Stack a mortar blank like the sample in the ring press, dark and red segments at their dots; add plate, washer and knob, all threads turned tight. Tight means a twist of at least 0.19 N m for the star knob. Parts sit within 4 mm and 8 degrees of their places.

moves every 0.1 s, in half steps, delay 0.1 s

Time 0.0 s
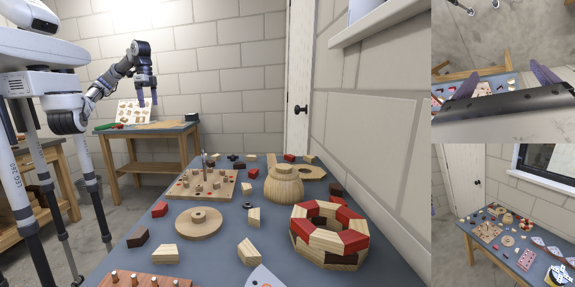C515 R425512477500600500516500599110e356483525

hold
R500496500
R500482500e500482500
R500466500e500464500
R500452500e500454500
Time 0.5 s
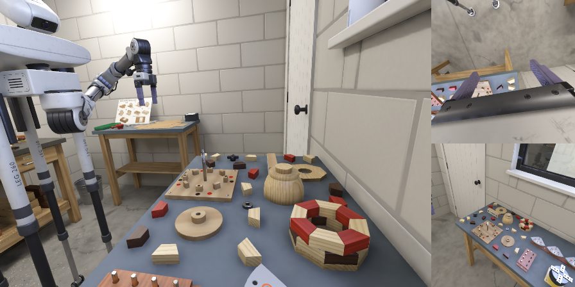C515 R425509477500600500516500599110e356482525

R500446500e501454498
R500454500e502458499
R500458500e500458500
R500462500e500458500
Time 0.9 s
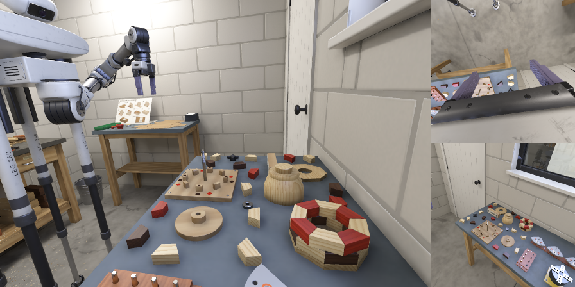C515 R425499477500600500516500599110e356472525

R500458500e500458500
R500464500e499462502
R500476500e499468502
hold
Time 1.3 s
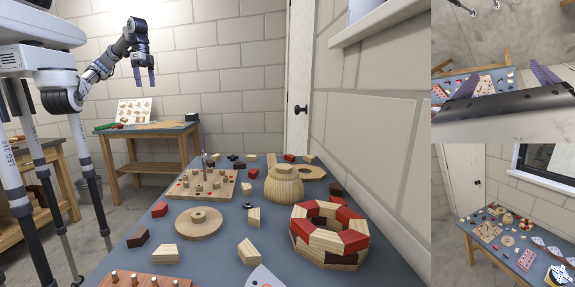C515 R425491477500600500516500599110e356463525

hold
hold
hold
hold
hold
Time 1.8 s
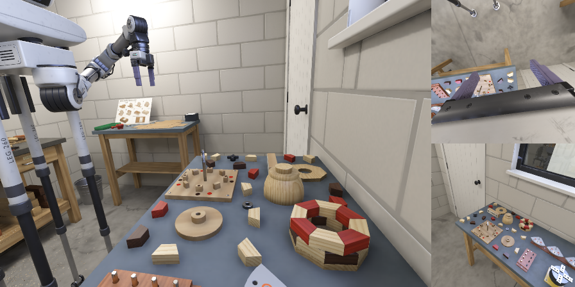C515 R425490477500600500516500599110e356461525

Re515520508
Re522530513
hold
hold
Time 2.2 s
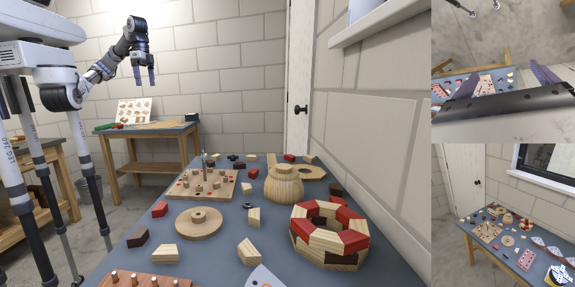C515 R425490477500600500516500599110e358464527

hold
B501500501
B509499504
B522497509
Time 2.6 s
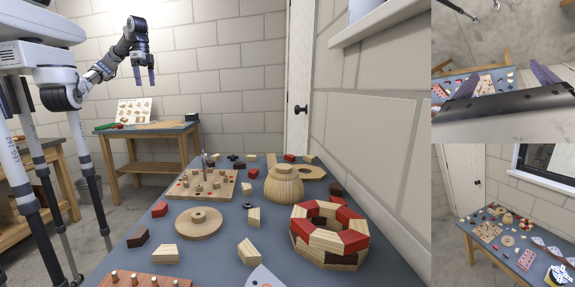C515 R426490477500600500516500599110e359465527

B536496515
B548495520
B556494524
B560494526
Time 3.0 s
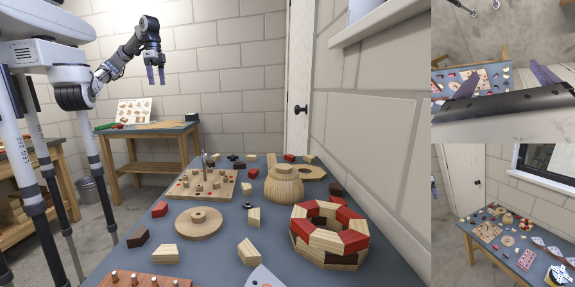C515 R440490479500600500511500599110e369465526

B560494526
B555494524
B547495521
B536496516
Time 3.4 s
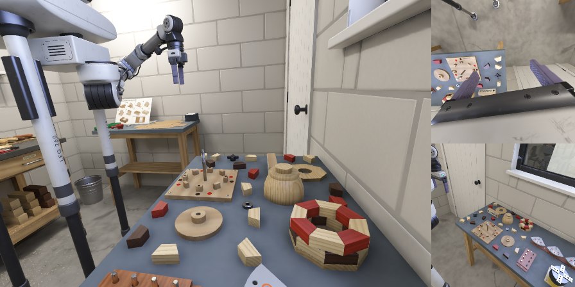C515 R463491483499600500503500600110e388465524

B523497510
hold
hold
hold
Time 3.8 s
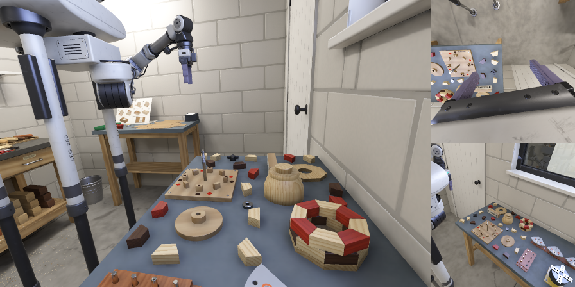C515 R470491485499600500501500600110e396465524

hold
hold
hold
hold
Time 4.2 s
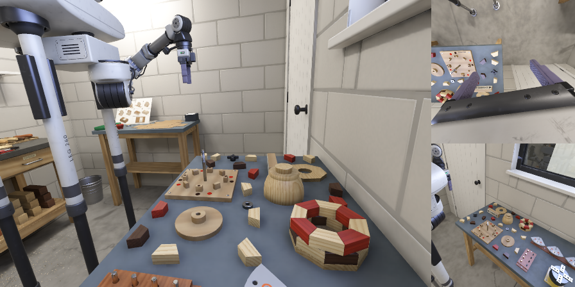C515 R469490485499600500501500600110e395465524

R512508491501498502460
R529518478501494502460
R552532463499490504460
R568544451498484509500e581472493
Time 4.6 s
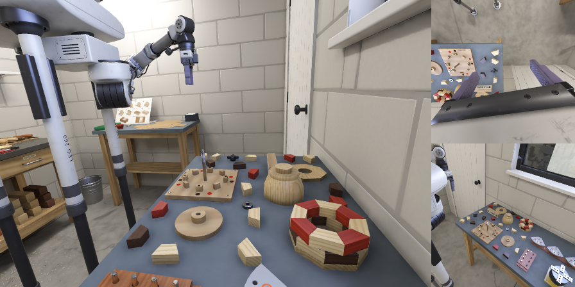C515 R473493482498600500498499600105e399464524

R581552441499478511465e612490495
R588556433499474511500e630506490
R591560430497470513500
R589560431496468516500
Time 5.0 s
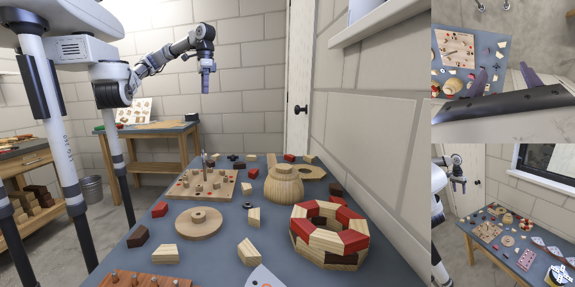C515 R491504469490599498481500598064e422461523

R589560431495466514500
R589562431493464514500
R589564431492462515500
R589564431492462515500e599534453
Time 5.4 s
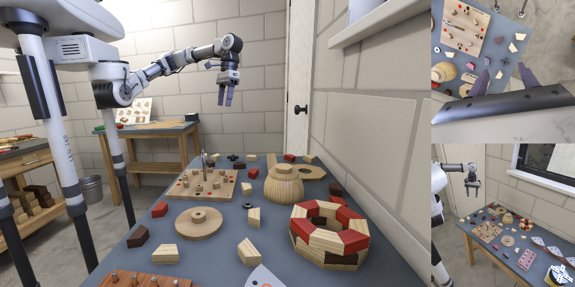C515 R510517454479597490456500590063e447463515

R589564429492462515500e592538448
R589564429489462513500e585548448
R591566430487462512500e577556448
R590568433488464509500
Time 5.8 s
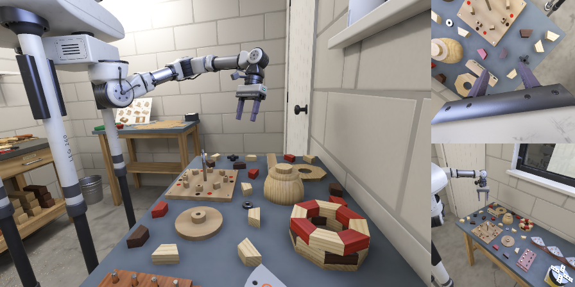C515 R529530439473593477433499575063e468472503

R589570431488466509500
R589572431488468507500
R586576434489472505500
R583578438491474505500
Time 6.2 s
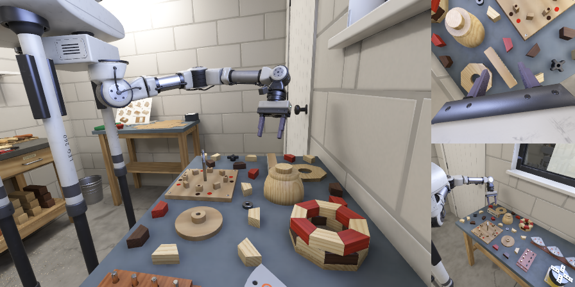C515 R548545424473589462417499556063e483485490

R573576447492480502500
R559570457494486502500
R536556474
R519540487
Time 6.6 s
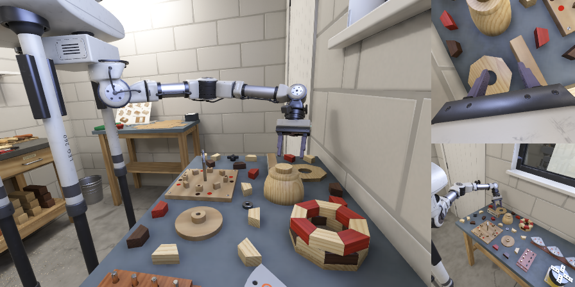C515 R562560414476586455411499546063e492498473

R510522497
hold
R501502502
R500502500
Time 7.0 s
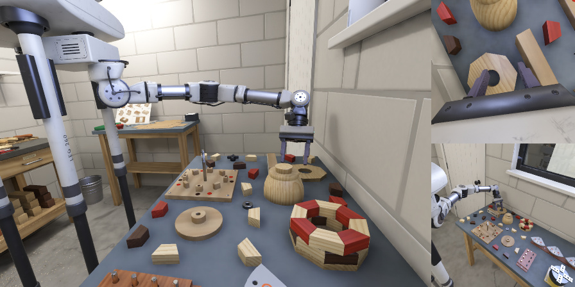C515 R564564413476586454411500545063e494502469

hold
hold
hold
R500512508500498500500
R498524517500496500500
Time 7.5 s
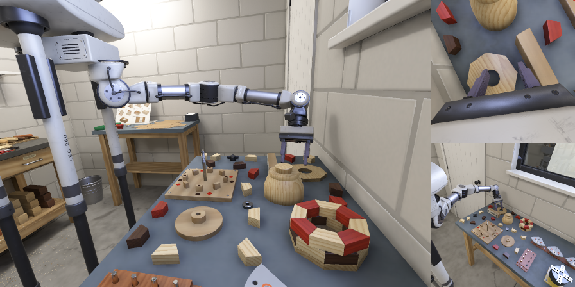C515 R564565413477586454411500545063e494502469

R498534515
R498534509
R501530502
R501520502
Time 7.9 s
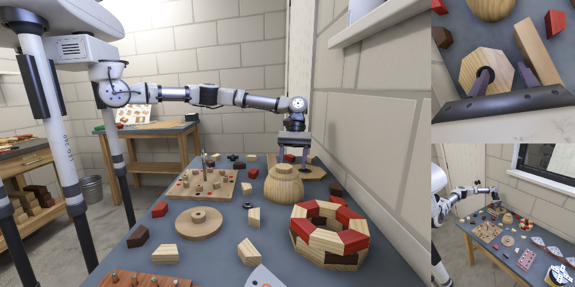C515 R564571416477586454410500544063e493505470

R500510500
hold
R500506500500498500500
R498506501500498500475
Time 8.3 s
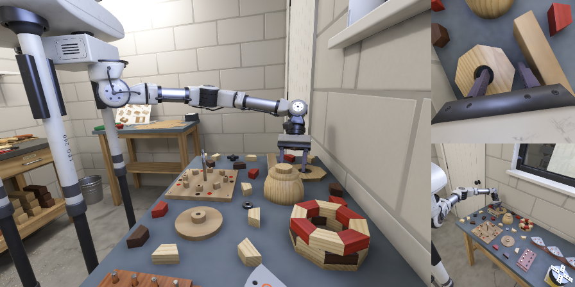C515 R564573416478586454410500544063e493506470

hold
hold
R500506500
hold
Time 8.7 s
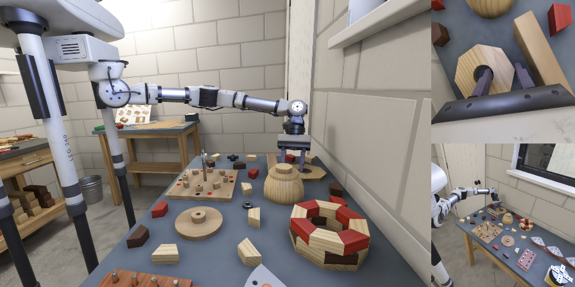C515 R564573416478586453410500543049e493506471

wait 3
R500488500
R500468500
R498434499500502500500
R491406498500504500500
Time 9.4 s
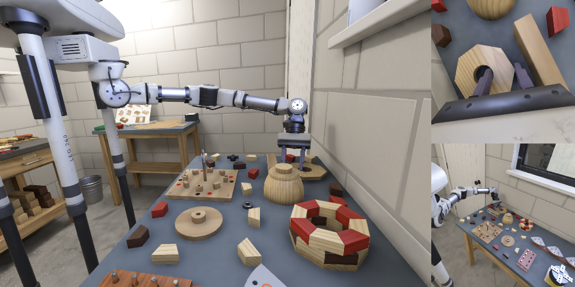C515 R564570416478586454410500543048e493505471

R475392498500506500500e486432533
R456390497498508501500
R432400495498508501500
R413414492498510501500
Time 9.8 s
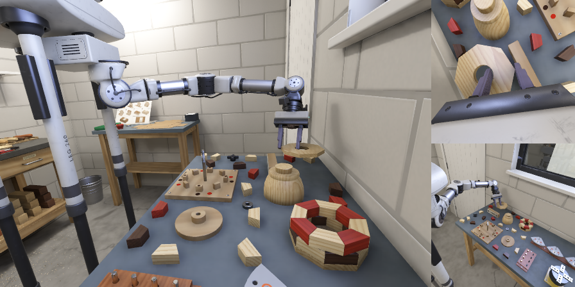C515 R558549415477586455412500547048e490492478

R397434493498510501500
R386452491499510502500
R378474491499510502500e448468562
R377492489498510501500
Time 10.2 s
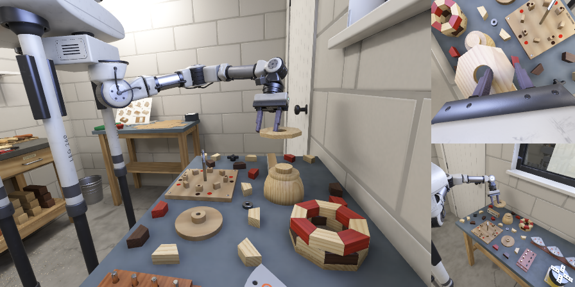C515 R537534414474586456415501553048e480482493

R390510490498508501500
R411522493
R441526495
R468524496
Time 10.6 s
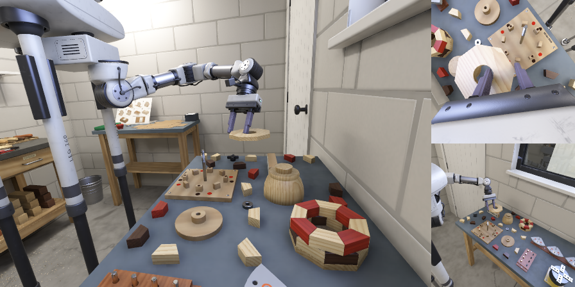C515 R514536412471586458418501557048e471479503

R487516497500502500500
hold
R500502500
hold
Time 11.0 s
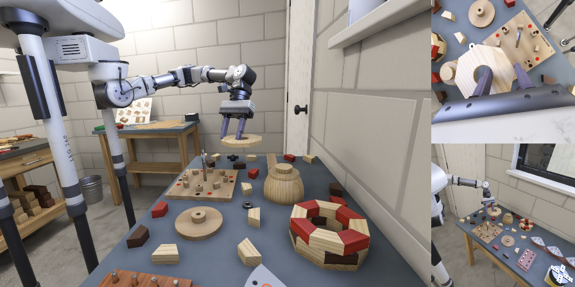C515 R509539412471586458418500558048e469480505

R500502500
hold
hold
hold
R487498499
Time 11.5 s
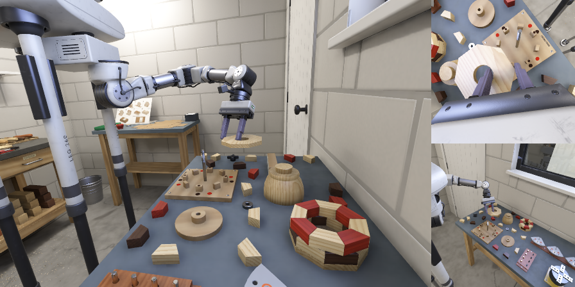C515 R509540412471586458418500558048e469480505

R470498498
R449498497500498500500
R431498496e469484523
R414498494498498501500e460480527
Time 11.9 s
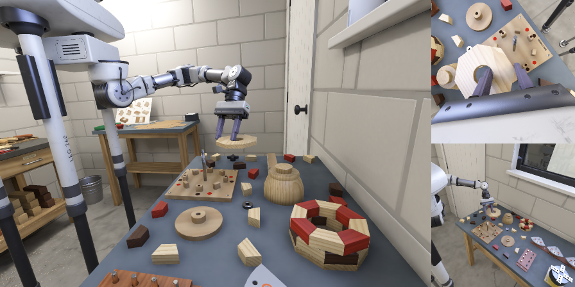C515 R503540411471586458418500557048e467479507

R407496494498498501500
R412496495
R426500495500498500500
R449512495
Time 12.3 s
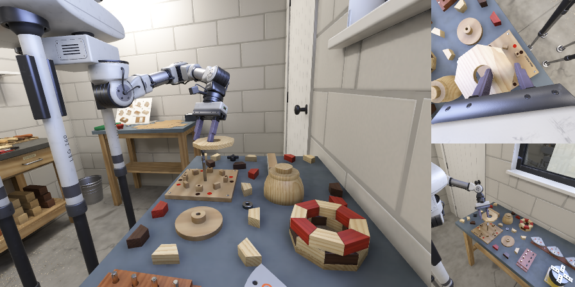C515 R484540410472586457417500556048e458475513

R470526498
R485546500
R496562499
R500564500
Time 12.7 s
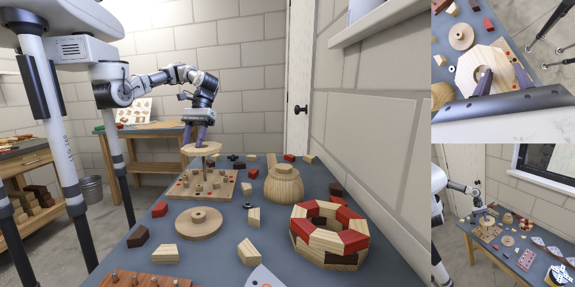C515 R477545409472586457417500555048e456476514

R502558499500500500500e515518494
R501548498e515516494
R501538496e513516494
R503528495e512512493
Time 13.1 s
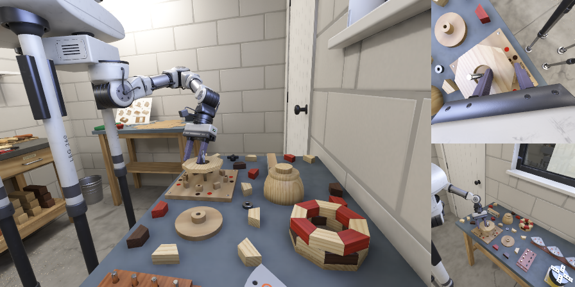C515 R477558409471586457417500555048e460482513

R503522495
R501512496
hold
R502502499
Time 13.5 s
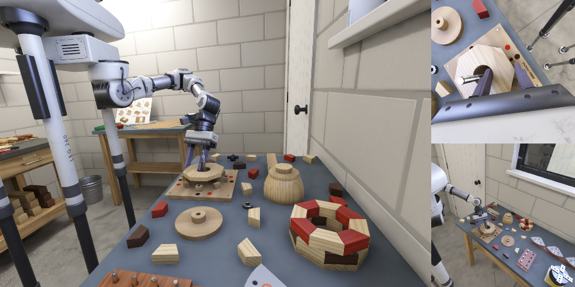C515 R477563408471586457417500555048e462484512

hold
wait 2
R502508501
R505516503
R505518503
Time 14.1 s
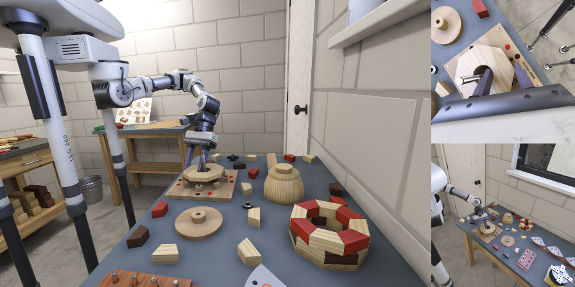C515 R477564408472586457417500555048e462484512

R504518501
R501518498
R499522498
R500526500
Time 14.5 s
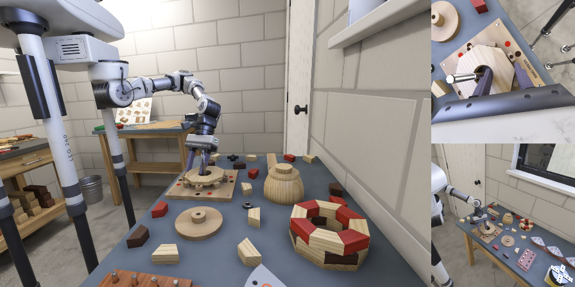C515 R478566408473586456417502555048e462486512

R500526500503500503510
R500524500505498503504
R499522502505498505500
hold
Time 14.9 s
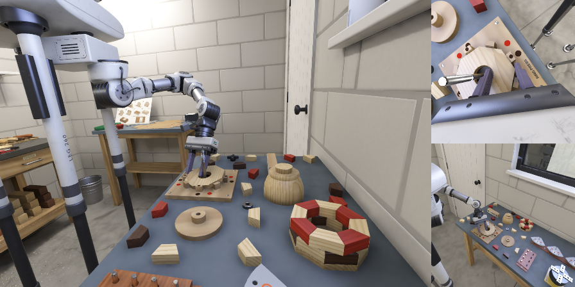C515 R477568409473585455417503556051e462488512

hold
hold
hold
hold
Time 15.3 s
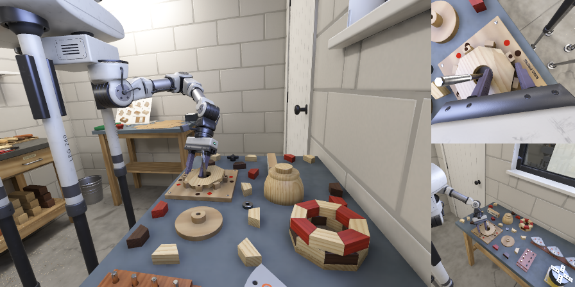C515 R477569408474585455417504556052e461488513

hold
R500510500
R500502500506498507487
hold
R500502500
hold
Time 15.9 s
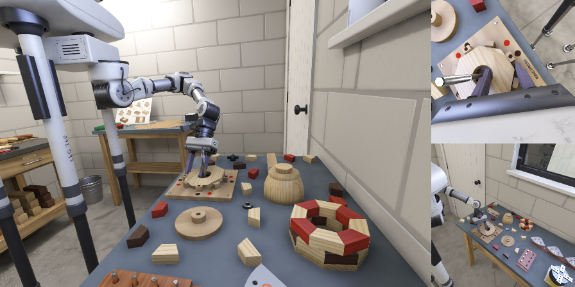C515 R477568409473585455417503556051e462488513

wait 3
R498502501
R498500499
hold
hold
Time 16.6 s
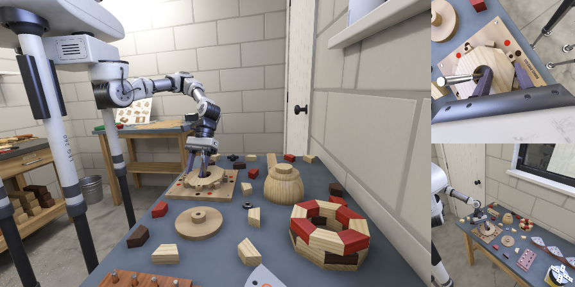C515 R478568408473585456417502556049e462487512

R498496499
R499492498
hold
R499492496
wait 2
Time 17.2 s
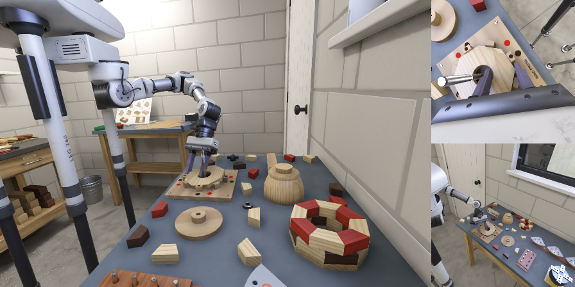C515 R478568408472585456417501556049e462487512

R502494499
R502494501
R503490503
R503484503
R503484503502498501500
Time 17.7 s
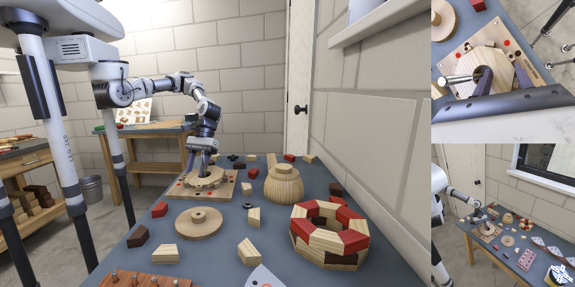C515 R478568408472585456417501556049e462487512

hold
R505484503
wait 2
R505480503
R505476505
R505474505
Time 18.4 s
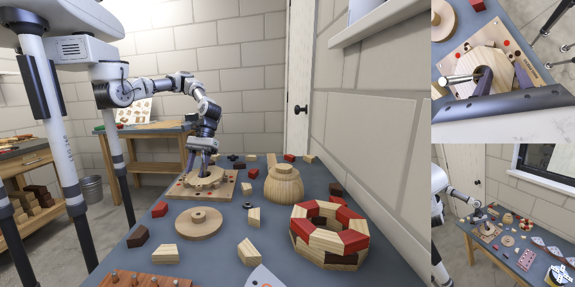C515 R478568408471586457417500556049e463487512

R505472505
R505472505
hold
hold
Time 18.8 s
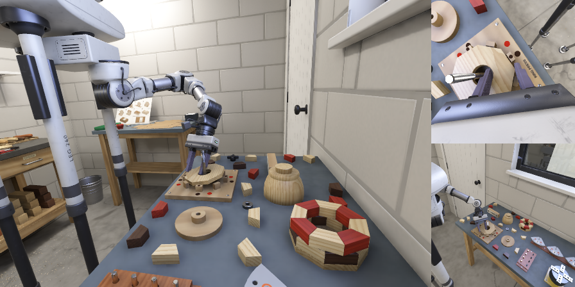C515 R478565409471586457417500555049e462485512

R502500499
R500498500499500502500
R498498499498502509500
R499500496498502515500
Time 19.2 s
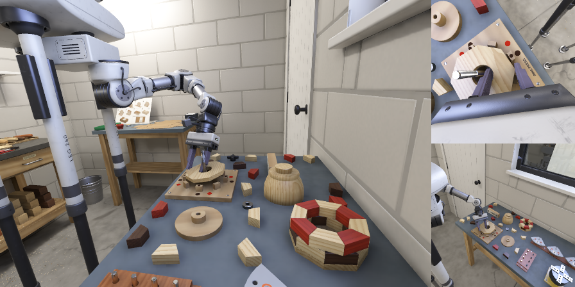C515 R478564409471585457417499555049e462485512

R499500496497502519500
R499498496497502519500
R499498496499502513500
R499498498500500506500
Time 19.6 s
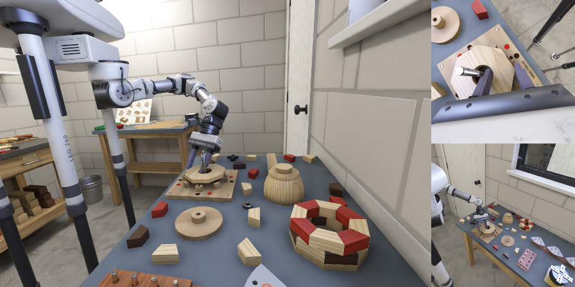C515 R478564408460580456418490557049e464490511

hold
hold
R498504499
R496506499
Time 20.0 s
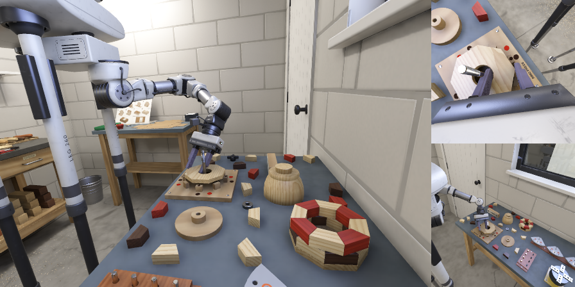C515 R478564408457579456418488557049e465491511

R496506499
hold
hold
hold
R499500498499502502500
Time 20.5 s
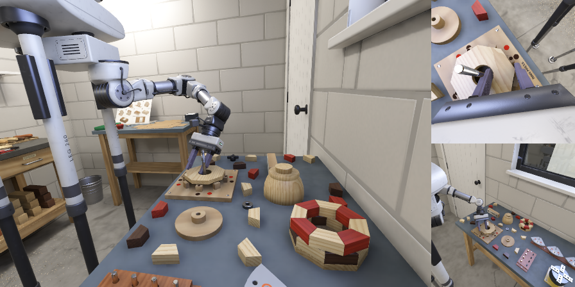C515 R478565408458579455418488556049e464492511

R500498500495502503500
R500500500
R500502500
R502504499
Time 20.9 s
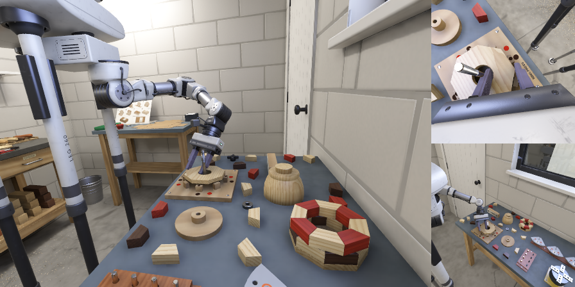C515 R478565408456577454419488557049e464493511

R502506499
R500508500
R500510500
R500510500
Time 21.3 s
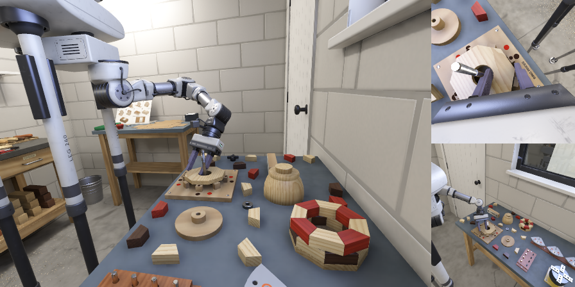C515 R478566408457577454419489557049e464494511

R500508500
hold
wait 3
R501500502
R501498502501500502500
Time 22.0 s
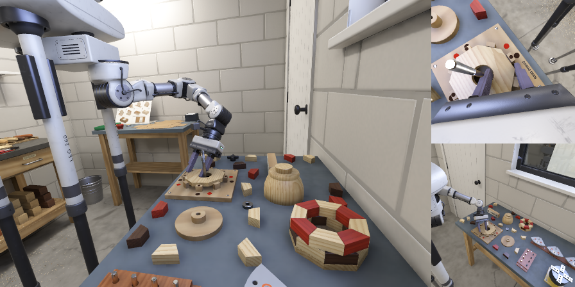C515 R478568408456577454419488557048e464495511

R501498502503500503500
R500500500
R500502500502500501500
R500504500
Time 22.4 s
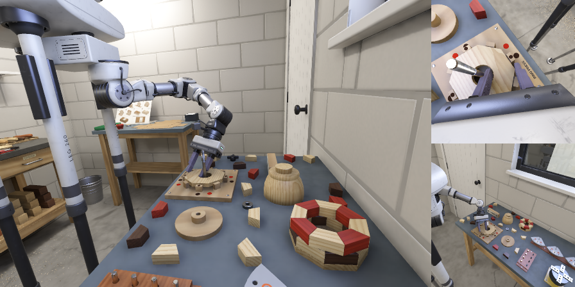C515 R478568408455577455419486557048e465495511

R500506500
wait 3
R500502500
R500504500502500499510
R499504502502500499504
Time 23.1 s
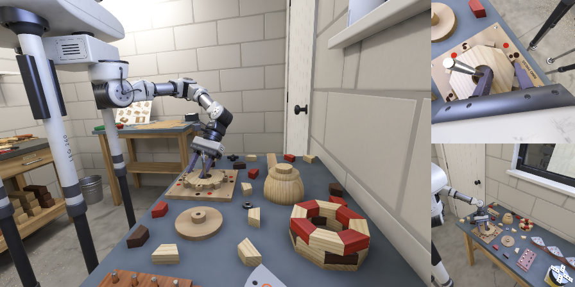C515 R478568408454577456419485557048e466495510

hold
hold
hold
R500504500
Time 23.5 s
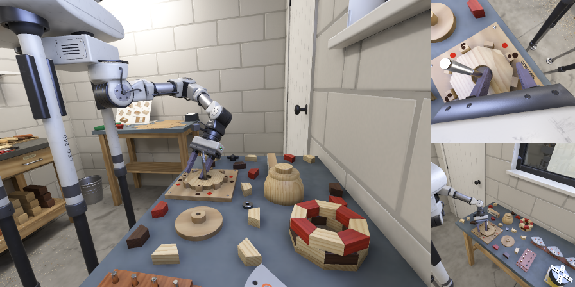C515 R477568409455577456419485557052e465495510

hold
hold
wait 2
R508488508
R517474516
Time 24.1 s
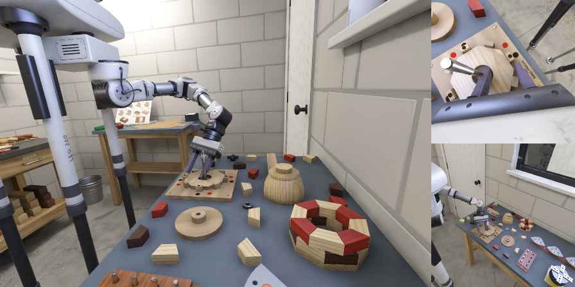C515 R477568409455577456419485557052e465495510

R520462520502498499500
R517456518503492497491
R517440518510480491500
R517428524519468485500
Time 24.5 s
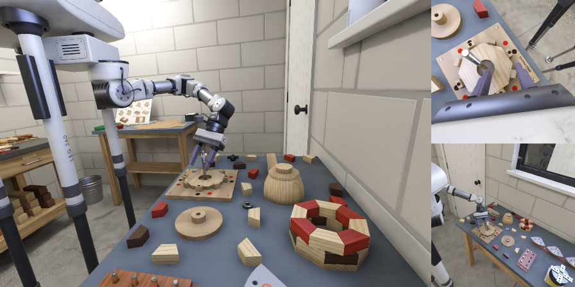C515 R481561413457579456418485555052e462490512

R518428543526454481500
R520438559532446479500e421398515
R521458571535446482500e429444519
R523482577536448486500e447486520
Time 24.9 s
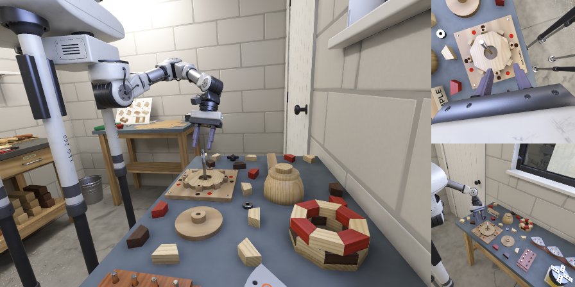C515 R485547421481591462403490524043e449468516

R523508577535448493500e470512518
R517530572536450496500e492524515
R513556563535452499500e516512498
R509572547531456500500
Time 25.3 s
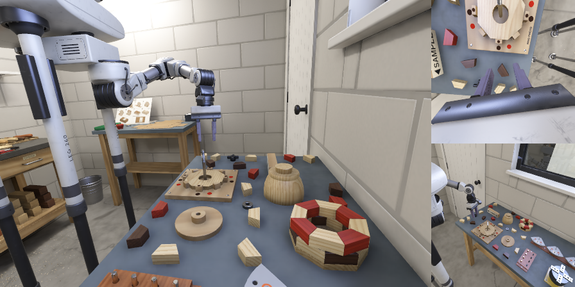C515 R489547437499599484401496484043e442469520

R505564528521470501500
R501544512511486501500
R499524504
hold
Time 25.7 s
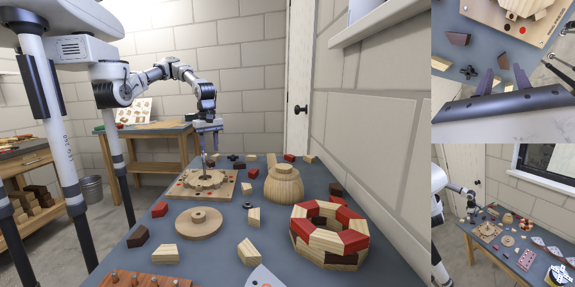C515 R490560444500600500408500462043e448469517

R500502500
R500502500
hold
hold
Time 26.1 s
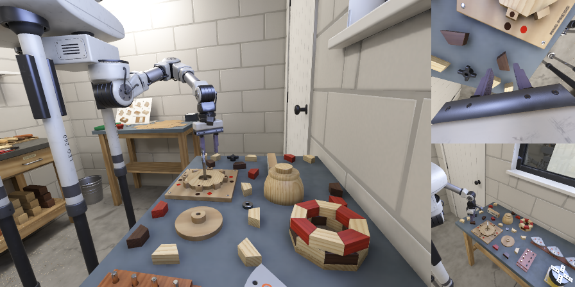C515 R490561445500600500408500462043e449470517

hold
R500512500500498500500
R501526502500496500500
R501538502500494500500
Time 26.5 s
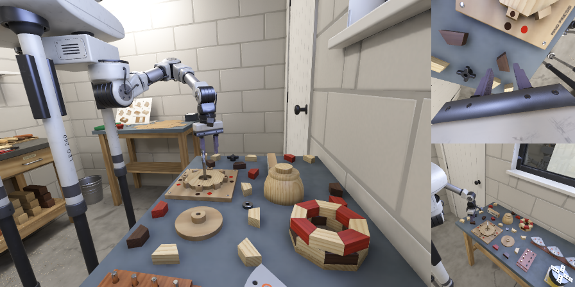C515 R490563445500600500408500461043e449470517

R501542502
R500536500500498500500
R500524500
R500512500
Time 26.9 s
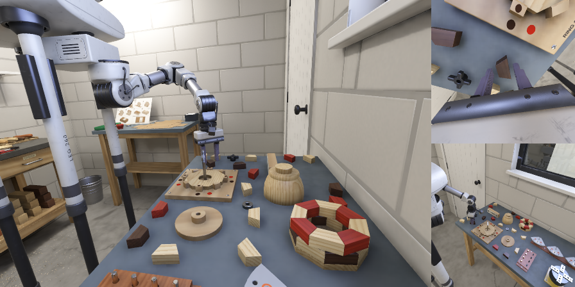C515 R491571445500600500409500458043e452475517

hold
hold
R500500500500500500473
hold
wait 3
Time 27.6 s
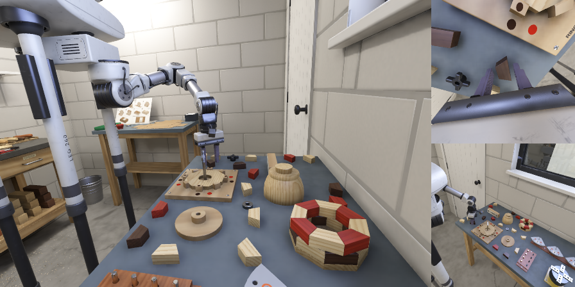C515 R491572445500600500409500458043e452476517

hold
hold
hold
R500480500
R499460498
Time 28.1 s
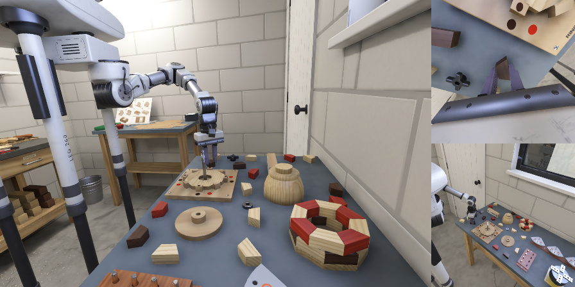C515 R491572445500600500409500458025e452476517

R495448489500506500500
R488444472500514500500
R478442440500530500500e521484484
R467444409500544500500e550516476
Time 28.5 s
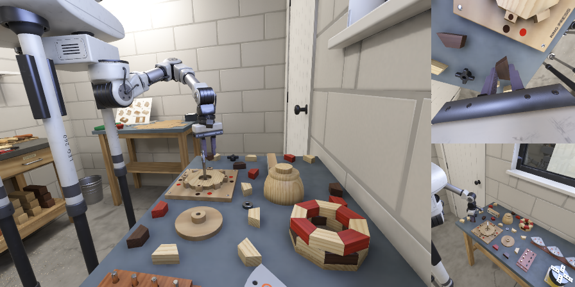C515 R489562442500600500407500463025e450470516

R458454391500554500500
R455466386498558501500
R456482392500550500500
R462498405500538500500
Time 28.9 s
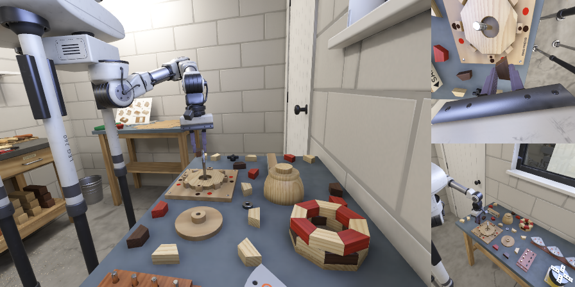C515 R481552421500600500400500500025e464471506

R474512434498522501500
R486520464499510502500
R496514485
R498508494
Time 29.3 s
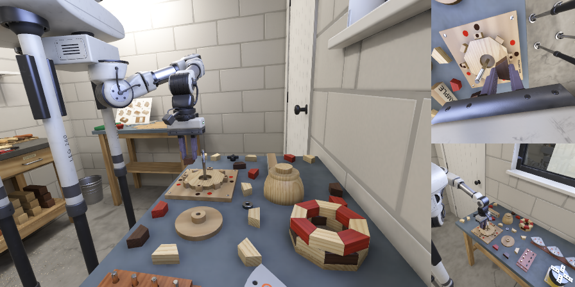C515 R475553406500600500402500519025e477472493

hold
R501502502
hold
hold
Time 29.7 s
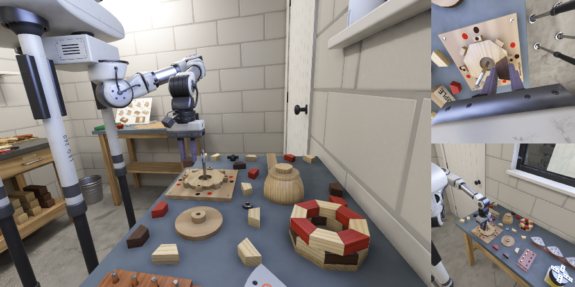C515 R475554405500600500402500519025e478472492

hold
R501512502
R499524502499502498500
R499534502
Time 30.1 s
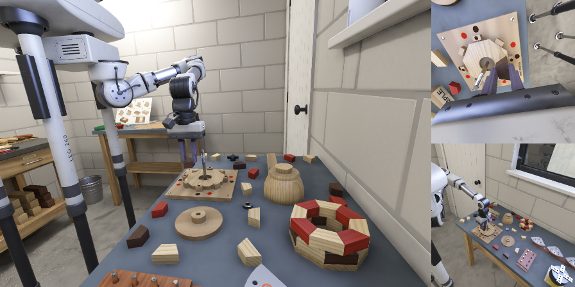C515 R475556406500600500402500519025e478473492

R501536502
R501532502
R500524500
R500518500
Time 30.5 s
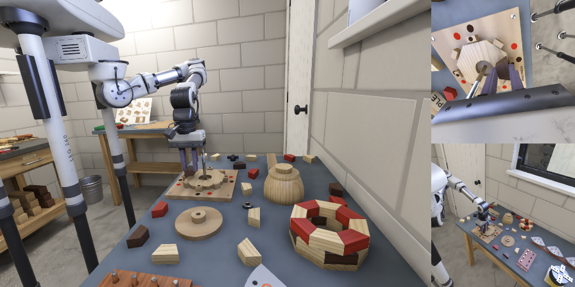C515 R475563406500600500402500520025e480476492

R500512500500500500510
hold
R500502500
hold
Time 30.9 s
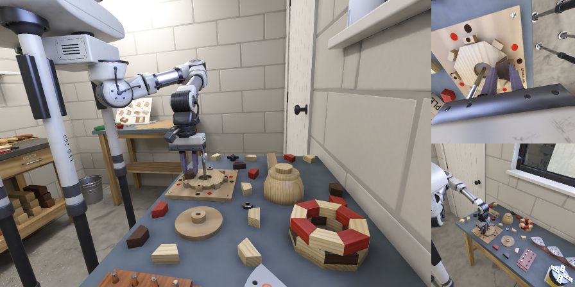C515 R475565406500600500402500520032e481478491

hold
hold
R500482500
R501466502
R502460514500506500500
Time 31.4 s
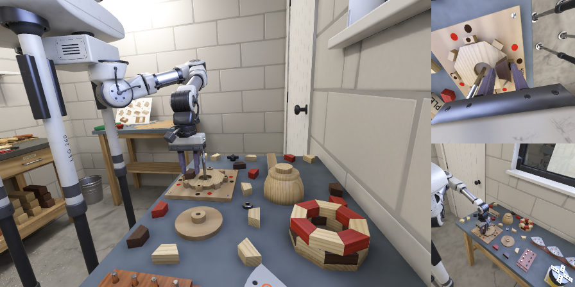C515 R475564406500600500402500520035e480477491

R504464532500516500508
R511470563500534500500
R520476590500552500500
R535484600500566500500e407506585
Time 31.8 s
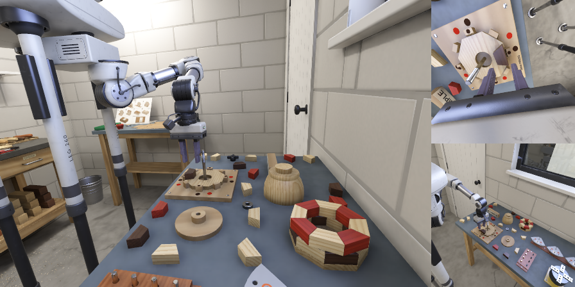C515 R476556413500600500405500533035e472472500

R551490598502576499500e415514570
R569498581502578499500e444522546
R584506560502578499500
R602514533502578499500
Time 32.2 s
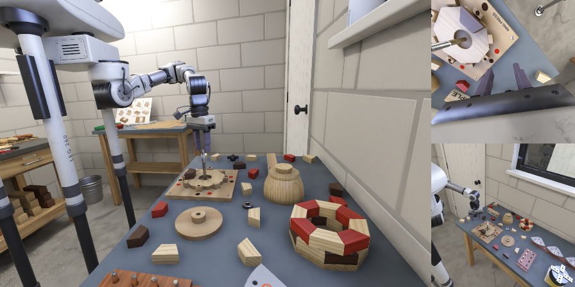C515 R487554433500600499434501576043e455475515

R612518509502576499500
R607524490502564499500
R592528480502548499500
R563528479501528498500
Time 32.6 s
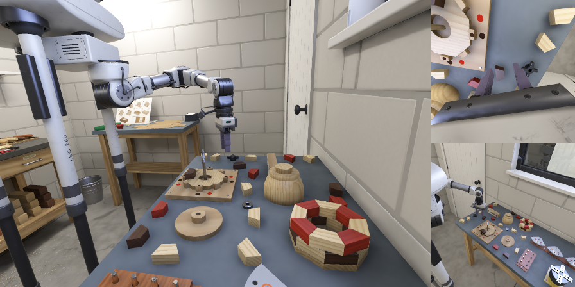C515 R509557437499600500482500598043e462481511

R536524486501512498500
R514514492
R505506497
hold
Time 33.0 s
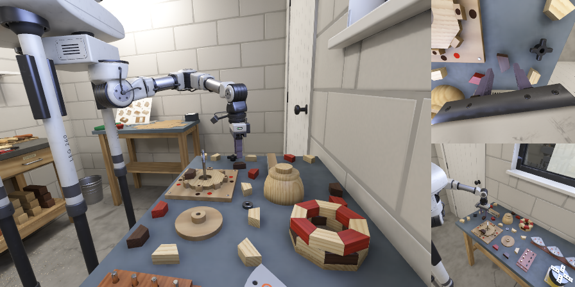C515 R518562434500600500495500600043e469485506

R499502498
hold
hold
R500500500
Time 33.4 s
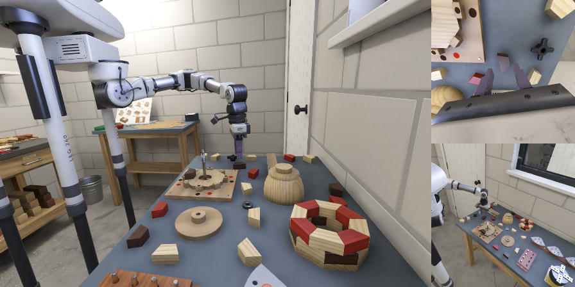C515 R518562434500600500495500600043e469485506

hold
R500502500
R501512502
R501524504
R501534504
R501540502
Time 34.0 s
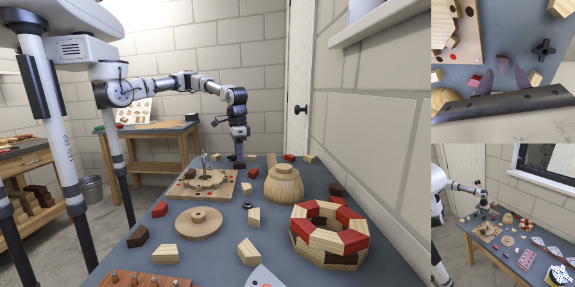C515 R519566434500600500495500600043e469486506

R500534500
R500524500
hold
R500504500
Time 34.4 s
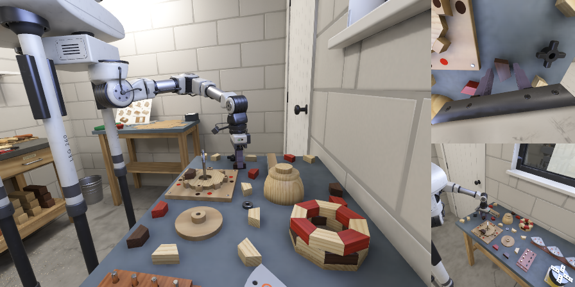C515 R519572434500600500495500600043e470490506

R500500500498500501473
hold
R500500500500500500500
R500500500
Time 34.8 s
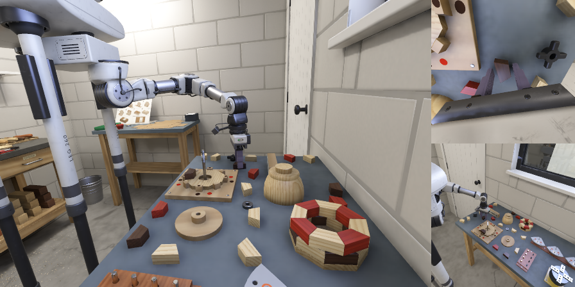C515 R519572434500600499495501600034e470490506

hold
hold
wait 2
R500482500
R501464498
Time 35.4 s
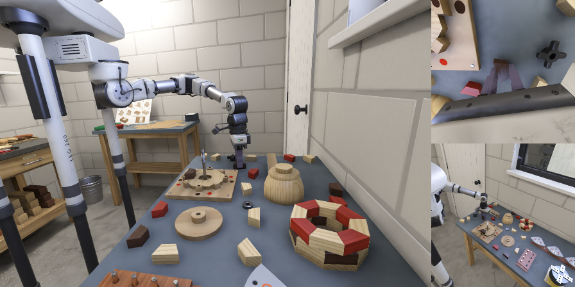C515 R519572434500600500495500600025e470490506

R502456491
R505456480500502500500
R509458448500506500500
R511460416500508500500
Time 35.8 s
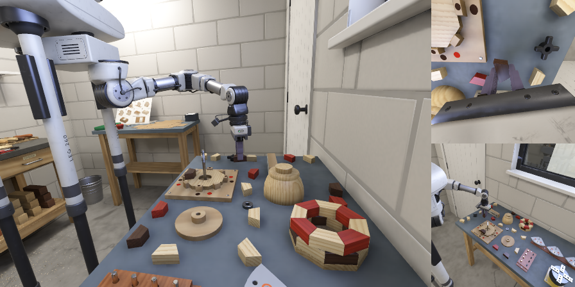C515 R519563431500600500496500600025e470486505

R503460394500512500500
R487462383500514500500
R460466389500516500500
R434472400500516500500
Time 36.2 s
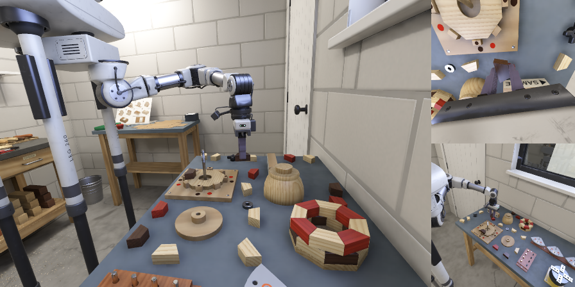C515 R518554408500600500505500600025e481482491

R409480423498516501500
R392488444498516501500
R392498467498512501500
R404508482500508500500
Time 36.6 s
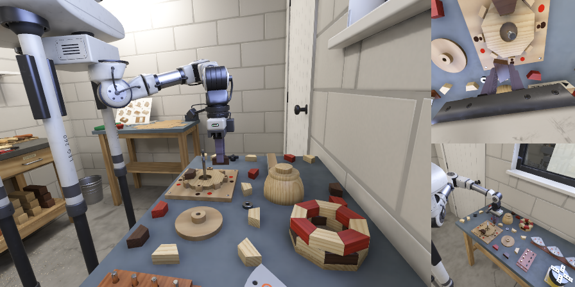C515 R498551393501600500517500599025e486479482

R432516493501504502500
R460518498501502502500
R482512501
R494506500
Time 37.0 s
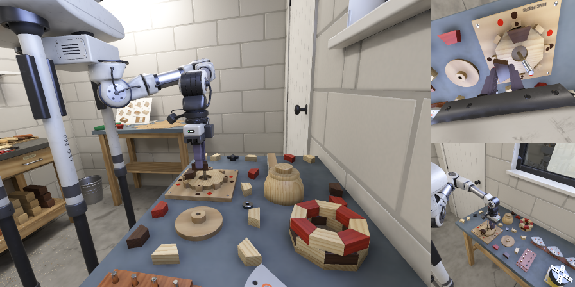C515 R485554392500600500519500598025e487479480

hold
R502502499
hold
hold
hold
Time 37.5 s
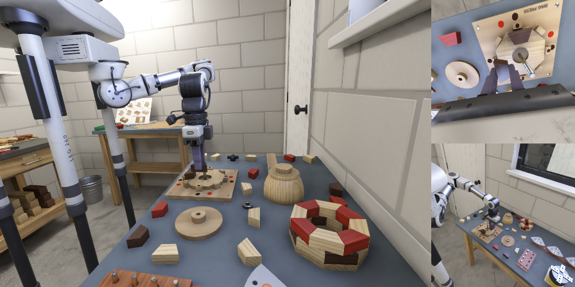C515 R485555392500600500519500598025e488479480

R498512501
R496524499
R496534499500502500500
R498536501
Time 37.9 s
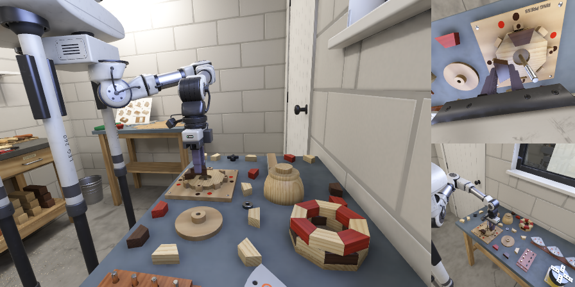C515 R484558392500600500520500598025e488480480

R500532500
R500524500
R500518500
R500512500500500500510
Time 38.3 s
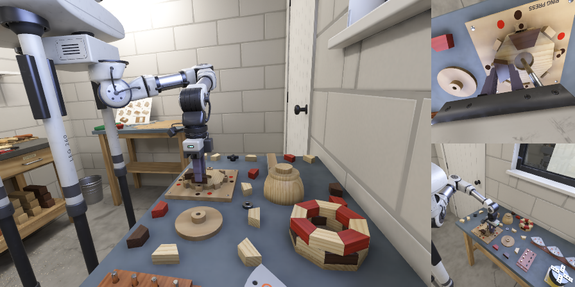C515 R484564392500600500520500598025e489484479

hold
hold
hold
hold
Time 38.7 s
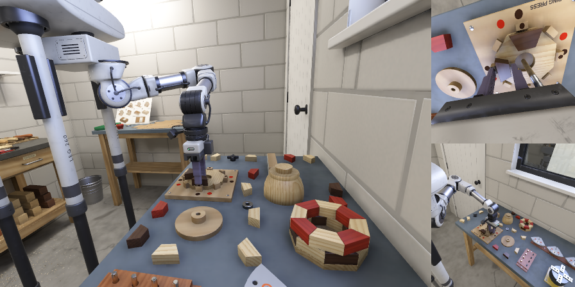C515 R485565392500600500520500598035e489485478

hold
R500482500
R498462499500498500500
R492448486500486500500
R483442469500470500508
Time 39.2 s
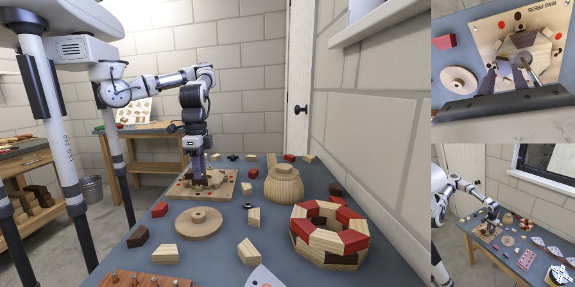C515 R484560391500600500518500598035e489483479

R468446442500450500500
R454458419500432500500
R447474411500422500500
R448486413498418501500
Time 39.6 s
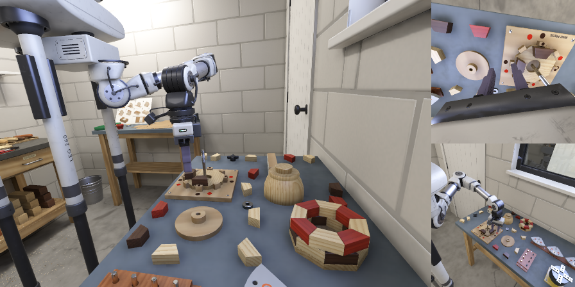C515 R476550378500600500478500598042e492476467

R448496415498418501500
R448504415499418502500
R447514411501418502500
R447524411500420500500
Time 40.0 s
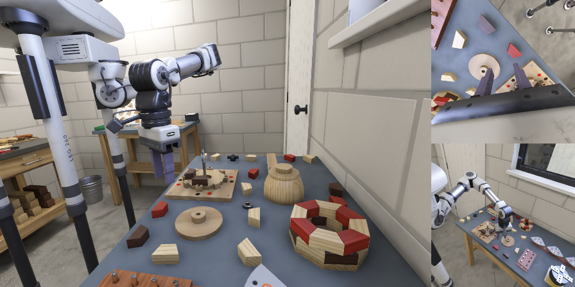C515 R465549359500600500426500567043e495472445

R449538418498432499500
R459548432498448499500
R474546457498468501500
R489536480
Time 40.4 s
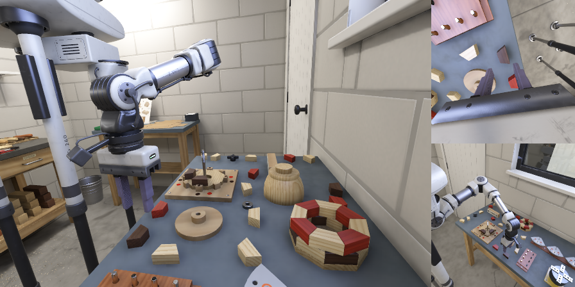C515 R455558343500600500404500528043e494474422

R497520495
R500508500500500500500
hold
R500502500
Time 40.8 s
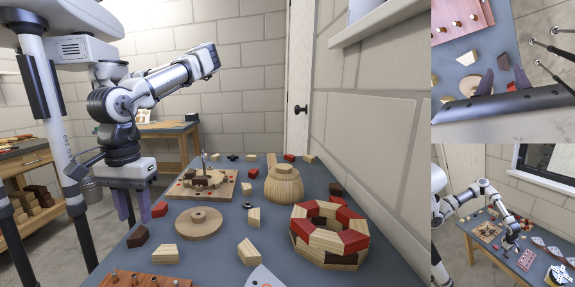C515 R455562342500600500403500525043e493477418

R500502500
hold
hold
R501512502500498500500
R502526501
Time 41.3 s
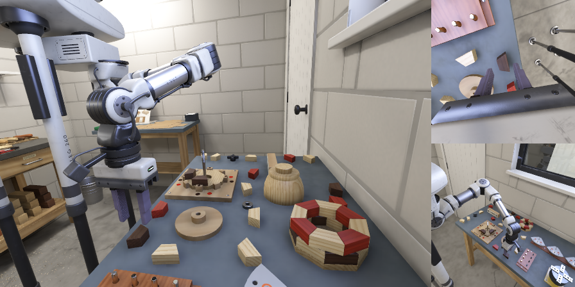C515 R455562342500600500403500525043e493477418

R503538503500498500500
R503542503500498500500
R501534502500498500500
R500522500
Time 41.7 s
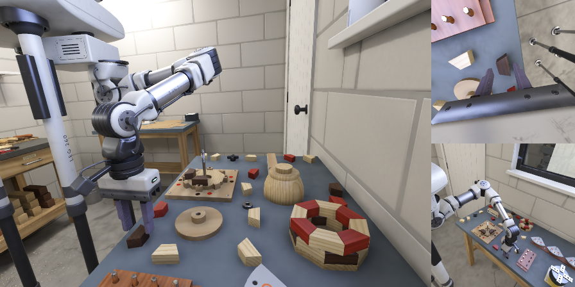C515 R455569342500600500403500524043e494481417

R500512500
hold
hold
R500500500500500500473
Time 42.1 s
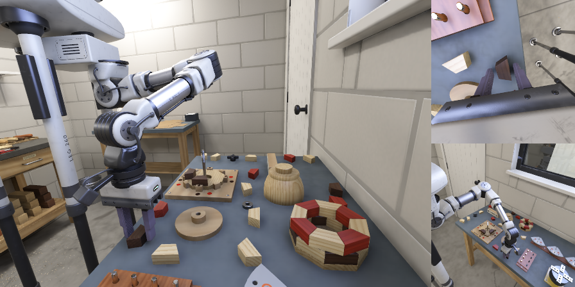C515 R455572342500600500403500523043e494482416

hold
hold
hold
hold
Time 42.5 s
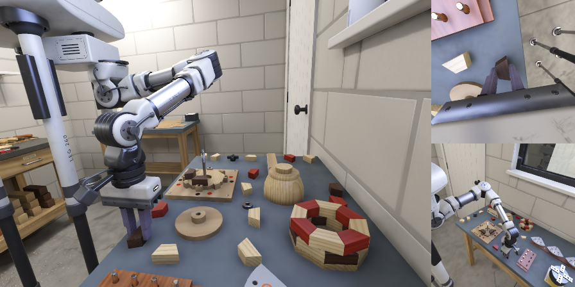C515 R455572342500600500403500523025e494482416

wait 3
R500482500
R500464500
R502454506500504500500
R508452514500508500500
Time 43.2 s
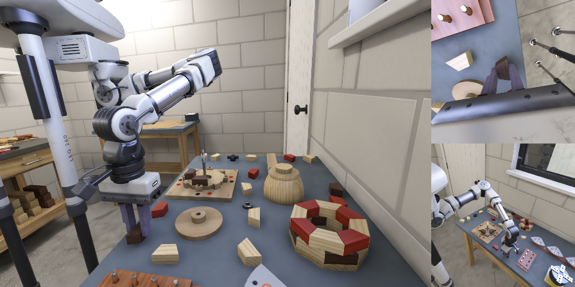C515 R455569342500600500403500523025e494480417

R518444535500518500500
R528436559500530500500
R537434577500542500500
R542434586501550502500
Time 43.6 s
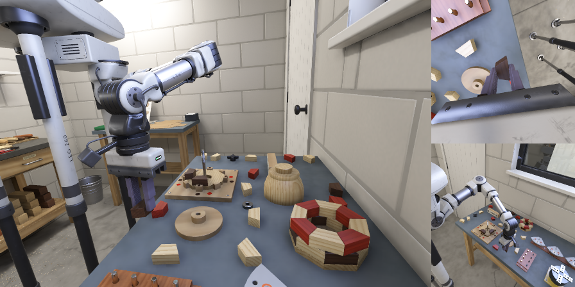C515 R459557349500600500407501536025e495473428

R544438594502556499500
R545442598502562499500
R547448599502566499500
R548454601500566500500
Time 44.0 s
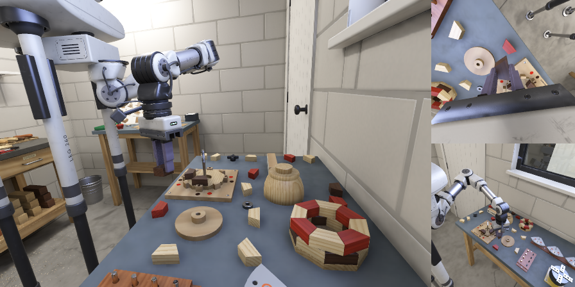C515 R468543369500600499429501571025e493468454

R549464605500566500500e463526626
R551474606502566499500
R552488608502564499500
R551506606502558499500
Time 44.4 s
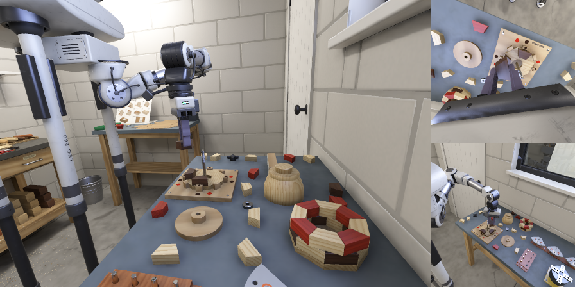C515 R478535391500600499471501596025e485472481

R544532594502550499500
R534554574502542499500
R524570550502532499500
R515574531500522500500
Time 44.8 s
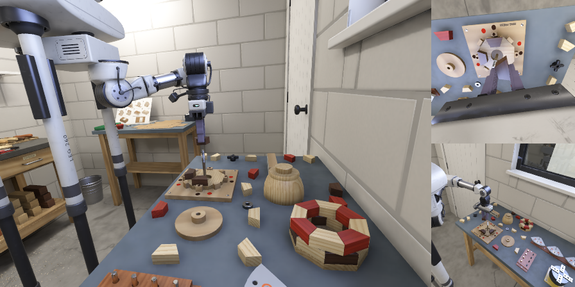C515 R487541411500600500509500600025e474482500

R508560514500512500500
R503540505
R500520500
R500508500
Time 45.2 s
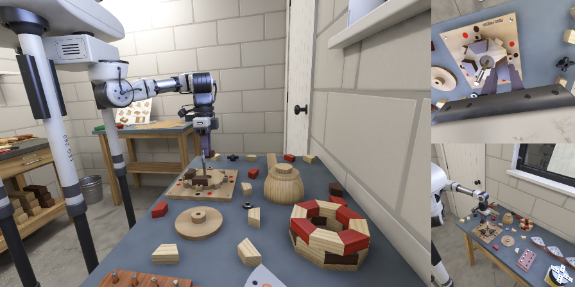C515 R489553416499600500519500598025e472489504

R499502498
R500502500
hold
R500500500
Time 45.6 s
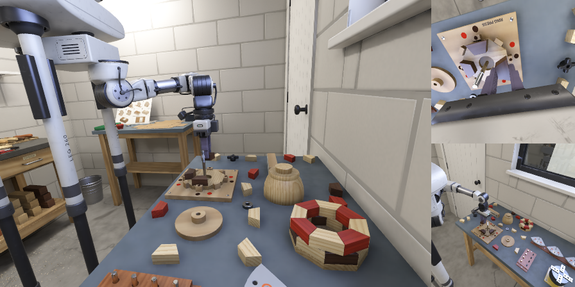C515 R489555416500600500519500598025e472489504

hold
hold
R499512498
R499524498
R499534498
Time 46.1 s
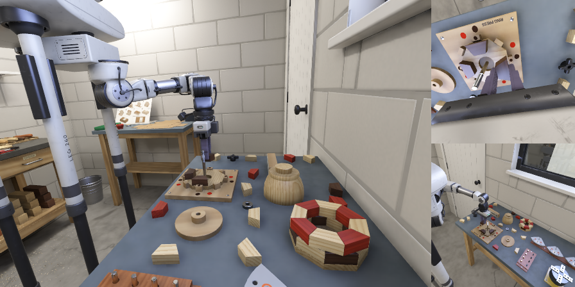C515 R489556415500600500519500598025e473490504

R500536500
R500532500501500498500
R500524500
R500516500
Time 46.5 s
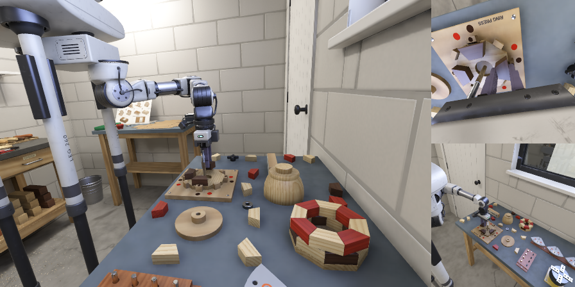C515 R489563415500600500519500598025e473493503

R500512500500500500510
hold
hold
hold
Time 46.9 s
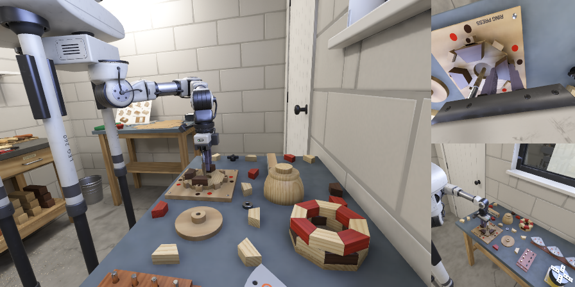C515 R489565415500600500519500598025e474494503

hold
hold
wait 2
R500482500
R504464499
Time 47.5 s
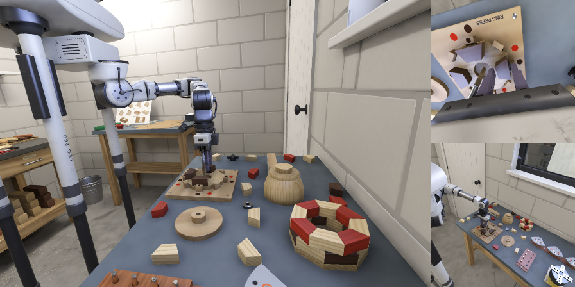C515 R489565415500600500519500598035e474494503

R518454499500494500500
R538452496500484500508
R570454490500470500500
R599458482500458500500
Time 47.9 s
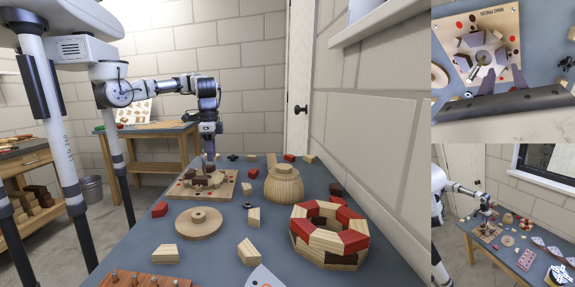C515 R495555415501600500511500599035e474490502

R614464471500448500500e540492450
R618470460500440500500
R609478444500434500500
R598482426499432498500
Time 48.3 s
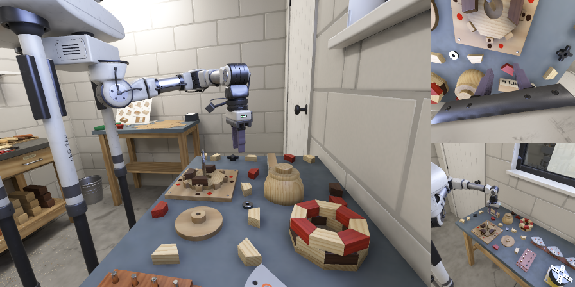C515 R519547407500600500471500596043e482487491

R572490404499430498500
R544498387499430498500
R511508377499432498500
R483516374499434498500
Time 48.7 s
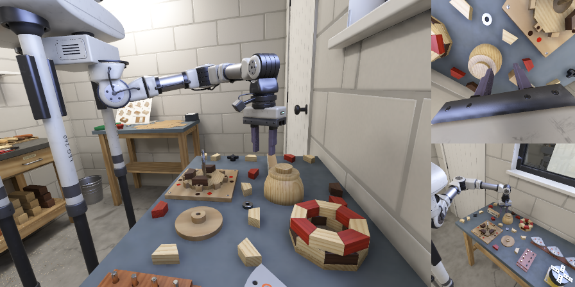C515 R533545386500600500427500569043e493485470

R459526378499440498500
R449536387499446498500
R449546404500458500500
R455552425500470500500
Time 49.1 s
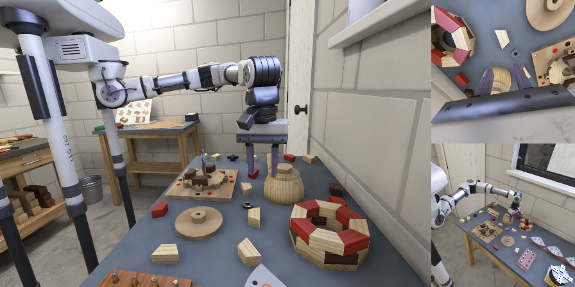C515 R524551361500600500405500532043e498487449

R469546454499484498500
R484536479
R494520493498500501500
hold
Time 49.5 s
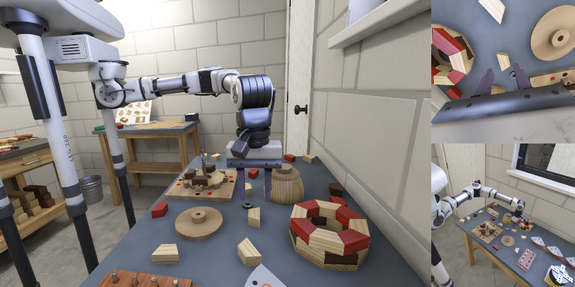C515 R519560352500600500403500522043e498491439

R502502501
hold
hold
hold
R498512501500498500500
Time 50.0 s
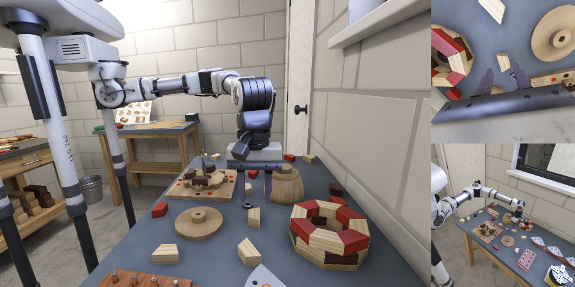C515 R519561352500600500403500522043e498492439

R498526501
R498538501500498500500
R498542501500496500500
R498534501
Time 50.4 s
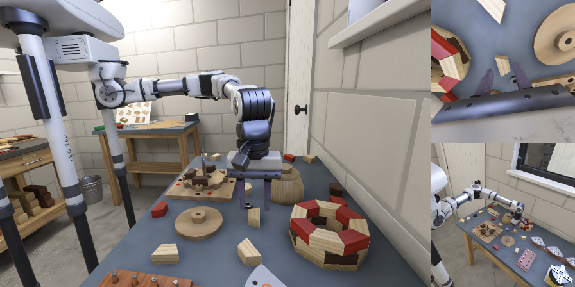C515 R518567352500600500402500521043e498494439

R500524500
R500512500
hold
hold
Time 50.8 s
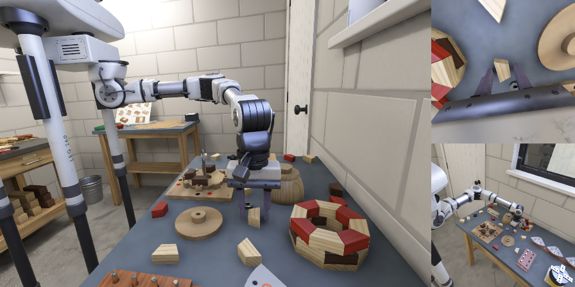C515 R518571352500600500402500520043e498497438

R500498500500500500473
hold
hold
hold
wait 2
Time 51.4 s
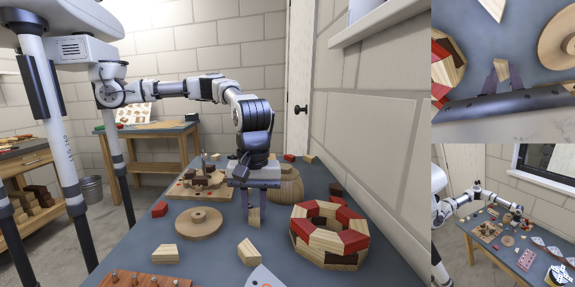C515 R518571352500600500402500520026e498497438

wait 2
R500484500
R500468500
R497456505500504500500
R492450515500510500500
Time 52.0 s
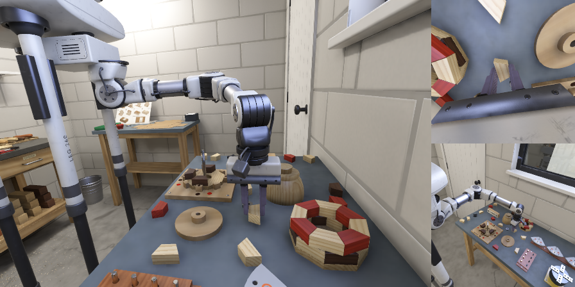C515 R518568352500600500402500520025e498495439

R477448537500524500500
R462450560500536500500
R453456581501550502500
R446462591501560502500
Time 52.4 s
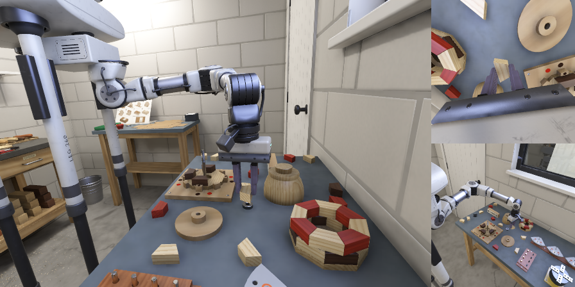C515 R514557360501600500407501536025e498489448

R441470597501562502500
R441480597502560501500
R447494589502548501500
R455506572501534502500
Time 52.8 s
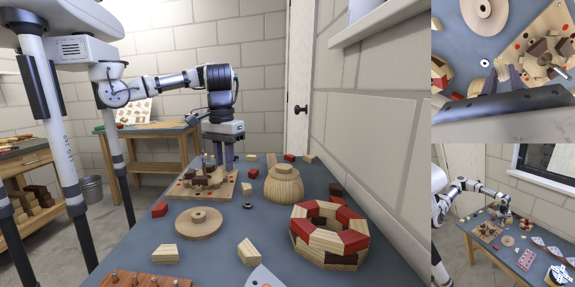C515 R502551380501600500431501572025e493484469

R471516547501520502500
R484520525
R492514510500502500500
R499506502
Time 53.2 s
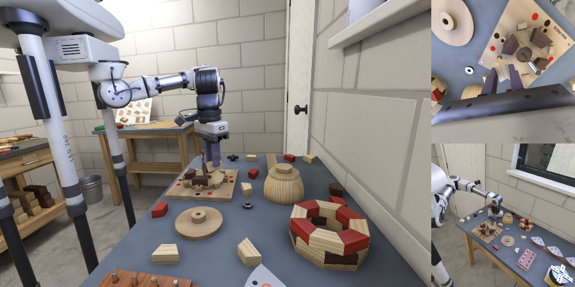C515 R495553391500600500444500583025e488485480

R500504500
hold
hold
hold
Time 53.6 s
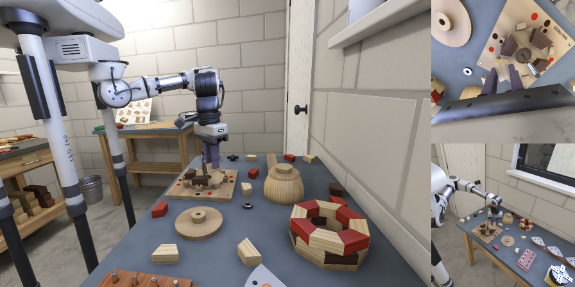C515 R495555392500600500444500583025e488485481

R500512500
R500526500e503520497
R499536502
R497536503
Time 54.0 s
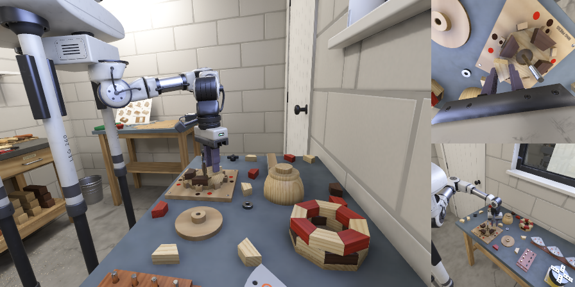C515 R494558392500600500444500583025e489487480

R495530505
R495522505
R497516505
R499512502500502500510
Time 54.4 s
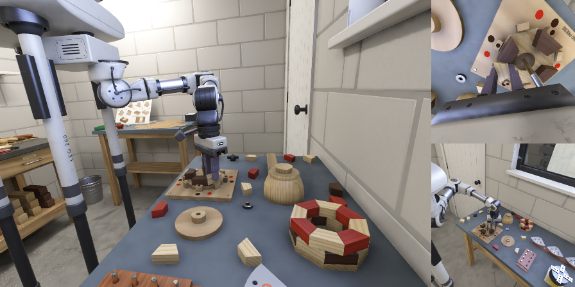C515 R494564393500600500444500583025e489491481

R500508500
hold
hold
hold
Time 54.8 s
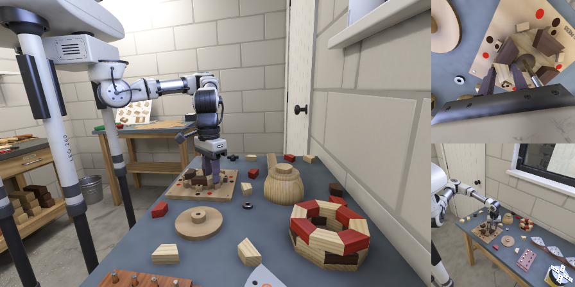C515 R494565393500600500445500583035e489492481

hold
R502482499
R502466501
R512464507500498500500
R527470517500496500508
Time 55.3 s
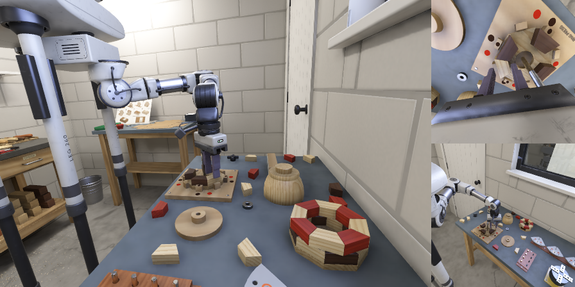C515 R494561393500600500445500583035e488490481

R554474533500496500500
R576478550500494500500
R588482567500490500500
R592484581502488499500
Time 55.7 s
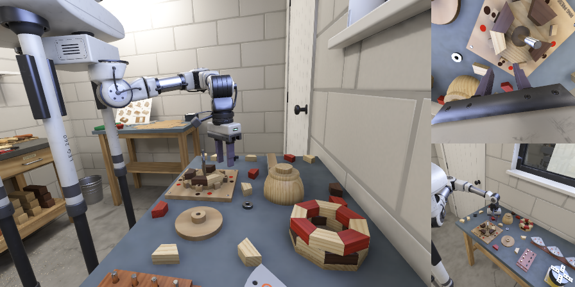C515 R507556401500600500441500581043e485487487

R585490593502488499500
R567494604500486500500
R539498614500486500500e449508563
R509500620500486500500
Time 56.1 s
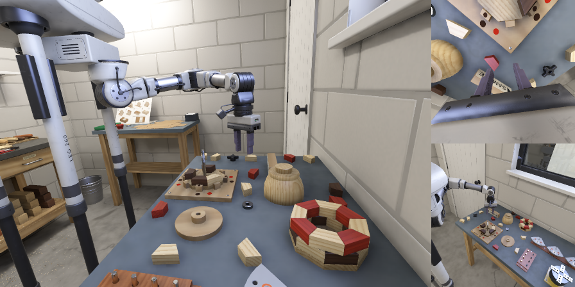C515 R523553422500600500434500575043e478486497

R473504617500486500500
R445508612502488499500
R425512599502488499500
R414514587500488500500
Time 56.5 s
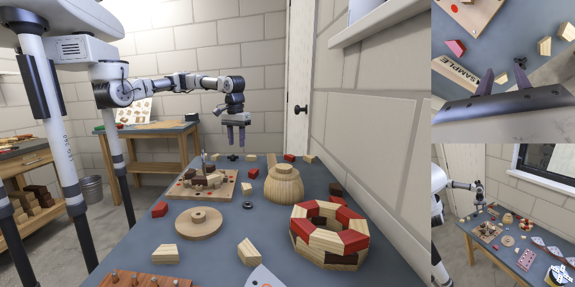C515 R516555447500600500427500568043e461487513

R414518573500492500500
R424520558500494500500
R446520537
R466520521
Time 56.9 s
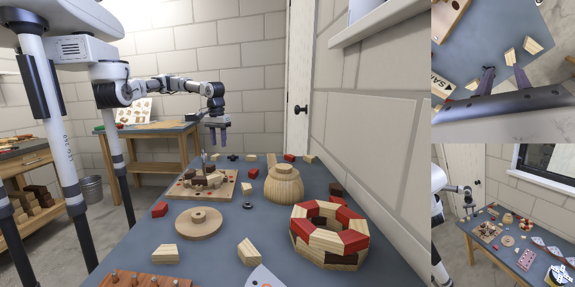C515 R499559461501600500423501563043e439487525

R486514510
hold
R500502500
hold
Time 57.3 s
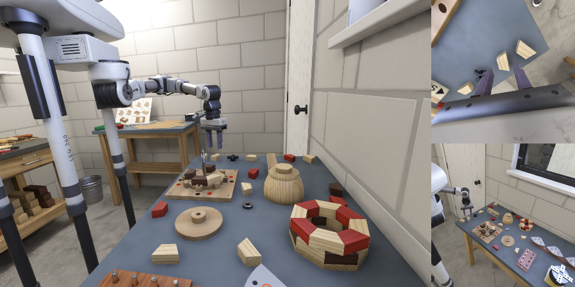C515 R496561463500600500423500563043e434488527

hold
hold
R502514499
R502528499
R502538499
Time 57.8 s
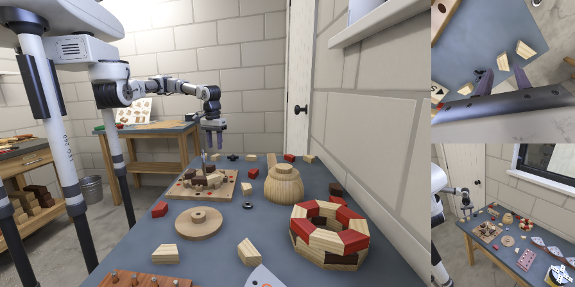C515 R496562463500600500423500563043e434488527

R502542499
R500536500
R500524500
R500512500
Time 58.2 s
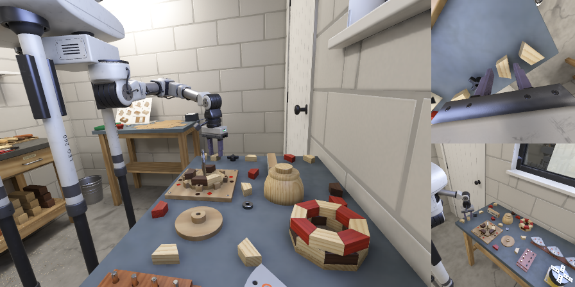C515 R496570463500600500423500563043e436492526

hold
hold
R500500500500502500473
hold
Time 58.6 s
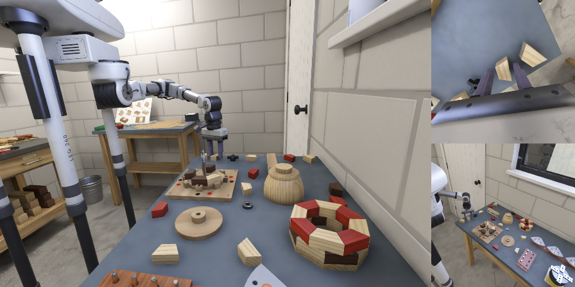C515 R496572463500600500423500563043e436493526

hold
hold
hold
hold
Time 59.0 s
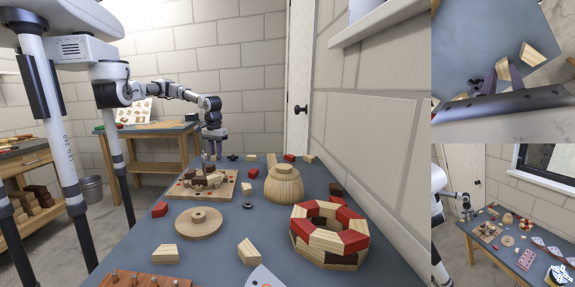C515 R496572463500600500423500564026e436493526

hold
hold
R500482500e496496501
R499464498e494486502
R495452491e499478498
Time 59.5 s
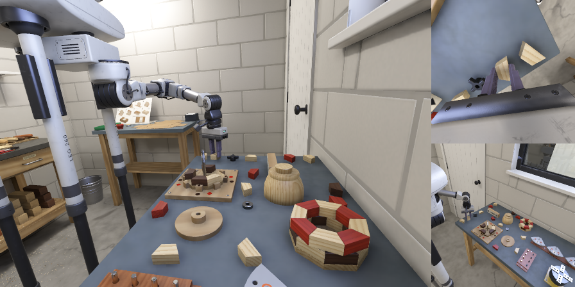C515 R496569463500600500423500564025e436493526

R492450479500504500500
R485448450500508500500
R475450422500514500500
R467456399500518500500
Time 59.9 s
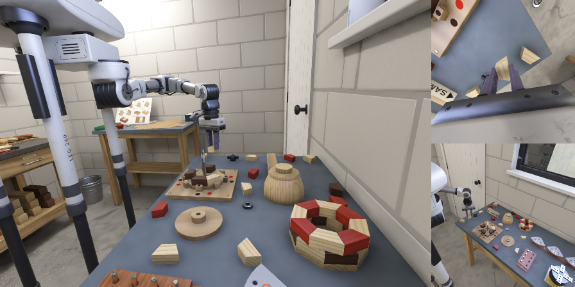C515 R493559455501600500426500567025e437488526

R462464388499522502500
R459472385499522502500
R459482387500522500500
R464494396500518500500
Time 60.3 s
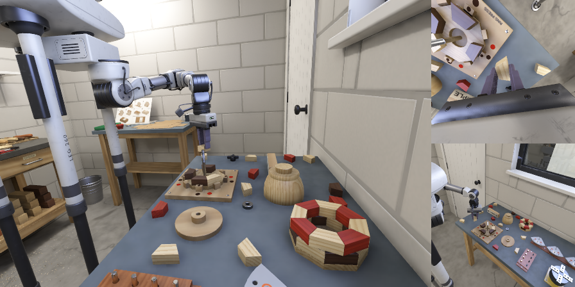C515 R485552432500600500438500578025e453483517

R470504411498512501500
R480514439498506501500
R487518466
R494514487
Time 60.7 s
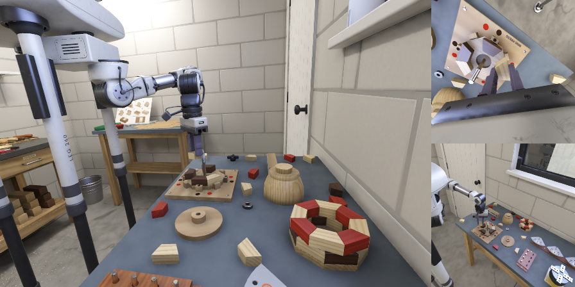C515 R480553415500600501444500583025e470482505

R499506496
R502502499
R500502500
R500502500
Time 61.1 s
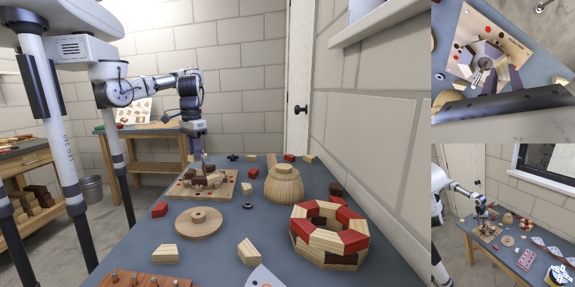C515 R479554414500600500444500583025e472483503

hold
hold
R500512500
R501526502500502500500
R502536499
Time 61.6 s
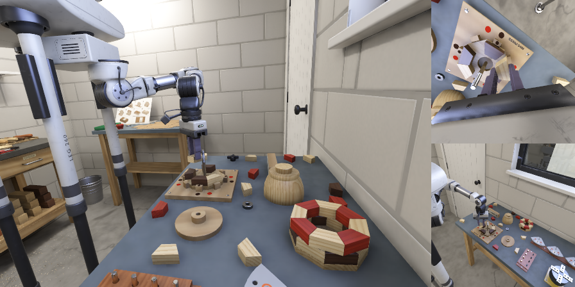C515 R479556414500600500444500583025e472484503

R501536498
R503530495
R504522493
R503516495
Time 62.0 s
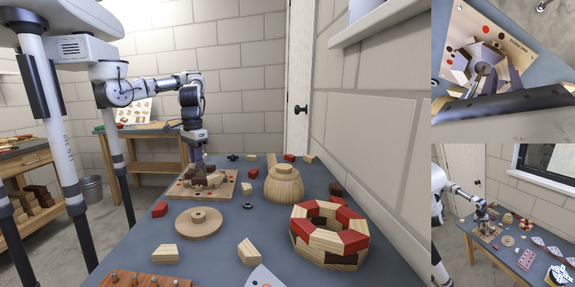C515 R480563414500600500444500583025e474487502

R502514499500500500510
hold
hold
hold
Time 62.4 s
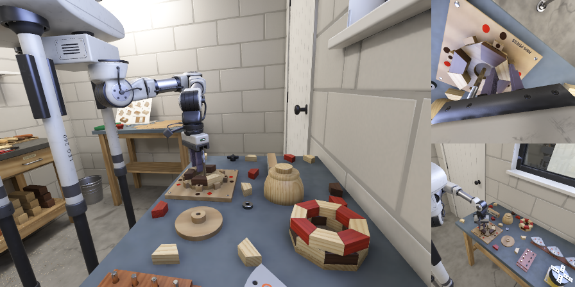C515 R480565413500600500445500583025e475489501

hold
hold
R500482500
R501464502500498500500
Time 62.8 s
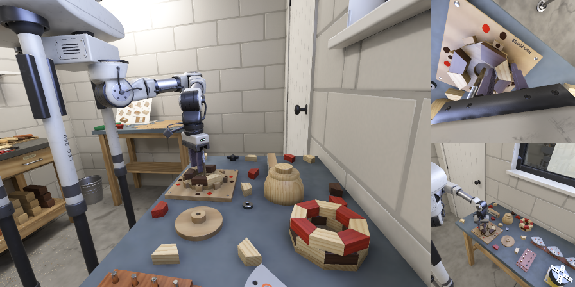C515 R480565413500600500444500583035e475489501

R500458515500492500500e481484515
R501460533500482500508
R504466567500464500500
R504474598500446500500
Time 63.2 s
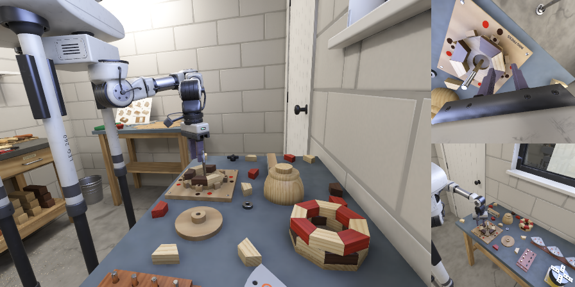C515 R480557418500600500437500577035e470485505

R504484617500432500500
R504494623500424500500
R505504625500420500500
R504512623501424502500
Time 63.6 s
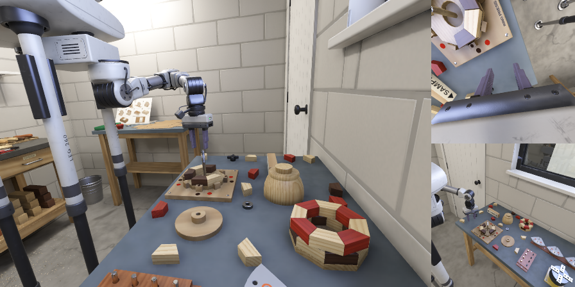C515 R481554443500600500407500536043e445482522

R505522612501438502500
R505528596502454499500
R503530564502472499500e449518512
R501526535
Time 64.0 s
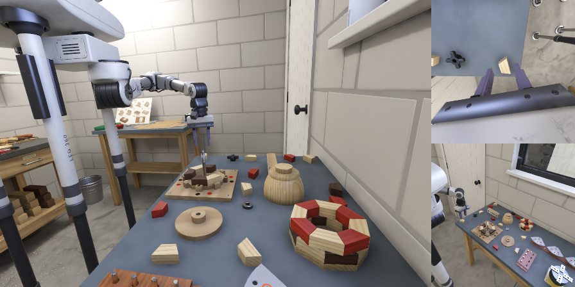C515 R482559466500600500400500494043e422483529

R499516513
R501506504
R500502500
R500502500
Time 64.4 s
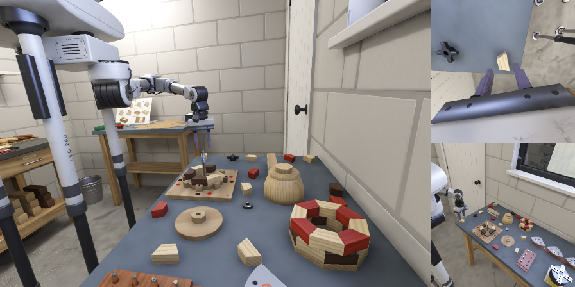C515 R482562469500600500400500492043e419485530

R499502498
hold
hold
hold
R500512500
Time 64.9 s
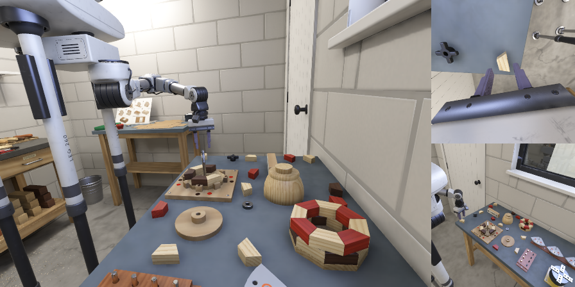C515 R482562468500600500400500492043e419485530

R500526500
R502536501
R502540501
R500534500
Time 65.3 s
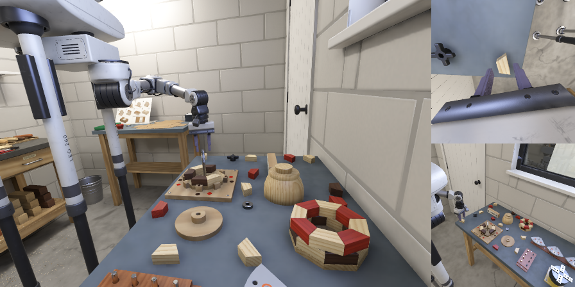C515 R482567468500600500400500492043e420488530

R500522500
R500510500
hold
hold
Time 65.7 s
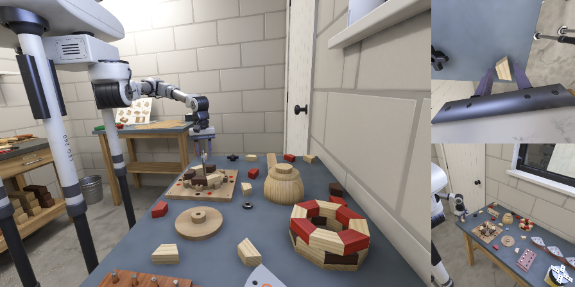C515 R482572469500600500400500492043e421490530

R500500500500498500473
hold
R500500500500500500500
hold
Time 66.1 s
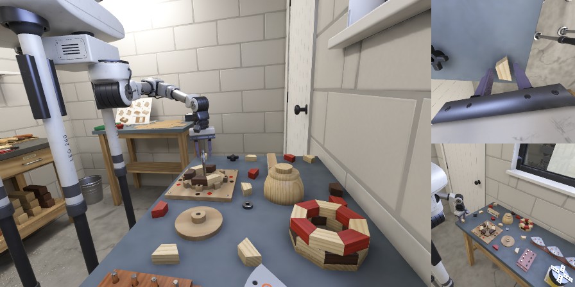C515 R482572469500600500400500491037e421491530

hold
hold
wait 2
R500484500
R500464500
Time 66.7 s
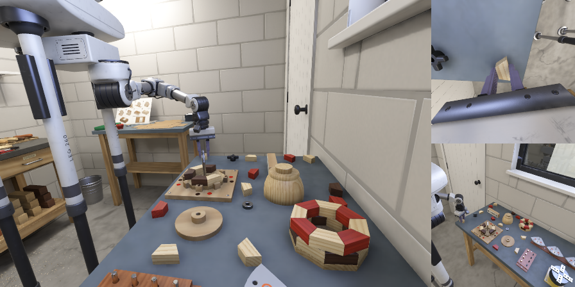C515 R482572468500600500400500491025e421490530

R502440493500498500500
R507424480500494500500
R512418453500488500500
R516418427500484500500
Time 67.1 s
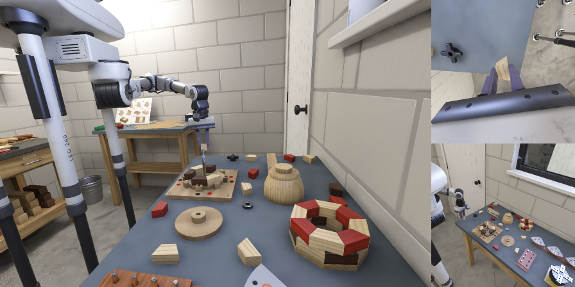C515 R483558465500600500401500488025e421484529

R517426409500482500500
R514438397498480501500
R508450390498478501500
R503458387498478501500
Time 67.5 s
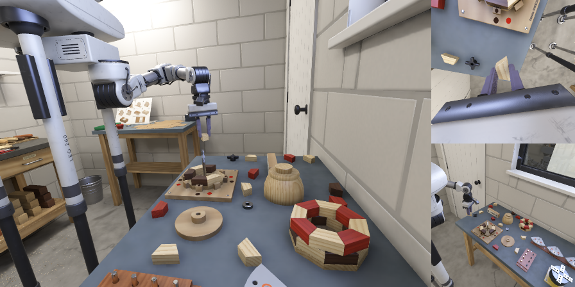C515 R486543445500600500403500474025e438475523

R494468384498478501500
R485478384500476500500e598474426
R477492384500476500500e603504423
R469506386498478501500e598510416
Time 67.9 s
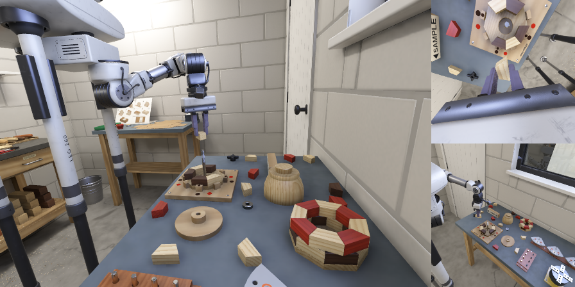C515 R484537421500600501409501458025e459467509

R465526393498482501500e586500411
R463544407500484500500e575500408
R469558432500488500500
R478566458498492501500
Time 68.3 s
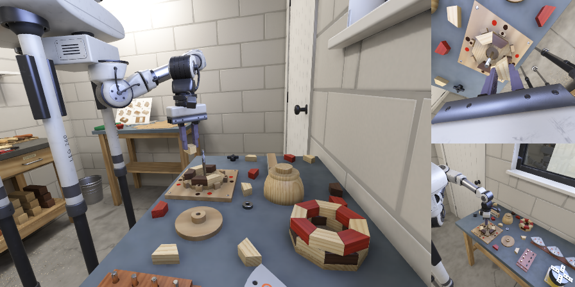C515 R477544399500600501415501447025e478468489

R488556478
R495538491
R499518498
R500506500
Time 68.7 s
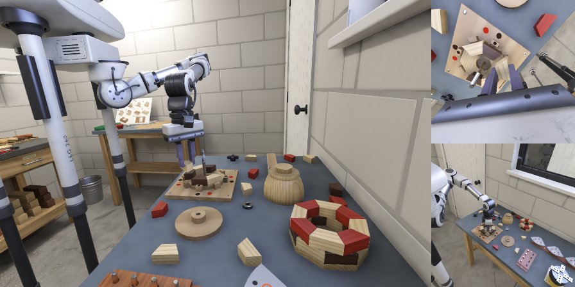C515 R475554395500600500417500444025e485472481

R501502502
R501502502
R500502500
hold
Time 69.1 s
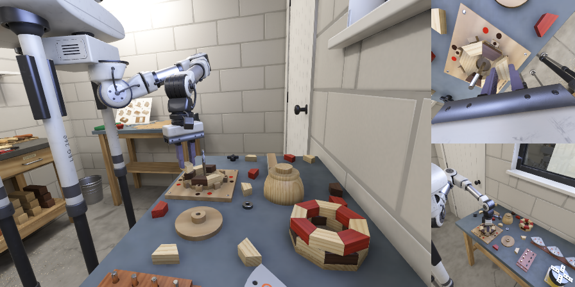C515 R475555395500600500417500445025e485473481

hold
hold
R500514500500498500500
R502526499
R504532501
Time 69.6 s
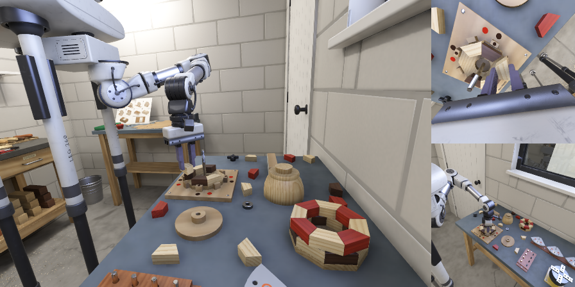C515 R475557395500600500417500444025e485473481

R507530502
R510526506
R510520508
R508516506
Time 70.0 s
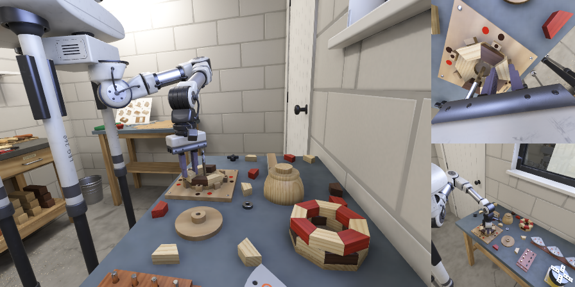C515 R477563396500600500417500444025e486477481

R502512501502500499510
R500506500
R500502500
hold
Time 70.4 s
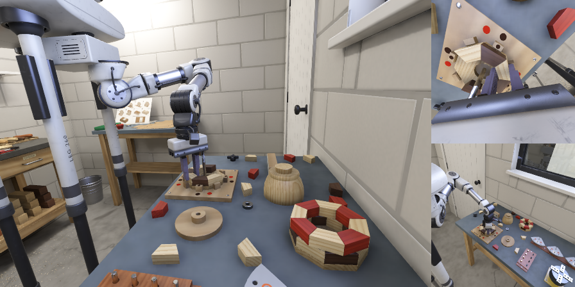C515 R477565396500600501417500444026e487478480

hold
hold
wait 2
R500484500
R500464500500502500508
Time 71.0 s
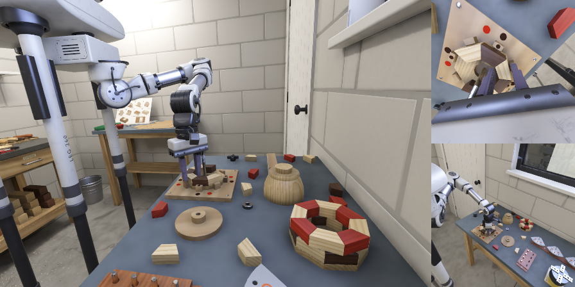C515 R477564396500600501417500444035e487478481

R498438499500516500500
R496416499498530501500
R497400503500546500500
R501398510500556500500
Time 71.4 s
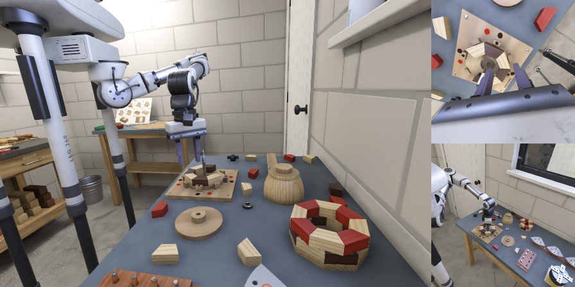C515 R477550396500600500410500457043e484471483

R515414525500560500500
R532438541500560500500
R549468559501568502500e470536560
R563494572501576502500
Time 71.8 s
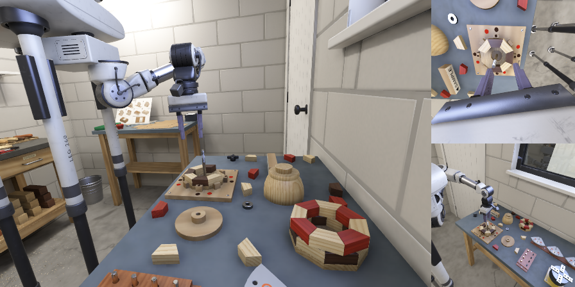C515 R481533403501600500400501501043e477468491

R570512576500580500500
R569522573501582498500
R568526569501584498500
R570530566502584499500
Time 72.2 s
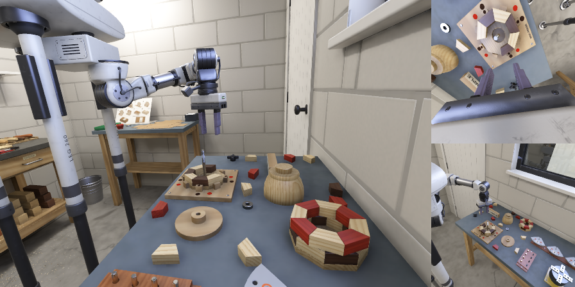C515 R496536418500600500418500557043e470479503

R572534568502584499500
R574538567502584499500
R573542565502582499500
R575546565499580498500
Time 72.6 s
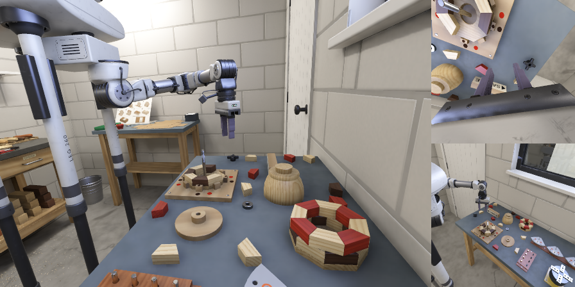C515 R511543433499600500466500594043e466489509

R574550567499576498500
R572552568502568499500
R562552562502554499500
R553546552501540498500
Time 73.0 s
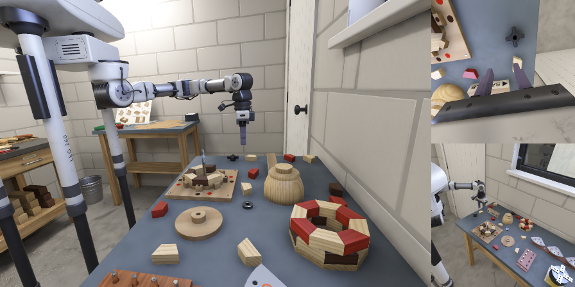C515 R527554447499600500518500598043e464496511

R537534538499524498500
R523522523
R511510511
R503504503
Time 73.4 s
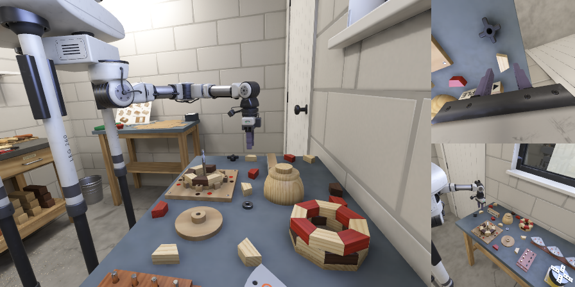C515 R534560454500600499532501595043e464499511

R501502502502500499500
hold
hold
hold
R499514498
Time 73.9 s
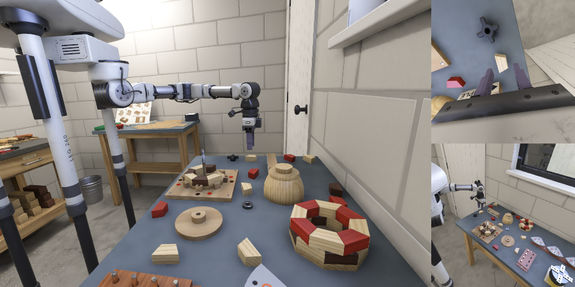C515 R534561455500600500532500595043e465499511

R501528498e501522498
R501540496500502500500
R501544496
R499536498
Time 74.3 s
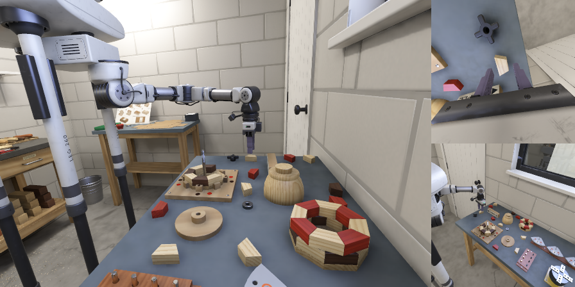C515 R534566454500600500533500595043e465503511

R500524500
R500512500
hold
hold
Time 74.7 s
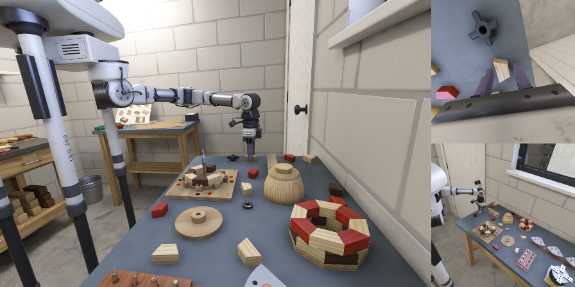C515 R534571454500600500533500594043e465505510

R500500500500500500473
hold
hold
hold
hold
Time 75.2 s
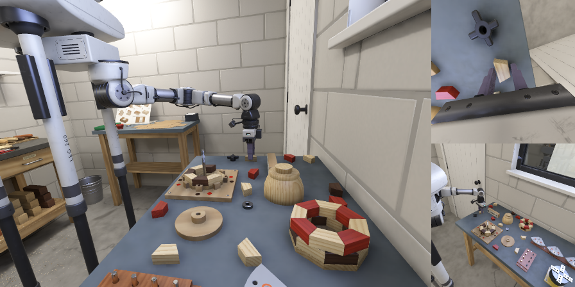C515 R534572454500600500533500594026e465506510

hold
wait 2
R500482500
R500458500500496500500
R497428497500480500500
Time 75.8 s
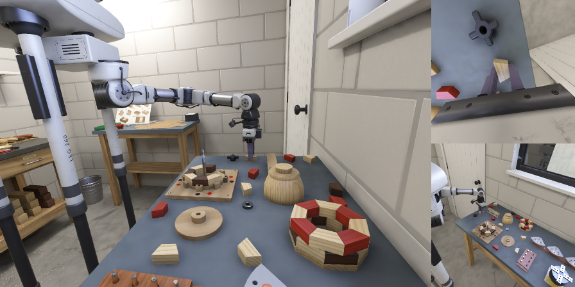C515 R534570454500600500533500594025e465505510

R494408493500458500500
R488400485500438500500
R479404475498426501500
R472418464498420501500
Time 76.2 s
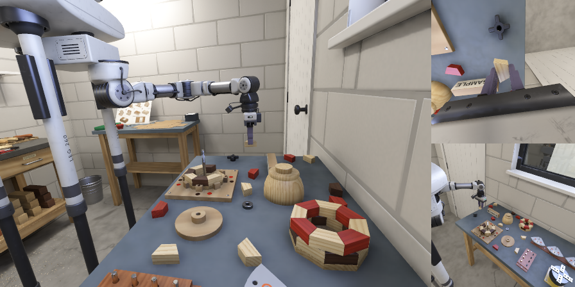C515 R532552452500600501505499600025e465496511

R466430459500418500500
R463442454500418500500
R460454451500418500500
R456466445498418501500
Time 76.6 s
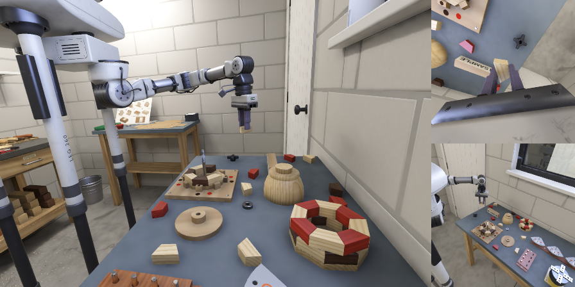C515 R525537444500600500448500585025e465486510

R453474442498418501500
R453484440498418501500
R451496441498418501500
R450510439500418500500
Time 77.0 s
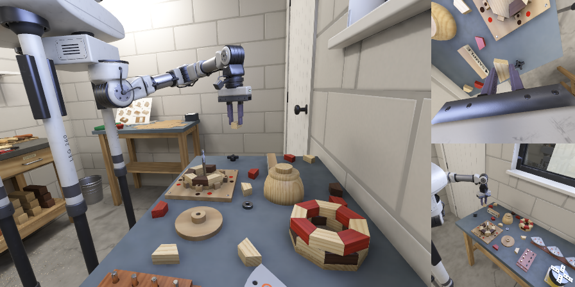C515 R515531431500600500408500540025e467479507

R448522437501418502500
R450542439498420501500
R454560444498422501500
R463574456498430501500e527518476
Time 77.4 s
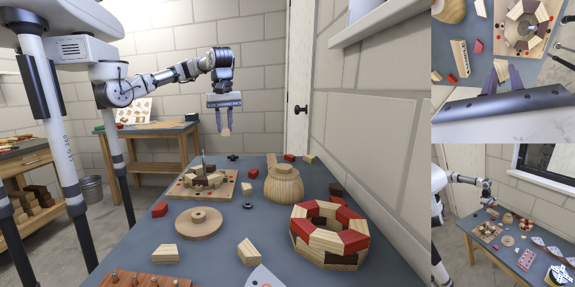C515 R505536418500600501402500481025e471475501

R475580469500444500500
R486566485500468500500
R494544493
R499522498
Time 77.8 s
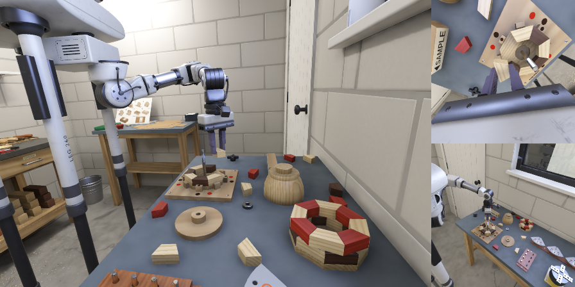C515 R499552411500600501417500444025e476479497

R500508500
hold
hold
R500500500
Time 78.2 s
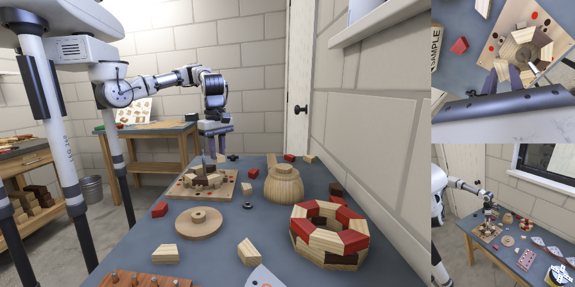C515 R499555411500600500417500444025e477480497

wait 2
R500514500
R501526498
R499534496
R497536495
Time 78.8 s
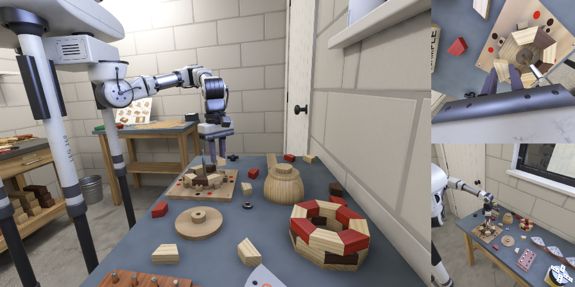C515 R499558411500600500417500444025e478482496

R495532495
R493522496
R495516497
R498512499500500500510
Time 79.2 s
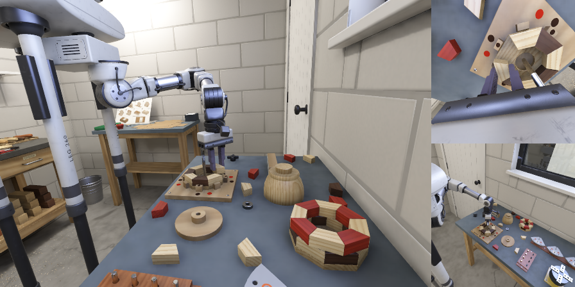C515 R497564410500600500417500444025e479485495

hold
R500502500
hold
hold
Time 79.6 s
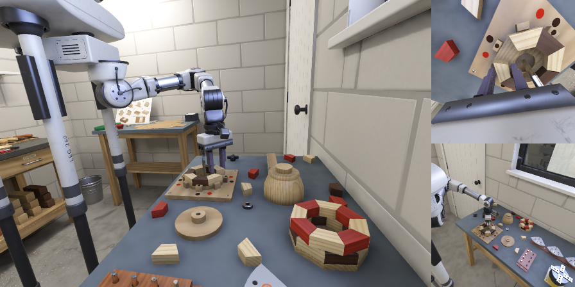C515 R497566410500600500417500444035e479486495

hold
R500484500
R502466499500502500500
R515454500502504499500
R531450500504508499508
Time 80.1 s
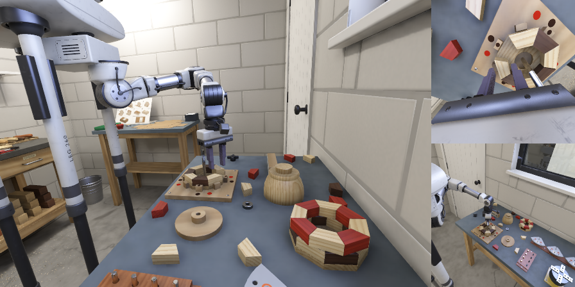C515 R498561410500600500417500445035e479484495

R562454494508516498500
R591462490510524497500
R610472485514532496500
R617480481517536493500
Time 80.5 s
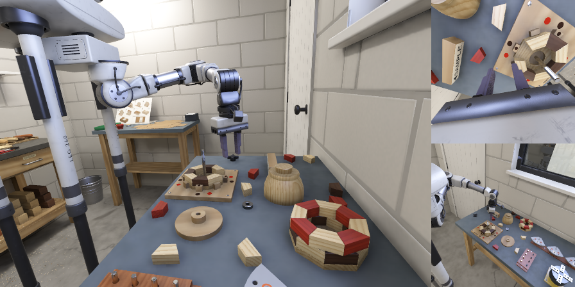C515 R513551408502600506410504457043e482479490

R619488474518538491500
R620494468518540491500
R620500460518542489500
R618504454515542488500
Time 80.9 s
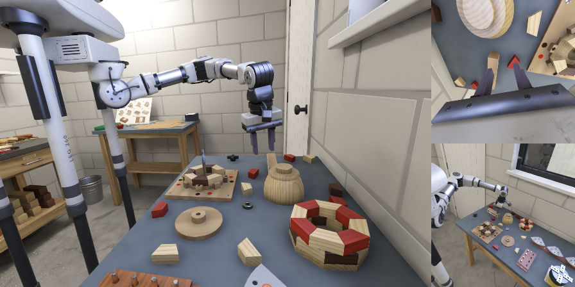C515 R539549402510598517402513486043e490478473

R615508449515540486500
R611514443512538484500
R607522436510534485500
R603530435508530485500
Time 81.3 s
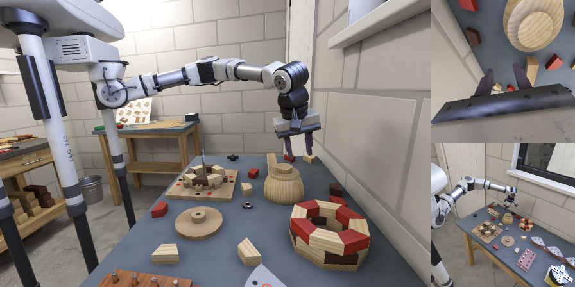C515 R563551391525595521404522515043e496481453

R585538440507524488500
R565542449506516490500
R541540466502508493500
R521534484
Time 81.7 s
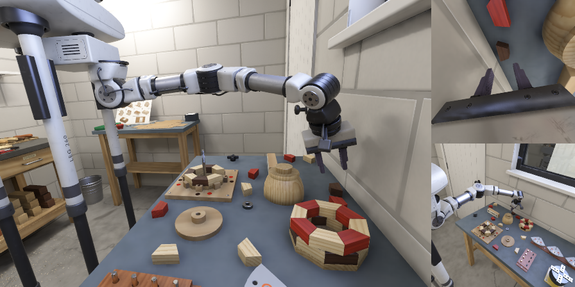C515 R579558379534592521409527530043e498490432

R507520494499502498500
R501508498
R500504500
hold
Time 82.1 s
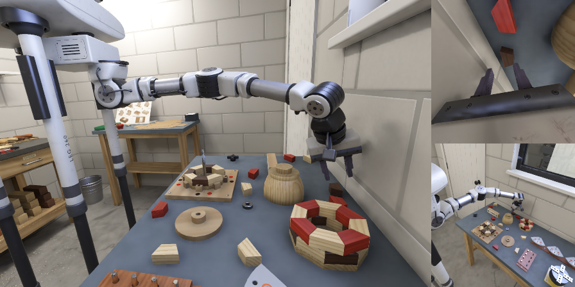C515 R581562377535591521409528531043e498494428

hold
hold
R498512501
R496526501
R497536503
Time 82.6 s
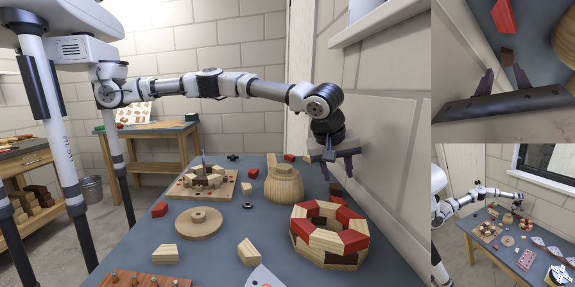C515 R581563377535591521409528531043e498494428

R499538502
R498532501
R498522499
R500510500
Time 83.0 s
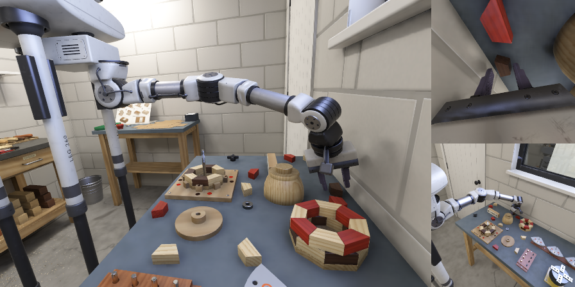C515 R580571378535591521409528531043e498498428

hold
R500502500500500500473
hold
hold
hold
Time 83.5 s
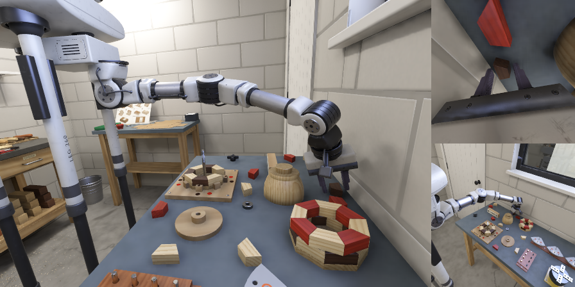C515 R580572378535591521409528531043e498499428

hold
hold
hold
hold
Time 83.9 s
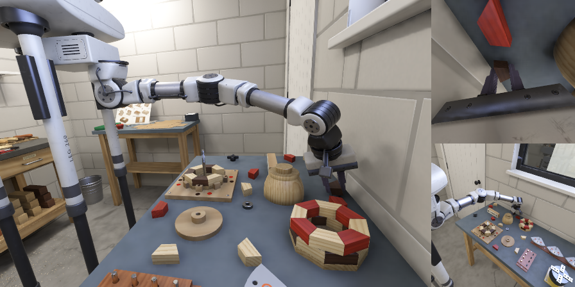C515 R580572378535591521409528531025e498499428

R500484500
R501466502
R496452507
R486448518501498502500
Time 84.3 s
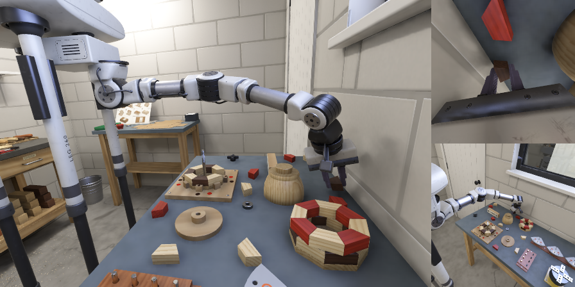C515 R580567378535591521409528531025e498497428

R470448541502496506500
R451454563502496508500
R432460578503496510500
R416466582503494512500
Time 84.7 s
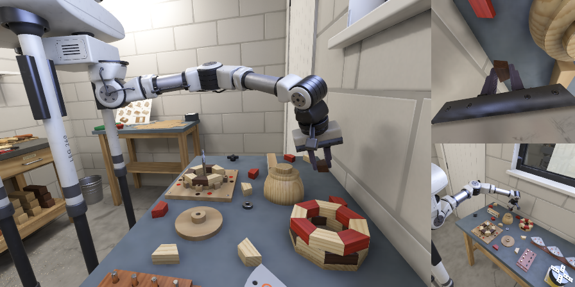C515 R572557388532592522408524530025e498488441

R404472575504494514500
R395478565504492514500
R387482551504492515500e475472575
R382488538502492516500
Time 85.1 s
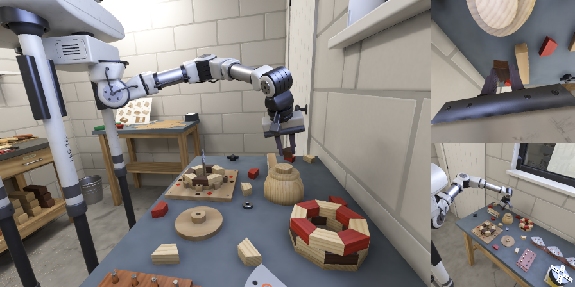C515 R551551404523594526405516526025e494478462

R377492521502492514500
R373496507504494514500
R373500491504494514500
R378506477501494512500
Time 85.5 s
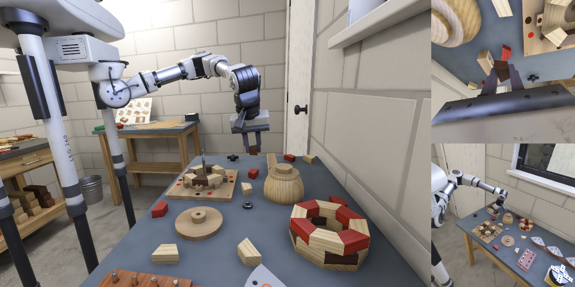C515 R525549407513595529403506522025e489473472

R393512471501496510500
R413516469502498508500
R439518475501498504500
R465518485
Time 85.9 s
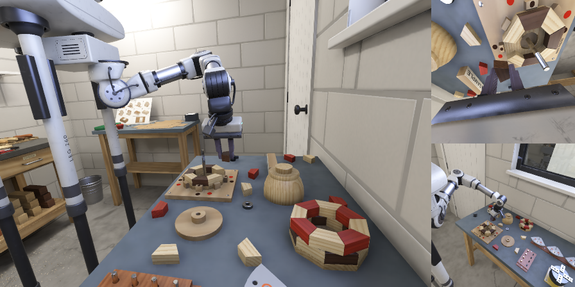C515 R504552402507595531402501519025e490473471

R483514492
hold
hold
R500502500
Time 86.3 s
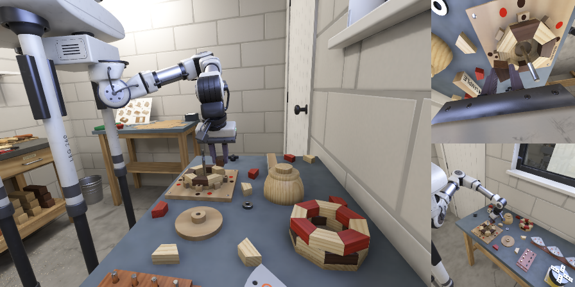C515 R501554400506595530402500519025e491474469

hold
hold
hold
R499514498
R499528498
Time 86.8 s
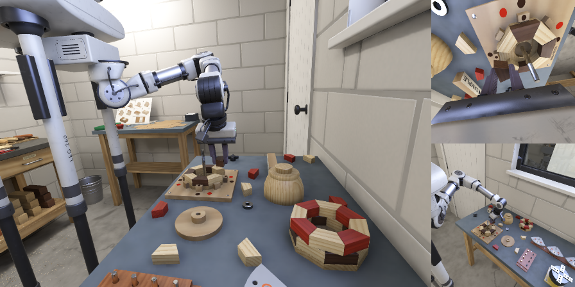C515 R501555400506595530402500519025e491474469

R498536499
R496538499
R492534500
R490526501
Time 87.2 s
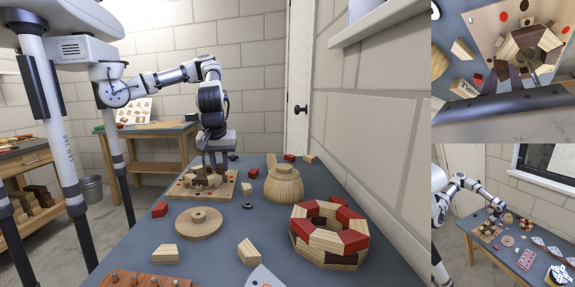C515 R500562400506595530402500519025e492478467

R494518500
R498512501501502502510
R500506500
R500504500500500500500
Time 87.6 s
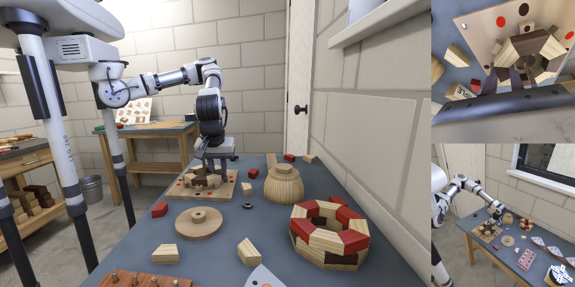C515 R499566400506595530402500519025e493480467

hold
hold
hold
hold
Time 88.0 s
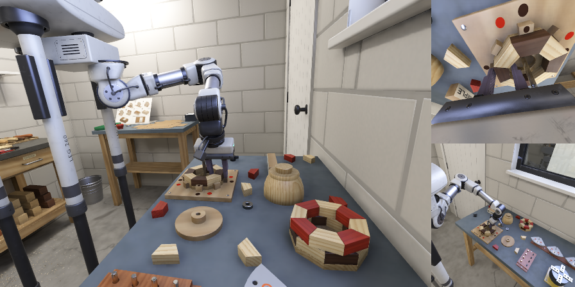C515 R499566400506595530402500520035e493480467

hold
R502486499
R504468501498500501500
R514456507496504501500
R528452513492510502508
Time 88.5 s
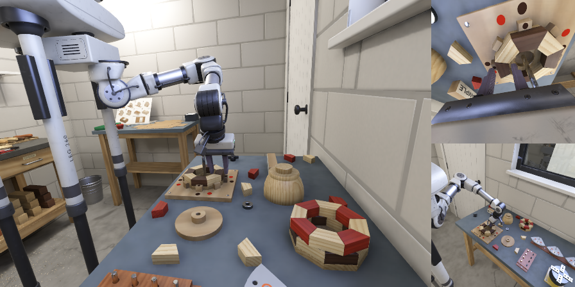C515 R499562400506595529402500520035e492478467

R553462521485516504500
R574476530477522506500
R582492534475526509500
R582504534475528509500
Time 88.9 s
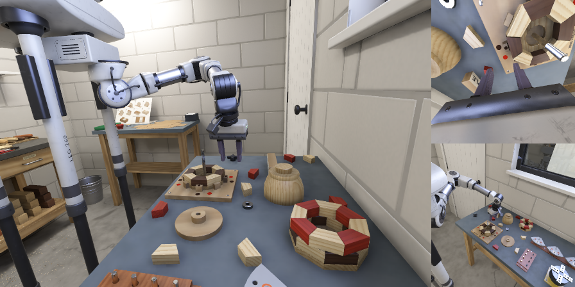C515 R512555405505599516406500533043e487476479

R577520533480524510500
R566530530484520509500
R543532520489514505500
R522528511
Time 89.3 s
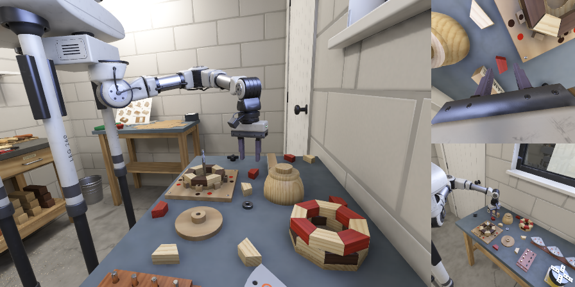C515 R527559412500600501412499548043e484485488

R509518502
R502508499500500500500
R500502500
hold
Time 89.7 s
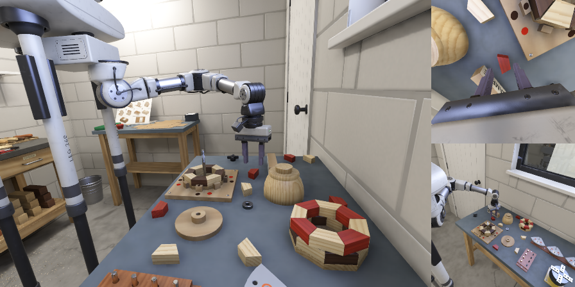C515 R529562413500600500413500549043e484488488

hold
hold
R499512502
R499526504
R499536504e499524504
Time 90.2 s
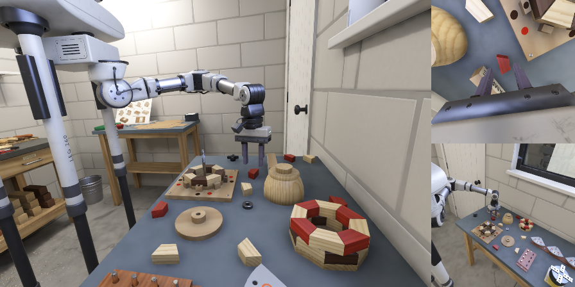C515 R529564413500600500413500549043e484488489

R499538502e501526502
R499534502
R500522500
R500510500
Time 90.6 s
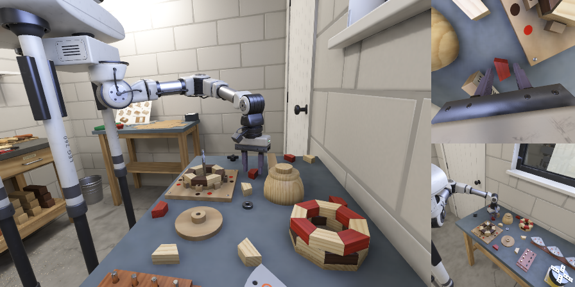C515 R529571414500600500413500549043e484493489

R500504500
hold
R500500500500500500473
hold
hold
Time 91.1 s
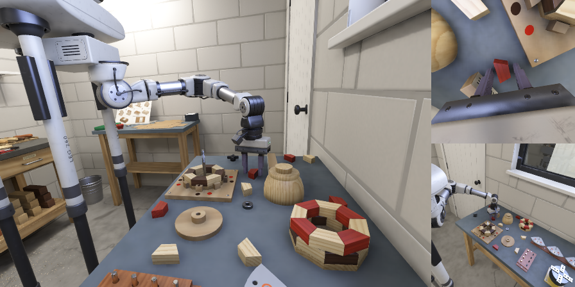C515 R529572414500600500413500549043e484494489

hold
hold
hold
hold
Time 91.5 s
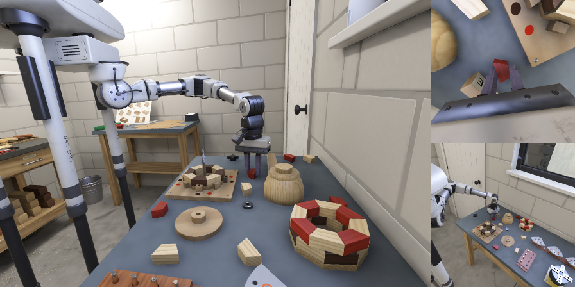C515 R529572414500600500413500549025e484494489

hold
R500484500
R500466500500498500500
R493450498500492500500
R482438494500482500500
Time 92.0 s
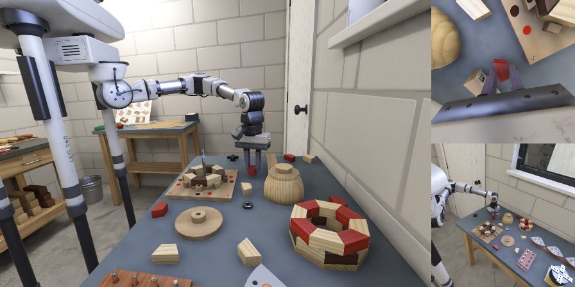C515 R528567413500600500412500548025e484492489

R458430489500462500500
R435428482500444500500
R417436477500436500500
R410448474498434501500
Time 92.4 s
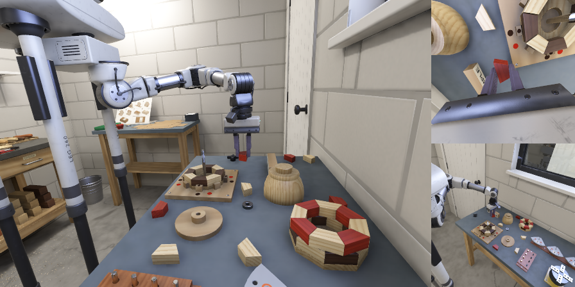C515 R518553410500600500402500519025e482483491

R415468477498444501500
R428486480501460502500
R453504486501476502500
R475514492
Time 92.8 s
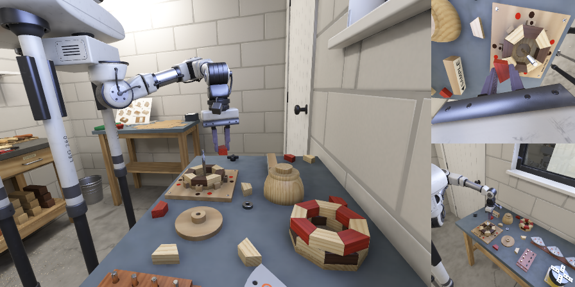C515 R501547406500600500402500483025e479475492

R491514498
hold
R500502500
R500502500
hold
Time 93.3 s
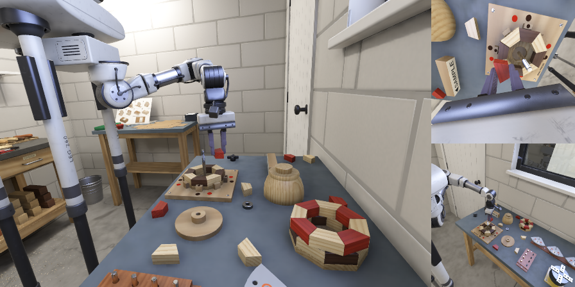C515 R499549406500600500402500480025e479475492

hold
hold
R499512498
R499524498
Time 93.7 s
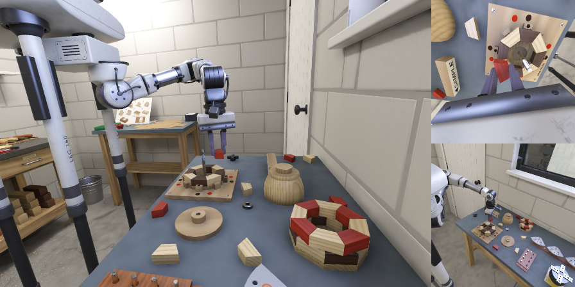C515 R499550406500600500402500481025e479475492

R500534500
R500536500
R500530500
R500524500
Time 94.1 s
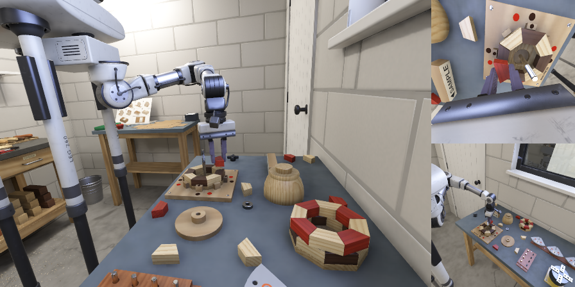C515 R499557405500600500402500481025e481479491

R500518500
R500512500500498500510
R500506500
R500502500500500500500
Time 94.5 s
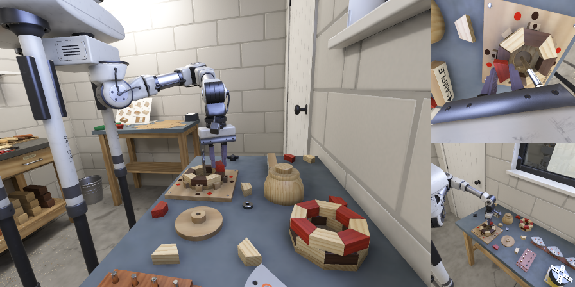C515 R499560405500600500402500480025e481481491

hold
hold
hold
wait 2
R500482500
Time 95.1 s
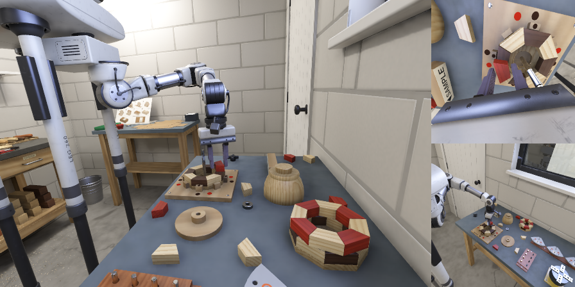C515 R499560405500600500402500480035e481481491

R501466498
R503462487500502500500
R502468470500504500508
R502474437500510500500
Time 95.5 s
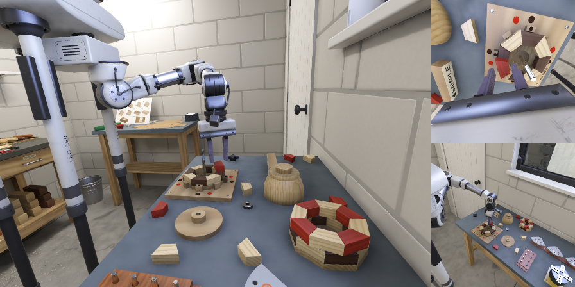C515 R499554403500600500402500481035e481478490

R496480408500514500500
R482490387500518500500
R466498383500522500500
R439506394500524500500
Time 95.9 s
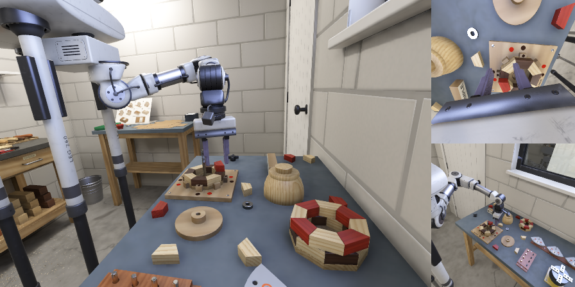C515 R497551383500600500400500492043e489477474

R414514411498526501500
R396520437498526501500e520516426
R386524460500522500500
R391530481500518500500
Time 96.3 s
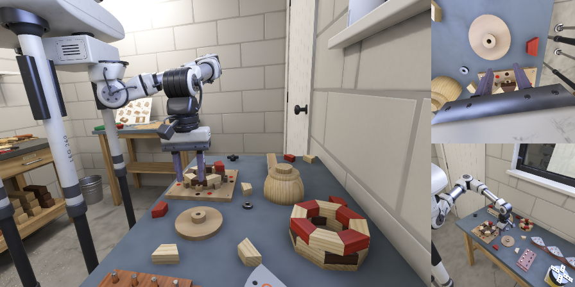C515 R478554366500600500401500511043e495479454

R408532496498514501500
R436528501
R463524502
R484514500
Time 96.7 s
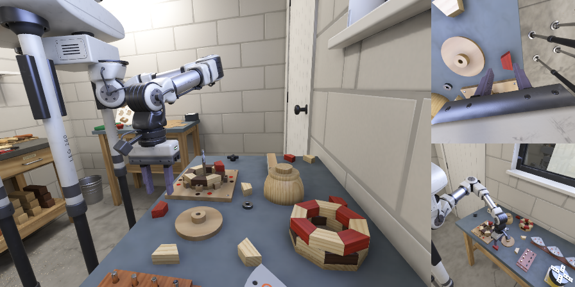C515 R461560365500600500402500519043e497481445

R494506502
hold
R502502499
R502502499
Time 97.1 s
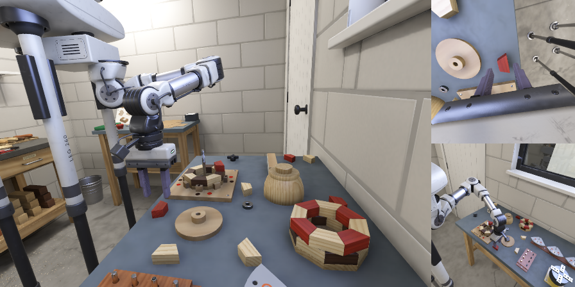C515 R459562365500600500402500519043e497482444

hold
hold
R501512504
R502526506
R502538506
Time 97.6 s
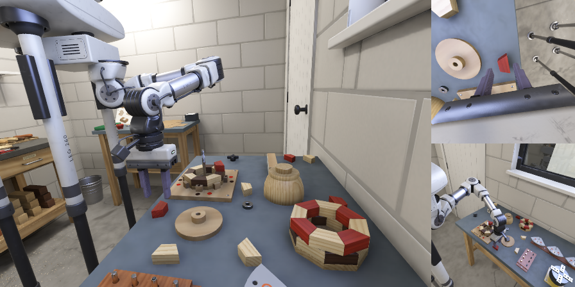C515 R460563365500600500402500519043e497483444

R502542506
R501536504
R501524502
R500512500
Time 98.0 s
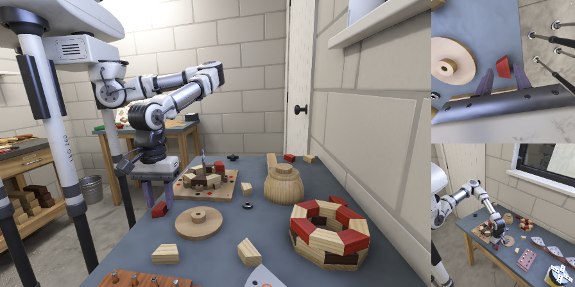C515 R460571367500600500402500519043e498487444

hold
hold
R500500500500500500473
hold
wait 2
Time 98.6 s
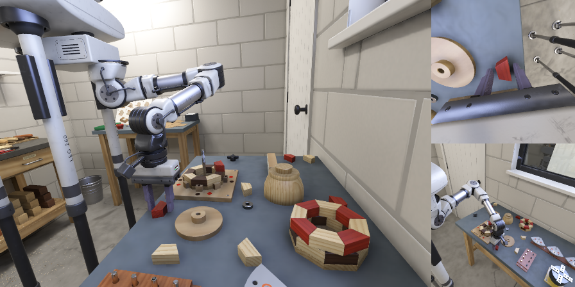C515 R460572367500600500402500519043e498488444

hold
hold
hold
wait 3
R500482500
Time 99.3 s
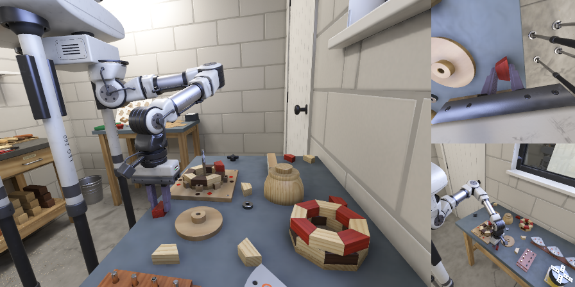C515 R460572367500600500402500519025e498488444

R500462500
R505446509502496499500
R510438522502490499500
R524432550500480500500
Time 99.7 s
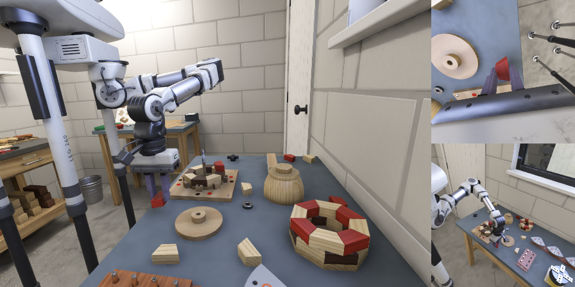C515 R461564368500600500401500517025e497484446

R535432576500472500500
R542438594500466500500
R543448600500464500500
R542466594500468500500e447488620
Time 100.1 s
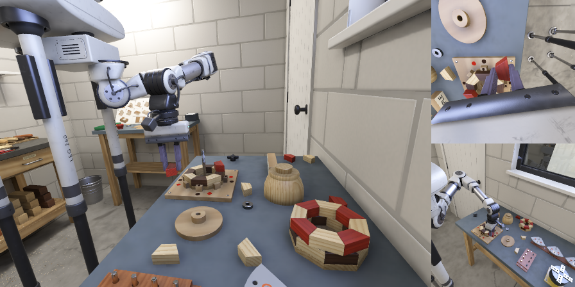C515 R468550385500600500400500495025e492474466

R537484583500476500500
R525504555502488501500
R514516529502496499500
R507514511
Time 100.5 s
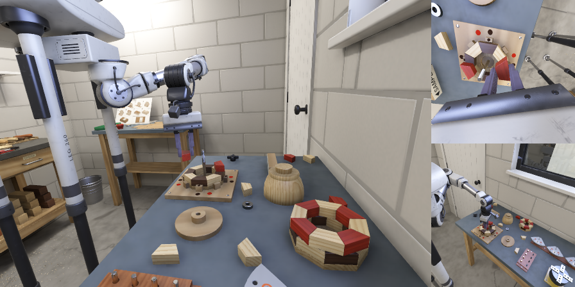C515 R474548400500600500402500481025e482473487

R503506503
R501502502
R500502500
hold
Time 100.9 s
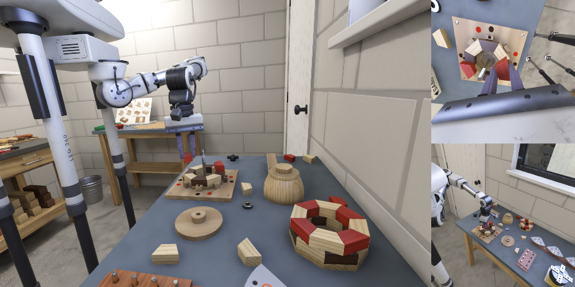C515 R475549401501600500402501480025e481474489

hold
hold
R500512500
R501526502
R501534502
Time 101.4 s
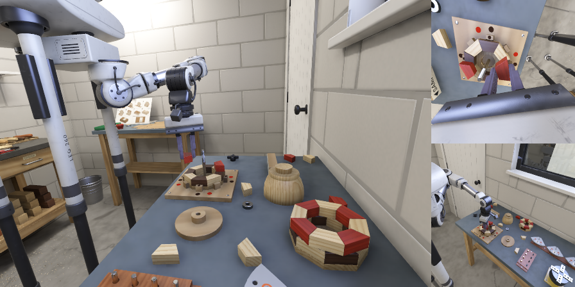C515 R475550401500600500402501480025e481474489

R501536502
R500532500
R500526500
R500518500
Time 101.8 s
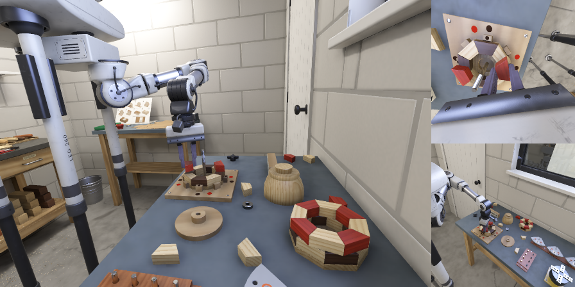C515 R475558401500600500402500480025e483478488

R500512500501500502510
hold
R500502500500500500500
hold
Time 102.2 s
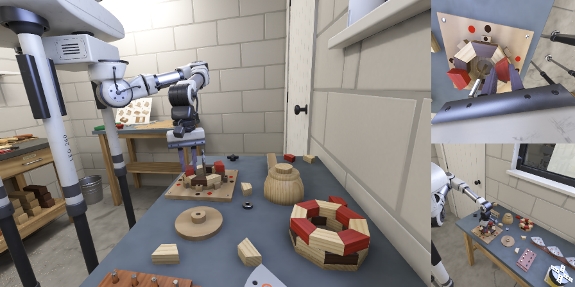C515 R475560401499600500402500480025e483480487

hold
hold
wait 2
R500480500
R500458500500500500508
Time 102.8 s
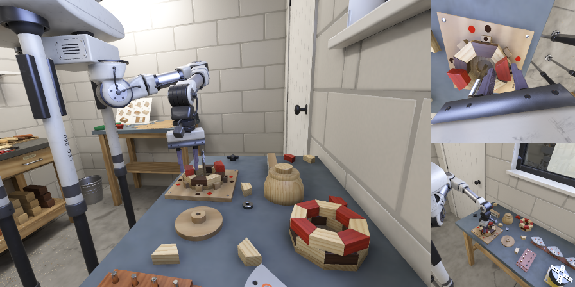C515 R475560401500600500402500480035e483480488

R502430501500498500500
R507410502
R521406509500498500500
R538418517500498500500
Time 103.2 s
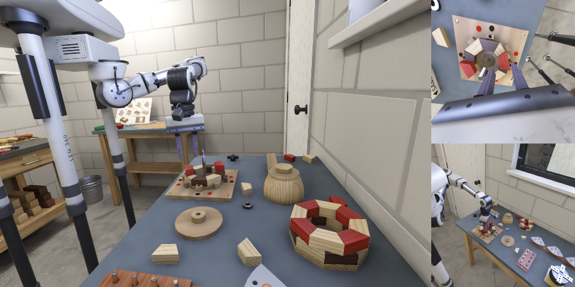C515 R476547401500600500402500480035e480472490

R567444532500496500500
R592468544500496500500
R609490550501496502500
R615504552500496500500
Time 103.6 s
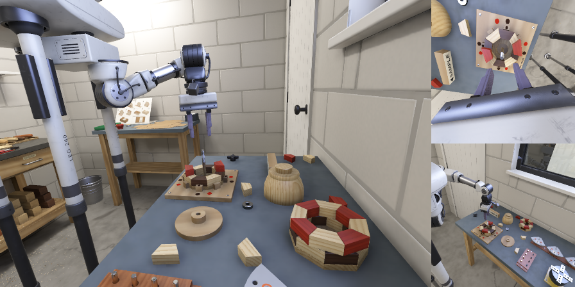C515 R489534407500600500403500477043e474469496

R618516553502494499500e501532512
R616522556e506534507
R616528556502496499500e510528499
R616530554501494498500
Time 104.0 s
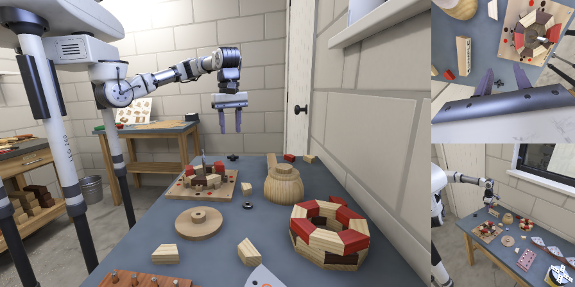C515 R514536418499600500403499474043e474475499

R615532552501494498500
R615534552
R615536552499496498500
R613538550501496498500
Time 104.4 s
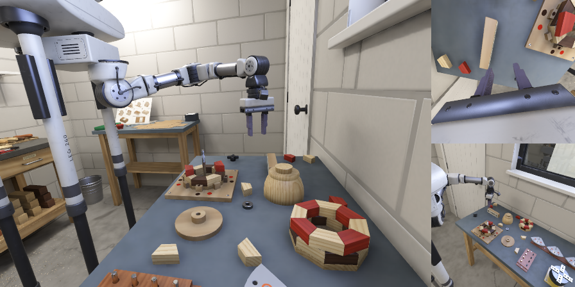C515 R538542430499600500404499471043e478481496

R611542551502496499500
R609544550
R594550543501498498500
R575552532
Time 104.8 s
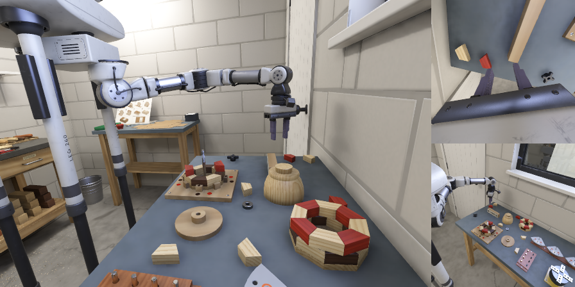C515 R562550441498600499405498468043e486488486

R546546519501498498500
R520536507
R506522500
hold
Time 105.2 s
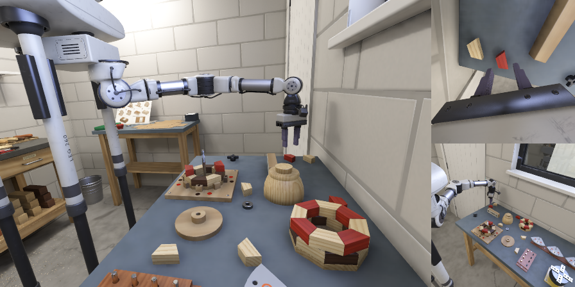C515 R573559446499600500406499467043e490494479

R499504498
hold
R500502500
hold
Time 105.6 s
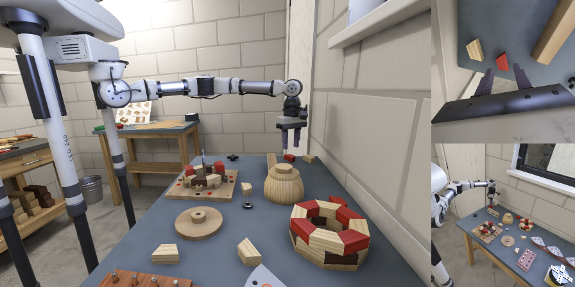C515 R573561446500600500406500467043e490495479

hold
R502514499
R502528501
R503542503500498500500
R503544503
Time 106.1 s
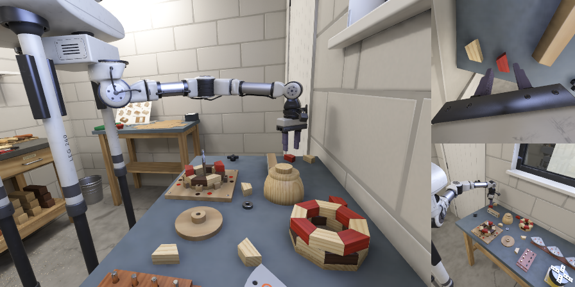C515 R573564446500600500406500467043e490496478

R501538502
R498526501
R500512500
hold
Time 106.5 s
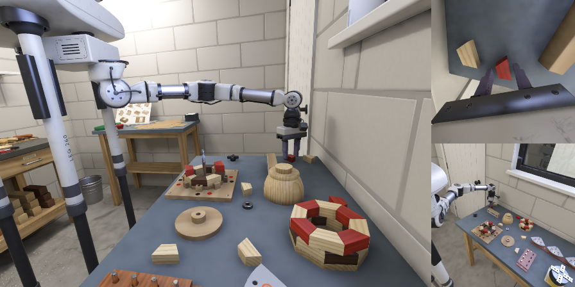C515 R574571446500600500406500466043e490500477

hold
R500500500500500500473
hold
hold
hold
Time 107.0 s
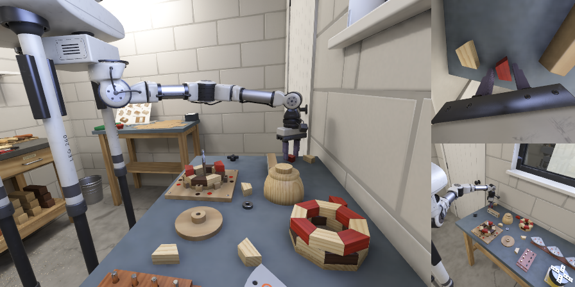C515 R574572446500600500406500466032e491501477

hold
hold
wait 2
R500484500
R500466500500498500500
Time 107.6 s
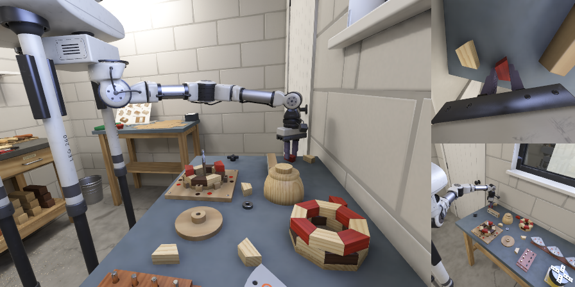C515 R574572446500600500406500466025e491501477

R495452495500494500500
R483446490500490500500
R460446474500482500500
R437448457500472500500
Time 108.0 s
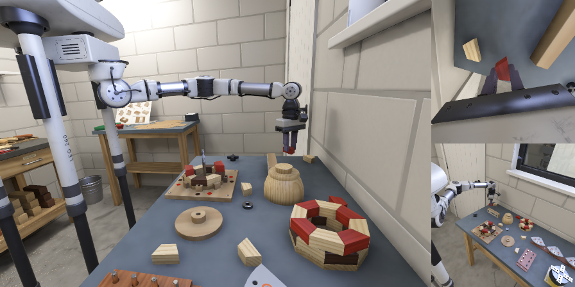C515 R571561445500600500408500461025e490496480

R417456446500462500500
R407462438498454501500
R402468435498448501500
R402472435499444502500
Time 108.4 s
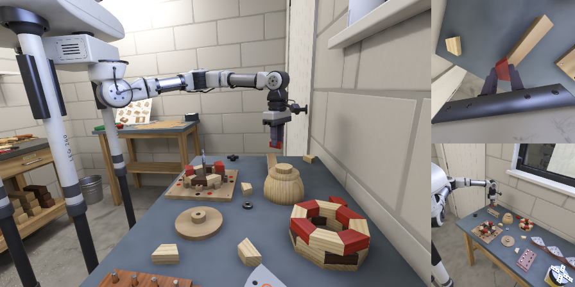C515 R553552433501600500424501435025e484487488

R399478434499440502500
R399482432498440501500
R399484434500440500500
R399486434499440502500
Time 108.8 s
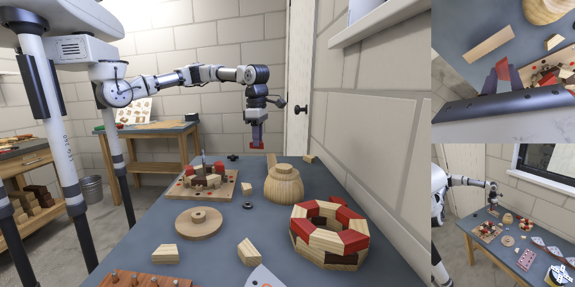C515 R532548419501600500458500409025e481480492

R399488432499442502500
R399492432498446501500
R399496432500452500500
R401500433499458502500
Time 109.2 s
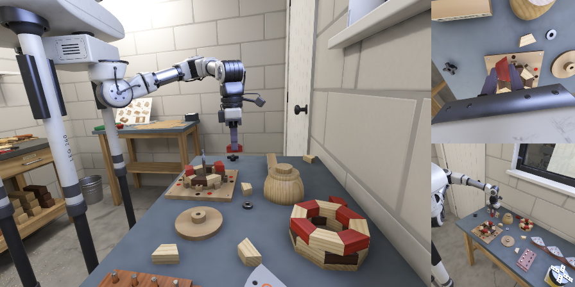C515 R510546405501600500498500400025e481474489

R412506441499468502500
R427510451500478500500e520498466
R450514468500488500500e516504473
R470516481
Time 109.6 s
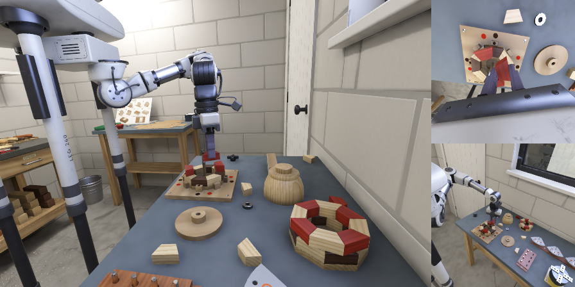C515 R492547393500600500519500402025e484471481

R487512491
hold
R500502500
R500502500
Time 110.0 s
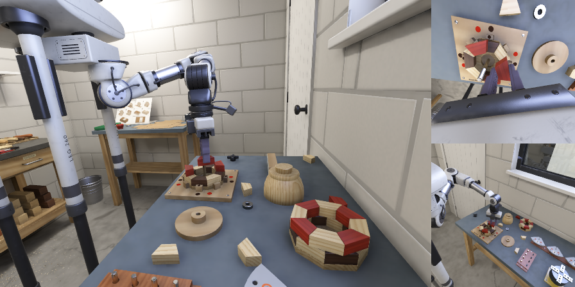C515 R490549392500600500520500402025e486471479

hold
hold
hold
R500512500
R500524500
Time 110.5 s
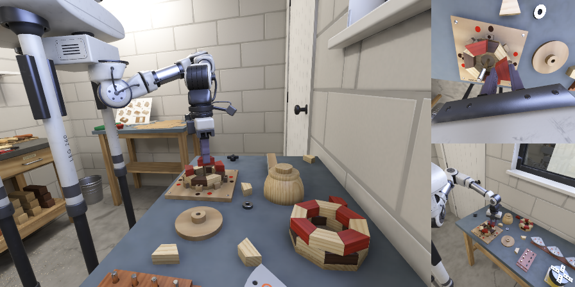C515 R490550392500600500520500402025e486471479

R500532500
R500536500
R500532500
R500524500
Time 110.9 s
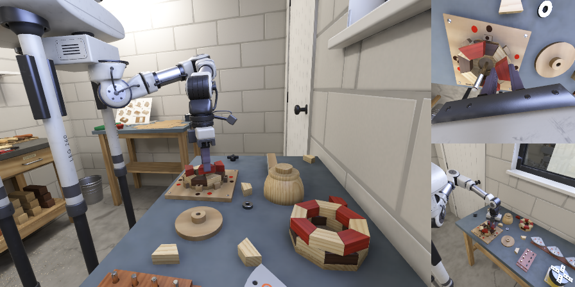C515 R490557391500600500520500402025e487475478

R498516501
R500512500500500500510
R500506500
hold
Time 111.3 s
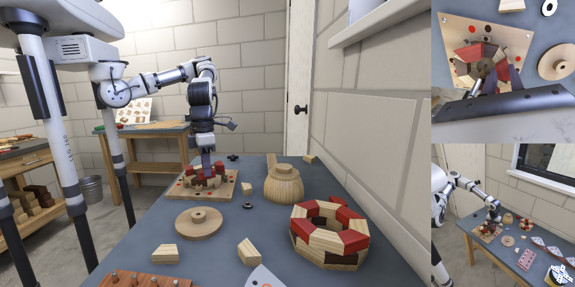C515 R490560391500600500520500402025e488477478

hold
hold
hold
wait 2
R500482500
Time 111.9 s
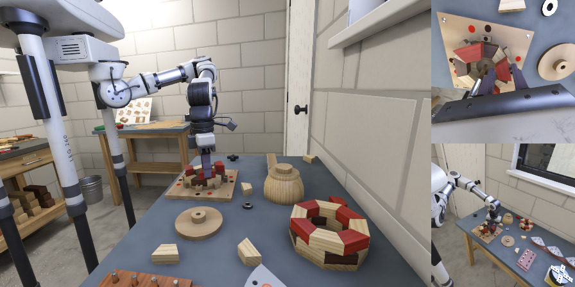C515 R490560392500600500520500402035e488477478

R501466498500502500500
R507460486500508500500
R512464468500518500508
R522472434500536500500
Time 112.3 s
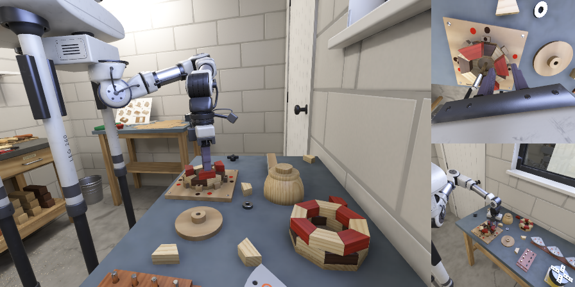C515 R490554389500600500516500401035e487474477

R529482407500552500500
R535494391500568500500
R536502387500578500500
R536508387500582500500
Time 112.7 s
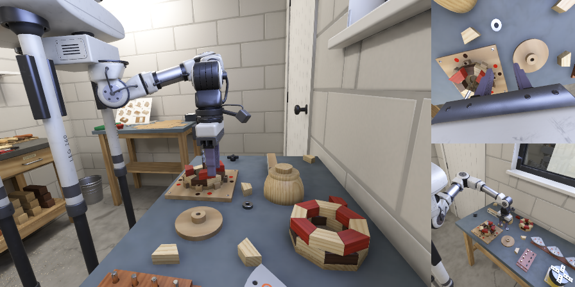C515 R497550369499600500474500404043e494476461

R536512389499582498500
R538518386499582498500
R538524386499578498500
R534530396499566498500
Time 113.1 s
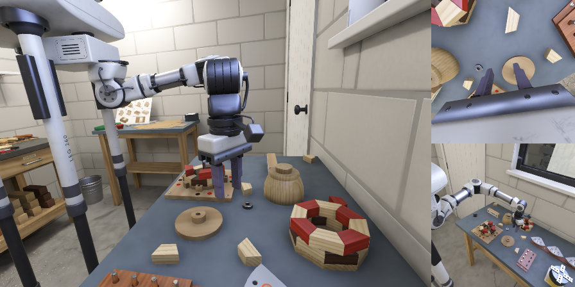C515 R505553345499600500423500436043e497483436

R530534411499550498500
R521532440499528498500
R514528467
R507518486
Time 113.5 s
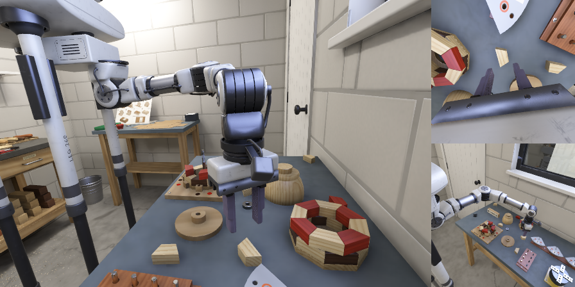C515 R510559328500600501407500462043e495490417

R503508495
R500502500
R501502502
hold
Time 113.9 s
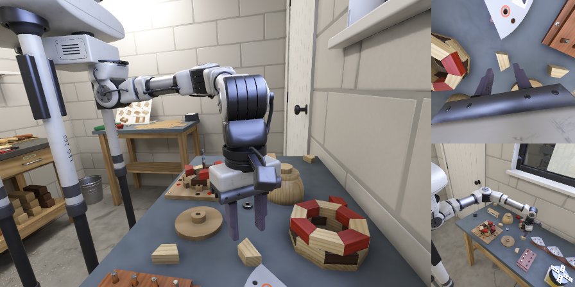C515 R510561327500600500407500462043e495491415

hold
hold
R499512498
R501526496
R500538494
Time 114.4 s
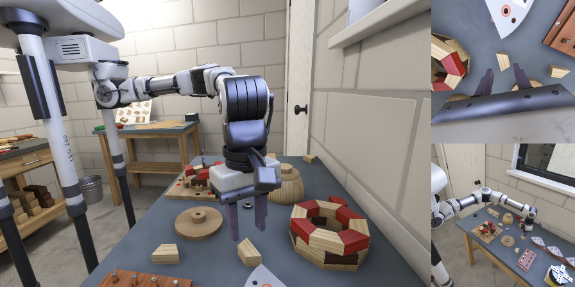C515 R511562327500600500408500462043e495492415

R501542496
R499536498
R500524500
R500512500
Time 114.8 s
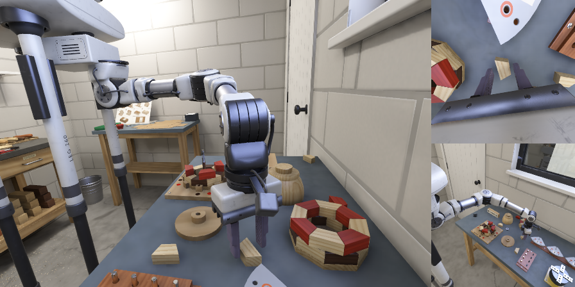C515 R511570326500600500408500462043e494496413

R500504500
hold
R500500500500500500473
hold
hold
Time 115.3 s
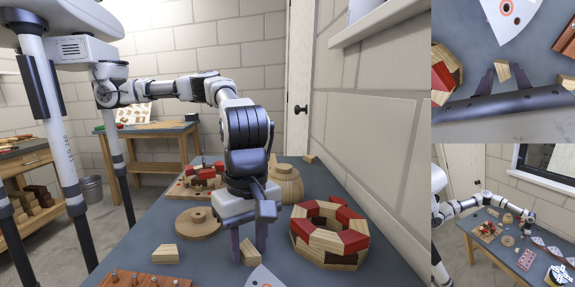C515 R511572326500600500408500462043e494497413

hold
hold
hold
hold
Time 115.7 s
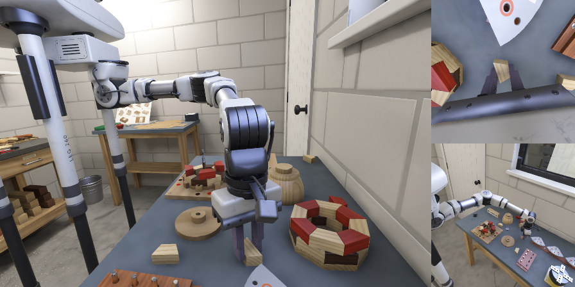C515 R511572326500600500408500462025e494497413

hold
R500482500
R500464500
R502456508500498500500
R501458520500496500500
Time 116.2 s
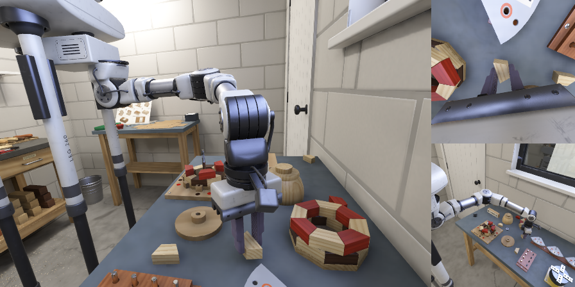C515 R511567326500600500408500462025e494495413

R507458550500492500500
R509458578501488502500
R507460602499482502500
R502464615501478502500
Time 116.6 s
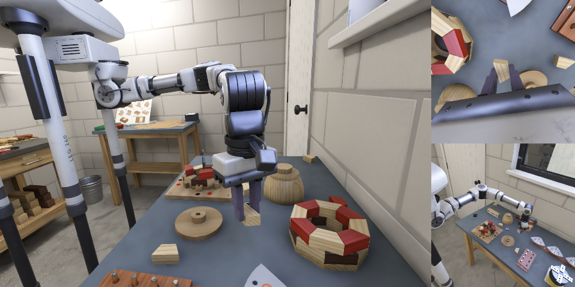C515 R512558339500600500411500455025e497489424

R499468620500474500500e501474618
R493470622500472500500e491478622
R486474624501472502500
R481476623501472502500
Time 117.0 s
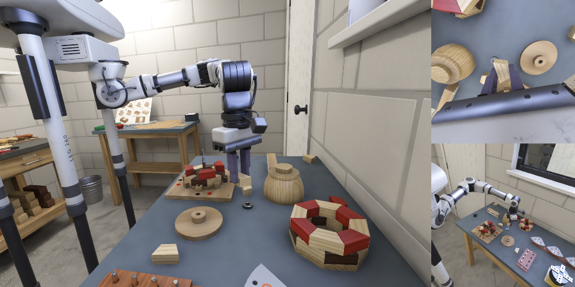C515 R511551365501600499421500439025e497483450

R474480621501472502500
R468482620501472502500
R462486620501474502500
R459492617501478502500
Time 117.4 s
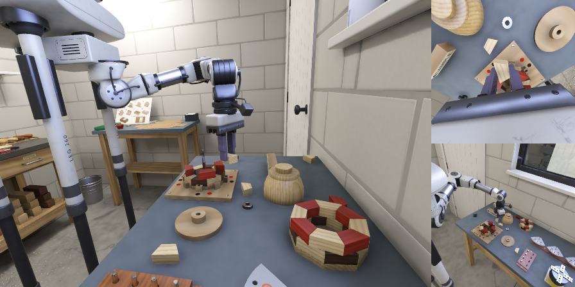C515 R505547391500600499435500424025e489478476

R458498605502482499500
R461504587502488499500
R470512560501494502500
R483514536
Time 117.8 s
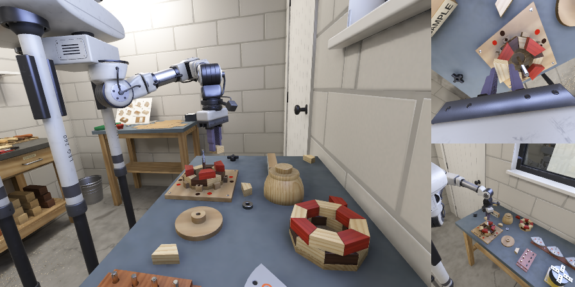C515 R496547412501600500444500417025e476474496

R492512517
hold
R500502500
R502502499
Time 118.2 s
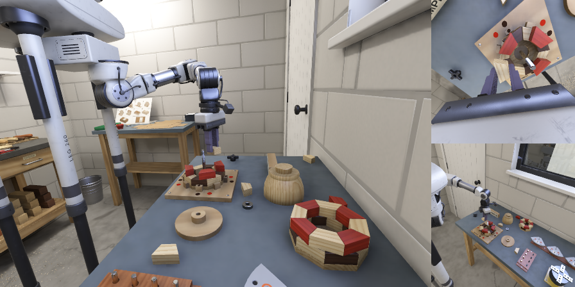C515 R495549415500600500444500417025e472475501

hold
hold
hold
R499512498
R501526496
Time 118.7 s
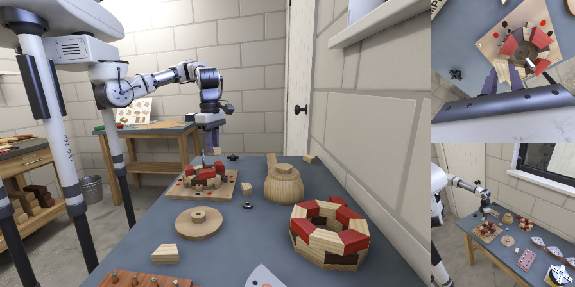C515 R495550415500600500444500417025e472475501

R501534496
R499536496
R497530495
R494524493
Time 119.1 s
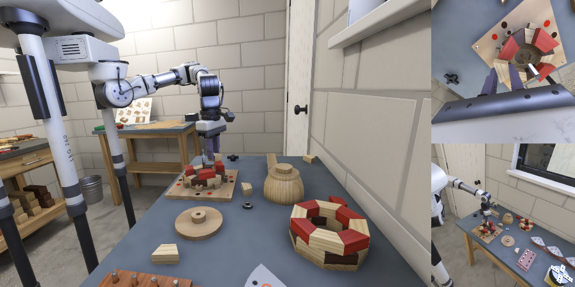C515 R495556414500600500445500417025e474479499

R497516495
R499512498499500498510
R500506500
R500502500500500500500
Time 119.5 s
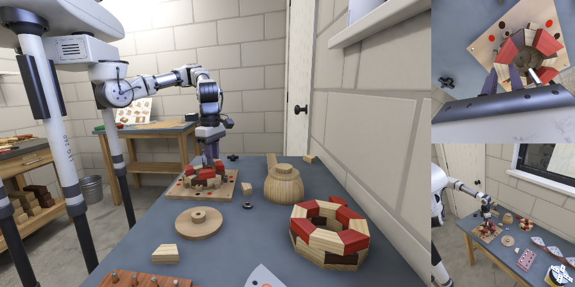C515 R494560413500600500445500417025e475480499

R500502500
hold
hold
hold
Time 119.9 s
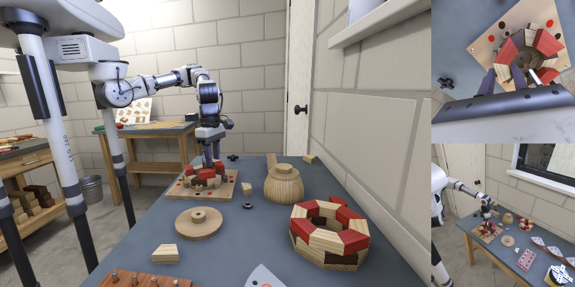C515 R494560413500600500445500417035e475481498

hold
R500484500
R502468499
R507458494499508498500
R516458483497516497503
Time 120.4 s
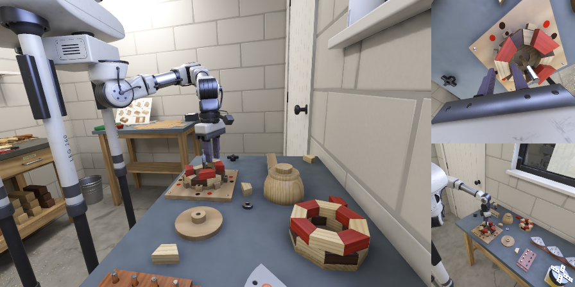C515 R494556413500600500444500417035e475479499

R536464463492532492500
R553472444489548489500e523518479
R561486434486560487500
R564502429482566486500
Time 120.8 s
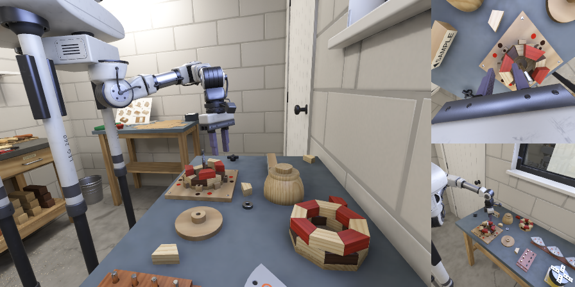C515 R503549404506600492423499436038e477478496

R564516429478568489500
R559530434479566491500
R548546446481556493500
R532554458486542495500
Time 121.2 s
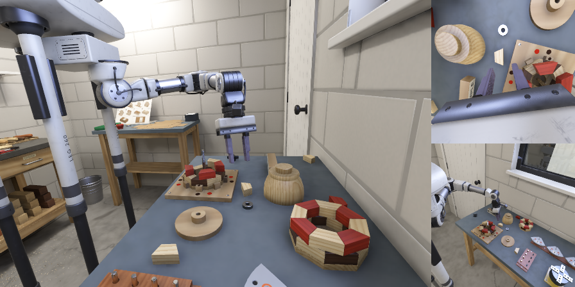C515 R516553390505597475402500480038e483489490

R518546474491524498500
R508532490496510499500
R502518499
R500508500
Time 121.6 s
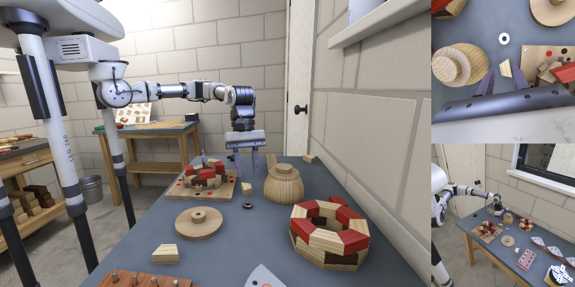C515 R520562385501595469400500496038e486498486

R500502500500500500500
R500502500
hold
hold
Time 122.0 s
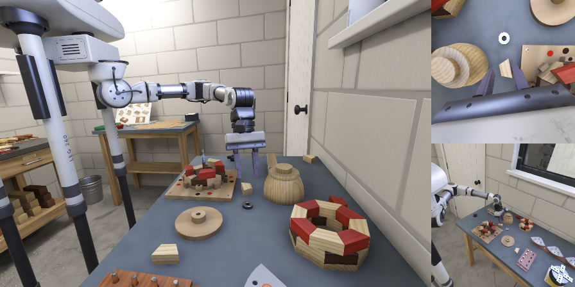C515 R520562385501595469400500496038e486499486

hold
R499510502
R497522505
R495534505
R497538505
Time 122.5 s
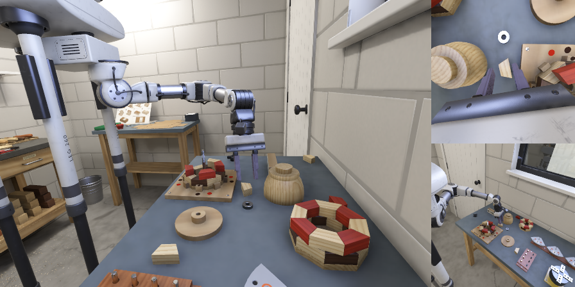C515 R519565386501595469400500496038e486500487

R499532504
R501522502
R500512500
hold
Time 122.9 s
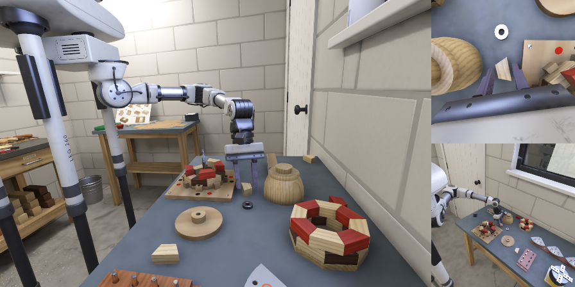C515 R519571386501595469400500496038e485504487

hold
R500500500500500500478
hold
hold
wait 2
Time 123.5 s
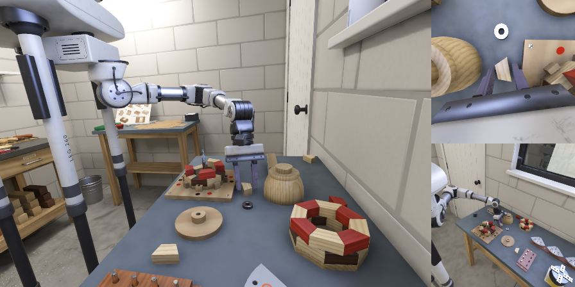C515 R519572386501595469400500496032e485504487

hold
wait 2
R500480500
R498460501
R491444505500504500500
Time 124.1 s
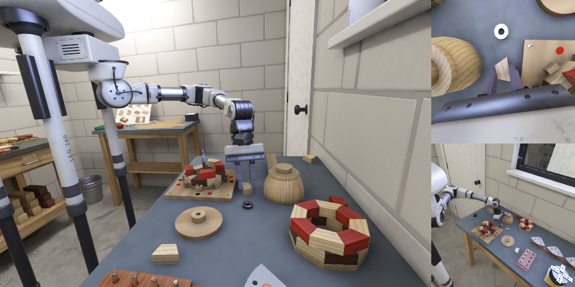C515 R519570386501595469400500496025e485503487

R480436511500510500500
R461424523500520500500
R437416536500528500500
R421414544501534502500e462472552
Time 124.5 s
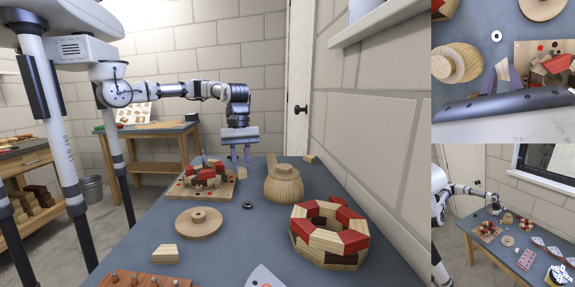C515 R514557389499595469400500503025e483496491

R410420551501540502500
R403432555501544502500
R399446556501542502500
R406474552501536502500
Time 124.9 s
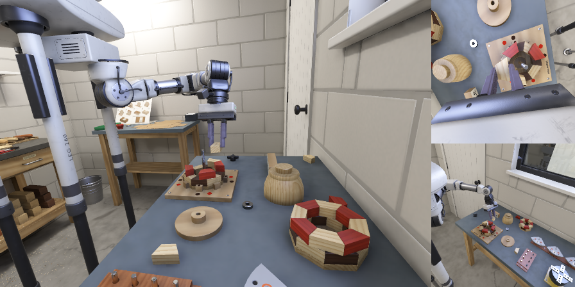C515 R496540400491595471405501531025e474490502

R419504546501528502500
R440536533499522502500
R460558521500518500500
R478556512500510500500
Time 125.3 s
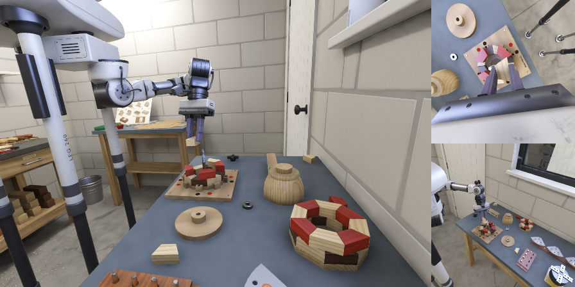C515 R479540409484595473414500551025e464493511

R491542505500504500500
R498522501
R500510500
hold
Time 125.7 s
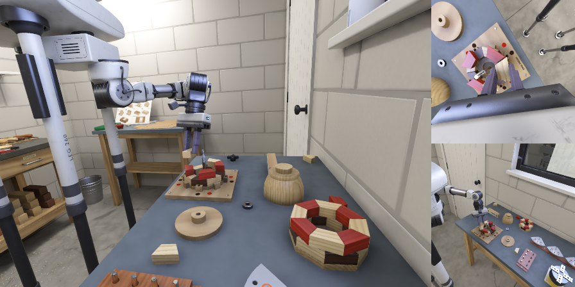C515 R476549411483595474417500555025e462498513

hold
hold
R501514502
R499526502
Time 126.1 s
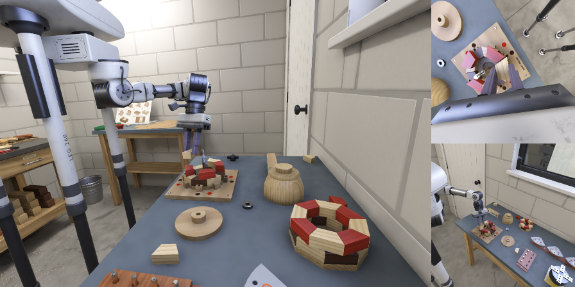C515 R476550411483595474417500555025e462498513

R500534500
R501536498
R503532497
R505524497
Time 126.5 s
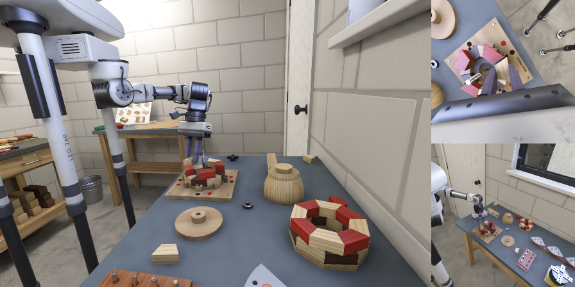C515 R476557411483595474417500555025e462501513

R505516497
R502512499500500500510
R500506500
R500504500
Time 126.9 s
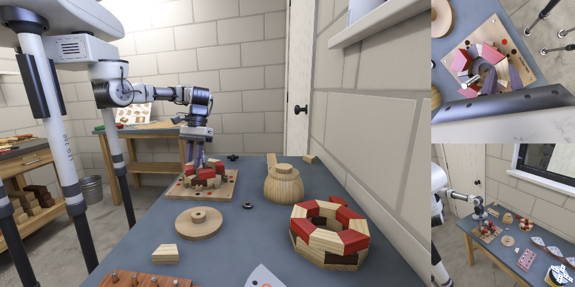C515 R477560410483595474417500555025e463503512

hold
hold
hold
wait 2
R500482500
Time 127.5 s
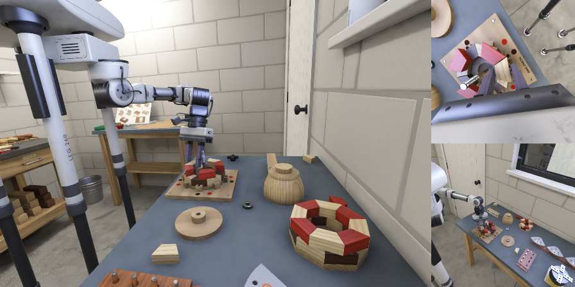C515 R477561410483595474417500555035e463503512

R499466498
R494462487502504499500
R488466470504510499508
R478474440505520497500
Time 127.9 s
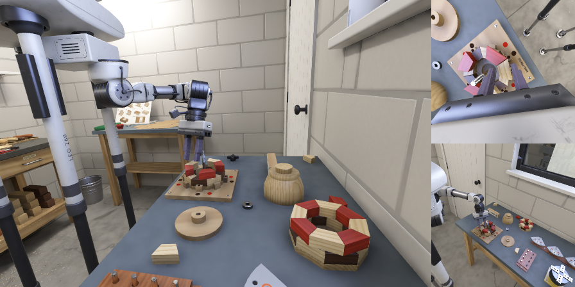C515 R476554408483595475418500557035e464500511

R467482409507530494500
R466490389508540492500
R472496381510546489500
R478502378509552487500
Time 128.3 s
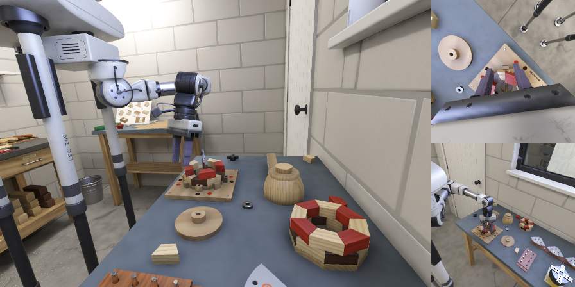C515 R470551388483597485434500575043e483494491

R483508374508554485500
R493510373506554484500
R503514373504554484500e523498339
R512518375504550484500e508504353
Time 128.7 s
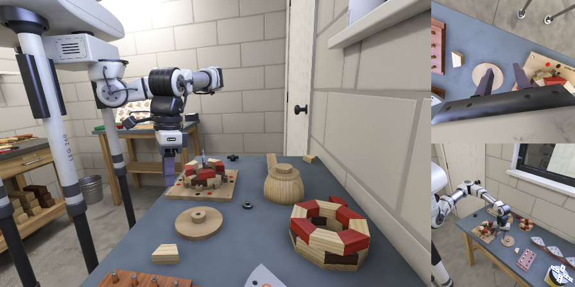C515 R467552362490599497468500595043e497490454

R517522377502544485500
R522528389501536487500
R524530405500526492500
R518530435499514496500
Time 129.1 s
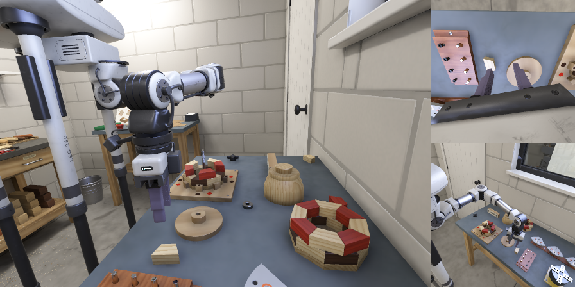C515 R471557336499600501498499600043e497491424

R511526464
R507516486
hold
R502504501
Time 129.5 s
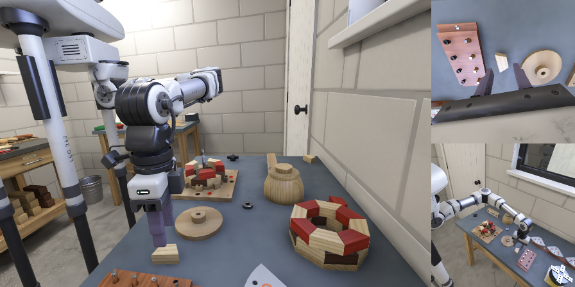C515 R473561329500600500502500600043e495494415

hold
hold
hold
R499512498499502498500
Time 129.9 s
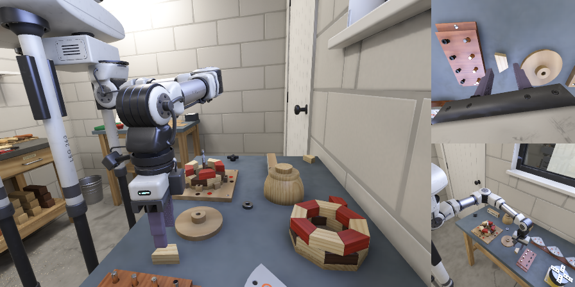C515 R473562329500600500502500600043e495494416

R498524499
R498534499500502500500
R498538499
R498532501
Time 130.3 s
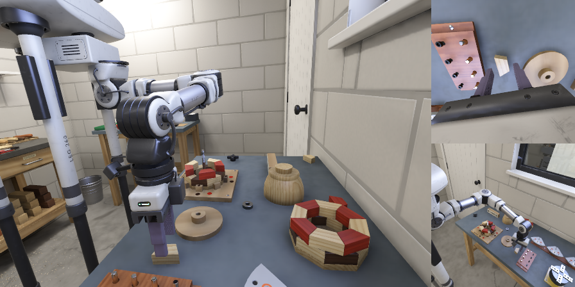C515 R473567329500600500503500600043e495496415

R500522500
R500510500
R500504500
R500500500500500500473
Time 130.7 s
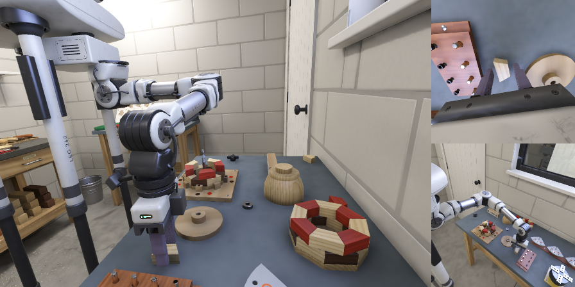C515 R473571329500600500503500600043e495499415

hold
hold
hold
hold
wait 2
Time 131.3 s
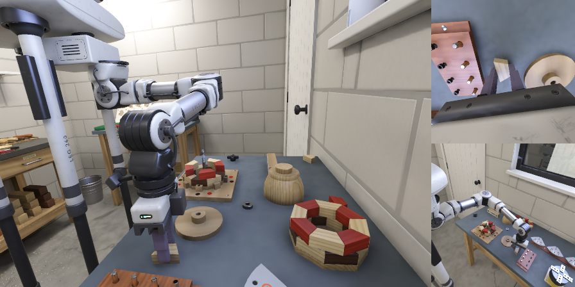C515 R473571329500600500503500600025e495499415

hold
R500484500
R501466502
R500454508500502500500
R501450520500506500500
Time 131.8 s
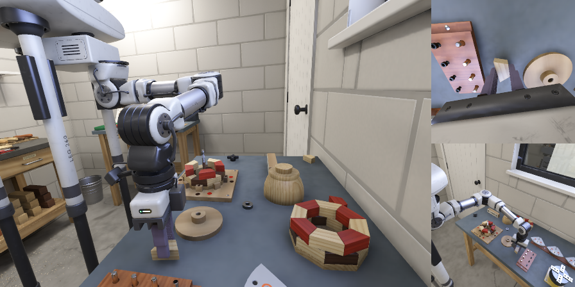C515 R473568329500600500503500600025e495497415

R507448548500512500500
R510448576501520502500
R510452599501526502500
R511456611500532500500e507478612
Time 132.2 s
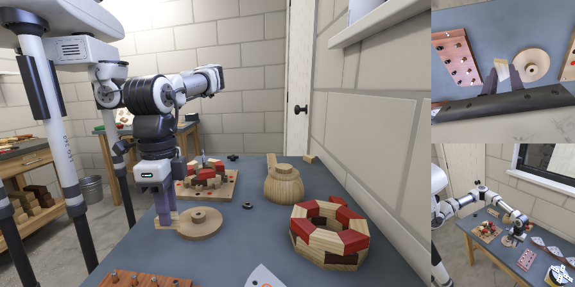C515 R474557339500600500513500599025e497490425

R513462617500536500500e501488618
R513468619502536501500
R512474621502534501500
R511480619502532499500
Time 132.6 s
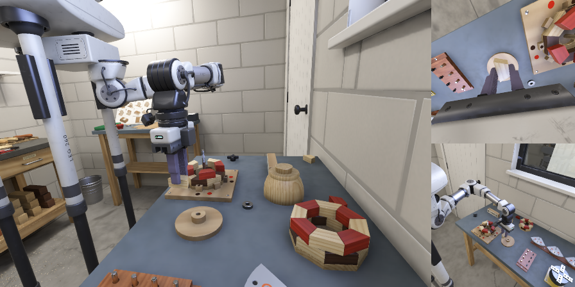C515 R476549363500600499537500593025e497487451

R513490608500526500500
R510500592501518502500
R507510564501510502500
R504514536502504499500
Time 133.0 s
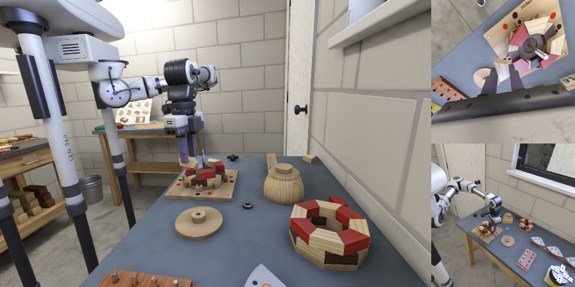C515 R479546387500600499554501584025e491486476

R502512514
R501506504
R500504500
hold
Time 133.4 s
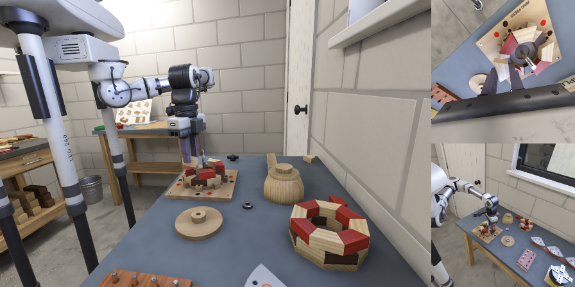C515 R479549391500600500555500583025e489487481

hold
hold
R501514502
R499528502
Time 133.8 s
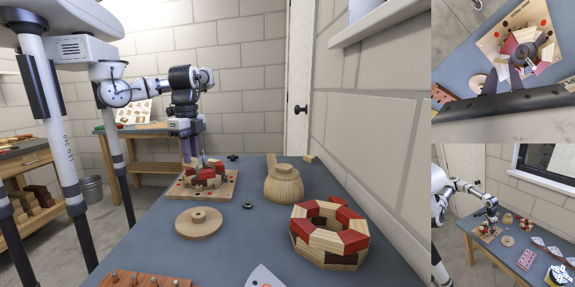C515 R479549391500600500555500583025e489487480

R499534504
R502534506
R505528509
R507522511
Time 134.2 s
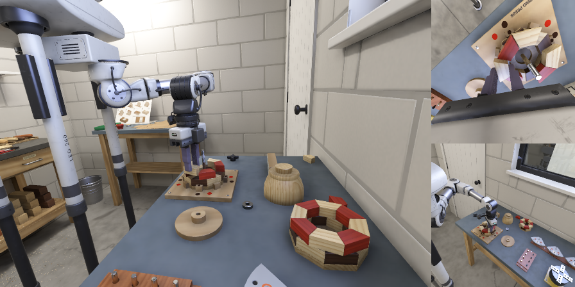C515 R479556393500600500555500583025e489491481

R506516507
R502512501500500500510
R500508500
hold
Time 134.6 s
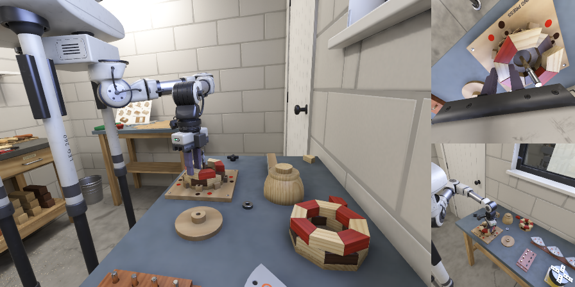C515 R480559394500600500555500583025e488492483

hold
hold
hold
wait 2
R500482500
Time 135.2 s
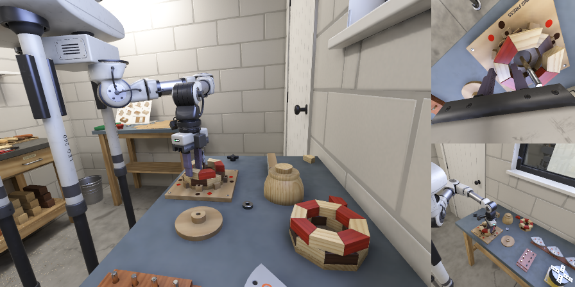C515 R480560394500600500555500583035e488493483

R500460500500498500508e498490507
R502436501499490502500e494478508
R509424504499478504500
R526428512499470504500
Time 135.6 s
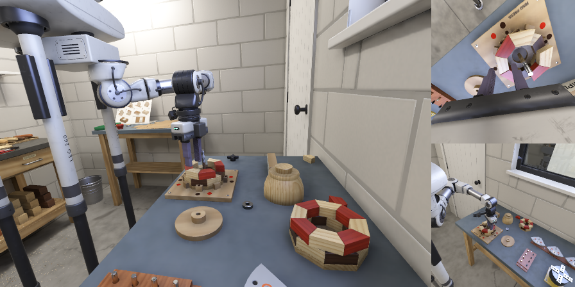C515 R481550394499600499551501586042e487490483

R547442521500466506500
R575462534500456508500
R597482544498444509500
R609496550496434509500
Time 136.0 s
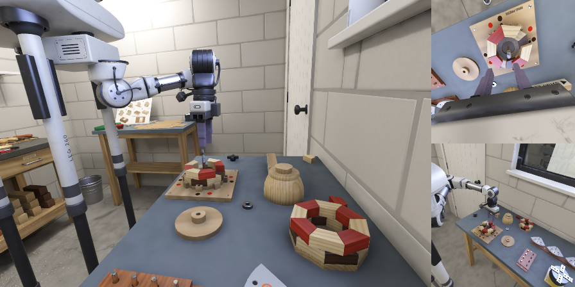C515 R493539399495600498523503597043e484484488

R612504549494430510500
R612510547494426508500
R611514545493424506500
R611516545491422505500
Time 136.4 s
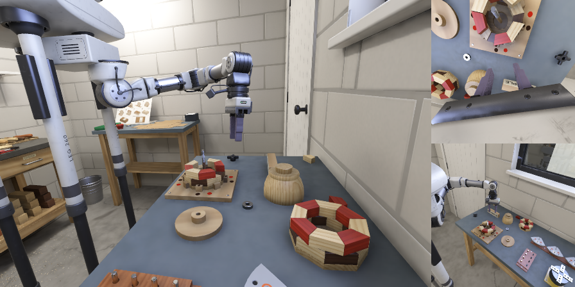C515 R517539409491599489470507595043e480486494

R611516545489422505500
R611518545488422503500
R614520546490422501500
R616522546489424499500
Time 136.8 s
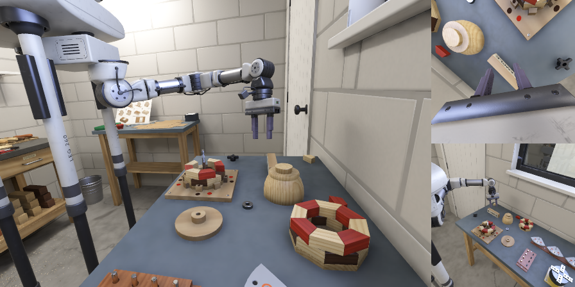C515 R541543419496597477422512562043e479490496

R618522545489426497500
R618524547490430494500
R616526548492436494500
R614530546494444493500
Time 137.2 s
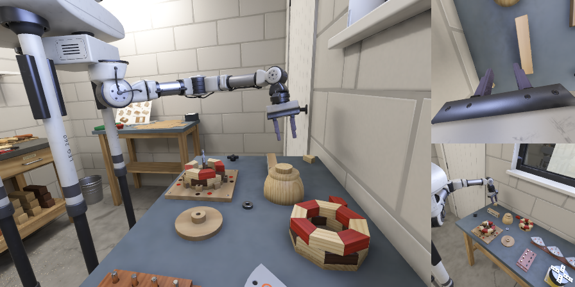C515 R566547430512595471402516512043e482494493

R611534545494452493500
R595538539497464495500
R572540530499478496500
R543538515501490496500
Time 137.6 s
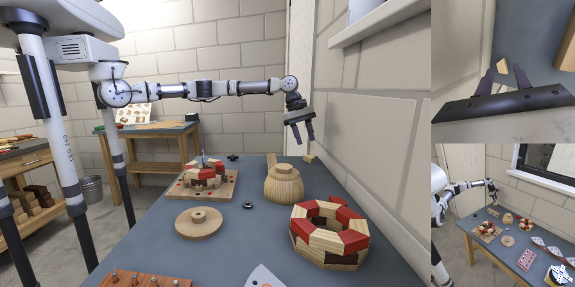C515 R587555439523594473404518480043e488498483

R519532503
R506520498
R501508498
R499502498500500500500
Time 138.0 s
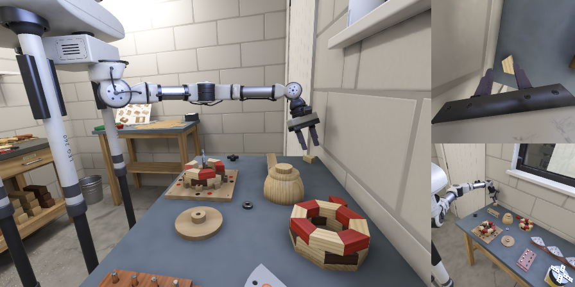C515 R592560441525593474404519478043e490502478

R499502498
hold
hold
hold
R499512498
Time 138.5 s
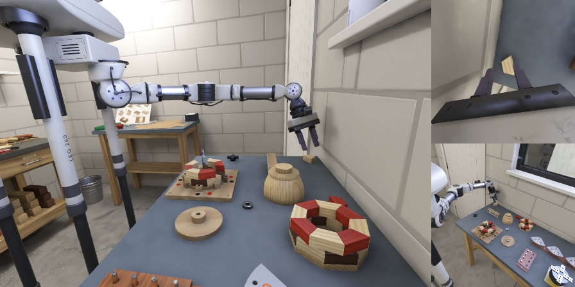C515 R592560440525593474404519477043e490502478

R498528499
R498542499
R499544498
R499536498
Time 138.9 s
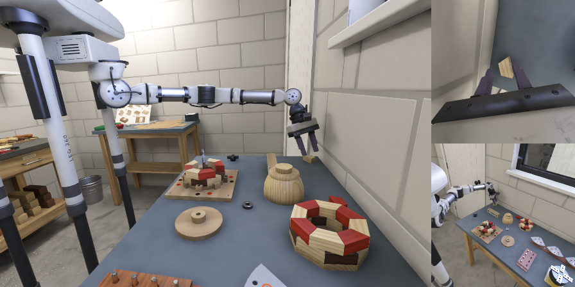C515 R591567440525593474404519477043e490505478

R498526499
hold
hold
R501500502500500500473
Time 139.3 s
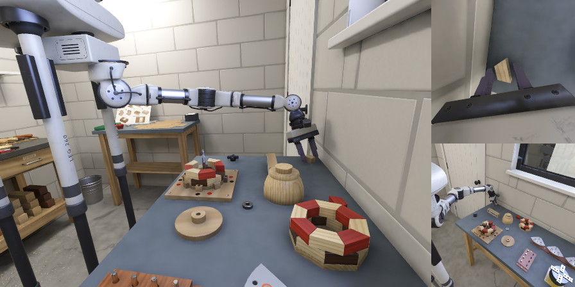C515 R591571440525593474404519478043e490508477

hold
hold
hold
hold
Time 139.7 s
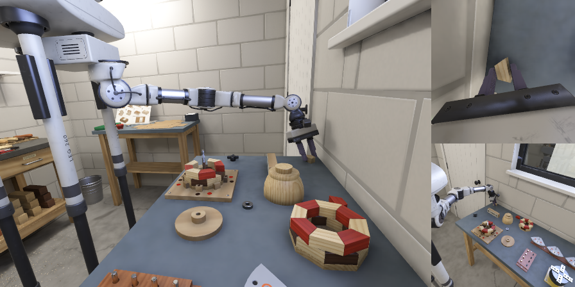C515 R591571440525593474404519478027e490508477

hold
hold
hold
R500484500
R499466498
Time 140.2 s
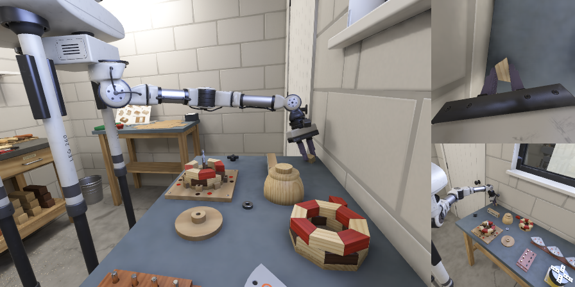C515 R591571440525593474404519478025e490508477

R495456497500496500500
R485458492500490500500
R464460481501476502500
R438462469499462502500
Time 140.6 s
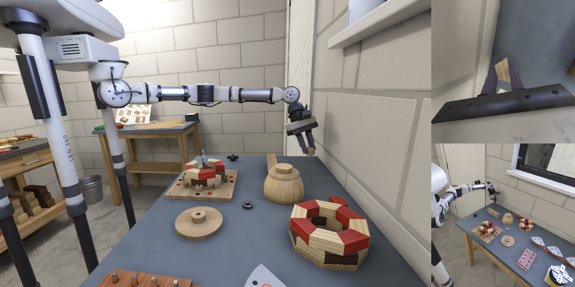C515 R589562439526593475406519472025e489503480

R419464460497446503500
R410468456495434505500
R407472455493426506500
R408476456493422506500
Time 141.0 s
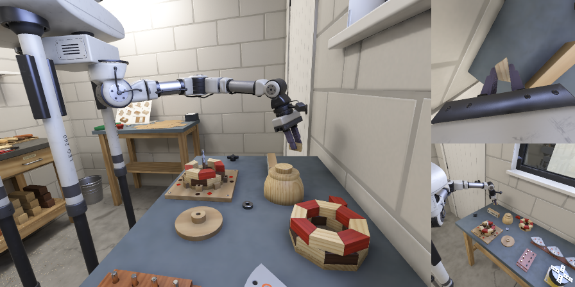C515 R571555430532594486425516435025e482493492

R410478458495422505500
R414480459495422503500
R416482458492420502500
R414484459492420502500
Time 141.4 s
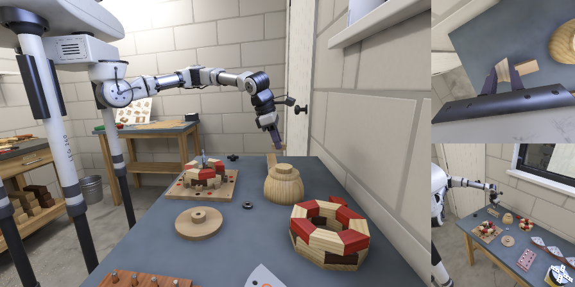C515 R552551421533594501473511404025e480483493

R412486459492420502500
R412488457494420502500
R407488455494420500500
R402488452493422498500
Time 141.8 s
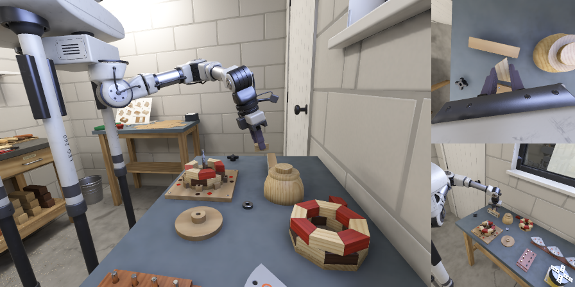C515 R533548412528595515530506405025e483478487

R395490449493424498500
R391494448495428497500
R400502450496442499500
R413506455498460499500e522510453
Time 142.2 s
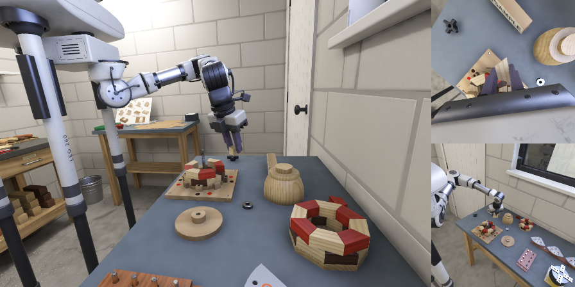C515 R510546402521595524575500434025e488475477

R440512469498478501500
R464514481
R483512492
R495506495
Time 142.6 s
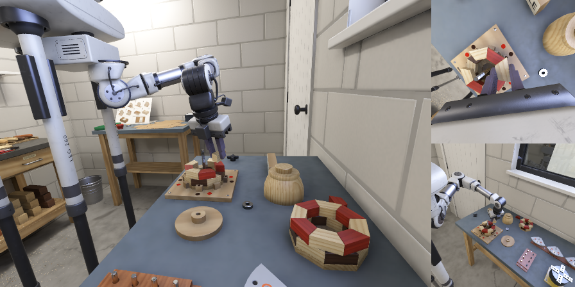C515 R499549396517595526583500445025e491477470

hold
R500502500
hold
hold
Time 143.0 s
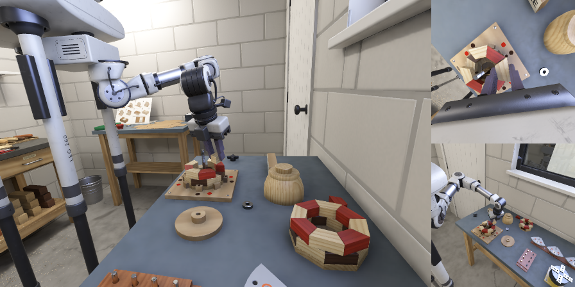C515 R498550396517595526583500445025e492477469

hold
R502514499
R502528499
R500536500
R499536502
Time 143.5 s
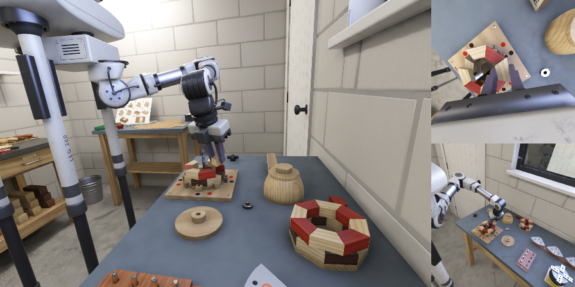C515 R499553396517595526583500445025e492479469

R495530503
R491524505
R493518504
R499512502500500500510
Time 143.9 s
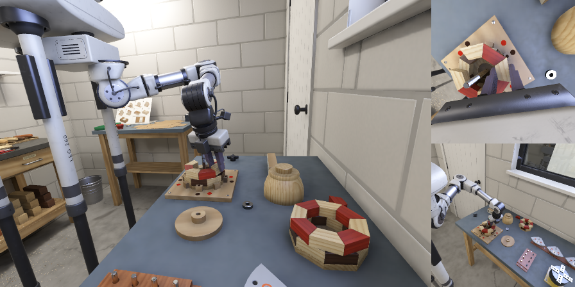C515 R498559397517595525583500445025e493482469

R500506500
hold
hold
hold
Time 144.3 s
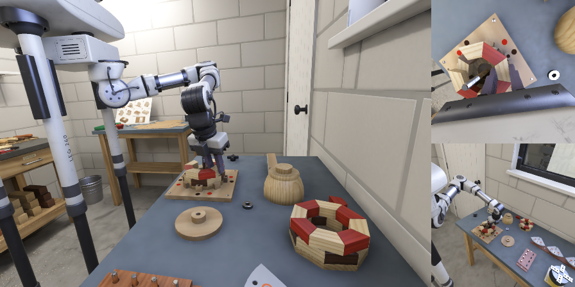C515 R497561397517595525583500445025e493483469

hold
hold
hold
R500484500
R502468499
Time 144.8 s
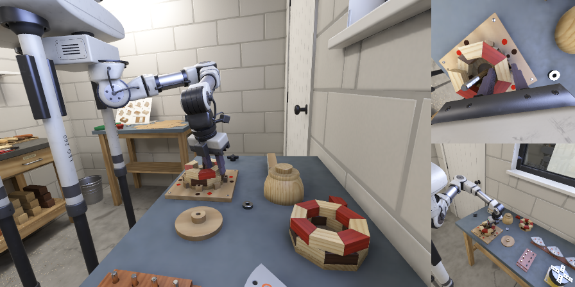C515 R497561397517595525583500445035e493483469

R509462494
R520464482498498501508
R541466460494494500500
R561468442492488500500
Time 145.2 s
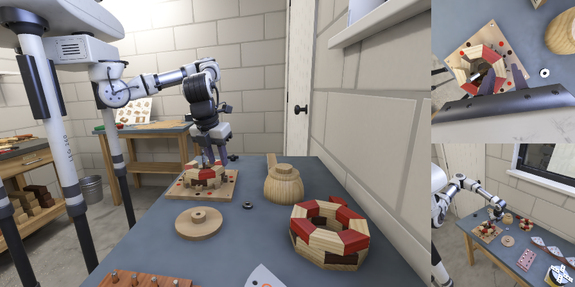C515 R500553394517595525584499446035e492479468

R579472431489486499500
R590480428487484499500
R599486430485480498500
R602492433482480496500
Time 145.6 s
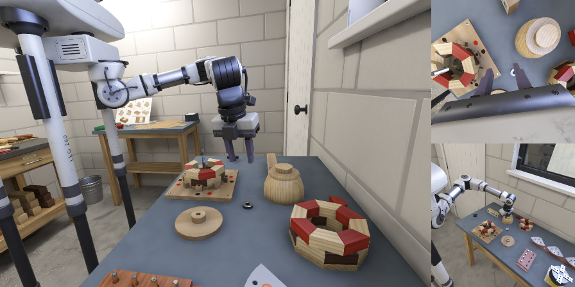C515 R518547379514597518590495456043e495480458

R608496438480480495500
R612502445482480494500
R616508452484480494500
R615516459484480494500
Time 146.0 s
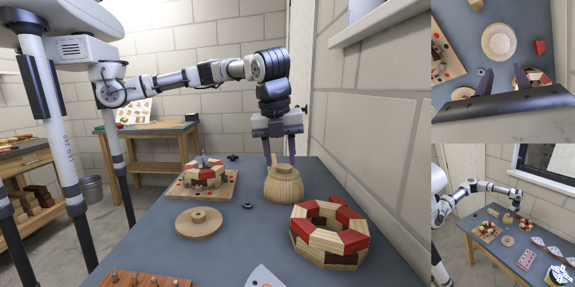C515 R541546367514599508595488471043e497484446

R615526467486482493500
R611538474488486493500
R594550481490490492500
R571556487492492494500
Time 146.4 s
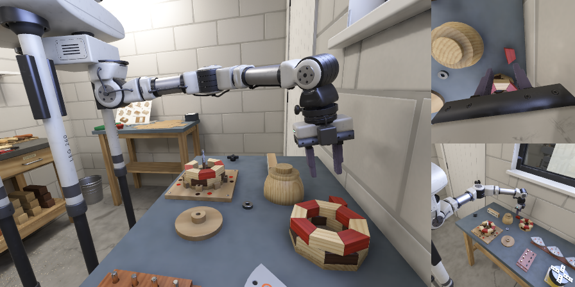C515 R565552360517599500597483484043e498491431

R540550495
R518538499
R506520500
R502508499
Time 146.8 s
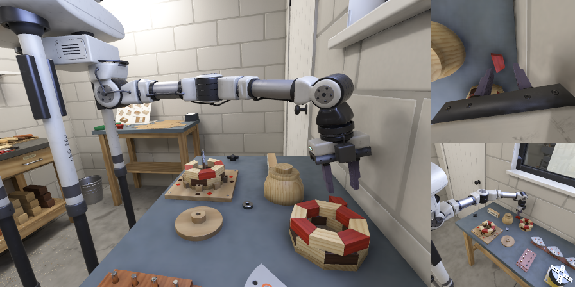C515 R573561358518598497597481487043e497498422

R500504500
hold
hold
hold
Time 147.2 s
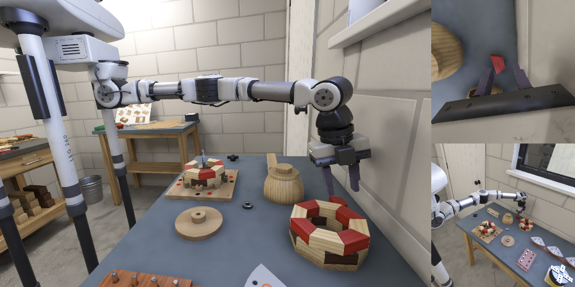C515 R573562358519598497597481487043e497499422

R499510502
R495524505
R494536508
R495538505
R496532501
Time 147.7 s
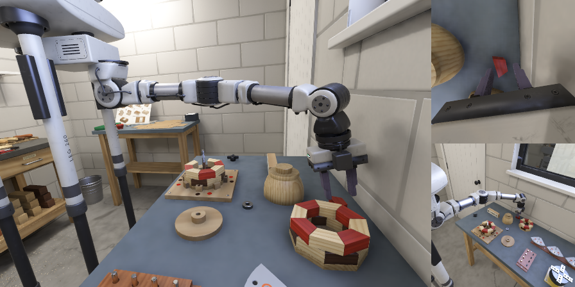C515 R572567360519598498597481487043e497501424

R498522501
R500510500
hold
hold
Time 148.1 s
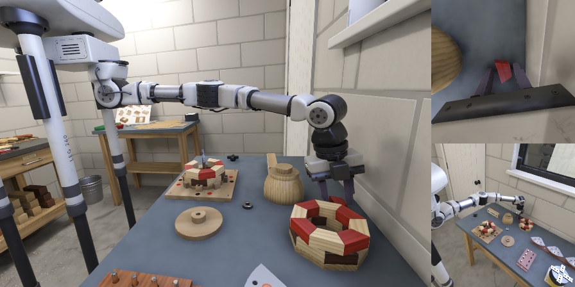C515 R571572360519598498597481487043e497503424

R500500500500502500473
hold
R500500500500500500500
hold
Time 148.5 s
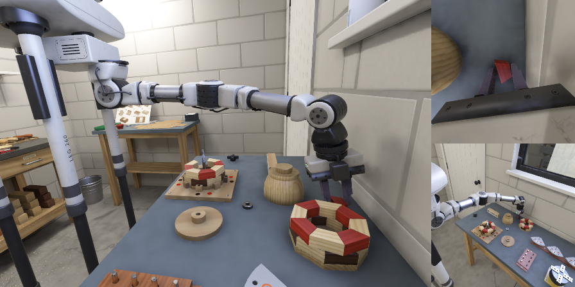C515 R572572360519598497597481487028e497503424

hold
hold
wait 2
R500482500
R501460502
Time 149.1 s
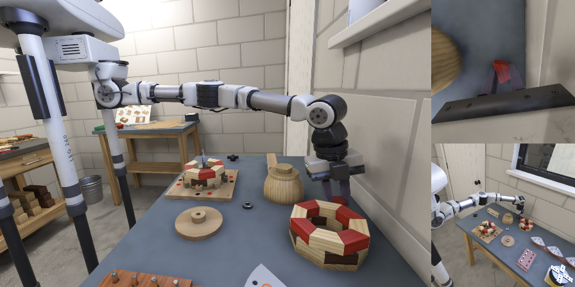C515 R571571360519598498597481487025e497503424

R494434508500506500500
R484418517501514502500
R465414538499522504500
R444420561502530506500
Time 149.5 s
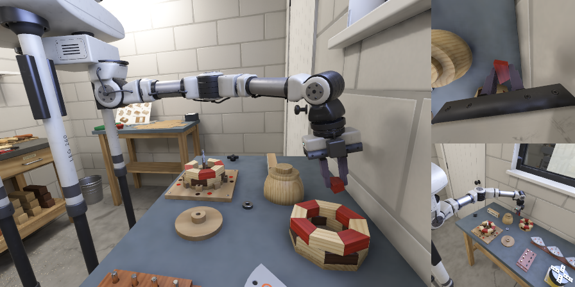C515 R569557362519598496596481480025e498496429

R427434575502538508500
R415448579503542510500
R408460581503544510500e480486617
R403468580505548509500e472490611
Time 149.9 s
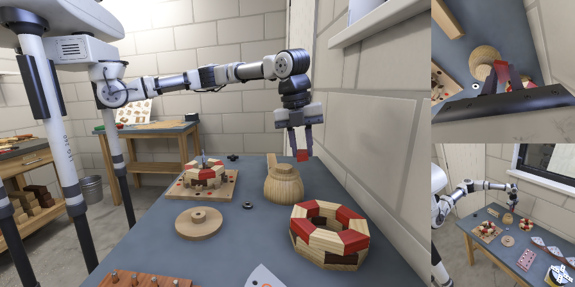C515 R553543378513599494587485454025e497487454

R400476576505550509500
R395482574506550509500
R393490572506550507500
R390494569506548507500
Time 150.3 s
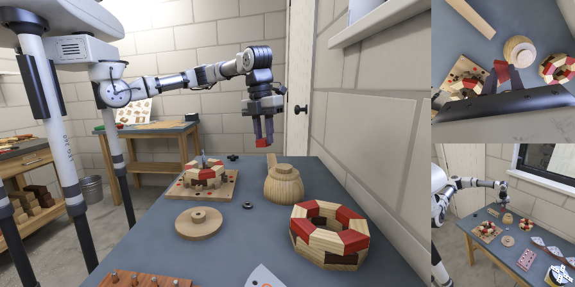C515 R531539395506600494566491425025e490485477

R387500564506546507500
R384506560505544505500
R383514556505540505500e452512567
R385520549505536505500e455516558
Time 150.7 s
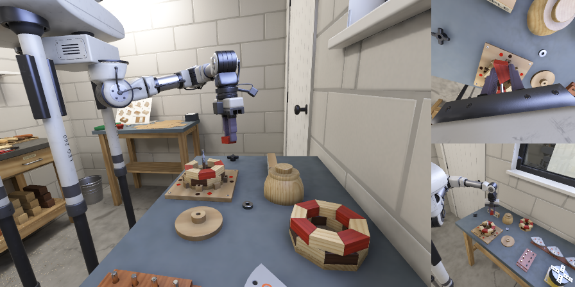C515 R507539409502600497538497407025e480484494

R399530540505528503500e462520545
R415538531503520503500e468518535
R445536519e480518520
R471530508
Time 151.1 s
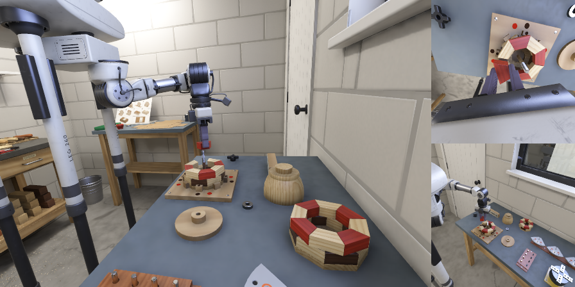C515 R487546417500600500520500402025e471487504

R488520501
hold
R500502500
R500502500
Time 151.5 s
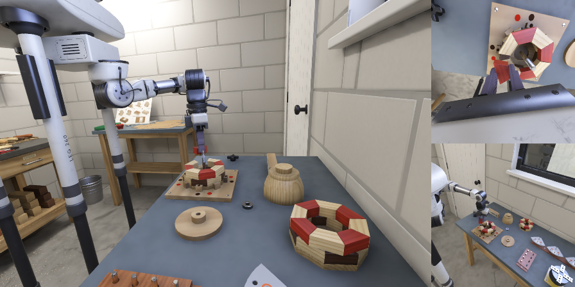C515 R484549417500600500520500402025e470490506

hold
hold
hold
R502512499
R504526499
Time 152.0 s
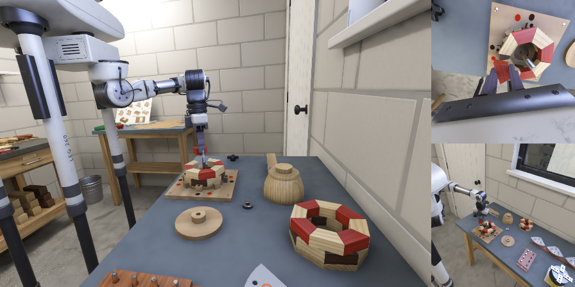C515 R484550417500600500520500402025e470490506

R503536497
R503538495499502498500
R502532493
R502524493
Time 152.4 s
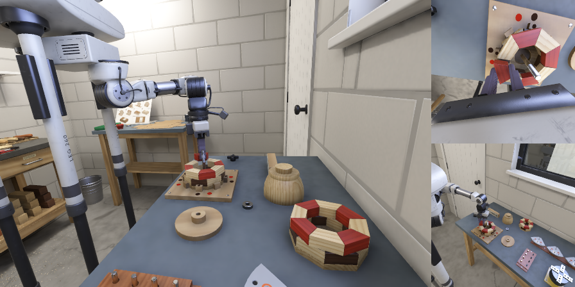C515 R485557417500600500520500402025e471493505

R503516495
R501512498500500500510
hold
R500502500
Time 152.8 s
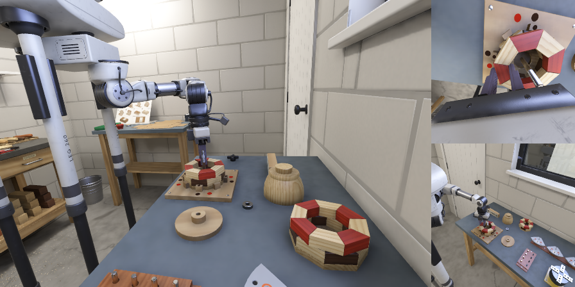C515 R485561416500600500519500402025e472495504

hold
hold
hold
R498482501
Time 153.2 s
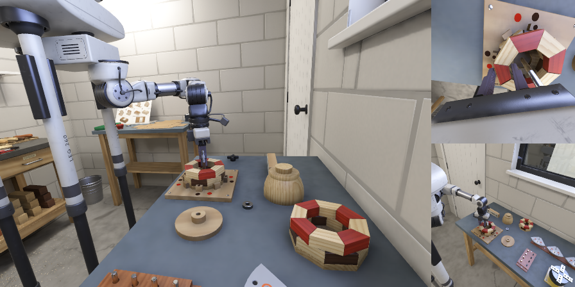C515 R486561416500600500519500402035e472495504

R500462500500500500519
R499436498500498500500
R500418494500496500500
R501422479501496502500
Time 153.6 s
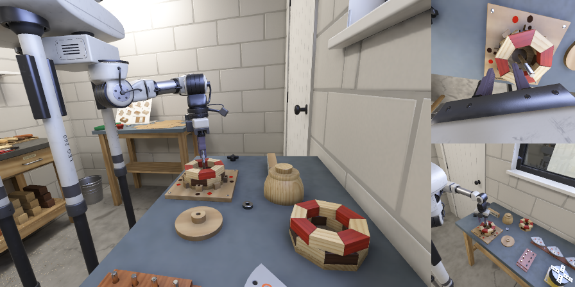C515 R485551415501600500520500402046e472491504

R501440458501496502500
R502466429500494500500
R501488404500494500500e567488410
R501508388500492500500e572498390
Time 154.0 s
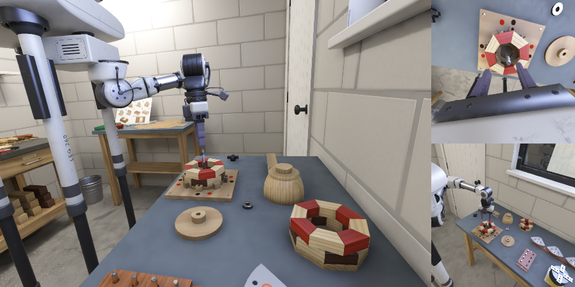C515 R486540404500600500524500403054e478483496

R501522382500492500500
R501530380500492500500
R499536380500492500500
R500542384499492498500
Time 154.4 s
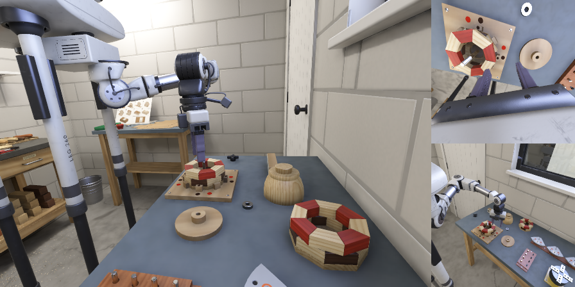C515 R486544379500600501529501404054e492483471

R502548390498492499500
R502552408498494499500
R500554432500496500500
R500548463
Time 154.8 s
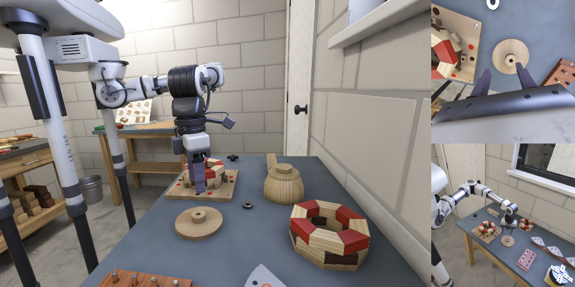C515 R486554357500600500534500406054e498487447

R500536485
R501520498
hold
R501502502
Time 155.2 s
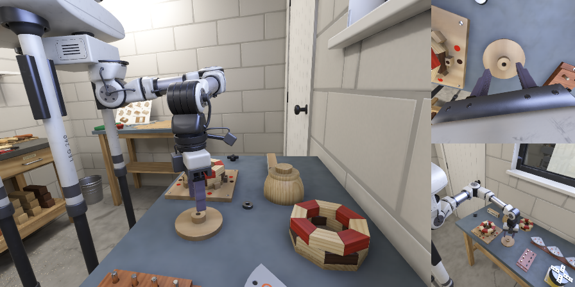C515 R486561354500600501535501406054e498491441

R500502500
hold
hold
hold
R500512500e501512504
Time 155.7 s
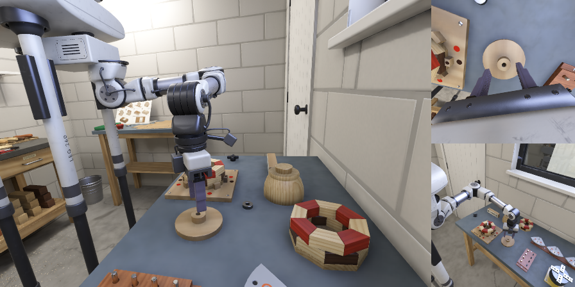C515 R486561354500600500535500406054e498491441

R500526500e502522499
R499536498
R499540498
R499536498
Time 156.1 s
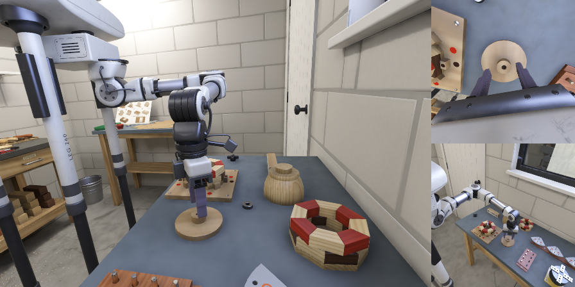C515 R486566353500600500535500406054e498494441

R500522500
R500510500
hold
hold
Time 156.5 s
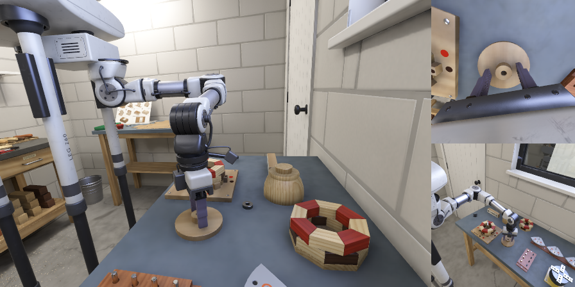C515 R486571353500600500535500406054e498497440

R500500500498500501470
hold
hold
hold
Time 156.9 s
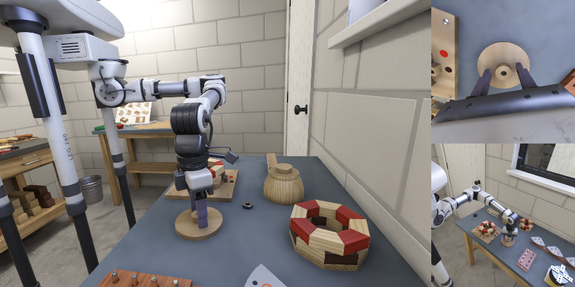C515 R486571353500600500535500406053e498497441

hold
hold
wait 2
R500486500
R500468500
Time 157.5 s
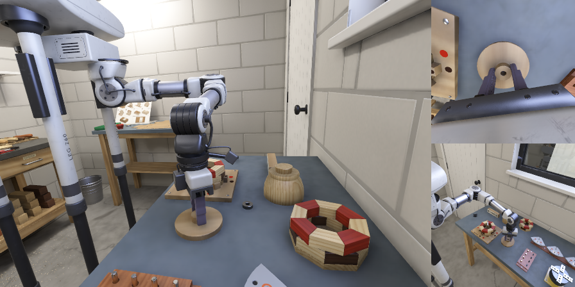C515 R486571353500600500535500406033e498497441

R500450506500498500500
R498438517502496499500
R495426535500490500500
R492422554500486500500
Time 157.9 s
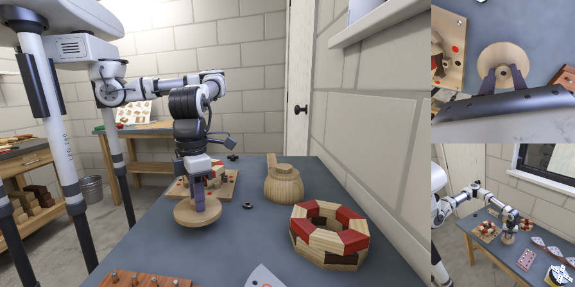C515 R486562355500600500536500407033e498492443

R490424569500484500500
R489428575501482502500
R488432580501482502500
R487438584500484500500
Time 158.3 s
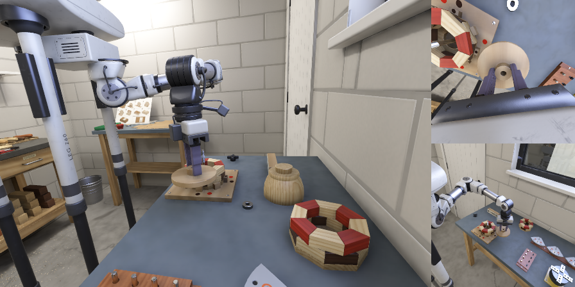C515 R484545368500600499547499412033e496483458

R488454578500488500500e469482579
R491470567501490502500
R493492545
R497506526
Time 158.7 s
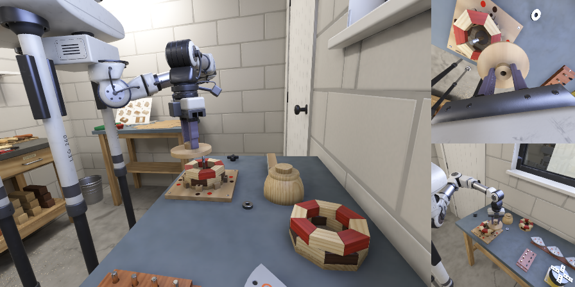C515 R481535385500600499555499417033e490478475

R499510511
hold
R500502500
R500502500
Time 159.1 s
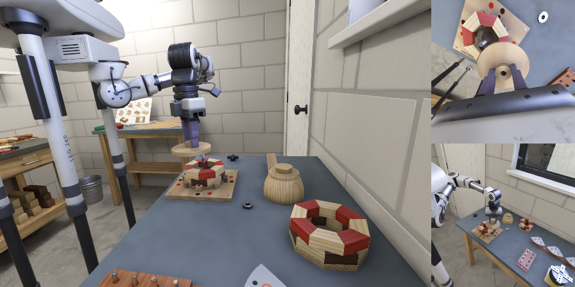C515 R481536388500600500556500417033e488479478

R500502500
hold
hold
R506500515
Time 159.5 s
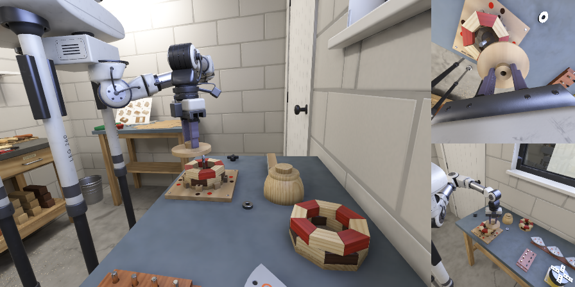C515 R481537388500600500556500417033e488479478

R513500532
R520500551
R525502562
R524504558
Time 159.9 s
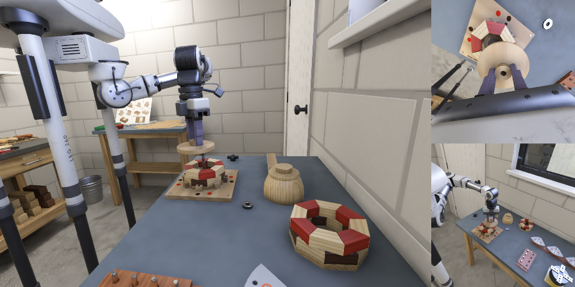C515 R484537396500600499556500417033e485480485

R518508543502500499500
R508514523e490512517
R502516508e498514509
R501516502
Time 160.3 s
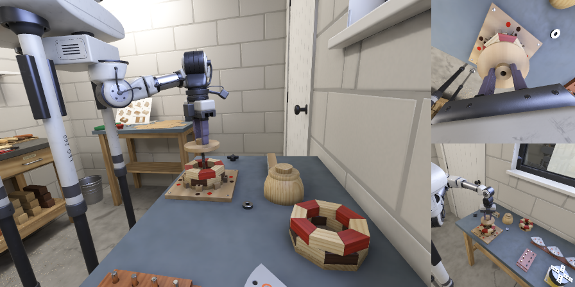C515 R487539404500600500556500417033e480482493

R502514501
R500512500
R500512500
hold
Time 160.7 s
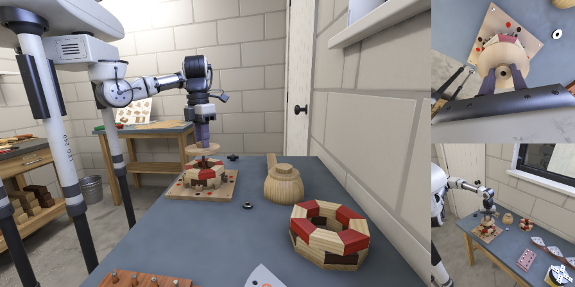C515 R487542404500600500556500417033e480484494

hold
hold
R499510502
R499524502
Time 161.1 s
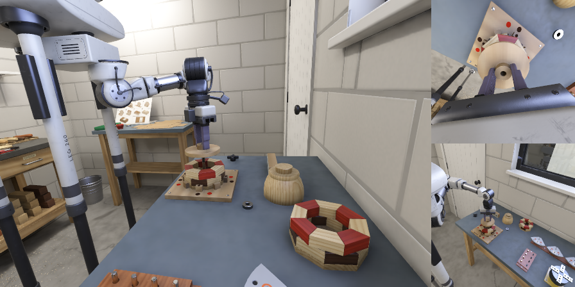C515 R487543404500600500556500417033e480484493

R499534502
R499540502
R499536502
R499528502
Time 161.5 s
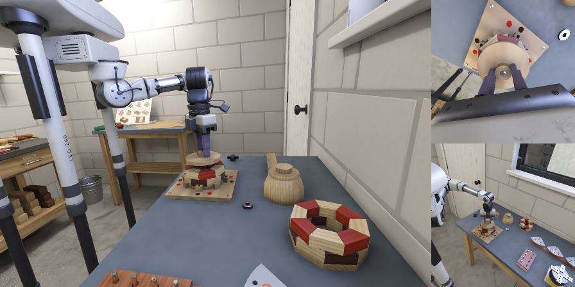C515 R487550404500600500556500417033e481487494

R499518502
R499514502500500500513
R499508502
hold
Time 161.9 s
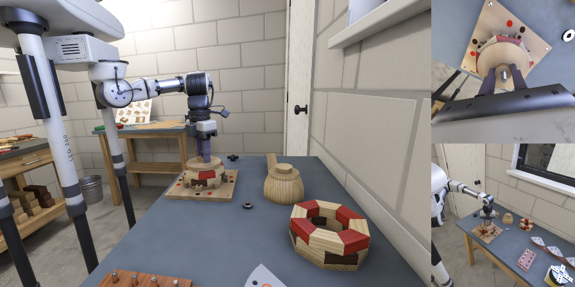C515 R487554404500600499556499417033e481489494

hold
hold
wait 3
R500482500
R501460498
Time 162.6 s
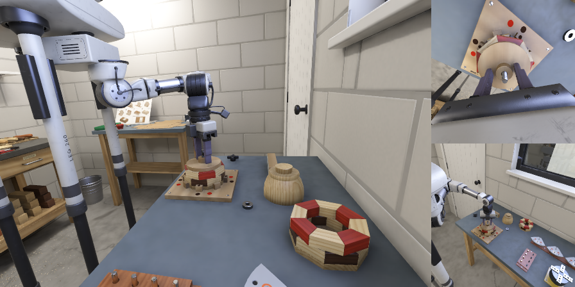C515 R487554404500600500556500417046e481489494

R508444490
R517438479
R534454458502498499500
R552482438e540494433
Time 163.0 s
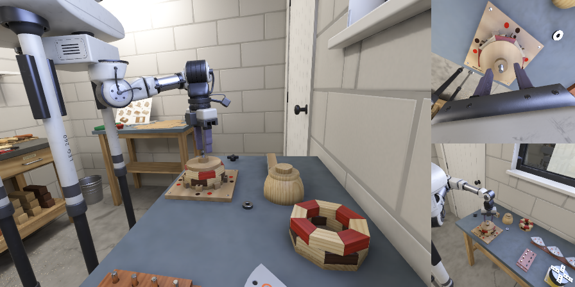C515 R489543402500600500556499417046e481484492

R566514420500498500500e548516417
R573538410
R575556409500498500500
R570566415
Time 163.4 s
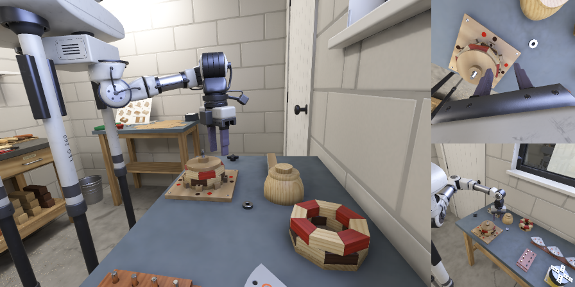C515 R502544386500600500557500418046e491485475

R559572428499498498500
R548570441
R531556463499498498500
R516540481
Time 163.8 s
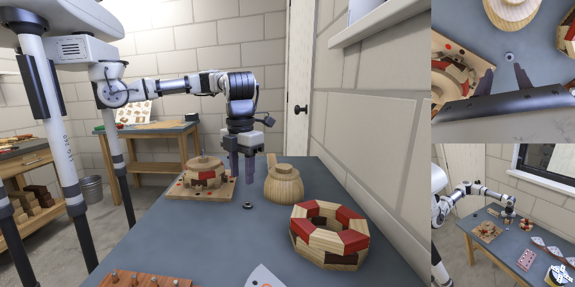C515 R515558370500600500558501419046e497493457

R507522494
R502510499
hold
R500502500
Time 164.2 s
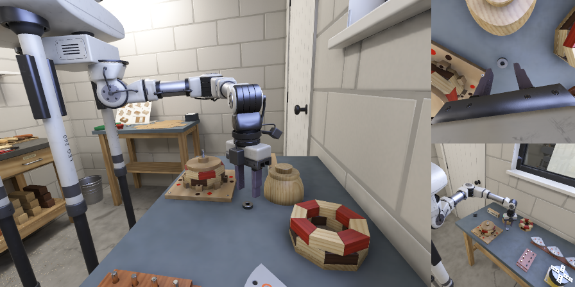C515 R517564367500600500559500419046e497496454

hold
hold
hold
R500512500
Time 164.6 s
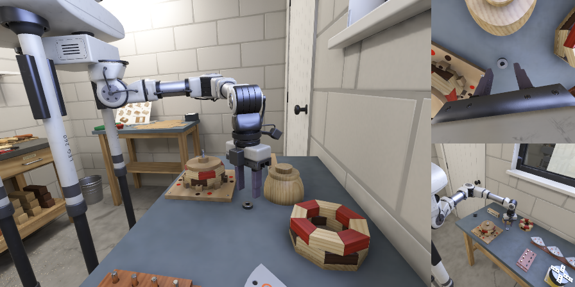C515 R517564367500600500559500419046e497496454

R499526502
R497536503
R497540503
R498534501
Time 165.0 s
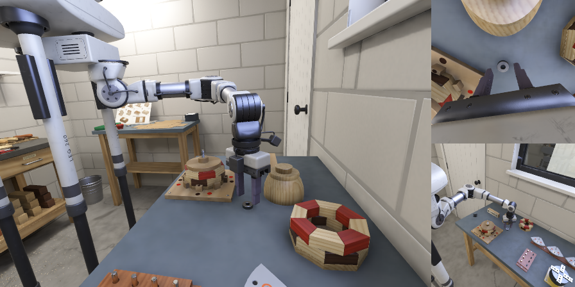C515 R517570368500600500559500419046e497498454

R500524500
hold
R500504500
R500500500500500500473
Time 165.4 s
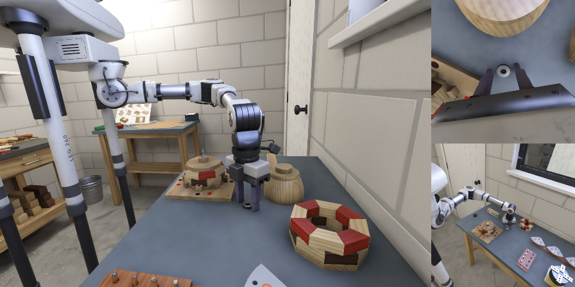C515 R517574368500600500559500419046e497501454

hold
hold
hold
hold
hold
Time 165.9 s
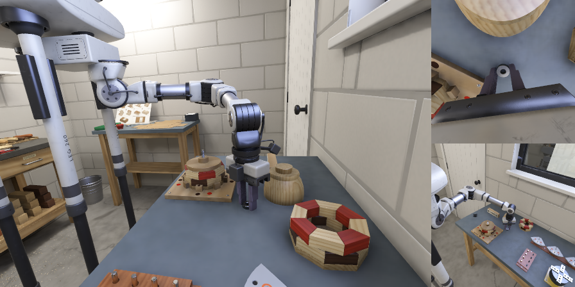C515 R517574368500600500559500419027e497501454

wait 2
R500482500
R500462500
R494448508
R484440517
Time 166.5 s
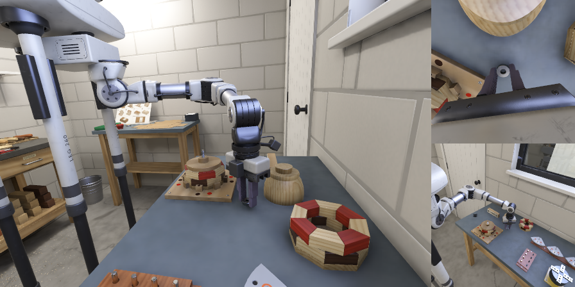C515 R517570368500600500559500419027e497499454

R466430534500502500500
R448424551
R432424564e477466577
R426428572501502502500e471468578
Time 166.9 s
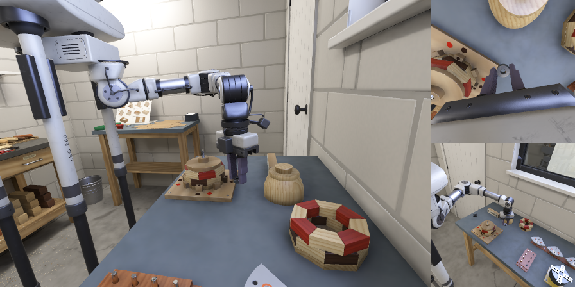C515 R510556375501600500558499418027e495490463

R423434575
R421440575501502502500
R424454572501502502500
R434472563501502502500
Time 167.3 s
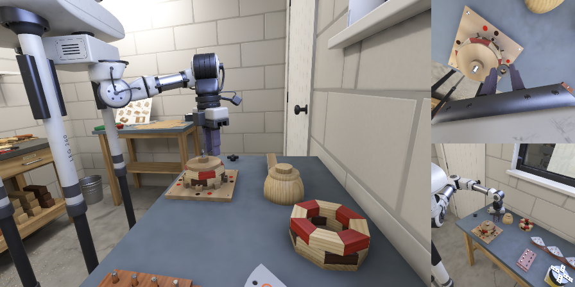C515 R493542390501600500557499418027e488483480

R454492543
R474508526
R488510509
hold
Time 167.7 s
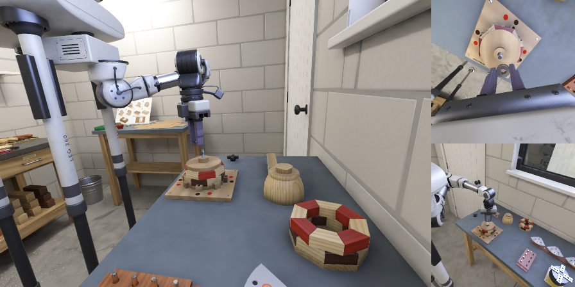C515 R483539401501600500556500417027e482481490

R500502500
hold
R500502500
hold
hold
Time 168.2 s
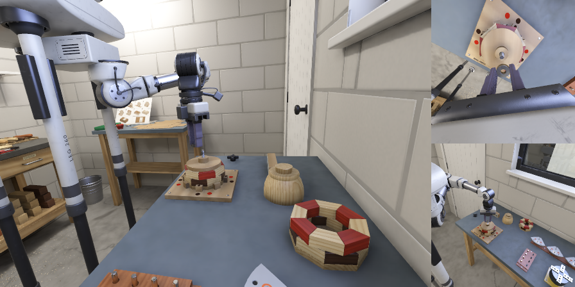C515 R482540401500600500556500417027e482481491

hold
R512500507
R522502513
R524506514
R520512513
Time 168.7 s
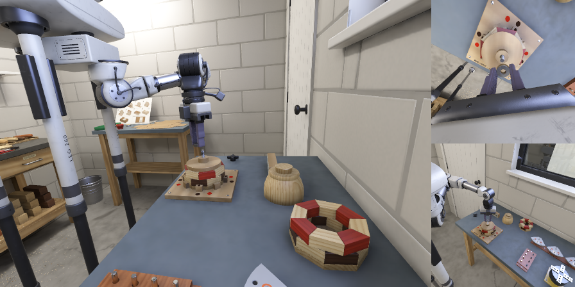C515 R485540402500600500556500417027e481482492

R510514508
R502514501
R500514500
R500512500
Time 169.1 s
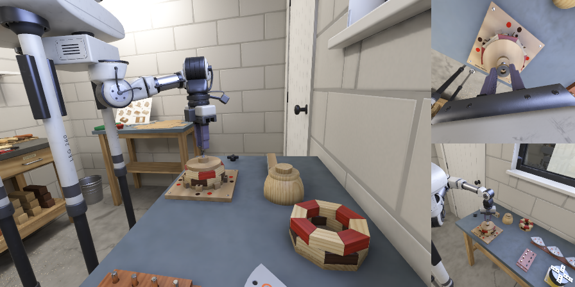C515 R487543404500600500556500417027e480483493

R500510500
R500510500
hold
hold
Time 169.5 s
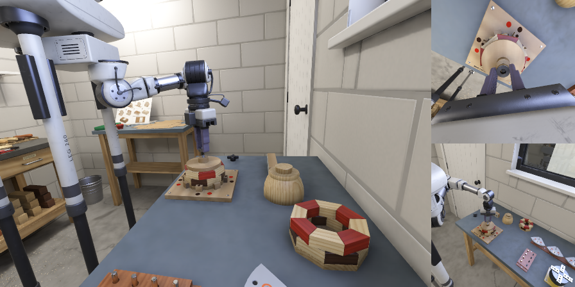C515 R487545404500600500556500417027e480485493

hold
R501510502
R501520502e501516504
R502522501
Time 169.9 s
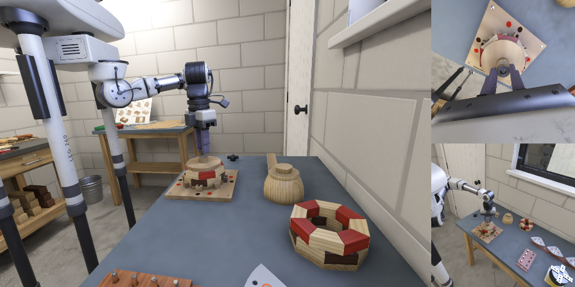C515 R487546404500600500556500417027e481485493

R501518502500500500513
R501510502
hold
hold
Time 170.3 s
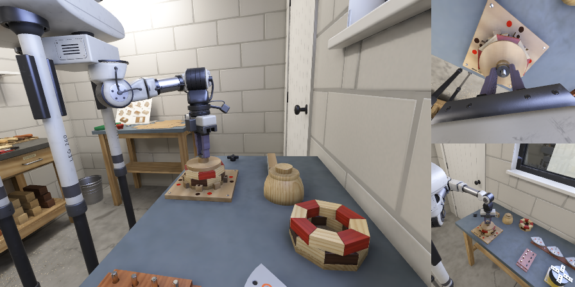C515 R487550404500600500556500417028e481488493

hold
hold
hold
R500484500
R501468502
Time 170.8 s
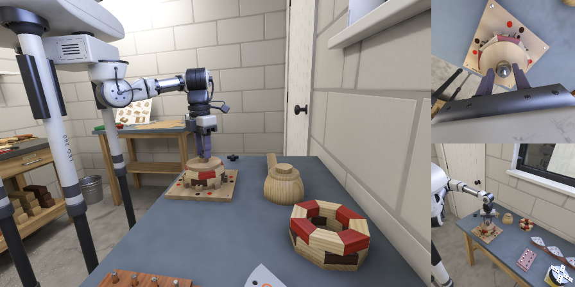C515 R487550404500600500556500417040e481488493

R505464509500498500500
R512470522500492500526
R525482547500482500500
R536498571500474500500
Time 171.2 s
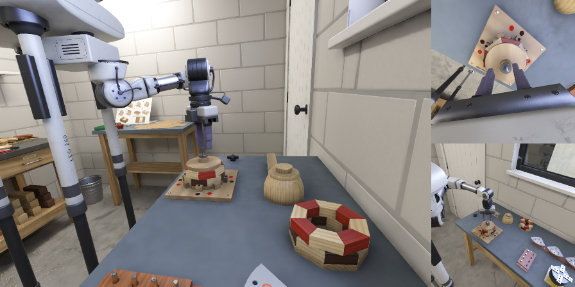C515 R489543407500600500559500420042e479484496

R545512591500462500500
R550524602500454500500e434518563
R553532606500448500500e433522559
R553538604500446500500e439522550
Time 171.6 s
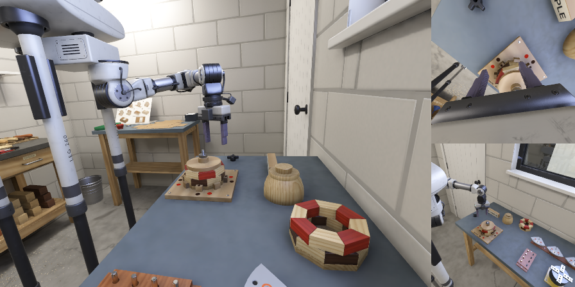C515 R499546427500600499580500440066e466486509

R550544602502448499500e450522536
R547550597502452499500
R541550584500462500500
R535548567500474500500
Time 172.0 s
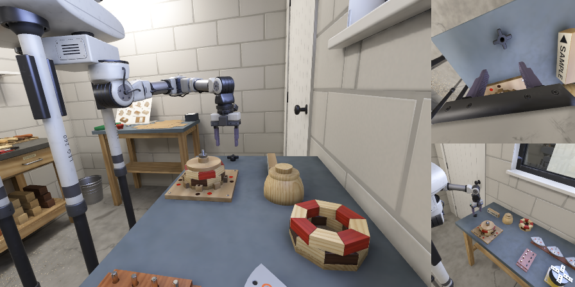C515 R509556448500600500597500474066e455491518

R522540544502486499500
R511530524
R505516509
hold
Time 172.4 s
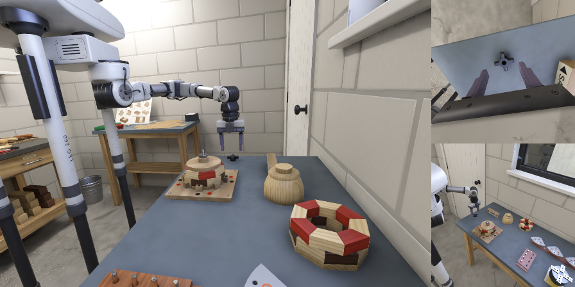C515 R514564457500600500599500483066e451495520

R502502499
R500502500
R500502500
hold
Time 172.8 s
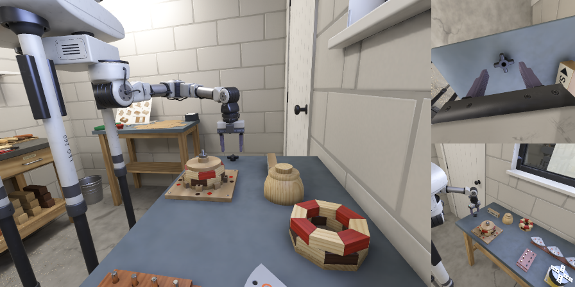C515 R514564457500600500599500483066e451496520

hold
R500510500500498500500
R502522501
R503534503500498500500
R501538504500498500500
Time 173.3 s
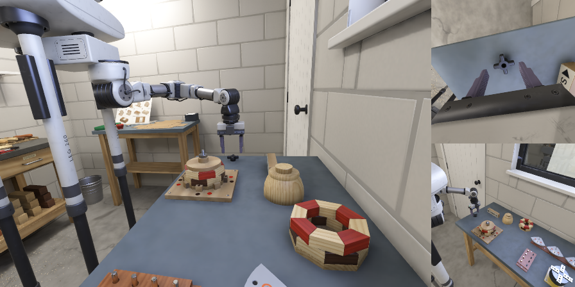C515 R514566457500600500599500484066e451497520

R500530500
R499520498
R500510500
hold
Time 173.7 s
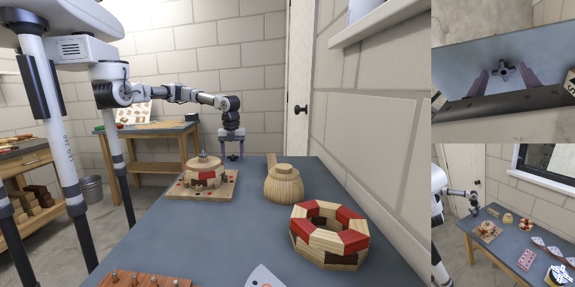C515 R514573457500600500599500485066e452500520

hold
R500500500500500500474
hold
hold
hold
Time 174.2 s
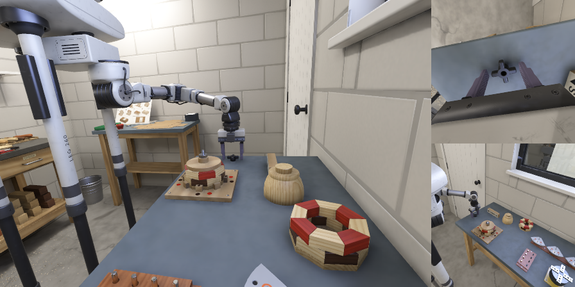C515 R514573457500600500599500485061e451500520

hold
hold
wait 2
R500484500
R500466500
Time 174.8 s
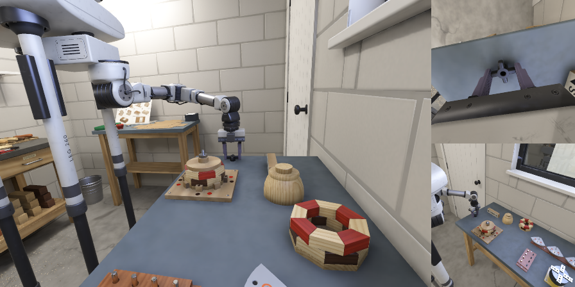C515 R514573457500600500599500485049e452500520

R497452495500502500500
R491448482500504500500
R481444460500510500500
R467442438500516500500
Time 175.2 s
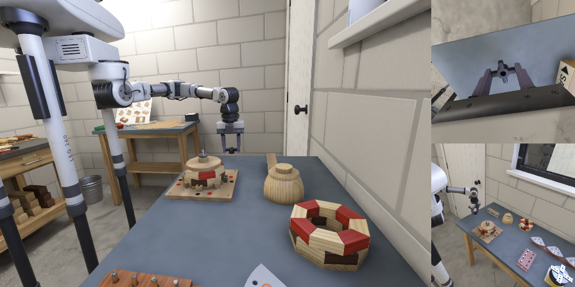C515 R513563455500600500598500483049e451495520

R458442422500522500500
R454444415498526501500e535480476
R453448411498530501500
R451452410501530502500
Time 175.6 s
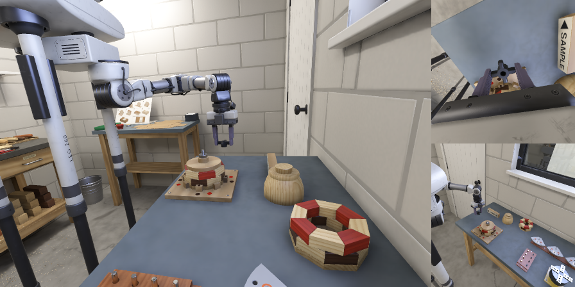C515 R504551438501600500594499466049e457489516

R450456408501530502500
R450458408498530501500
R450462406498528501500
R450468406500524500500
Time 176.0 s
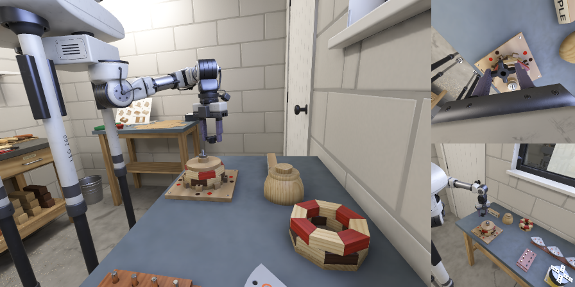C515 R493541418500600500584500445049e468484507

R454476413500520500500e558486431
R459486424498516501500
R469500446
R482510470
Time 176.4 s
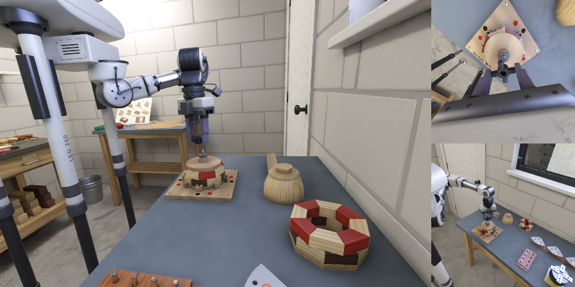C515 R484537401500600500575500434049e480480492

R492510486
hold
R502502499
hold
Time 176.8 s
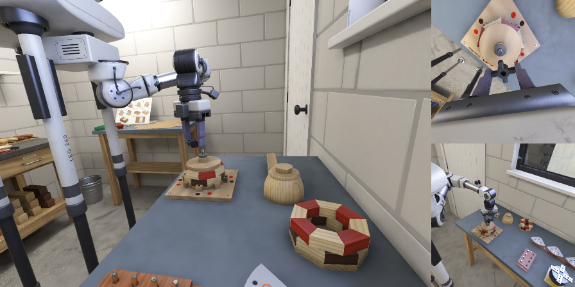C515 R482539398500600500576500434049e483480488

hold
hold
R507502511
R516504521
R524506527
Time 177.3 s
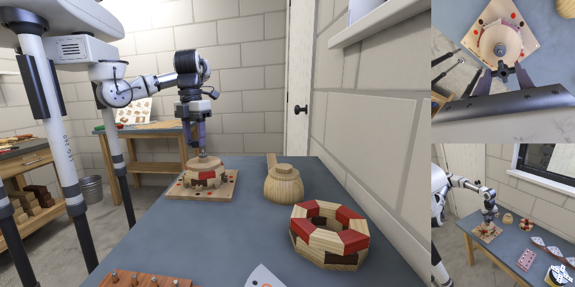C515 R483539399500600500575500434049e483480489

R524508527
R515514519
R506516507
R502516501
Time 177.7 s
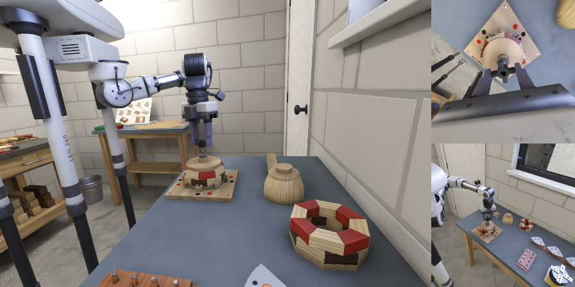C515 R487541404500600499576500435049e480482493

R500512500
R500512500
R500512500
R501514502502500499500
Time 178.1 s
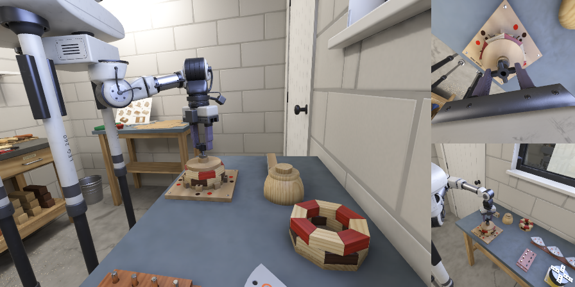C515 R487544404500600499576499434049e480483494

R501510502
hold
hold
R501506502502550499500
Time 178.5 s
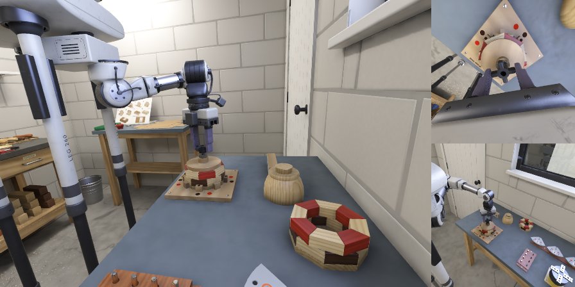C515 R487545403500600500575500434049e480484493

R502506501502598499500e504524501
R502506501500618500500
R502506501500620500500
R500506500502620499500
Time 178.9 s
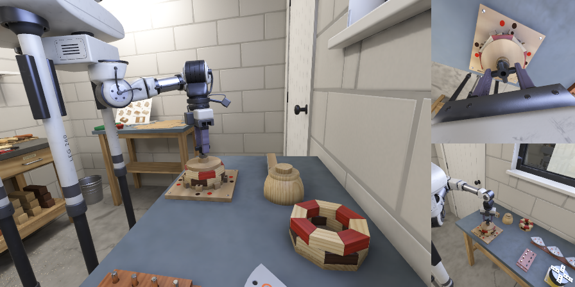C515 R487545403500600500528500404049e481487493

R500506500501620498500
R500506500500620500500e502524501
R500506500500620500500
R500506500500620500500
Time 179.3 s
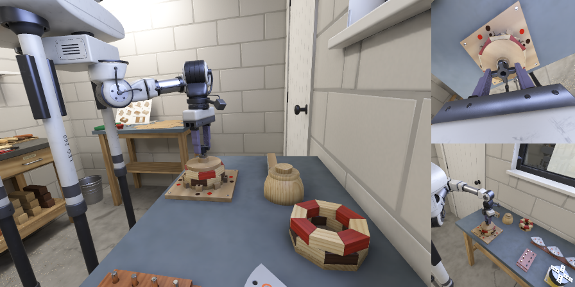C515 R487545403500600500444500417049e481490493

R500506500500620500500
R498506501500620500500e502524499
R498506501499620498500
R498506501499620498500
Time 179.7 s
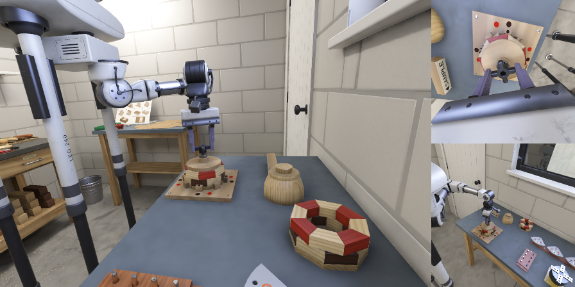C515 R487545403500600500401500490049e482494493

R498506501500620500500
R498506501500622500500e501516498
R498506501500622500500
R498506501500620500500
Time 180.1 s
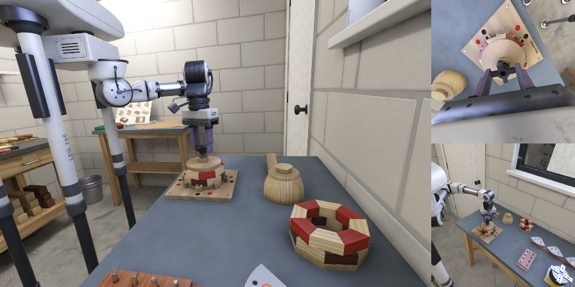C515 R487545403500600500429500570049e482496493

R496506501499620498500e499518498
R499506502499620498500
R499506502500620500500
R499506502500620500500
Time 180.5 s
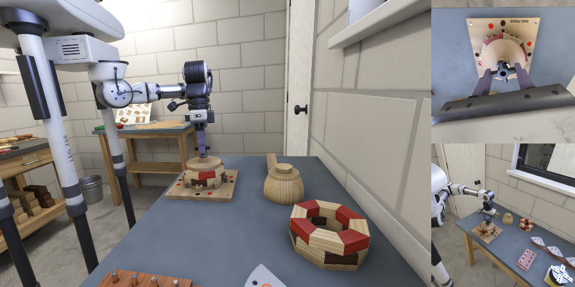C515 R487545403500600500509500600049e482499492

R499506502500620500500
R499506502500620500500e498518501
R499506502500612500500
R499506502500572500500
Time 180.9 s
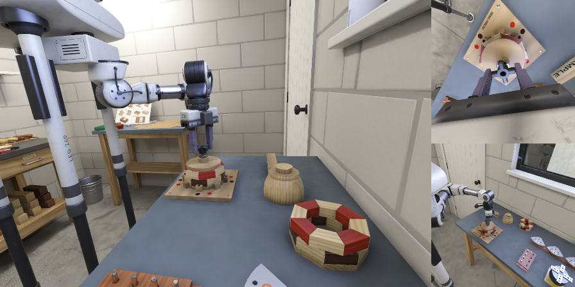C515 R487545404500600500582500557049e482501492

R499506502500528500500
hold
hold
R499506502500502500510
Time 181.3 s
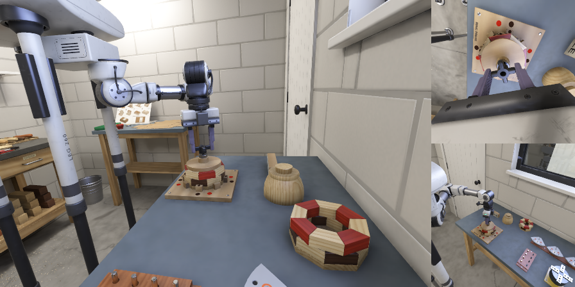C515 R487545404500600500596500528049e482501492

hold
hold
hold
hold
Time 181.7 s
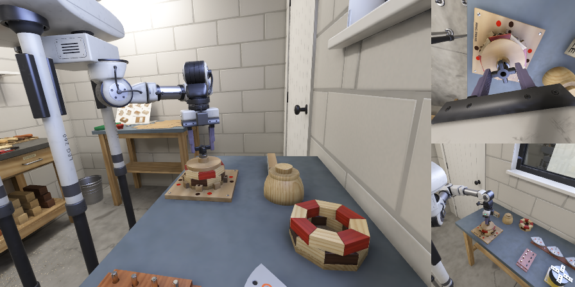C515 R487546404500600500596500527058e482501492

hold
R500500500500492500500
R500500500500452500500
R500500500500410500500
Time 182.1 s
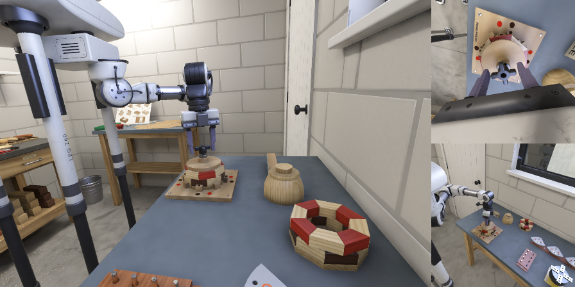C515 R487546404500600500594500533059e482502493

R500500500500388500500
R500500500501384502500
R500500500501384502500e501496498
R500500500500386500500
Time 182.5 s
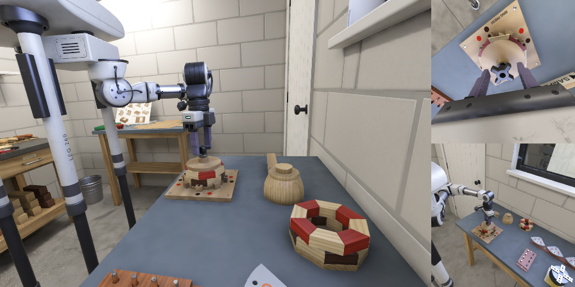C515 R487546404500600500540500592059e482499493

R500500500500386500500
R500500500500384500500
R500500500500384500500
R500500500500384500500e500492500
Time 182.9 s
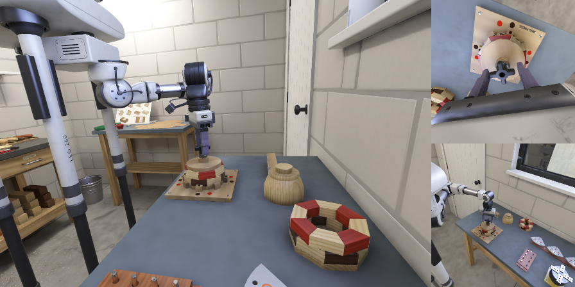C515 R487546404500600500457500590059e482498493

R500500500500384500500
R499500498498386501500
R500500500498386501500
R500500500500384500500
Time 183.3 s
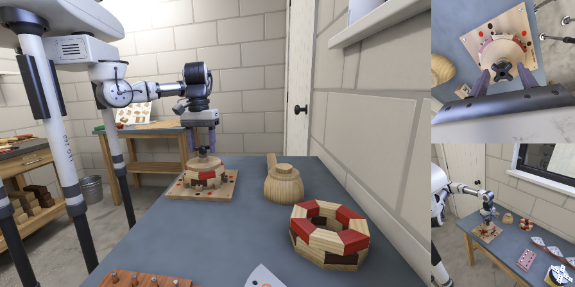C515 R487546404500600500404500527059e482495493

R500500500501384502500e500492500
R499500498500384500500
R502500499500384500500
R500500500500386500500
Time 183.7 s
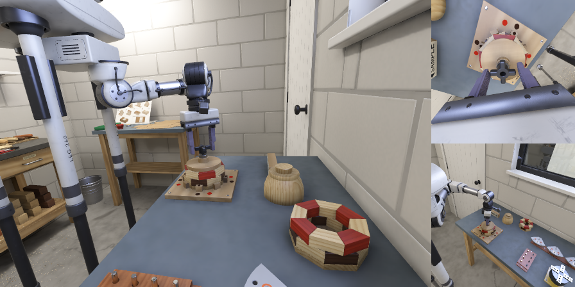C515 R487546404500600500417500445059e481493493

R500500500500386500500e499488502
R500500500500384500500
R500500500500384500500
R500500500500392500481
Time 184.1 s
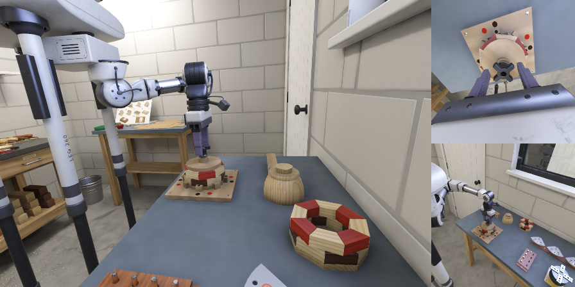C515 R487546404500600500487500401059e481490493

R500500500500432500500
hold
hold
R500500500500500500500
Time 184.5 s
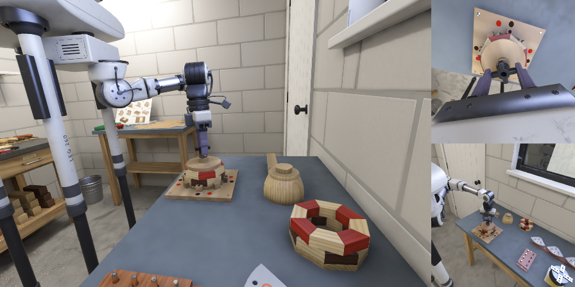C515 R487546403500600500527500404050e481487493

hold
R501500502500508500500
R501500502500548500500e501514502
R501500502500592500500
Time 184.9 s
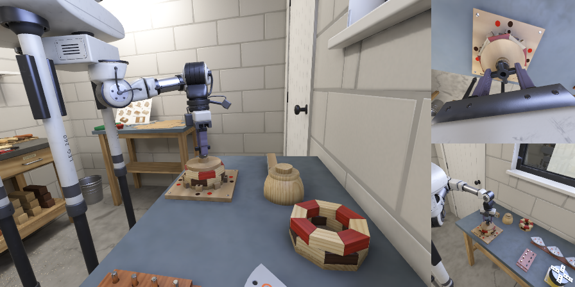C515 R487546403500600500522500402049e481487493

R501500502500612500500
R501500502500616500500e501518502
R501500502500618500500
R500500500500618500500
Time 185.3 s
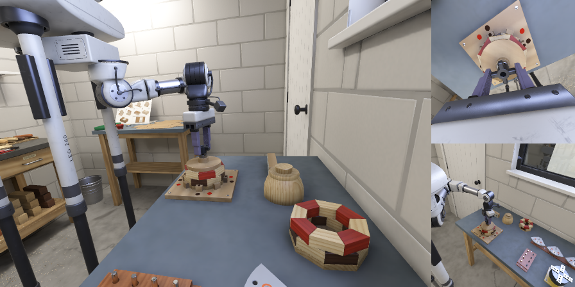C515 R487546403500600500444500417049e481491493

R500500500500616500500
R500500500500616500500e502518499
R501500502500616500500
R500500500500616500500
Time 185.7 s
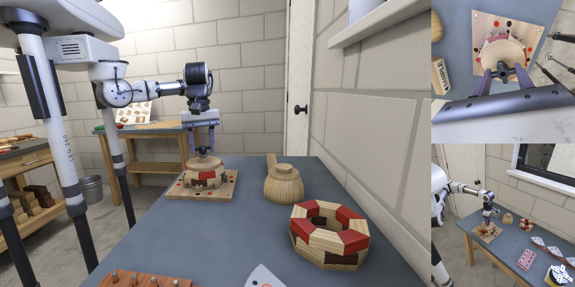C515 R487546403500600500401500489049e482494493

R500500500499616498500
R500500500500616500500e501516502
R498500501500616500500
R498500501500616500500
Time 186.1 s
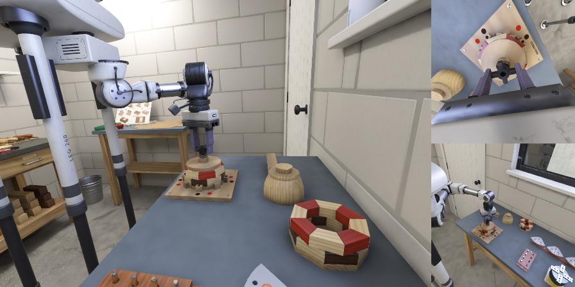C515 R487546403500600500427500568049e482496493

R498500501500616500500
R498500501500616500500e500512500
R498500501500616500500
R498500501498616501500
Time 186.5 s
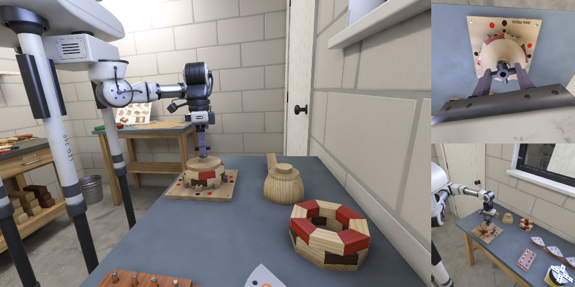C515 R487546403500600500504500600049e482498492

R498500501498616501500e499512502
R498500501500618500500
R498500501500618500500
R498500501498608501500
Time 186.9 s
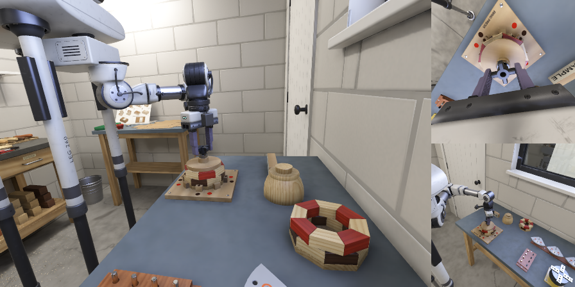C515 R487546403500600500579500562049e482500492

R499500502500568500500
R499500502500526500500
hold
hold
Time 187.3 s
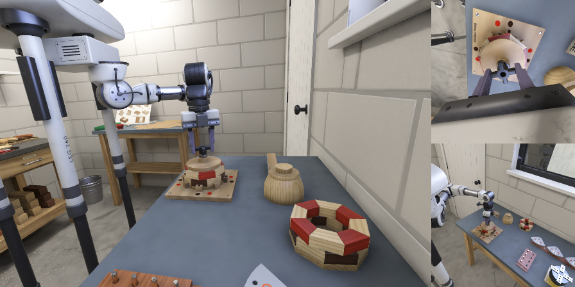C515 R487546403500600500597500525049e482501492

R498500501500498500510
hold
hold
hold
R500500500500492500500e500510500
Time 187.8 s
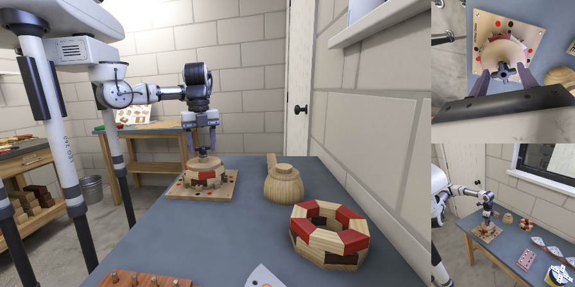C515 R487546404500600500597500525059e482501492

R500500500500452500500e500506500
R500500500500410500500
R500500500500390500500
R500500500498386501500
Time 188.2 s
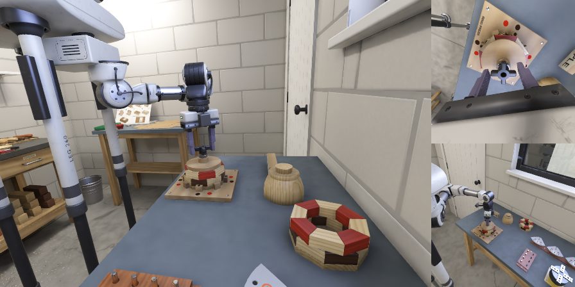C515 R487546404500600500583500556059e482501492

R500500500498384501500
R501500502501384502500
R500500500501384502500e500496500
R502500499500384500500
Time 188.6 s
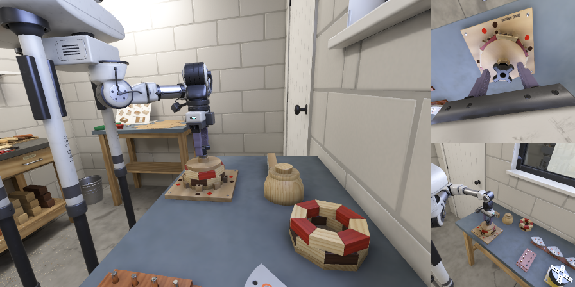C515 R487546404500600500512500599059e482499493

R500500500500384500500
R500500500500384500500
R500500500500386500500
R500500500500386500500
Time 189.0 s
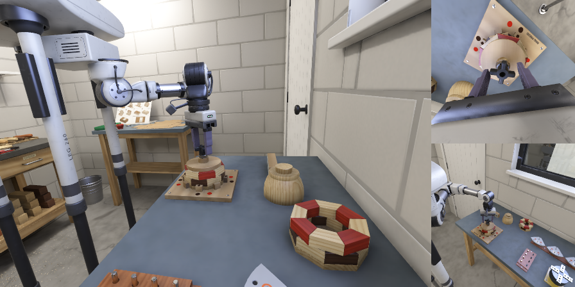C515 R487546404500600500432500574059e482497493

R500500500500384500500
R500500500498384501500
R500500500498384501500
R500500500500384500500
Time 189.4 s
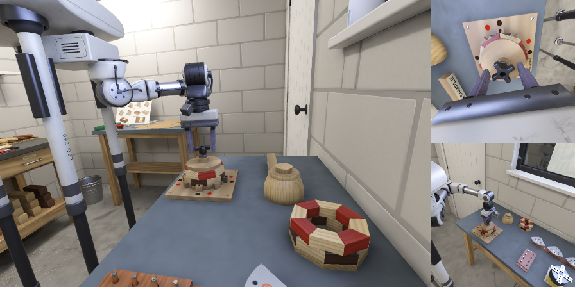C515 R487546404500600500400500497059e482494493

R500500500500386500500
R500500500500386500500e499492498
R500500500501384502500
R500498500500384500500
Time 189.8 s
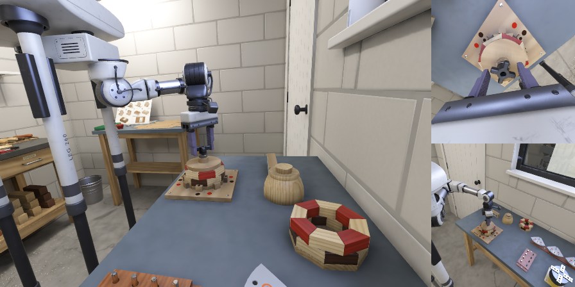C515 R487547404500600500436500423059e481492493

R500498500500384500500
R500500500500392500481
R500500500500432500500
hold
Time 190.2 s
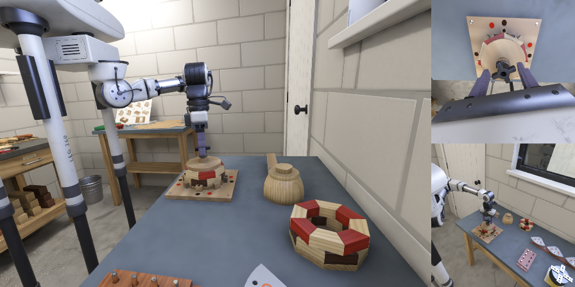C515 R487546404500600500515500401059e481488493

hold
R500500500500500500500
hold
R501500502500508500500e501512502
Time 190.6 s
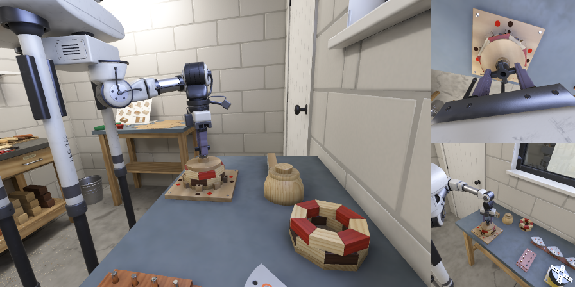C515 R487546403500600500525500403049e481488493

R501500502500548500500
R501500502500590500500
R501500502500612500500
R501500502500616500500
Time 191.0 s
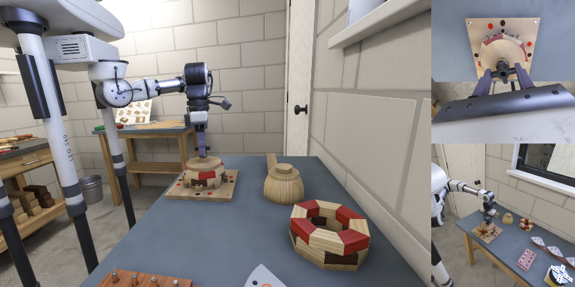C515 R487546403500600500492500400049e481490493

R500500500500616500500e502518499
R500500500500616500500
R500500500500616500500
R500500500500616500500e502518499
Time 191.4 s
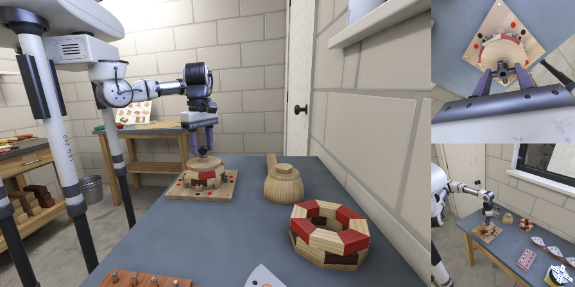C515 R487546403500600500419500441049e482493493

R500500500500616500500
R500500500499614498500
R500500500499614498500
R500500500500616500500e501512502
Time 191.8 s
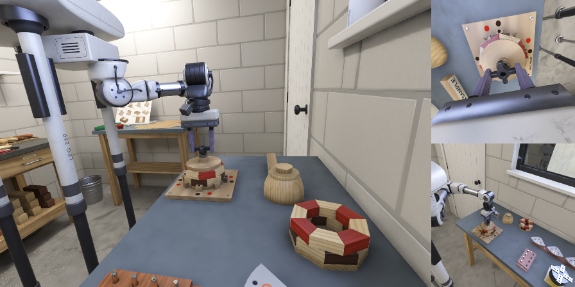C515 R487546404500600500402500522049e482495493

R498500501500616500500
R498500501499616498500
R498500501500616500500e499514502
R498500501500616500500
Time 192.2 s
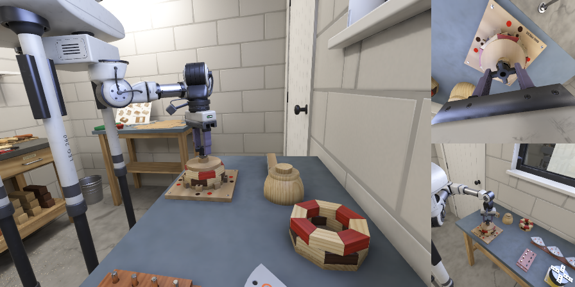C515 R487546404500600500453500588049e482497492

R498500501498616501500
R498500501498616501500e499512502
R498500501500616500500
R498500501500614500500
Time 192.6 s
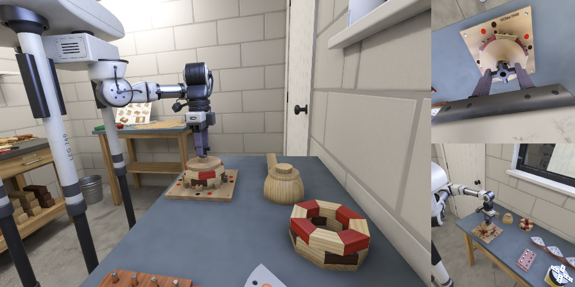C515 R487547403500600500536500593049e482500492

R498500501498614501500
R499500502500608500500
R499500502500568500500
R499500502500526500500
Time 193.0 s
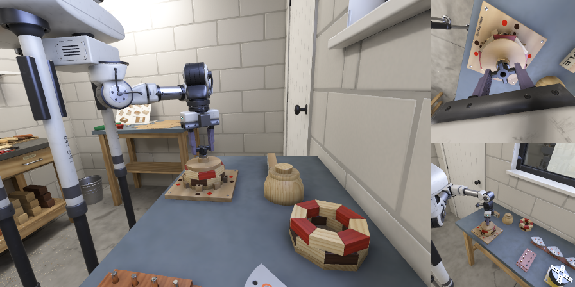C515 R487547403500600500593500537049e482501492

hold
hold
R499500502500498500510
hold
hold
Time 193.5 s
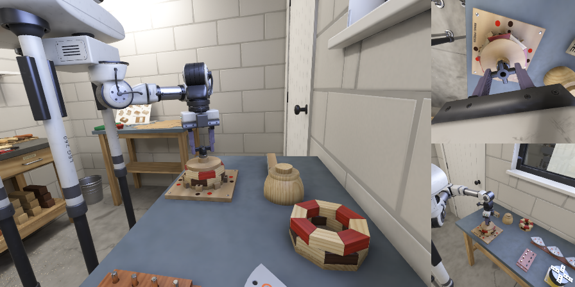C515 R487547403500600500597500526049e482501492

hold
R500500500500492500500
R499500498500452500500e501508502
R500500500500410500500
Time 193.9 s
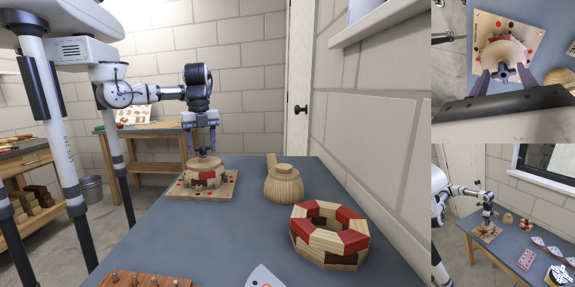C515 R487547404500600500596500528059e482501492

R500500500500390500500
R500500500498384501500
R500500500498384501500
R500500500501384502500
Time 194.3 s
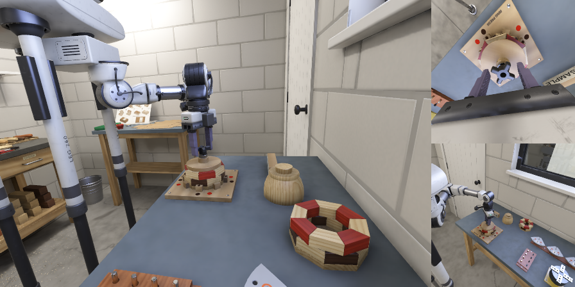C515 R487547404500600500552500586059e482500493

R500500500501384502500e500494500
R500500500500384500500
R500502500500386500500
R500502500500386500500
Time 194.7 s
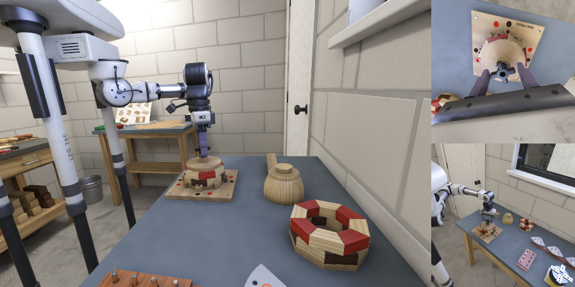C515 R487546404500600500469500595059e482498493

R502500499500384500500
R500498500500384500500
R500498500500384500500
R500500500500384500500
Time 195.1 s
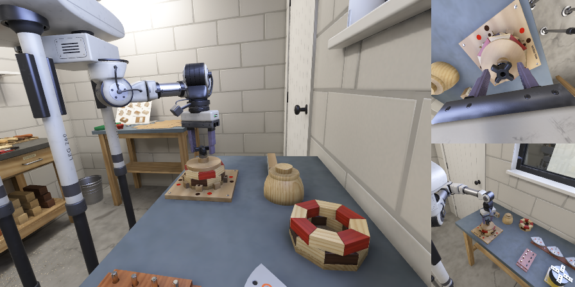C515 R487547404500600500408500539059e482496493

R500500500498384501500e498500501
R500500500498386501500
R500500500500386500500
R500500500500384500500
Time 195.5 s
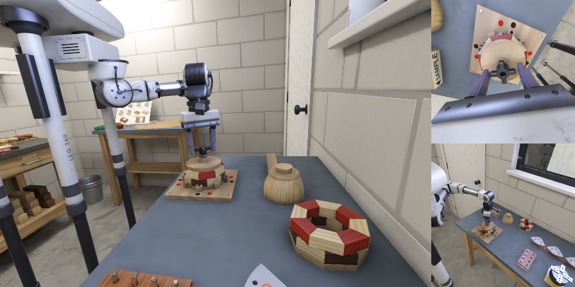C515 R487547404500600500410500456059e481495493

R500500500500384500500
R500500500501384502500
R500500500501386502500
R500500500500394500481
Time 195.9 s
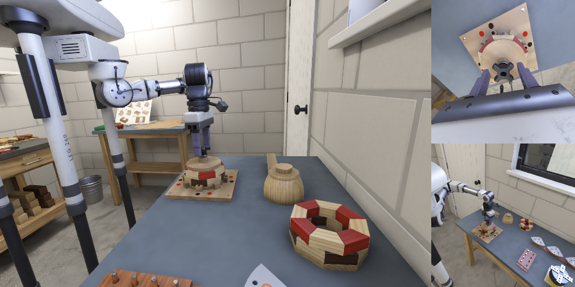C515 R487547404500600500475500403059e481491493

R500500500500432500500
R500500500500474500500
hold
hold
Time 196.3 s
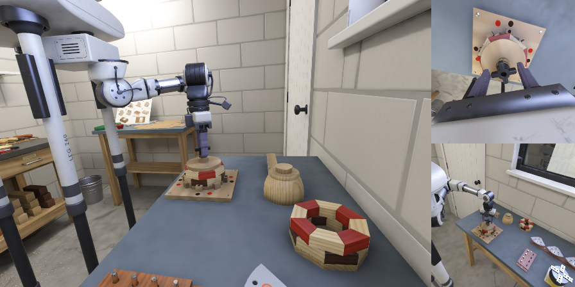C515 R487547404500600500526500403059e481489493

hold
R501500502500508500500
R501500502500548500500
R501500502500590500500e501518502
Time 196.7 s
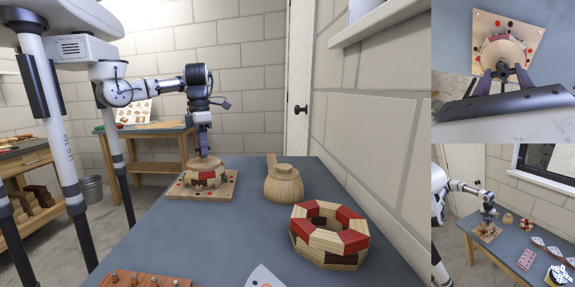C515 R487547403500600500524500403049e481489493

R500500500500612500500
R500500500499618498500
R500500500499618498500
R501500502500616500500e502518499
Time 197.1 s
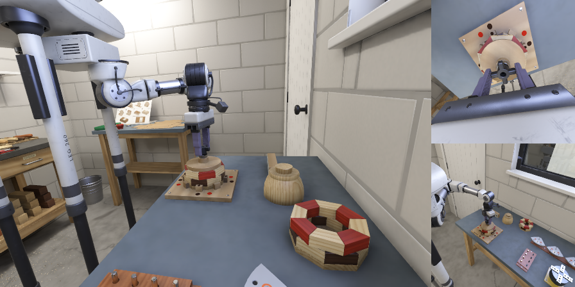C515 R487547403500600500451500413049e481492493

R501500502500614500500
R499500502500614500500
R498500501500616500500e501516502
R500500500499616498500
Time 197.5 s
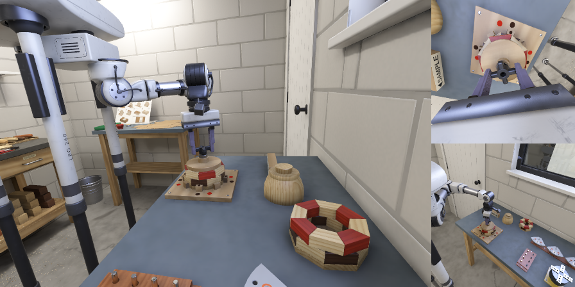C515 R487547403500600500402500479049e482494493

R500500500500616500500
R500500500500616500500
R501500502499616498500e499516502
R499500502499616498500
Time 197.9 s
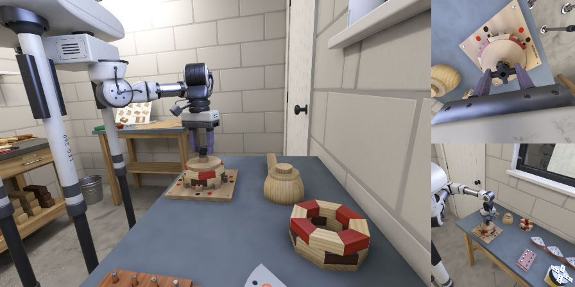C515 R487547403500600500420500560049e482497493

R498500501500616500500
R498500501500616500500
R498500501498616501500
R498500501498616501500
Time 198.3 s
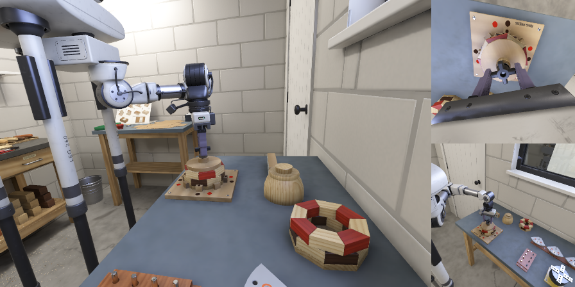C515 R487547403500600500494500600049e482499492

R498500501500616500500e500514500
R498500501500614500500
R498500501498614501500
R498500501498608501500
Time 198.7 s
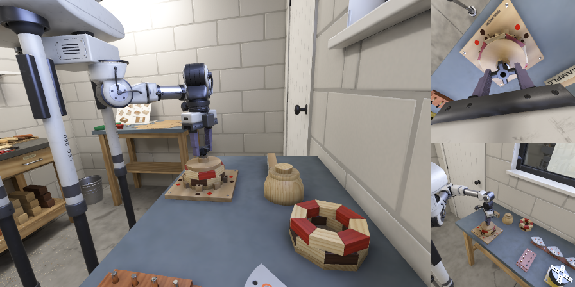C515 R487547403500600500571500570049e482501492

R498500501500570500500
hold
hold
hold
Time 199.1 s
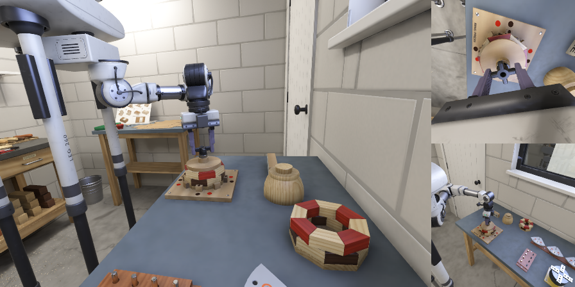C515 R487547403500600500597500526049e482501492

R498500501500500500510
hold
hold
hold
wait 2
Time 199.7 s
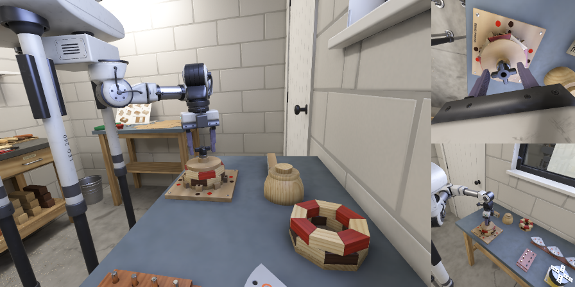C515 R487547404500600500597500526059e482501492

R500500500500474500500e500506500
R500500500500428500500
R500500500498396501500
R500500500500386500500
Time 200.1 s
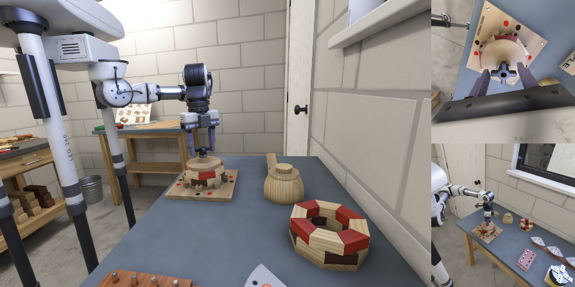C515 R487547404500600500582500557059e482501492

R500500500501386502500
R500500500501384502500
R501500502500384500500
R500500500500384500500e499500504
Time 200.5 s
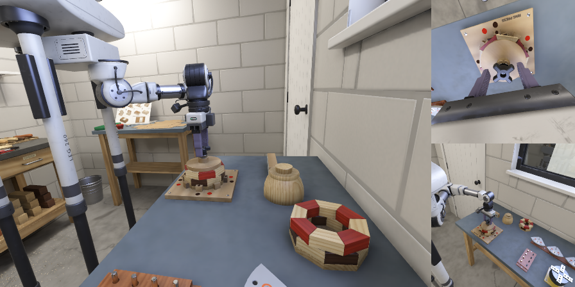C515 R487547404500600500511500599059e482499492

R500500500500384500500
R502500499500386500500
R502498499500386500500
R500500500500384500500
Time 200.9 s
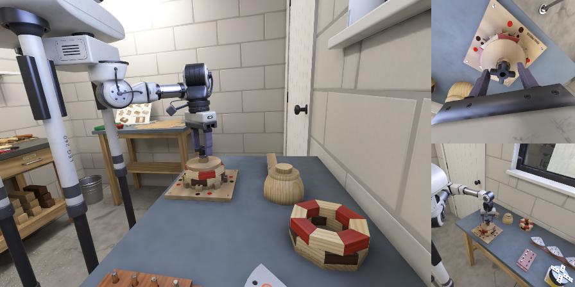C515 R487547404500600500433500574059e482498493

R500500500500384500500
R500500500498384501500e498498501
R500500500498384501500
R500500500500384500500
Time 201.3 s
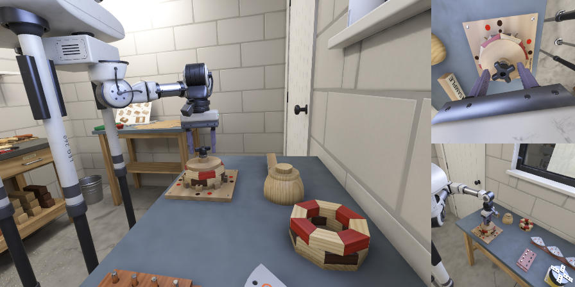C515 R487547404500600500400500497059e482496493

R500500500500386500500
R500500500500386500500
R500500500500384500500
R500500500500384500500e500494500
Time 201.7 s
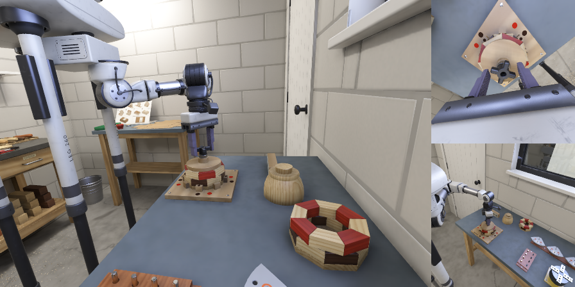C515 R487547404500600500437500423059e481493493

R500500500500384500500
R500500500500386500500
R500500500500410500481
R500500500500456500500
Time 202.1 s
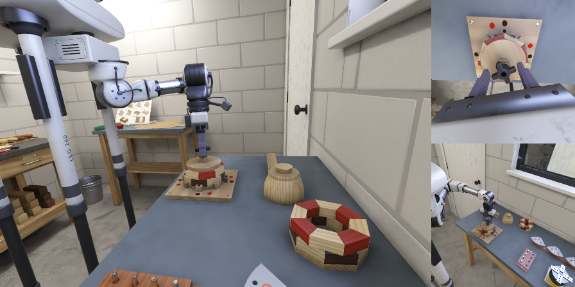C515 R487547404500600500515500401059e481491493

R500500500500488500500
hold
hold
hold
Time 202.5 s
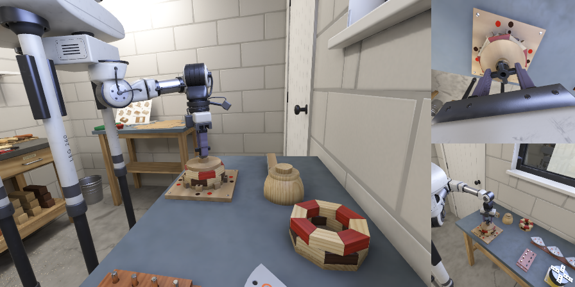C515 R487547403500600500526500404049e481490493

R498498501500526500500
R498500501500572500500
R498500501500604500500
R499500502500616500500e500516500
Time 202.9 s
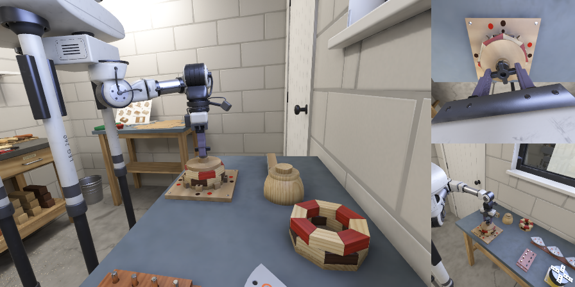C515 R487547403500600500493500400049e481490493

R499500502500618500500
R499500502500616500500
R498500501500616500500e501514498
R498500501500618500500
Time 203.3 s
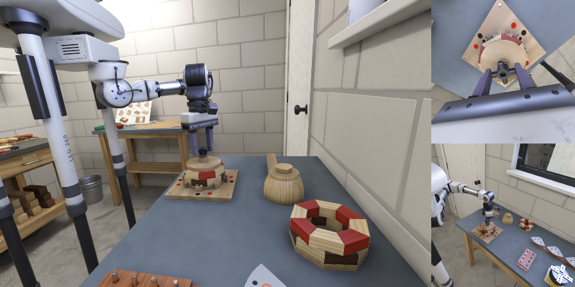C515 R487547403500600500420500440049e481493493

R499500502500618500500
R499500502500616500500e500514500
R499500502500616500500
R499500502500618500500
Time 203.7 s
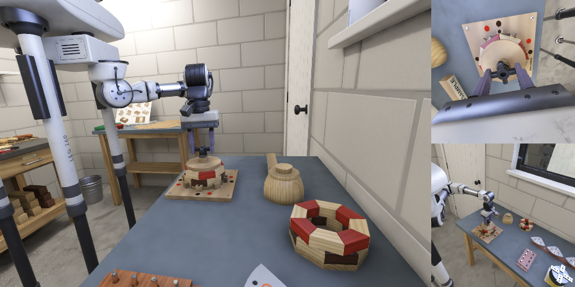C515 R487547403500600500402500521049e482496493

R499500502500618500500e500510500
R501500502500616500500
R501500502499616498500
R501500502499616498500e499514498
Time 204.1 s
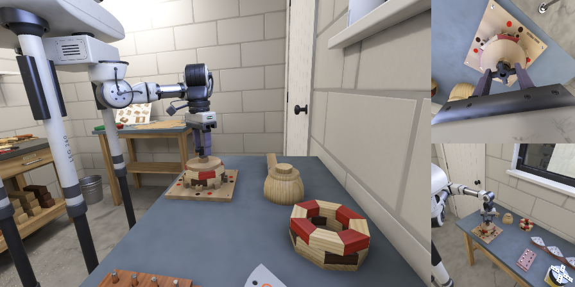C515 R487547403500600500452500588049e482498493

R501500502500618500500
R500500500500618500500
R500500500499616498500
R500500500500614500500e499510504
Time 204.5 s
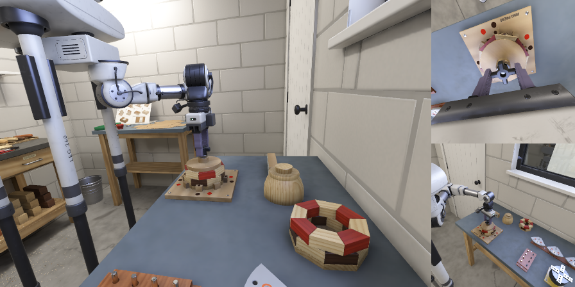C515 R487547403500600500536500593049e482500492

R499500502500616500500
R498500501500616500500
R498500501500590500500e500508500
R498500501500544500500
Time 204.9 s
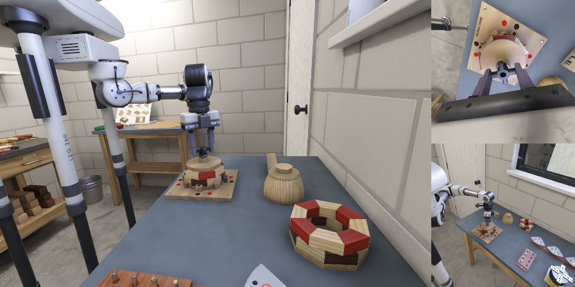C515 R487547404500600500593500536049e482501492

R498500501500512500500
hold
hold
R498500501500500500510
hold
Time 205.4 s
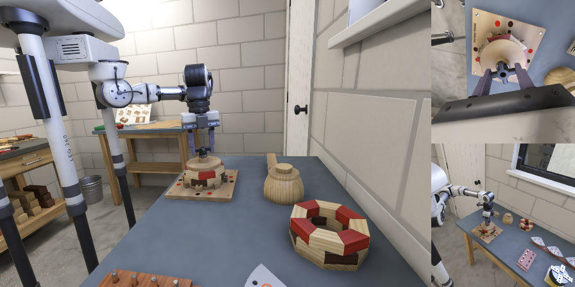C515 R487547404500600500597500525049e482502492

hold
hold
R502500499500476500500
R502500499500434500500
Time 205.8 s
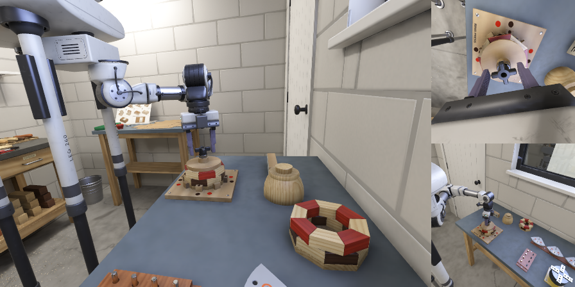C515 R487547404500600500596500527059e482502492

R500500500500404500500
R500500500498396501500
R500500500498394501500
R500500500501394502500e501498498
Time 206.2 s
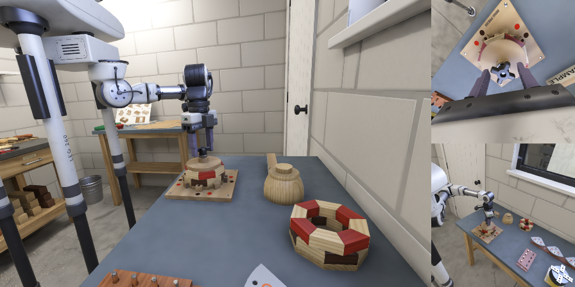C515 R487547404500600500557500582059e482500493

R500500500501394502500
R500498500500394500500
R500498500500418500481
R500500500500460500500
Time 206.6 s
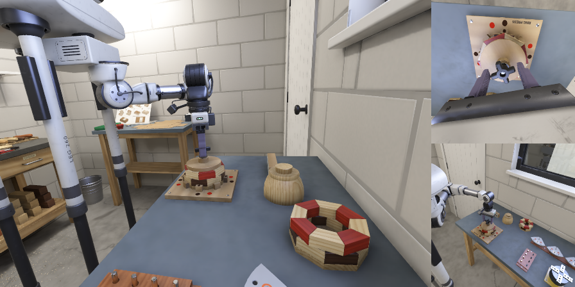C515 R487547404500600500484500599059e482499493

hold
hold
R498500501500500500500
hold
R498500501500524500500
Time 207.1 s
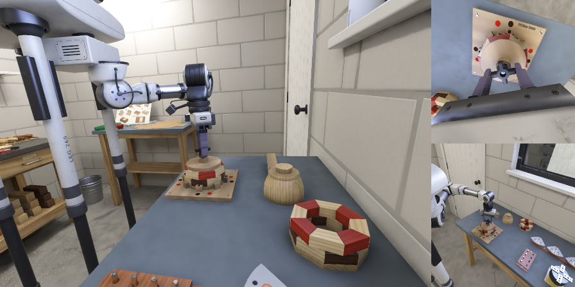C515 R487547403500600500474500597049e482498493

R498500501500568500500
R498500501500600500500e500516500
R498500501500612500500
R498500501500596500500
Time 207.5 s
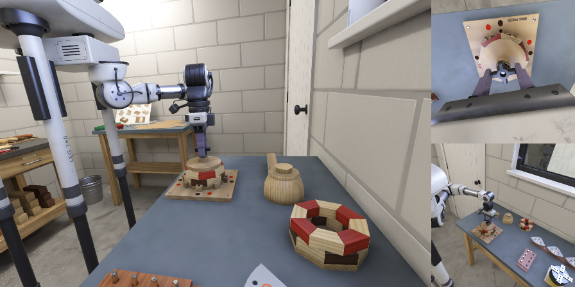C515 R487547403500600500516500599049e482500492

R498500501500564500500
R498500501500544500500
R498500501500538500500
R498500501500528500500
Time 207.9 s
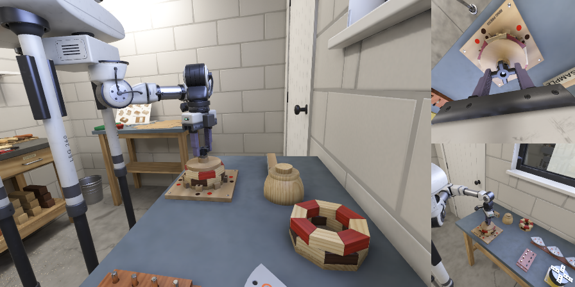C515 R487547403500600500563500578049e482501492

R500500500500516500500
R500500500
hold
hold
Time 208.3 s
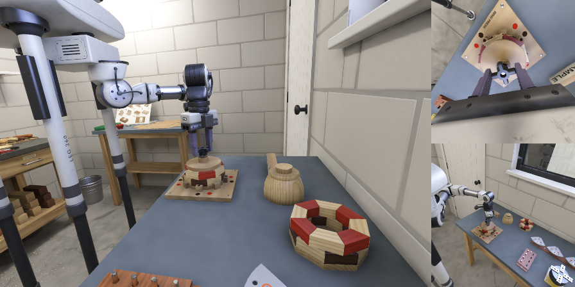C515 R487547404500600500571500571049e482501492

R500500500500506500521
hold
hold
hold
hold
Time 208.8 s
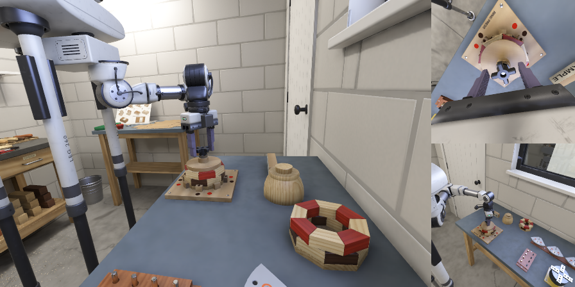C515 R487547404500600500572500570070e482501492

hold
R500494500
R500482500
R500462500e502470499
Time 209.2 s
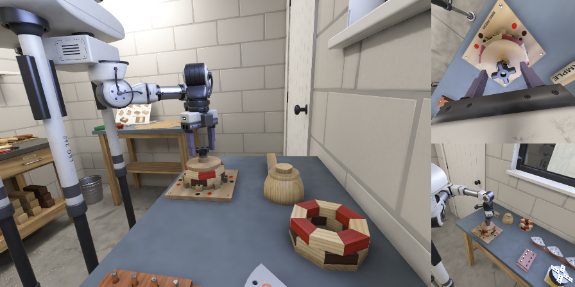C515 R487546404500600500572500569070e482500492

R500442500e498434501
R489428499e498430499
R471418500
R459424501
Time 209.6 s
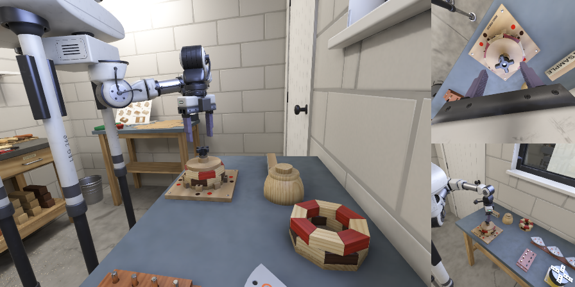C515 R485533404500600500572500569070e482490492

R455440502e486438504
R459458501e482434509
R471472500e487456506
R484484500498500501500e494488502
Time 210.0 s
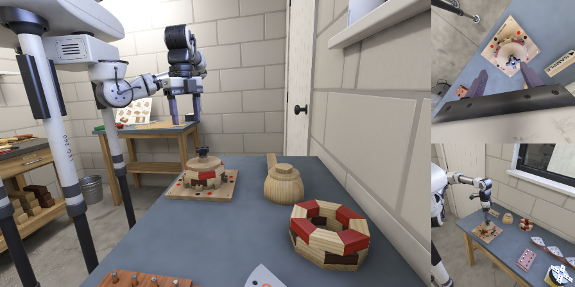C515 R476521404500600500572499569070e479477493

R494494500
hold
R499498498
R498498501
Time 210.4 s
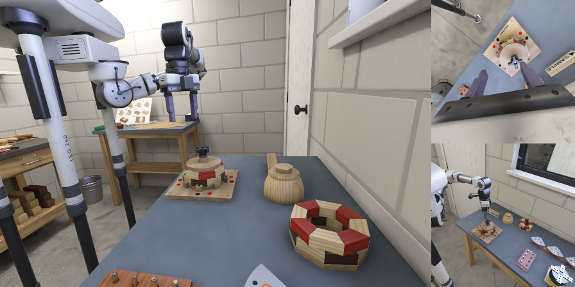C515 R475520404500600500572500569070e479475493

hold
hold
hold
hold
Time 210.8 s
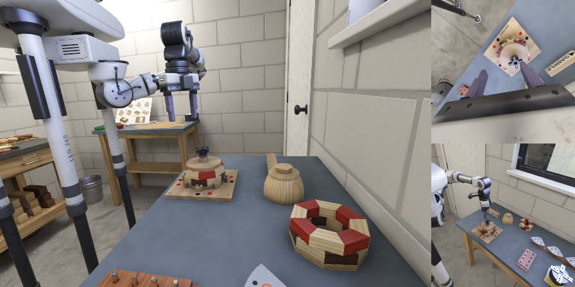C515 R474520404500600500572500569070e479475493

hold
hold
hold
hold
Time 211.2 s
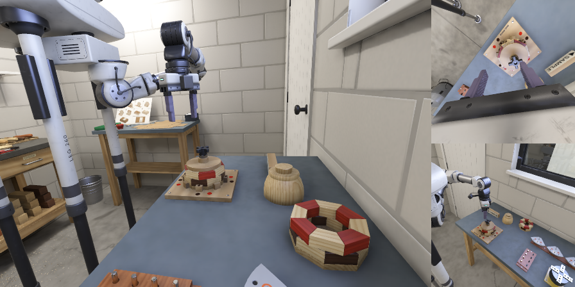C515 R474520404500600500572500569070e479475493

hold
hold
hold
hold
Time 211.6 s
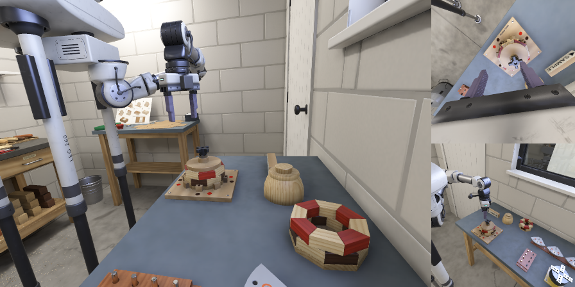C515 R474520404500600500572500569070e479475493

done
